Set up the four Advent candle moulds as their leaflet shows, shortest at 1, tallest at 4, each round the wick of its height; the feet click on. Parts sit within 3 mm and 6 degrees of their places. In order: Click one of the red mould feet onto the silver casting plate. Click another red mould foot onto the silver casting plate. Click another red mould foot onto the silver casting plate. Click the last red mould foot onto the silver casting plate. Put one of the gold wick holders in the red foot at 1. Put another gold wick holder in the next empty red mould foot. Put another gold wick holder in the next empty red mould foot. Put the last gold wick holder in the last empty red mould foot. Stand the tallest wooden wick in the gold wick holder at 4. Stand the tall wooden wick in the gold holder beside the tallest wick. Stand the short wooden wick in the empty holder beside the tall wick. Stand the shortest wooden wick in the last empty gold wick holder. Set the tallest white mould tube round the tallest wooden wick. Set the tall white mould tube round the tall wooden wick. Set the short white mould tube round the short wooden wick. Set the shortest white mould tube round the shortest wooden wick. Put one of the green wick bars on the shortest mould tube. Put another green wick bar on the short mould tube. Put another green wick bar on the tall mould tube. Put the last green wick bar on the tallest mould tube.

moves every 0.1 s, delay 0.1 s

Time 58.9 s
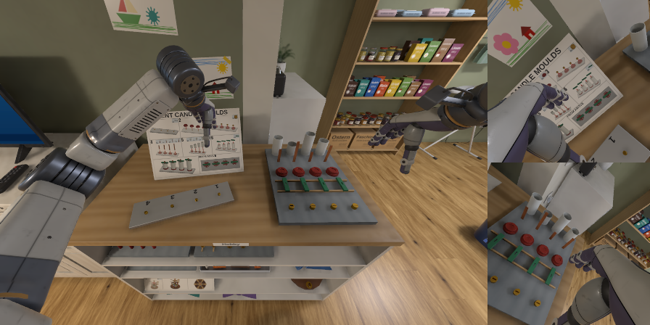C540 R592566337500600500501500600096t515488623i521606624m504606625r487607622l472604602e634569263 L471569369500600500500500400096t515512623i521394624m504394625r487393622l472396602e407563313 E500539

hold
B500500505
B500501517
B500502534
B500502550
B500503562
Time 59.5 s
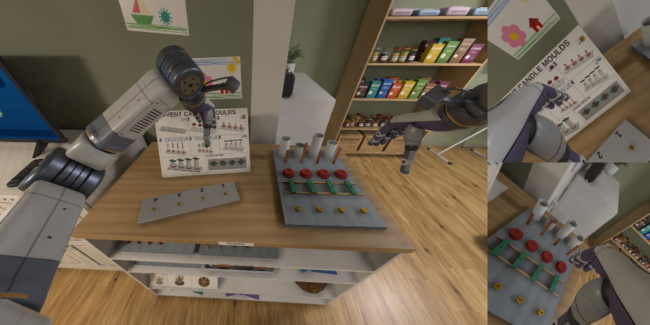C540 R592566337500600500501500600096t515488623i521606624m504606625r487607622l472604602e634569263 L471569369500600500500500400096t515512623i521394624m504394625r487393622l472396602e406563313 E500539

B500503569
B501504573
B501503571
B500503563
B500502553
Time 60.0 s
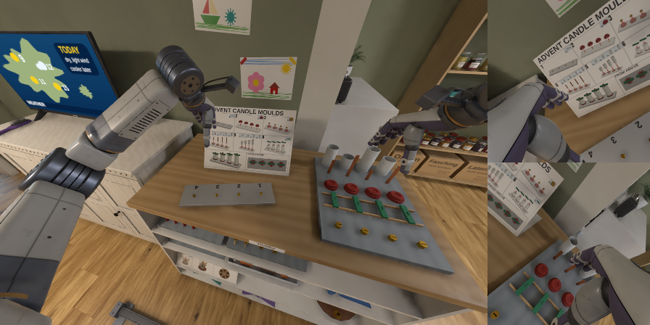C540 R592566336500600500501500600096t515488623i521606624m504606625r487607622l472604602e635569262 L471569369500600500500500400096t515512623i521394624m504394625r487393622l472396602e407563312 E500539

B501502539
B501501522
hold
hold
hold
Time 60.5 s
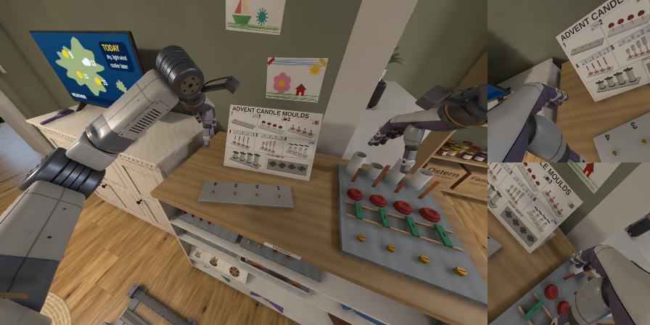C540 R592566336500600500501500600096t515488623i521606624m504606625r487607622l472604602e634569263 L471569369500600500500500400096t515512623i521394624m504394625r487393622l472396602e406563313 E500539

hold
hold
hold
hold
hold
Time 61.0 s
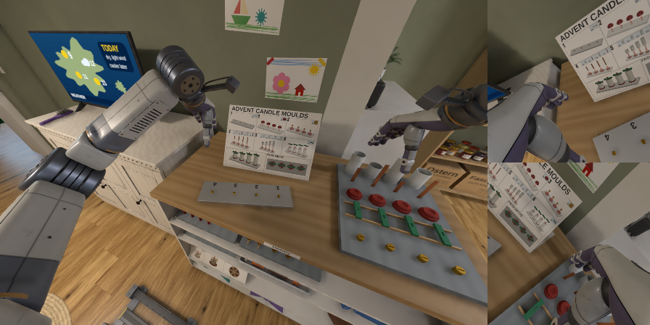C540 R592566336500600500501500600096t515488623i521606624m504606625r487607622l472604602e634569262 L471569369500600500500500400096t515512623i521394624m504394625r487393622l472396602e407563313 E500539

hold
hold
hold
E491501
E467503
E434505
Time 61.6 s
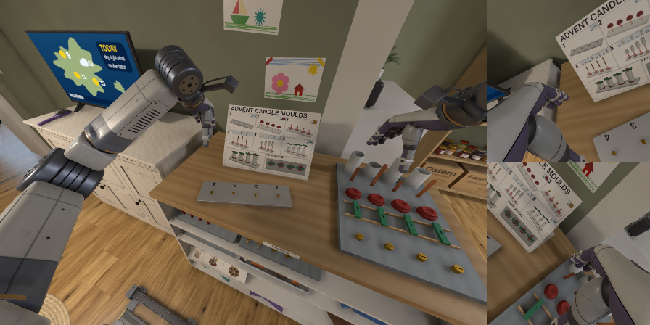C540 R589566340500600500497500600096t515488623i521606624m504606625r487607622l472604602e633569267 L467569368500600500503500400096t515512623i521394624m504394625r487393622l472396602e404563310 E498539

E405508
E392509
E400508
E429506
hold
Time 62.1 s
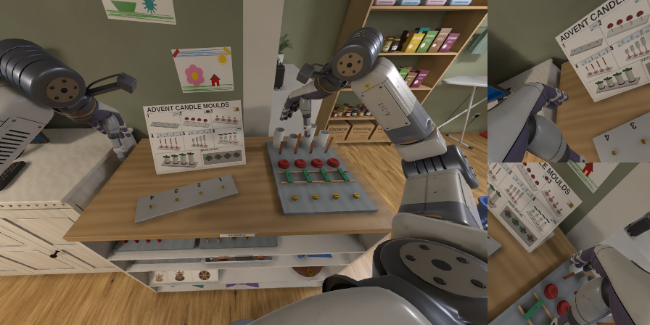C542 R524565370500600500449500586096t515488623i521606624m504606625r487607622l472604602e599568328 L404568336500600500551500414096t515512623i521394624m504394625r487393622l472396602e377563254 E469542

hold
hold
hold
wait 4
Ri501500500r500487501l500497502
Ri502500500m501500500r500460494l502476507
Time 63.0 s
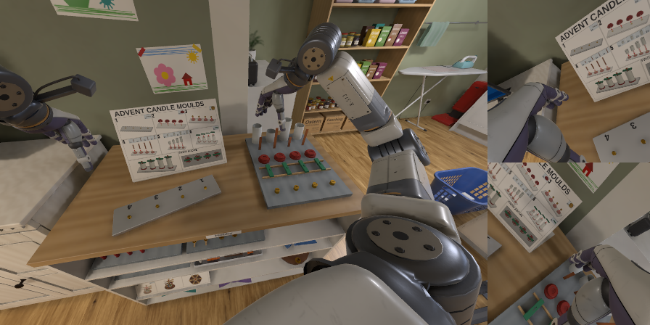C543 R520565371500600500446500584096t515488623i521606624m504606625r487606622l472604602e595568331 L400568333500600500554500416096t515512623i521394624m504394625r487393622l472396602e376562250 E467542

Ri502500500m502500500r502440468l506444494
Rm502500500r503451451l507440465
Rr503478455l504465454
Rl501493468
Rl500501487
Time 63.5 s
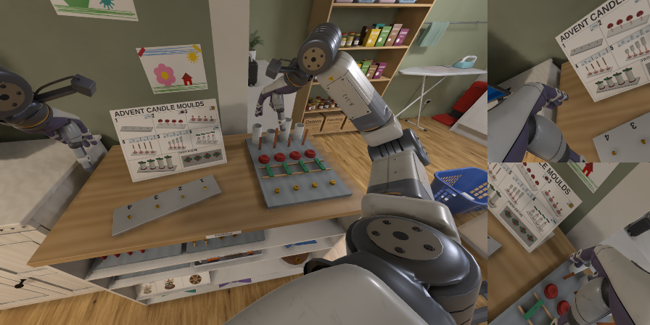C543 R520565371500600500446500584096t515488623i523606624m506606625r490540569l478538565e595568331 L400568333500600500554500416096t515512623i521394624m504394625r487393622l472396602e376562250 E467542

Rt500502501i500497501m500498500r500500497l501501495
R501507504t500512501i500485501m500488500 L497500491
R501518510500501500500t500511501m500488500 L493500478e487495478
R502531516500504500500t500513500i501489500m500488500 L488500463e480494463
R502540521500507500500t500512500i501490500m500488500 L485499451e478494453
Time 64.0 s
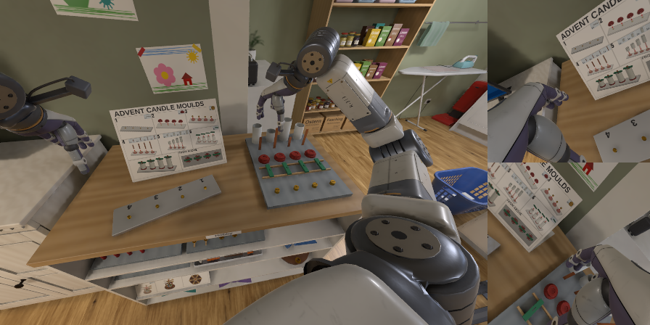C543 R520572374500600500448500585077t515500624i523590626m506594625r490540566l479539560e597569329 L398568325500600500554501416096t515512623i521394624m504394625r487393622l472396602e372561243 E467542

R503546525500510500500t500513500i500489500m500488500 L483499444
R503548528500512500500t500507500i500491500m500489500 L482499442e481494440
R504550528501513500500t500505500m500495500 L482500442
R504549528501513500500t500503500m500497500 L482500442
R504550527501513500500t500501500i500498500 L482500442
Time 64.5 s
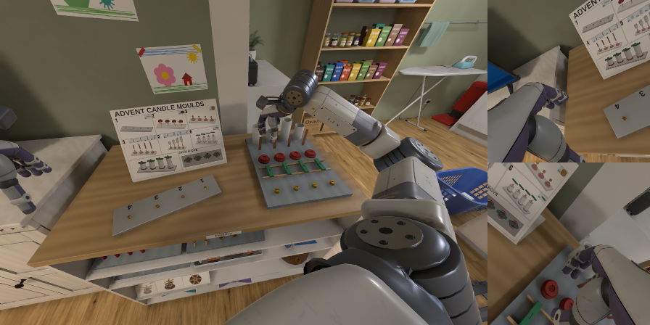C543 R522593386500600500464500593052t515513624i524579626m506580625r490540566l479539560e600574326 L390569300500600501554501416096t515512623i521394624m504394625r487393622l472396602e363560214 E467542

R503549527500513500500t500512499i499493499m500493499r500501499l500500498 L482500442
R503549525500512500500t500503500i500499500m500498500r499500500l500500499 L481500442
R502546523500510500500t500499500i500502500m500501500r500500501 L482500442
R502538517501506500500i500504500r500500501l500500501 L482499442
R501530510501503500500i500502500 L482499442
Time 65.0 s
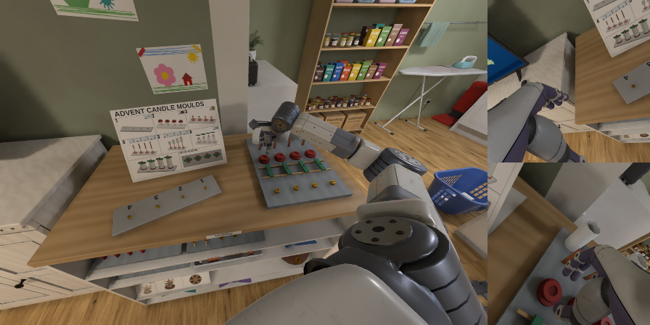C543 R523617399500600499482501598046t515517624i524577626m506578625r490540566l479539559e596582328 L381569271500600501554501416096t515512623i521394624m504394625r487393622l472396602e367559178 E467542

R501518504 L483500444
R501508501 L484500446
L486499455
L489500465
L493500480
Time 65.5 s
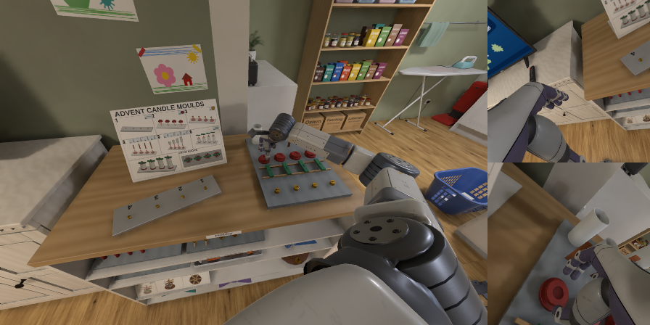C543 R524623401500600500484500599048t515515624i524578625m506578625r490540566l479539560e595584327 L373568246500600500554500416096t515512623i521394624m504394625r487393622l472396602e386551147 E467542

hold
L499500499
hold
hold
R499506500
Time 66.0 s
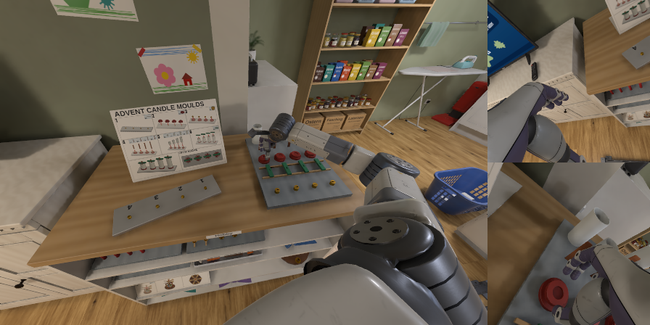C543 R524623400500600500484500599048t515515624i524578625m506578625r490540566l479539560e595584327 L372569242500600500554500416096t515512623i521394624m504394625r487393622l472396602e389550144 E467542

R499512500
R499515500
R500512500
hold
hold
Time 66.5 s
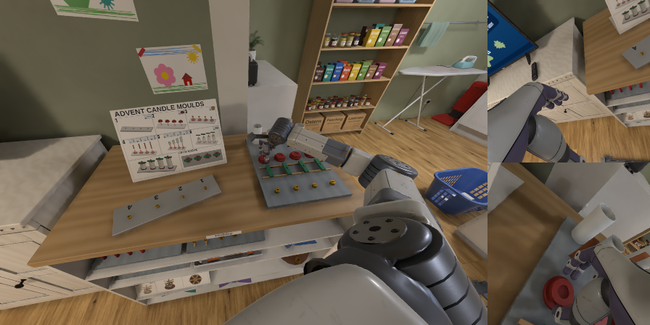C543 R523628400500600500484500599048t515515624i524578625m506578625r490540566l479539560e595585327 L372569242500600500554500416096t515512623i521394624m504394625r487393622l472396602e389550144 E467542

R500500500
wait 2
Rt500505500i500495500m500495500
hold
Rt500505500i500495500m500495500
Rt500499500i500495500m501500500
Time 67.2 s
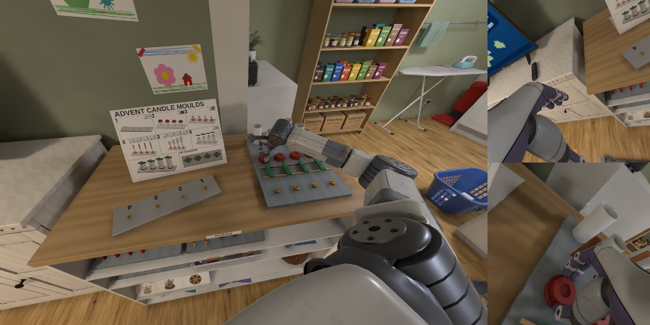C543 R523629401500600500484500599041t515519624i524573625m506575626r490540566l479539560e595585327 L372569242500600500554500416096t515512623i521394624m504394625r487393622l472396602e389550144 E467542

Rt500499500i500495500
Rt500501500i500499500m500499500
Rt501511499i500497499m499495499r500500499l500500499
Rt501516497i499495498m499493498r500500497l501500497
R499494499t501513498i499496499m500494498
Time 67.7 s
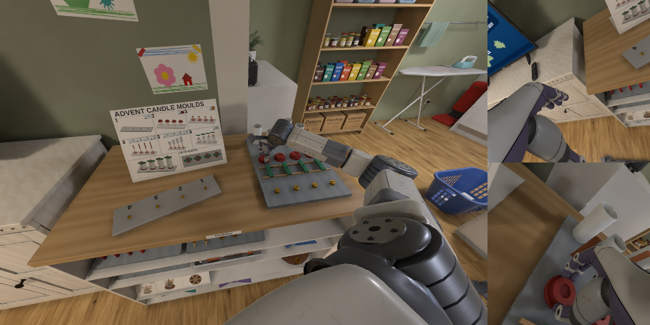C543 R523628401500600500484500599037t515520624i524572625m506572625r490540565l479539558e595585327 L372569242500600500554500416096t515512623i521394624m504394625r487393622l472396602e389550144 E467542

R498484498t501512498i499493499r500500497l501500497
R489478492t501514497i499491498m500494498r500500497
R475480481t501515497r500500497l500500498
R462487471t501517496i499489498m500492498r500500497l500500498e479515510
R456493466r500500497l500500498
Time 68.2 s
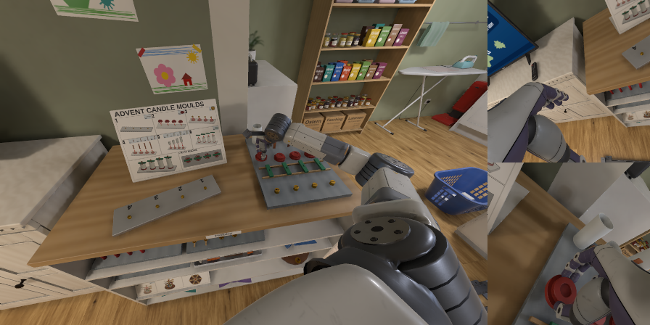C543 R513620392500600500484500599036t515521624i524571625m506572625r490540560l479539554e591586329 L372568242500600500554500416096t515512623i521394624m504394625r487393622l472396602e388550144 E467542

R455497466t502520496i499489498m500491498l500501498
R456498466t502522495i498488497m500490498r500501498l500501498
R456499466t503523494i498487497m499490497
R456500466r499501498l500501499
R455500466r499501499l500501499
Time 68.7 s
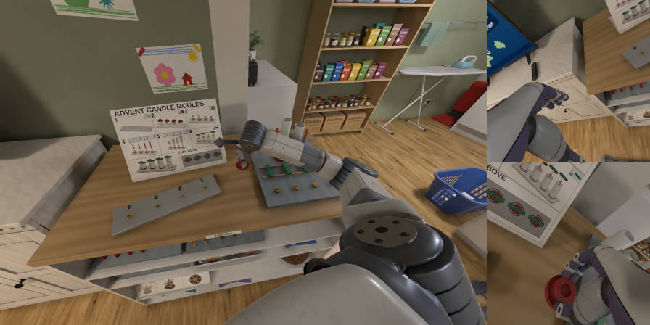C543 R491619375500600500484500599035t515521624i524571626m506572625r490541557l478541552e576595335 L372568242500600500554500416096t515512623i521394624m504394625r487393622l472396602e388550144 E467542

R455499466e461499515
R456500468r500502499e463487518
R460501471e465480518
R465504476e468483514
R472506483e474486510
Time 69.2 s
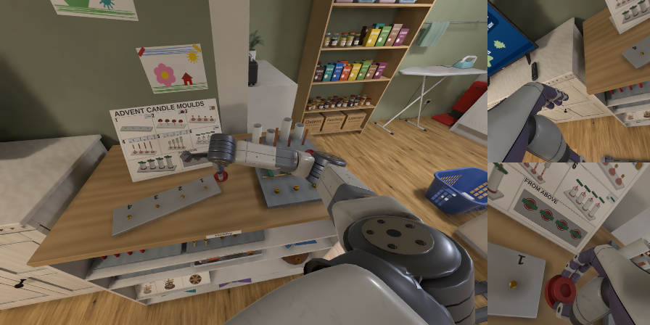C543 R472620362500600501484499599035t515521624i524571626m505572625r490543556l478541551e558590342 L372568242500600500554500416096t515512623i521394624m504394625r487393622l472396602e389550144 E467542

R482506491e482490506
R492503496e492494503
R499501499500501500500
R501500500
R501500500500500500500
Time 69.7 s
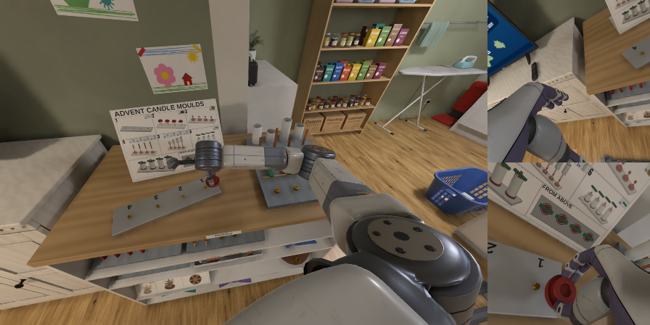C543 R468622360500600500484500599035t515521624i524571626m505572625r490543556l478541551e553588344 L372568242500600500554500416096t515512623i521394624m504394625r487393622l472396602e389550144 E467542

R498501500
R490504498e491497502
R481507497e482493504
R478509496e479490505
R481510497e482491504
R489508498e490493503
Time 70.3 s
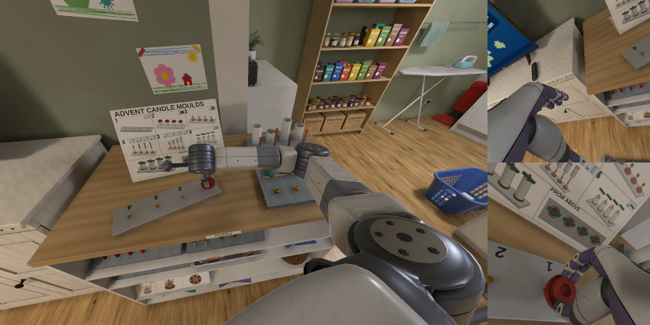C543 R461625358500600500484500599035t515521624i524571626m505572625r490543556l478541551e547585346 L372568242500600500554500416096t515512623i521394624m504394625r487393622l472396602e389550144 E467542

R496507499
R500506500
R501507500
R500508500
R500510500
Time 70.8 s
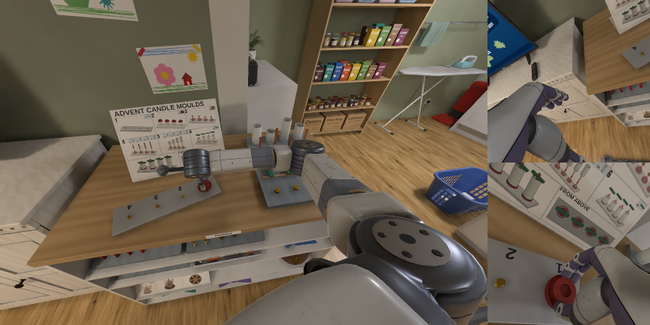C543 R459628358500600500484500599035t515521624i524571626m505572625r490543556l478541551e546585346 L372568242500600500554500416096t515512623i521394624m504394625r487393622l472396602e388550144 E467542

R500512500
R500513500
R500515500
R500517500
hold
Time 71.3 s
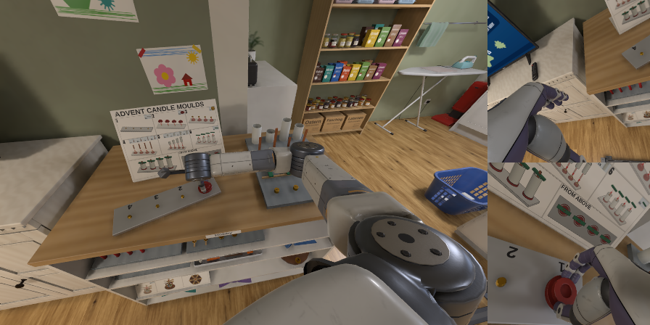C542 R458630359499600502484498599035t514520624i523569625m505570624r490543556l478541551e545586347 L372568242500600500554500416096t515512623i521394624m504394625r487393622l472396602e388550145 E467542

R501516500498500498500
R501510500
R500504500
R500501500
R500498500
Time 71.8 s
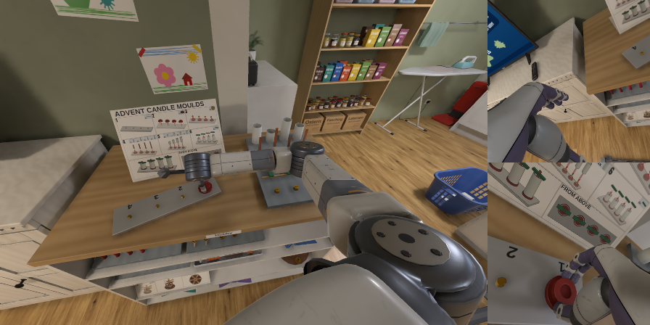C543 R459629358500600501485499599035t515520624i523570625m505571625r490543556l478541551e546585346 L372568242500600500554500416096t515512623i521394624m504394625r487393622l472396602e389550144 E467542

R500497500
R500498500
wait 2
R500498500t501512498i499494499m500495499
R500497500t499500500i500499500m500499500
Rt500498500i500502500m500502500
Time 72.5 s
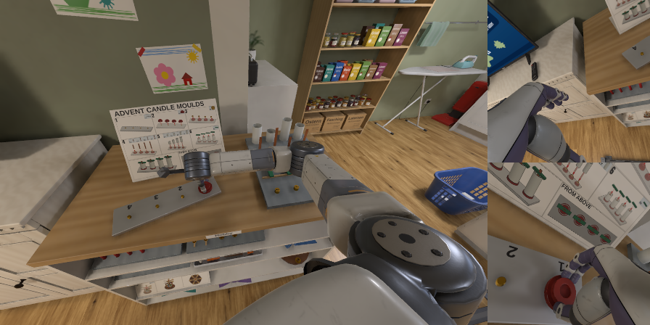C543 R459629358500600500484500599037t515519624i524571626m505571625r490543556l478541551e546585346 L372568242500600500554500416096t515512623i521394624m504394625r487393622l472396602e389550144 E467542

R500495500t500496500i500504500m500504500
R503487501t500495500i500508500m500507500r500499502l500499501
R508479504t500497500m500505500r500498504l501497503
R523479512t500499500m501503500r500499503l501498505
R538485521t500501500i500501500r500499506l500499503
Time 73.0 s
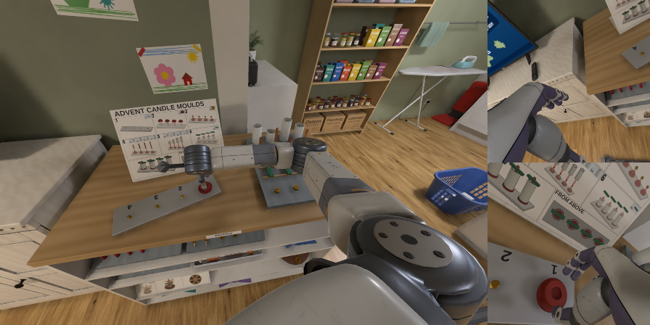C543 R465622361500600500484500599049t515514624i524579626m506578625r490541560l479539555e550581347 L372568242500600500554500416096t515512623i521394624m504394625r487393622l472396602e389550144 E467542

R549492527l500500502
R552495529r500499505l500500502
R552498528r500500502
R551498528r500500502l501500502
R551499528
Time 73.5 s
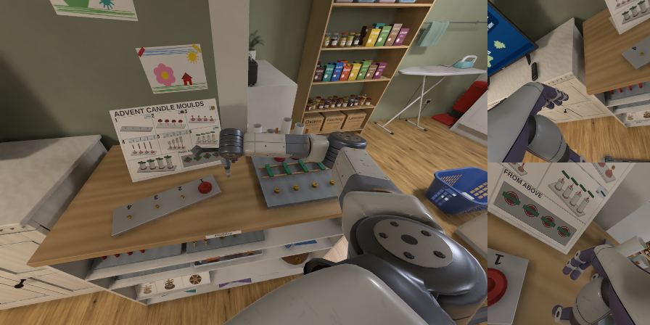C543 R487620374500600500484500599049t515515624i524579626m506578625r490540565l479539557e575575342 L372568242500600500554500416096t515512623i521394624m504394625r487393622l472396602e389550144 E467542

R551499528l500500502
R552500528
R552500528
R552499529
R551499529
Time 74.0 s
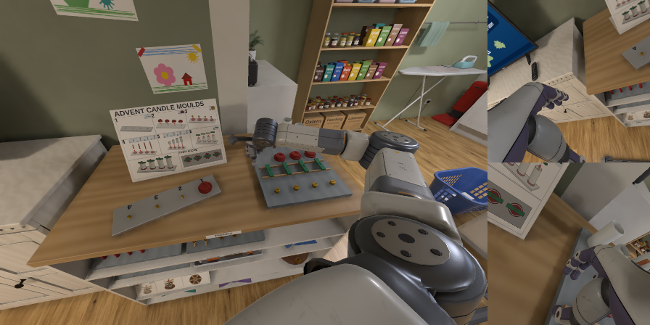C543 R513619387500600500484500599048t515515624i524579626m506578625r490540566l478539559e595569332 L372568242500600500554500416096t515512623i521394624m504394625r487393622l472396602e389550144 E467542

R551500529
R551501528
R549502527500500500500
R545504524
R534508519
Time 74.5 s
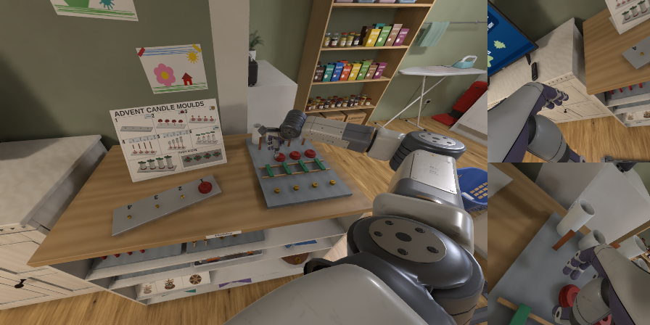C543 R537620401500600500484500599048t515515624i524579626m506578625r490540566l478539559e605564323 L372568242500600500554500416096t515512623i521394624m504394625r487393622l472396602e389550144 E467542

R522511512
R510509506
hold
hold
hold
R500506499
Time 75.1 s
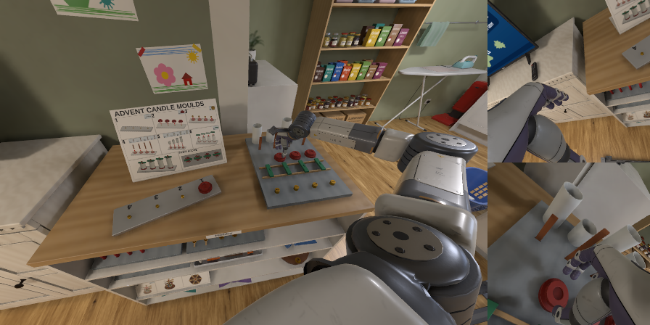C543 R543623404500600500484500599048t515515624i524579626m506578625r490540566l478539559e606564322 L372568242500600500554500416096t515512623i521394624m504394625r487393622l472396602e389550144 E467542

R500512499
R500515500
R500512500
R500507500
hold
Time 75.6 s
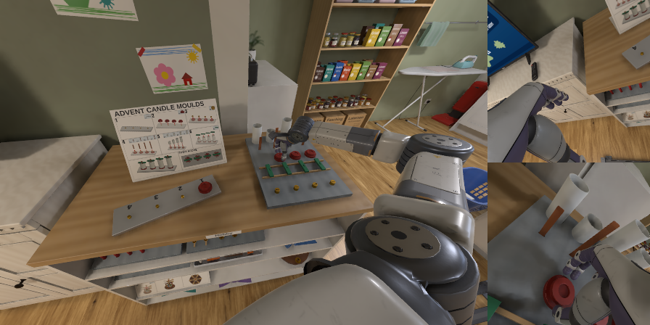C543 R543628404500600500484500599048t515515624i524579626m506578625r490540566l478539559e606565322 L372568242500600500554500416096t515512623i521394624m504394625r487393622l472396602e389550144 E467542

hold
Rt500505500i500494500m500495500
hold
Rt500505500i500494500m500495500
Rt500499500i500494500m499500500
Rt500499500i500494500
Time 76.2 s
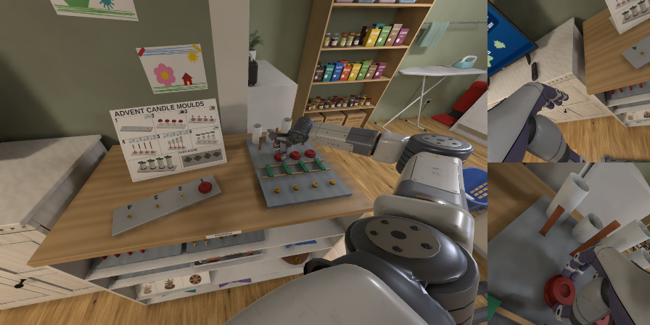C543 R543628404500600500484500599040t515518625i524572626m506575625r490540566l478539559e606565322 L372568242500600500554500416096t515512623i521394624m504394625r487393622l472396602e389550144 E467542

Rt500505499i500497499m500497499
Rt501516497i499496498m500493498r500500498l501501498
Rt502520496i499494498m500492498r500500497
R499498500t502510499i499494499m500497500r500500497l501501497
R497489498t501511498i499491498m500496499r500500497
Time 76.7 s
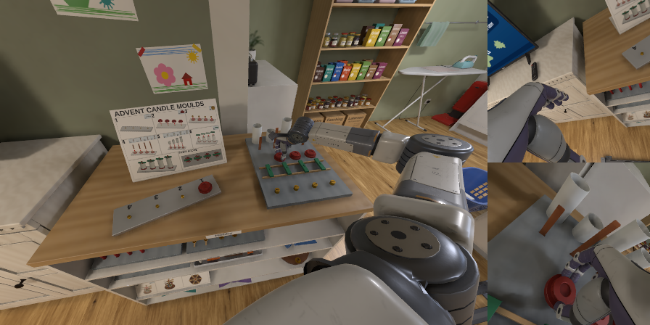C543 R543628404500600500484500599037t515521624i524572626m506572625r490540564l479540557e606565322 L372568242500600500554500416096t515512623i521394624m504394625r487393622l472396602e389550144 E467542

R491480495t501513498i499490498m500494499r500500497l500500498
R476479486t501515497m500494498r500500497l500500498
R461485476t502517497i498489498m500492498r500500497l500500498
R451491471t502519496i498489498r500500497l500501498
R449495470t502521495i498488497m500491497l500501498
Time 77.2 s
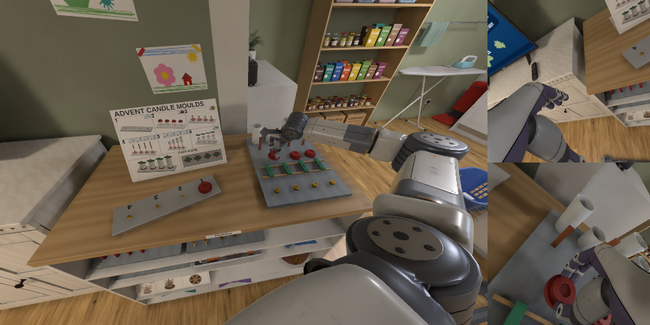C543 R530620396500600500484500599036t515521624i524571626m506571625r490540559l479540554e603566325 L372568242500600500554500416096t515512623i521394624m504394625r487393622l472396602e388550144 E467542

R448498470t502523494i498487497m500490497r500501498l500501498
R449499470l500501498e475511520
R449499470r500501499e470509522
R449499469t503523494r499501499e466511522
R448499469
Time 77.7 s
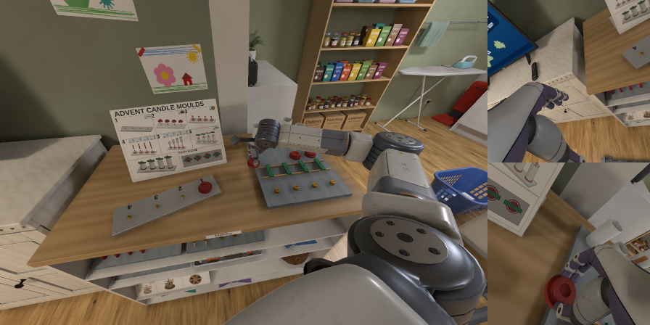C543 R502620380500600500484500599035t515521624i524571626m506571625r490542557l478542551e590572335 L372568242500600500554500416096t515512623i521394624m504394625r487393622l472396602e388550144 E467542

R449500470
R449500470r500501499
R450500469
R449499469
R449500469
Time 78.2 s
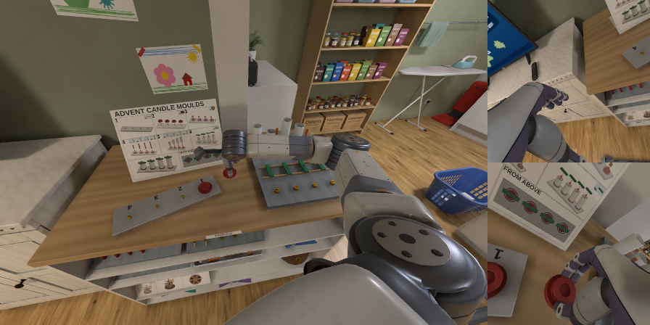C543 R479620366500600500484500599035t515521624i524571626m506571625r490542556l478542551e567579344 L372568242500600500554500416096t515512623i521394624m504394625r487393622l472396602e389550144 E467542

R448500470
R449501471e443502507
R451501472e446492506
R455502475e450484504
R463504481e460488501
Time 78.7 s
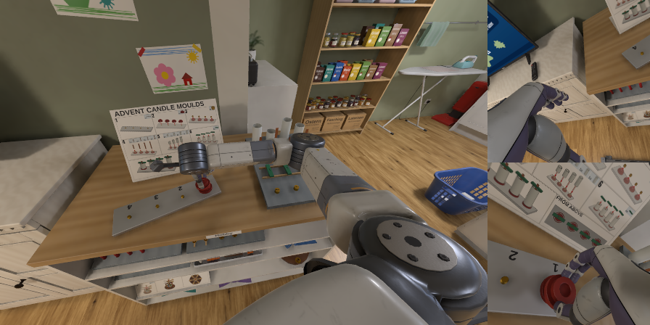C543 R455620352500600500484500599035t515521624i524571626m506571625r490543556l478542551e539578348 L372568242500600500554500416096t515512623i521394624m504394625r487393622l472396602e389550144 E467542

R473506488
R486505493
R495502498
R500500500
hold
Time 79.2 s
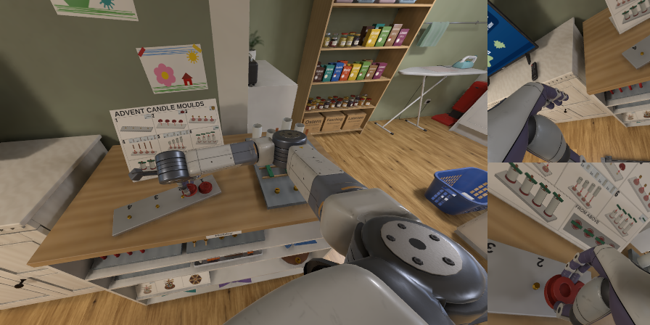C543 R447622349500600500484500599035t515521624i524571626m506571625r490543556l478542551e531577347 L372568242500600500554500416096t515512623i521394624m504394625r487393622l472396602e388550144 E467542

hold
R490504498
R481508497e483497498
R478510495e477493497
R481509497e481494497
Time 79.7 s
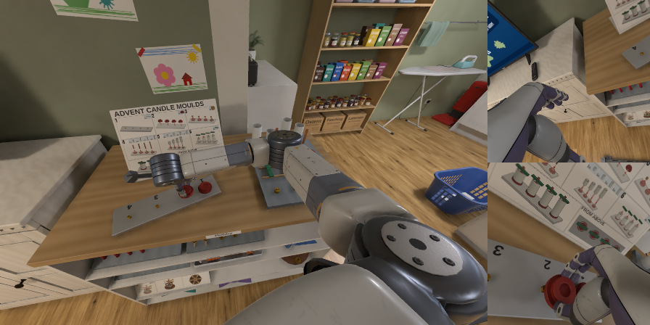C543 R441625347501600500484500599035t515521624i524571626m506571625r490543556l478542551e526576346 L372568242500600500554500416096t515512623i521394624m504394625r487393622l472396602e389550144 E467542

R489508498
R496507500
R500506500
R501507500
R500509500
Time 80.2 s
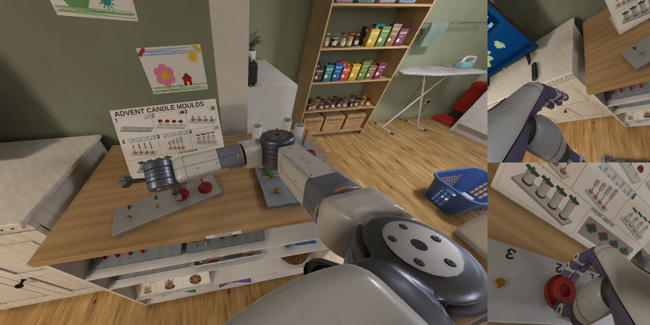C543 R439628347500600500484500599035t515521624i524571626m506571625r490543556l478542551e523577346 L372568242500600500554500416096t515512623i521394624m504394625r487393622l472396602e389550144 E467542

R500511500
R500511500
R500513499
R500515500
R500517500
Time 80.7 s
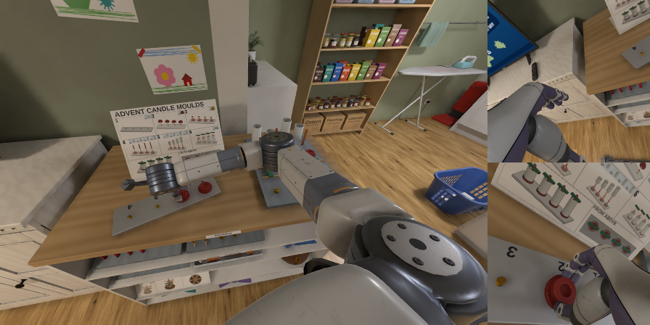C542 R438630348499600502485498599035t514520624i523570625m506571625r490543556l478542551e522578346 L372568242500600500554500416096t515512623i521394624m504394625r487393622l472396602e388550145 E467542

R500517500
R500516499
R500511499
R500505500
R500501500
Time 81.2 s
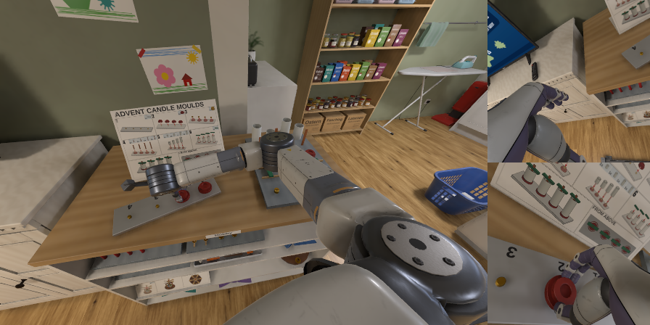C543 R438630348499600501485498599035t514520624i523570625m506571625r490543556l478542551e523578346 L372568242500600500554500416096t515512623i521394624m504394625r487393622l472396602e388550144 E467542

R500498499
R500498499
hold
R500498500
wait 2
Rt501512498i499493499m500495499
R500497500t500501500i500501500m500500501
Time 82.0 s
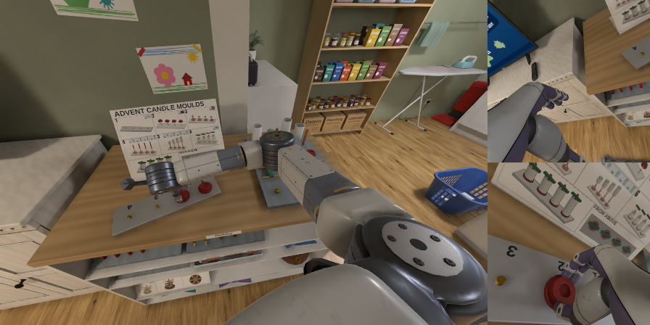C543 R439630347500600500484500599036t515520624i523571626m506571625r490543556l478542551e523577346 L372568242500600500554500416096t515512623i521394624m504394625r487393622l472396602e389550144 E467542

Rt500498500i500502500m500502500
R500495500t500496500i500504500m500504500
R504487501t500495500i500507500m500506499r500499502l500499501
R510479505t500496500i500505500r500497503l501497503
R527480513t500499500r500498506l500499504
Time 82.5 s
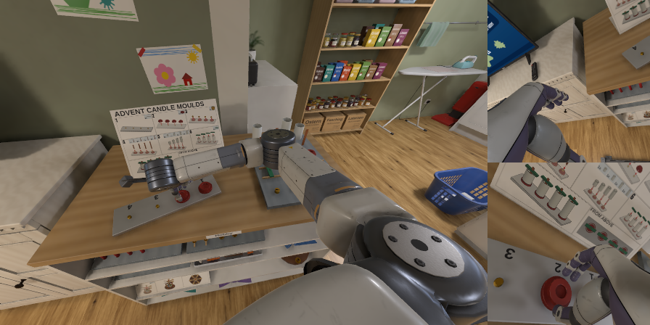C543 R442623349500600500484500599049t515515624i524578626m506578625r490540559l478540553e525574347 L372568242500600500554500416096t515512623i521394624m504394625r487393622l472396602e389550144 E467542

R543486521m501501500r500499504l500499503
R553493526r500500503l500501504
R556496527r500500502
R555498527r500500502
R554498527r500500502l500500501
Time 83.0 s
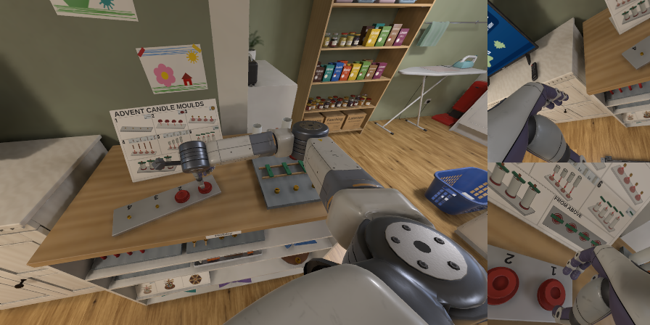C543 R464620360500600500484500599048t515515624i524578626m507578625r490540563l478540557e551570349 L372568242500600500554500416096t515512623i521394624m504394625r487393622l472396602e389550144 E467542

R554499527r500500502
R556499527r500500502l500499501
R555500526
R556500527
R555500527l501500501
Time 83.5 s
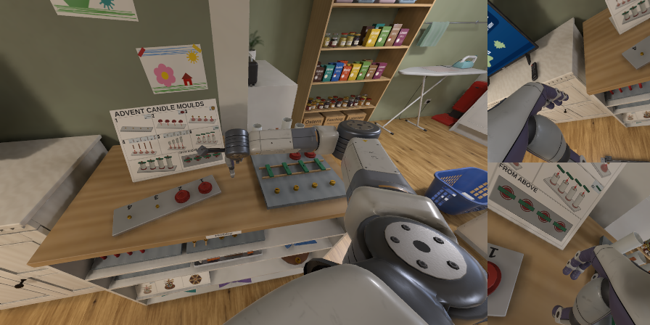C543 R492620373500600500484500599048t515515624i524578626m507578625r490540566l478540559e579567341 L372568242500600500554500416096t515512623i521394624m504394625r487393622l472396602e389550144 E467542

R554499527
R555499527
R555499527
R555500527
R555500527
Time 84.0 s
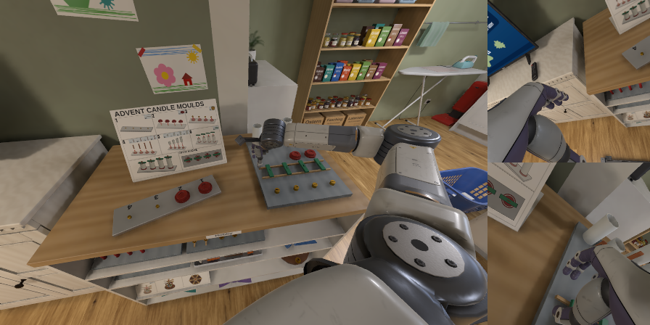C543 R519619386500600500484500599048t515515624i524578626m507578625r490540566l479540559e599563328 L372568242500600500554500416096t515512623i521394624m504394625r487393622l472396602e389550144 E467542

R554500527l500499500
R555500527
R554501527
R555501527
R553502526
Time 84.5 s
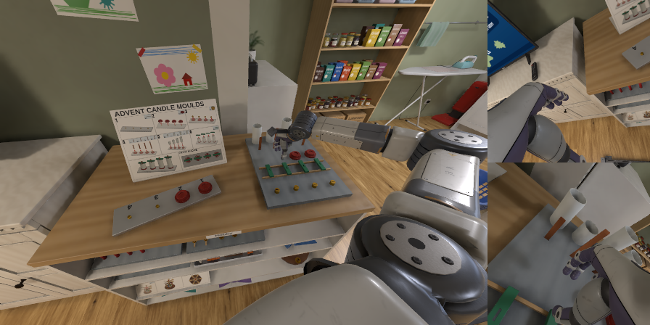C543 R546620399500600500484500599048t515515624i524578626m507578625r490540566l479539559e610560318 L372568242500600500554500416096t515512623i521394624m504394625r487393622l472396602e389550144 E467542

R549504524
R538508518
R525510512
R512508506
hold
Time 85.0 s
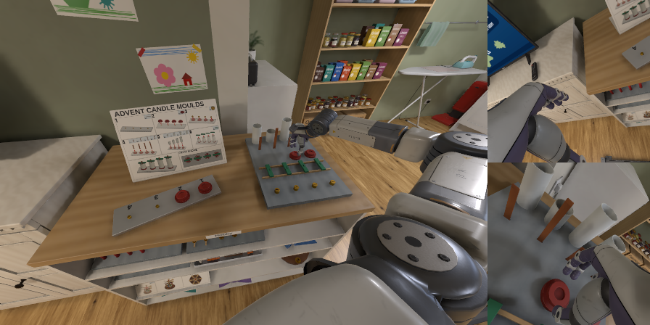C543 R563623407500600500484500599048t515515624i524578626m507578625r490540566l479539559e612560315 L372568242500600500554500416096t515512623i521394624m504394625r487393622l472396602e389550144 E467542

R500501500
hold
hold
R499506500
R499512500
R499515500
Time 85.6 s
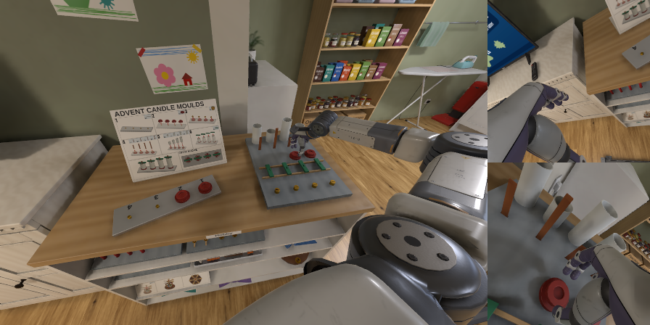C543 R563626407500600500484500599048t515515624i524578626m507578625r490540566l479539559e611560316 L372568242500600500554500416096t515512623i521394624m504394625r487393622l472396602e389550144 E467542

R500512500
hold
hold
R500500500
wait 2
Rt500505500i500494500m500495500
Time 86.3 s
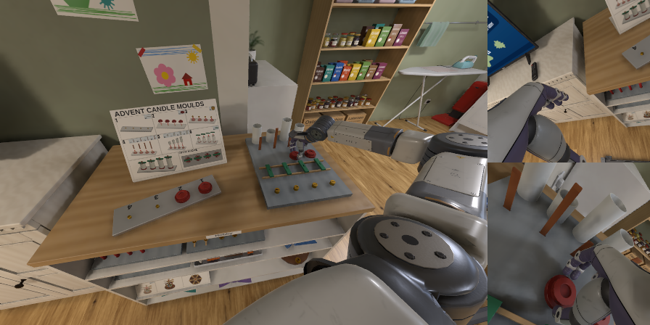C543 R563629407500600500484500599048t515515624i524578626m507578625r490540566l479539559e611560316 L372568242500600500554500416096t515512623i521394624m504394625r487393622l472396602e389550144 E467542

hold
Rt500505500i500494500
Rt501500500i500494500m499500500
Ri500494500
Rt500501500i500498500
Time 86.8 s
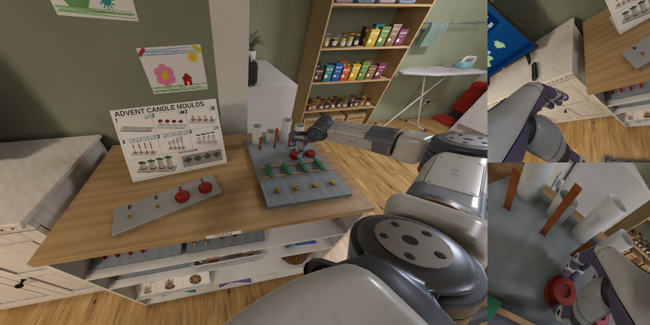C543 R563629407500600500484500599041t515517625i524570626m506575625r490540566l479539559e611560316 L372568242500600500554500416096t515512623i521394624m504394625r487393622l472396602e389550144 E467542

Rt500511498i499496498m500496499r500501499l500500499
Rt501521496i499493498m500492498r500500497l501500498
Rt502525494i499488497m500490497l501500497
Rm500489497r500500497
R498495499i498487497m500488497r500500497l501501497
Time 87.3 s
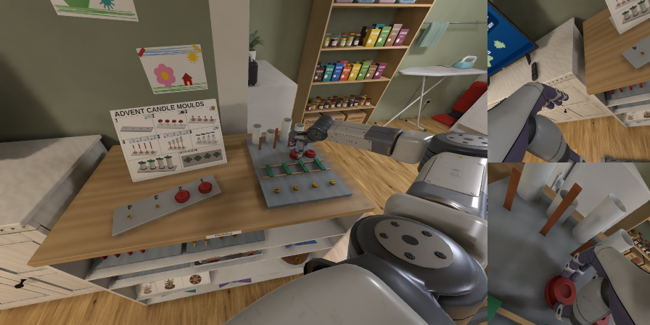C543 R563629407500600500484500599038t514520624i524571626m506574625r490540563l479539557e611560316 L372568242500600500554500416096t515512623i521394624m504394625r487393622l472396602e389550144 E467542

R494484497r500500497
R481478490500499501500i498485496m500491498r500500497l500500498
R464481481r500500497l500500498
R451489474
R446494472
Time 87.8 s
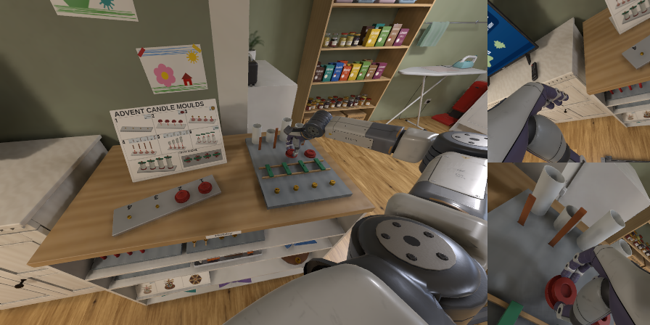C543 R548621400500600500484500599036t514521624i524571626m506572625r490540558l479540553e611560316 L372568242500600500554500416096t515512623i521394624m504394625r487393622l472396602e389550144 E467542

R446497472t503523494r500501498l500501499
R445498472
R445498471e480505523
R445498471r499502499l500501499e475504525
R445498471
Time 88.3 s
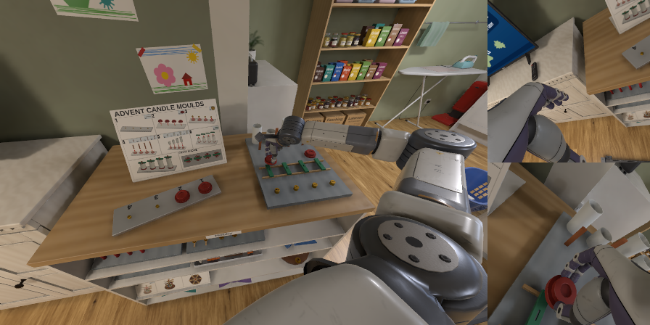C543 R524620387499600500484500599036t515521624i524571626m506572625r490541557l478541552e603562325 L372568242500600500554500416096t515512623i521394624m504394625r487393622l472396602e388550144 E467542

R445500471
R445501471
R445500471
R445499471
R445499471e449505526
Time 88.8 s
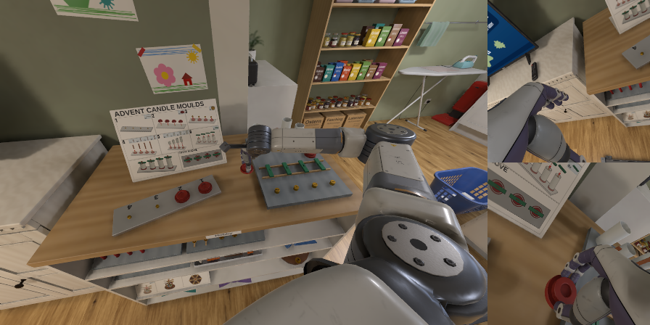C543 R496620373499600500484500599036t515521624i524571626m506572625r490542556l478541551e584567339 L372568242500600500554500416096t515512623i521394624m504394625r487393622l472396602e388550144 E467542

R445499472e447506523
R446500472e443507519
R446500471e441508516 Le500499498
R446500471
R445499472
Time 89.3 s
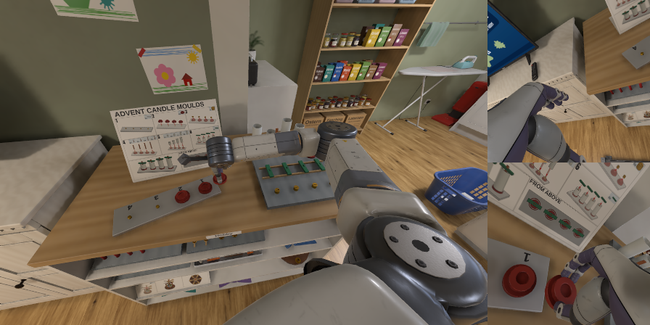C543 R469620359500600500484500599036t515521624i524571626m506572625r490542556l478541551e556570348 L372568242500600500554500416096t515512623i521394624m504394625r487393622l472396602e388550144 E467542

R444499471
R446500471
R446501471
R447501473
R449502474e443492488
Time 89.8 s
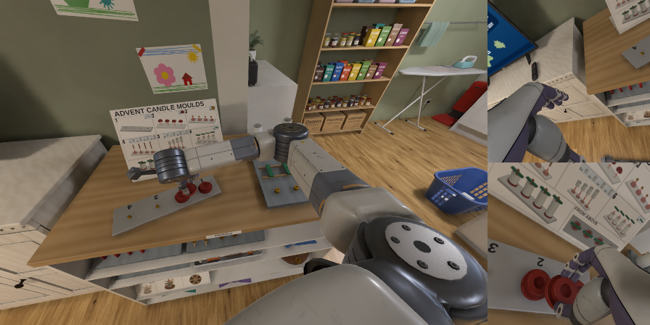C543 R442620345500600500484500599036t515521624i524571626m506572625r490542556l478541551e526572347 L372568242500600500554500416096t515512623i521394624m504394625r487393622l472396602e388551144 E467542

R454503478e451490487
R465505484
R478505491
R491503496
hold
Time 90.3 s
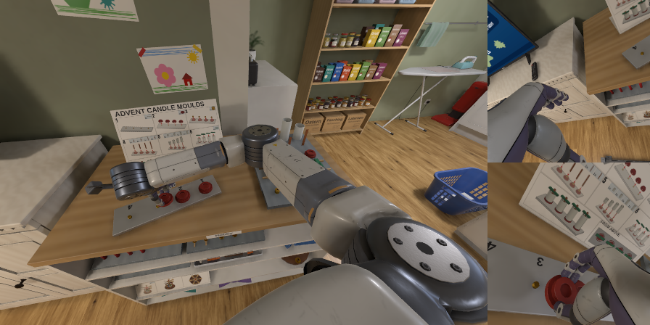C543 R427622338500600500484500599036t515521624i524571626m506572625r490542556l478541551e509570342 L372569242500600500554500416096t515512623i521394624m504394625r487393622l472396602e389550144 E467542

hold
hold
R490504499t504522495i497484496m500491497r500501499
R481507497
R477510496
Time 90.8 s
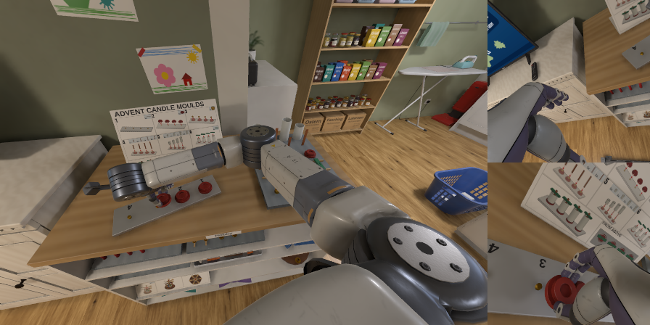C543 R423623337500600500484500599036t516521624i523571626m506571625r490543556l478541551e506571341 L372568242500600500554500416096t515512623i521394624m504394625r487393622l472396602e388550144 E467542

R481510497
R489509498t501523495m500493498
R496507500
R500506500
R501507500t500523494i499484496
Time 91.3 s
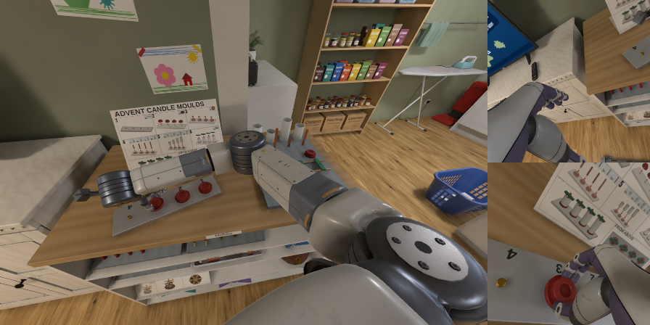C543 R418627336500600500483500599036t517521625i523571626m506571625r490543556l478541551e502573338 L372568242500600500554500416096t515512623i521394624m504394625r487393622l472396602e389550144 E467542

R501509500
R500510500
R500512500
R500512499
R500515500
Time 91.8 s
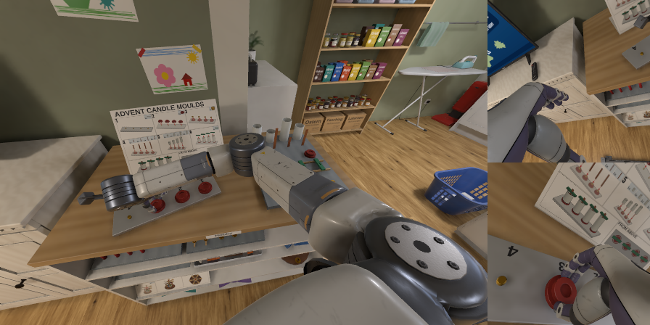C542 R418630337499600501484499599035t515521624i525571626m506572624r490543556l478541551e501575338 L372568242500600500554500416096t515512623i521394624m504394625r487393622l472396602e388551145 E467542

R500516500
R500516500i498486496m500491498
R500515500
R500510500
R500504499
R500500499
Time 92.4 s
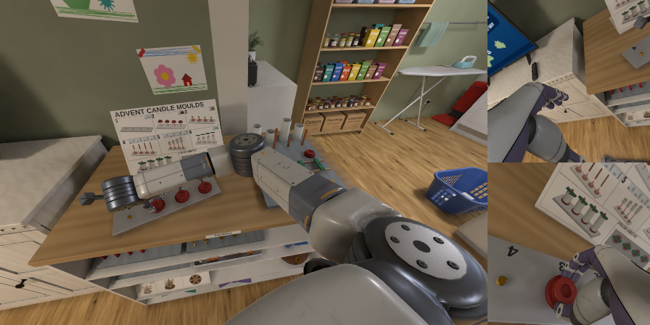C543 R418630337499600501484499599036t515521624i525571626m506571624r490543556l478541551e501574338 L372569242500600500554500416096t515512623i521394624m504394625r487393622l472396602e388550144 E467542

R500497499
R500496499
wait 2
Rt501512498i499493499m500495499
R500496500t500500499i500500499m500499500
Rt500498500i500502500m500502500
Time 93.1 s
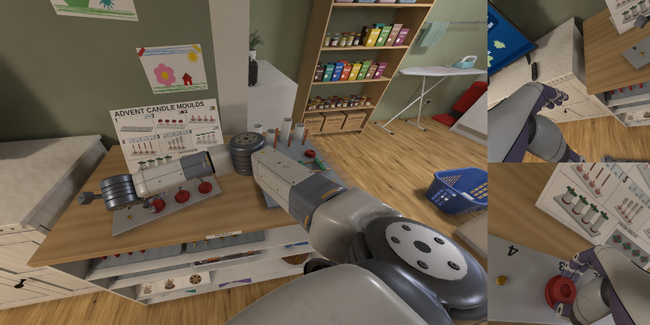C543 R419630336500600500484500599036t515521624i525571626m506572625r490543556l478541551e502574338 L372568242500600500554500416096t515512623i521394624m504394625r487393622l472396602e389550144 E467542

R501494500t500496500i500505500m500504500
R504488501t500495500i500508500m500506499r500499502l500499502
R510480505t500496500i499506500m500504500r500498506l501497503
R526481512t500498500i499502500r500499504l501498505e525493514
R542487519500501500500r500497504
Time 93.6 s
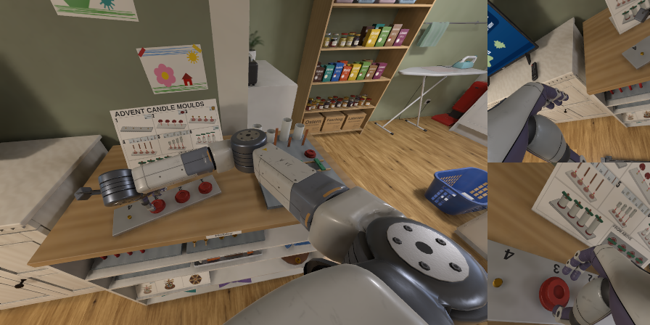C543 R423623338499600500483500599049t515515624i524579626m506578625r490541560l479539554e506570341 L372569242500600500554500416096t515512623i521394624m504394625r487393622l472396602e389550144 E467542

R552493524500502500500r500498503l500500502
R554495525r500499503l500500502
R554498524499502499500r500500502
R554498524r500500502l501500502
R553499524500502499500
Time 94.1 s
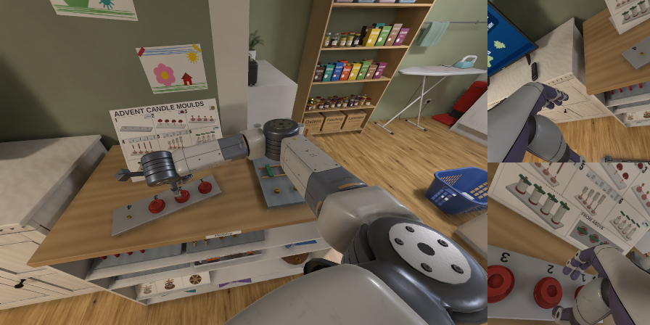C543 R446620349499600500486500599049t515515624i524578626m506578625r490539564l478539558e533568349 L372568242500600500554500416096t515512623i521394624m504394625r487393622l472396602e388551144 E467542

R554499525500502500500r500501501l500500502
R554500525500503500500r500501501
R555499525r500501501
R553500524500502499500
R553499524500503499500
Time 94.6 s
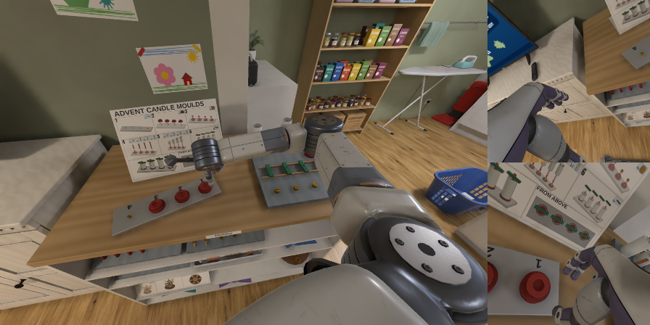C543 R473619361499600500490500599049t515515624i524578626m506578625r490540566l478539560e561566348 L372568242500600500554500416096t515512623i521394624m504394625r487393622l472396602e388551144 E467542

R553500525500503500500
R554500525500503500500
R555500525500503500500
R554499524
R554499524500502500500
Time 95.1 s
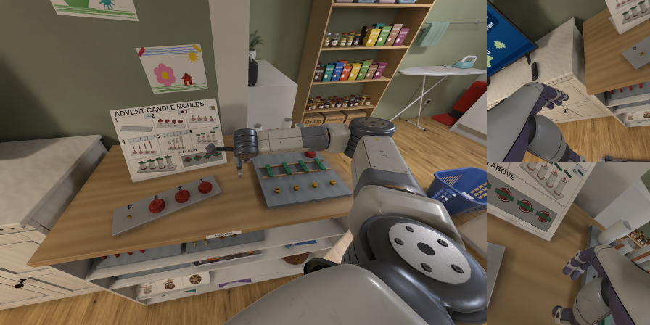C543 R502619374499600500495500600049t515515624i524578626m506578625r490540566l478539560e587564338 L372568242500600500554500416096t515512623i521394624m504394625r487393622l472396602e388551144 E467542

R553500524500503500500
R554500525500503500500
R553500525500503500500
R554499525
R553500524500502499500
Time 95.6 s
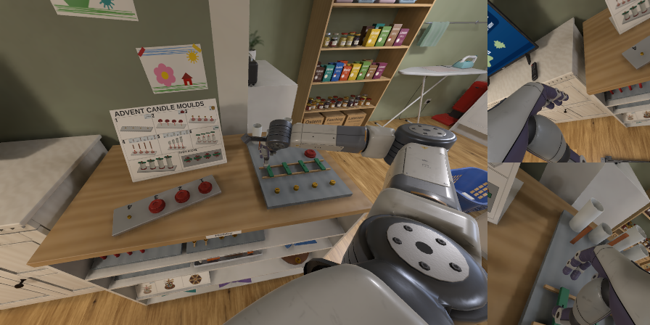C543 R526619385499600500499500600049t515515624i524578626m506578625r490540566l478539560e604561324 L372568242500600500554500416096t515512623i521394624m504394625r487393622l472396602e388551144 E467542

R554500525500502500500
R553500524500503500500
R555500525
R554500524501502500500
R553501525501502500500
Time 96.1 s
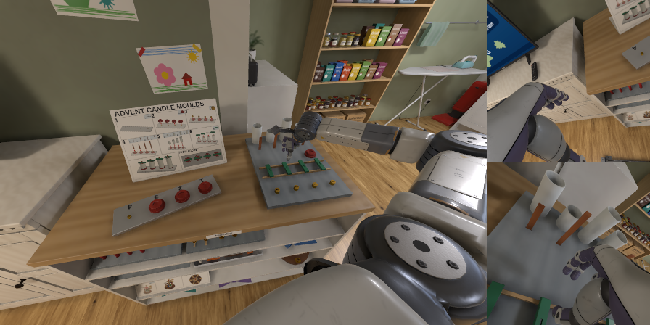C543 R553619397500600499502501600049t515515624i524578626m506578625r490540566l478539560e613559314 L372568242500600500554500416096t515512623i521394624m504394625r487393622l472396602e388551144 E467542

R553502524
R552503524500502500500
R547504521
R537507517
R525510511
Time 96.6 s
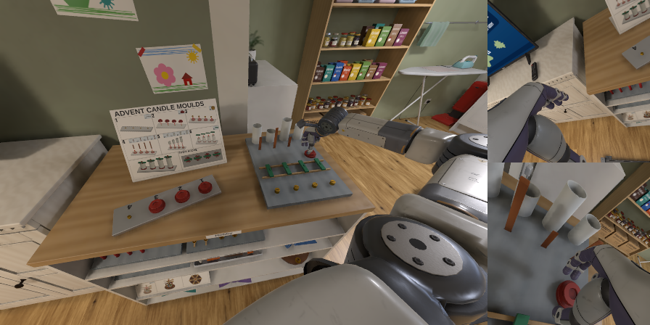C543 R578620408499600500505500600049t515515624i524578626m506578625r490540566l478539560e615558311 L372568242500600500554500416096t515512623i521394624m504394625r487393622l472396602e388551144 E467542

R512507506
R504503502
hold
hold
R500506500
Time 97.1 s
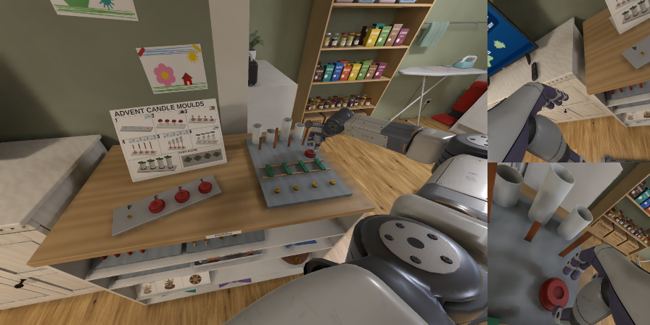C543 R583623410499600500505500600049t515515624i524578626m506578625r490540566l478539560e614558311 L372568242500600500554500416096t515512623i521394624m504394625r487393622l472396602e389551144 E467542

R500512501500500499500
R500515501
R499512500
R499507499
hold
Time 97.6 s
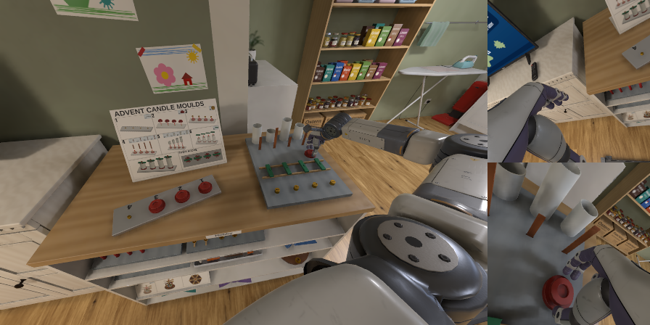C543 R583628411500600500505500600049t515515624i524578626m506578625r490540566l478539560e614559312 L372568242500600500554500416096t515512623i521394624m504394625r487393622l472396602e388551144 E467542

R500500500
hold
hold
Rt500505500i500494500m500495500
hold
Rt500505500i500494500m500495500
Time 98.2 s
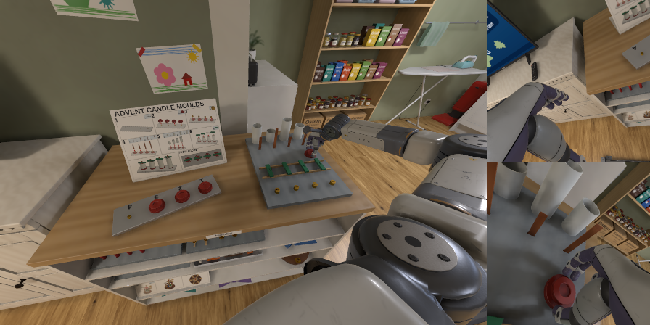C543 R583628411500600500505500600041t515518624i524574626m506574625r490540566l478539560e614559312 L372568242500600500554500416096t515512623i521394624m504394625r487393622l472396602e388551144 E467542

Rt500504500i500494500m500495500
Rt500499500i500497500m500495500
Ri500499499m500495500
Rt501509499i499495499m500498499r500500499l501500499
Rt502520496i499491498m500496498r500500497l501500497
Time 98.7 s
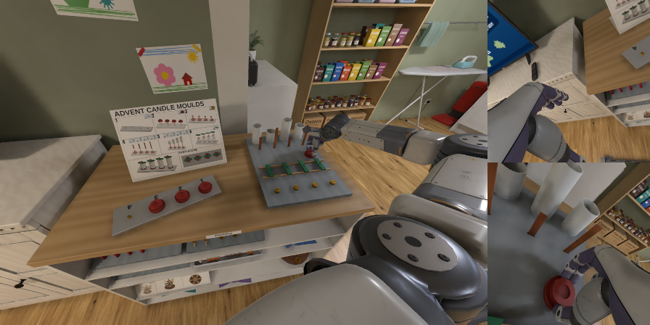C543 R583628411500600500505500600038t515518624i524570625m506570625r490540566l479539560e614559312 L372568242500600500554500416096t515512623i521394624m504394625r487393622l472396602e388551144 E467542

Rt502526494i499488498m500492497
Ri499487497m500491497r500500497l501500497
R498495499i498486496m500489496r500500497l501500497
R494485497
R481479492500499500500r500500497l500500498
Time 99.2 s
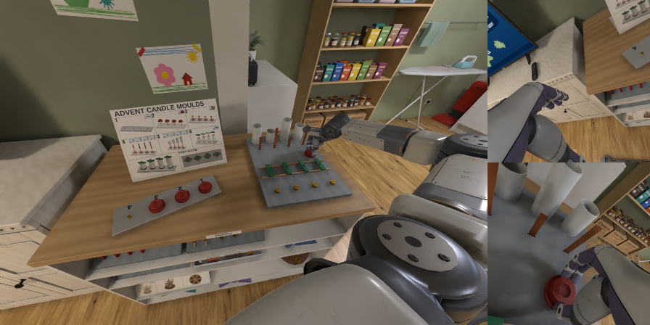C543 R582626410500600500505500600035t514520624i524569625m506570625r490540561l480539555e614559312 L372568242500600500554500416096t515512623i521394624m504394625r487393622l472396602e388551144 E467542

R465482485500497500500
R451489479500495500500t503524494i498487497m500490497r500501497l500501498
R447494476500494500500
R445497476500494500500
R445498476500493500500r499501499l500501499
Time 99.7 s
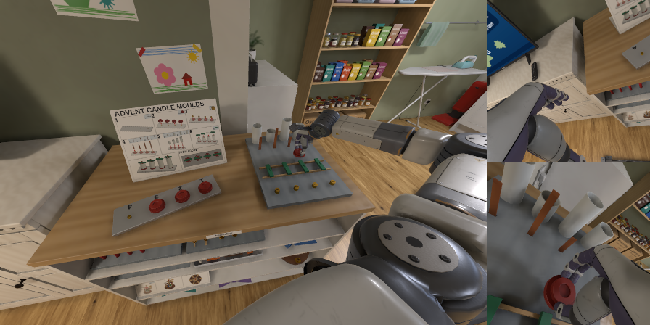C543 R560620401501600500497500600035t514520624i524570626m506570625r491541558l479540552e614559313 L372568242500600500554500416096t515512623i521394624m504394625r487393622l472396602e388551144 E467542

R445499476499493500500
R444498476499492500500
R445499476499492500500r500501499l500501499e486503518 Le501500500
R444499476500491501500e484503520
R446499476500491501500e481503521
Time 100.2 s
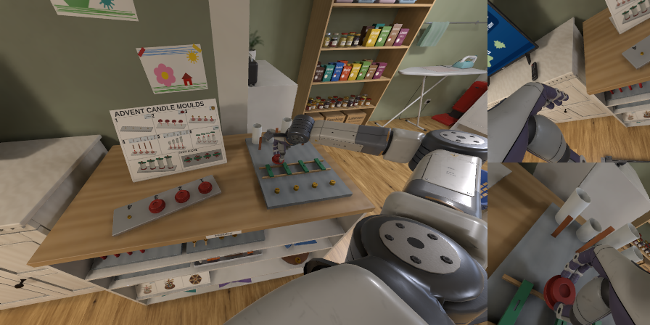C543 R532620389500600500484500599035t514520624i524570626m506570625r490542556l478542551e607561321 L372568242500600500554500416096t515512623i521394624m504394625r487393622l472396602e388551144 E467542

R446500475500491500500e478504523
R445500476499491500500e474503525
R444500476499491500500
R444500476500490500500
R445500475500490500500
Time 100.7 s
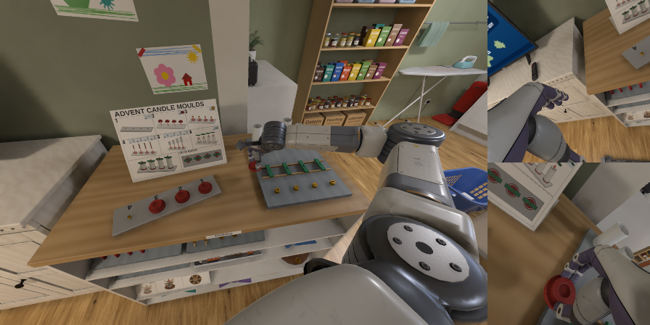C543 R505620377500600500469500595035t514520624i524570626m506570625r490542556l478542551e594563333 L372569242500600500554500416096t515512623i521394624m504394625r487393622l472396602e388551144 E467542

R446499476500491500500
R445499476500491501500
R445500476500490501500e456503521
R445500476500490500500e453500520
R445499476500491500500
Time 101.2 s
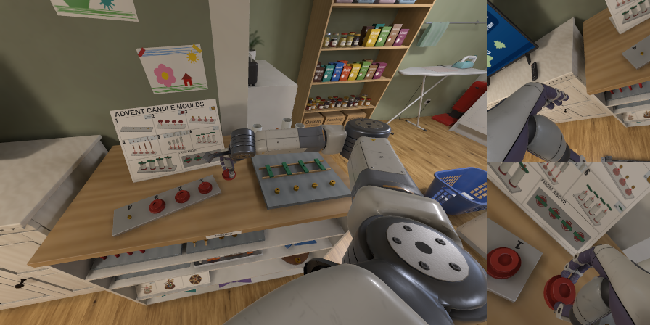C543 R475620364500600500452500588035t514520624i524570626m506570625r490542556l478542551e573565344 L372569242500600500554500416096t515512623i521394624m504394625r487393622l472396602e388550144 E467542

R445500476500491500500
R445500475500491500500
R446500476500492500500
R446499476500492501500
R446500476500492501500
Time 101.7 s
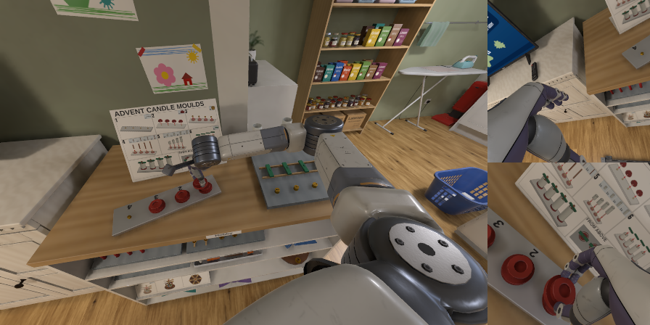C543 R451619353500600500441500581035t514520624i524570626m506570625r490542556l478542551e548567349 L372568242500600500554500416096t515512623i521394624m504394625r487393622l472396602e388551144 E467542

R446500476500492500500
R446500475500493500500
R446500475500494500500
R446501475500494501500
R447501476500495501500
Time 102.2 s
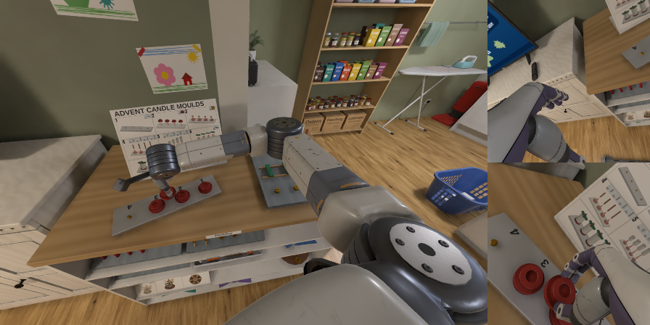C543 R424620341501600500432501573035t514520624i524570626m506570625r490542556l478542551e521568347 L372568242500600500554500416096t515512623i521394624m504394625r487393622l472396602e388551144 E467542

R450502476500496501500
R457503479t504524494i498486496r500501499
R468505483501499500500
R480505489
hold
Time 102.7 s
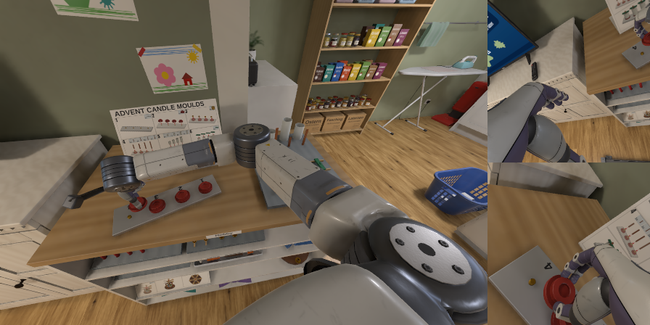C543 R405622332501600500429500571035t516520624i524569625m506569625r490543556l478542551e502569339 L372568242500600500554500416096t515512623i521394624m504394625r487393622l472396602e388551144 E467542

R499500499500500501500
hold
hold
R493504493
R486508487
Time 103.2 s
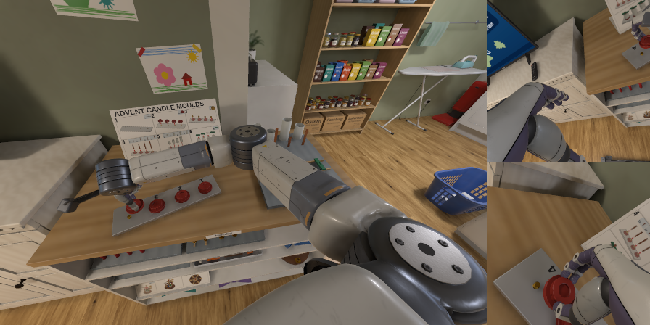C543 R404622331500600500429500571035t516520624i524569625m506569625r490543556l478542551e501569338 L372568242500600500554500416096t515512623i521394624m504394625r487393622l472396602e388551144 E467542

R483510485
R486509488
R492508493t502524494m500491498
R498507497
R500506500
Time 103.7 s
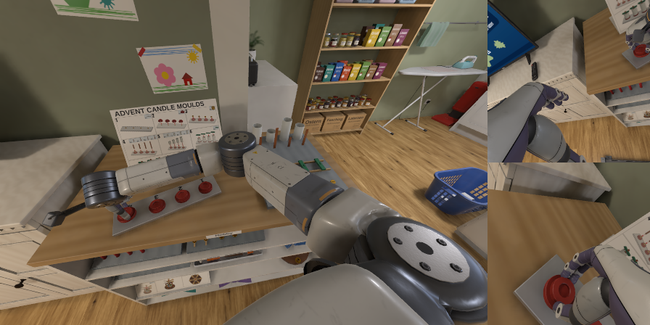C543 R398627326500600500429500571035t516520624i524569625m507570626r490543556l478542551e495571334 L372568242500600500554500416096t515512623i521394624m504394625r487393622l472396602e388551144 E467542

R500507500
R500509500
R500511500
R500511500
R501513500
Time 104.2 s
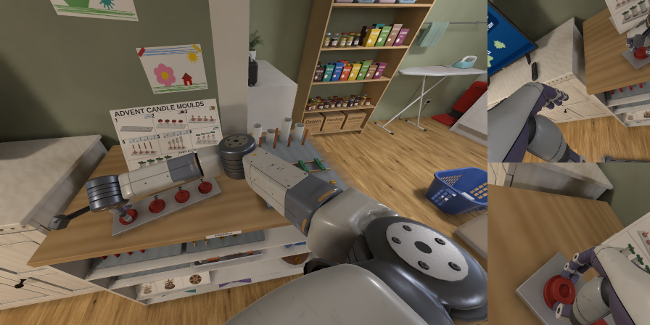C543 R398629326499600501429499571035t515520624i524569625m506569625r490543556l478542551e495573334 L372568242500600500554500416096t515512623i521394624m504394625r487393622l472396602e388551145 E467542

R500515500
R500517500t502524494i498488497m499490496
hold
hold
R501510500
R501504500
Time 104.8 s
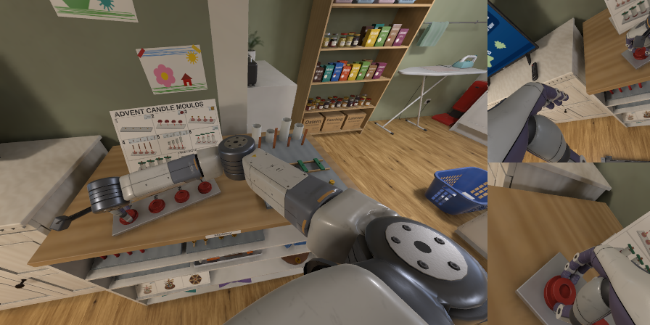C542 R397630327498600501429498571035t514519624i524569625m505569625r490543556l478542551e495573335 L372568242500600500554500416096t515512623i521394624m504394625r487393622l472396602e387551145 E467542

R500501500
R500498500
R501497500
hold
R500498500
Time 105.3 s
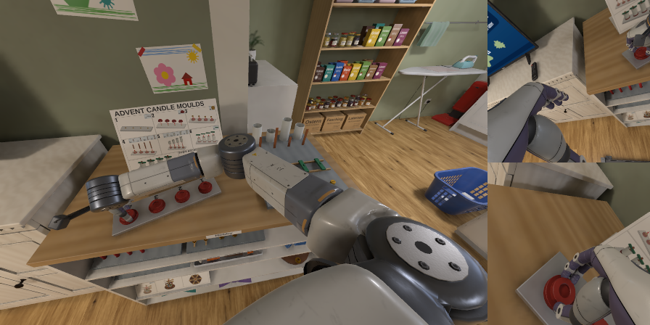C543 R398629326500600500429500571035t515520624i524569625m505569625r490543556l478542551e496572334 L372568242500600500554500416096t515512623i521394624m504394625r487393622l472396602e388551144 E467542

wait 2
R500498500t501512498i499493499m500495499
R500497500t500499500i500499500m500499500
Rt500498500i500502500m500502500
R500496500t500496500i500504500m500504500
R501493499t500495500i500508500m500508500r500499502l500499501
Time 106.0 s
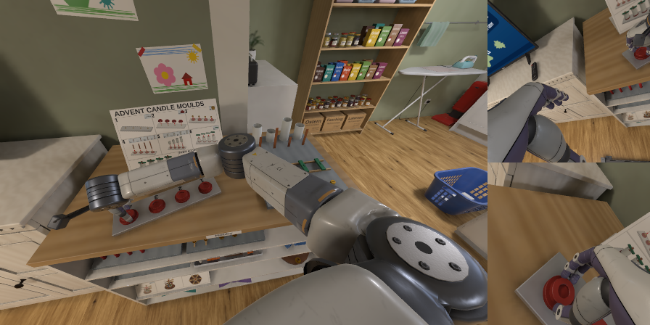C543 R398628326500600500429500571040t515517624i524572626m505572625r490543556l478542551e495572334 L372568242500600500554500416096t515512623i521394624m504394625r487393622l472396602e388551144 E467542

R501490500t500497500r500498506l501497503
R500487500t500499500m501504500r500499504l501498505
R500487500t500501500r500497504l500499503
R500491500i499500500r500498503l500500502e499498500
R500497500r500499503l500500502e501502500
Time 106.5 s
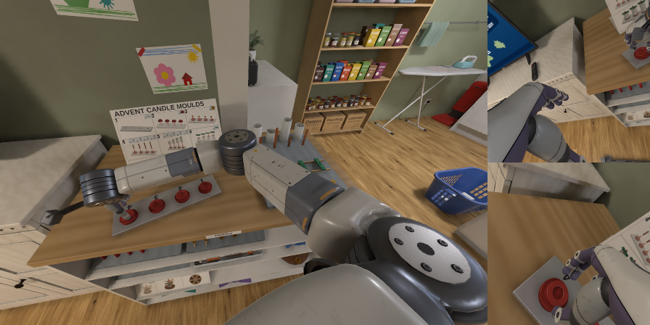C543 R398623326500600500429500571049t515515624i524578626m506578625r490539562l478539555e496569335 L372568242500600500554500416096t515512623i521394624m504394625r487393622l472396602e388551144 E467542

Rr500500502
Rr500500502l500500502
hold
Ri500502500
Rt500494501i498508501m499489495
Rt500484501i495518501m498474480r500501501l501500501
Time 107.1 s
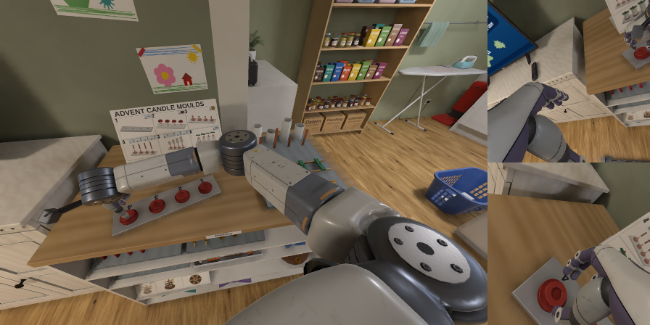C543 R398623326500600500429500571050t515513625i523581626m506575624r490539565l478539558e496570335 L372568242500600500554500416096t515512623i521394624m504394625r487393622l472396602e388551144 E467542

Rt500478499i494522498m499469461
Rt500480498i494517497m501480458
Rm501492473l500500501
Rm501499490
Rm500500496
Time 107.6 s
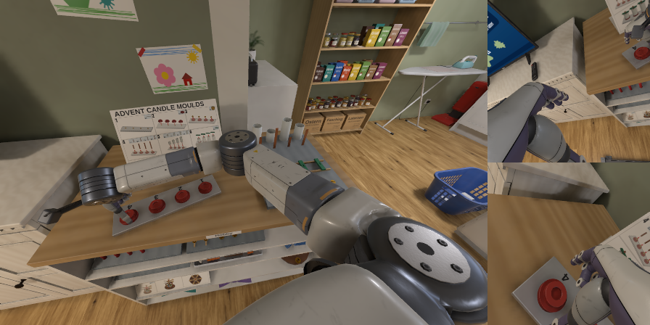C543 R398623326500600500429500571071t515489623i515605624m506544576r490540566l479539560e496570335 L372568242500600500554500416096t515512623i521394624m504394625r487393622l472396602e388551144 E467542

Rm500500498
R501500500t501508502i500496502
R511500503t501518502i500489502
R524500506t500517501i500488501
R539499510t500512500i500491500
R550499513500501500500t500511500i500495499
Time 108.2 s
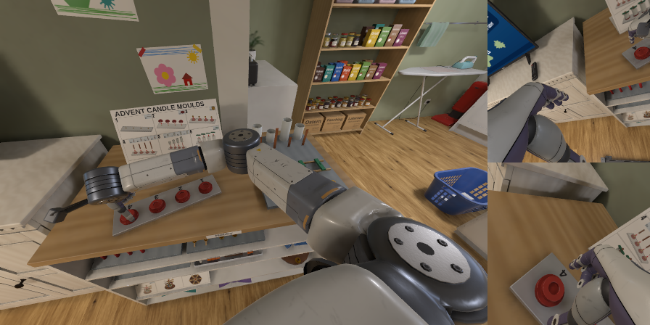C543 R406623328500600500429499571046t515506624i515591626m506544574r490540566l479539560e503570339 L372569242500600500554500416096t515512623i521394624m504394625r487393622l472396602e389551144 E467542

R556499515t500514500i500492499
R558500515t500513500i500491500
R557499515499501499500t500510500i500490500
R557499515499502499500t500501500i500489500
R556499515t500501500i500488500
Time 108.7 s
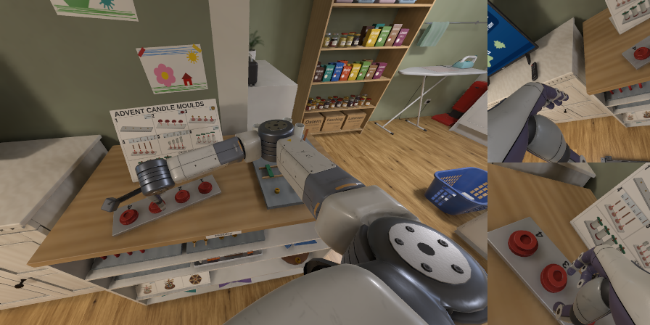C543 R434622335500600500431500572024t515522625i515578626m506544574r490540566l479539560e529568348 L372568242500600500554500416096t515512623i521394624m504394625r487393622l472396602e388551144 E467542

R557499515500502499500t500502500i500494500
R558499515t500501499i500498499
R557499514500502500500t500509498i500491498m500500499r500500499l500500499
R557499514t500503499i500494499m501500500r499500500l501500500
R557499514499502499500t501510498i501488498m500500498r500500498l500500498
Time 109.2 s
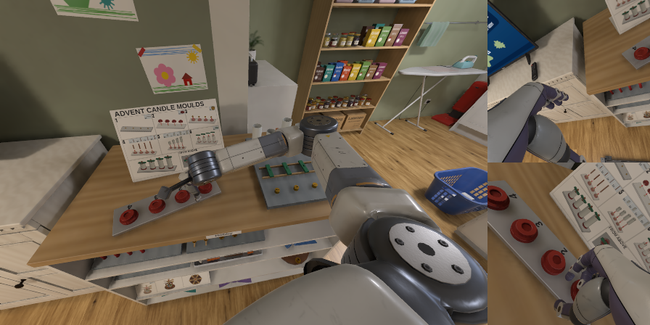C543 R462622342499600501433499574012t515527623i516566624m506543573r490540565l479539559e560567348 L372568242500600500554500416096t515512623i521394624m504394625r487393622l472396602e388551144 E467542

R557499514t500497501i500504501m500500501r500500501l500500501
R558499513500502499500i499506501l500500501
R557498512
R557498512500501500500
R557499512500501500500
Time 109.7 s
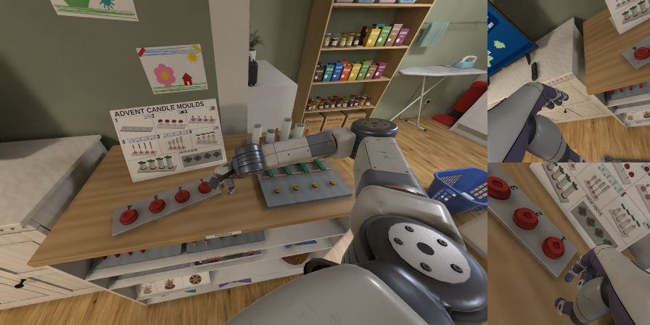C543 R488621348500600500435500576016t515525624i515569625m506543574r490540566l479539560e590564335 L372568242500600500554500416096t515512623i521394624m504394625r487393622l472396602e388551144 E467542

R557500511500502500500
R558500510
R558501509499501500500
R556502507
R552504504500501500500
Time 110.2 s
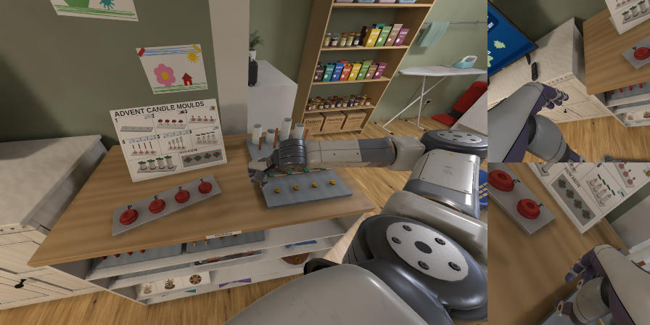C543 R519621353500600500436500577017t515524624i515569625m506543574r490540566l479539560e614559311 L372568242500600500554500416096t515512623i521394624m504394625r487393622l472396602e388551144 E467542

R541508500
R528511496
R514508497e507500486
hold
hold
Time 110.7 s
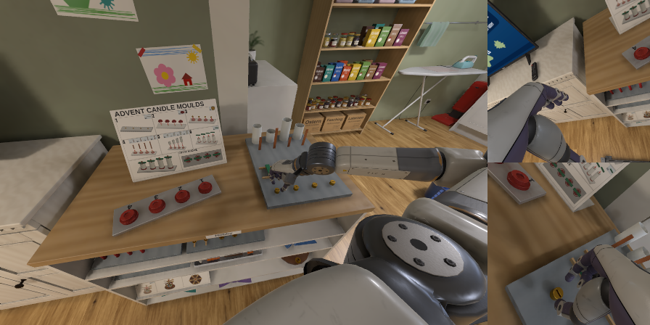C543 R532624352500600500437500577017t515524624i515569625m506543574r490540566l479539560e621557299 L372568242500600500554500416096t515512623i521394624m504394625r487393622l472396602e388551144 E467542

hold
hold
R500507499
R499512499
R499514500
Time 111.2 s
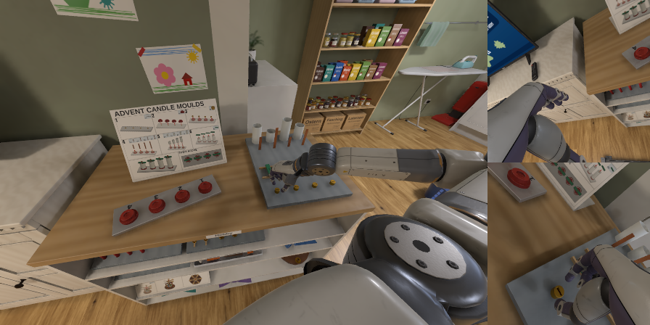C543 R532627352500600500437500577017t515524624i515569625m506543574r490540566l479539560e621557300 L372568242500600500554500416096t515512623i521394624m504394625r487393622l472396602e388551144 E467542

R500511501
R500507500
R500503499
hold
hold
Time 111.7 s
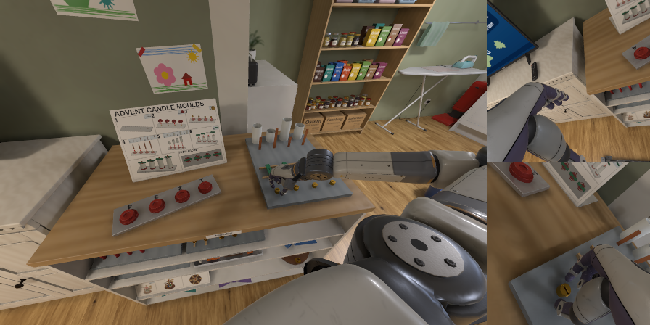C543 R532630352500600500437500577017t515524624i515569625m506543574r490540566l479539560e620557301 L372568242500600500554500416096t515512623i521394624m504394625r487393622l472396602e388551144 E467542

hold
Rt500505500i500496500
hold
Rt500505500i500496500
Rt500504500i500496500
Rt500503500i500496500
Rt499504500i500495500
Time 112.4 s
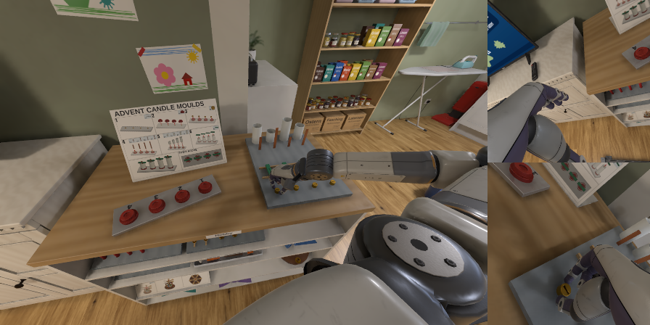C543 R532630352500600500437500577008t515531624i515564625m506543574r490540566l479539560e620557301 L372568242500600500554500416096t515512623i521394624m504394625r487393622l472396602e388551144 E467542

Rt500501499i500498499
Rt500505498i501494498m500500498r500500498l500500499
Rt501510497i502490497m500500497r500500497l501500497
Rt501511497m500500497r500500497
R499494500t501511497m500500497r500500497l501501497
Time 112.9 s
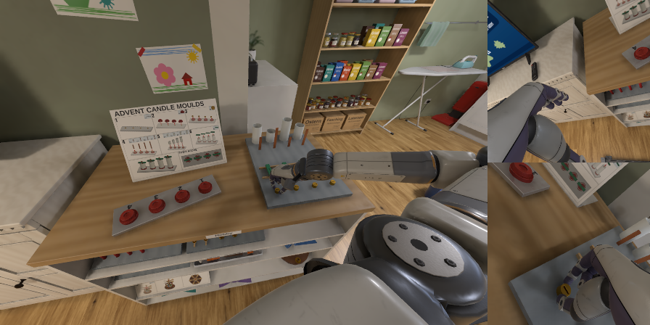C543 R532630352500600500437500577006t515532624i516562625m506544572r490540564l479539557e620557301 L372568242500600500554500416096t515512623i521394624m504394625r487393622l472396602e388551144 E467542

R496483501i501490497m500500497r500500497
R484477503500499500500m500500497r500500497l500500498
R467480505500497500500m500500497r500500497l500500498
R451487507500495500500
R444492509500493500500m500500497r500501497l500501498
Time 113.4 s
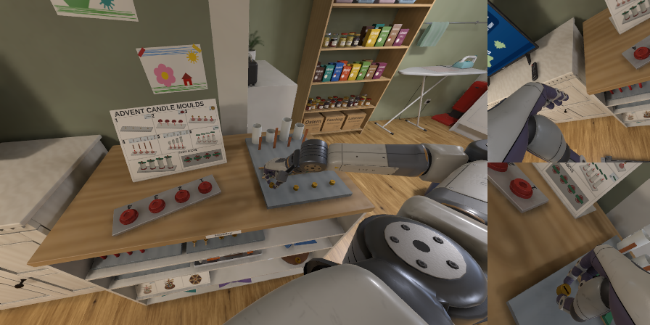C543 R518621354500600500433500574006t515532624i515562625m507544567r490540559l479540554e615559310 L372568242500600500554500416096t515512623i521394624m504394625r487393622l472396602e388551145 E467542

R443496510500492499500
R443497509500491500500m500500497l500501498
R444497509500491500500e455505543
R444497509500491500500m500501498r499501499e452501539
R443497509500491500500
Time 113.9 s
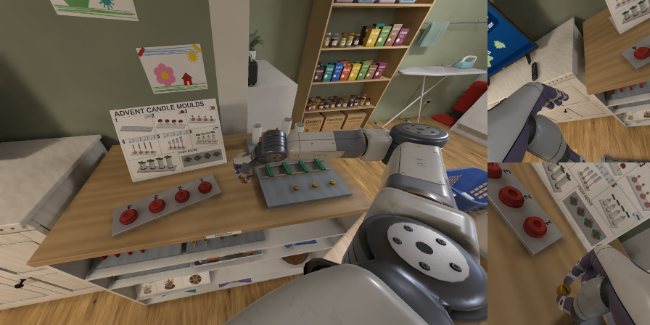C543 R490620359501600500423501563006t515532624i515562625m507545563r490541557l478541552e593562333 L372568242500600500554500416096t515512623i521394624m504394625r487393622l472396602e388551144 E467542

R444499509500491500500
R444499507500492501500r500502499l500501499
R448500506501494501500
R456502501501496501500
R468505497
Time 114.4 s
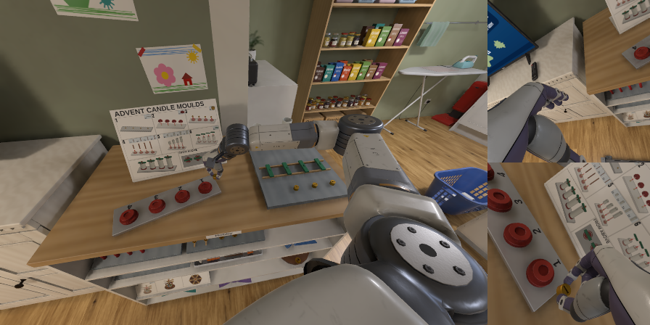C543 R467620362500600500416500555007t515532624i515562625m507545563r490543556l478542551e570564345 L372568242500600500554500416096t515512623i521394624m504394625r487393622l472396602e388551144 E467542

R480505495500499500500
R492503497
hold
hold
hold
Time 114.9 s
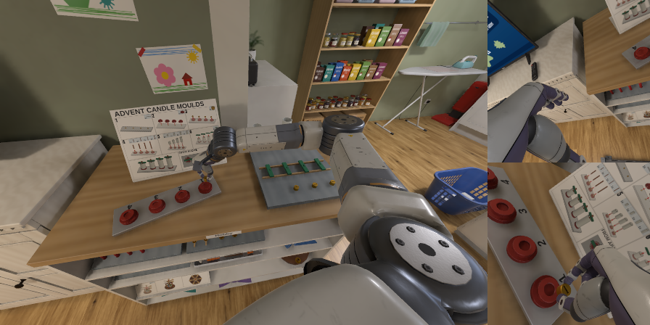C543 R461621361501600500416501554007t515532624i515562625m507545563r490543556l478542551e565565347 L372568242500600500554500416096t515512623i521394624m504394625r487393622l472396602e388551144 E467542

R498505497
R495510494
R495511492
R496507494
R498505496
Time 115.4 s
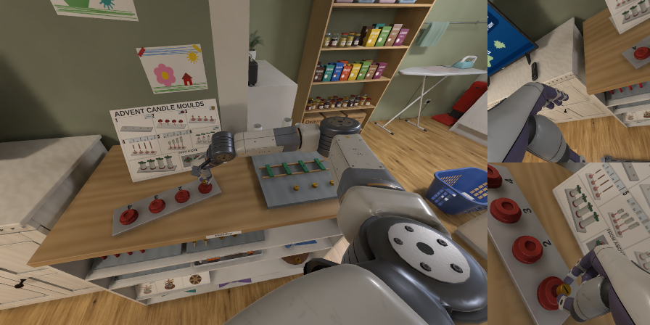C543 R460625358500600500416500554007t515532624i515562625m507545563r490543556l478542551e563567347 L372568242500600500554500416096t515512623i521394624m504394625r487393622l472396602e388551144 E467542

R499505498
R500504499
R500503500
hold
hold
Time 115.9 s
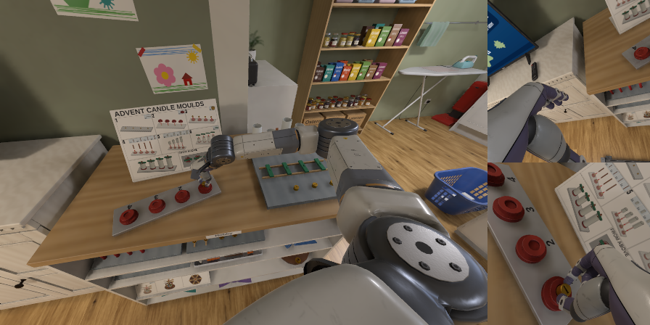C543 R459627358500600500416500554007t515532624i515562625m507545563r490543556l478542551e563568347 L372568242500600500554500416096t515512623i521394624m504394625r487393622l472396602e388551144 E467542

R500500500
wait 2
Rt501505499i501495499
R500499500t500501500i500499500
Rt500498500i500502500
R501496500t500496500i500504500
R503488500t500494500i500506500m500500502r500499502l500499501
R509480500m500500504r500497504l501497503
R525480500500501500500m500500506r500499505l501498506
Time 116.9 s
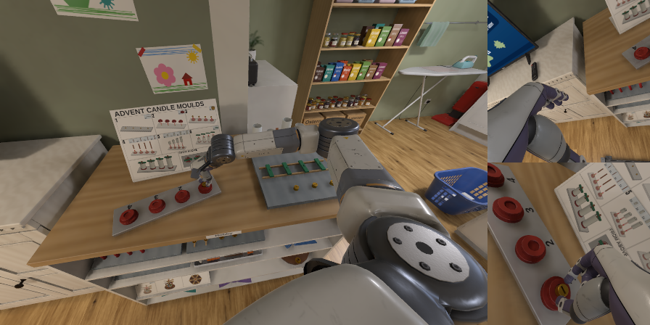C543 R461622358500600500416500554016t515526624i515569626m507545565r490542558l478541552e564566347 L372568242500600500554500416096t515512623i521394624m504394625r487393622l472396602e388551144 E467542

R542486500500503500500m500500506r500499503l500500504
R554493499500504500500r500500502l500500503
R557497499500505500500r500500502
R557500499500506500500m499500502r500500502l500500502
R556501499499506500500r500500502
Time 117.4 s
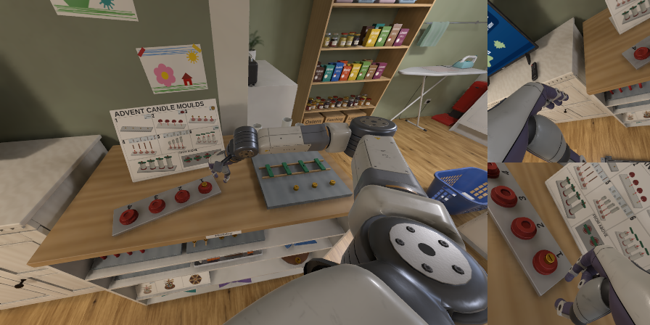C543 R482618357500600500419500559017t515525624i515570626m507545571r490541562l478540557e588563337 L372568242500600500554500416096t515512623i521394624m504394625r487393622l472396602e388551144 E467542

R555502499499506500500m500500502r500500502l501500502
R556502499500507499500r500500502
R557502499500507499500m500500501r500500502
R557501499500507500500m500499501l500499501
R557501499500507500500r500499501
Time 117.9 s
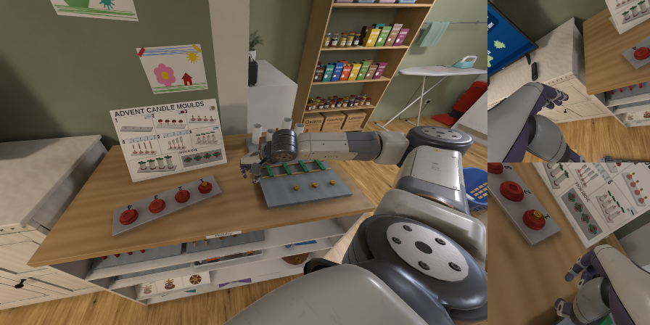C543 R513619357500600500428500569017t515525624i515570626m506544573r490541565l479539560e610560317 L372568242500600500554500416096t515512623i521394624m504394625r487393622l472396602e388551144 E467542

R556502499500507500500
R556503499499506500500m500500501e528493450
R556503499499506500500e523495449
R553504500500505500500e519495452
R548507499500504500500e514494458
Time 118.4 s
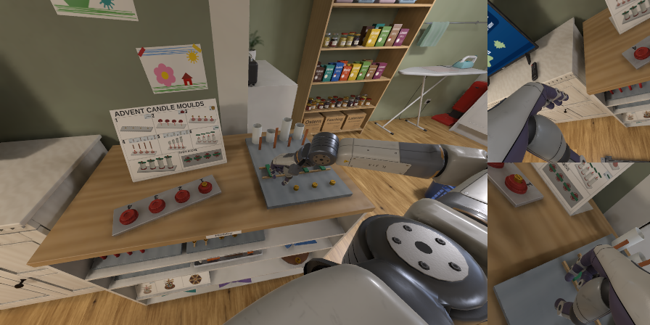C543 R538620356500600500435500576017t515525624i515570626m506543574r490540566l478539560e624556292 L372568242500600500554500416096t515512623i521394624m504394625r487393622l472396602e388551144 E467542

R536510500e508494472
R525512500
R511509500500500499500
R504504500
hold
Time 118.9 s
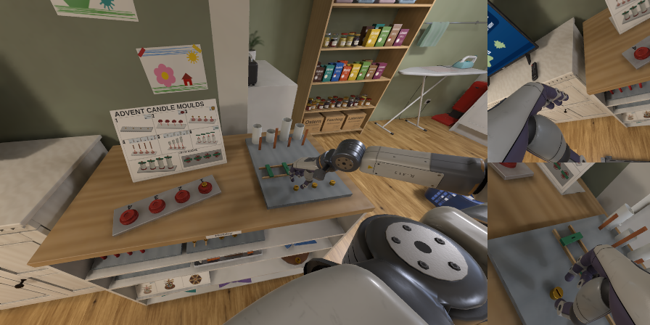C543 R552625356500600500437500577017t515525624i515570626m506544574r490540566l478539560e626554284 L372568242500600500554500416096t515512623i521394624m504394625r487393622l472396602e388551144 E467542

hold
R500506500
R499512500
R499514500
R500511500
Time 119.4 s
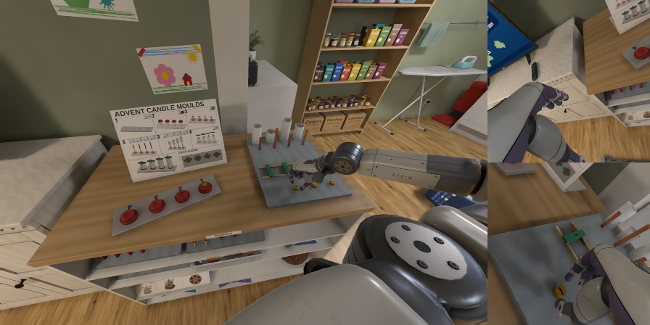C543 R551628356500600500437500577017t515525624i515570626m506544574r490540566l478539560e626554285 L372568242500600500554500416096t515512623i521394624m504394625r487393622l472396602e388551144 E467542

R500507500
hold
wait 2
Rt500504500i500494500
hold
Rt500504500i500494500
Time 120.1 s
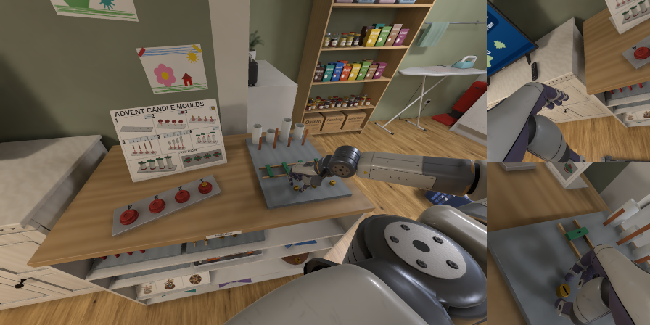C543 R551630356500600500437500577012t515528624i515565626m506544574r490540566l478539560e625554286 L372568242500600500554500416096t515512623i521394624m504394625r487393622l472396602e388551144 E467542

Rt500504500i500494500
Ri500494500
Rt500501500i500498499
Rt500503499i501495498m500500499l500500499
Rt501508498i502491497m500500497r500500498l501500498
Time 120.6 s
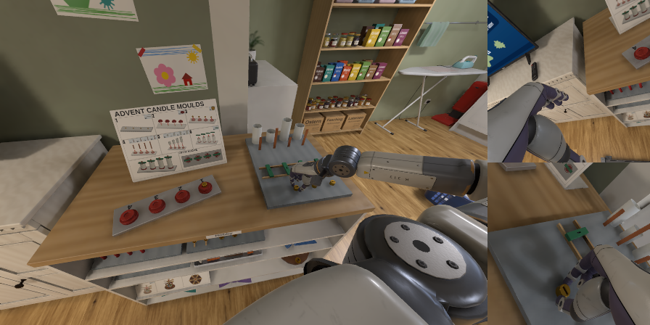C543 R551630356500600500437500577008t515529624i515561625m506544574r490540566l478539560e625554286 L372568242500600500554500416096t515512623i521394624m504394625r487393622l472396602e388551144 E467542

Rt501512497i502488497r500500497l501500497
Rm500500497r500500497
R498494500t501512497m500500497r500500497l501501497
R495483499m500500497r500500497
R482478498500499500500m500500497r500500497l501500498
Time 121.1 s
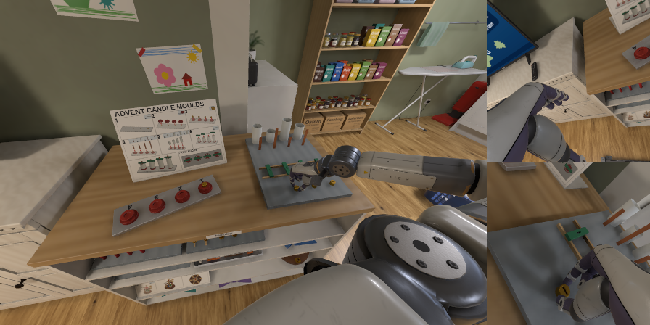C543 R551629356500600500437500577007t515530624i516560626m506544570r490540562l479539556e625554285 L372568242500600500554500416096t515512623i521394624m504394625r487393622l472396602e388551144 E467542

R464481496500498500500m500500497r500500497l500500498
R447488495500497500500
R441493495500496500500m500500497r500501497l500500498
R440496495500495500500
R441497494500494500500m500500497l500501498
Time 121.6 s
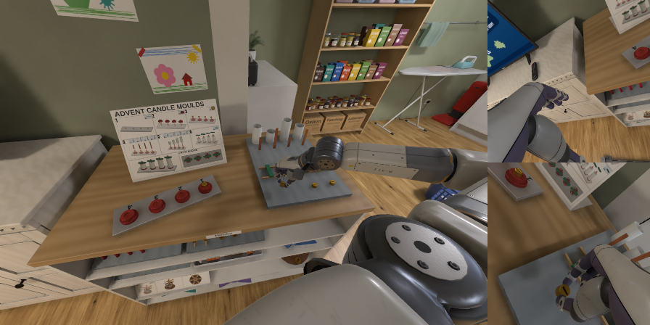C543 R530621354500600500433500574007t515530624i516560626m507544566r490540558l479540553e619557303 L372568242500600500554500416096t515512623i521394624m504394625r487393622l472396602e388551144 E467542

R441497494500494500500
R440497494500494501500m500501498r499501499
R440498495500494501500e457508550
R441499495500494500500r500502499l500501499e452505547
R441498495500494500500
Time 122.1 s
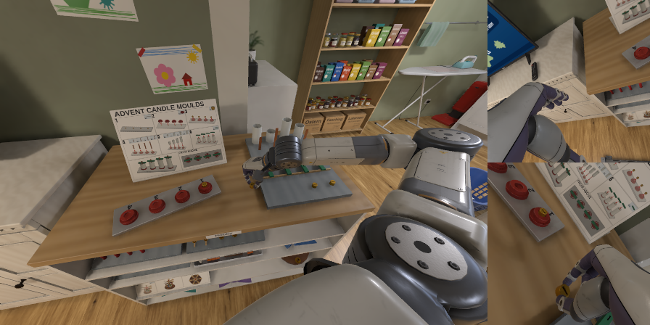C543 R501620351500600500426500567007t515530624i516560626m507545563r490541556l478541551e599561329 L372568242500600500554500416096t515512623i521394624m504394625r487393622l472396602e388551144 E467542

R441498496500494500500
R440498497500494500500
R441499497500494500500
R441499498501495501500
R441499499501495501500
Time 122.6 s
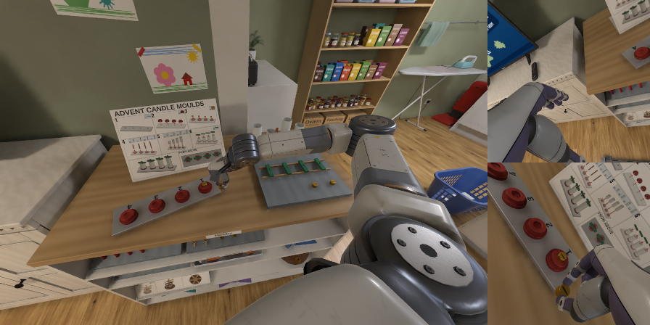C543 R468619349500600500419500559007t515530624i516560626m507545563r490543556l478541550e571564345 L372568242500600500554500416096t515512623i521394624m504394625r487393622l472396602e388551144 E467542

R442500500500496500500
R445501501500496500500e446498510
R453502502e455498506
R464504501e464503502
R478505501e478505501 Le501499498
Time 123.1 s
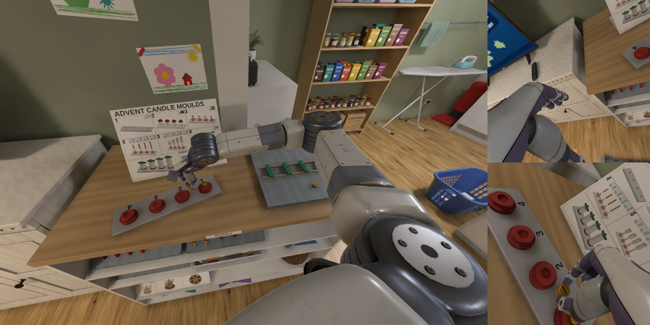C543 R445620350501600500416501554007t515530624i516560626m507545563r490543556l478541550e547565350 L372568242500600500554500416096t515512623i521394624m504394625r487393622l472396602e388551144 E467542

hold
R499502501
hold
hold
R497505496
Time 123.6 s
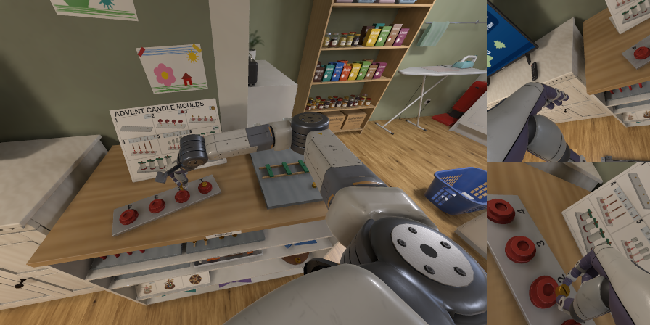C543 R441621350500600500416500554007t515530624i516560626m507545563r490543556l478541550e544565350 L372568242500600500554500416096t515512623i521394624m504394625r487393622l472396602e388550144 E467542

R495510494
R495511493500499500500
R496507495
R498505497
R499505498
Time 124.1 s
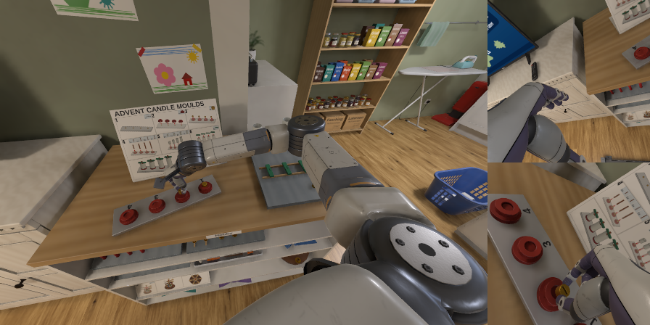C543 R439625348500600500416500554007t515530624i516560626m507545563r490543556l478541550e542567350 L372568242500600500554500416096t515512623i521394624m504394625r487393622l472396602e389550144 E467542

R500504500
R500503500
R500502500
hold
hold
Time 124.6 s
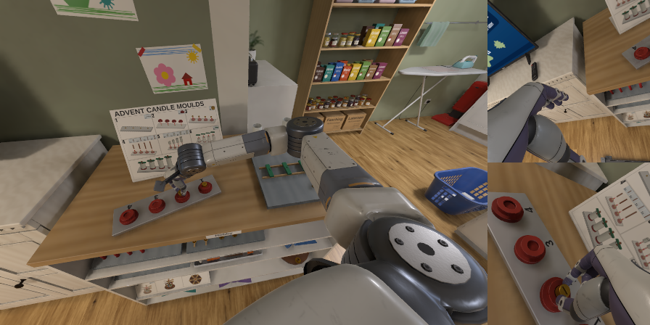C543 R439626348500600500416500554007t515530624i516560626m507545563r490543556l478541550e541568350 L372568242500600500554500416096t515512623i521394624m504394625r487393622l472396602e388551144 E467542

hold
hold
Rt501506498i501494498
R500499500t501500500i500499500
R500498500t500498500i500502500
R501496500t500496500i500504500
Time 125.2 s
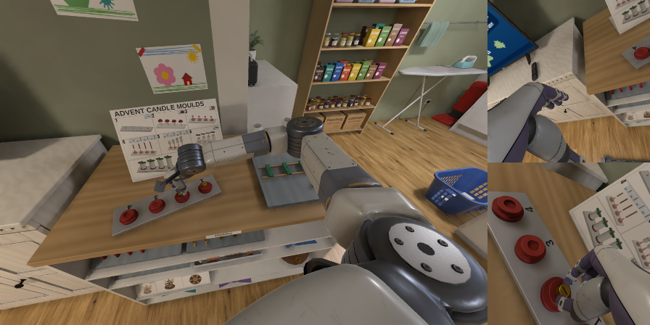C543 R439626348500600500416500554009t516529624i516561626m507545563r490543556l478541550e541568350 L372568242500600500554500416096t515512623i521394624m504394625r487393622l472396602e388550144 E467542

R504488501t499493500i499510499m500500502r500499502l500499501
R511480502500501500500t499495500i499508500m500497504r500497503l500499503
R528480504500503500500t500499500m500499506r500498506l501498506
R545487506500506500500t500501500i500501500m500500506r500499504l500500504
R557494508500508500500i500499500m500500506r500500503l500500502
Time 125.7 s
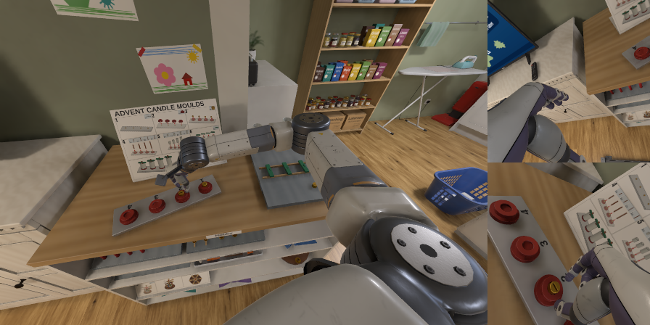C543 R446620349500600500417500556018t515524624i515570626m507543568r490540561l478540555e552564349 L372568242500600500554500416096t515512623i521394624m504394625r487393622l472396602e389551144 E467542

R559497509500509500500m499500505r500500502l500500502
R559499509499511499500m500500502r500500502
R558500509499512499500m500500502r500500502
R558501509500512500500r500500502l500500502
R559501509500512500500r500500502
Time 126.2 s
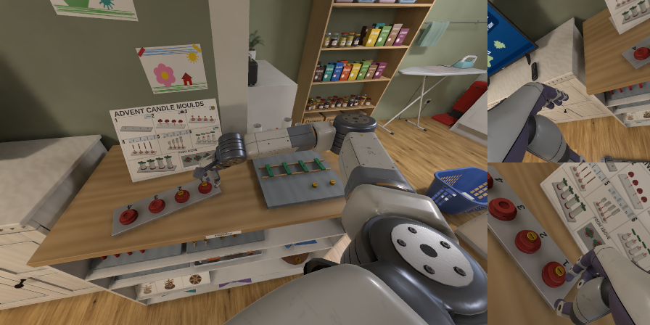C543 R475618353500600500428500570017t515524624i515570626m507543573r490540564l478540558e579563342 L372568242500600500554500416096t515512623i521394624m504394625r487393622l472396602e389550144 E467542

R559501509500513500500
R559501508500513499500l501499501
R559502508500513499500
R558501508500513499500
R558501508500514500500
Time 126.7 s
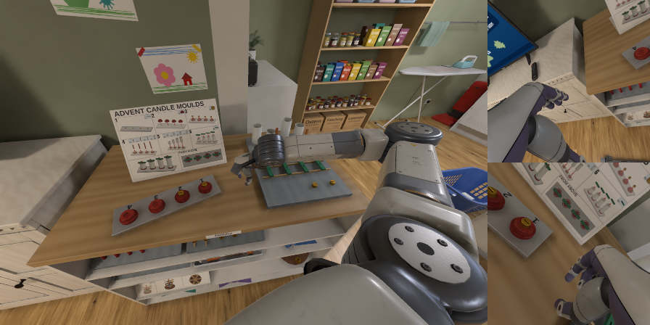C543 R504619357500600500445500584017t515524624i515570626m507543574r491540566l479539560e603561325 L372568242500600500554500416096t515512623i521394624m504394625r487393622l472396602e389550144 E467542

R558501507500514500500
R559501507499513500500
R560501507499513499500
R559502506500512499500e527494453
R559503504500511500500e523495451
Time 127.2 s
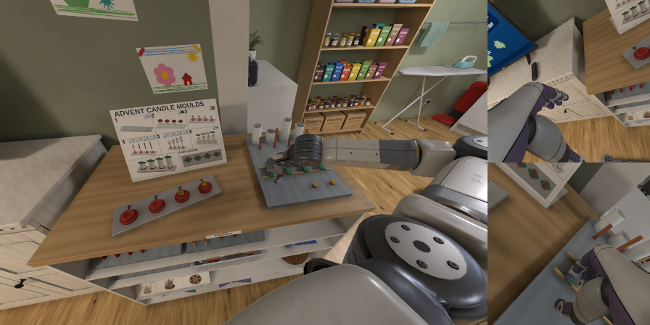C543 R533619360500600500466500594017t515524624i515570626m507543574r491540566l479539560e619557302 L372568242500600500554500416096t515512623i521394624m504394625r487393622l472396602e388551144 E467542

R558502503500511500500e520495451
R559502503500510500500e515493454
R556505500500508500500e512493456 Le500500500
R552506498500506500500e509491459
R540510494e505493469
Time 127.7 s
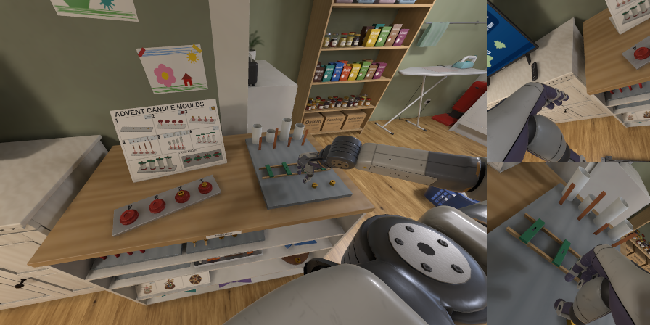C543 R562622361499600500482500598017t515524624i515570626m507543574r491540566l479539560e627554280 L372569242500600500554500416096t515512623i521394624m504394625r487393622l472396602e388551144 E467542

R525510494e502496481
R512508496
R504503499500501500500
R501500500
hold
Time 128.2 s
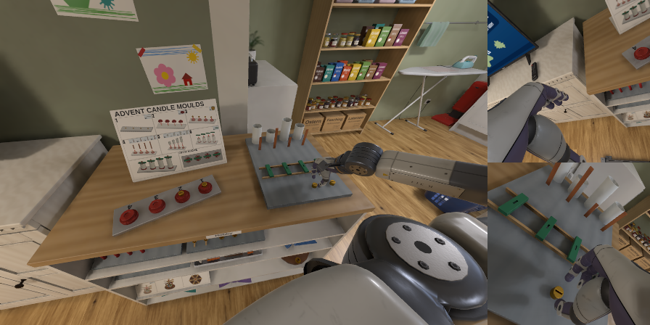C543 R571625359500600500484500599017t515524624i515570626m507543574r491540566l479539560e627553274 L372568242500600500554500416096t515512623i521394624m504394625r487393622l472396602e388551144 E467542

hold
R499506500
R499512500
R499515500
R500512500
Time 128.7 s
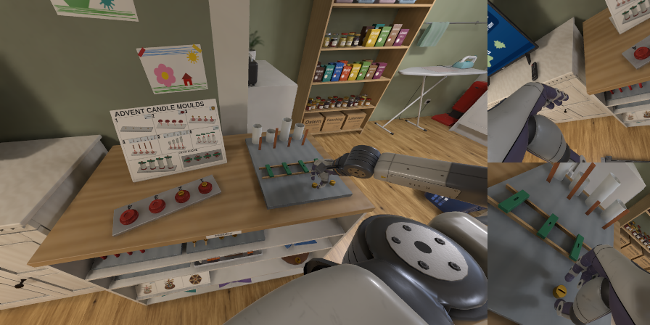C543 R571628359500600500484500599017t515524624i515570626m507543574r491540566l479539560e627553275 L372568242500600500554500416096t515512623i521394624m504394625r487393622l472396602e388551144 E467542

hold
R500502500
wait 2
Rt500505500i500493500
hold
Rt500505500i500493500
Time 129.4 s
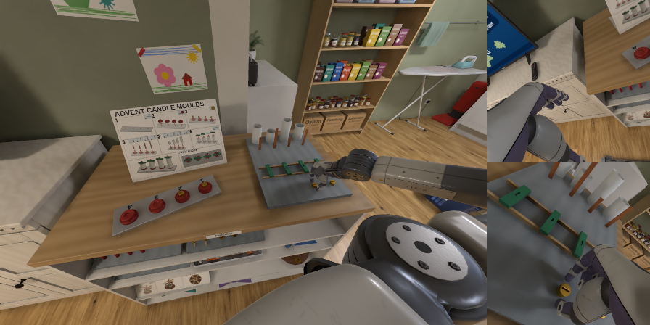C543 R571630359500600500484500599013t515527624i515566626m507543574r491540566l479539560e627554276 L372568242500600500554500416096t515512623i521394624m504394625r487393622l472396602e388551144 E467542

Rt500504500i501493500
Rt500504500i501493500
Rt500502499i501495498
Rt500507498i501492497m500500498r500500499l500501499
Rt501512496i502489495m500500497r500500497l500500497
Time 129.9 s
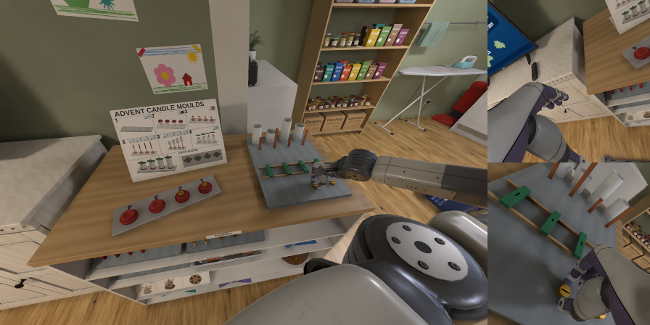C543 R571630359500600500484500599008t515529625i516560626m506543574r491540566l479539560e627554276 L372568242500600500554500416096t515512623i521394624m504394625r487393622l472396602e388551144 E467542

R498494503t501513496m500500497l501500497
R494485507t502513496i502489496m500500497r500500497l501500497
R481480511500499500500i501488497m500500497r500500497l501501497
R462482512500498499500m500500497e495509531
R446487510500497499500t502511497m500500497r499500497l500500498
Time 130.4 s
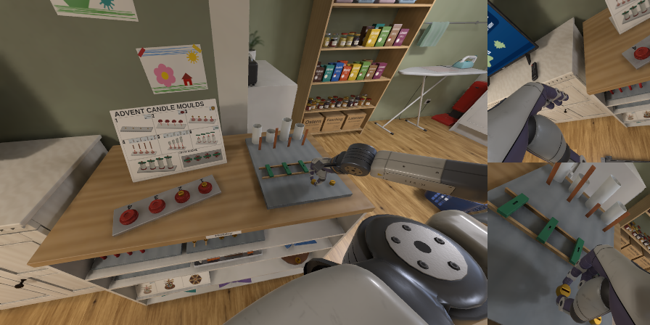C543 R567625362500600500484500599006t515531624i516560626m507543569r491540561l479540555e626555282 L372568242500600500554500416096t515512623i521394624m504394625r487393622l472396602e388551144 E467542

R439492505500497500500m500500497l500500498
R439496498500497500500m500500497r500501497l500500498
R438497493500496500500
R439498490500496500500t501511497m500501497l500501499
R439498489500496500500
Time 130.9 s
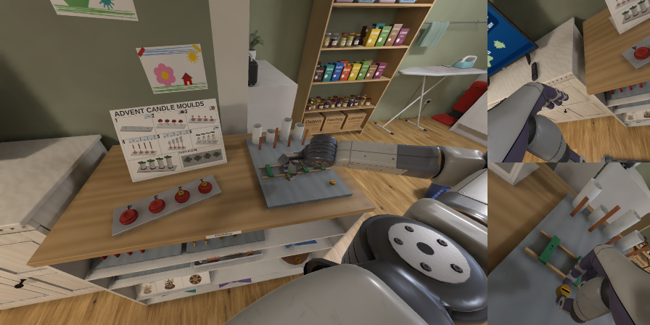C543 R534621362500600500477500597007t516531624i515560626m507544564r491541557l479540552e617558308 L372568242500600500554500416096t515512623i521394624m504394625r487393622l472396602e388551144 E467542

R438498488500496500500r499501499l500501499
R440499487500495500500
R440499486500495500500e453506548
R440499485500495500500r500502499l500501499e446502546
R440498485500495500500e443504541
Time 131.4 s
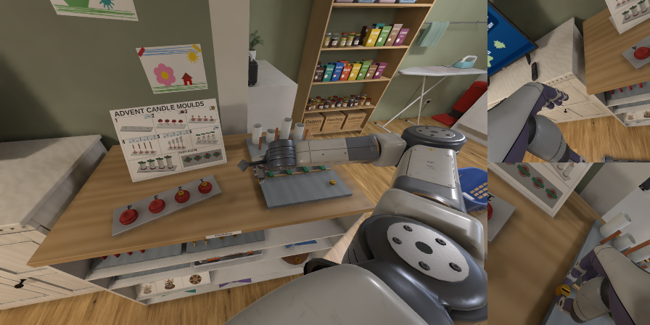C543 R507620356500600500471500596007t515531624i515560626m507545563r490542556l478541551e595562333 L372568242500600500554500416096t515512623i521394624m504394625r487393622l472396602e388551144 E467542

R440499484500495500500e441504536
R440499483500496501500
R440499484500496501500
R441499484500496500500
R440499484500495500500
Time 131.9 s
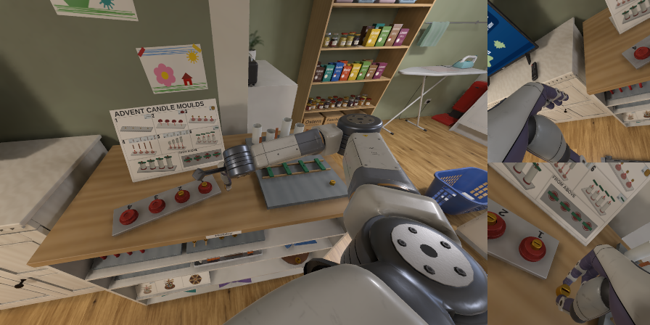C543 R474620348500600500463500593007t515531624i515560626m507545563r490543556l478542550e564564347 L372568242500600500554500416096t515512623i521394624m504394625r487393622l472396602e388551144 E467542

R440499484500495500500
R440499485500496500500
R440499485500496500500
R440500486501497501500
R441500488501497501500
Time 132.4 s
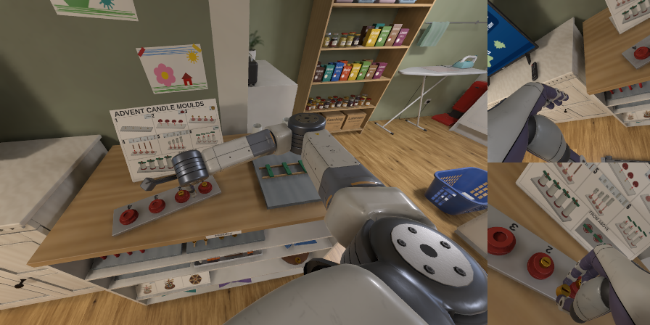C543 R444620340501600500456500590007t515531624i515560626m507545563r490543556l478542550e533566349 L372568242500600500554500416096t515512623i521394624m504394625r487393622l472396602e388551144 E467542

R443501491
R451503494500498500500
R462505498
R477505500
R490503501
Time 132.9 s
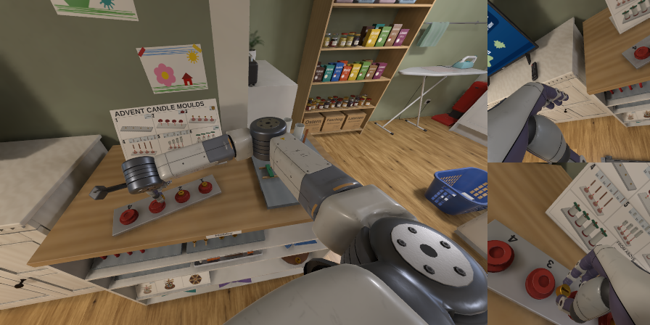C543 R422621338501600500454501589007t515531624i515560626m507545563r490543556l478542550e512567344 L372568242500600500554500416096t515512623i521394624m504394625r487393622l472396602e389551144 E467542

hold
R500500500500500501500
hold
hold
R497505499500501500500
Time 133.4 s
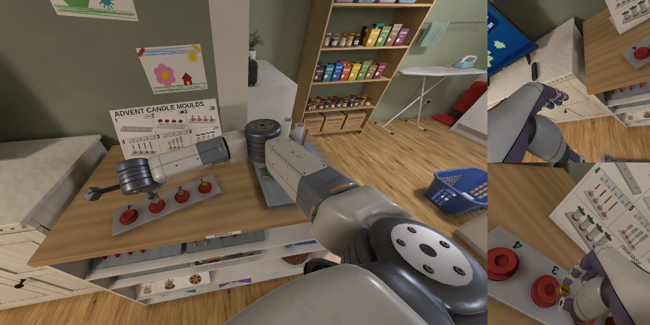C543 R422622338500600500454500589007t515531624i515560626m507545563r490543556l478542550e512567344 L372568242500600500554500416096t515512623i521394624m504394625r487393622l472396602e388551144 E467542

R493510498500502500500
R492511497500502500500i502487495
R493507498500502500500
R496505499
R499504499
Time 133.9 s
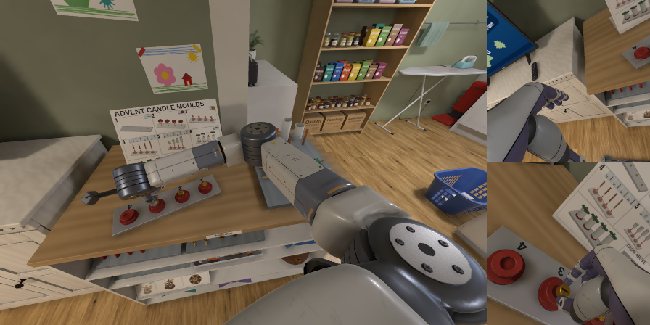C543 R419625337500600500457500590007t515530624i516560626m507545563r490543556l478542550e508569342 L372568242500600500554500416096t515512623i521394624m504394625r487393622l472396602e388551144 E467542

R500504500
R500503500
hold
hold
Rt501508498i501491497
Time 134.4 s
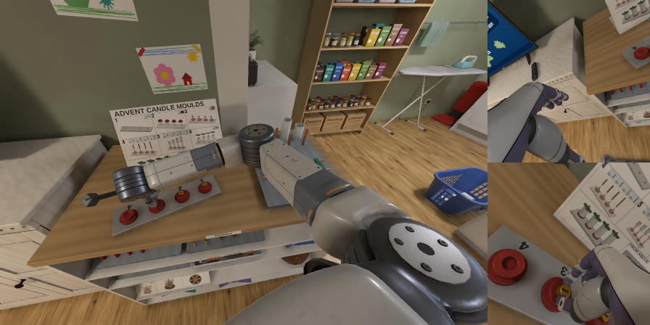C543 R418627337500600500457500590007t515530624i516560625m507545563r490543556l478542550e508570342 L372568242500600500554500416096t515512623i521394624m504394625r487393622l472396602e388551144 E467542

R500500500t500503499i500497499
R500499500t500499500i500501500
R501497500t500497500i500503500
R505488501t500495500i499504500
R513480503t500493500i499509499m500501503r500498504l500498504
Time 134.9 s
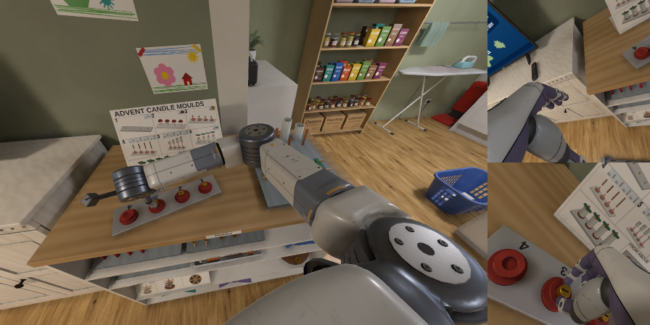C543 R419626337500600500457500590011t515528624i515563626m507544563r490543556l478542550e509569342 L372568242500600500554500416096t515512623i521394624m504394625r487393622l472396602e388551144 E467542

R530480507500501500500t500497500i500506499m500499504l500499503
R547487511500502499500i500503500m500499508r500498507l501498505
R558494515500502499500t500501500m499500506r500500504
R561497516500502500500m500500503r500500502l500500502
R560498516500503500500m500500502r500500502l500500502
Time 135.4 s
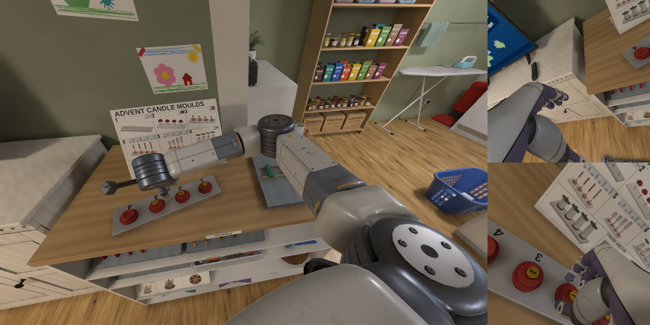C543 R441619342500600500459500591018t515524624i515570625m506544571r490541563l479540556e529565349 L372568242500600500554500416096t515512623i521394624m504394625r487393622l472396602e388551144 E467542

R560499515500503500500m500500503
R559500515500503499500r500500502l500500502
R560501516499503499500r500500502
R560500516499503499500l500500501
R560500515500503500500
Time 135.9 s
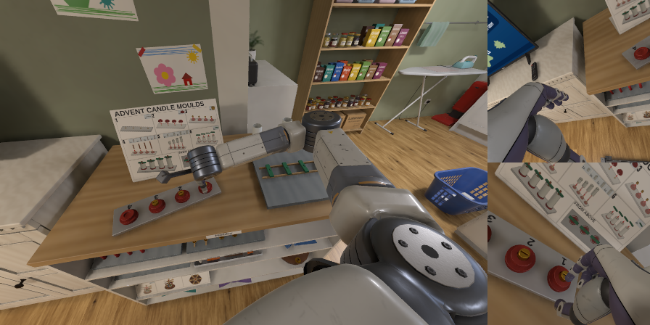C543 R471619350500600500464500593018t515524624i515569625m506544574r490541566l478540559e561563348 L372568242500600500554500416096t515512623i521394624m504394625r487393622l472396602e388551144 E467542

R560501514500504500500
R560501515500504500500l501499501
R560501515500504499500
R560501515500504499500
R560501513500504500500
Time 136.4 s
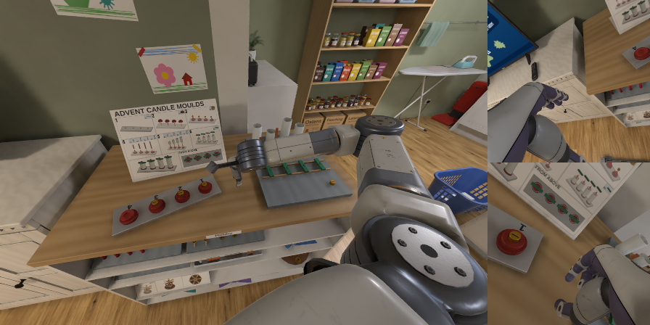C543 R501619357500600500470500595018t515524624i515569625m506544574r490541566l479539560e591562335 L372568242500600500554500416096t515512623i521394624m504394625r487393622l472396602e388551144 E467542

R561501513500503500500
R560500512500503500500
R560500513500504500500
R560501512500504500500
R560502511500503500500
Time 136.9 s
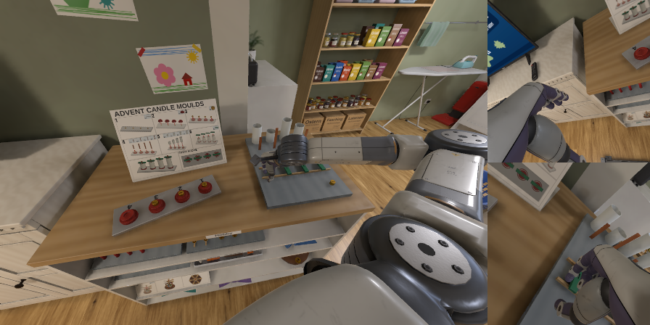C543 R528619362500600500475500597018t515524624i515569625m506544574r490541566l479539560e615559311 L372568242500600500554500416096t515512623i521394624m504394625r487393622l472396602e388551144 E467542

R561501510500503500500e528495449
R562501509500503500500e522496450
R562501507500503500500e518496451
R561502506500503500500e513494457
R561502503500503500500e510494458
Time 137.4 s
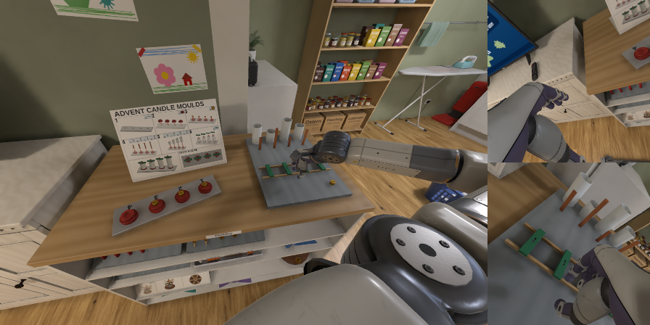C543 R561620367500600500481500598018t515524624i515569625m506544574r490541566l479539560e625556286 L372568242500600500554500416096t515512623i521394624m504394625r487393622l472396602e388551144 E467542

R561502501500503500500e507492462
R559505496e505492464
R554506493e503492468
R541509489500501500500e502494473
R526509488e501497480
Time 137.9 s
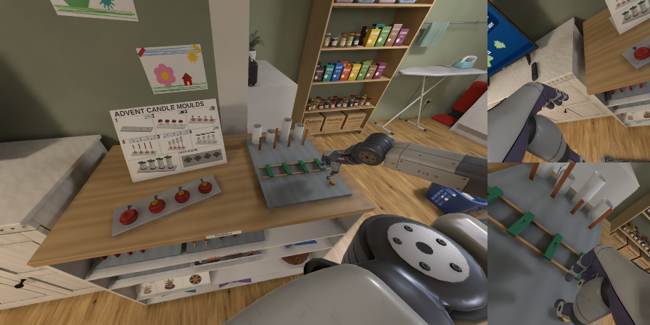C543 R588623365500600500484500599018t515524624i515569625m506544574r490541566l479539560e628552269 L372568242500600500554500416096t515512623i521394624m504394625r487393622l472396602e388551144 E467542

R512507491e500498489
hold
hold
hold
hold
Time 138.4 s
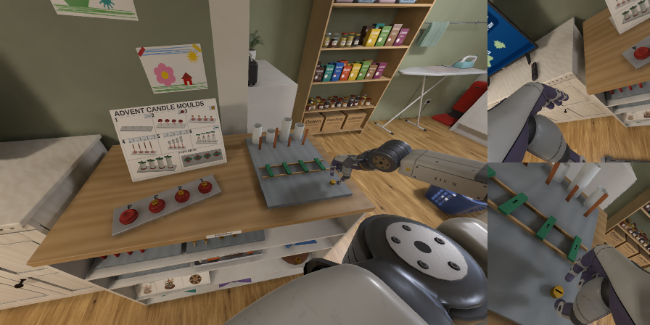C543 R591624362500600500484500599018t515524624i515569625m506544574r490541566l479539560e628552266 L372568242500600500554500416096t515512623i521394624m504394625r487393622l472396602e388551144 E467542

R500506500
R499511500
R499514500
R500512500
R500507500
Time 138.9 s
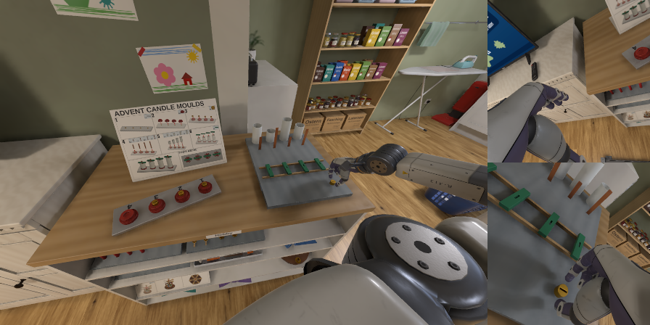C543 R591629362500600500484500599018t515524624i515569625m506544574r490541566l479539560e628552268 L372568242500600500554500416096t515512623i521394624m504394625r487393622l472396602e388551144 E467542

hold
hold
Rt500504500i500495500
hold
Rt500504500i500494500
Rt500503500i501494500
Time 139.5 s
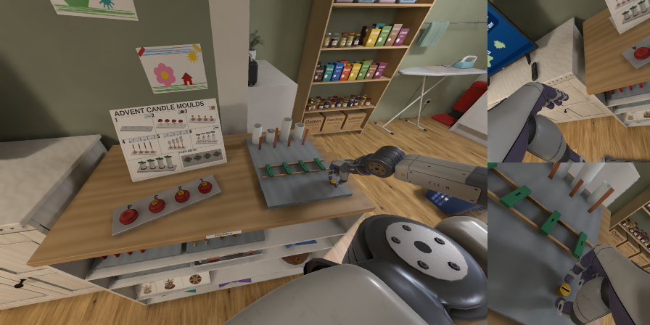C543 R591629362500600500484500599012t515528624i515565626m506544574r490541566l479539560e628552268 L372568242500600500554500416096t515512623i521394624m504394625r487393622l472396602e388551144 E467542

Rt500503500i501494500
Rt500503501i501494500
Rt500502500i500496499
Rt501506498i501493497m500500498r500500498l500501498
Rt501511496i502489496m500500497r500500497l501500497
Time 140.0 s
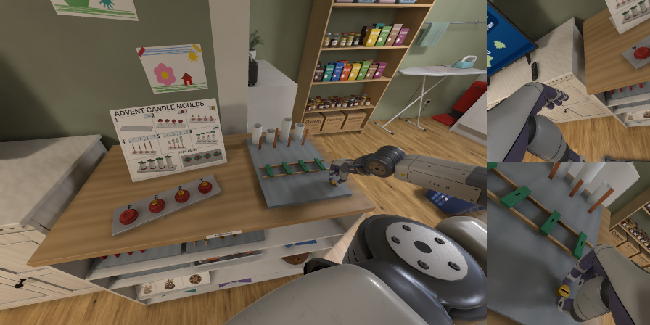C543 R591629362500600500484500599009t515528625i516560626m506544574r490541566l479539560e628552268 L372568242500600500554500416096t515512623i521394624m504394625r487393622l472396602e388551144 E467542

Rt501512496m500500497l501500497
R499498501t501512497i501489497m500500497r500500497l501500497
R496490504m500500497r500500497
R489482508m500500497r500500497l500500498
R473481511500499500500i502489496m500500497r500500497l500500498e499505516
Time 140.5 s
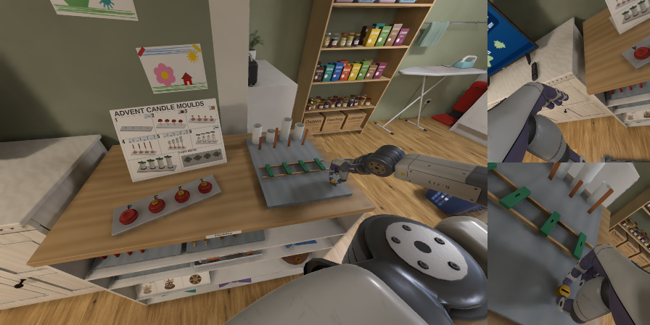C543 R590627363500600500484500599007t515530624i516560626m506544569r490540561l479539555e628552269 L372568242500600500554500416096t515512623i521394624m504394625r487393622l472396602e388551144 E467542

R455486511e499509525
R443491508500498500500m500500497r500501497l500501498e497509533
R441495504500498499500e494507538
R439496500500497499500m500500497e493507539
R440497497500497500500m500501498r499501499l500501499e489507542
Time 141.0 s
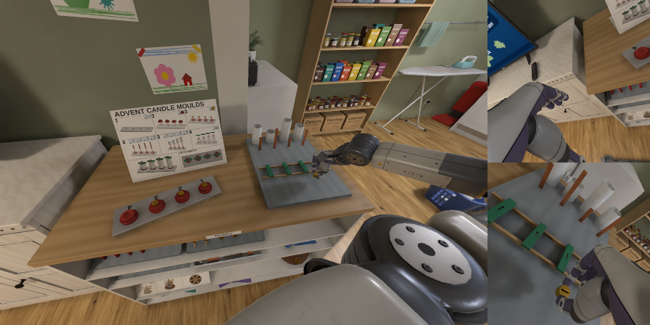C543 R567622367501600500481500598008t515530624i516559625m507544565r491541557l479540552e626556285 L372568242500600500554500416096t515512623i521394624m504394625r487393622l472396602e388551144 E467542

R440497495500497501500e486507544
R440498494500497500500
R441499493500497500500t502512497r500501499l500501499
R440500492500497500500
R440499491500497500500
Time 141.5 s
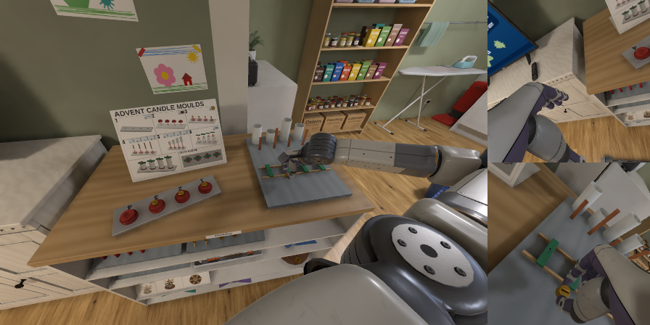C543 R537621364500600500477500597008t515530624i516559625m507545563r490542556l478542551e616559308 L372568242500600500554500416096t515512623i521394624m504394625r487393622l472396602e388551144 E467542

R440499490500496500500
R441499489500496500500
R442499489500496500500
R442499488500497500500e450502544
R441499487500496500500e447503540
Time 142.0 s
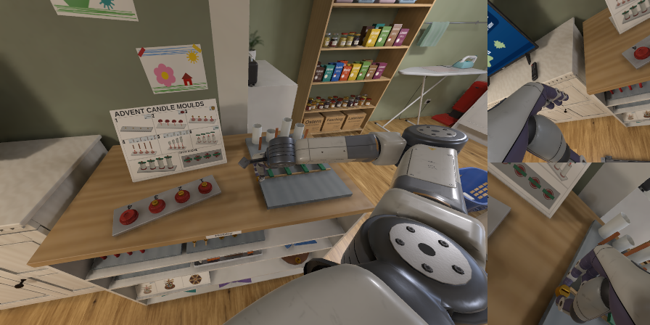C543 R508620359500600500470500596008t515530624i516560625m507545563r490543556l478542551e595562332 L372568242500600500554500416096t515512623i521394624m504394625r487393622l472396602e388551144 E467542

R441499487500496500500e442501536
R441499487500496500500e442503531
R442499487500497500500e439503526 Le501498499
R442499486500497501500
R442499485500497501500
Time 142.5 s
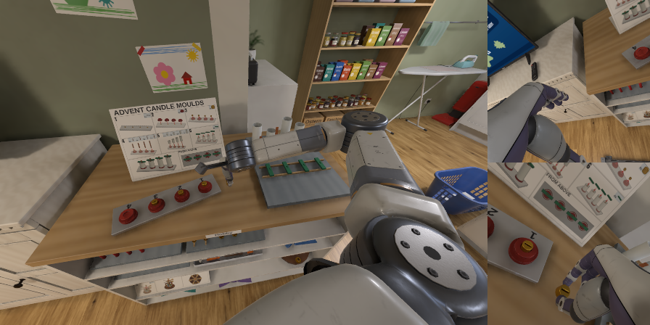C543 R479619353501600500465500594008t515530624i516560625m507545563r490543556l478542551e566563347 L372568242500600500554500416096t515512623i521394624m504394625r487393622l472396602e388550144 E467542

R442500484500497500500
R441499484500496500500
R442499483500496500500
R443499483500497501500
R443499482500497501500
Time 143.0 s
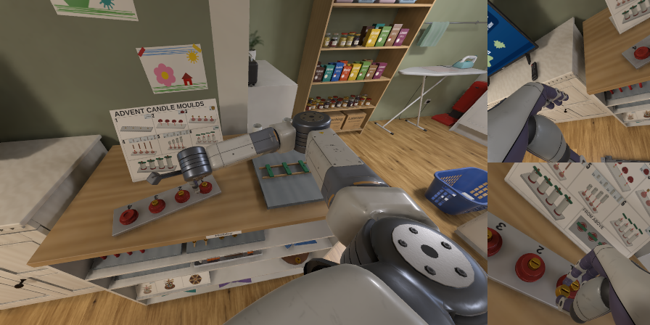C543 R447620344501600500459500591008t515530624i516560625m507545563r490543556l478542551e536565349 L372568242500600500554500416096t515512623i521394624m504394625r487393622l472396602e388551144 E467542

R443500482
R443500481501497500500
R443500480
R444500480500498501500
R447501480500498501500
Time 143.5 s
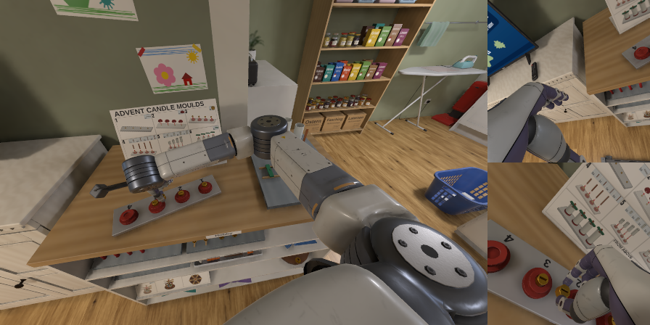C543 R422620336501600500456500590008t515530624i516560625m507545563r490543556l478542551e508565342 L372568242500600500554500416096t515512623i521394624m504394625r487393622l472396602e388551144 E467542

R451502479
R463504481
R474505484
R487504492
hold
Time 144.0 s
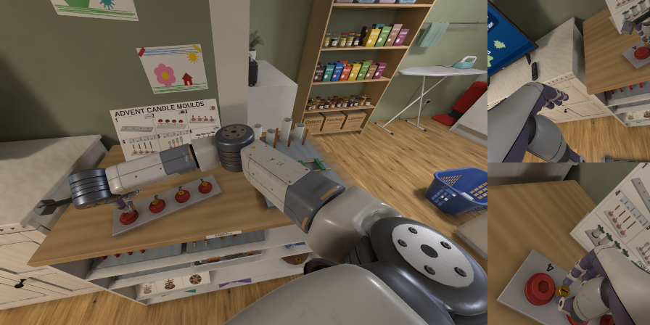C543 R402621327500600500454500589008t515530624i516560625m507545563r490543556l478542551e492566333 L372568242500600500554500416096t515512623i521394624m504394625r487393622l472396602e389551144 E467542

hold
R501500500
hold
R498503499500501500500
R494508499500503500500
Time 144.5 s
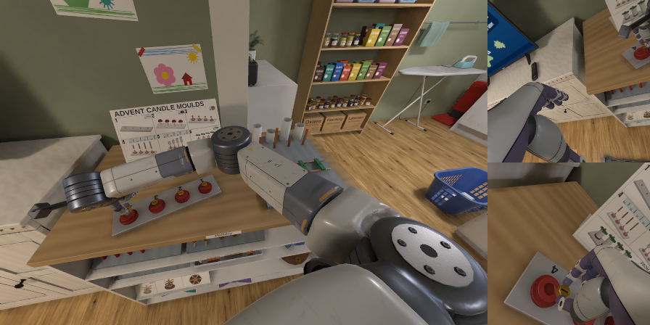C543 R401622327500600500455500589008t515530624i516560625m507545563r490543556l478542551e492566332 L372568242500600500554500416096t515512623i521394624m504394625r487393622l472396602e388551144 E467542

R492510498500504500500
R492508498500504500500
R494505499
R497505499
R500504500
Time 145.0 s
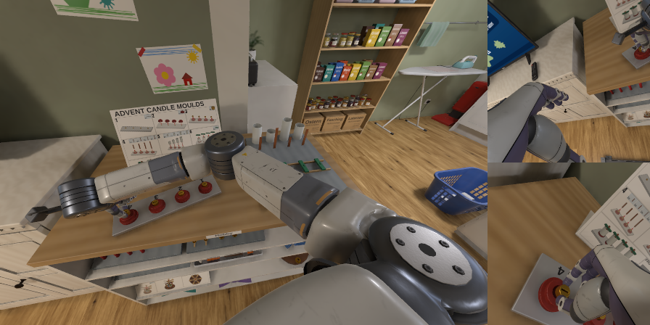C543 R398625326500600500459500591008t515530624i516560625m507545563r490543556l478542551e488569329 L372568242500600500554500416096t515512623i521394624m504394625r487393622l472396602e389551144 E467542

R501503500
R500502500
hold
hold
R500500500
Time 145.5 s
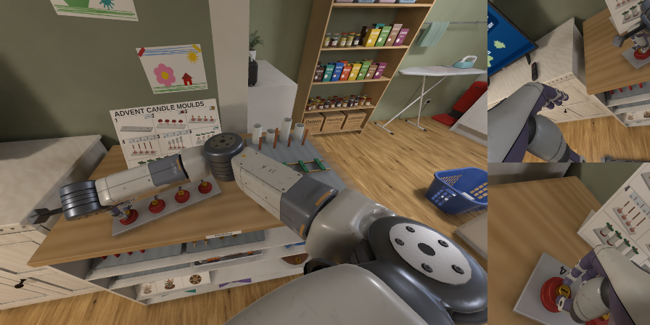C543 R398627326500600500459500591008t515530624i516560625m507545563r490543556l478542551e488569329 L372568242500600500554500416096t515512623i521394624m504394625r487393622l472396602e388551144 E467542

hold
Rt502509498i501492498
Rt500503499i500497499
R500499500t500499500i500501500
R500498500t500497500i500503500
R501496500t500495500i500505500
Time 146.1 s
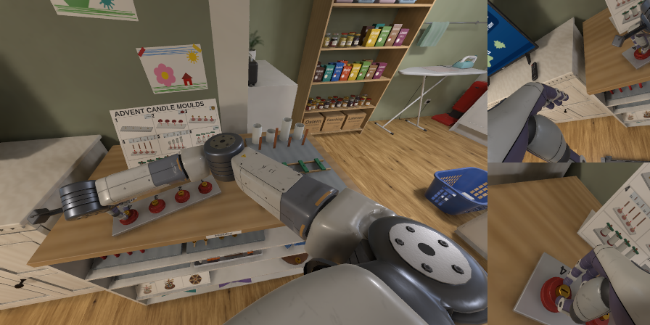C543 R398627326500600500459500591011t515528624i516562626m507545563r490543556l478542551e488569329 L372568242500600500554500416096t515512623i521394624m504394625r487393622l472396602e388551144 E467542

R504488503t500494500i500509500m500498503r500500503l500498504
R510479507t500498500i500506500m500499504r500499504l500499503
R523476517500502500500m500499507r500498507l501498506
R537480526500503500500m500500506r500499504l501500503e533491525
R547485533500503500500i499500500m500500506r500500503l500500503e544494529
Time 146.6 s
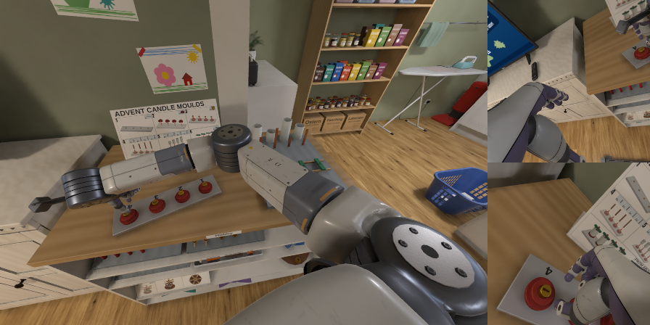C543 R407618332500600500461500592017t515524624i516569626m507544570r490541562l479540556e496564336 L372568242500600500554500416096t515512623i521394624m504394625r487393622l472396602e389551144 E467542

R549487535500503500500m500499503r500500502l500500502e547494527
R550489535500504499500m499500502r500500502e550495524
R549490535501504499500r500500502e549494520
R549491534501504499500l500500501
R549491534500504500500m500500501r500499501
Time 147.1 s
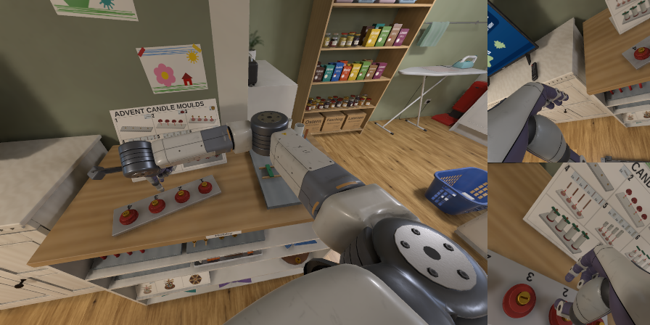C543 R431612349500600502467498594017t516524624i515569626m506543574r490541565l478540559e520561347 L372568242500600500554500416096t515512623i521394624m504394625r487393622l472396602e388551144 E467542

R549491534500505500500
R549492535500505500500l501499501
R550491535501505500500
R549491535501505500500
R549491534501505500500
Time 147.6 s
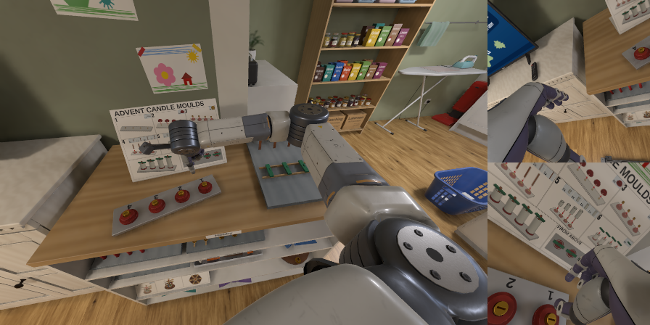C543 R458607368499600503475497597017t516524624i515569626m506543574r490540566l479539560e546559350 L372568242500600500554500416096t515512623i521394624m504394625r487393622l472396602e388551144 E467542

R549492535500505499500
R550492535500506499500
R549492535501506500500
R549492534501505500500
R549491534501505500500
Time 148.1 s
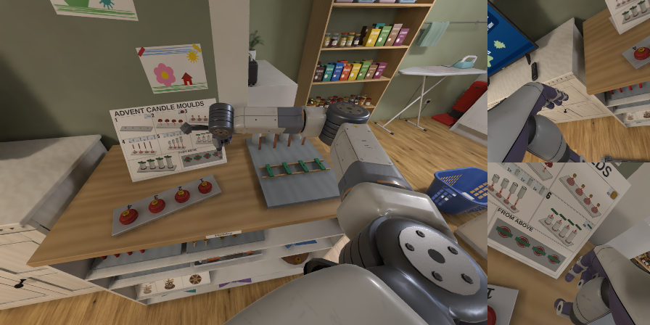C543 R480604383500600503484497599017t516524624i515569626m506543574r490540566l479539560e568557346 L372568242500600500554500416096t515512623i521394624m504394625r487393622l472396602e388551144 E467542

R549491534501505500500
R549492535501505500500
R550492535500505500500
R549492535500504500500
R550492535501504500500
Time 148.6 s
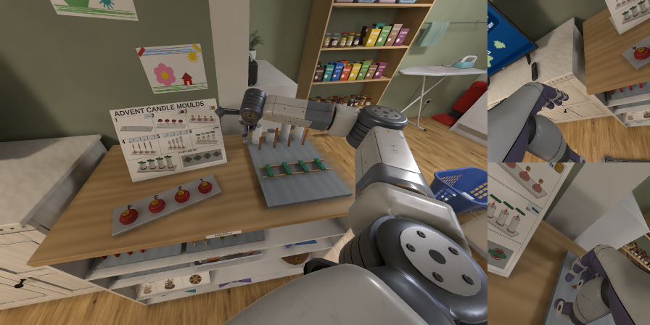C543 R505600400500600504492496600017t516524624i515569626m506543574r490540566l479539560e583557340 L372568242500600500554500416096t515512623i521394624m504394625r487393622l472396602e388551144 E467542

R549493534501504500500
R550493535501504500500
R549494535501504500500
R547495533e512496491
R545497531501502500500
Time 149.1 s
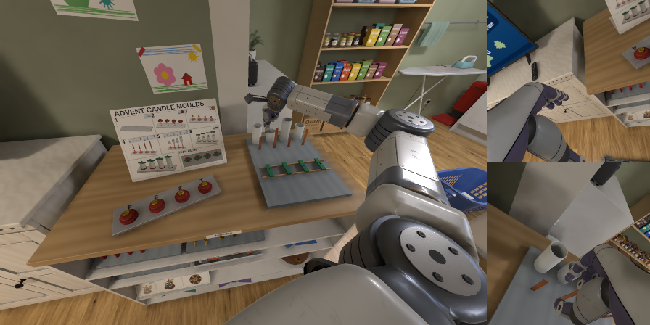C543 R531596419500600505498495600017t516524624i515569626m506543574r490540566l479539560e592557335 L372568242500600500554500416096t515512623i521394624m504394625r487393622l472396602e388551144 E467542

R535501524
R525506517
R512506509
hold
hold
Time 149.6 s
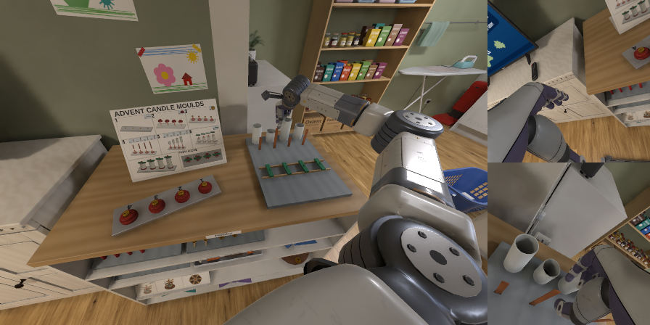C543 R540598425500600505498495600017t516524624i515569626m506543574r490540566l479539560e593557333 L372568242500600500554500416096t515512623i521394624m504394625r487393622l472396602e388551144 E467542

hold
hold
R499505501t499504500i500494500
R499511503500499500500
R499515503t499504500
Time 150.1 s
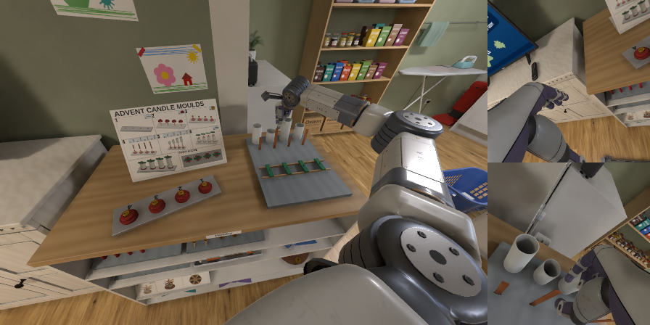C543 R540601425500600505498495600011t515528624i515565626m506543574r490540566l479539560e593558334 L372568242500600500554500416096t515512623i521394624m504394625r487393622l472396602e388551144 E467542

R499515501t500501500i500496499
R500512500t501506499i501493498m500500498r500500499l500501498
R500510500t500501500i500498500m500501500r500501500l500501500
R500505500t501504499i501496499m500500499r500500499l500500499
Rt500499501i500504501m500500501r500500501l500500501
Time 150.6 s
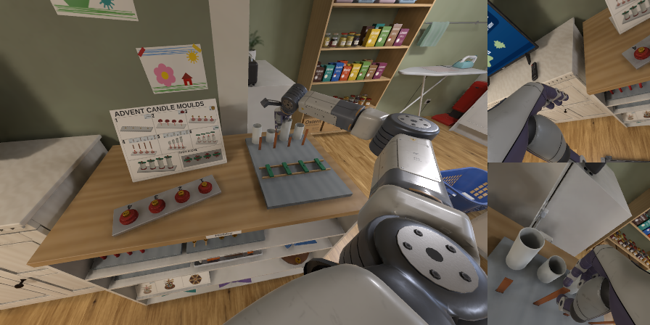C543 R539605426500600506498495600006t515531624i516560625m506544573r490540565l479539559e593559334 L372568242500600500554500416096t515512623i521394624m504394625r487393622l472396602e388551144 E467542

hold
Ri499504501
hold
Rt500506500i500495500
hold
Rt500506500i501494500
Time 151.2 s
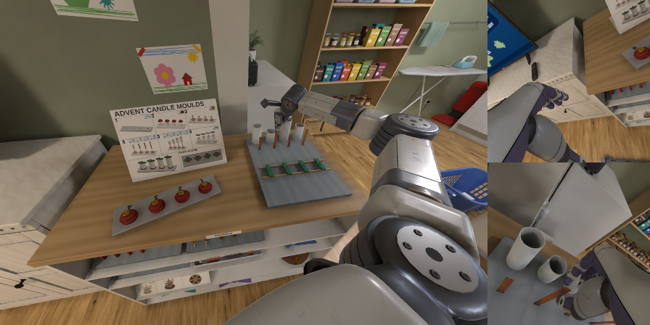C543 R539605426500600506498494600002t515535625i516559626m506543574r490540566l479539560e593559334 L372568242500600500554500416096t515512623i521394624m504394625r487393622l472396602e388551144 E467542

Rt500506500i501494500
Rt500505500i501494500
Rt500506499i501494499
Rt500505498i500494498r500500499
Rt501509496i501491496m500500497r500500497l500500498
Rt501514495i502487495l501500497
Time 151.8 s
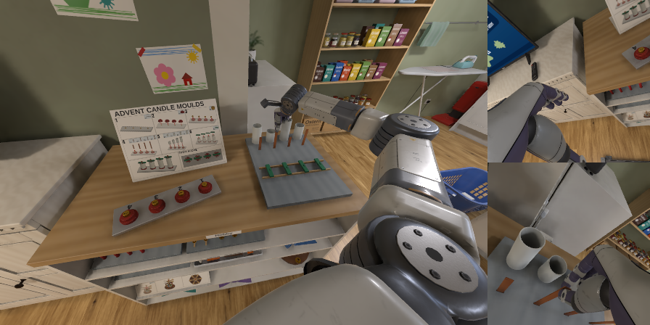C543 R539605426500600506498494600000t515540624i516553626m506543573r490540565l479539559e593559334 L372568242500600500554500416096t515512623i521394624m504394625r487393622l472396602e388551144 E467542

Rm500500497r500500497
Rm500500497r500500497l501501497
R500498500t502512496m500500497r500500497
R500487500m500500497r500500497l500500498
R496476498m500500497r500500497l500500498
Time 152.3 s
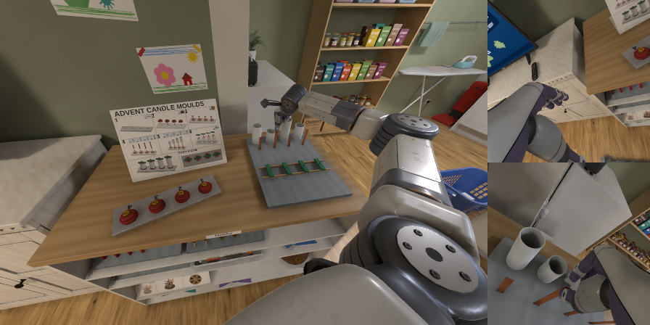C543 R540604425500600505498495600000t515541624i516553626m506544568r490540560l479540555e593559334 L372568242500600500554500416096t515512623i521394624m504394625r487393622l472396602e388551144 E467542

R482473487500499500500
R465479475500498500500m500500497r500501498l500501498
R454486468500498500500
R451492466499498500500
R451495466499497500500m500501498r499501499l500501498
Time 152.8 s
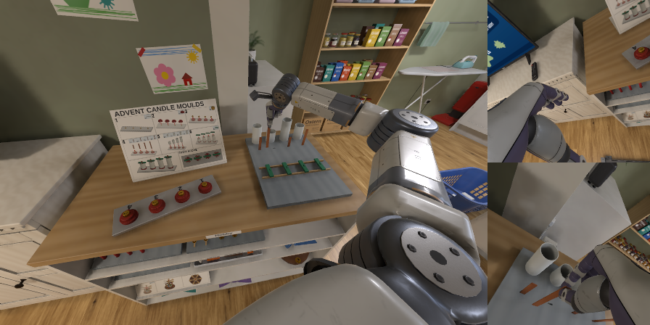C543 R524595414500600506495494600000t515541624i516553626m506544565r491541558l479541552e590557336 L372568242500600500554500416096t515512623i521394624m504394625r487393622l472396602e388551144 E467542

R450497465499497500500e482495511
R451497465500497500500e481494511
R451498465500497500500r500501499e478495512
R451498465500496500500e474497513
R450498465499496500500e472496513
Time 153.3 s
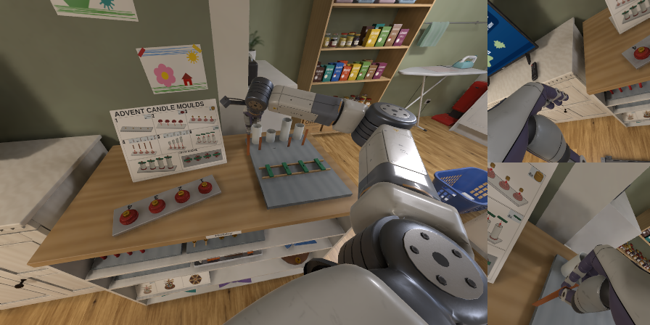C543 R499593397500600506490494599000t515541624i516553626m506545563r490542556l478542551e580555341 L372568242500600500554500416096t515512623i521394624m504394625r487393622l472396602e388551144 E467542

R451498466499496500500
R451498465499496500500
R450498465500496500500
R450498465500496500500
R451499465500496500500
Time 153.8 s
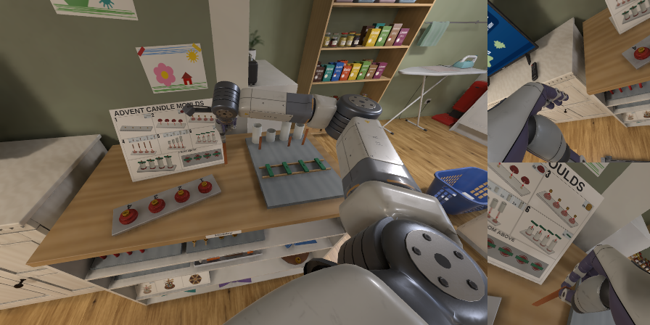C543 R475592380499600505483495598000t515541624i516553626m506545563r490542556l478542551e563552348 L372568242500600500554500416096t515512623i521394624m504394625r487393622l472396602e388551145 E467542

R451499464499496500500
R451499465499496500500
R450498465500496500500
R451498466500496500500
R450498465500496501500
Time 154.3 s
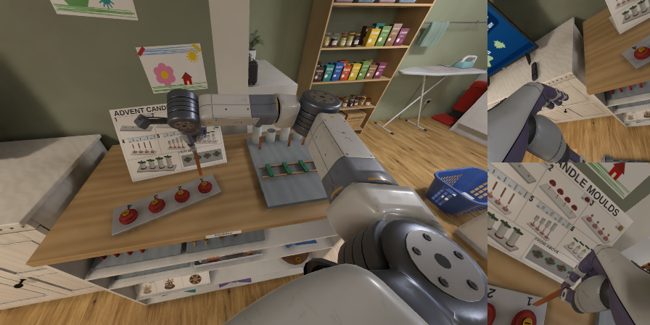C543 R450591363499600505476495597000t515541624i516553626m506545563r490542556l478542551e539550350 L372568242500600500554500416096t515512623i521394624m504394625r487393622l472396602e388551145 E467542

R451498465500497501500
R451498465500497501500
R451499465500497500500
R450499465500496500500
R450499465
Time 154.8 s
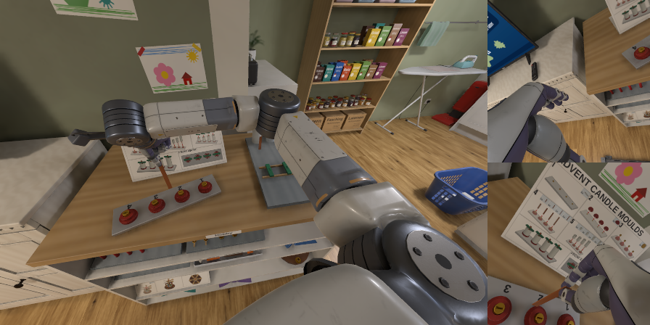C543 R423590344499600505470495595000t515541624i516553626m506545563r490542556l478542551e513548344 L372568242500600500554500416096t515512623i521394624m504394625r487393622l472396602e388551145 E467542

R450499465500497501500
R453501467
R456502470500498500500
R465504477
R474505484
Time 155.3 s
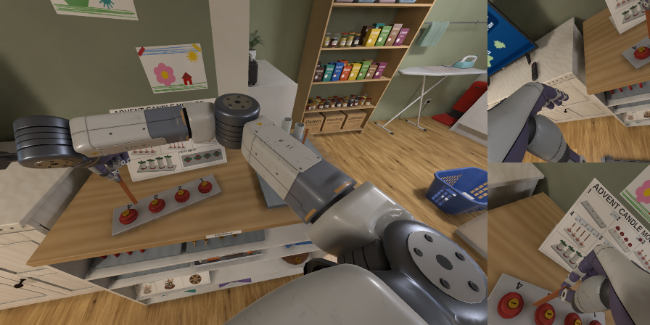C543 R403591330499600504468495595000t515541624i516553626m506545563r490542556l478542551e491548332 L372568242500600500554500416096t515512623i521394624m504394625r487393622l472396602e388551145 E467542

R486504492
hold
hold
hold
hold
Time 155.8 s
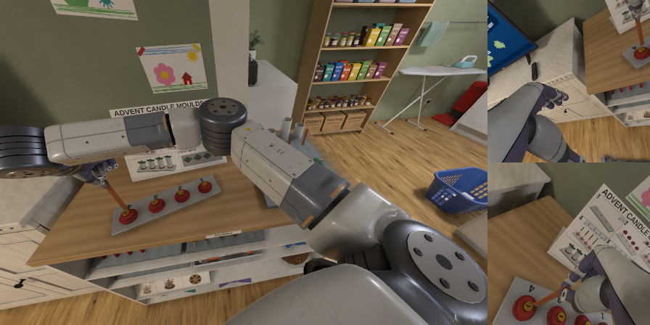C543 R399592328498600504468495595000t515541624i516553626m506545563r490542556l478542551e488548329 L372568242500600500554500416096t515512623i521394624m504394625r487393622l472396602e388551144 E467542

R499501499
R498503498501499500500
R498504497
R498503496501499501500
R498502496
R498502497501500500500
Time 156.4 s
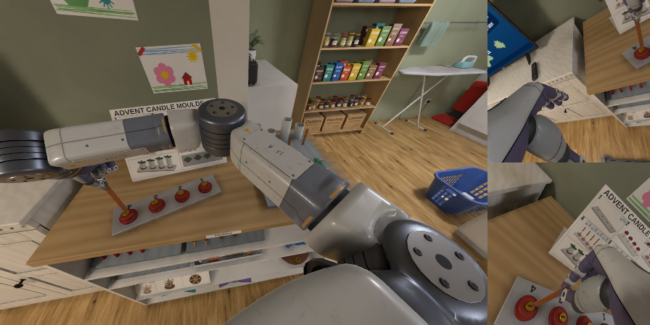C543 R399593327498600506467494594000t515541624i516553626m506545563r490542556l478542551e487549328 L372568242500600500554500416096t515512623i521394624m504394625r487393622l472396602e388551144 E467542

R499503498501500500500
R499503499
R500503499
R500503500
R500503500
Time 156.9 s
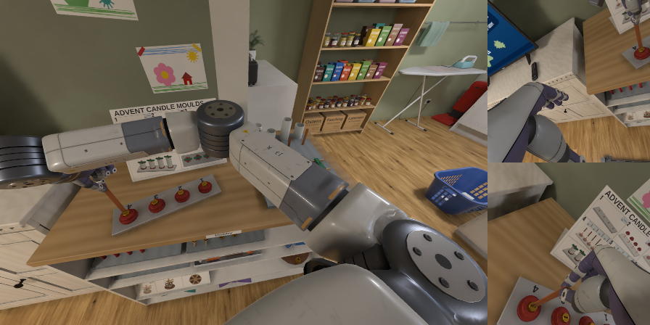C543 R398594326497600507467493594000t515541624i516553626m506545563r490542556l478542551e487549328 L372568242500600500554500416096t515512623i521394624m504394625r487393622l472396602e388551144 E467542

R500503500
R500503500
R500504500
R500505500
R500505500
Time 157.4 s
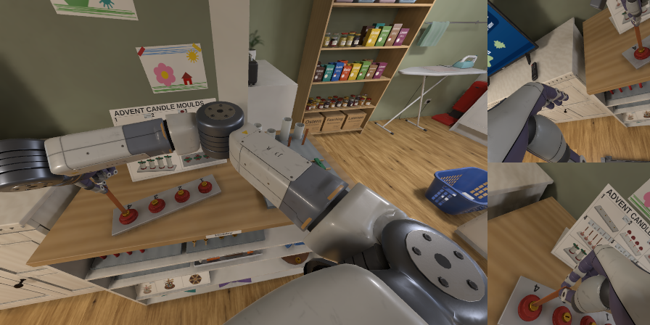C543 R398596326497600507467493594000t515541624i516553626m506545563r490542556l478542551e487550328 L372568242500600500554500416096t515512623i521394624m504394625r487393622l472396602e388551145 E467542

R500504500
R500503500
R500503500
hold
hold
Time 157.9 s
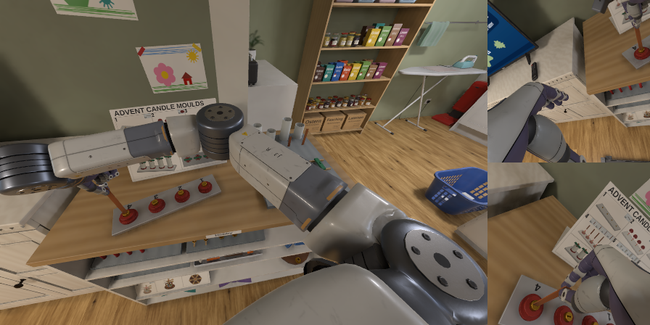C543 R398598326497600507467493594000t515541624i516553626m506545563r490542556l478542551e486551328 L372568242500600500554500416096t515512623i521394624m504394625r487393622l472396602e388551145 E467542

hold
R500499500t501506498i501494498
Rt500501500i500499500
R500498500t500498500i500502500
R501496500t500496500i500504500
R502486501t500490499i499510499m500500502r500499502l500499501e501496501
R506476503m500497504r500497503l501498505
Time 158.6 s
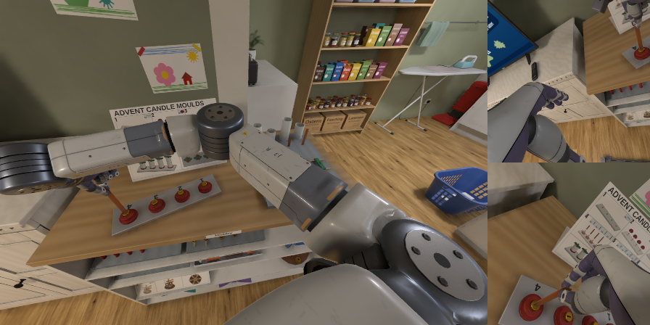C543 R398597326497600507467493594000t515538624i516556626m506545563r490542556l478542551e487550328 L372568242500600500554500416096t515512623i521394624m504394625r487393622l472396602e388551144 E467542

R521477513t500494500i499506500m500499507r500499506l500499504
R538485523500501500500m500500504r500499504l501498504
R551494531500502500500m500500502r500500503l500499504
R554498532499503500500i500499500m500500502r500500502l501499504
R554501531r500500502l500500502e552504527
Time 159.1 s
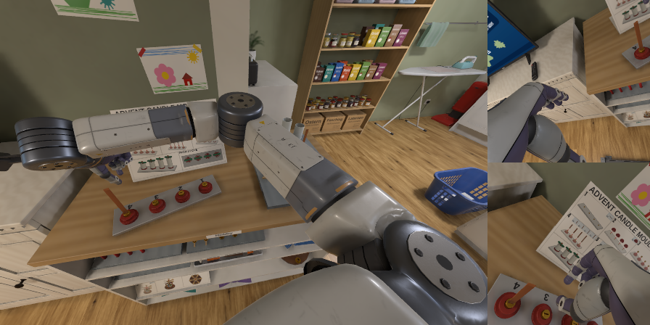C543 R414589335497600507468492595009t515530624i515564626m506543569r490540562l478539557e504547340 L372568242500600500554500416096t515512623i521394624m504394625r487393622l472396602e389551144 E467542

R552501531500502499500m500500502r500500502l500500502e552506523
R552502531500503499500m500500502r500500502
R552502531500503499500m500500502r500500502
R553503531500503500500m500500502
R553503531500503500500m500501502
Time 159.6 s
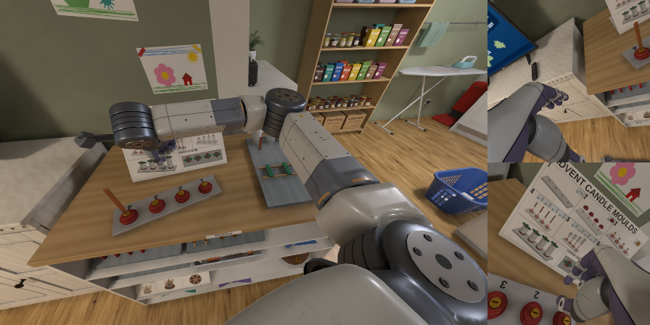C543 R440590350498600507472493596009t515530624i515563626m506543572r490540566l478539560e531549349 L372568242500600500554500416096t515512623i521394624m504394625r487393622l472396602e389551144 E467542

R553503531500504500500
R552503531500504499500
R552504531500503499500
R553504531500503499500
R553504531500503500500
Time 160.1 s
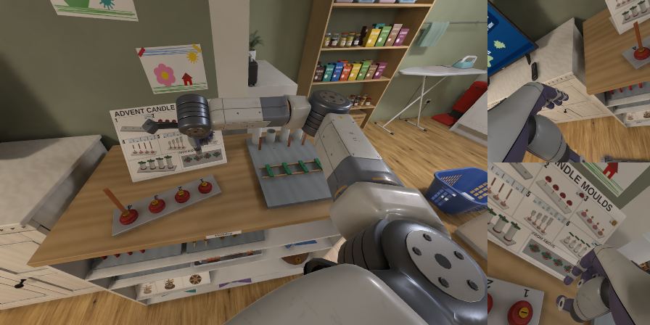C543 R466592366498600507478493597009t515530624i515563626m507544574r490540566l478539560e558552348 L372568242500600500554500416096t515512623i521394624m504394625r487393622l472396602e389551144 E467542

R553503531500504500500
R553503531500504500500
R553503532500504500500
R552503531500503500500
R553503531500503500500
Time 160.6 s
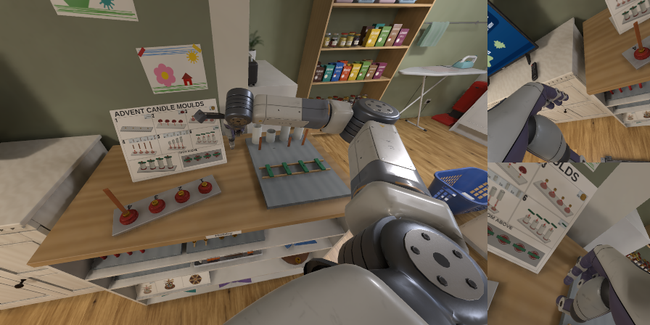C543 R495594383499600507484493599009t515530624i515563626m507544574r490540566l478539560e582555341 L372568242500600500554500416096t515512623i521394624m504394625r487393622l472396602e389551144 E467542

R553504531500504500500
R553504531500504500500
R552504531500504500500
R552503531500503500500
R553503531500503500500
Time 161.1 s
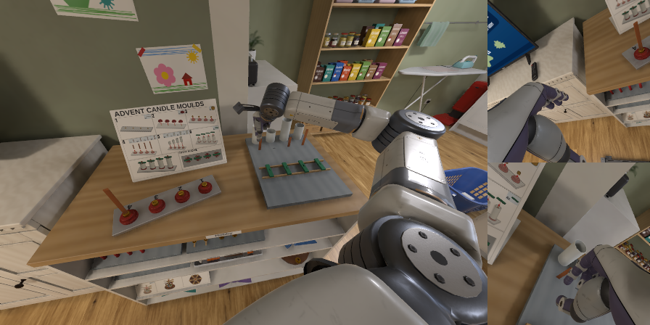C543 R518595396499600507490493599009t515530624i515563626m507544574r490540566l478539560e597557330 L372568242500600500554500416096t515512623i521394624m504394625r487393622l472396602e388551144 E467542

R553504531501503500500
R553504531501503499500
R552504531500503499500
R553504531500503500500
R553505531501503500500
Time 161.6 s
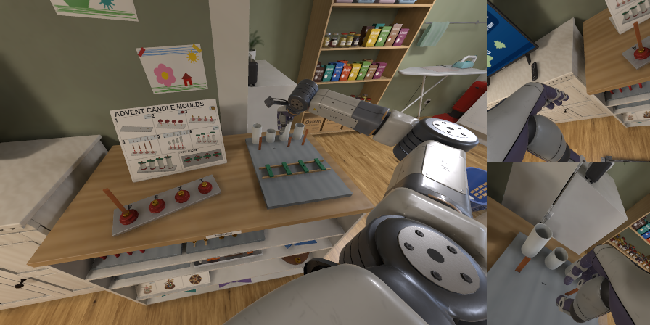C543 R547597413500600506495494600009t515530624i515563626m507544574r490540566l478539560e604558324 L372568242500600500554500416096t515512623i521394624m504394625r487393622l472396602e389551144 E467542

R553505531501503500500
R551505530
R550507529500502500500
R546508527e496498504 Le500500501
R536510521
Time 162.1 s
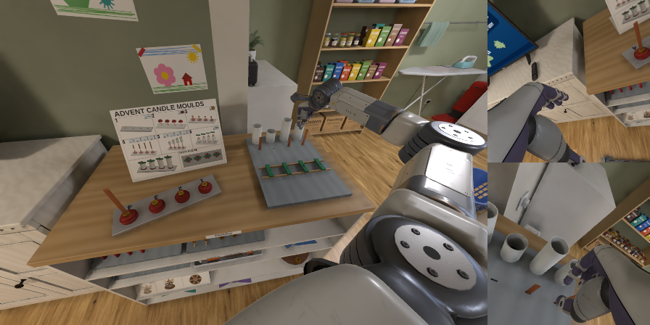C543 R570600426500600506498494600009t515530624i515563626m507544574r490540566l478539560e605559324 L372568242500600500554500416096t515512623i521394624m504394625r487393622l472396602e388551144 E467542

R525510515
R512508507
R504503503
hold
hold
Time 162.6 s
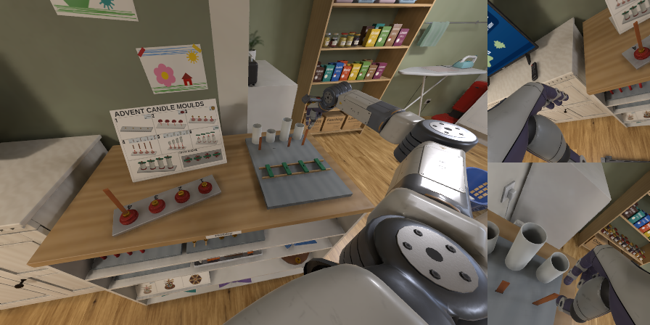C543 R579603432500600507499493600009t515530624i515563626m507544574r490540566l478539560e603559325 L372568242500600500554500416096t515512623i521394624m504394625r487393622l472396602e388551144 E467542

R500505499501499500500
R500511498500498500500
R500515498500498500500
R500515499
R500513499
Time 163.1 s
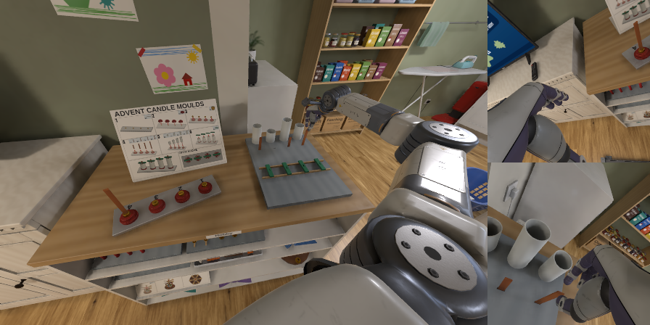C543 R579608431500600507496493600009t515530624i515563626m507544574r490540566l478539560e604559324 L372568242500600500554500416096t515512623i521394624m504394625r487393622l472396602e388551144 E467542

R500510500
R500505500
hold
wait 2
Rt500505500i500495500
hold
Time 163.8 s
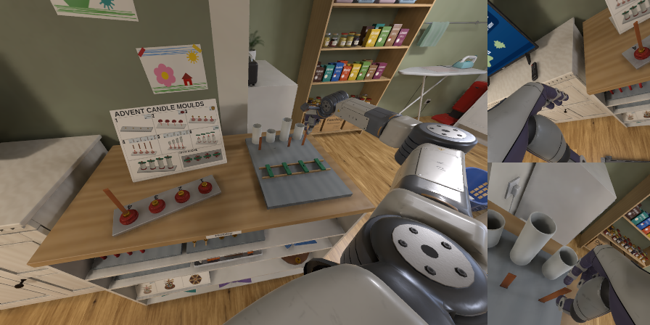C543 R579611431500600507496493600009t515530624i515563626m507544574r490540566l478539560e604560324 L372568242500600500554500416096t515512623i521394624m504394625r487393622l472396602e388551144 E467542

Rt500505500i500494500
Rt500504500i501494500
Rt500504500i501494500
Rt500504500i501494499
Rt500505500
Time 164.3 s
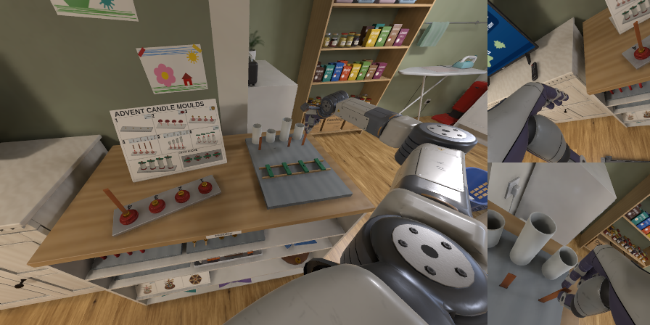C543 R579611431500600507496493600000t515537624i516554626m507544574r490540566l478539560e604560324 L372568242500600500554500416096t515512623i521394624m504394625r487393622l472396602e388551144 E467542

Rt500502500i500499500
Rt501505498i501495498m500500499r500500499l501500499
Rt501509496i502488496m500500497r500500497l501500497
Rt501512495i502486494
Rm500500497r500500497l501500497
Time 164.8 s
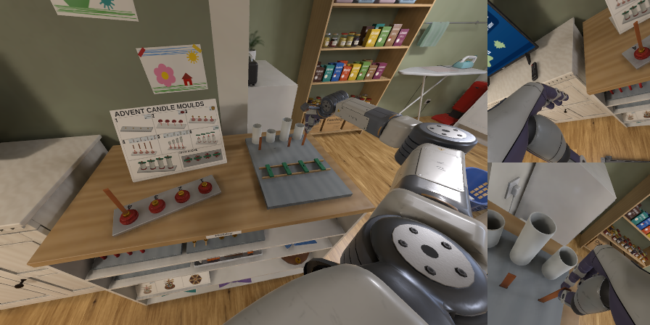C543 R579611431500600507496493600000t515539624i517551625m507544571r490540563l479539557e604560324 L372568242500600500554500416096t515512623i521394624m504394625r487393622l472396602e388551144 E467542

Ri502488495m500500497r500500497l501500497
Rt502513496m500500497r500500497
Rm500500497r500500497l500500498
Rm500500497r500501497l500500498
hold
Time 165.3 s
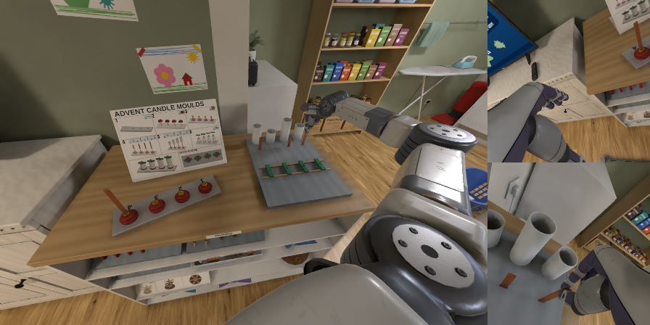C543 R579611431500600507496493600000t515540624i517551625m507544567r490540559l479539554e604560324 L372568242500600500554500416096t515512623i521394624m504394625r487393622l472396602e388551144 E467542

R500498500m500500497r500501498l500501498
R500487499
R496476497
R481473488m500501498r499501499l500501499
R463479479500499500500
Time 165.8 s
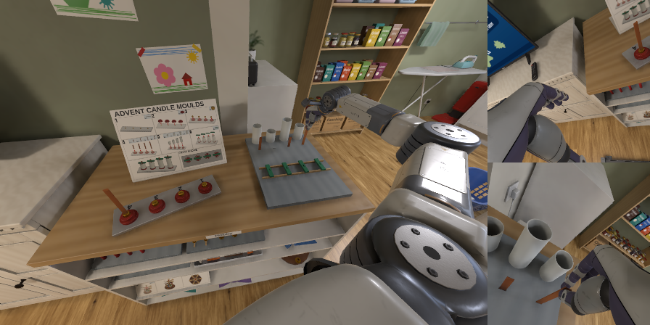C543 R576603429499600507496492600000t515540624i517551625m507544564r490541557l479540552e605559323 L372568242500600500554500416096t515512623i521394624m504394625r487393622l472396602e388551144 E467542

R451487472500498500500
R447493470500497500500r500502499l500501499
R448496469
R448497469499497500500
R447498469499497500500
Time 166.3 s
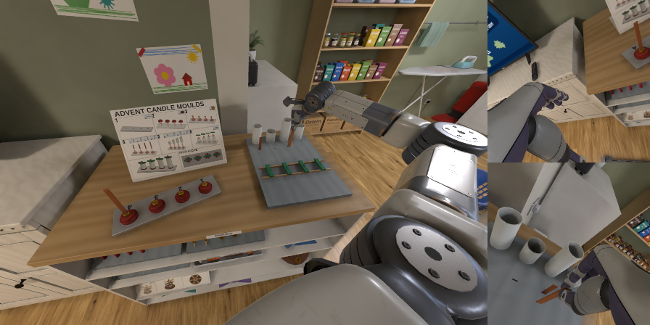C543 R552599415500600508493492599000t515540624i517551625m507545563r490543556l478542550e606558322 L372568242500600500554500416096t515512623i521394624m504394625r487393622l472396602e388551144 E467542

R447498469499497500500
R447498469499497500500e489496511 Le500500501
R448498470499497500500
R447498470500496500500
R447499469500496500500
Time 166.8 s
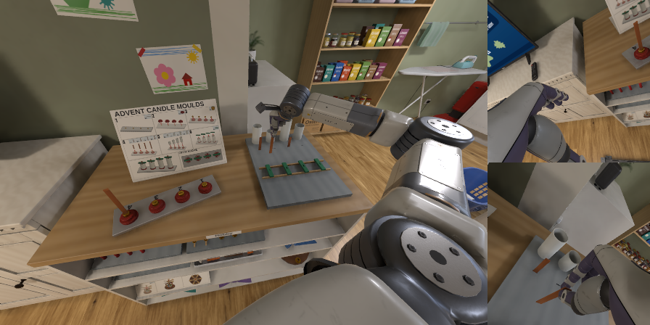C543 R523598398499600508487492599000t515540624i517551625m507545563r490543556l478542550e600558328 L372568242500600500554500416096t515512623i521394624m504394625r487393622l472396602e388551144 E467542

R447499469500496500500
R447499469499497500500
R447499469499497500500e470496521
R447498469499496500500e467493521
R448498469500496500500
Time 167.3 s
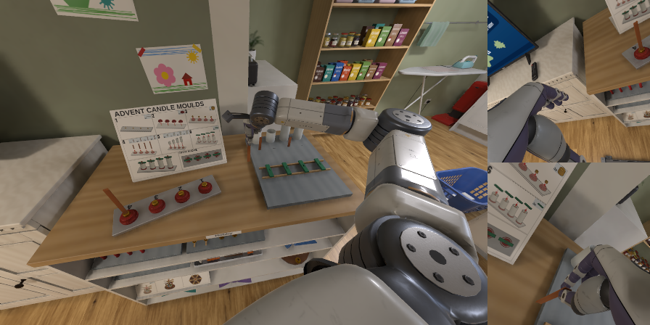C543 R499597385499600507482493598000t515540624i517551625m507545563r490543556l478542550e586556338 L372568242500600500554500416096t515512623i521394624m504394625r487393622l472396602e388551144 E467542

R448498469500496500500
R448499470500496500500
R447499469499496500500
R447499469499497500500
R447499469500497500500
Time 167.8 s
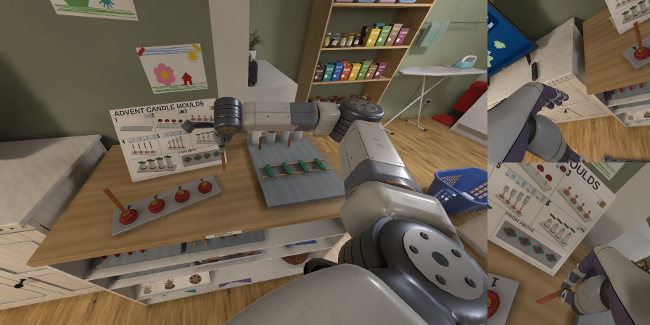C543 R470596368499600507475493597000t515540624i517551625m507545563r490543556l478542550e564554347 L372568242500600500554500416096t515512623i521394624m504394625r487393622l472396602e388551144 E467542

R448499469500497500500
R448499469500497500500
R447499469500497501500
R447499470500497501500
R447500470
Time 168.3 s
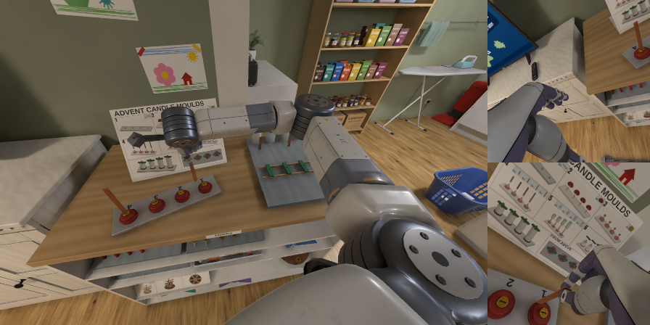C543 R447596354498600507471493595000t515540624i517551625m507545563r490543556l478542550e536553350 L372568242500600500554500416096t515512623i521394624m504394625r487393622l472396602e388551145 E467542

R448500469500498500500
R450501471500498500500
R453501473
R462503479
R472505485
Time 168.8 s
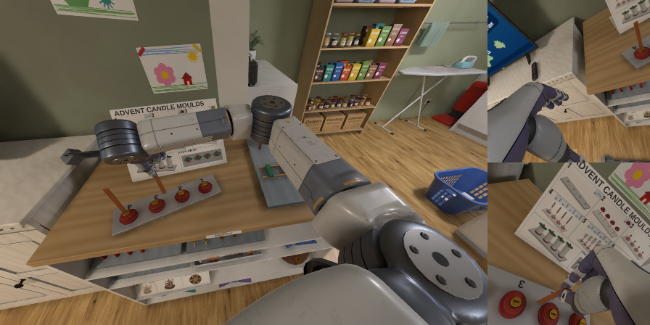C543 R423596341498600506468493595000t515540624i517551625m507545563r490543556l478542550e511552343 L372568242500600500554500416096t515512623i521394624m504394625r487393622l472396602e388551145 E467542

R486504493
R495502498
R500500500
hold
hold
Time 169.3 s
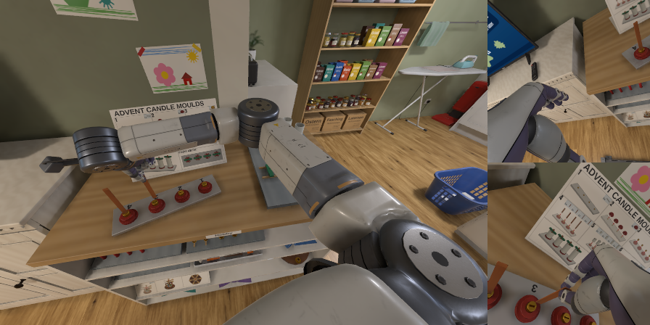C543 R419598339498600507468493595000t515540624i517551625m507545563r490543556l478542550e507553342 L372568242500600500554500416096t515512623i521394624m504394625r487393622l472396602e388551144 E467542

R500501499500499500500
R499502498
R499503497500498500500
R498503496500498500500
R499503496500498500500
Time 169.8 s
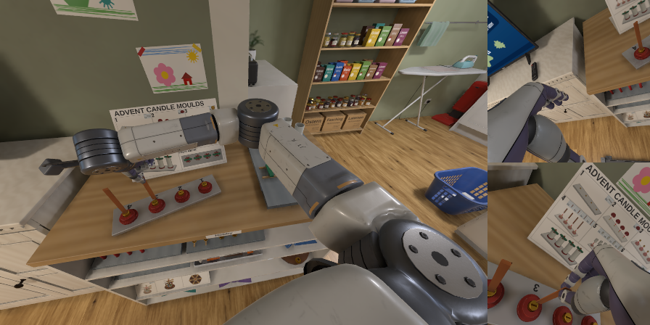C543 R419598338498600507466493594000t515540624i517551625m507545563r490543556l478542550e507553342 L372568242500600500554500416096t515512623i521394624m504394625r487393622l472396602e388551144 E467542

R499502496
R499502498500499500500
R499503499
R500503500
R500503500
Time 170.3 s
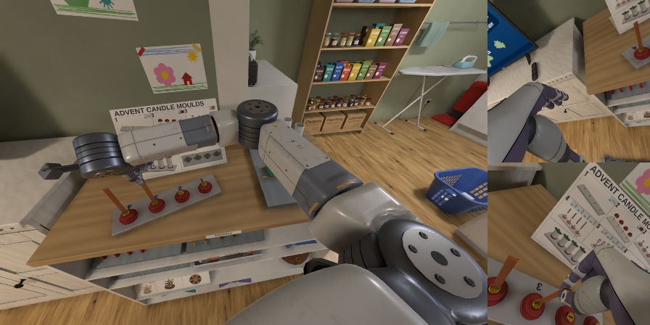C543 R418600337498600507465493593000t515540624i517551625m507545563r490543556l478542550e506554342 L372568242500600500554500416096t515512623i521394624m504394625r487393622l472396602e388551144 E467542

R500503500t503512496i502488496
R500503500
R500503500
R500504500
R500505500500501500500
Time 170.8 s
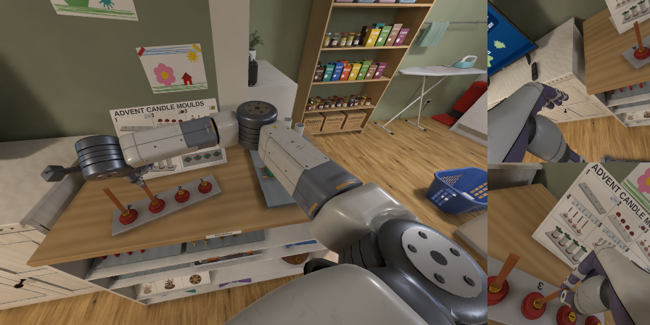C543 R418601337497600507465493593000t515539624i517551625m507545563r490543556l478542550e506555342 L372568242500600500554500416096t515512623i521394624m504394625r487393622l472396602e388551144 E467542

R500505500500503500500
R500504500500505500500
R500503500500505500500
R500502500500504500500
hold
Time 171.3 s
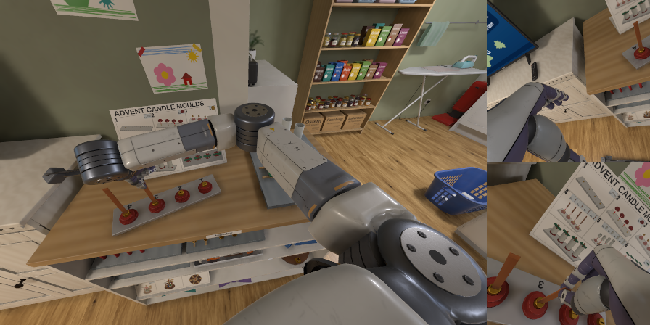C543 R419603337498600507472493596000t515539624i517551625m507545563r490543556l478542550e505555341 L372568242500600500554500416096t515512623i521394624m504394625r487393622l472396602e388551145 E467542

hold
R500500500500499500500
hold
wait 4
R500500500500499500500t502509497i501493497
R500499500t500502499i500498499
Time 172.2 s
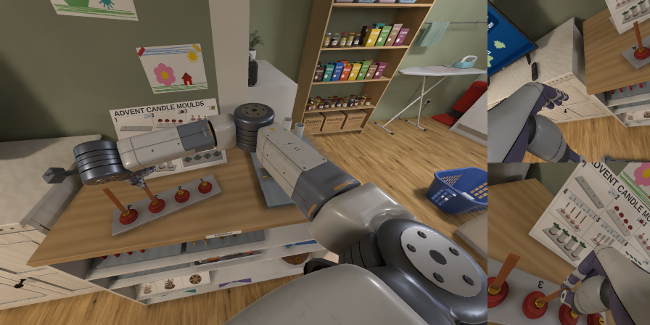C543 R419603337498600507471493595000t515539624i517551625m507545563r490543556l478542550e505555341 L372568242500600500554500416096t515512623i521394624m504394625r487393622l472396602e388551144 E467542

Rt500498500i500501500
R500496500t500496500i499503500
R501486501t500494500i499508500m500500501r500499501l500500501
R504476504t500490500i498513500m500499505r500498504l500498503
R517476515t500495500i499509500m500499504l501497504
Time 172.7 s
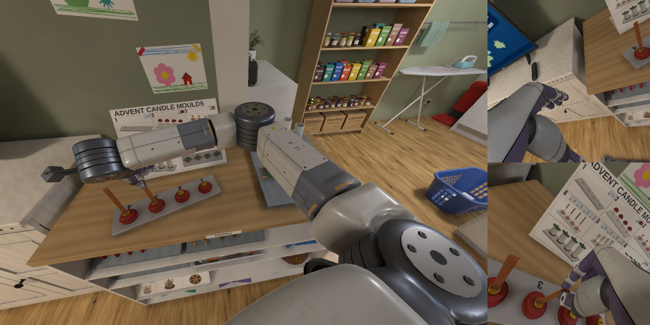C543 R419600337498600507470493595002t515534624i516557625m507545563r490542556l478542551e506553341 L372568242500600500554500416096t515512623i521394624m504394625r487393622l472396602e388551144 E467542

R532485527500501500500m500499507r500499507l500499504
R543494537500503500500m500500504r500499505l501500503
R546499540500504500500m500501504r500499504
R546503539500504499500m500500502r500500502l500500502
R545504538500504499500m499500502r500500502l500500502
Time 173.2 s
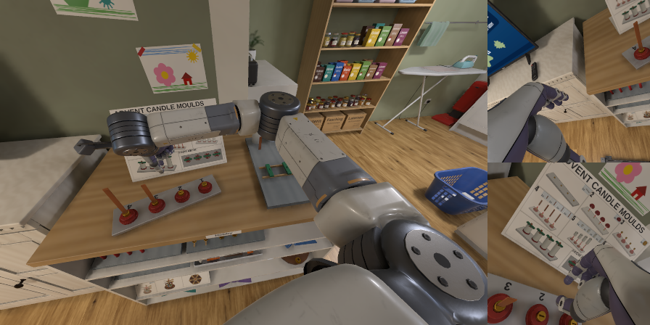C543 R438594353498600507474493596009t515530624i515564625m507544571r490540564l479540557e526551348 L372568242500600500554500416096t515512623i521394624m504394625r487393622l472396602e388551144 E467542

R545504539500504500500m499500502
R545505539500504500500m500500502l500500502
R546505539500504500500
R545505539500504500500m500500501
R545505539500505500500l501499501
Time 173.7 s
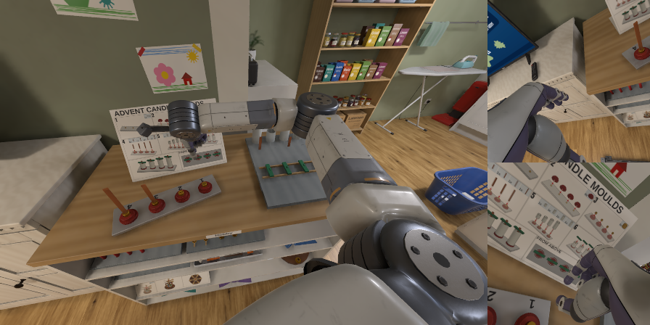C543 R461597373498600507481493598009t515530624i515564625m506544574r490540566l478540559e550553349 L372568242500600500554500416096t515512623i521394624m504394625r487393622l472396602e388551144 E467542

R545505539500505500500
R545505539500505500500
R546505540500505500500
R545506539500505499500
R545506539500504499500
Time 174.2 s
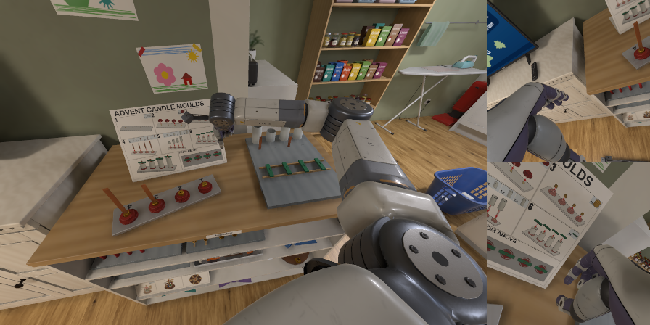C543 R481599390499600507488493599009t515530624i515564625m506544574r490540566l479539560e568555346 L372568242500600500554500416096t515512623i521394624m504394625r487393622l472396602e388551144 E467542

R545506539500504500500
R545505539500504500500
R545506539501504500500
R545507538501503500500
R544508537501503500500
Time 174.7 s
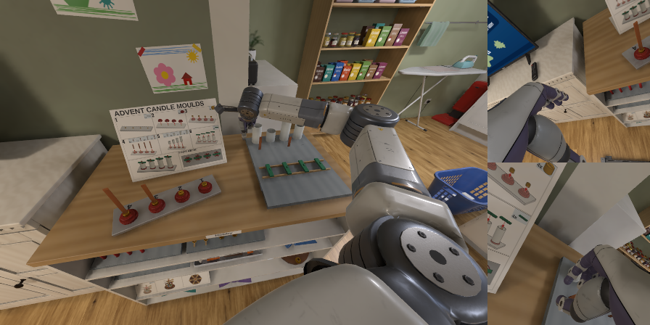C543 R506603411500600507495493600009t515530624i515564625m506544574r490540566l479539560e580557342 L372568242500600500554500416096t515512623i521394624m504394625r487393622l472396602e388551144 E467542

R539509533
R530511526500502500500
R520513517
R509509509
hold
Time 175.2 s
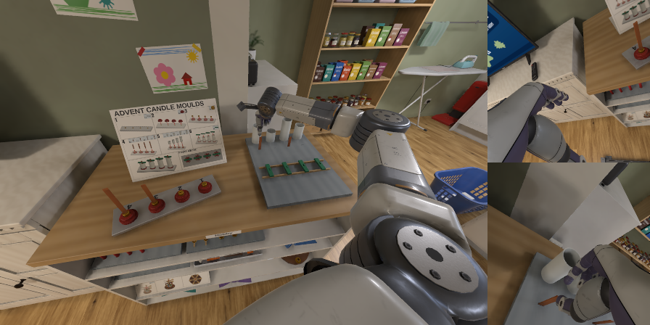C543 R519607422500600506498494600009t515530624i515564625m506544574r490540566l479539560e583559340 L372568242500600500554500416096t515512623i521394624m504394625r487393622l472396602e388551144 E467542

R500500500
hold
hold
R502506497500499500500
R503511495500499501500
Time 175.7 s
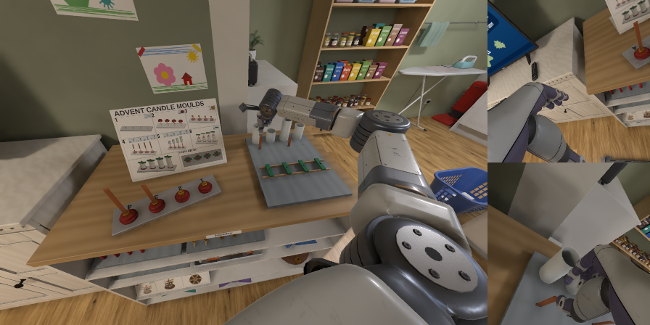C543 R519608422500600507497493600009t515530624i515564625m506544574r490540566l479539560e584560340 L372568242500600500554500416096t515512623i521394624m504394625r487393622l472396602e388551144 E467542

R503515495
R501514498
R500513500
R499510500
R499506500
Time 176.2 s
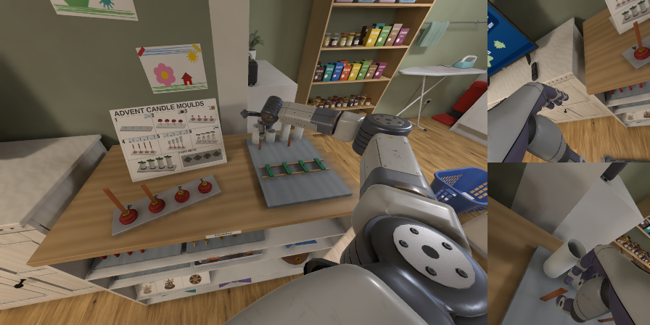C543 R520615421499600507497493600009t515530624i515564625m506544574r490540566l479539560e585562339 L372568242500600500554500416096t515512623i521394624m504394625r487393622l472396602e388551144 E467542

hold
hold
hold
Rt500505500i500495500
hold
Rt500505500i500494500
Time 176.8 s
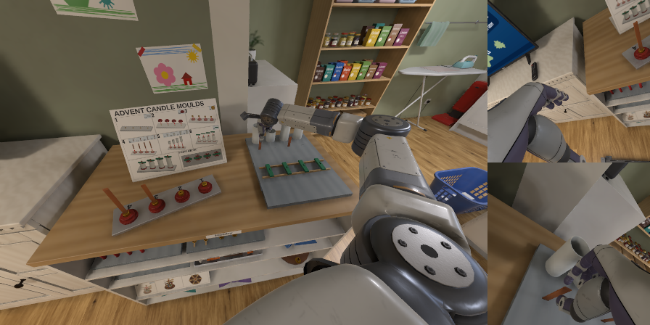C543 R520615421499600507497493600005t515532624i515561626m506544574r490540566l479539560e585562339 L372568242500600500554500416096t515512623i521394624m504394625r487393622l472396602e388551144 E467542

Rt500504500i501494500
Rt500504500i501494500
Rt500504500i501494500
Rt500505500
Rt500505500i500497499
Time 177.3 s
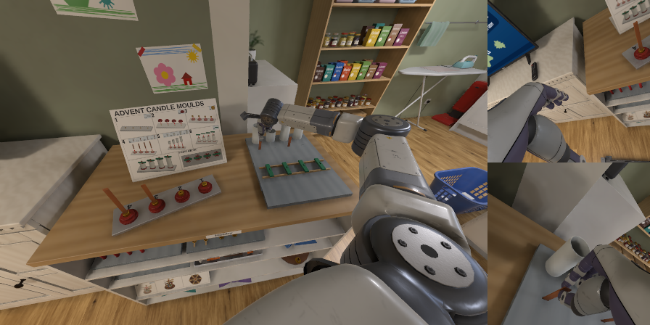C543 R520615421499600507497493600000t515539625i517553626m506544574r490540566l479539560e585562339 L372568242500600500554500416096t515512623i521394624m504394625r487393622l472396602e388551144 E467542

Rt501504498i501494498l500500499
Rt501508496i502489496m500500497r500500498l500500498
Rt502512495i503485494r500500497l501500497
Ri502487495m500500497r500500497
Rt501512496m500500497r500500497l501501497
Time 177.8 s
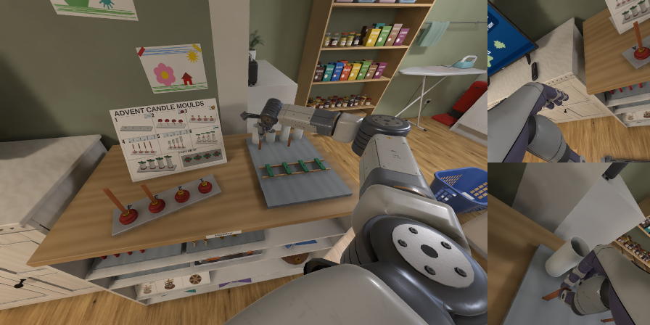C543 R520615421499600507497493600000t515539624i518551625m506544571r490540564l479539557e585562339 L372568242500600500554500416096t515512623i521394624m504394625r487393622l472396602e388551144 E467542

Rm500500497r500500497
Rm500500497r500500497l500500498
Rm500500497r500500497l500500498
hold
R500498500m500500497r500501498l500501498
R500487500
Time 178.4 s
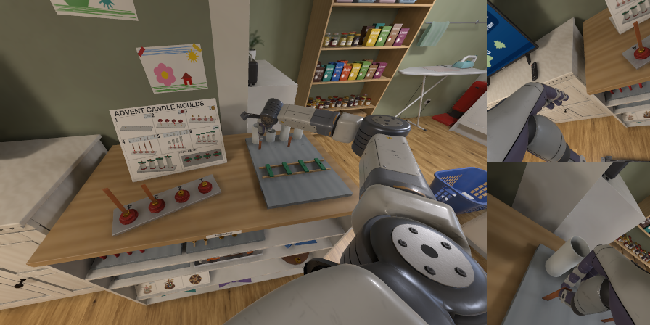C543 R520615421499600507497493600000t515539624i517551625m506544566r491540558l479540553e585562339 L372568242500600500554500416096t515512623i521394624m504394625r487393622l472396602e388551144 E467542

R497476498
R485472486501499500500m500501498r499501498l500501499
R471477473500498500500
R461484464500496500500e492493505
R458491462500496499500r500502499l500501499e488494505
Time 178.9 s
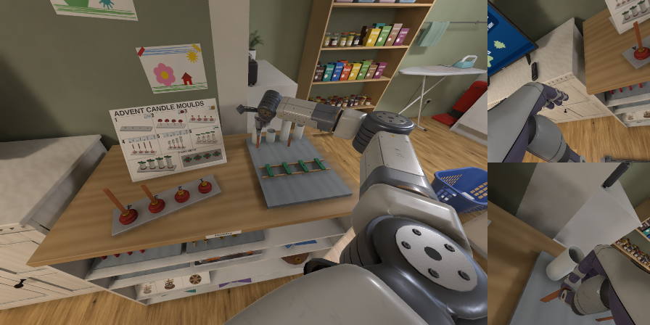C543 R513605414499600507495493600000t515540624i517551625m506545563r490541556l478541552e583559340 L372568242500600500554500416096t515512623i521394624m504394625r487393622l472396602e388551144 E467542

R456495460500495499500e486495507
R457497460499495500500
R456497459499494500500
R456497459500494500500
R457498460500494500500
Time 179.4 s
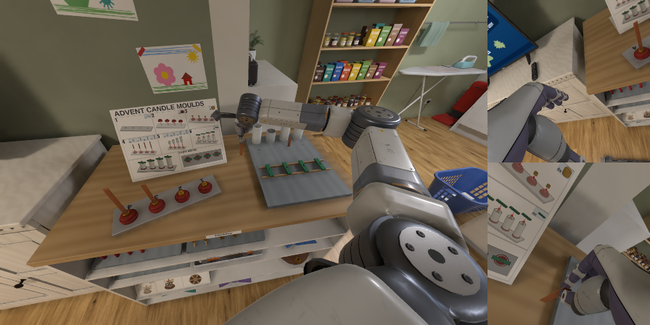C543 R489603393499600508485492599000t515540624i517551625m506545563r490543556l478542551e575558344 L372568242500600500554500416096t515512623i521394624m504394625r487393622l472396602e388551144 E467542

R457498460499494500500
R457498460499494500500
R456497460500494500500
R456498460500494500500e461495508
R456498460500495500500
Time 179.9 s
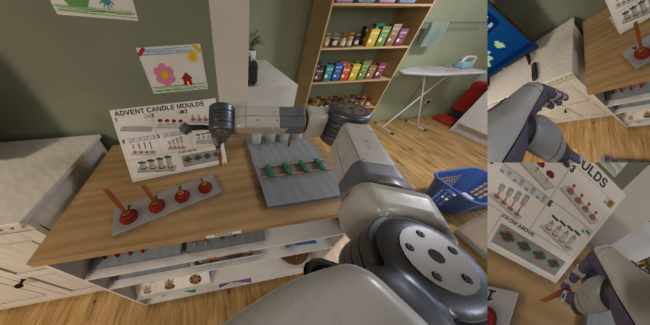C543 R470602375498600507477492597000t515540624i517551625m506545563r490543556l478542551e558557349 L372568242500600500554500416096t515512623i521394624m504394625r487393622l472396602e388551144 E467542

R456498460499495500500
R457499460499495500500
R458500462500496500500
R461501465500497500500
R467504474500498500500
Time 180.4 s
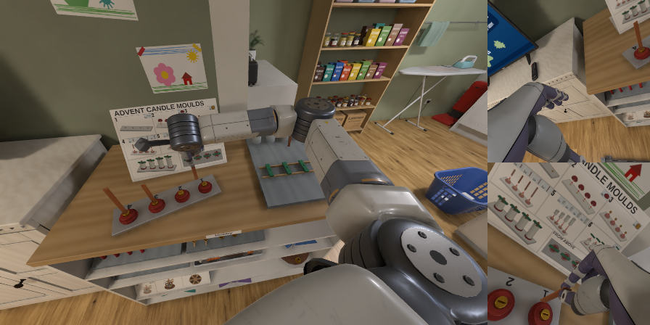C543 R448601355498600507469493595000t515540624i517551625m506545563r490543556l478542551e536555350 L372568242500600500554500416096t515512623i521394624m504394625r487393622l472396602e388551145 E467542

R476506483t502513495
R487505491
hold
hold
hold
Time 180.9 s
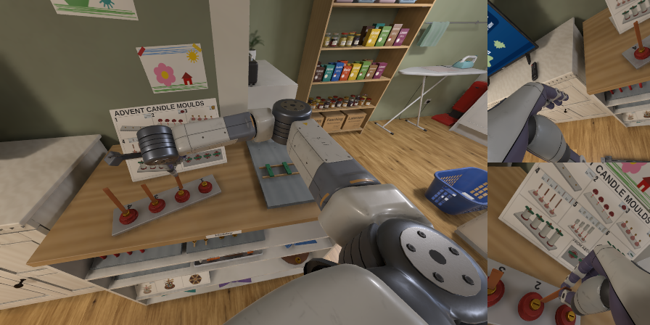C543 R440602349498600507468493594000t515540624i517551625m506545563r490543556l478542551e529556349 L372568242500600500554500416096t515512623i521394624m504394625r487393622l472396602e388551145 E467542

hold
R499501500
R498502498
R498503497500501500500
R498503496
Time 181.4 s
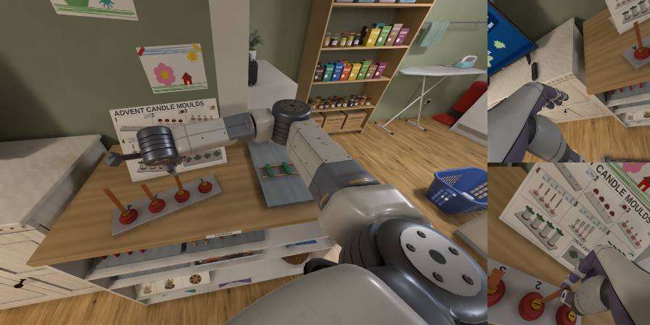C543 R439603348498600507469493595000t515540624i517551625m506545563r490543556l478542551e528556349 L372568242500600500554500416096t515512623i521394624m504394625r487393622l472396602e388551145 E467542

R498503496
hold
R499502498500501500500
R500503499
R500504499
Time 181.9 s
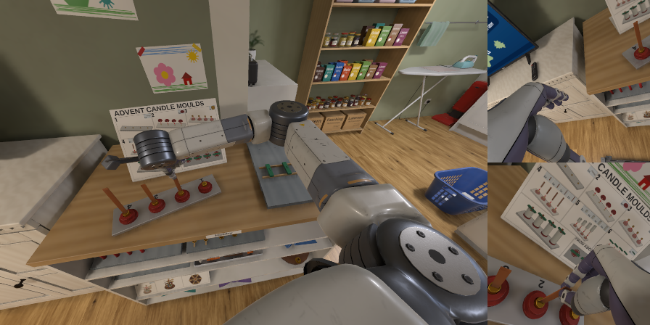C543 R439604347498600507470493595000t515540624i517551625m506545563r490543556l478542551e526557348 L372568242500600500554500416096t515512623i521394624m504394625r487393622l472396602e388551145 E467542

R500503500
R500502500
R500502500
R500503500
R500504500
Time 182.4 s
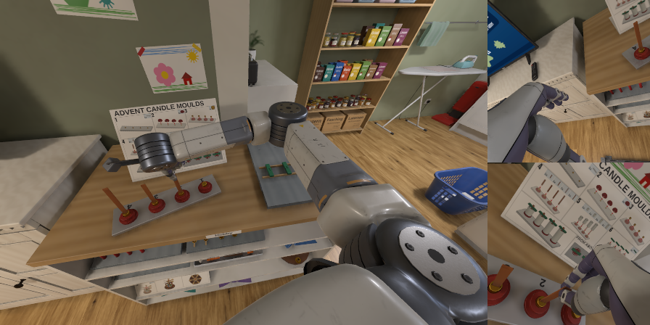C543 R439606347498600507470493595000t515540624i517551625m506545563r490543556l478542551e526558348 L372568242500600500554500416096t515512623i521394624m504394625r487393622l472396602e388551145 E467542

R500505500500499500500
R500505500500497500500
R500505500500495500500
R500504500500494500500
R500503500500495500500
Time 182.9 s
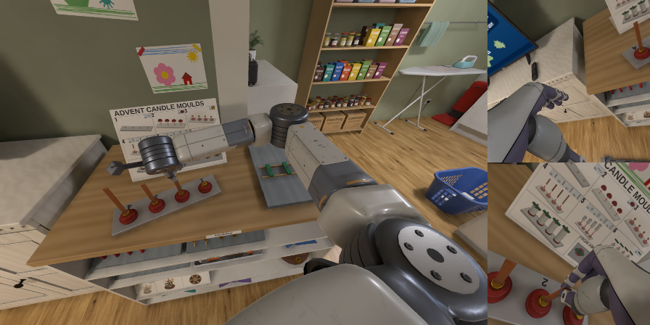C543 R439608347498600507463493593000t515540624i517551625m506545563r490543556l478542551e528559349 L372568242500600500554500416096t515512623i521394624m504394625r487393622l472396602e388551145 E467542

hold
Rt503512496
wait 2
Rt501506498i501494498
R500500500t499500500i500501500
R500499500t500498500i500502500
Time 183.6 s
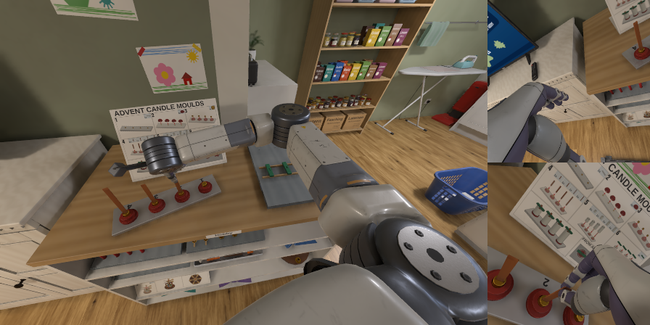C543 R439608347497600507462493592000t515539624i517552626m506545563r490543556l478542551e529559349 L372568242500600500554500416096t515512623i521394624m504394625r487393622l472396602e388551145 E467542

R500497500t500496500i499504500
R501486501t501491500i499511500m500500502r500499502l500499501
R504476503t500491500i499510500m500500504r500497503l501497503
R519475513500501500500t500496500m500499504r500498506l500499504
R536484524500502500500m500499507r500499504l500499503
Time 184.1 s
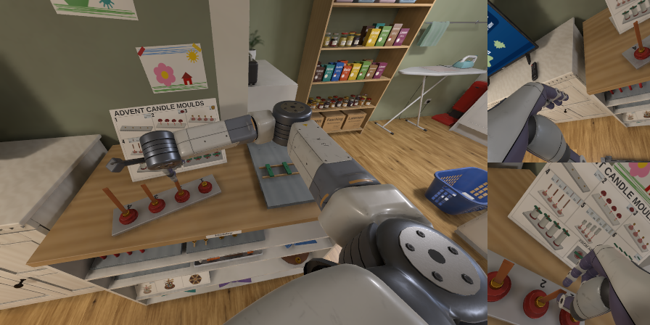C543 R440602348497600507462493592009t515530624i516562626m506545566r490541558l478540553e532555349 L372568242500600500554500416096t515512623i521394624m504394625r487393622l472396602e388551144 E467542

R548494532500503500500m500500504l501499505
R550499534500504500500m500501504r500500502
R550502533500504500500i500499500m500500502l501500504
R549503533500504500500m500500502r500500502l500500502
R549504533500505500500m500500502r500500502
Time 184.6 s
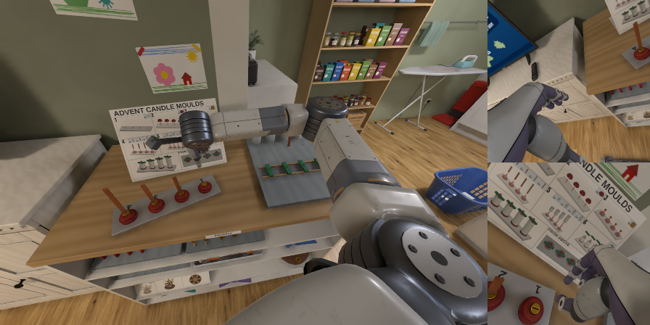C543 R463600363498600507468493594008t515531624i515564626m506544572r490540563l479539559e558555349 L372568242500600500554500416096t515512623i521394624m504394625r487393622l472396602e388551144 E467542

R550504533500506500500m500500502r500500502
R551504533500506500500r500500502
R550504533500505500500
R549505533500505499500
R549505533501505499500
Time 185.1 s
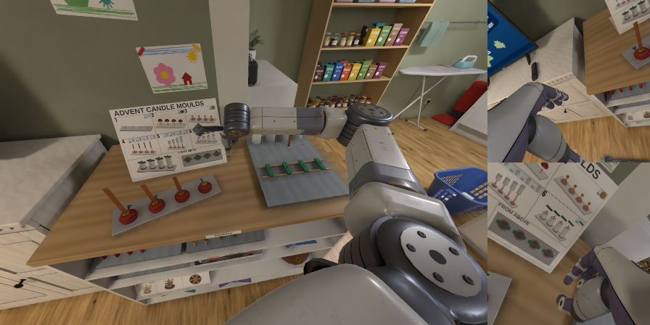C543 R490602381498600507477493597008t515531624i516563626m506544574r490540566l479539560e580557342 L372568242500600500554500416096t515512623i521394624m504394625r487393622l472396602e388551144 E467542

R549504533501506500500
R550504534500506500500
R550505534500506500500
R550505533500506500500
R550505533501505500500
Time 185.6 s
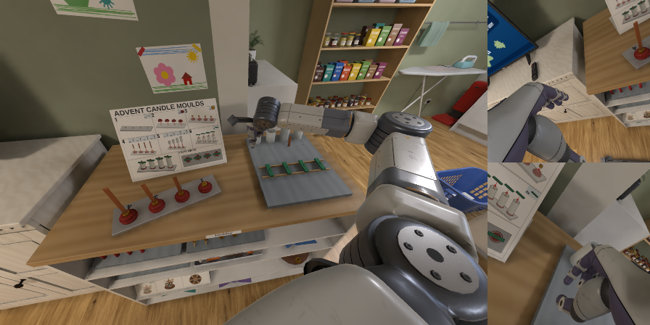C543 R515604398499600507487493599008t515531624i516563626m506544574r490540566l479539560e594559333 L372568242500600500554500416096t515512623i521394624m504394625r487393622l472396602e388551144 E467542

R549505533501505500500
R550506533500505500500e515499489
R549505533500505500500e511498491
R550505533501504500500e509499492
R549506533501504500500e507501494
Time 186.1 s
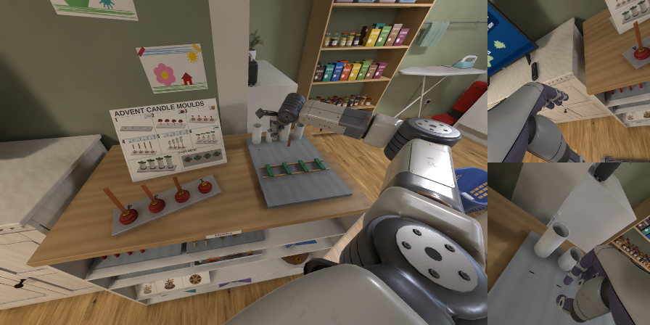C543 R539607414500600508495492600008t515531624i516563626m506544574r490540566l479539560e601559327 L372568242500600500554500416096t515512623i521394624m504394625r487393622l472396602e388551144 E467542

R548508532500504500500e504501496
R543509529500503500500e501501499
R533512522
R522512514
R510508507
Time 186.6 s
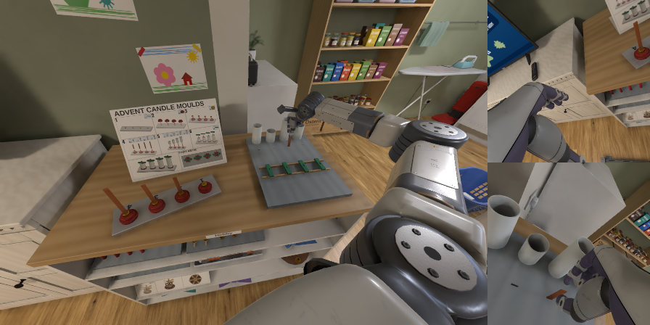C543 R558612426500600507499493600008t515531624i516563626m506544574r490540566l479539560e601560327 L372568242500600500554500416096t515512623i521394624m504394625r487393622l472396602e388551144 E467542

R504503503
hold
hold
R499505503500499500500
R499511505500498500500
R499515505
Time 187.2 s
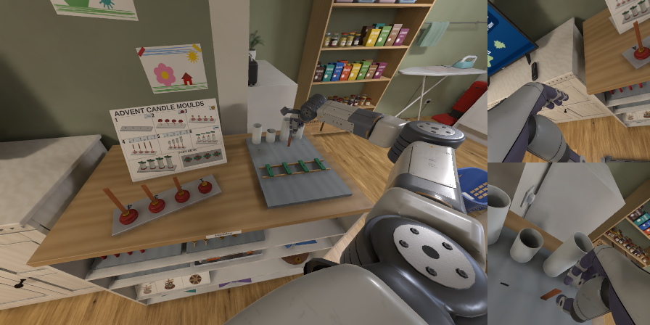C543 R560614428500600508498492600008t515531624i516563626m506544574r490540566l479539560e600560328 L372568242500600500554500416096t515512623i521394624m504394625r487393622l472396602e388551145 E467542

R500515502
R500512500
R500509499
R500505500
hold
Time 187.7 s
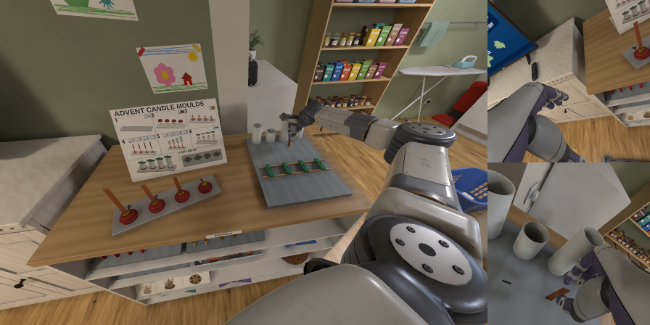C543 R559620429500600508497492600008t515531624i516563626m506544574r490540566l479539560e600561328 L372568242500600500554500416096t515512623i521394624m504394625r487393622l472396602e388551145 E467542

hold
hold
Rt500504500i500494500
hold
Rt500504500i501494500
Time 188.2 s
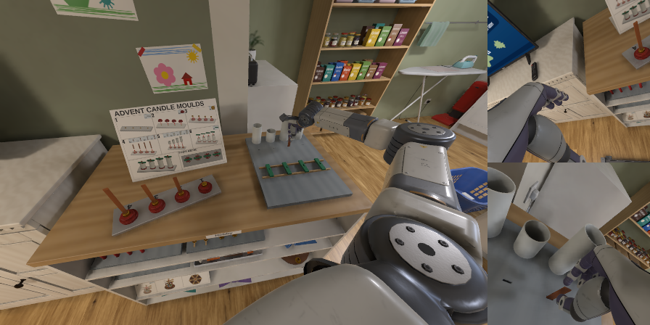C543 R559620429500600508497492600002t515534624i516558626m506544574r490540566l479539560e600561328 L372568242500600500554500416096t515512623i521394624m504394625r487393622l472396602e388551144 E467542

Rt500504500i501494500
Ri501494500
Rt500504500i501494499
Rt500504500
Rt499500500
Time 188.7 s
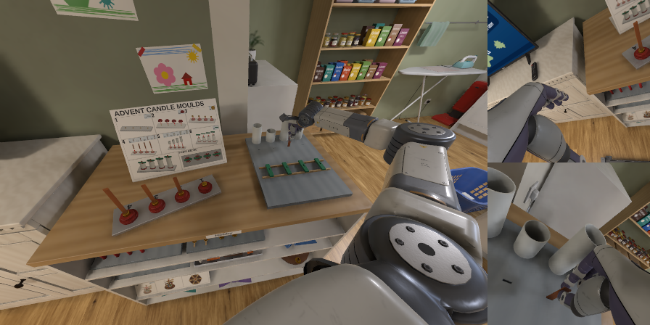C543 R559620429500600508497492600000t515538625i517552626m506544574r490540566l479539560e600561328 L372568242500600500554500416096t515512623i521394624m504394625r487393622l472396602e388551144 E467542

Rt500504498i500494498m500499499r500500499l500500499
Rt501509496i501489496m500500497r500500497l501500497
Rt502513495i502487495
Rm500500497r500500497l501501497
R499493500m500500497r500500497l501500497
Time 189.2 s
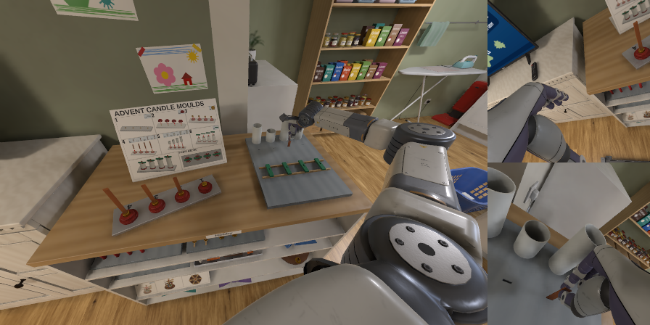C543 R559620429500600508497492600000t515538624i517550625m506544571r490540563l479539557e600561328 L372568242500600500554500416096t515512623i521394624m504394625r487393622l472396602e388551144 E467542

R499481500m500500497r500500497l500500498
R490473493m500500497r500500497l500500498
R475474482500499500500
R461481472500498500500m500500497r500501497l500501498
R455488468500497500500
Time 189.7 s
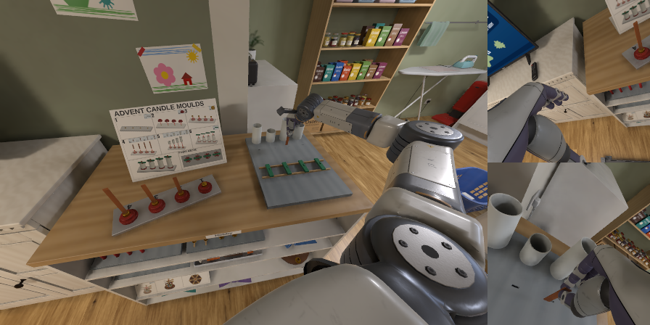C543 R551610423500600508496492600000t515538624i517550625m506544567r490540559l479540553e601560327 L372568242500600500554500416096t515512623i521394624m504394625r487393622l472396602e388551145 E467542

R452493466500496500500m500500497l500501498
R451496466500495500500r499501499
R451498466500495500500e493497507
R451498466499495500500m500501499r500501499l500501499e490497510
R452497466499495500500e488497512
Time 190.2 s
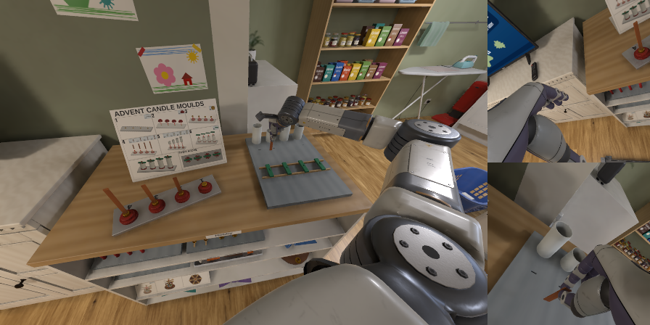C543 R527608406499600508488492599000t515538624i517550625m506544563r490542556l478541551e599559329 L372568242500600500554500416096t515512623i521394624m504394625r487393622l472396602e388551144 E467542

R451498465499494500500
R452498466500494500500
R451498466500494500500
R451498466500495500500
R451498466499495500500
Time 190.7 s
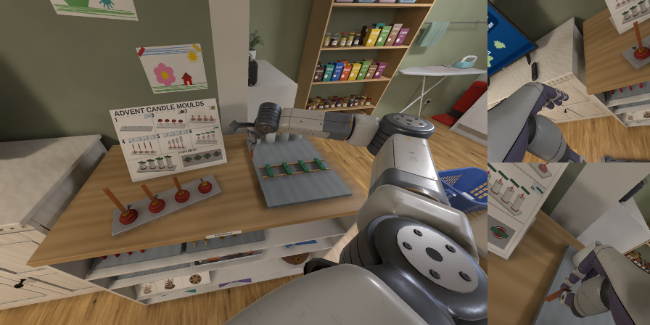C543 R503607389499600508479491597000t515538624i517550625m506545563r490542556l478542551e589559336 L372568242500600500554500416096t515512623i521394624m504394625r487393622l472396602e388551145 E467542

R451498465499495500500e468498519
R451498466500495500500e465496518
R451498466500495500500
R451499466499496500500
R452500467499496500500
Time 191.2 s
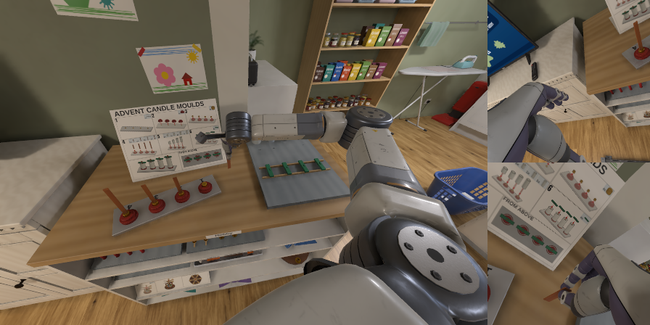C543 R479606372498600508471492595000t515538624i517550625m506545563r490542556l478542551e571559345 L372568242500600500554500416096t515512623i521394624m504394625r487393622l472396602e388551144 E467542

R453501468500497500500
R460503473500498500500
R469505480
R481505489
hold
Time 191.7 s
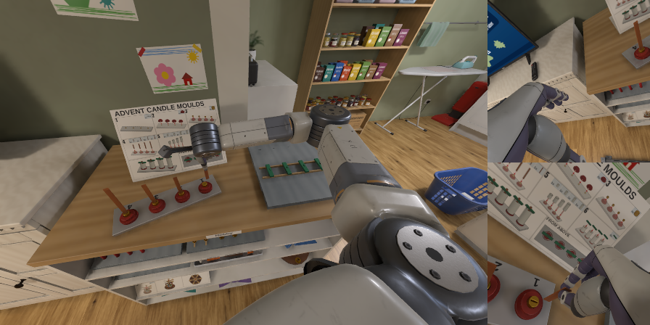C543 R461608360498600507468492595000t515538624i517550625m506545563r490542556l478542551e552560350 L372568242500600500554500416096t515512623i521394624m504394625r487393622l472396602e388551144 E467542

hold
hold
hold
hold
R498501499
R498502497
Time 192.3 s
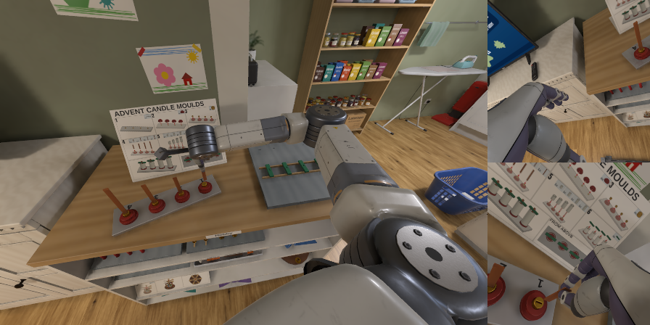C543 R460608360498600507468492595000t515538624i517550625m506545563r490542556l478542551e552560350 L372568242500600500554500416096t515512623i521394624m504394625r487393622l472396602e388551144 E467542

R497503496
R498503497
R498503497
R499503498
R499503498
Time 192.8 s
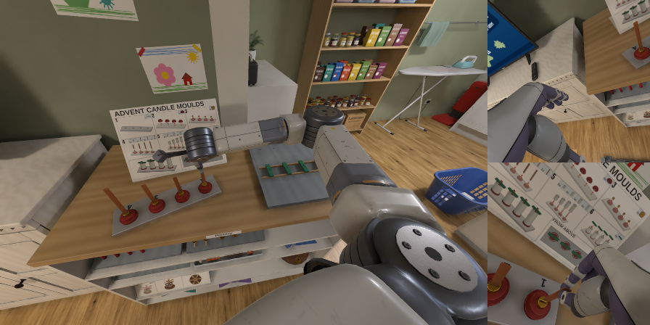C543 R459609359498600507468492595000t515538624i517550625m506545563r490542556l478542551e550561350 L372568242500600500554500416096t515512623i521394624m504394625r487393622l472396602e388551144 E467542

R500503500
R500503500
R500503500
R500503500
R500503500
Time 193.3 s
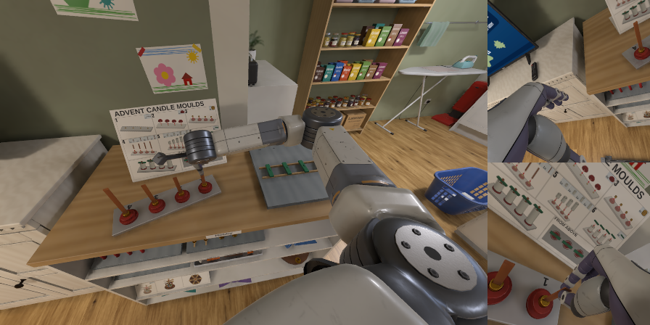C543 R459611358498600507468492595000t515538624i517550625m506545563r490542556l478542551e550561350 L372568242500600500554500416096t515512623i521394624m504394625r487393622l472396602e388551144 E467542

R500504500
R500504500
R500505500
R500504500500499500500
R500504500
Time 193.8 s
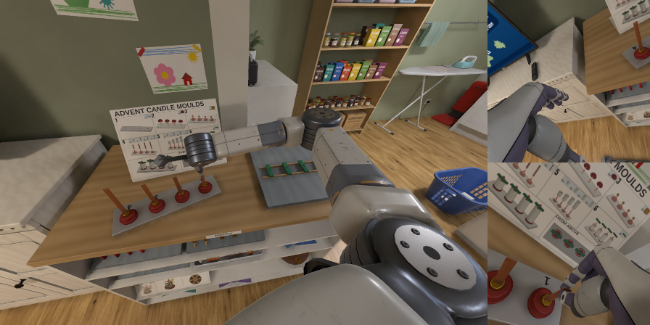C543 R459613358498600507468492594000t515538624i517550625m506545563r490542556l478542551e550562350 L372568242500600500554500416096t515512623i521394624m504394625r487393622l472396602e388551144 E467542

R500503500500499500500
Rt503512496i502489496r499501500
hold
hold
hold
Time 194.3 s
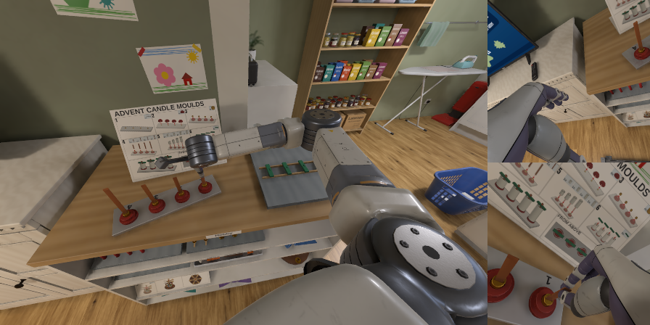C543 R459613358498600507467492594000t515538624i517550625m506545563r490543556l478542551e550563350 L372568242500600500554500416096t515512623i521394624m504394625r487393622l472396602e388551144 E467542

Rt502509497i501492497
R500500500t500503499i500497499
R500499500t500499500i500501500
R500497500t500497500i500503500
R500492500t501495500i500505500
R500486500t500490500i498514500m500499505r500498503l500499504
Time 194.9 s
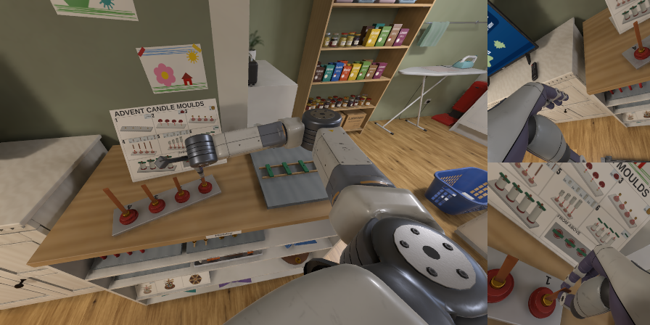C543 R459612358498600507467492594000t515535624i517553625m506545563r490543556l478542551e550562350 L372568242500600500554500416096t515512623i521394624m504394625r487393622l472396602e388551144 E467542

R500481500t500493500i498511500m500499504r500498506l500499503
R500481500t500499500m500499507r500500505l501498505
R500488500i500501500m500500505r500500503l500500503
Rm500500505r500500502l500500503
Rr500500502l500500502
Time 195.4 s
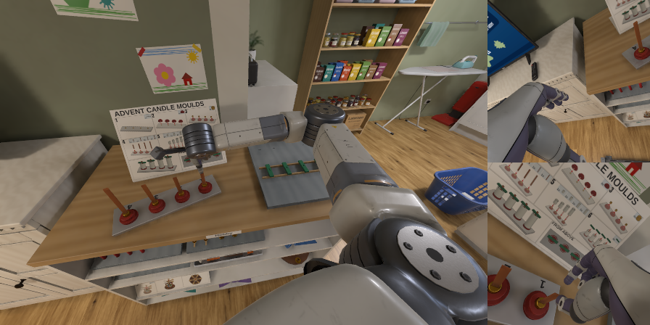C543 R459606359498600507467492594008t515530624i515564625m507544572r490541562l478540556e550559350 L372568242500600500554500416096t515512623i521394624m504394625r487393622l472396602e388551144 E467542

Rm500500502r500500502
Rr500500502l501500501
Rt499498501i500502501m500500502
Rt499490502i500513502m499501512
Rt499475502i501526502m498513534l500500501
Rt500465499i504533499m498539546r500499501
Rt501468497i506526497m498556536l500499501
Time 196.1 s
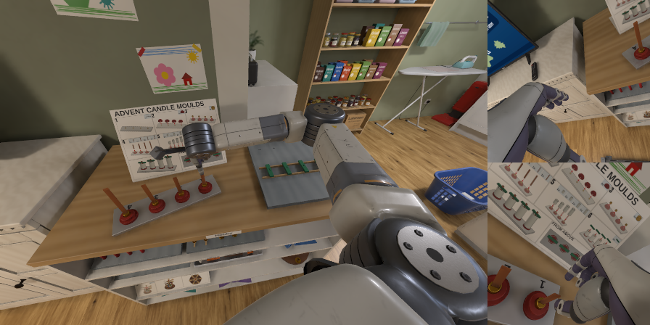C543 R459606359498600507467492594039t514513626i516584628m505549600r490541565l478540559e550559350 L372568242500600500554500416096t515512623i521394624m504394625r487393622l472396602e388551144 E467542

Ri507516497m502544516
Rm502526502
hold
hold
R510499509t500508501i500496500m500496499
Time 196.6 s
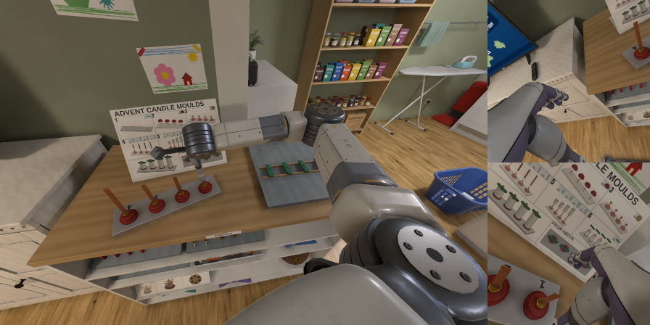C543 R459606358498600507467492594096t515488623i524604625m506605626r490540566l478539559e550559350 L372568242500600500554500416096t515512623i521394624m504394625r487393622l472396602e388551144 E467542

R521497519500501500500t500516502i500488501m500489500
R533496531500503500500t499515501i500490500m500488500
R540495537499505500500t499512500i500494499m500488500
R545495541499507500500t500503500i500493499m500490500
R545494541499508500500t500503500i500497500m500495500
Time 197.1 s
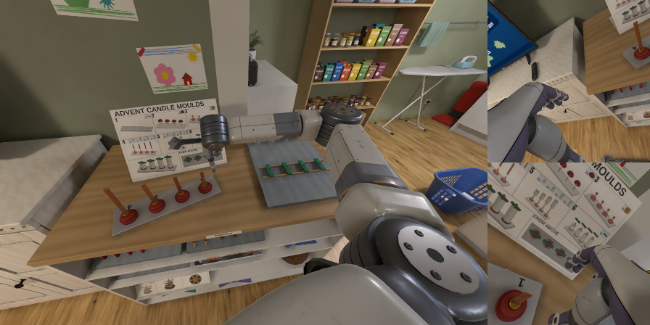C543 R475604373498600507473493596068t515506625i523590626m506589625r490540566l478539559e566558347 L372568242500600500554500416096t515512623i521394624m504394625r487393622l472396602e388551144 E467542

R545494541499509500500i500496500m500497500e534495488
R545494542499509500500i500501500
R545494542499509500500t500506500i500498500m500497500r500500499l501500499
R545494541499510500500t500501500i501500500m500499500r501500500l501500500
R545494541499510500500t500505500i500497500m500497500r500500499l500500499
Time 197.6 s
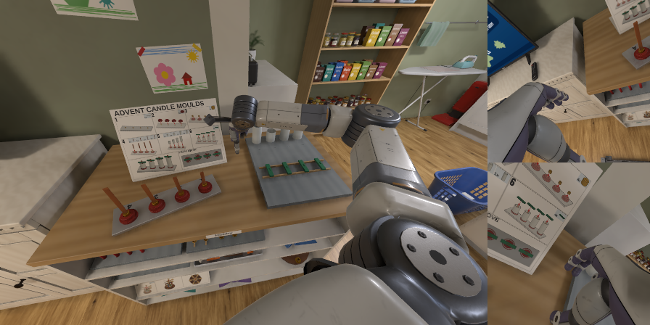C543 R497600393499600505488495599061t515510625i524587626m506585625r490540565l479539559e581557341 L372568242500600500554500416096t515512623i521394624m504394625r487393622l472396602e388551145 E467542

R545494541499510500500t500498500i500498500m500501500r500500501l500500501
R544494541499510500500
R545494542499511500500
R545494541499510500500
R545494541499510500500
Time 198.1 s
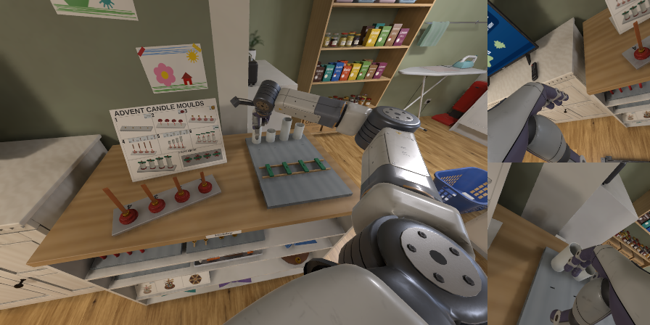C543 R518598412499600502504498600062t515509625i524585626m506585625r490540566l479539560e586557338 L372568242500600500554500416096t515512623i521394624m504394625r487393622l472396602e388551145 E467542

R545494541500509499500e499494500
R544495541500509499500e495496503
R544495542500508500500e491497505
R545497542499508500500
R543498540500507500500
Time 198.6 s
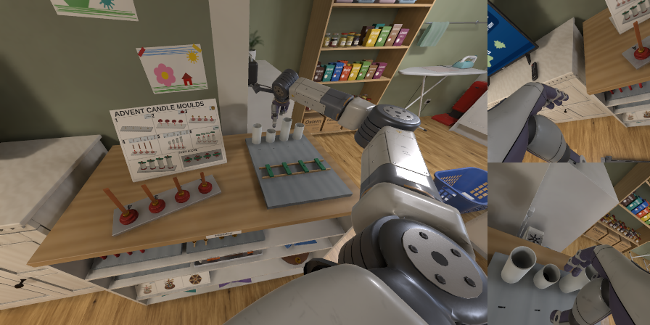C543 R542595434499600500520500598062t515509625i524585626m506585625r490540566l479539560e583555340 L372568242500600500554500416096t515512623i521394624m504394625r487393622l472396602e388551145 E467542

R540500537500505499500
R531505529501503499500
R520508520
R510507510
hold
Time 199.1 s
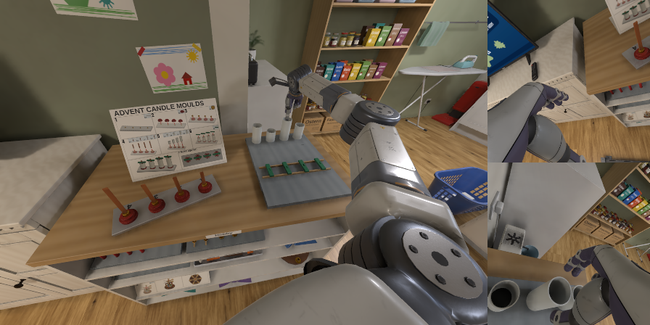C543 R556597447500600500525500597062t515509625i524585626m506585625r490540566l479539560e575556344 L372568242500600500554500416096t515512623i521394624m504394625r487393622l472396602e388551145 E467542

R500500500500500500500
hold
hold
hold
hold
R500506501
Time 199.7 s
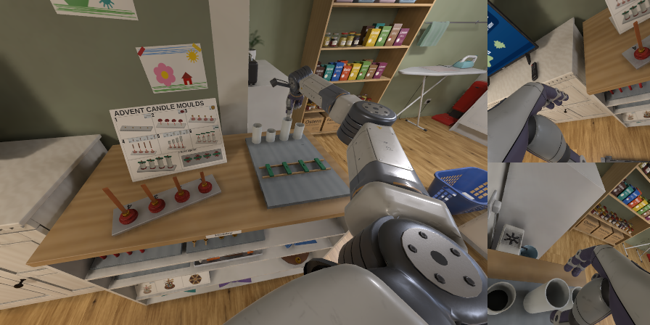C543 R556597447500600500525500597062t515509625i524585626m506585625r490540566l479539560e575556344 L372568242500600500554500416096t515512623i521394624m504394625r487393622l472396602e388551145 E467542

R500513501
R499518501
R500517500
R500514500
R500511499
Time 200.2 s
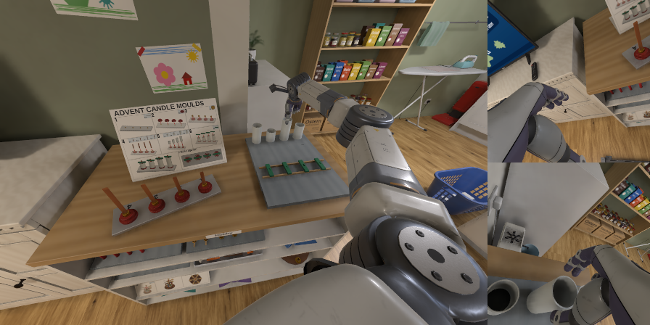C543 R556604447500600500525500597062t515509625i524585626m506585625r490540566l479539560e575558344 L372568242500600500554500416096t515512623i521394624m504394625r487393622l472396602e388551144 E467542

R500507500
hold
hold
hold
Rt500503500i500496500m500495500
hold
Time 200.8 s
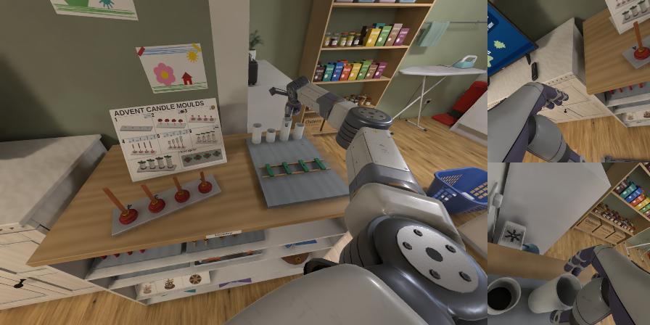C543 R556606447500600500525500597060t515509625i524584626m506584625r490540566l479539560e575559344 L372568242500600500554500416096t515512623i521394624m504394625r487393622l472396602e388551145 E467542

Rt500504500i500496500m500495500
Rt500503500i500495500m500495500
Rt500504500i500495500m500495500
Ri500495500m500495500
Rt500504500i500494500m500495500
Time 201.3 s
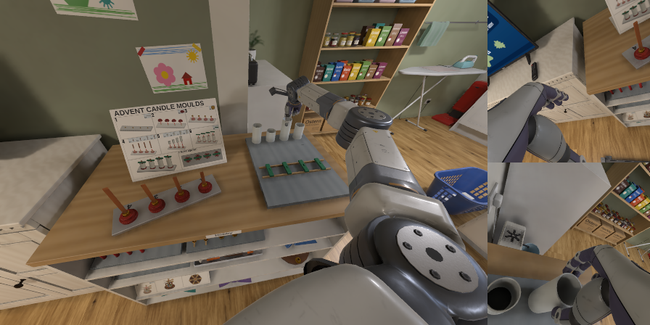C543 R556606447500600500525500597047t515514625i524576626m506576626r490540566l479539560e575559344 L372568242500600500554500416096t515512623i521394624m504394625r487393622l472396602e388551145 E467542

Rt500499500i500494500m501500500
Rt500501500i500499500m500499500
Rt501510499i500497499m500496499r500500499l500500499
Rt501519497i499493498m500492498r500500497l501500497
Rt501522496i499490498m500490497
R500498499r500500497l501500497
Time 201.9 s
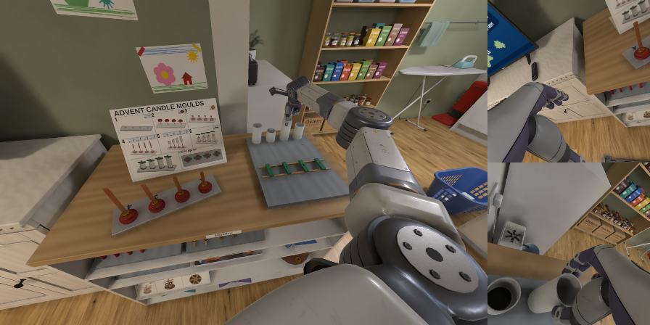C543 R556606447500600500525500597044t515516625i524574625m506574625r490540564l479539558e575559344 L372568242500600500554500416096t515512623i521394624m504394625r487393622l472396602e388551145 E467542

R500489494t502521496i499488498m500488497r500500497l501500497
R498480486r500500497
R489476472500498500500r500500497l500500498
R477478460500495500500
R467482454500493500500r500501497l500500498
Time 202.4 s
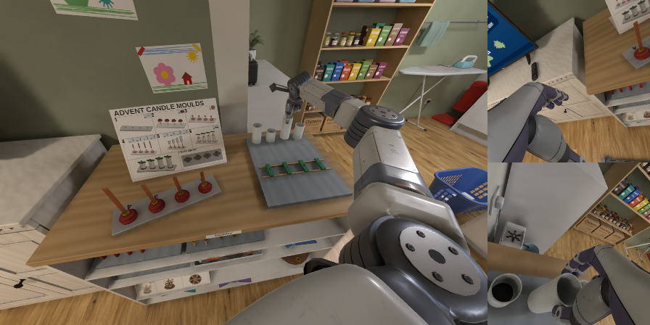C543 R552598437500600501523499597043t515516625i524573626m507574625r490540560l479539554e585556339 L372568242500600500554500416096t515512623i521394624m504394625r487393622l472396602e388551145 E467542

R461485455500492500500
R457487457499491500500
R455487459499491500500t502522496r499501498l500501499
R454488460499491501500
R452488461499490501500e495493503
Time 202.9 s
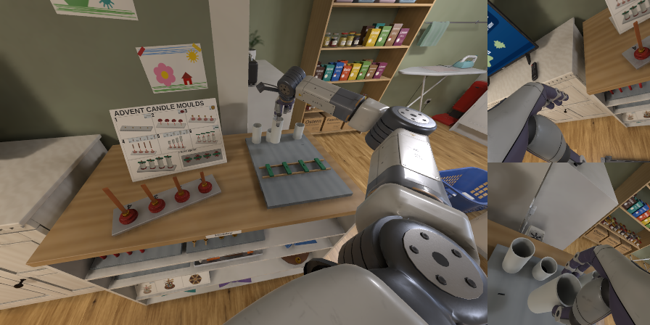C543 R534592418501600501510499599043t515516625i524573626m507574625r490541557l479540552e591555335 L372568242500600500554500416096t515512623i521394624m504394625r487393622l472396602e388551145 E467542

R451488462499489500500r500502499l500501499
R450488463499489500500
R451489463499489500500
R451489464499489500500
R451489465500488500500
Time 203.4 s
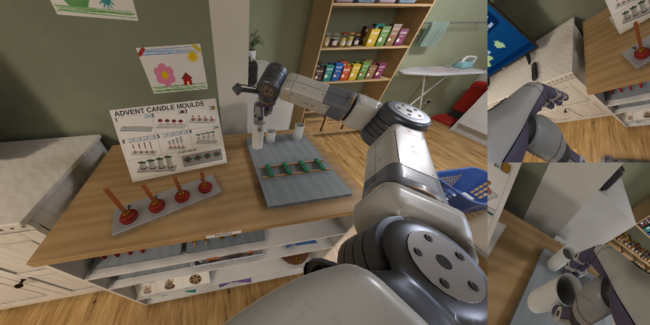C543 R507586398500600501490499600043t515516625i524573626m507574625r490543556l478541551e585553339 L372568242500600500554500416096t515512623i521394624m504394625r487393622l472396602e388551144 E467542

R450489465500488500500
R450489466499488500500e472490512
R449489466499488500500e469489512
R449489467500488500500e468489511
R450490466500489500500
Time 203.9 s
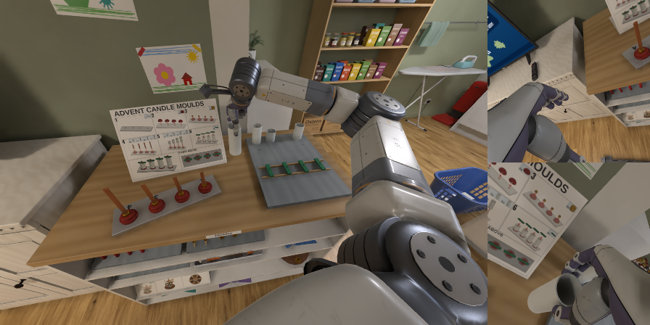C543 R485581383501600500472500596043t515516625i524573626m507574625r490543556l478541551e571549345 L372568242500600500554500416096t515512623i521394624m504394625r487393622l472396602e388551144 E467542

R449489466500489501500
R449489467499488501500
R449489468499488500500
R449489468500489500500
R449489467500489500500
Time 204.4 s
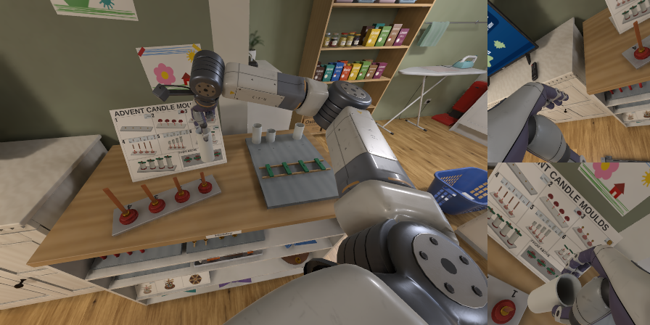C543 R460575367500600500454500589043t515516625i524573626m507574625r490543556l478541551e551544348 L372568242500600500554500416096t515512623i521394624m504394625r487393622l472396602e388551144 E467542

R449489467500490500500
R448489467500490500500
R448489468500490501500
R448490468500491501500
R449490468500492501500
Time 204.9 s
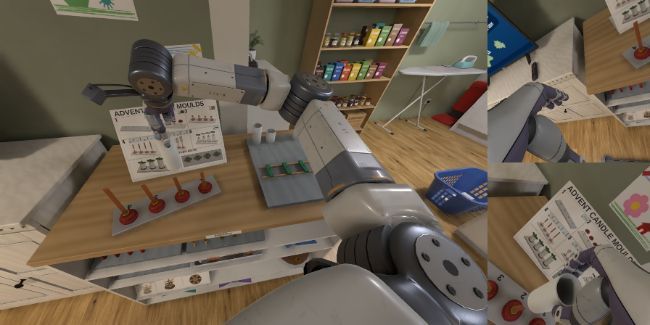C543 R432570349500600500438500579043t515516625i524573626m507574625r490543556l478541551e527540346 L372568242500600500554500416096t515512623i521394624m504394625r487393622l472396602e388551144 E467542

R449490467500492500500
R450491467500492500500
R451492467500494500500
R455494469500496501500
R464498475
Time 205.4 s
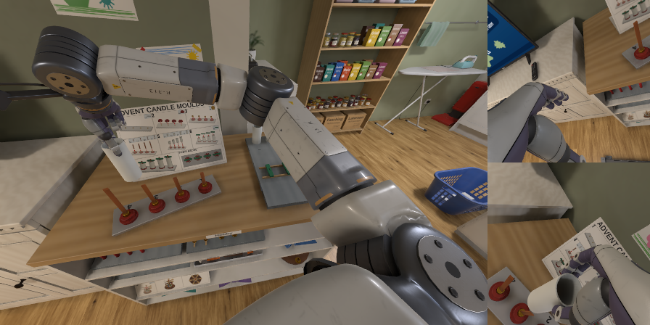C543 R409566335501600500430501571043t515516625i524573626m507574625r490543556l478541551e503535337 L372568242500600500554500416096t515512623i521394624m504394625r487393622l472396602e388551144 E467542

R475501482
R487502490
hold
R500500500
hold
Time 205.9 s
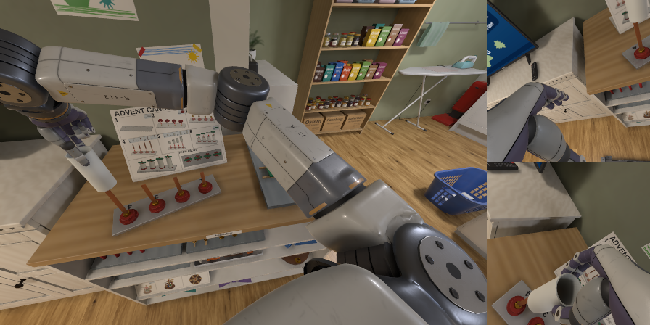C543 R400566328500600500429500571043t515516625i524573626m507574625r490543556l478541551e497535332 L372568242500600500554500416096t515512623i521394624m504394625r487393622l472396602e388551144 E467542

hold
R496505496501500500500
R493511492
R493524493
R497534498
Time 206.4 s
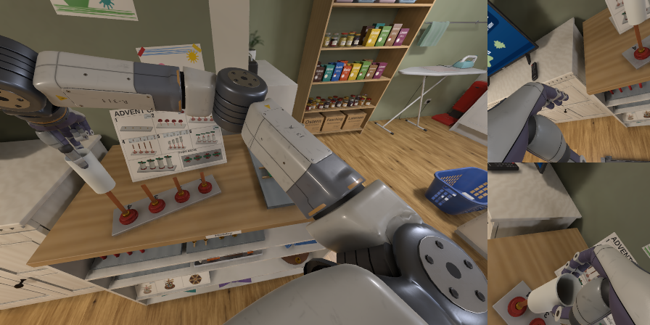C543 R398570326500600501429499571043t515516625i524573626m507574625r490543556l478541551e495537332 L372568242500600500554500416096t515512623i521394624m504394625r487393622l472396602e388551145 E467542

R499548500
R500554501
R501554500
R501547500
R500534499
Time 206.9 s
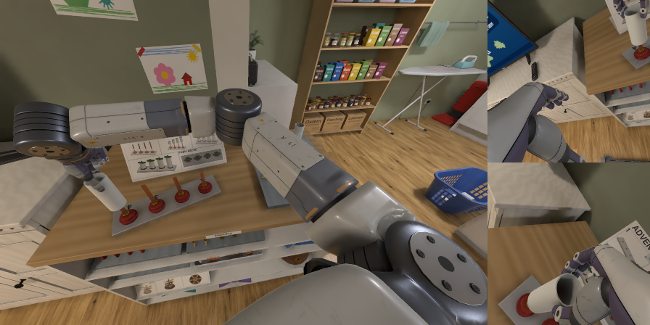C543 R398593326500600501429499571043t515516625i524573626m507574625r490543556l478541551e495549335 L372568242500600500554500416096t515512623i521394624m504394625r487393622l472396602e388551144 E467542

R500523500
R500514500
R500511500
R500508500t503522496l500501500
R500508500
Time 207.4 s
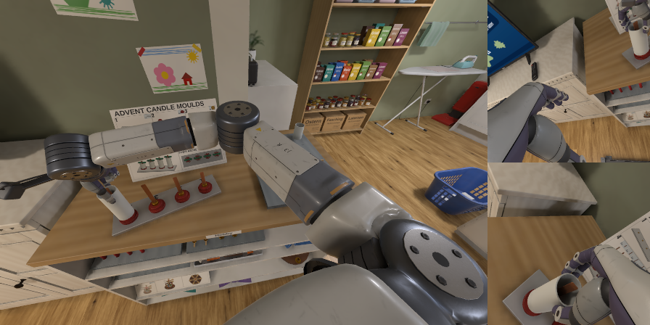C543 R398602326500600501429499571043t515516625i524573626m507574625r490543556l478541551e495553335 L372568242500600500554500416096t515512623i521394624m504394625r487393622l472396602e388551144 E467542

R500507500
R500506500
hold
hold
Rt501517497i498492498m499492497
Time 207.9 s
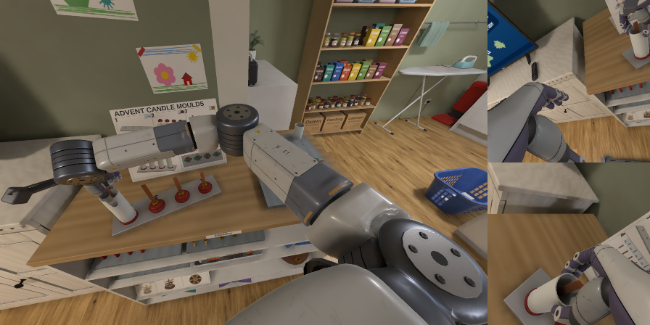C543 R398605326500600501429499571043t517515625i524573626m507573625r490543556l478542551e495554335 L372568242500600500554500416096t515512623i521394624m504394625r487393622l472396602e388551144 E467542

R500500500t500506499i499497499m500497499
R500499500t500499500i500501500m500501500
R500496500t500497500i501503500m501503500
R500485500t500496500i501505500m500505500
R502473501t499491500i500512500m500512500r500498504l501498504
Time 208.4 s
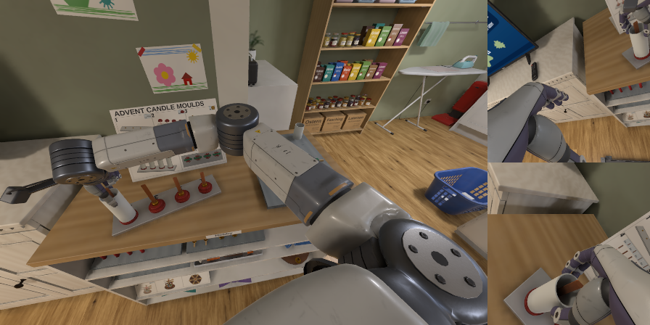C543 R398603326500600501429499571050t516512625i525576625m507577625r490543556l478542551e495553335 L372568242500600500554500416096t515512623i521394624m504394625r487393622l472396602e388551144 E467542

R511465504t499495500i499510500m500509500r500499503l500499503
R522464510500501500500t499498500i499505500m500505500r500498506l501498505
R536476520500503500500t499501500r500499504l500500503
R545489530500504499500r500500504l500500503e541497521
R549498536500505499500t500501500r500500502l500500502
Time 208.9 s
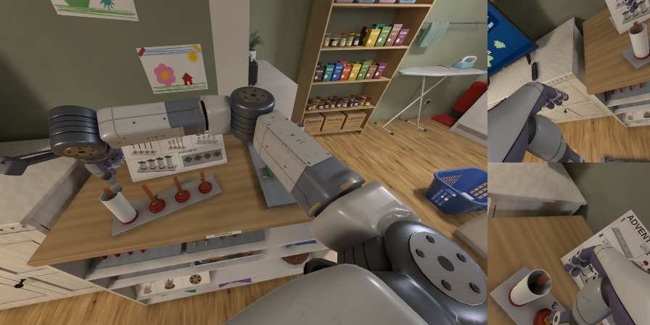C543 R413590335500600501432499573063t515507625i524585625m507585625r490541563l478540557e507546341 L372568242500600500554500416096t515512623i521394624m504394625r487393622l472396602e388551144 E467542

R548501539499506500500r500500502
R547502539499507500500r500500502l501500501
R547503539500507499500r500500502l501500501
R546503539500507499500
R546504540500508500500r500499501l500499501
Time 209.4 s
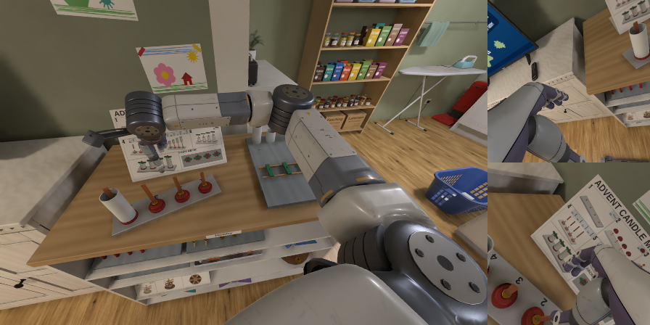C543 R434591352500600501440499580063t515508625i524585626m507585625r490541566l479540559e531547349 L372568242500600500554500416096t515512623i521394624m504394625r487393622l472396602e388551144 E467542

R545504541500508500500
R545504541500508500500
R545503541500508499500
R544503541500508500500
R544503543500508500500
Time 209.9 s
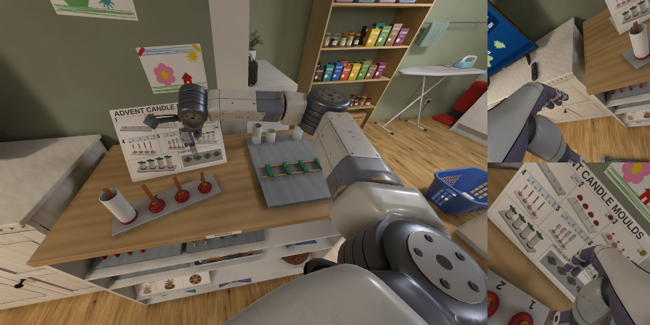C543 R457592372500600501452499588063t515508625i524585626m507585625r490540566l478539559e552550349 L372568242500600500554500416096t515512623i521394624m504394625r487393622l472396602e388551144 E467542

R543504543500509500500
R543504543500509500500
R543504543500508500500
R543504543500508500500
R542504543500508500500
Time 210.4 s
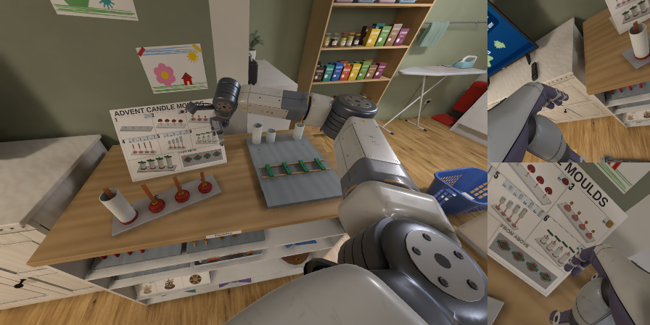C543 R480594396500600500466500594063t515508625i524585626m507585625r490540566l478539559e567553346 L372568242500600500554500416096t515512623i521394624m504394625r487393622l472396602e388551144 E467542

R542504544500508500500
R542504544500508500500
R542504545500507500500
R541505545501507500500
R539505546501506500500
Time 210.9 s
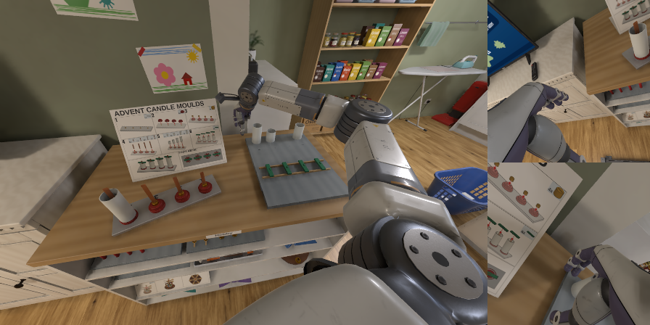C543 R501597418500600500478500598063t515508625i524585626m507585625r490540566l478539559e573555344 L372568242500600500554500416096t515512623i521394624m504394625r487393622l472396602e388551144 E467542

R539506546501506500500
R536507545500505500500
R532508543
R522510535501502499500
R512512525501501499500
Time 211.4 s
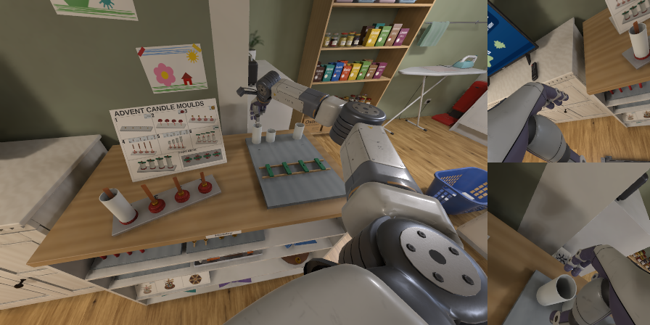C543 R516600437500600500484500599063t515508625i524585626m507585625r490540566l478539559e569557346 L372568242500600500554500416096t515512623i521394624m504394625r487393622l472396602e388551144 E467542

R504508513
R501503505
hold
hold
R499506500
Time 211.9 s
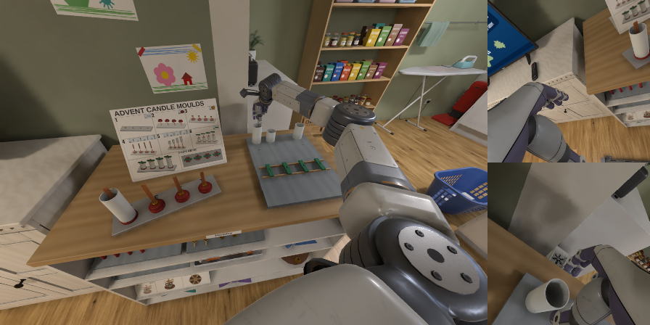C543 R517602440500600500484500599063t515508625i524585626m507585625r490540566l478539559e567558347 L372568242500600500554500416096t515512623i521394624m504394625r487393622l472396602e388551145 E467542

R499513501
R499517501e500503500
R500517500
R500514500
R501512499
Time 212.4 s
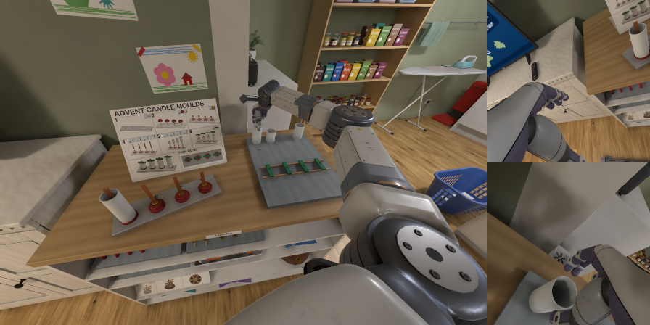C543 R517609440500600500484500599063t515508625i524585626m507585625r490540566l478539559e567560347 L372568242500600500554500416096t515512623i521394624m504394625r487393622l472396602e388551144 E467542

R500506500
hold
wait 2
Rt500504500i500495500m500495500
hold
Rt500504500i500495500m500495500
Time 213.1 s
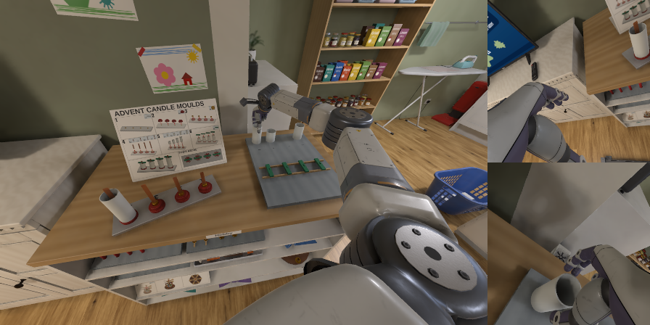C543 R517611440500600500484500599058t515510625i524582626m507583625r490540566l478539559e567560347 L372568242500600500554500416096t515512623i521394624m504394625r487393622l472396602e388551144 E467542

Rt500504500i500495500m500495500
Rt500504500i500495500m500495500
Rt500504500i500495500m500495500
Rt500504500i500495500m500495500
Rt500499500i500498500m500499500
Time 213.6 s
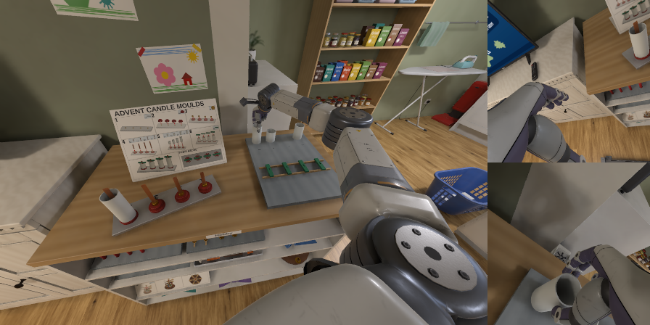C543 R517611440500600500484500599046t515514625i524575626m507575626r490540566l478539559e567560347 L372568242500600500554500416096t515512623i521394624m504394625r487393622l472396602e388551144 E467542

Rt500508499i500497499m500497499r500500499
Rt501516498i499494499m499494498r500500497l501500498
Rt501522496i499491498m499491497
Rr500500497l501501497
R500494498t501521496i499489498m500489497r500500497
R500484494r500500497l501500498
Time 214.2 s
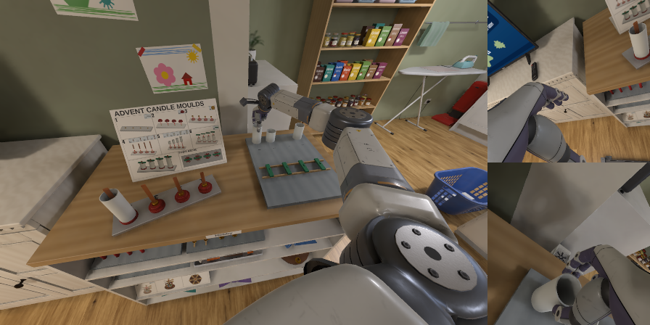C543 R517611440500600500484500599043t515516624i524574625m506575625r490540563l479539557e567560347 L372568242500600500554500416096t515512623i521394624m504394625r487393622l472396602e388551144 E467542

R494476484i499489498r500500497l500500498
R484475470500499500500
R474478459500498500500r500501497l500500498
R468482455
R465485455499498500500t502521496r500501498l500501498
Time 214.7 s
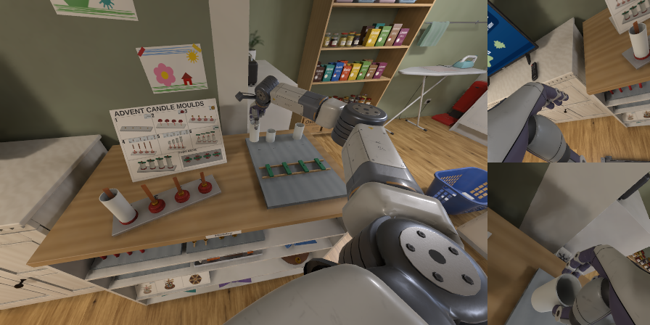C543 R509600428500600501482499598043t515516624i524574625m506574625r490540559l479540554e573556344 L372568242500600500554500416096t515512623i521394624m504394625r487393622l472396602e388551144 E467542

R464486456499497500500
R463486457499497500500
R462487458500497500500r499501499l500501499
R461487458500497500500e487491504
R460487458499497500500e483491505
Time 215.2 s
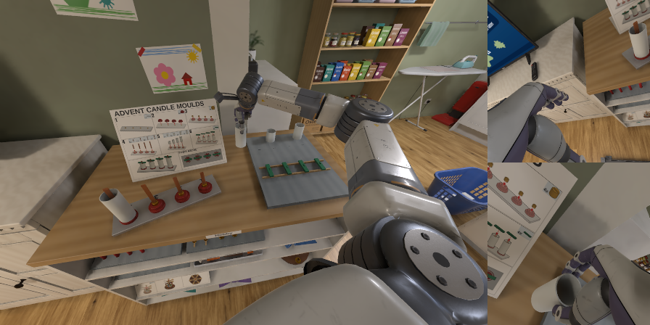C543 R491594406500600501478499598043t515516624i524574625m506574625r490541557l478541552e571553345 L372568242500600500554500416096t515512623i521394624m504394625r487393622l472396602e388551144 E467542

R460487458499497500500r500501499e481490505
R460487459499497500500
R460488459500496500500
R460488460500496500500
R460488459499497500500
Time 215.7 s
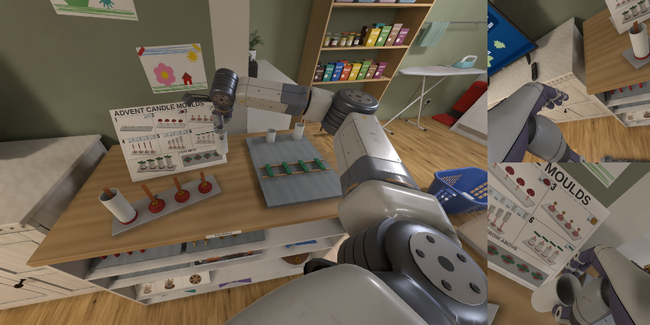C543 R472587386500600501473499596043t515516624i524574625m506574625r490542556l478541551e559548348 L372568242500600500554500416096t515512623i521394624m504394625r487393622l472396602e388551145 E467542

R460488459499497500500
R459487459500497500500
R459487460500497500500
R459487460500497500500
R459488460499497500500
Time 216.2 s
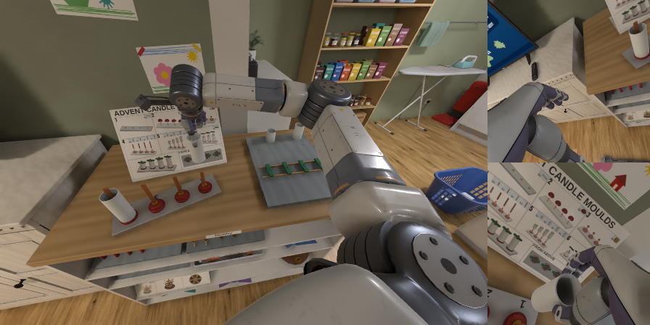C543 R452581366500600501468499595043t515516624i524574625m506574625r490542556l478541551e540543349 L372568242500600500554500416096t515512623i521394624m504394625r487393622l472396602e388551145 E467542

R459488460
R459489460500498500500
R459490461500498500500
R461492463500498500500
R466495469
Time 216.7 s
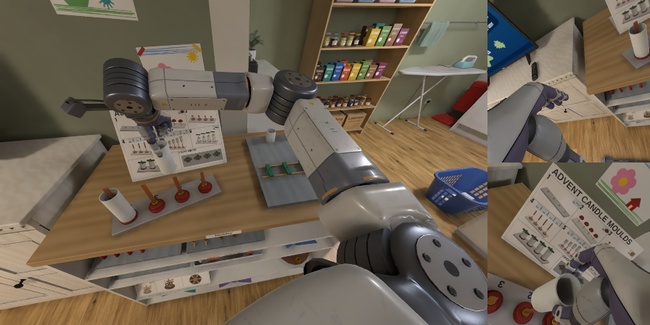C543 R431576346500600500465500594043t515516624i524574625m506574625r490542556l478541551e518538344 L372568242500600500554500416096t515512623i521394624m504394625r487393622l472396602e388551145 E467542

R473499478
R482502487
R492502494
R499501499500499501500
hold
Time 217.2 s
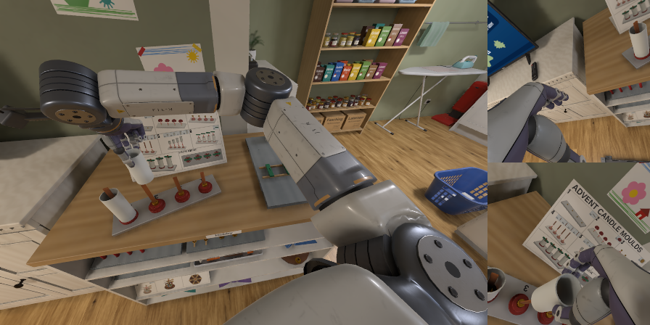C543 R421575338500600500464500593043t515516624i524574625m506574625r490542556l478541551e510537340 L372568242500600500554500416096t515512623i521394624m504394625r487393622l472396602e388551145 E467542

hold
R494504497
R489511495
R490524495
R496535498
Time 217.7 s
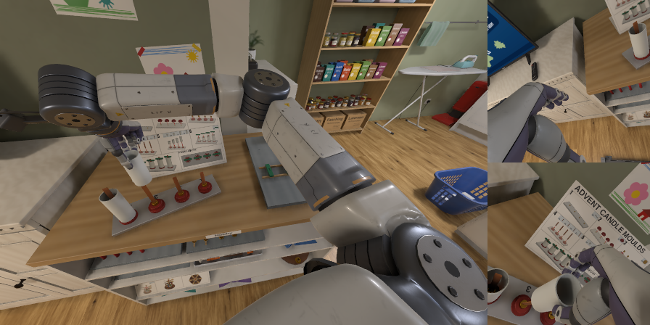C543 R419579337500600500463500593043t515516624i524574625m506574625r490542556l478541551e507539340 L372568242500600500554500416096t515512623i521394624m504394625r487393622l472396602e388551145 E467542

R500547500
R501554501
R500551501
R500541500
R500527499
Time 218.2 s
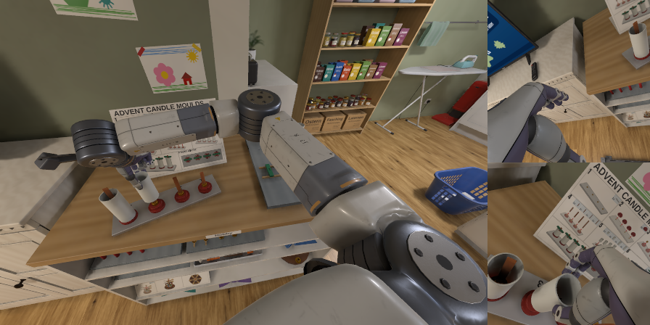C543 R418603337500600500464500593043t515516624i524574625m506574625r490542556l478541551e507551341 L372568242500600500554500416096t515512623i521394624m504394625r487393622l472396602e388551144 E467542

R500516499
R500509500
R500507500
R500506500
R500506500
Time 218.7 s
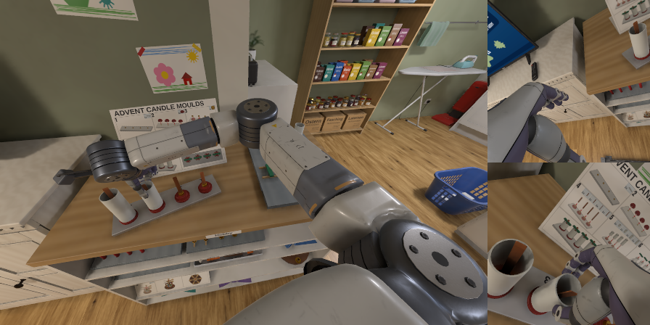C543 R418608337499600500464500593043t515516624i524574625m506574625r490542556l478541551e506554342 L372568242500600500554500416096t515512623i521394624m504394625r487393622l472396602e388551144 E467542

hold
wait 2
Rt501511499i499494499m500495499
R500500500t500501500i500499500m500499500
R500499500t500498500i500502500m500502500
R500496500t500496500i500504500m500504500
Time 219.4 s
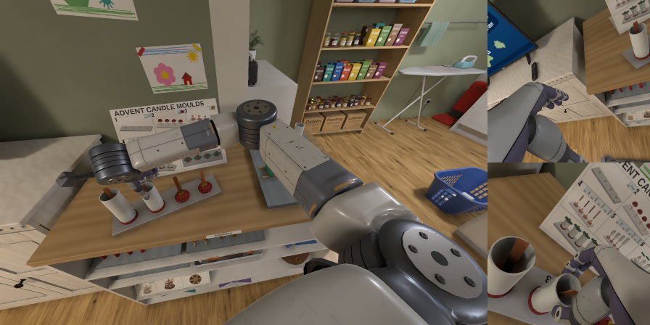C543 R418609337499600500464500593046t515514625i524575625m506575625r490542556l478541551e507554342 L372568242500600500554500416096t515512623i521394624m504394625r487393622l472396602e388551145 E467542

R500486500t500492500i500511500m500511500r500499502l500499501
R501474501r500497503l500499504
R508466506t500497500i500506500m500506500r500499506l500499503
R517464512500501499500m500501500r500499504l501499505
R531475523500502499500r500500503l501499504
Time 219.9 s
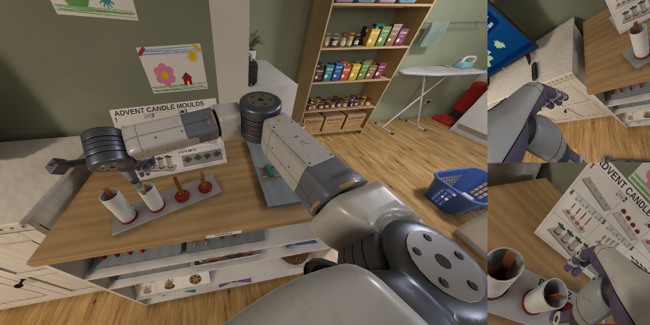C543 R422597339500600500464500593063t515507625i524585625m506586625r490540561l478540555e510547343 L372568242500600500554500416096t515512623i521394624m504394625r487393622l472396602e388551145 E467542

R542487530500504500500r500500502l501499504
R548498535500505500500r500500502l500500502
R548501535500505500500r500500502
R548502535500505500500r500500502l500500501
R547502534500505500500r500500502
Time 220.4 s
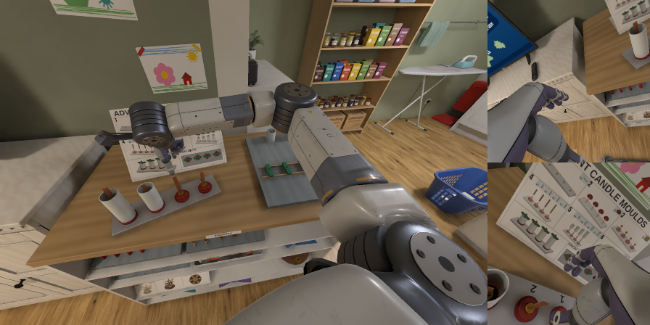C543 R443594355499600501471499596063t515508625i524585625m506585625r490540565l478539559e533546349 L372568242500600500554500416096t515512623i521394624m504394625r487393622l472396602e388551144 E467542

R548502535500506499500
R548502535500506499500
R548503535500506500500
R547503534500506500500
R547503534500507500500
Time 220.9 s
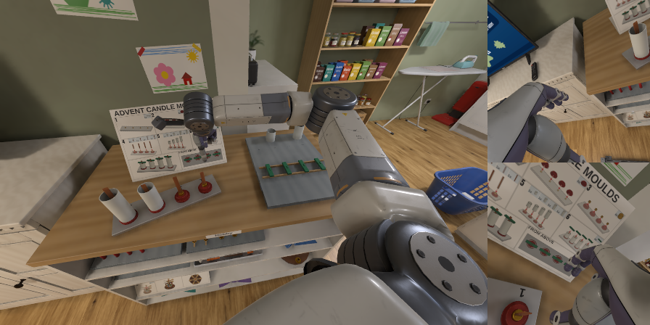C543 R470596373500600500482499598063t515508625i524585625m506585625r490540566l478539560e556549348 L372568242500600500554500416096t515512623i521394624m504394625r487393622l472396602e388551144 E467542

R547503534500507500500
R548503535500507500500
R548503535500507500500
R547503534500507499500
R547503534500507499500
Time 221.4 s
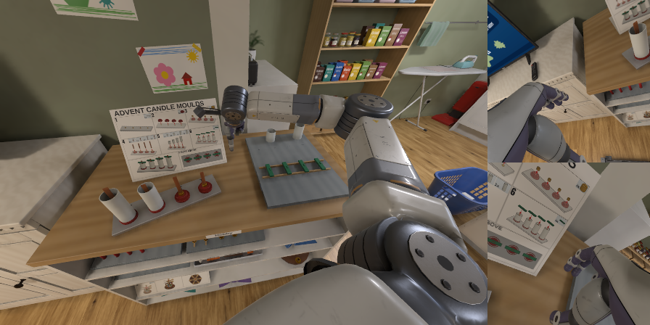C543 R491597389500600500493500600063t515508625i524585625m506585625r490540566l478539560e574552344 L372568242500600500554500416096t515512623i521394624m504394625r487393622l472396602e388551144 E467542

R547503534500507500500
R548503535500507500500
R548503535500507500500
R548503535500507500500
R547503534501507500500
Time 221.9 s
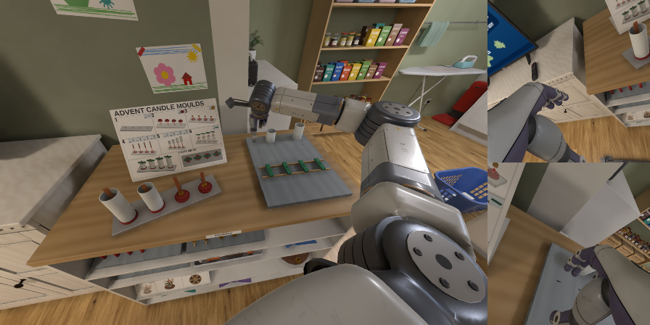C543 R514599406500600499504501600063t515508625i524585625m506585625r490540566l478539560e586554338 L372568242500600500554500416096t515512623i521394624m504394625r487393622l472396602e388551144 E467542

R548503535501507500500e513500492
R548504534501506500500e510499494
R548503534500506500500
R547504534500506500500
R548504535500506500500
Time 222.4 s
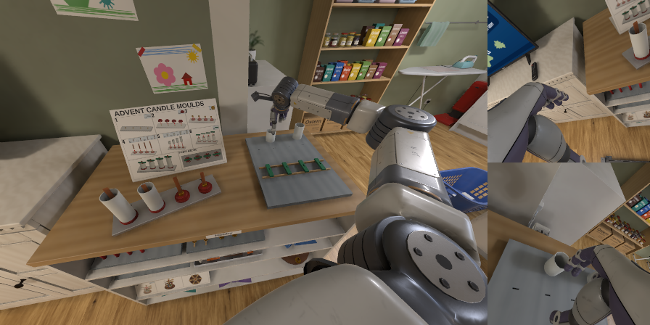C543 R538600423500600499515501599063t515508625i524585625m506585625r490540566l478539560e590555336 L372568242500600500554500416096t515512623i521394624m504394625r487393622l472396602e388551144 E467542

R548504535501506500500
R548504535501505499500
R547505534501505499500
R546505534501504500500
R544506533501504500500
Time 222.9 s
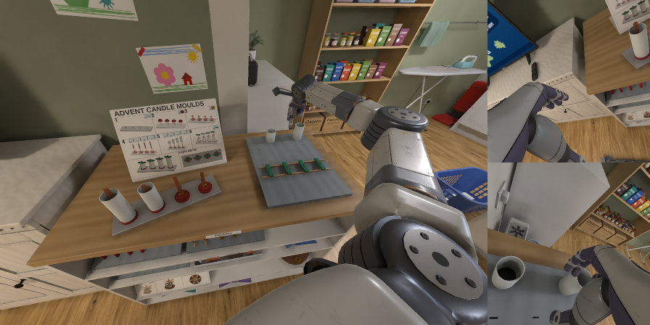C543 R562603440500600500523500597063t515508625i524585625m506585625r490540566l478539560e586556338 L372568242500600500554500416096t515512623i521394624m504394625r487393622l472396602e388551144 E467542

R541508530
R531510523
R521510516
R510507509
hold
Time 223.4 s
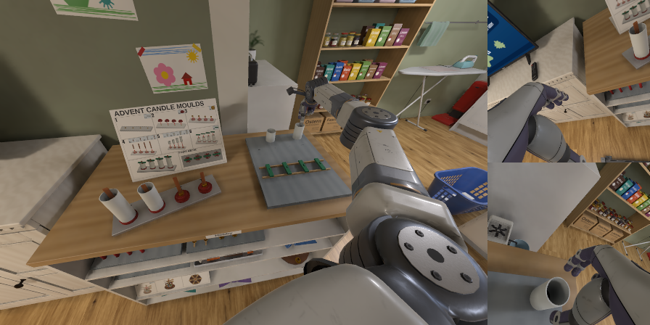C543 R576607450500600500525500597063t515508625i524585625m506585625r490540566l478539560e576559343 L372568242500600500554500416096t515512623i521394624m504394625r487393622l472396602e388551144 E467542

hold
hold
R499506500
R499512501
R499517501
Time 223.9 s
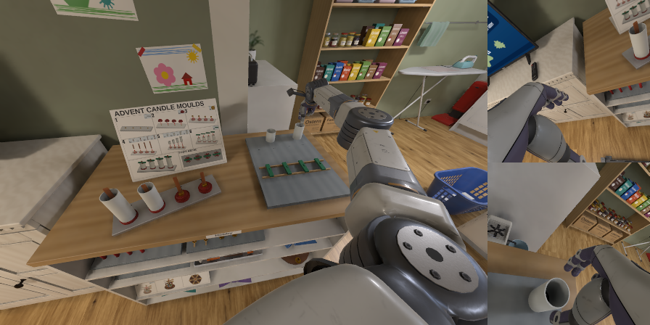C543 R576609450500600500525500597063t515508625i524585625m506585625r490540566l478539560e575560344 L372568242500600500554500416096t515512623i521394624m504394625r487393622l472396602e388551145 E467542

R500517501
R500515500
R500511500
R499506500
hold
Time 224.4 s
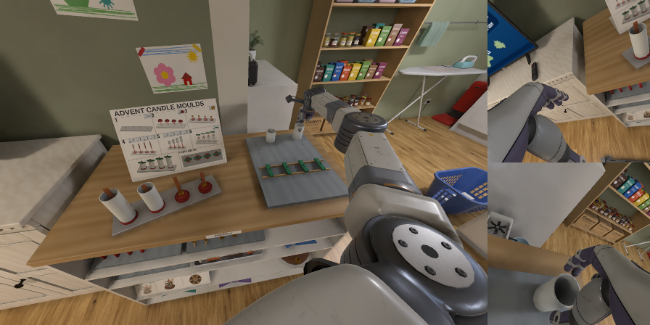C543 R576616450500600501525499597063t515508625i524585625m506585625r490540566l478539560e575562344 L372568242500600500554500416096t515512623i521394624m504394625r487393622l472396602e388551144 E467542

hold
hold
Rt500504500i500495500m500495500
R500501499
Ri500495500m500495500
Rt500504500i500495500m500495500
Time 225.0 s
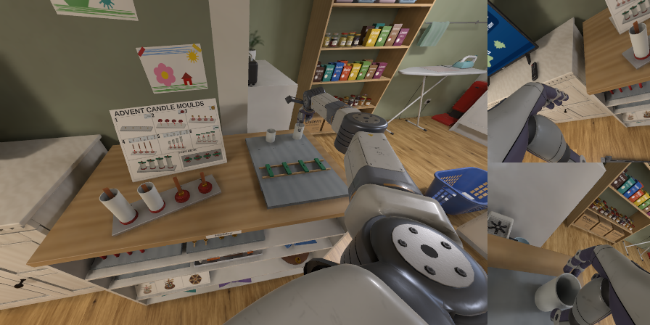C543 R576616450500600500525499597054t515511625i524580625m506581626r490540566l478539560e575562344 L372568242500600500554500416096t515512623i521394624m504394625r487393622l472396602e388551144 E467542

Ri500495500m500495500
Rt500504500i500495500m500495500
Rt500504500i500495500m500495500
Rt500499500i500495500m500498500
Rt500505499i500498499m500498499
Rt501514498i499496499m500495498r500501498l501500498
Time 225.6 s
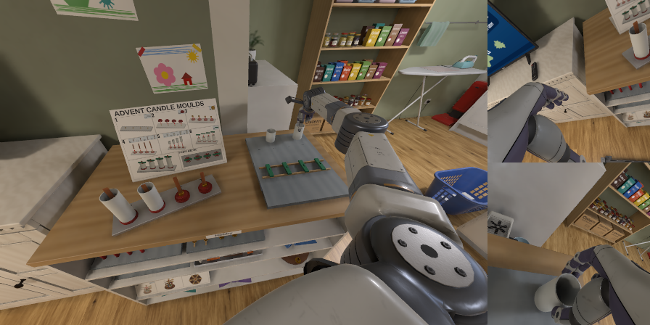C543 R576616450500600500525499597046t515513625i524573625m506574626r490540566l478539560e575562344 L372568242500600500554500416096t515512623i521394624m504394625r487393622l472396602e388551144 E467542

Rt502522496i499493498m500492497r500500497
Rt501521496i499491498m500491497r500500497l501500497
Rt501521496i499489498m500489497r500500497
Rr500500497l501500497
Rr500500497
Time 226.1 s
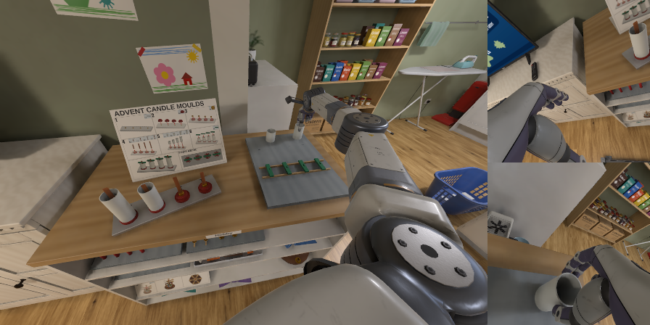C543 R576616450500600500525500597043t515516624i524574625m507574625r490540562l479539556e575562344 L372568242500600500554500416096t515512623i521394624m504394625r487393622l472396602e388551144 E467542

Rr500500497l500500498
R500498500r500501497l500500498
R497489498
R491479494r500501498l500501498
R478475484
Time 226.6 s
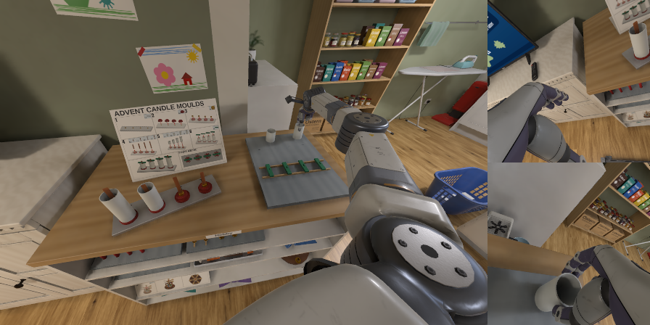C543 R575612449500600501525499597043t515516624i524573625m507574625r490541558l479540553e577561343 L372568242500600500554500416096t515512623i521394624m504394625r487393622l472396602e388551144 E467542

R465479473499499500500
R456484467t502521496r499501499l500501499
R453487466499498500500e518491489
R451489466500498500500e513493492
R452490465499498500500r500502499l500501499e508493494
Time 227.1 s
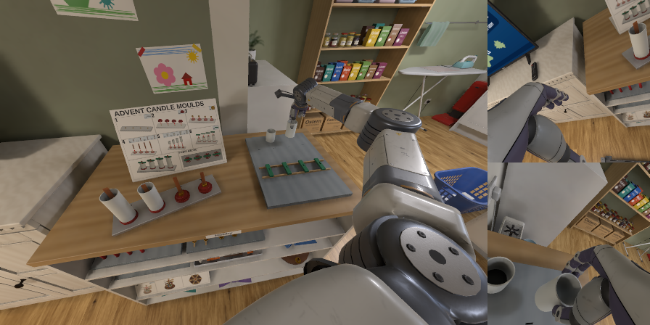C543 R557605436501600500524500597043t515516624i524573625m507574625r490542556l478541551e588556337 L372568242500600500554500416096t515512623i521394624m504394625r487393622l472396602e388551144 E467542

R452491465499498501500
R451490466499497501500
R451491466
R451491466499497500500
R451491465499497500500
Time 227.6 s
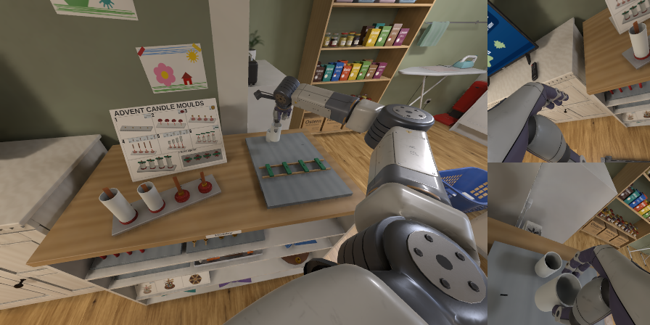C543 R533599419500600500520500598043t515516624i524573625m507574625r490543556l478542550e588554337 L372568242500600500554500416096t515512623i521394624m504394625r487393622l472396602e388551145 E467542

R451491465499497500500
R452491465500497500500
R452491465500497500500
R452491465499497500500e476490511
R453491465499497500500
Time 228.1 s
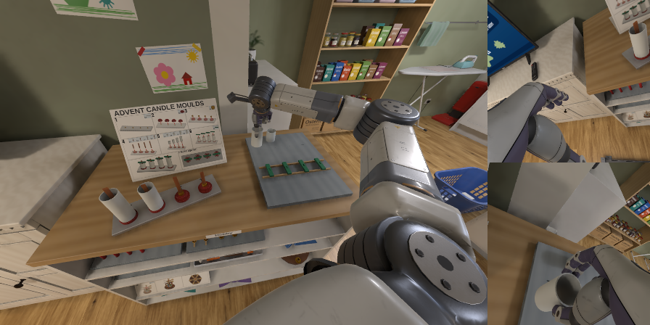C543 R509595402500600501515499599043t515516624i524573625m507574625r490543556l478542550e579552341 L372568242500600500554500416096t515512623i521394624m504394625r487393622l472396602e388551145 E467542

R453491465
R452492464500498500500
R453492464499497500500
R453492464499497500500
R454491464500497500500
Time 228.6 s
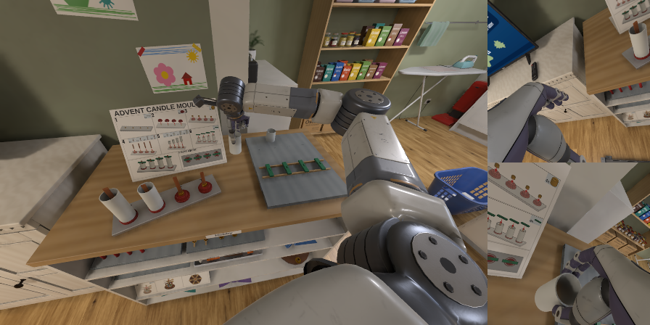C543 R483591382500600500510500599043t515516624i524573625m507574625r490543556l478542550e564548347 L372568242500600500554500416096t515512623i521394624m504394625r487393622l472396602e388551145 E467542

R453491463500498500500
R454492463499498500500
R454492463499498500500
R455492462500498500500e455488499
R456492462500498500500e454478494
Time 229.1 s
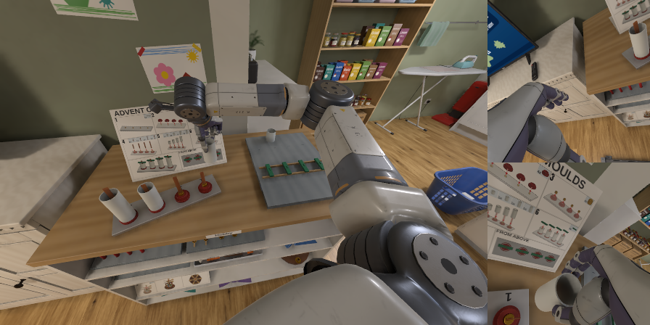C543 R460587364500600500507500600043t515516624i524573625m507574625r490543556l478542550e541544349 L372568242500600500554500416096t515512623i521394624m504394625r487393622l472396602e388551144 E467542

R457494462e455477491
R461495464500499500500e458476488
R469499471e466483489
R478501480
R489503490
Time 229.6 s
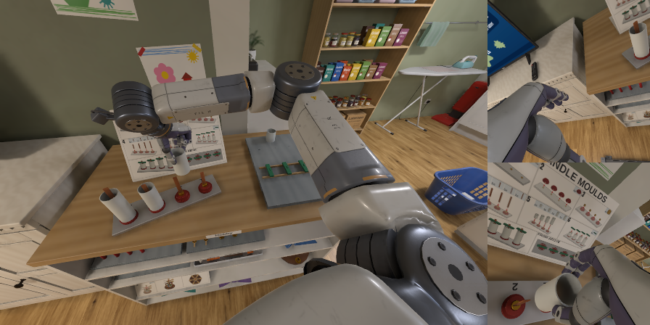C543 R444585350501600500505500600043t515516624i524573625m507574625r490543556l478542550e523534344 L372568242500600500554500416096t515512623i521394624m504394625r487393622l472396602e388551145 E467542

hold
R500500500
hold
R500500499
R497503500
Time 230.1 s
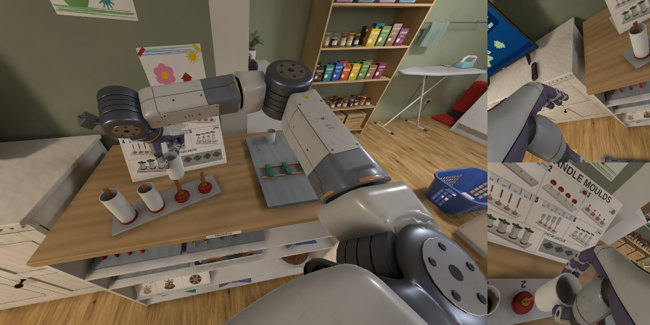C543 R442586348500600500505500600043t515516624i524573625m507574625r490543556l478542550e521535344 L372568242500600500554500416096t515512623i521394624m504394625r487393622l472396602e388551144 E467542

R491507500
R489516501
R493528500
R498541500
R501550500
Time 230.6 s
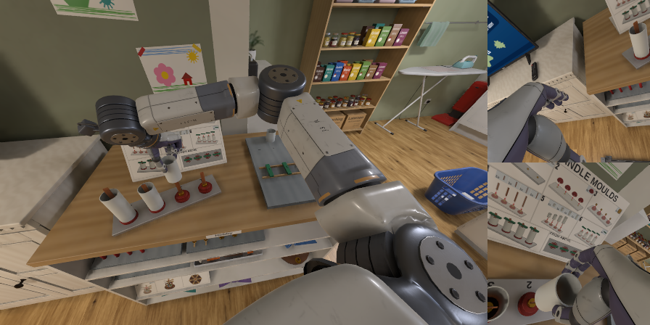C543 R439594348501600500505500600043t515516624i524573625m507574625r490543556l478542550e518540344 L372568242500600500554500416096t515512623i521394624m504394625r487393622l472396602e388551145 E467542

R501547501
R500534500
R500519500
R500512499
R500509500
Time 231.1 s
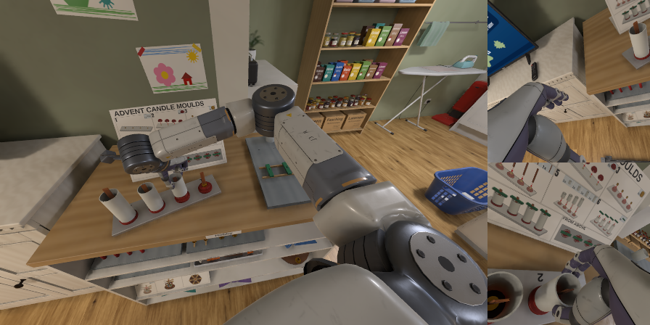C543 R439611348500600500505500600043t515516624i524573625m507574625r490543556l478542550e516548345 L372568242500600500554500416096t515512623i521394624m504394625r487393622l472396602e388551144 E467542

R500508500
R500507500
R500506500
R500505500
hold
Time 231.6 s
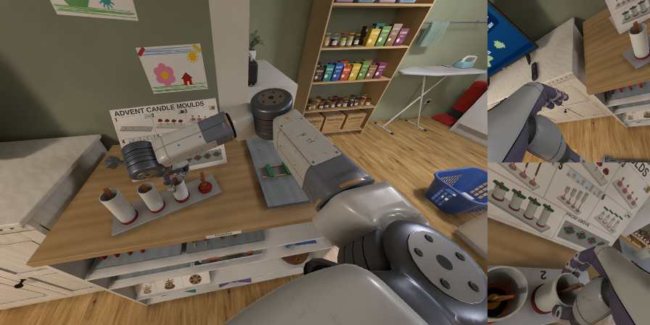C543 R439615348501600500505500600043t515516624i524573625m507574625r490543556l478542550e516549345 L372568242500600500554500416096t515512623i521394624m504394625r487393622l472396602e388551144 E467542

hold
hold
R500500500t501511499i499495499m499495499
R500499500t500501500i500500501m500499500
Rt500498500i500502500m500502500
R500496500t500496500i500504500m501504500
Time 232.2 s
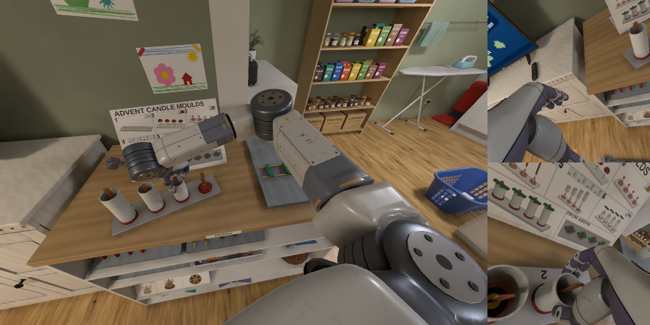C543 R439615348500600500505500600046t515514624i524575626m506575625r490543556l478542550e516549345 L372568242500600500554500416096t515512623i521394624m504394625r487393622l472396602e388551144 E467542

R500486500t500492500i500511500m500511500r500499502l500499501
R501474501r500496504l501498505
R507465507t500497500i500506500m500506500r500499505l500499504
R516464515m500501500r500499503l501498504
R527475527t500501500r500501504l501499504
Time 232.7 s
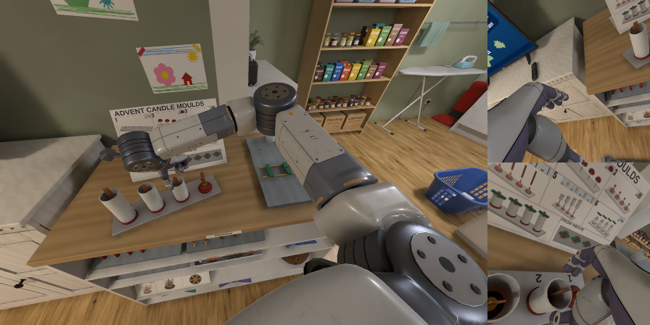C543 R441604349500600500505500600064t515507624i524585626m507586625r490541560l478540555e521543346 L372568242500600500554500416096t515512623i521394624m504394625r487393622l472396602e388551145 E467542

R537489536l501499504
R542499542r500500503
R543503542r500500502
R542504542l500500501
R542504541r500499501
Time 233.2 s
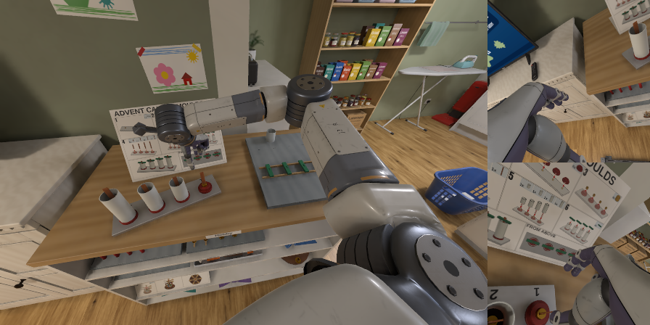C543 R461600369500600500505500600063t515508624i524585626m507585625r490541565l479539559e543543349 L372568242500600500554500416096t515512623i521394624m504394625r487393622l472396602e388551144 E467542

R542504541r500499501
R542504541r500499501
R542504542
R543505542
R543505541
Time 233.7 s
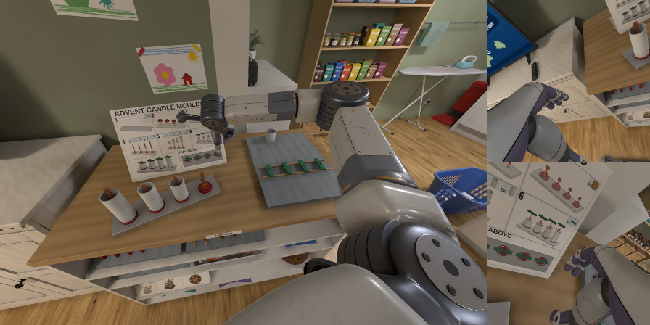C543 R480602388500600500505500600063t515508624i524585626m507585625r490540566l479539560e562546347 L372568242500600500554500416096t515512623i521394624m504394625r487393622l472396602e388551144 E467542

R543505541
R542504542
R542505542e521503493
R541504541
R542504541
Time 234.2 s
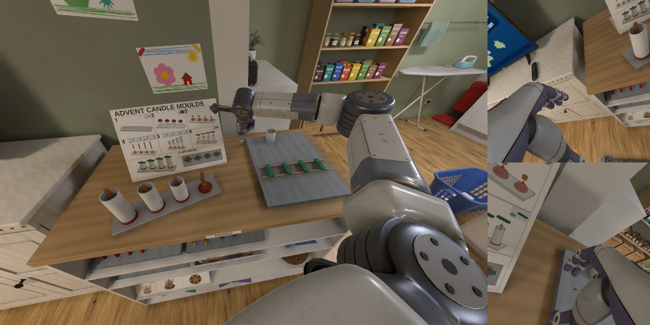C543 R501605409501600500505500600063t515508624i524585626m507585625r490540566l479539560e574549344 L372568242500600500554500416096t515512623i521394624m504394625r487393622l472396602e388551144 E467542

R542505541
R542506542
R542506542
R542506541
R540507539
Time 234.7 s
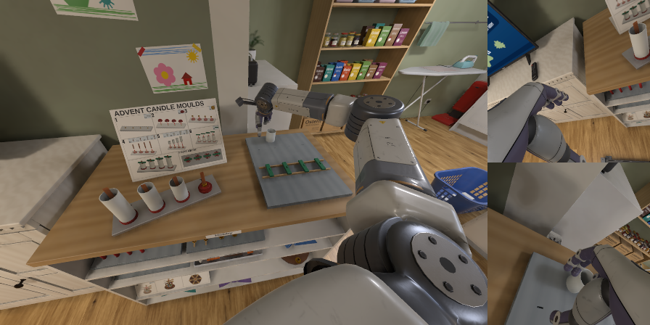C543 R524607431500600499505501600063t515508624i524585626m507585625r490540566l479539560e577552343 L372568242500600500554500416096t515512623i521394624m504394625r487393622l472396602e388551144 E467542

R536509535
R528511528
R518513519
R508509509
R503503503
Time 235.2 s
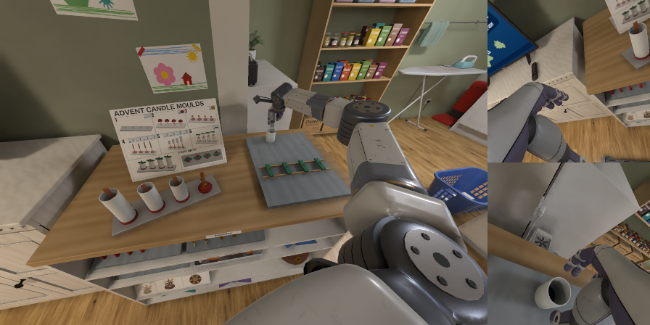C543 R537613443500600500505500600063t515508624i524585626m507585625r490540566l479539560e573556345 L372568242500600500554500416096t515512623i521394624m504394625r487393622l472396602e388551144 E467542

hold
hold
hold
R499507500500500501500
R499513500
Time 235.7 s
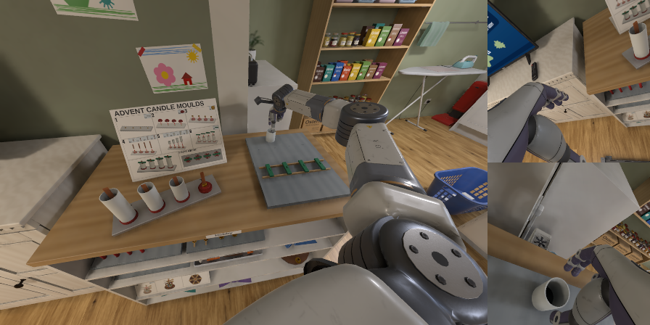C543 R537613443500600500505500600063t515508624i524585626m507585625r490540566l479539560e573556345 L372568242500600500554500416096t515512623i521394624m504394625r487393622l472396602e388551145 E467542

R500518500
R500516501
R500514500
R499510500
R499506500
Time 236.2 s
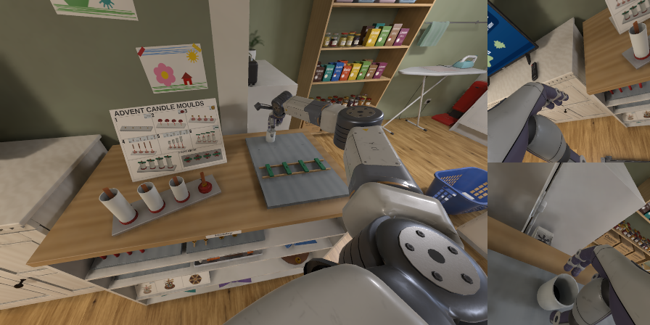C543 R537620443500600500505500600063t515508624i524585626m507585625r490540566l479539560e572559345 L372568242500600500554500416096t515512623i521394624m504394625r487393622l472396602e388551144 E467542

R500503500
hold
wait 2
Rt500505500i500495500m500495500
hold
Rt500505500i500495500m500495500
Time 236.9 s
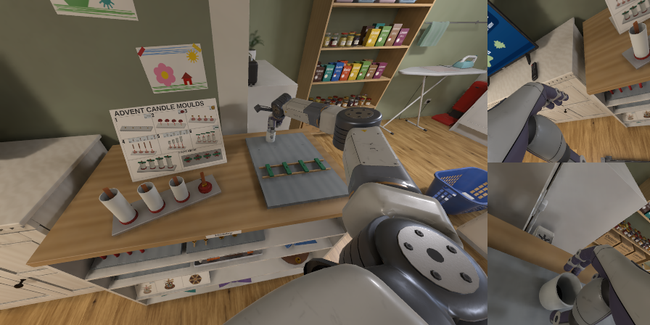C543 R537621443500600500505500600056t515511624i524582626m507582625r490540566l479539560e572560345 L372568242500600500554500416096t515512623i521394624m504394625r487393622l472396602e388551144 E467542

Rt500504500i500495500m500495500
Rt500504500i500495500m500495500
Rt500504500i500495500m500495500
Rt500504500i500494500m500495500
Rt500501500i499499500m500499500
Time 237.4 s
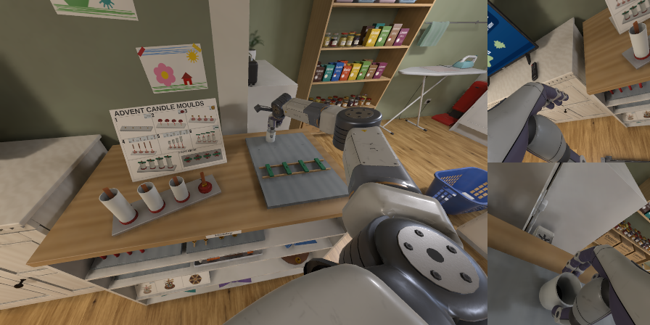C543 R537621443500600500505500600046t515515625i524576626m507576626r490540566l479539560e572560345 L372568242500600500554500416096t515512623i521394624m504394625r487393622l472396602e388551144 E467542

Rt500509499i499496499m500497499r500500499l500500499
Rt501517497i499493498m500494498r500500497l501500497
Rt501521496i499490498m499491497
Rr500500497l501501497
R498493498t502521496i499489498m500489497r500500497l501500497
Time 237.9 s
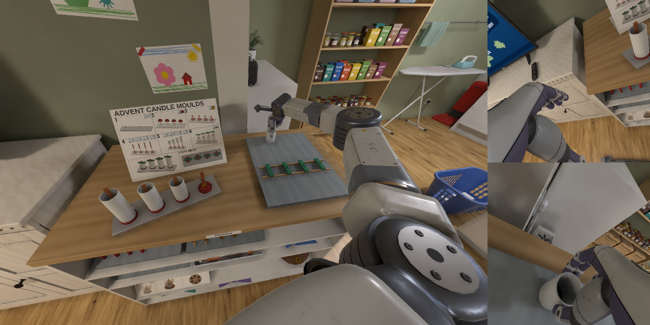C543 R537621443500600500505500600043t515517624i524575625m506575625r490540563l479539556e572560345 L372568242500600500554500416096t515512623i521394624m504394625r487393622l472396602e388551144 E467542

R496482495r500500497l500500498
R487475486r500500497l500500498e509483496
R475475473e513484495
R464479462t501521496r500501497l500501498e513485494
R459483457
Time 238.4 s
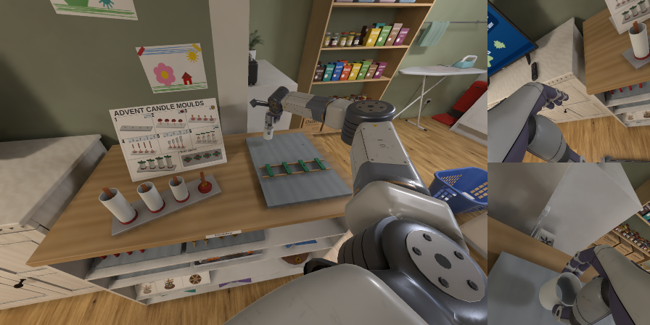C543 R528611434500600500505500600043t515517624i524574625m507574625r490540558l479540553e577554343 L372568242500600500554500416096t515512623i521394624m504394625r487393622l472396602e388551145 E467542

R459487457
R458489456r499501499l500501499
R458489456
R458489455
R458489455r500502499l500501499
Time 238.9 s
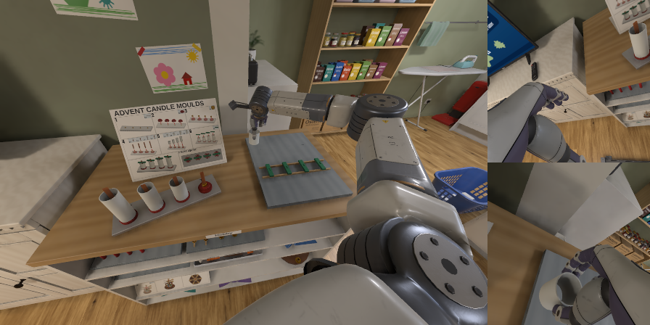C543 R505605410500600501505499600043t515517624i524574625m507574625r490542557l478541551e577550342 L372568242500600500554500416096t515512623i521394624m504394625r487393622l472396602e388551145 E467542

R459489455
R459489455e481489506
R459490455
R460490454
R460490453
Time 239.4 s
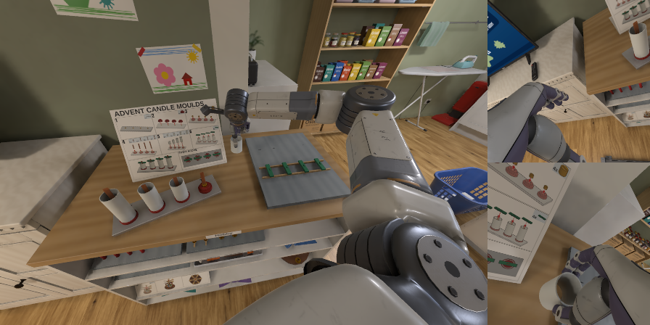C543 R485600388499600501505499600043t515517624i524574625m507574625r490543556l478542551e568546345 L372568242500600500554500416096t515512623i521394624m504394625r487393622l472396602e388551144 E467542

R461490453
R462490452
R464491453e464486503
R466492454e463488502
R471496459e466491501
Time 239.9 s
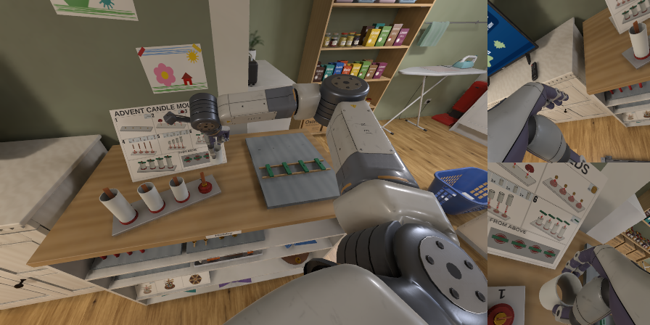C543 R467595365499600501505500600043t515517624i524574625m507574625r490543556l478542551e551540348 L372568242500600500554500416096t515512623i521394624m504394625r487393622l472396602e388551145 E467542

R478501468
R486503481
R494502492
hold
hold
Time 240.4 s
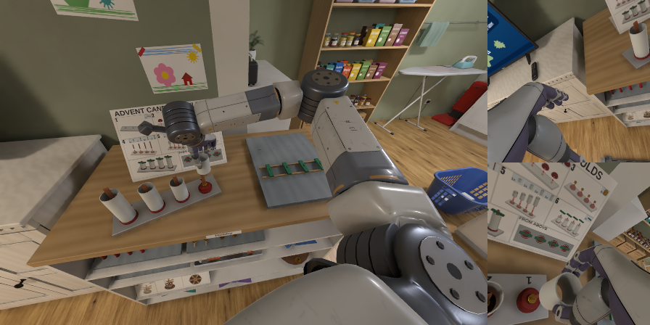C543 R462596358500600500505500600043t515517624i524574625m507574625r490543556l478542551e543539348 L372568242500600500554500416096t515512623i521394624m504394625r487393622l472396602e388551144 E467542

hold
R494505500
R490512501
R491524501
R496533501
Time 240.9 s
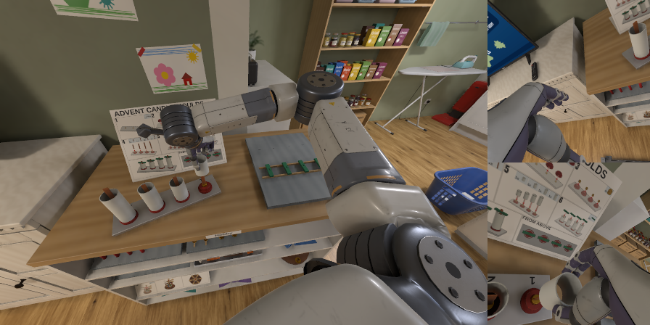C543 R460600358500600500505500600043t515517624i524574625m507574625r490543556l478542551e540542348 L372568242500600500554500416096t515512623i521394624m504394625r487393622l472396602e388551144 E467542

R499542500
R500543500
R500532499
R500519499
R500509500
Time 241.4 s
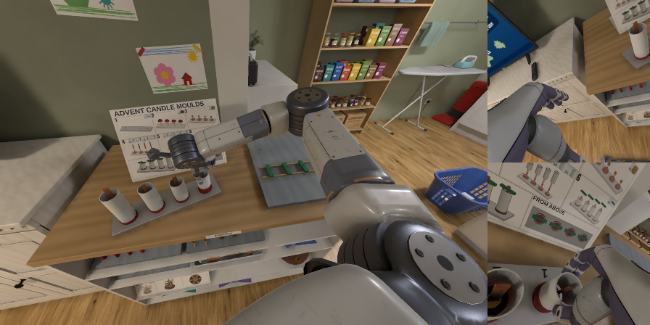C543 R460617358500600500505500600043t515517624i524574625m507574625r490543556l478542551e538550349 L372568242500600500554500416096t515512623i521394624m504394625r487393622l472396602e388551144 E467542

R500508500
R500507500
R500506500
hold
R500501500
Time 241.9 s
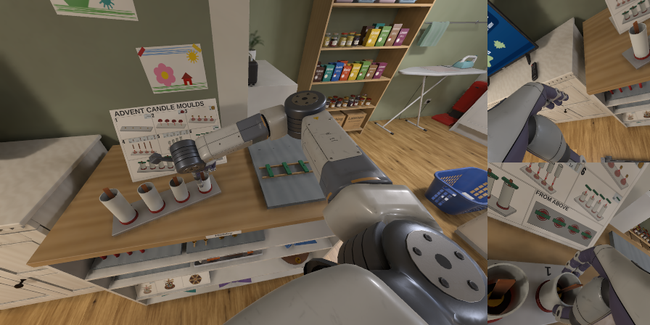C543 R459620358500600500505500600043t515517624i524574625m507574625r490543556l478542551e538552350 L372568242500600500554500416096t515512623i521394624m504394625r487393622l472396602e388551144 E467542

hold
Rt503521496
hold
Rt501511498i499495499m500495499
R500500500t499500500i500499500m500500501
R500499500t499498500i500502500m500502500
Rt500496500i500504500m500504500
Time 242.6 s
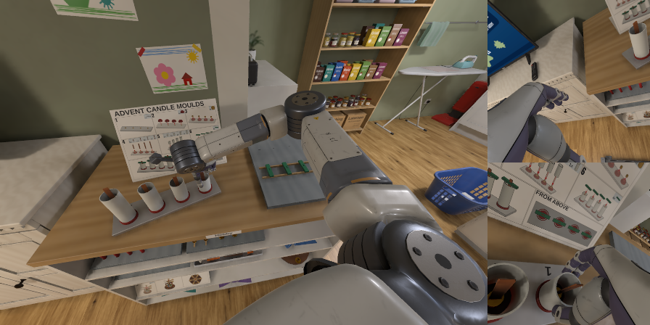C543 R460620358500600500505500600046t515515624i524575625m507576626r490543556l478542551e538552350 L372568242500600500554500416096t515512623i521394624m504394625r487393622l472396602e388551144 E467542

R500492500t500492500i500510500m500510499r500499502l500499501
R500479500r500500504l501497503
R505468502500501500500t500496500m500506500r500499504l500499504
R515464504499503500500r500498506l500499503
R526471508500508500500t500501500i499500500l501499505
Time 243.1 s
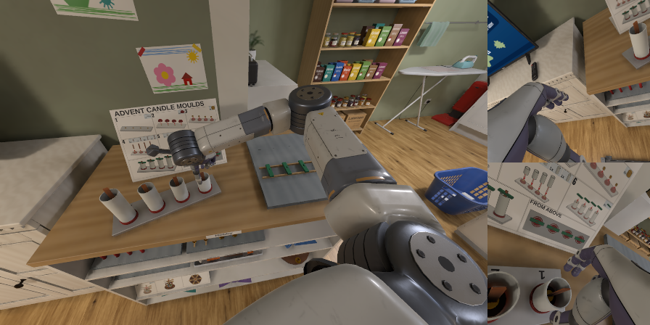C543 R463608359499600500508500600063t515507624i524585625m507586625r490541562l478540555e541546349 L372568242500600500554500416096t515512623i521394624m504394625r487393622l472396602e388551144 E467542

R535487511500514500500r500500503
R539501512500519499500r500500502l501500504
R538507512499521499500r500500502l500500502
R534508511500521499500
R532507511500521500500
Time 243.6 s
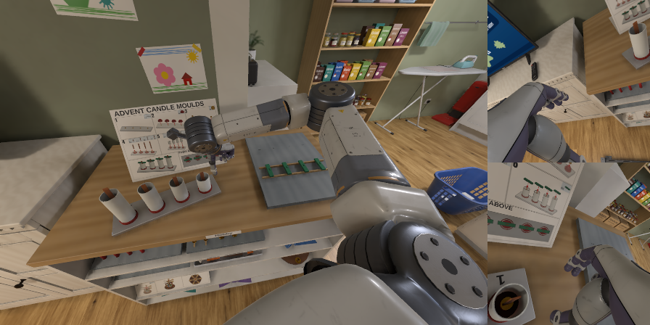C543 R479608364500600500536501593062t515508624i523585625m507586625r490541566l479539560e552547349 L372568242500600500554500416096t515512623i521394624m504394625r487393622l472396602e388551144 E467542

R531507510500521500500e513501498
R530507509500521500500e511496498
R529507509500521499500e508493498
R528506509500521499500e508488497
R529507509500521499500e508492497
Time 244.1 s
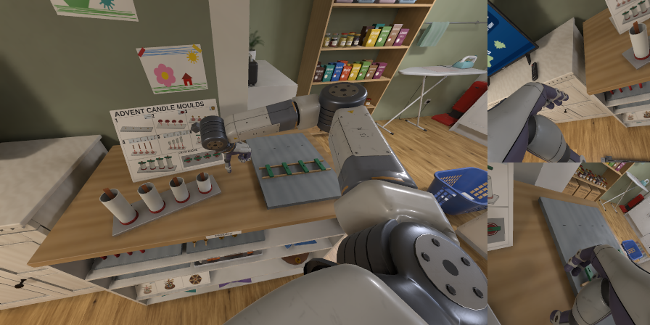C543 R494612369500600500567500574062t515508624i523585625m507586625r490541566l479539560e558545348 L372568242500600500554500416096t515512623i521394624m504394625r487393622l472396602e388551144 E467542

R529506509500521500500e511497497
R530507510500521500500
R530508510500520499500
R532508510500521499500
R533509510500521500500
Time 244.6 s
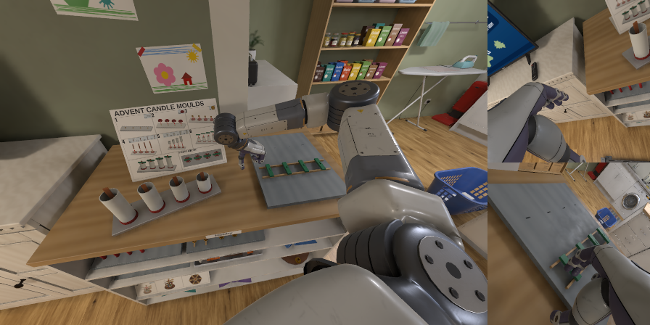C543 R511615374500600500590500543062t515508624i523585625m507586625r490541566l479539560e564546346 L372568242500600500554500416096t515512623i521394624m504394625r487393622l472396602e388551144 E467542

R536510511500521500500
R538513512500520500500
R535515511500516500500
R527517508500510500500
R516514505500504499500
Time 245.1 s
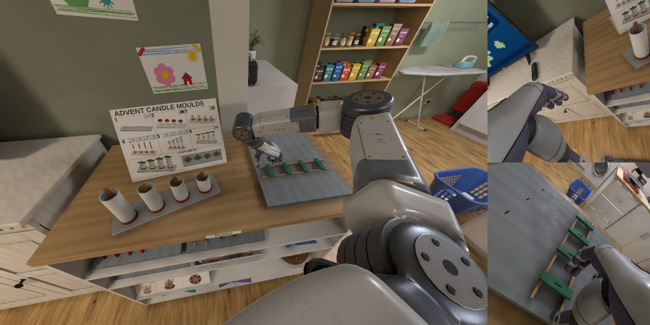C543 R526622378500600500598500518062t515508624i523585625m507586625r490541566l479539560e573550344 L372568242500600500554500416096t515512623i521394624m504394625r487393622l472396602e388551144 E467542

R506508502
hold
R499500500500500500500
hold
R500501500t500506500i500494500m500494500
R500506500t500512500i500488500m500488500
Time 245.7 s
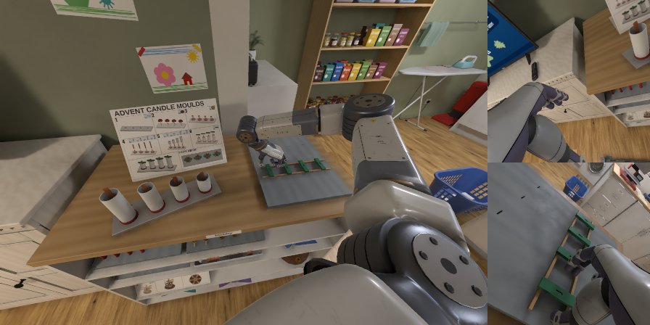C543 R527623379500600500598500517062t515509624i523585625m507586625r490541566l479539560e574551344 L372568242500600500554500416096t515512623i521394624m504394625r487393622l472396602e388551144 E467542

R500511500t500512500i500488500m500488500
R500513500t500510500i500490500m500489500
R499511500t500503500i500495500m500495500
Rt500503500i500497500m500497500
R500502500m500498500
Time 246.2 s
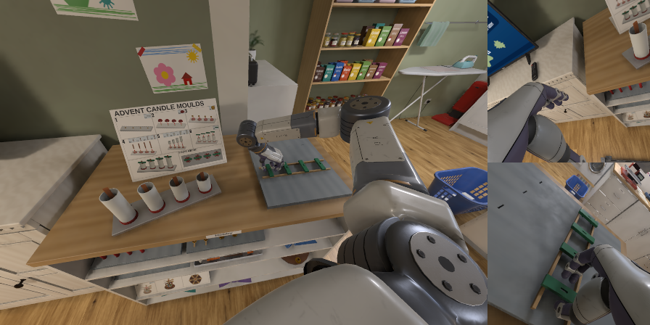C543 R527628379500600500598500517033t515522625i523570625m507570625r490541566l479539560e573553344 L372568242500600500554500416096t515512623i521394624m504394625r487393622l472396602e388551144 E467542

Rt500508498i500495499m500495498r500500499l500501498
Rt500503499i500498499m500498499r500499500l500501500
Rt500499500i500501500m500501500
Rt500501501i500497501m500497501r500500501l501500501
Ri500497501m500497501
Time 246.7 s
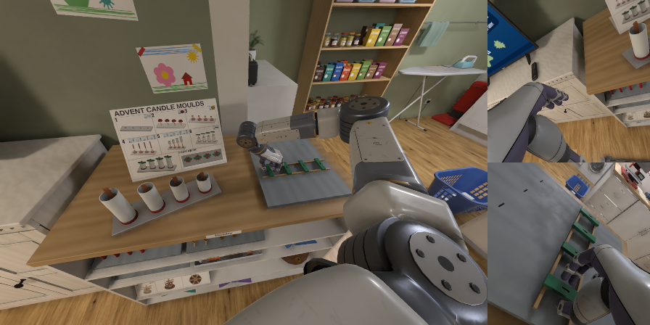C543 R527628379500600500598500517026t515526624i524567625m507567625r490540566l479540560e573553344 L372568242500600500554500416096t515512623i521394624m504394625r487393622l472396602e388551144 E467542

Rt500504500i500495500m500496500
Rt500505500i500494500m500495500
Ri500494500m500495500
Rt500504500i500494500m500495500
Rt500502499i500498499m500499499
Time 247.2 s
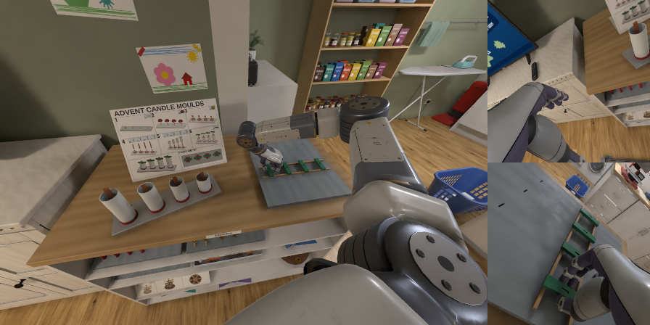C543 R527628379500600500598500517015t515530625i524560626m507560626r490540566l479540560e573553344 L372568242500600500554500416096t515512623i521394624m504394625r487393622l472396602e388551144 E467542

Rt500507498i499497499m500498499r500500499l500500499
Rt501512497i499496498m499497498r500500497l500500497
Rt501512497i499495498m499496498
R498494500t502512497i499493498m499494498r500500497l501500497
R496482499m500494498r500500497
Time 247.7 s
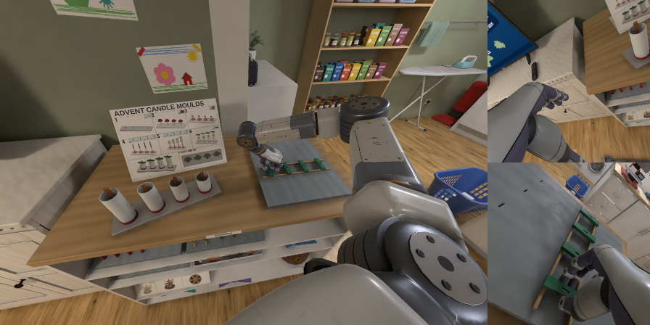C543 R527628379500600500598500517014t515531624i524560626m506560625r490540563l479540557e573553344 L372568242500600500554500416096t515512623i521394624m504394625r487393622l472396602e388551144 E467542

R488474497500496500500r500500497l500500498e497487500
R479476495500488500500t501512497r500500497l500500498e494487501
R473482493500482500500e490487502
R473487494500480500500r500501497l500501498
R474490494500479500500
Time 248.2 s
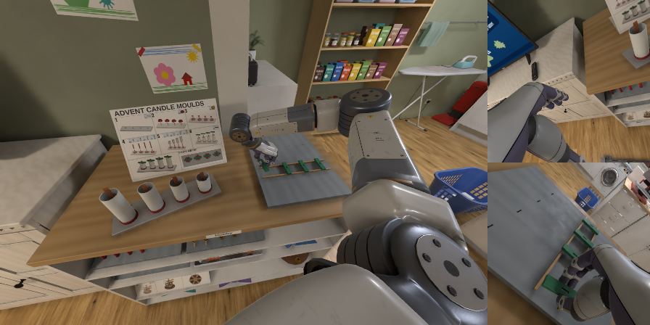C543 R518617377500600500593500537014t515531624i524559626m506560625r490540559l479540554e570547345 L372568242500600500554500416096t515512623i521394624m504394625r487393622l472396602e388551145 E467542

R475492494500479500500
R477493494500479500500r499501499l500501498
R477492495500479501500
R479493495500480501500
R479493495500480500500r500501499
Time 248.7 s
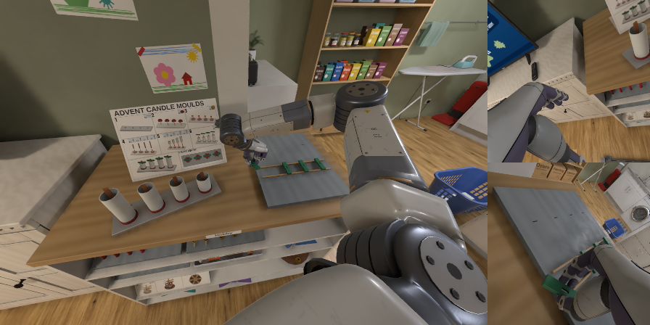C543 R505613374500600500572500570014t515531624i524559626m506560625r490542557l478542551e566544346 L372568242500600500554500416096t515512623i521394624m504394625r487393622l472396602e388551145 E467542

R480494495500479500500
R480494496500479500500
R480494496500479501500
R480494495500480500500
R480494495500480500500
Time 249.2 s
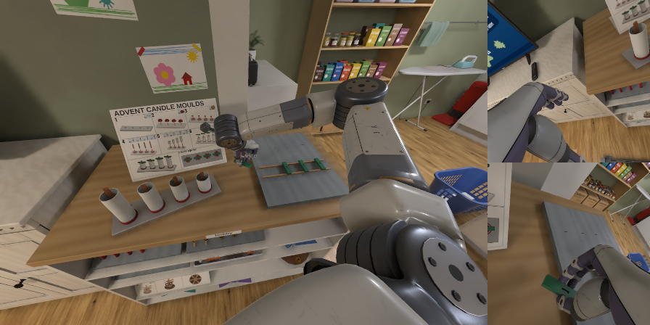C543 R496610372500600500546500589014t515531624i524559626m506560625r490542556l478542551e565543346 L372568242500600500554500416096t515512623i521394624m504394625r487393622l472396602e388551145 E467542

R480494495500479500500
R480494496500479501500
R480494496500479501500e500495499
R480494495500479501500e499495499
R479494495500479500500e498494499
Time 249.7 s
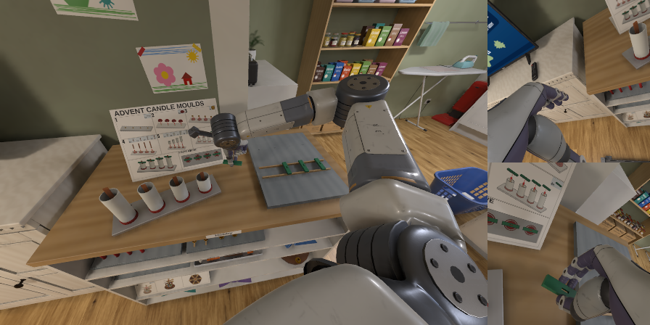C543 R486608370500600500511500599014t515531624i524559626m506560625r490542556l478542551e564541345 L372568242500600500554500416096t515512623i521394624m504394625r487393622l472396602e388551144 E467542

R478494494500480500500
R477493495500480500500
R476493494500479501500
R476493494500479501500
R474494493500479501500
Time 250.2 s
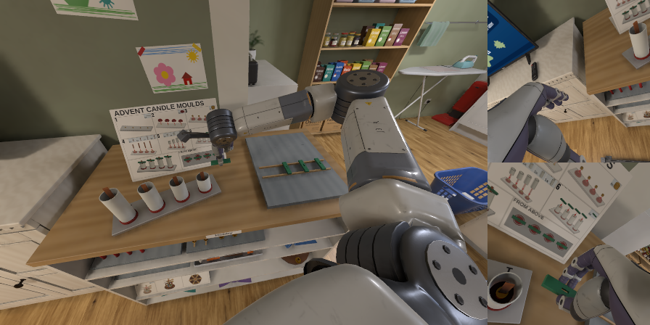C543 R474604367500600500476500597014t515531624i524559626m506560625r490542556l478542551e563539345 L372568242500600500554500416096t515512623i521394624m504394625r487393622l472396602e388551145 E467542

R471494493500480500500
R471497492500483500500
R473501491500489500500
R480503493500495501500
hold
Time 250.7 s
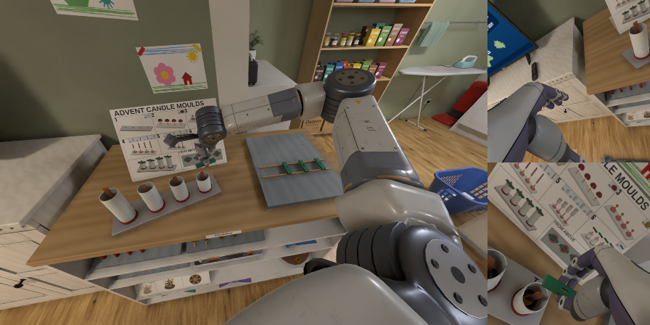C543 R461603363500600500453500588014t515531624i524559626m506560625r490542556l478542551e555539347 L372568242500600500554500416096t515512623i521394624m504394625r487393622l472396602e388551145 E467542

R497500499
R501500500500500500500
hold
hold
R498504495500501500500
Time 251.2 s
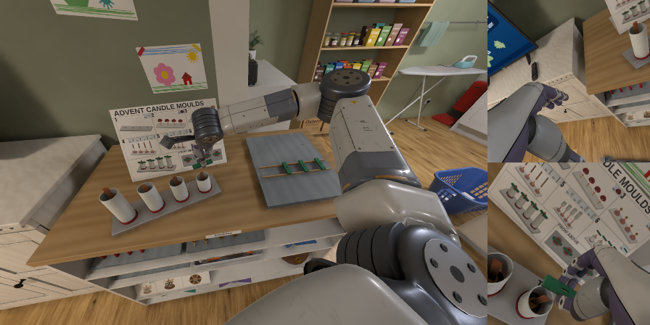C543 R461604363500600500453500588014t515531624i524559626m506560625r490542556l478542551e555539347 L372568242500600500554500416096t515512623i521394624m504394625r487393622l472396602e388551145 E467542

R497507490500502500500
R497509488500502500500
R497509490
R498508494
R499508498
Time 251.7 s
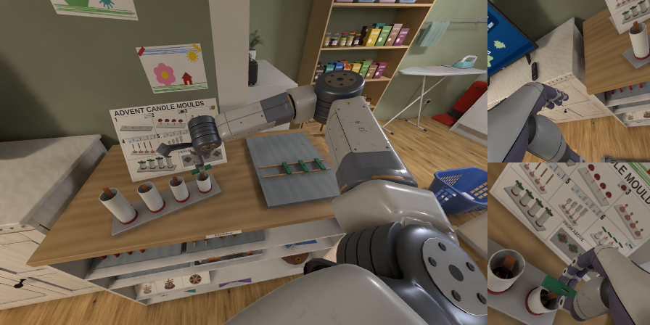C543 R459608358500600500455500589014t515531624i524559626m506560625r490542556l478542551e552540348 L372568242500600500554500416096t515512623i521394624m504394625r487393622l472396602e388551145 E467542

R500508500
R500509500
R500509500
R500509500
R500508501e497499500
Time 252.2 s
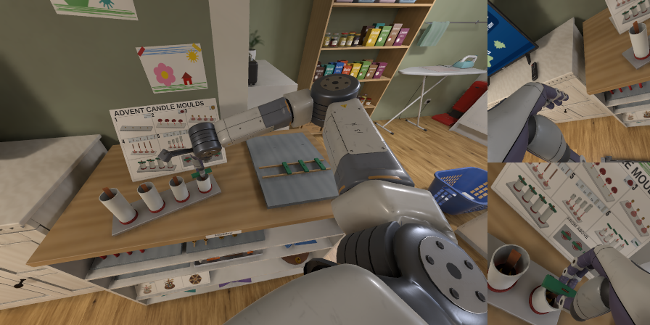C543 R459612358500600500455500589014t515531624i524559626m506560625r490542556l478542551e551542348 L372568242500600500554500416096t515512623i521394624m504394625r487393622l472396602e388551145 E467542

R500506501e497499500
R500505500
R500505499
hold
hold
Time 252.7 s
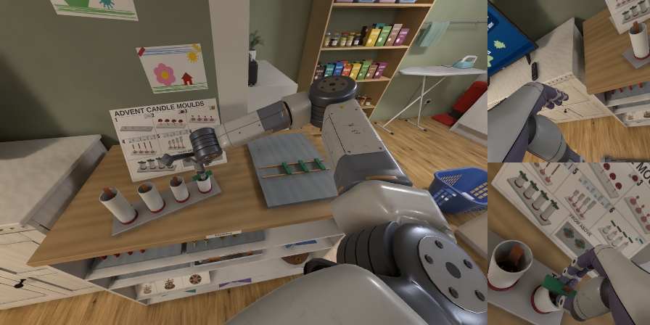C543 R459614358500600500455500589014t515531624i524559626m506560625r490542556l478542551e550543348 L372568242500600500554500416096t515512623i521394624m504394625r487393622l472396602e388551144 E467542

hold
Rt501509497i499495498m500497498
R500499500t500503499i500498499m500499499
Rt500499500i500501500m500501500
R500496501t500497500i500503500m500503500
R500486500t500495500i500505500m500505500
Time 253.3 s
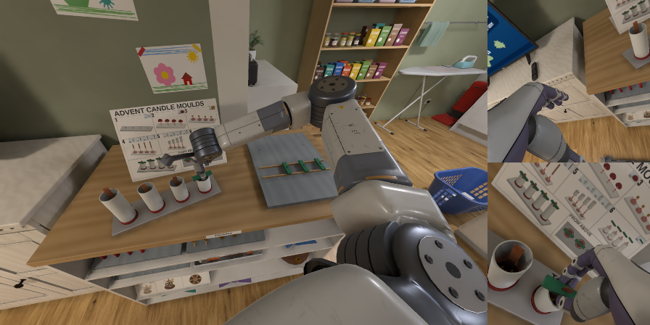C543 R459614358500600500455500589017t515530625i524561626m507561625r490542556l478542551e550543348 L372568242500600500554500416096t515512623i521394624m504394625r487393622l472396602e388551144 E467542

R502476501500501500500t500495500i500507500m500505500r500500503l500499504
R515474504500505500500t500499500i500505500r500499504l500499503
R529481508500510500500i500502500r500498507l501498506
R537491510500515500500l500499503
R538499510500518500500r500499505l500500503
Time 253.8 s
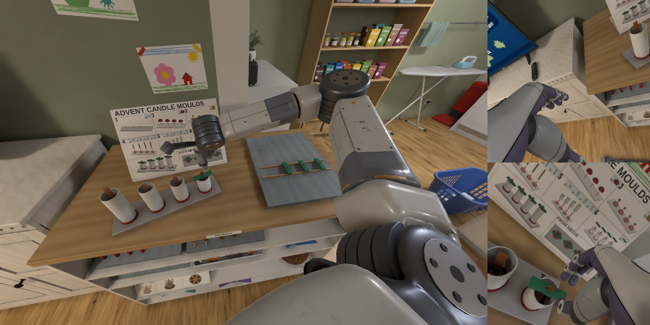C543 R466605361499600500463500593026t515526624i524567626m507567625r490540562l479540556e559539346 L372568242500600500554500416096t515512623i521394624m504394625r487393622l472396602e388551145 E467542

R536504510500519500500r500500502l500500502
R533506509500520499500r500500502
R531506509500520499500
R529506508499520499500l501500501e510499497
R528505508500520500500
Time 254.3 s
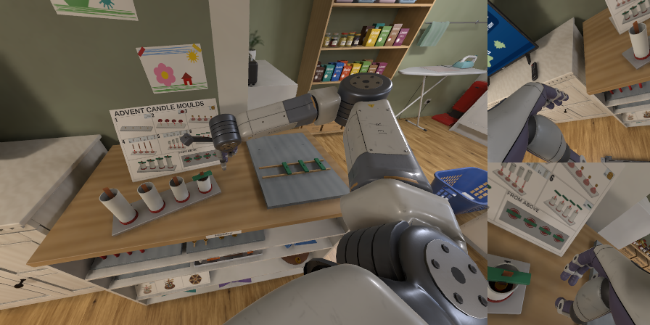C543 R485607365499600500499500600026t515527624i524567626m507567625r490540566l478539559e567541345 L372568242500600500554500416096t515512623i521394624m504394625r487393622l472396602e388551144 E467542

R527505508500520500500
R527505507500520499500
R526505507500520499500
R526505507500520499500
R526505507500520500500
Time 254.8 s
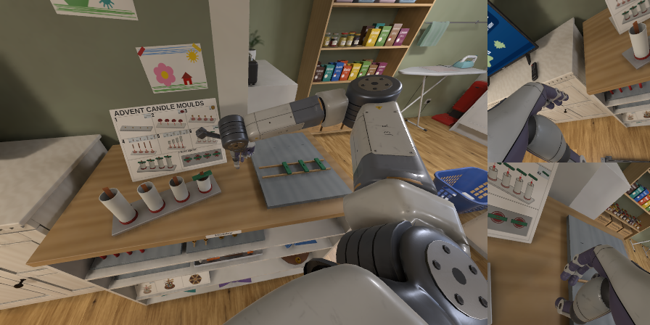C543 R497609368500600500530500595026t515527624i524567626m507567625r490540566l479539559e571542344 L372568242500600500554500416096t515512623i521394624m504394625r487393622l472396602e388551145 E467542

R526505507500520500500
R525505507500520500500
R525506508500520499500
R525506507500519499500
R526505507499519500500
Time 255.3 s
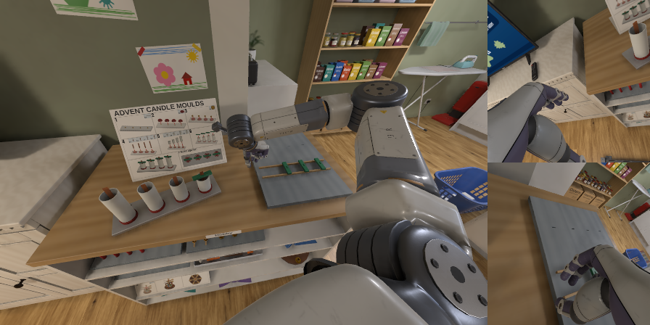C543 R511612372500600500563500578026t515527624i524567626m507567625r490540566l479539559e575545343 L372568242500600500554500416096t515512623i521394624m504394625r487393622l472396602e388551145 E467542

R527505507500520500500
R528505508500520500500
R528506508500520499500e508502497
R529506508500520500500
R529506508500520500500
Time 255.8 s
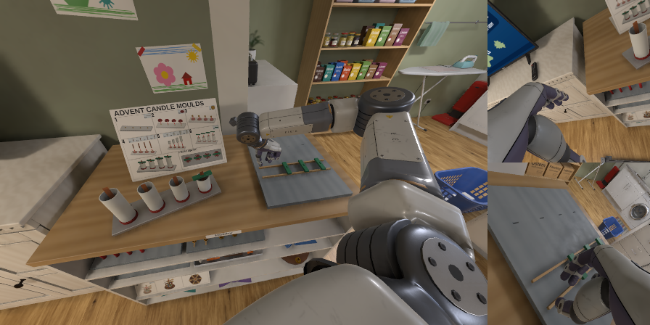C543 R523614376500600500584500555026t515527624i524567626m507567625r490540566l479539559e580547341 L372568242500600500554500416096t515512623i521394624m504394625r487393622l472396602e388551144 E467542

R532507509500520500500
R534508510500520499500
R537510510500520499500
R537512510500518500500
R530514508500511500500
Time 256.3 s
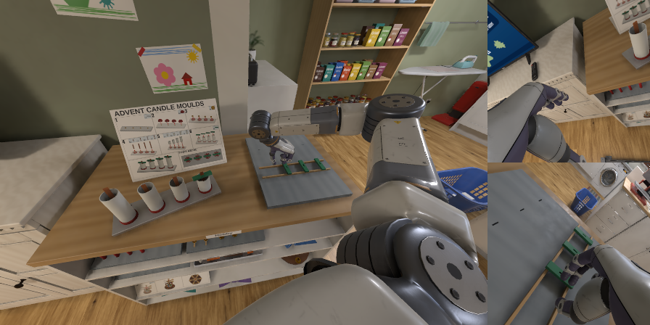C543 R540618380500600500597500524025t515527624i524567626m507567625r490540566l479539559e587551338 L372568242500600500554500416096t515512623i521394624m504394625r487393622l472396602e388551144 E467542

R521515506500505500500
R510511503
hold
hold
hold
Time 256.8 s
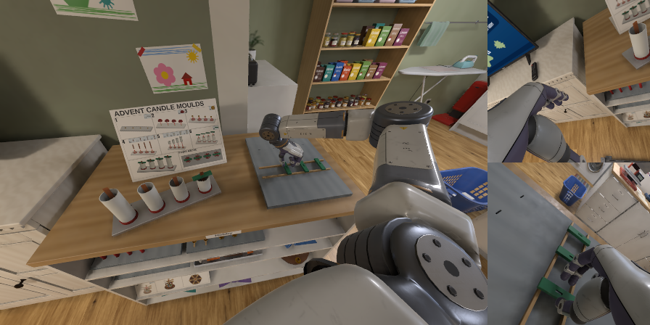C543 R547623382500600500599500517025t515527624i524567626m507567625r490540566l479539559e589552336 L372568242500600500554500416096t515512623i521394624m504394625r487393622l472396602e388551144 E467542

hold
R500506500t500498500i500502500m500502500
R500511500
R500514500
R499511500
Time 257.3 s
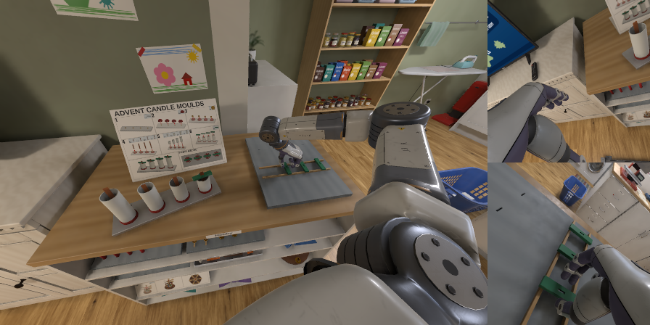C543 R547627382500600500599500517029t515525624i524569626m507569625r490540566l479539559e588553337 L372568242500600500554500416096t515512623i521394624m504394625r487393622l472396602e388551144 E467542

R500506500
hold
hold
hold
Rt500506500i500494500m500495500
hold
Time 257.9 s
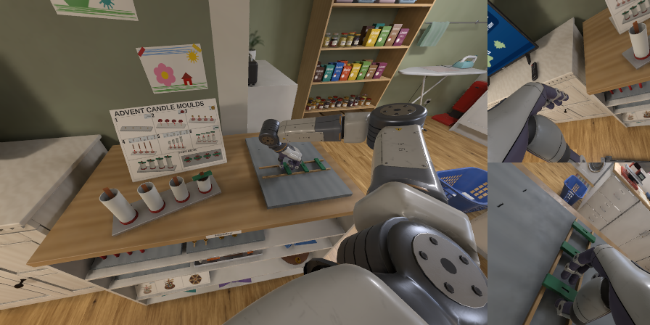C543 R547628382500600500599500517027t515526624i524568626m507568625r490540566l479539559e588554337 L372568242500600500554500416096t515512623i521394624m504394625r487393622l472396602e388551144 E467542

Rt500505500i500493500m500495500
Rt500505500i500494500m500495500
Rt500504500i500494500m500495500
Rt500499500i500498499m500495500
Rt501504498i499497498m500499499
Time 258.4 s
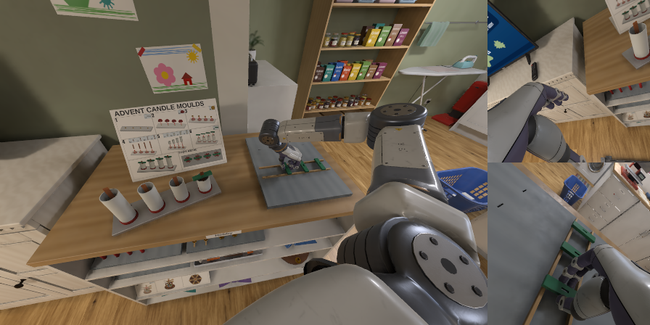C543 R547628382500600500599500517016t515530625i524560626m507561626r490540566l479539559e588554337 L372568242500600500554500416096t515512623i521394624m504394625r487393622l472396602e388551144 E467542

Rt501510497i499496498m499498498r500501498l500500499
Rt501515496i499494499m499497498r500500497l500500497
Rr500500497
R499498499t502512497i499493498m500495498r500500497l501500497
R496489499500499500500r500500497
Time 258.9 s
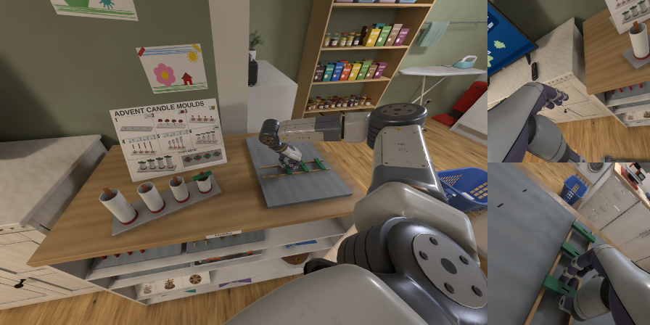C543 R547628382500600500599500517014t515532624i524560626m506561625r490540563l479540556e588554337 L372568242500600500554500416096t515512623i521394624m504394625r487393622l472396602e388551144 E467542

R490478497500498500500r500500497l501501498e497491501
R474473493500492500500r500500497l500500498e491486504
R460476488500485500500
R453482486500480500500r500501497l500500498
R455486488500479500500
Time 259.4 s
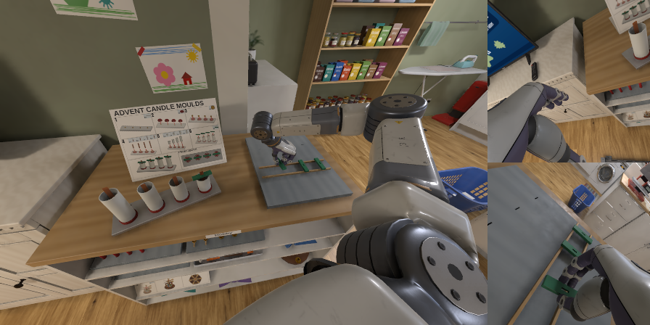C543 R533617378500600500594500534014t515532624i524560626m506561625r490540559l479540553e583548339 L372568242500600500554500416096t515512623i521394624m504394625r487393622l472396602e388551145 E467542

R458489489500478500500
R461490489500479500500r499501499l500501499
R463490489500479500500
R464491490500479500500
R465492490499478500500r500501499l500501499
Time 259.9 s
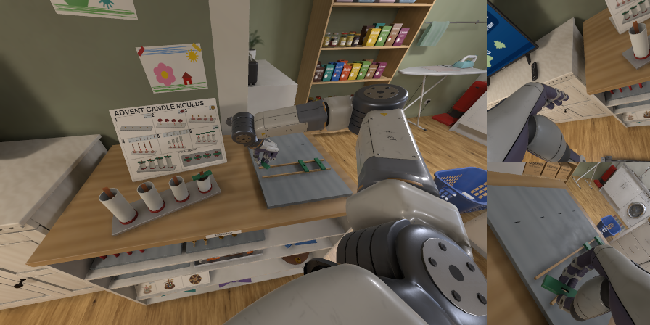C543 R514612373500600500576499565014t515532624i524560626m506561625r490542557l478541551e574545343 L372568242500600500554500416096t515512623i521394624m504394625r487393622l472396602e388551145 E467542

R466492491499479500500
R467492491500479501500e485489503
R467492490500479501500e485490503
R467492490500478500500
R467493490500479500500
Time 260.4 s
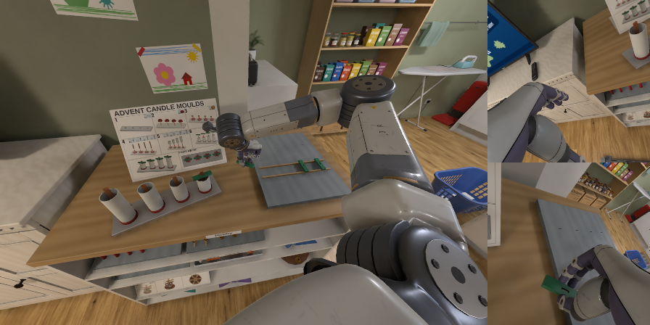C543 R497609368501600500547500588014t515532624i524560626m506561625r490542556l478542551e566541345 L372568242500600500554500416096t515512623i521394624m504394625r487393622l472396602e388551144 E467542

R467493491500479501500
R467492491500479501500
R467492491500479500500
R467492490500479500500
R465492490500479500500
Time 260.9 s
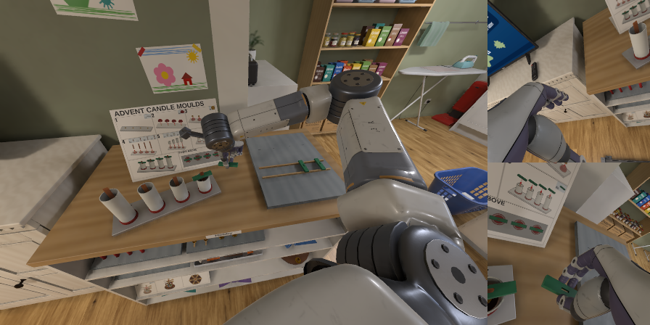C543 R479604363501600500509500600014t515532624i524560626m506561625r490542556l478542551e559539346 L372568242500600500554500416096t515512623i521394624m504394625r487393622l472396602e388551144 E467542

R465492490500479501500
R463492490500479501500
R462492489500479501500e481493500
R459492488500478500500
R456491488500478500500
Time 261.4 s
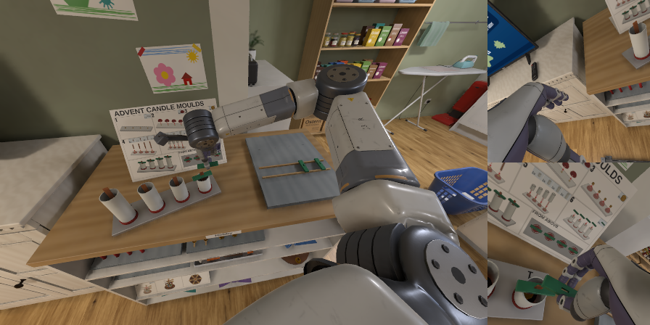C543 R462601358500600500476500597014t515532624i524560626m506561625r490542556l478542551e549536347 L372568242500600500554500416096t515512623i521394624m504394625r487393622l472396602e388551145 E467542

R454491486500480500500
R454493486500483501500
R460497487500489501500
R470501490
R484502494
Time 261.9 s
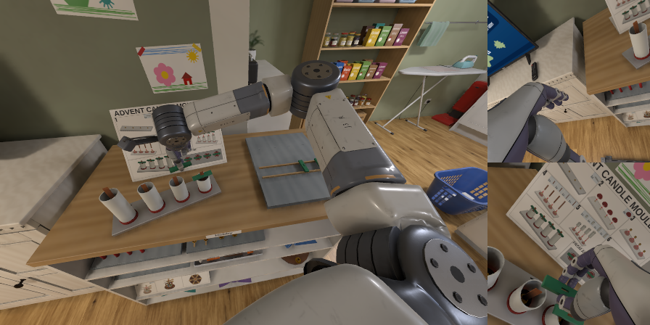C543 R442598352500600500454500589014t515532624i524560626m506561625r490542556l478542551e534535346 L372568242500600500554500416096t515512623i521394624m504394625r487393622l472396602e388551145 E467542

hold
R500500500
hold
hold
R498504495500502500500
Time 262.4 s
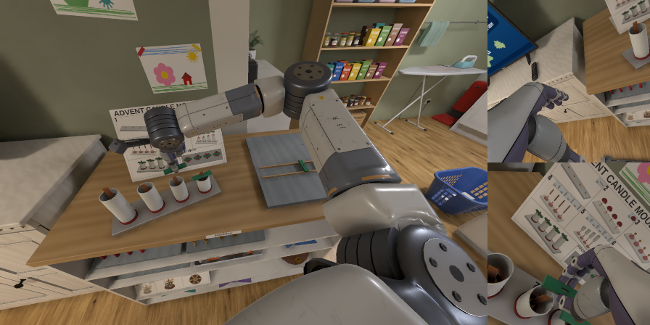C543 R440598352500600500454500589014t515532624i524560626m506561625r490542556l478542551e533536346 L372568242500600500554500416096t515512623i521394624m504394625r487393622l472396602e388551145 E467542

R497508490500504500500
R496510488500504500500
R497509491500504500500
R498508495
R499508498
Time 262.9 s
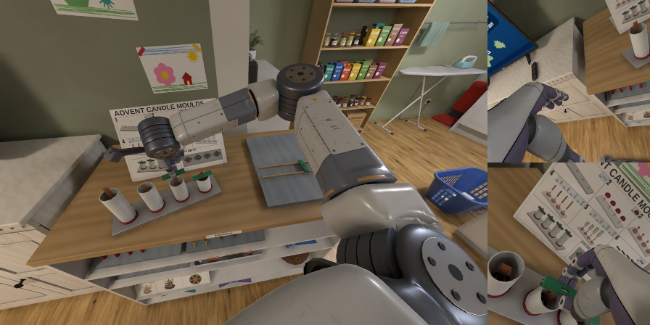C543 R439602348500600500459500591014t515532624i524560626m506561625r490542556l478542551e529537346 L372568242500600500554500416096t515512623i521394624m504394625r487393622l472396602e388551145 E467542

R500508499
R501509500
R500509500
R500509500
R500507500
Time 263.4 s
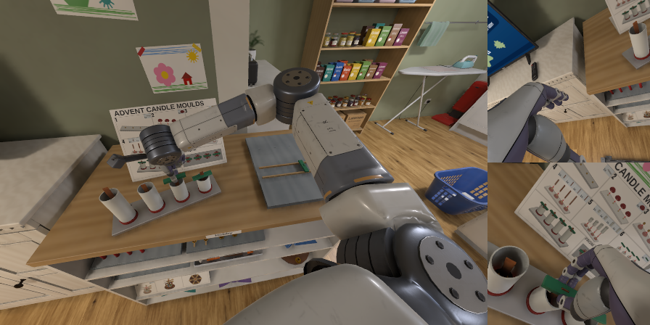C543 R439607347500600500459500591014t515532624i524560626m506561625r490542556l478542551e528539346 L372568242500600500554500416096t515512623i521394624m504394625r487393622l472396602e388551145 E467542

R501506500
R501506500
R500505500
R500503500
R500501500
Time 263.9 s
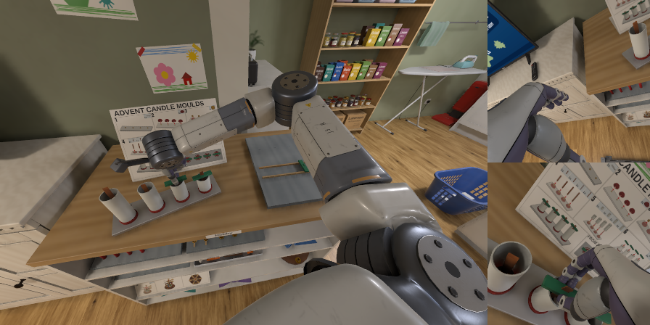C543 R439609347500600500459500591014t515532624i524560626m506561625r490542556l478542551e527540347 L372568242500600500554500416096t515512623i521394624m504394625r487393622l472396602e388551145 E467542

hold
hold
R500500500t501506499i499497499m500497499
Rt499500500i500499500m500499500
R500499500t500498500i500502500m500502500
R500496500t500496500i500504500m500505500
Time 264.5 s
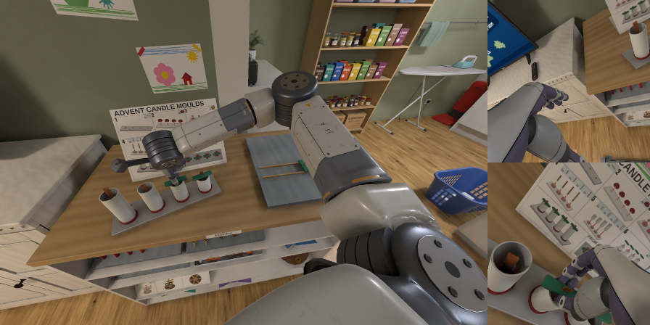C543 R439609347500600500459500591016t514530625i524560626m507561625r490542556l478542551e528540347 L372568242500600500554500416096t515512623i521394624m504394625r487393622l472396602e388551145 E467542

R500486500t501496500i500508500m500506500r500499502l500499501
R503476501i500506500m500503500r500497503l501497503
R518475505500504500500t500499500i500503500m500501500r500499506l500499504e519483499
R535481510500508500500r500499504l500499503
R549492515500513500500r500500503l501499505
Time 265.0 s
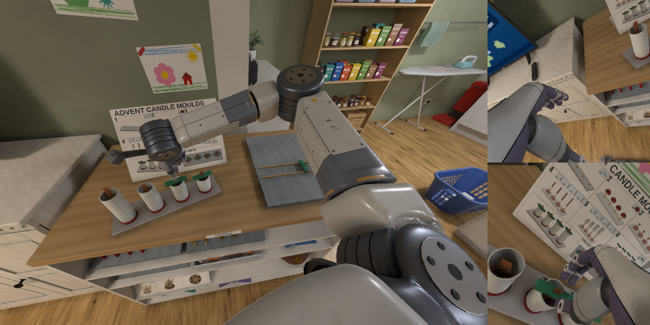C543 R446600349500600500464500593026t515526625i524567626m507567625r490540561l478540555e535535346 L372568242500600500554500416096t515512623i521394624m504394625r487393622l472396602e389551145 E467542

R554501517500517500500r500500502l501499504
R553506517500520499500r500500502l501500504
R549508515500520499500r500500502l500500502
R546507514500520499500r500500502
R544507513500520500500r500500502
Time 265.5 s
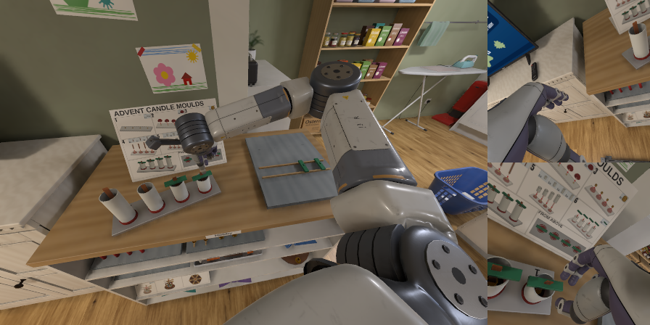C543 R471602357500600500495500600026t515526625i524567626m507567625r490540565l479539560e553537347 L372568242500600500554500416096t515512623i521394624m504394625r487393622l472396602e388551144 E467542

R543507513500521500500
R542508513500521500500e523503496
R541508513499520499500
R539506512500520499500
R538506512500520499500
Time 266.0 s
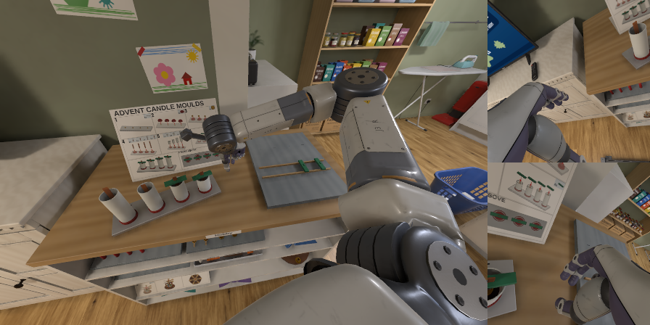C543 R491605363500600500529500596026t515526625i524567626m507567625r490540566l479539560e565539345 L372568242500600500554500416096t515512623i521394624m504394625r487393622l472396602e388551145 E467542

R539507512500520499500
R539507512500520500500
R539507512500520500500
R539507512500521500500
R539507512500521499500
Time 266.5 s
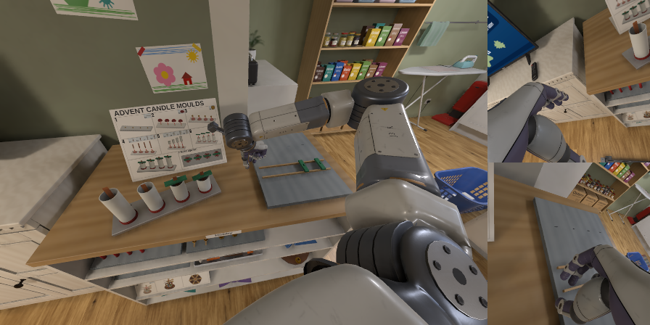C543 R509609368500600500557500582026t515526625i524567626m507567625r490540566l479539560e576543342 L372568242500600500554500416096t515512623i521394624m504394625r487393622l472396602e388551145 E467542

R540507512500520499500
R541507512500520499500e520505491
R542508513500520500500
R542508513500520500500
R544508514500520500500
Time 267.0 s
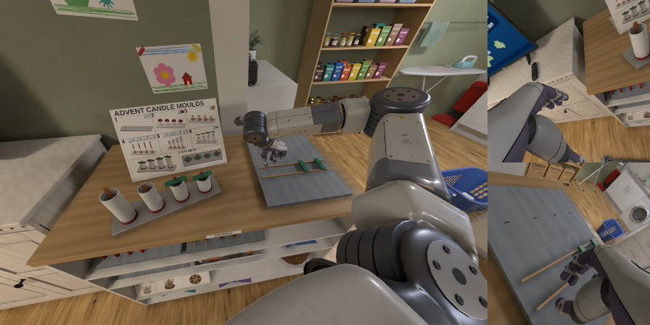C543 R529612374500600500582500557026t515526625i524567626m507567625r490540566l479539560e587547337 L372568242500600500554500416096t515512623i521394624m504394625r487393622l472396602e388551144 E467542

R547508514500520499500
R550510515500520500500
R552511516500520500500
R552512516500517500500
R547513515500513499500
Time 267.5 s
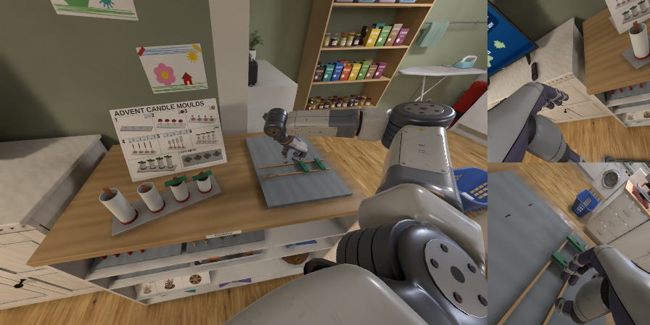C543 R553617381499600499597501526026t515526625i524567626m507567625r490540566l479539560e597552330 L372568242500600500554500416096t515512623i521394624m504394625r487393622l472396602e388551144 E467542

R537515511501508499500
R524514507
R512509503
hold
hold
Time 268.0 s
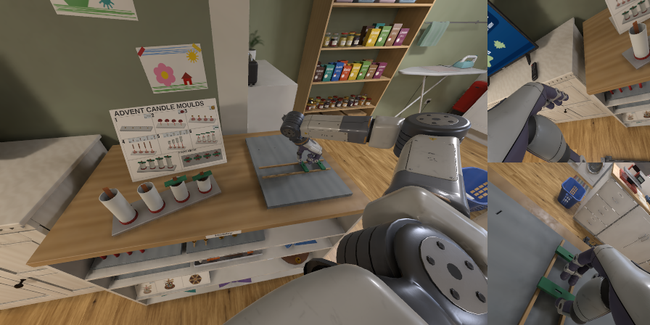C543 R567623385500600500599500517026t515526625i524567626m507567625r490540566l479539560e601555327 L372568242500600500554500416096t515512623i521394624m504394625r487393622l472396602e388551144 E467542

hold
R499506501t500498500i499501500m500502500
R499512501e496497503
R500514500
R500510500
R500506500
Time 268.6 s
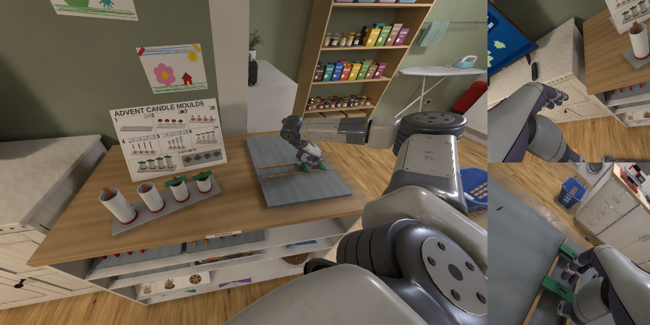C543 R567628386500600500599500517029t514524625i523568626m507569625r490540566l479539560e600555328 L372568242500600500554500416096t515512623i521394624m504394625r487393622l472396602e388551144 E467542

hold
hold
Rt501507500i500494500m500495500
hold
Rt500507500i500493500m500495500
Rt500506500i500493500m500495500
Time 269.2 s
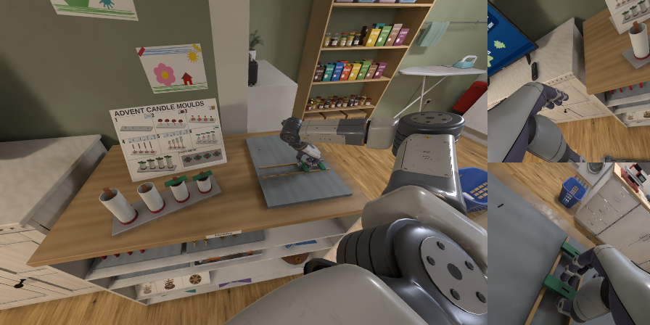C543 R567628386500600500599500517019t515530625i523563626m507564625r490540566l479539560e600555328 L372568242500600500554500416096t515512623i521394624m504394625r487393622l472396602e388551144 E467542

Rt500503500i500495500m500495500
Rt500502499i500497499m500499500
R499501500t501507498i500496498m500498499
Rt501513496i499494498m499497498r500500497l501501498
R499499500t502515496i499493498m499495498
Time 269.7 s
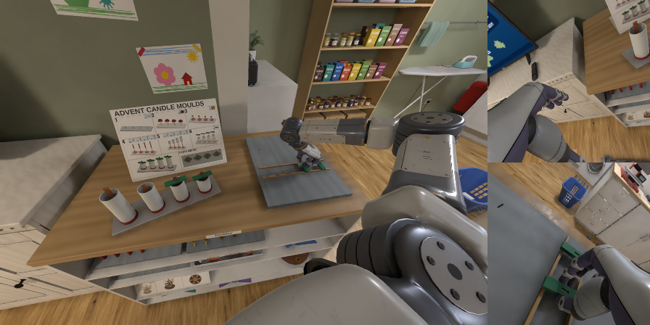C543 R567628386500600500599500517015t515531625i524560626m507562626r490540566l479539560e600555328 L372568242500600500554500416096t515512623i521394624m504394625r487393622l472396602e388551144 E467542

R496489499r500500497l501500497
R489478497500499500500t502513496r500500497l500500497
R473474492500494500500i498492497m500494497r500500497
R457477486499488500500r500500497l500500498
R446481483499483500500r500501497l500501498
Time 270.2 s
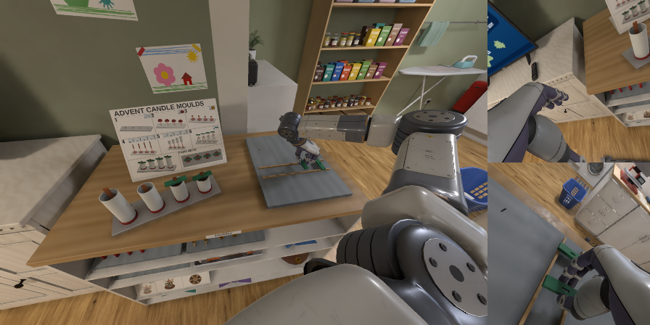C543 R560621384500600500598500522014t515532625i524560626m506561625r490540561l479540555e598553330 L372568242500600500554500416096t515512623i521394624m504394625r487393622l472396602e388551144 E467542

R443484483500481500500
R444487484500480500500m500496498r500501498l500501498e476487516
R445488484500480500500e474486516
R448488484499479501500e474486514
R450489484499479501500r500501499l500501498
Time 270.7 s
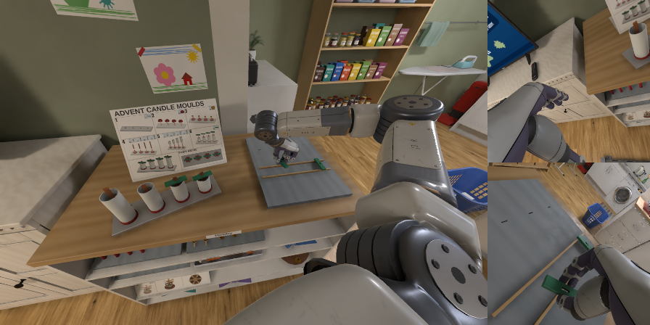C543 R530613375500600500583500555014t515532625i524560626m507562625r490541557l478541552e586547338 L372568242500600500554500416096t515512623i521394624m504394625r487393622l472396602e388551145 E467542

R452490485500479500500
R453491486500479500500
R453491487500479500500r499501499
R455491487500479501500
R455490486500479501500
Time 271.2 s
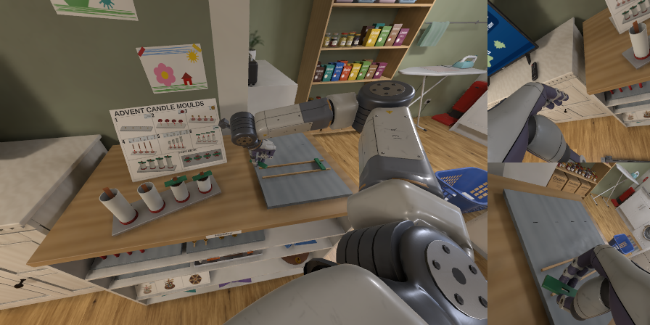C543 R509608368501600500561499579014t515532625i524560626m507562625r490542556l478542551e572542343 L372568242500600500554500416096t515512623i521394624m504394625r487393622l472396602e388551144 E467542

R455491486499479501500e473488506
R455491486500479500500
R455491487500479500500
R455490486500479500500
R455491487500479501500
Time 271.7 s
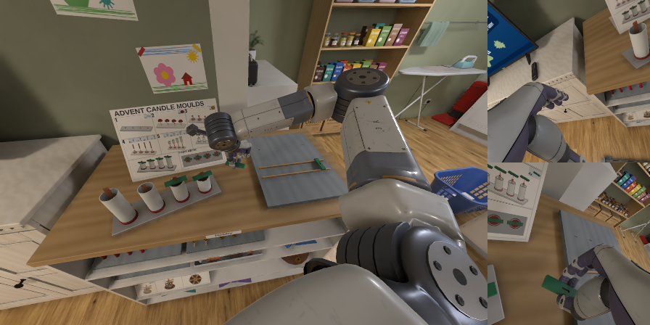C543 R486604362501600500529500596014t515532625i524560626m507562625r490542556l478542551e558537346 L372568242500600500554500416096t515512623i521394624m504394625r487393622l472396602e388551145 E467542

R454491486500479501500
R453491486500479501500
R451490485500479500500
R450490485500479500500
R447490484500479501500e465492497
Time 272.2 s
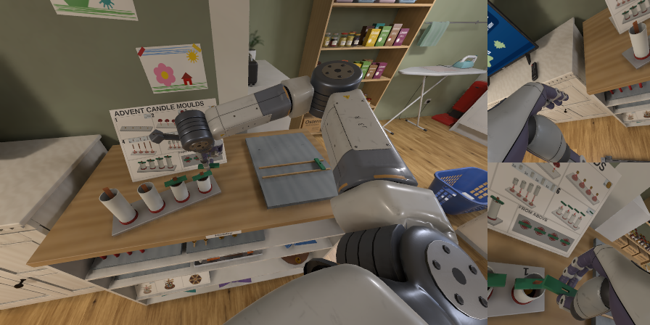C543 R463599355501600500493500600014t515532625i524560626m507562625r490542556l478542551e543535347 L372568242500600500554500416096t515512623i521394624m504394625r487393622l472396602e388551144 E467542

R446490483500480501500
R444489482500480501500
R443489482500481500500
R445491483500485500500
R449494484500489501500
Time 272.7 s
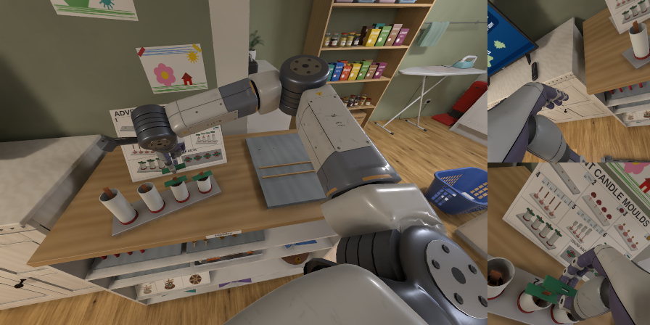C543 R435594346501600500460500592014t515532625i524560626m507562625r490542556l478542551e523533344 L372568242500600500554500416096t515512623i521394624m504394625r487393622l472396602e388551144 E467542

R459498486500494501500
R470501489500497501500
R485502494
hold
hold
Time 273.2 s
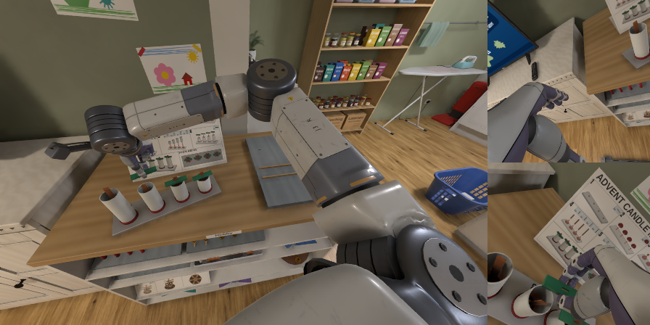C543 R420593341500600500453500588014t515532625i524560626m507562625r490542556l478542551e512534340 L372568242500600500554500416096t515512623i521394624m504394625r487393622l472396602e388551145 E467542

hold
R500500500
R499502496500502500500
R499506489500504500500
R499509483500505500500
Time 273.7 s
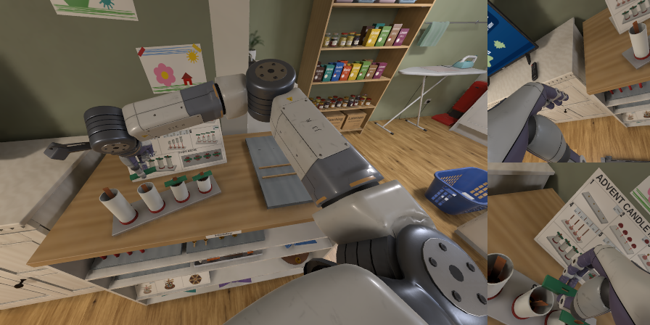C543 R420594340500600500455500589014t515532625i524560626m507562625r490542556l478542551e511534340 L372568242500600500554500416096t515512623i521394624m504394625r487393622l472396602e388551144 E467542

R499509483500504500500
R499509488500503500500
R500508494
R500508498
R500508500
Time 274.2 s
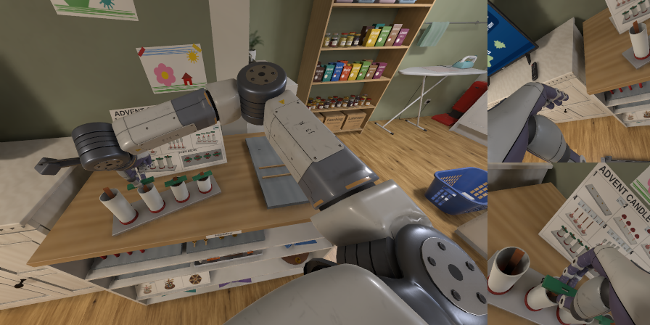C543 R419598334500600500459500591014t515532625i524560626m507562625r490542556l478542551e508535339 L372568242500600500554500416096t515512623i521394624m504394625r487393622l472396602e388551144 E467542

R500508501
R499507503
R498505504
R498504504
R498504504
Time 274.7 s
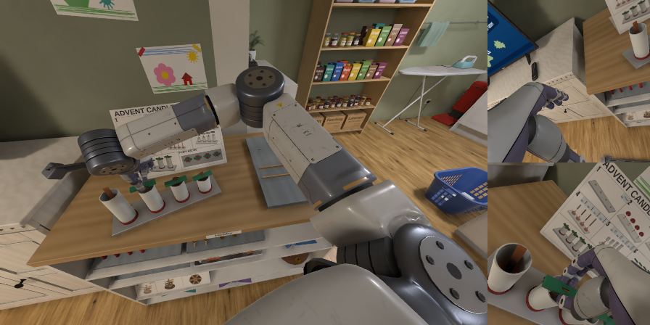C543 R419602335500600500459500591014t515532625i524560626m507562625r490542556l478542551e507537339 L372568242500600500554500416096t515512623i521394624m504394625r487393622l472396602e388551144 E467542

R499505503
R499506502500501500500
R500506501
R500504500
R500502500
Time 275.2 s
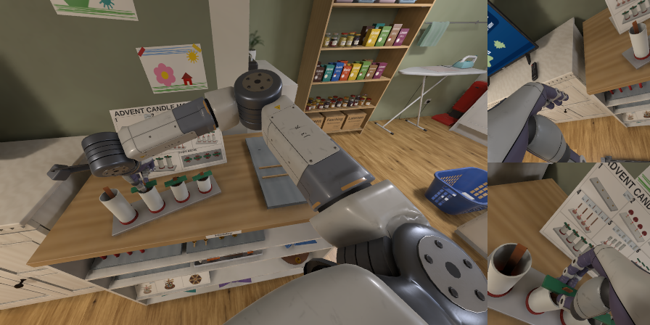C543 R418604336500600500460500592014t515532625i524560626m507562625r490542556l478542551e507538339 L372568242500600500554500416096t515512623i521394624m504394625r487393622l472396602e388551144 E467542

hold
hold
hold
Rt501507498i500496499m500498499
R500499500t501500500i500499500m500499500
R500498500t500498500i500502500m500502500
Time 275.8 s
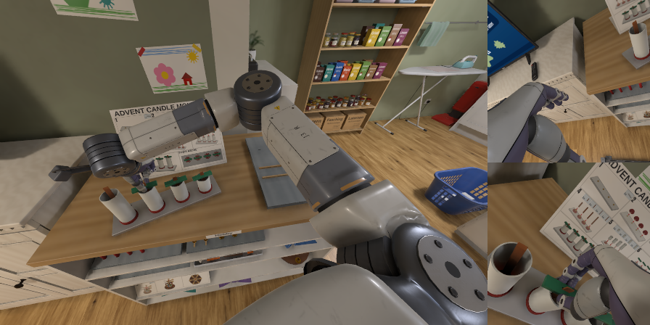C543 R418605336500600500460500592014t515532625i524560626m507562625r490542556l478542551e506539339 L372568242500600500554500416096t515512623i521394624m504394625r487393622l472396602e388551144 E467542

R500496500t500496500i499504500m500504500
R500486500t500495500i500507500m500506500r500499502l500499501
R503475501m500503500r501497503l501498505
R520474506500503500500t500499499i500503499r500499506l500499504
R539482512500506500500r500499504l501498504
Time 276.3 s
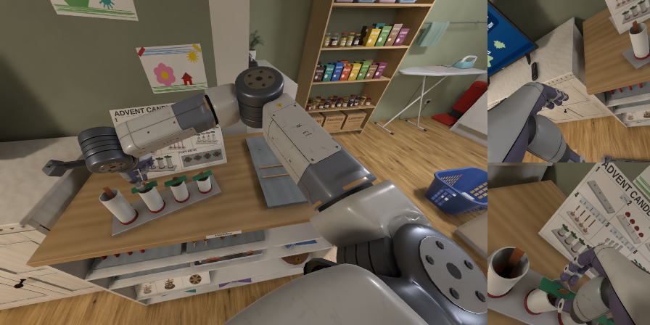C543 R419598337500600500460500592026t515526625i524567626m507567625r490540559l478540554e510534339 L372568242500600500554500416096t515512623i521394624m504394625r487393622l472396602e388551144 E467542

R552494517500510500500t500501500l501499504
R557502519500513500500r500500502l501499504
R558507519500516499500i500499500r500500502
R557507518500517499500r500500502e541498507
R557508518499518499500r500500502e541499505
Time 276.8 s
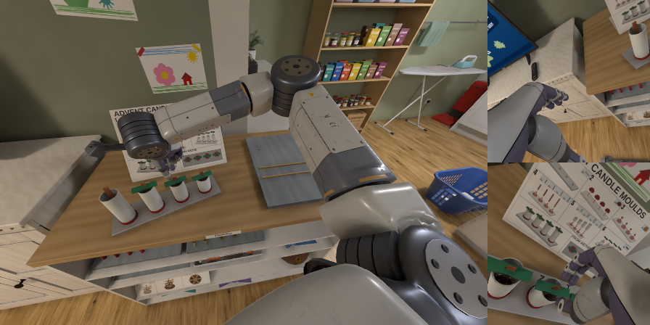C543 R448597346499600500483500598025t515527624i523567625m507567625r490540564l479539559e531532345 L372568242500600500554500416096t515512623i521394624m504394625r487393622l472396602e388551144 E467542

R558509518499519499500r500500502
R558509519500520499500
R557509519500521499500
R555509518500521500500
R554509517500521500500
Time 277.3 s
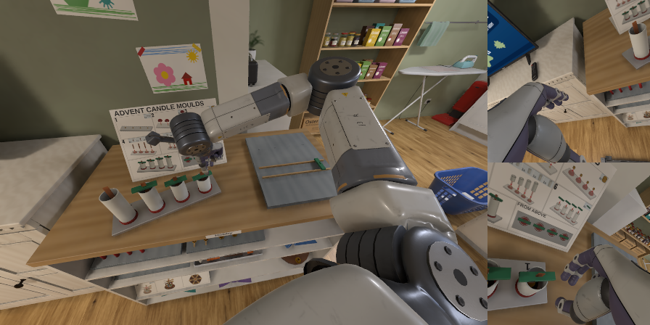C543 R473600354499600500513501599025t515527624i523566625m507567625r490540566l479539559e552535346 L372568242500600500554500416096t515512623i521394624m504394625r487393622l472396602e388551144 E467542

R555509517500521499500
R554509517500521499500
R553509517500521499500e537506492
R552509517500521499500
R552508517500520499500
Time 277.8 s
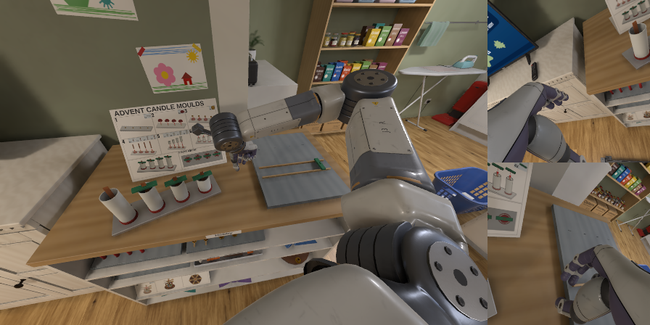C543 R500605362499600500547501588025t515527624i523566625m507567625r490540566l479539559e571539343 L372568242500600500554500416096t515512623i521394624m504394625r487393622l472396602e388551144 E467542

R553508517500521499500
R554509517500521500500
R555509517500521500500
R556510517500521500500
R556509518500520499500
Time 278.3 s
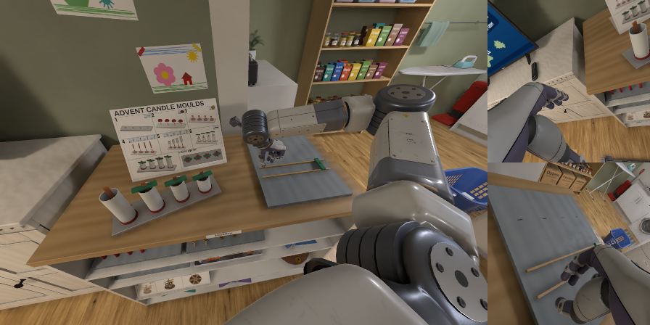C543 R527609370499600499575501566025t515527624i523566625m507567625r490540566l479539559e589547335 L372568242500600500554500416096t515512623i521394624m504394625r487393622l472396602e388551144 E467542

R557510518500520499500
R556510518500519499500e526509481
R557510518501519499500
R556509518501517500500
R557510518500516500500
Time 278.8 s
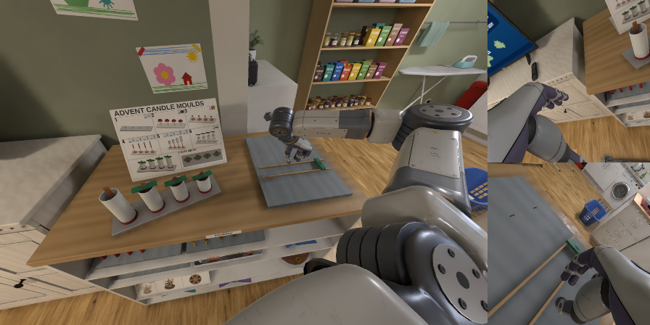C543 R555614379500600500593500537025t515527624i523566625m507567625r490540566l479539559e602553326 L372568242500600500554500416096t515512623i521394624m504394625r487393622l472396602e388551144 E467542

R557511518500515500500
R554512517500512499500
R549513516501509499500
R538514513
R526514508
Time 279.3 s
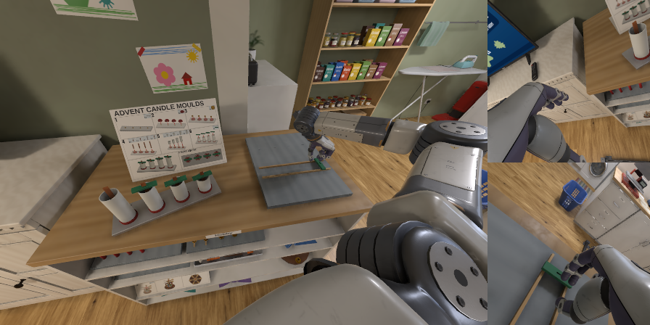C543 R583621388500600500599500517025t515527624i523566625m507567625r490540566l479539559e608557319 L372568242500600500554500416096t515512623i521394624m504394625r487393622l472396602e388551144 E467542

R513509504
hold
R500500500
hold
hold
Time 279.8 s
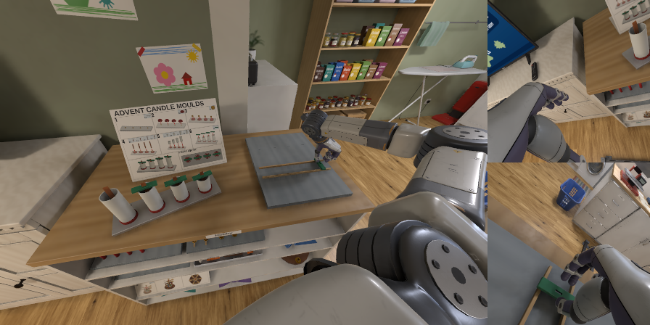C543 R587623389500600500599500517025t515527624i523566625m507567625r490540566l479539559e609558318 L372568242500600500554500416096t515512623i521394624m504394625r487393622l472396602e388551145 E467542

R499506500t500498500i500502500m500502500
R499512500
R499514501
R500511501
R500506500
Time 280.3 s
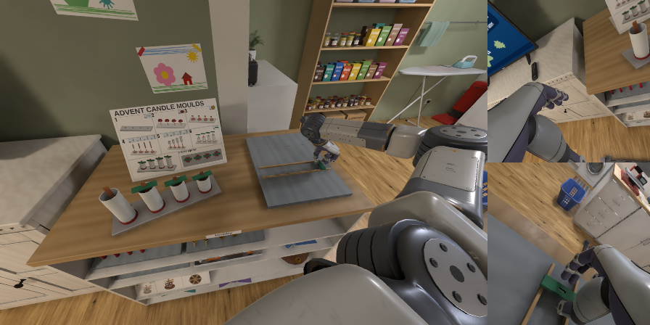C543 R586628389500600500598500517029t515525625i523568625m507569625r490540566l479539559e608558319 L372568242500600500554500416096t515512623i521394624m504394625r487393622l472396602e388551144 E467542

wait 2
R500500500
hold
Rt500506500i500496500m500496500
hold
Rt500506500i500496500m500495500
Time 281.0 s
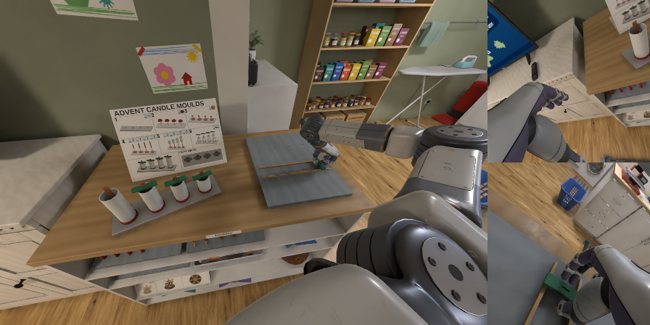C543 R586628389500600500599500517022t515529625i523565625m507566625r490540566l479539559e608558320 L372568242500600500554500416096t515512623i521394624m504394625r487393622l472396602e388551145 E467542

Rt500505500i500496500m500495500
Rt500505500i500496500m500495500
Rt500500499i500496500m500498500
Rt500504499i500500499
Rt501509497i500499499m499497498r500501498l500501499
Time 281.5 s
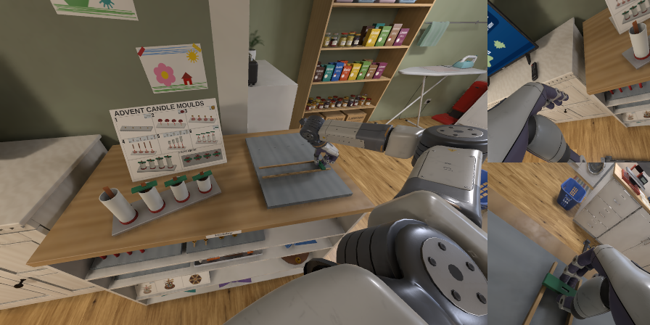C543 R586628389500600500599500517016t515531625i524562625m507562626r490540566l479539559e608558320 L372568242500600500554500416096t515512623i521394624m504394625r487393622l472396602e388551145 E467542

Rt502514496i499497499m499496498r500500497l501500497
Rt501512497i499495499m499495498r500500497l501500497
R498494499t501510497r500500497l501500497
R494484498r500500497
R481476494500498500500r500500497l500500498
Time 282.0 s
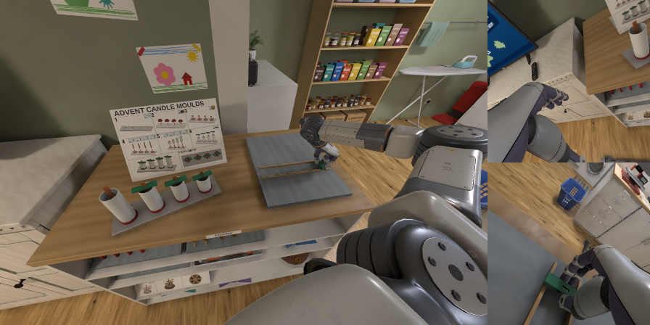C543 R586627389500600500599500517014t515534624i523563625m506562625r490540562l479539556e608558319 L372568242500600500554500416096t515512623i521394624m504394625r487393622l472396602e388551144 E467542

R463477489500493500500
R449480484500489500500t500510497r500501497l500500498
R444484483499487500500
R444486482499486500500
R444488483499485500500r499501498l500501499
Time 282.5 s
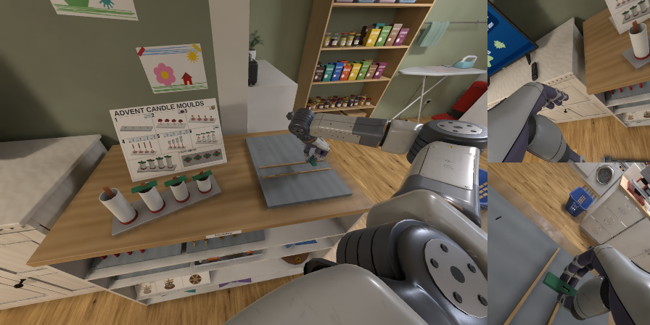C543 R565617383500600500595500532014t515534624i523563625m506562625r490541558l479539553e604555324 L372568242500600500554500416096t515512623i521394624m504394625r487393622l472396602e388551145 E467542

R443488482500483500500e478486519
R443489482500482500500e476487520
R443488482500482501500r500502499l500501499e473487520
R443490482499482501500e471487520
R443489483499481501500
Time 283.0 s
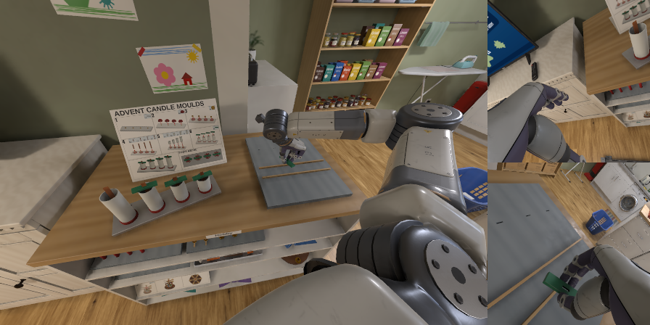C543 R537611374500600500582500558014t515534624i523563625m506562625r490542556l478541551e592549334 L372568242500600500554500416096t515512623i521394624m504394625r487393622l472396602e388551144 E467542

R443489482499480500500
R442489482500479500500
R443490482500479500500
R443489482500479501500
R444489482499480501500e460486512
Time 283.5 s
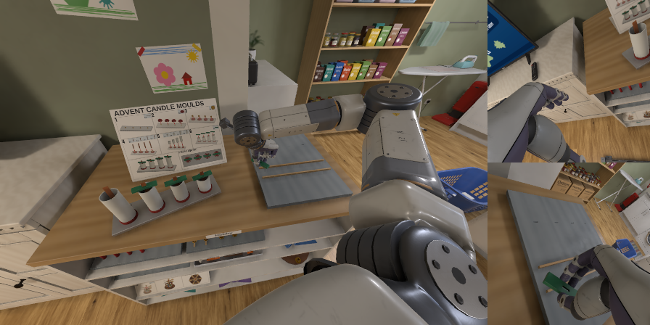C543 R506605364501600500554500584014t515534624i523563625m506562625r490543556l478541551e574543343 L372568242500600500554500416096t515512623i521394624m504394625r487393622l472396602e388551145 E467542

R443489482500479501500e459485510
R443489482500479500500e457486508
R443490482500479500500e458489506
R443490482500479500500
R442489483500479501500
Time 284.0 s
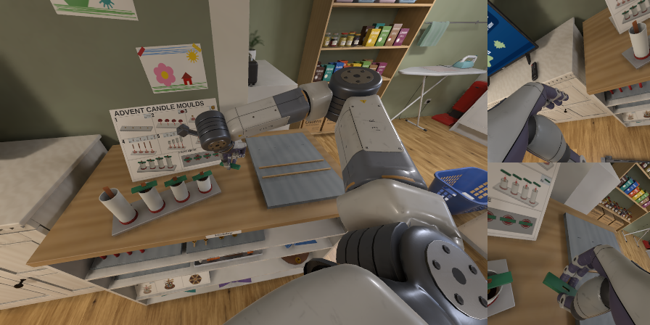C543 R481600356501600500525500597014t515534624i523563625m506562625r490543556l478541551e552536347 L372568242500600500554500416096t515512623i521394624m504394625r487393622l472396602e388551145 E467542

R443489482500480501500
R443489482500480501500
R443490482500481501500
R442490482500481501500
R443490482500482500500
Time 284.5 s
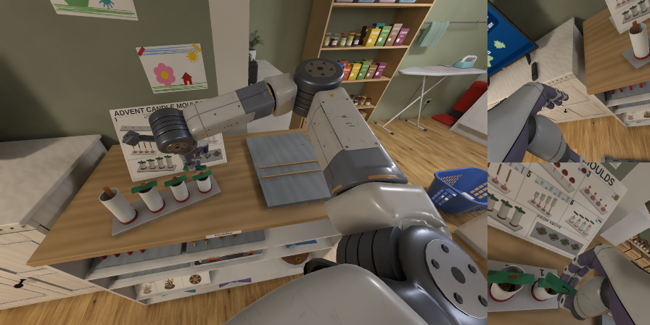C543 R452595347500600500491500600014t515534624i523563625m506562625r490543556l478541551e531534346 L372568242500600500554500416096t515512623i521394624m504394625r487393622l472396602e388551145 E467542

R443489482500483500500
R443490482500484501500
R443490482500485501500t500509497i499494498l500501500
R444491482500486501500
R444491482500488501500
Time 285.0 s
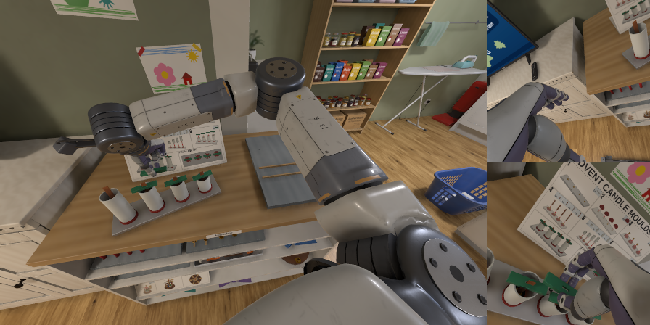C543 R424590339501600500463500593014t514534624i523562625m506562625r490543556l478542551e510533339 L372568242500600500554500416096t515512623i521394624m504394625r487393622l472396602e388551145 E467542

R446494482500491501500
R454496484500495501500
R465500488
R478501493
R490502497
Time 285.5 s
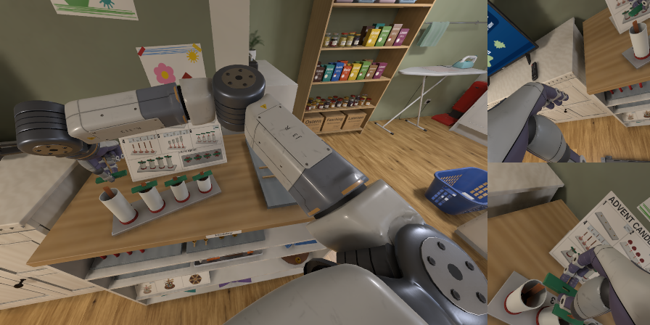C543 R401588331500600500453501588014t514533624i523562625m506562625r490543556l478542551e493535330 L372568242500600500554500416096t515512623i521394624m504394625r487393622l472396602e388551145 E467542

hold
hold
hold
R497504496e496511501
R494508492500499500500e493520501
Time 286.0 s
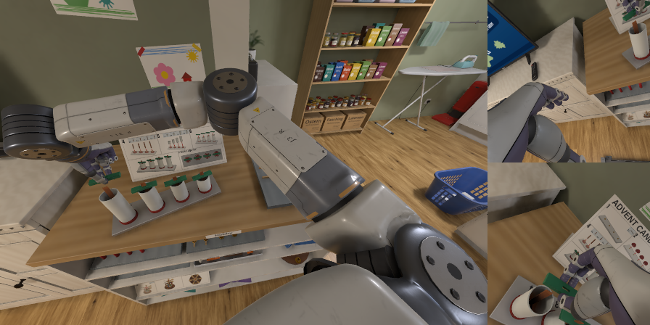C543 R399589330500600500454500589014t514533624i523562625m506562625r490543556l478542551e492537330 L372568242500600500554500416096t515512623i521394624m504394625r487393622l472396602e388551145 E467542

R493510490
R495509492
R497508495m500494498
R499508497e496510500
R500508500e500514503
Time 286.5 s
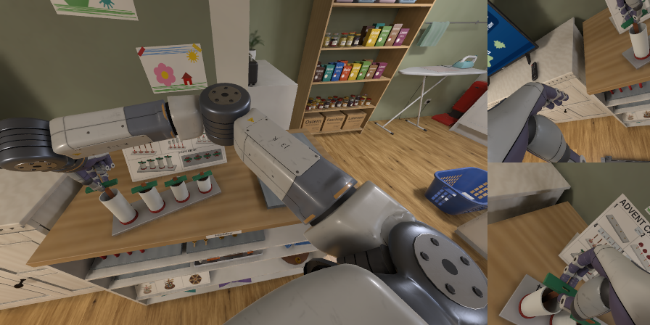C543 R397593327500600500453500588014t514533624i523562625m506562625r490543556l478542551e489543329 L372568242500600500554500416096t515512623i521394624m504394625r487393622l472396602e388551145 E467542

R500508500e498514502
R501507500e500509502
R502506498
R502504498
R502504498
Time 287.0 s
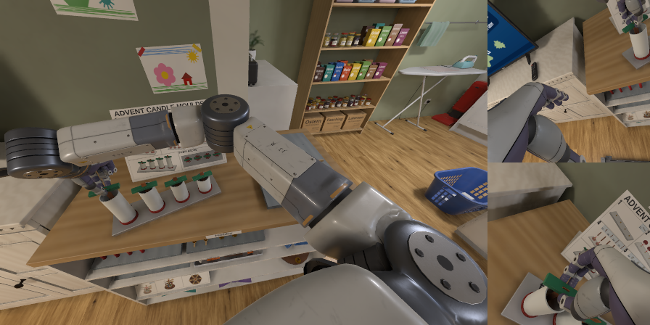C543 R397597326500600500453500588014t514533624i523562625m506562625r490543556l478542551e489547330 L372568242500600500554500416096t515512623i521394624m504394625r487393622l472396602e388551144 E467542

R502505498
R502506498
R501506499
R500505500
R500503500
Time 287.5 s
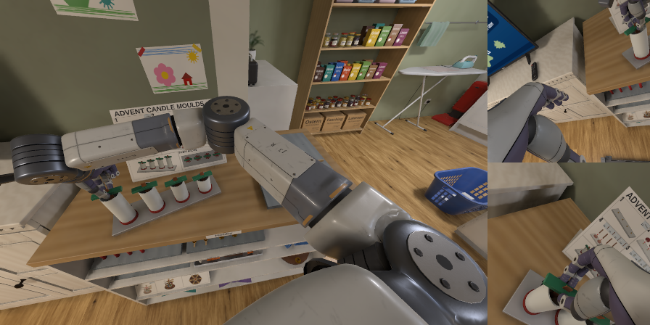C543 R398599326500600500453500588014t514533624i523562625m506562625r490543556l478542551e490548331 L372568242500600500554500416096t515512623i521394624m504394625r487393622l472396602e388551144 E467542

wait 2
R500500500
hold
Rt501505499i500498500m500497499
R500499500t499500500i500499500m500499500
Rt500498500i500502500m500502500
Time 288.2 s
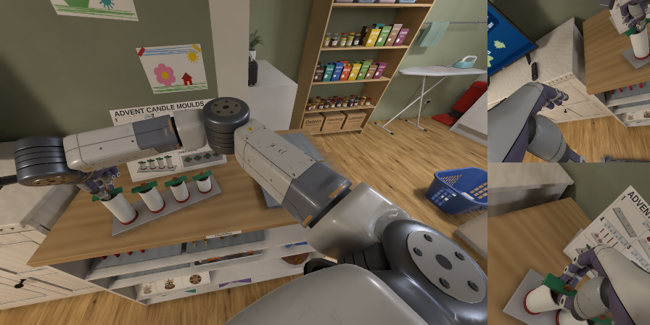C543 R398600326500600500453500588015t514532624i523562625m506562625r490543556l478542551e490548331 L372568242500600500554500416096t515512623i521394624m504394625r487393622l472396602e388551144 E467542

R500498500t500496500i500504500m500504500
R500493500t500489500i500512500m500511500r500499502l500499501
R500483500t501477500i500522500m500521500r500496504l501498505
R505473498t501472500i500527500m500527500r500499505l501499503
R513467494i500519500r500499503l501499505
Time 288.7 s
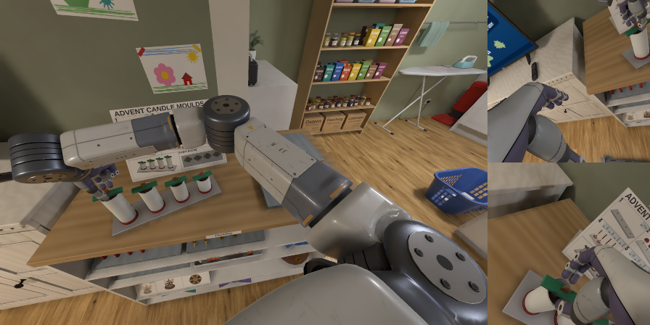C543 R399594325500600500453500588060t515510625i523586626m506584626r490540560l478540555e490545330 L372568242500600500554500416096t515512623i521394624m504394625r487393622l472396602e388551144 E467542

R526470490r500500502l501499504
R537480485r500500502
R544489483r500500502l500500502
R544493482r500500502
R537493485r500500502l500500501
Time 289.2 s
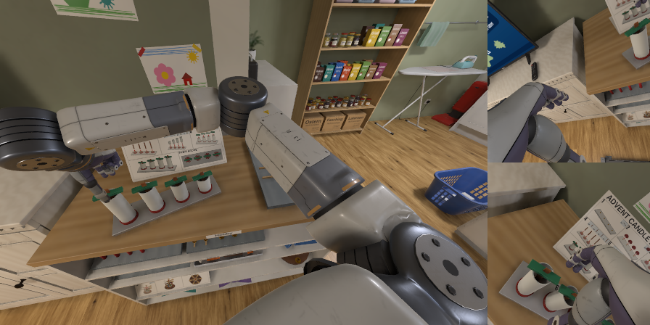C543 R416584318499600500453499588080t515499624i523594625m506594625r490541563l478540559e501538336 L372568242500600500554500416096t515512623i521394624m504394625r487393622l472396602e388551144 E467542

R527492488r500500502
R516493493r500500502
R507497497
R502500499
hold
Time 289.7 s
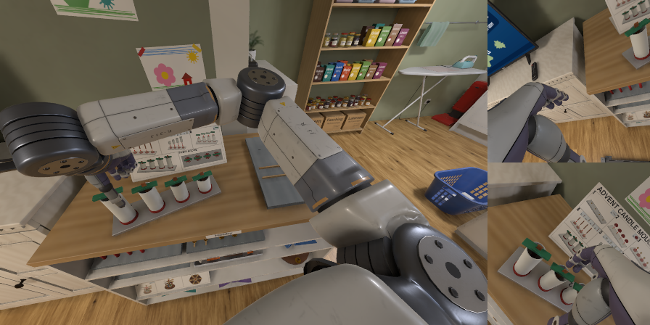C543 R423582315499600500453500588080t515499624i523594625m506594625r490540566l478539559e506536338 L372568242500600500554500416096t515512623i521394624m504394625r487393622l472396602e388551144 E467542

hold
hold
hold
hold
hold
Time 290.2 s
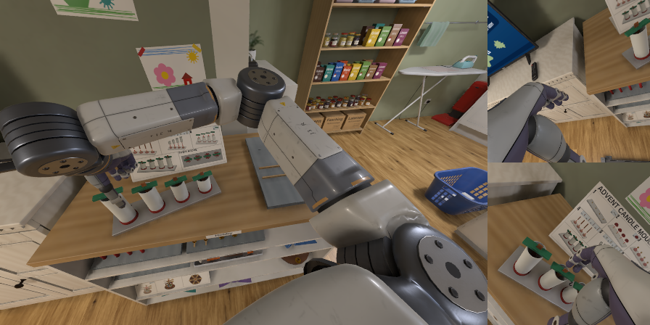C543 R424582315500600500453500588080t515499624i523594625m506594625r490541566l478539559e506536338 L372568242500600500554500416096t515512623i521394624m504394625r487393622l472396602e388551144 E467542

hold
hold
hold
hold
hold
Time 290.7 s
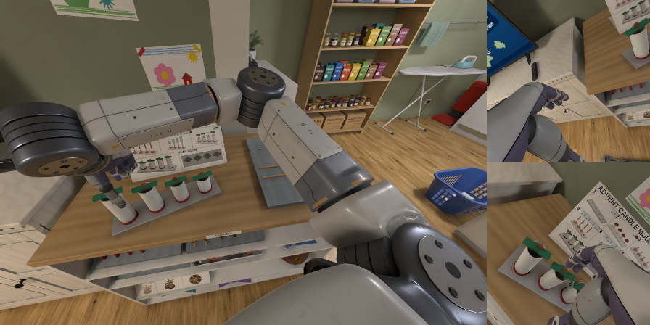C543 R424582315500600500453500588080t515499624i523594625m506594625r490541566l478539559e506536338 L372568242500600500554500416096t515512623i521394624m504394625r487393622l472396602e388551144 E467542

done
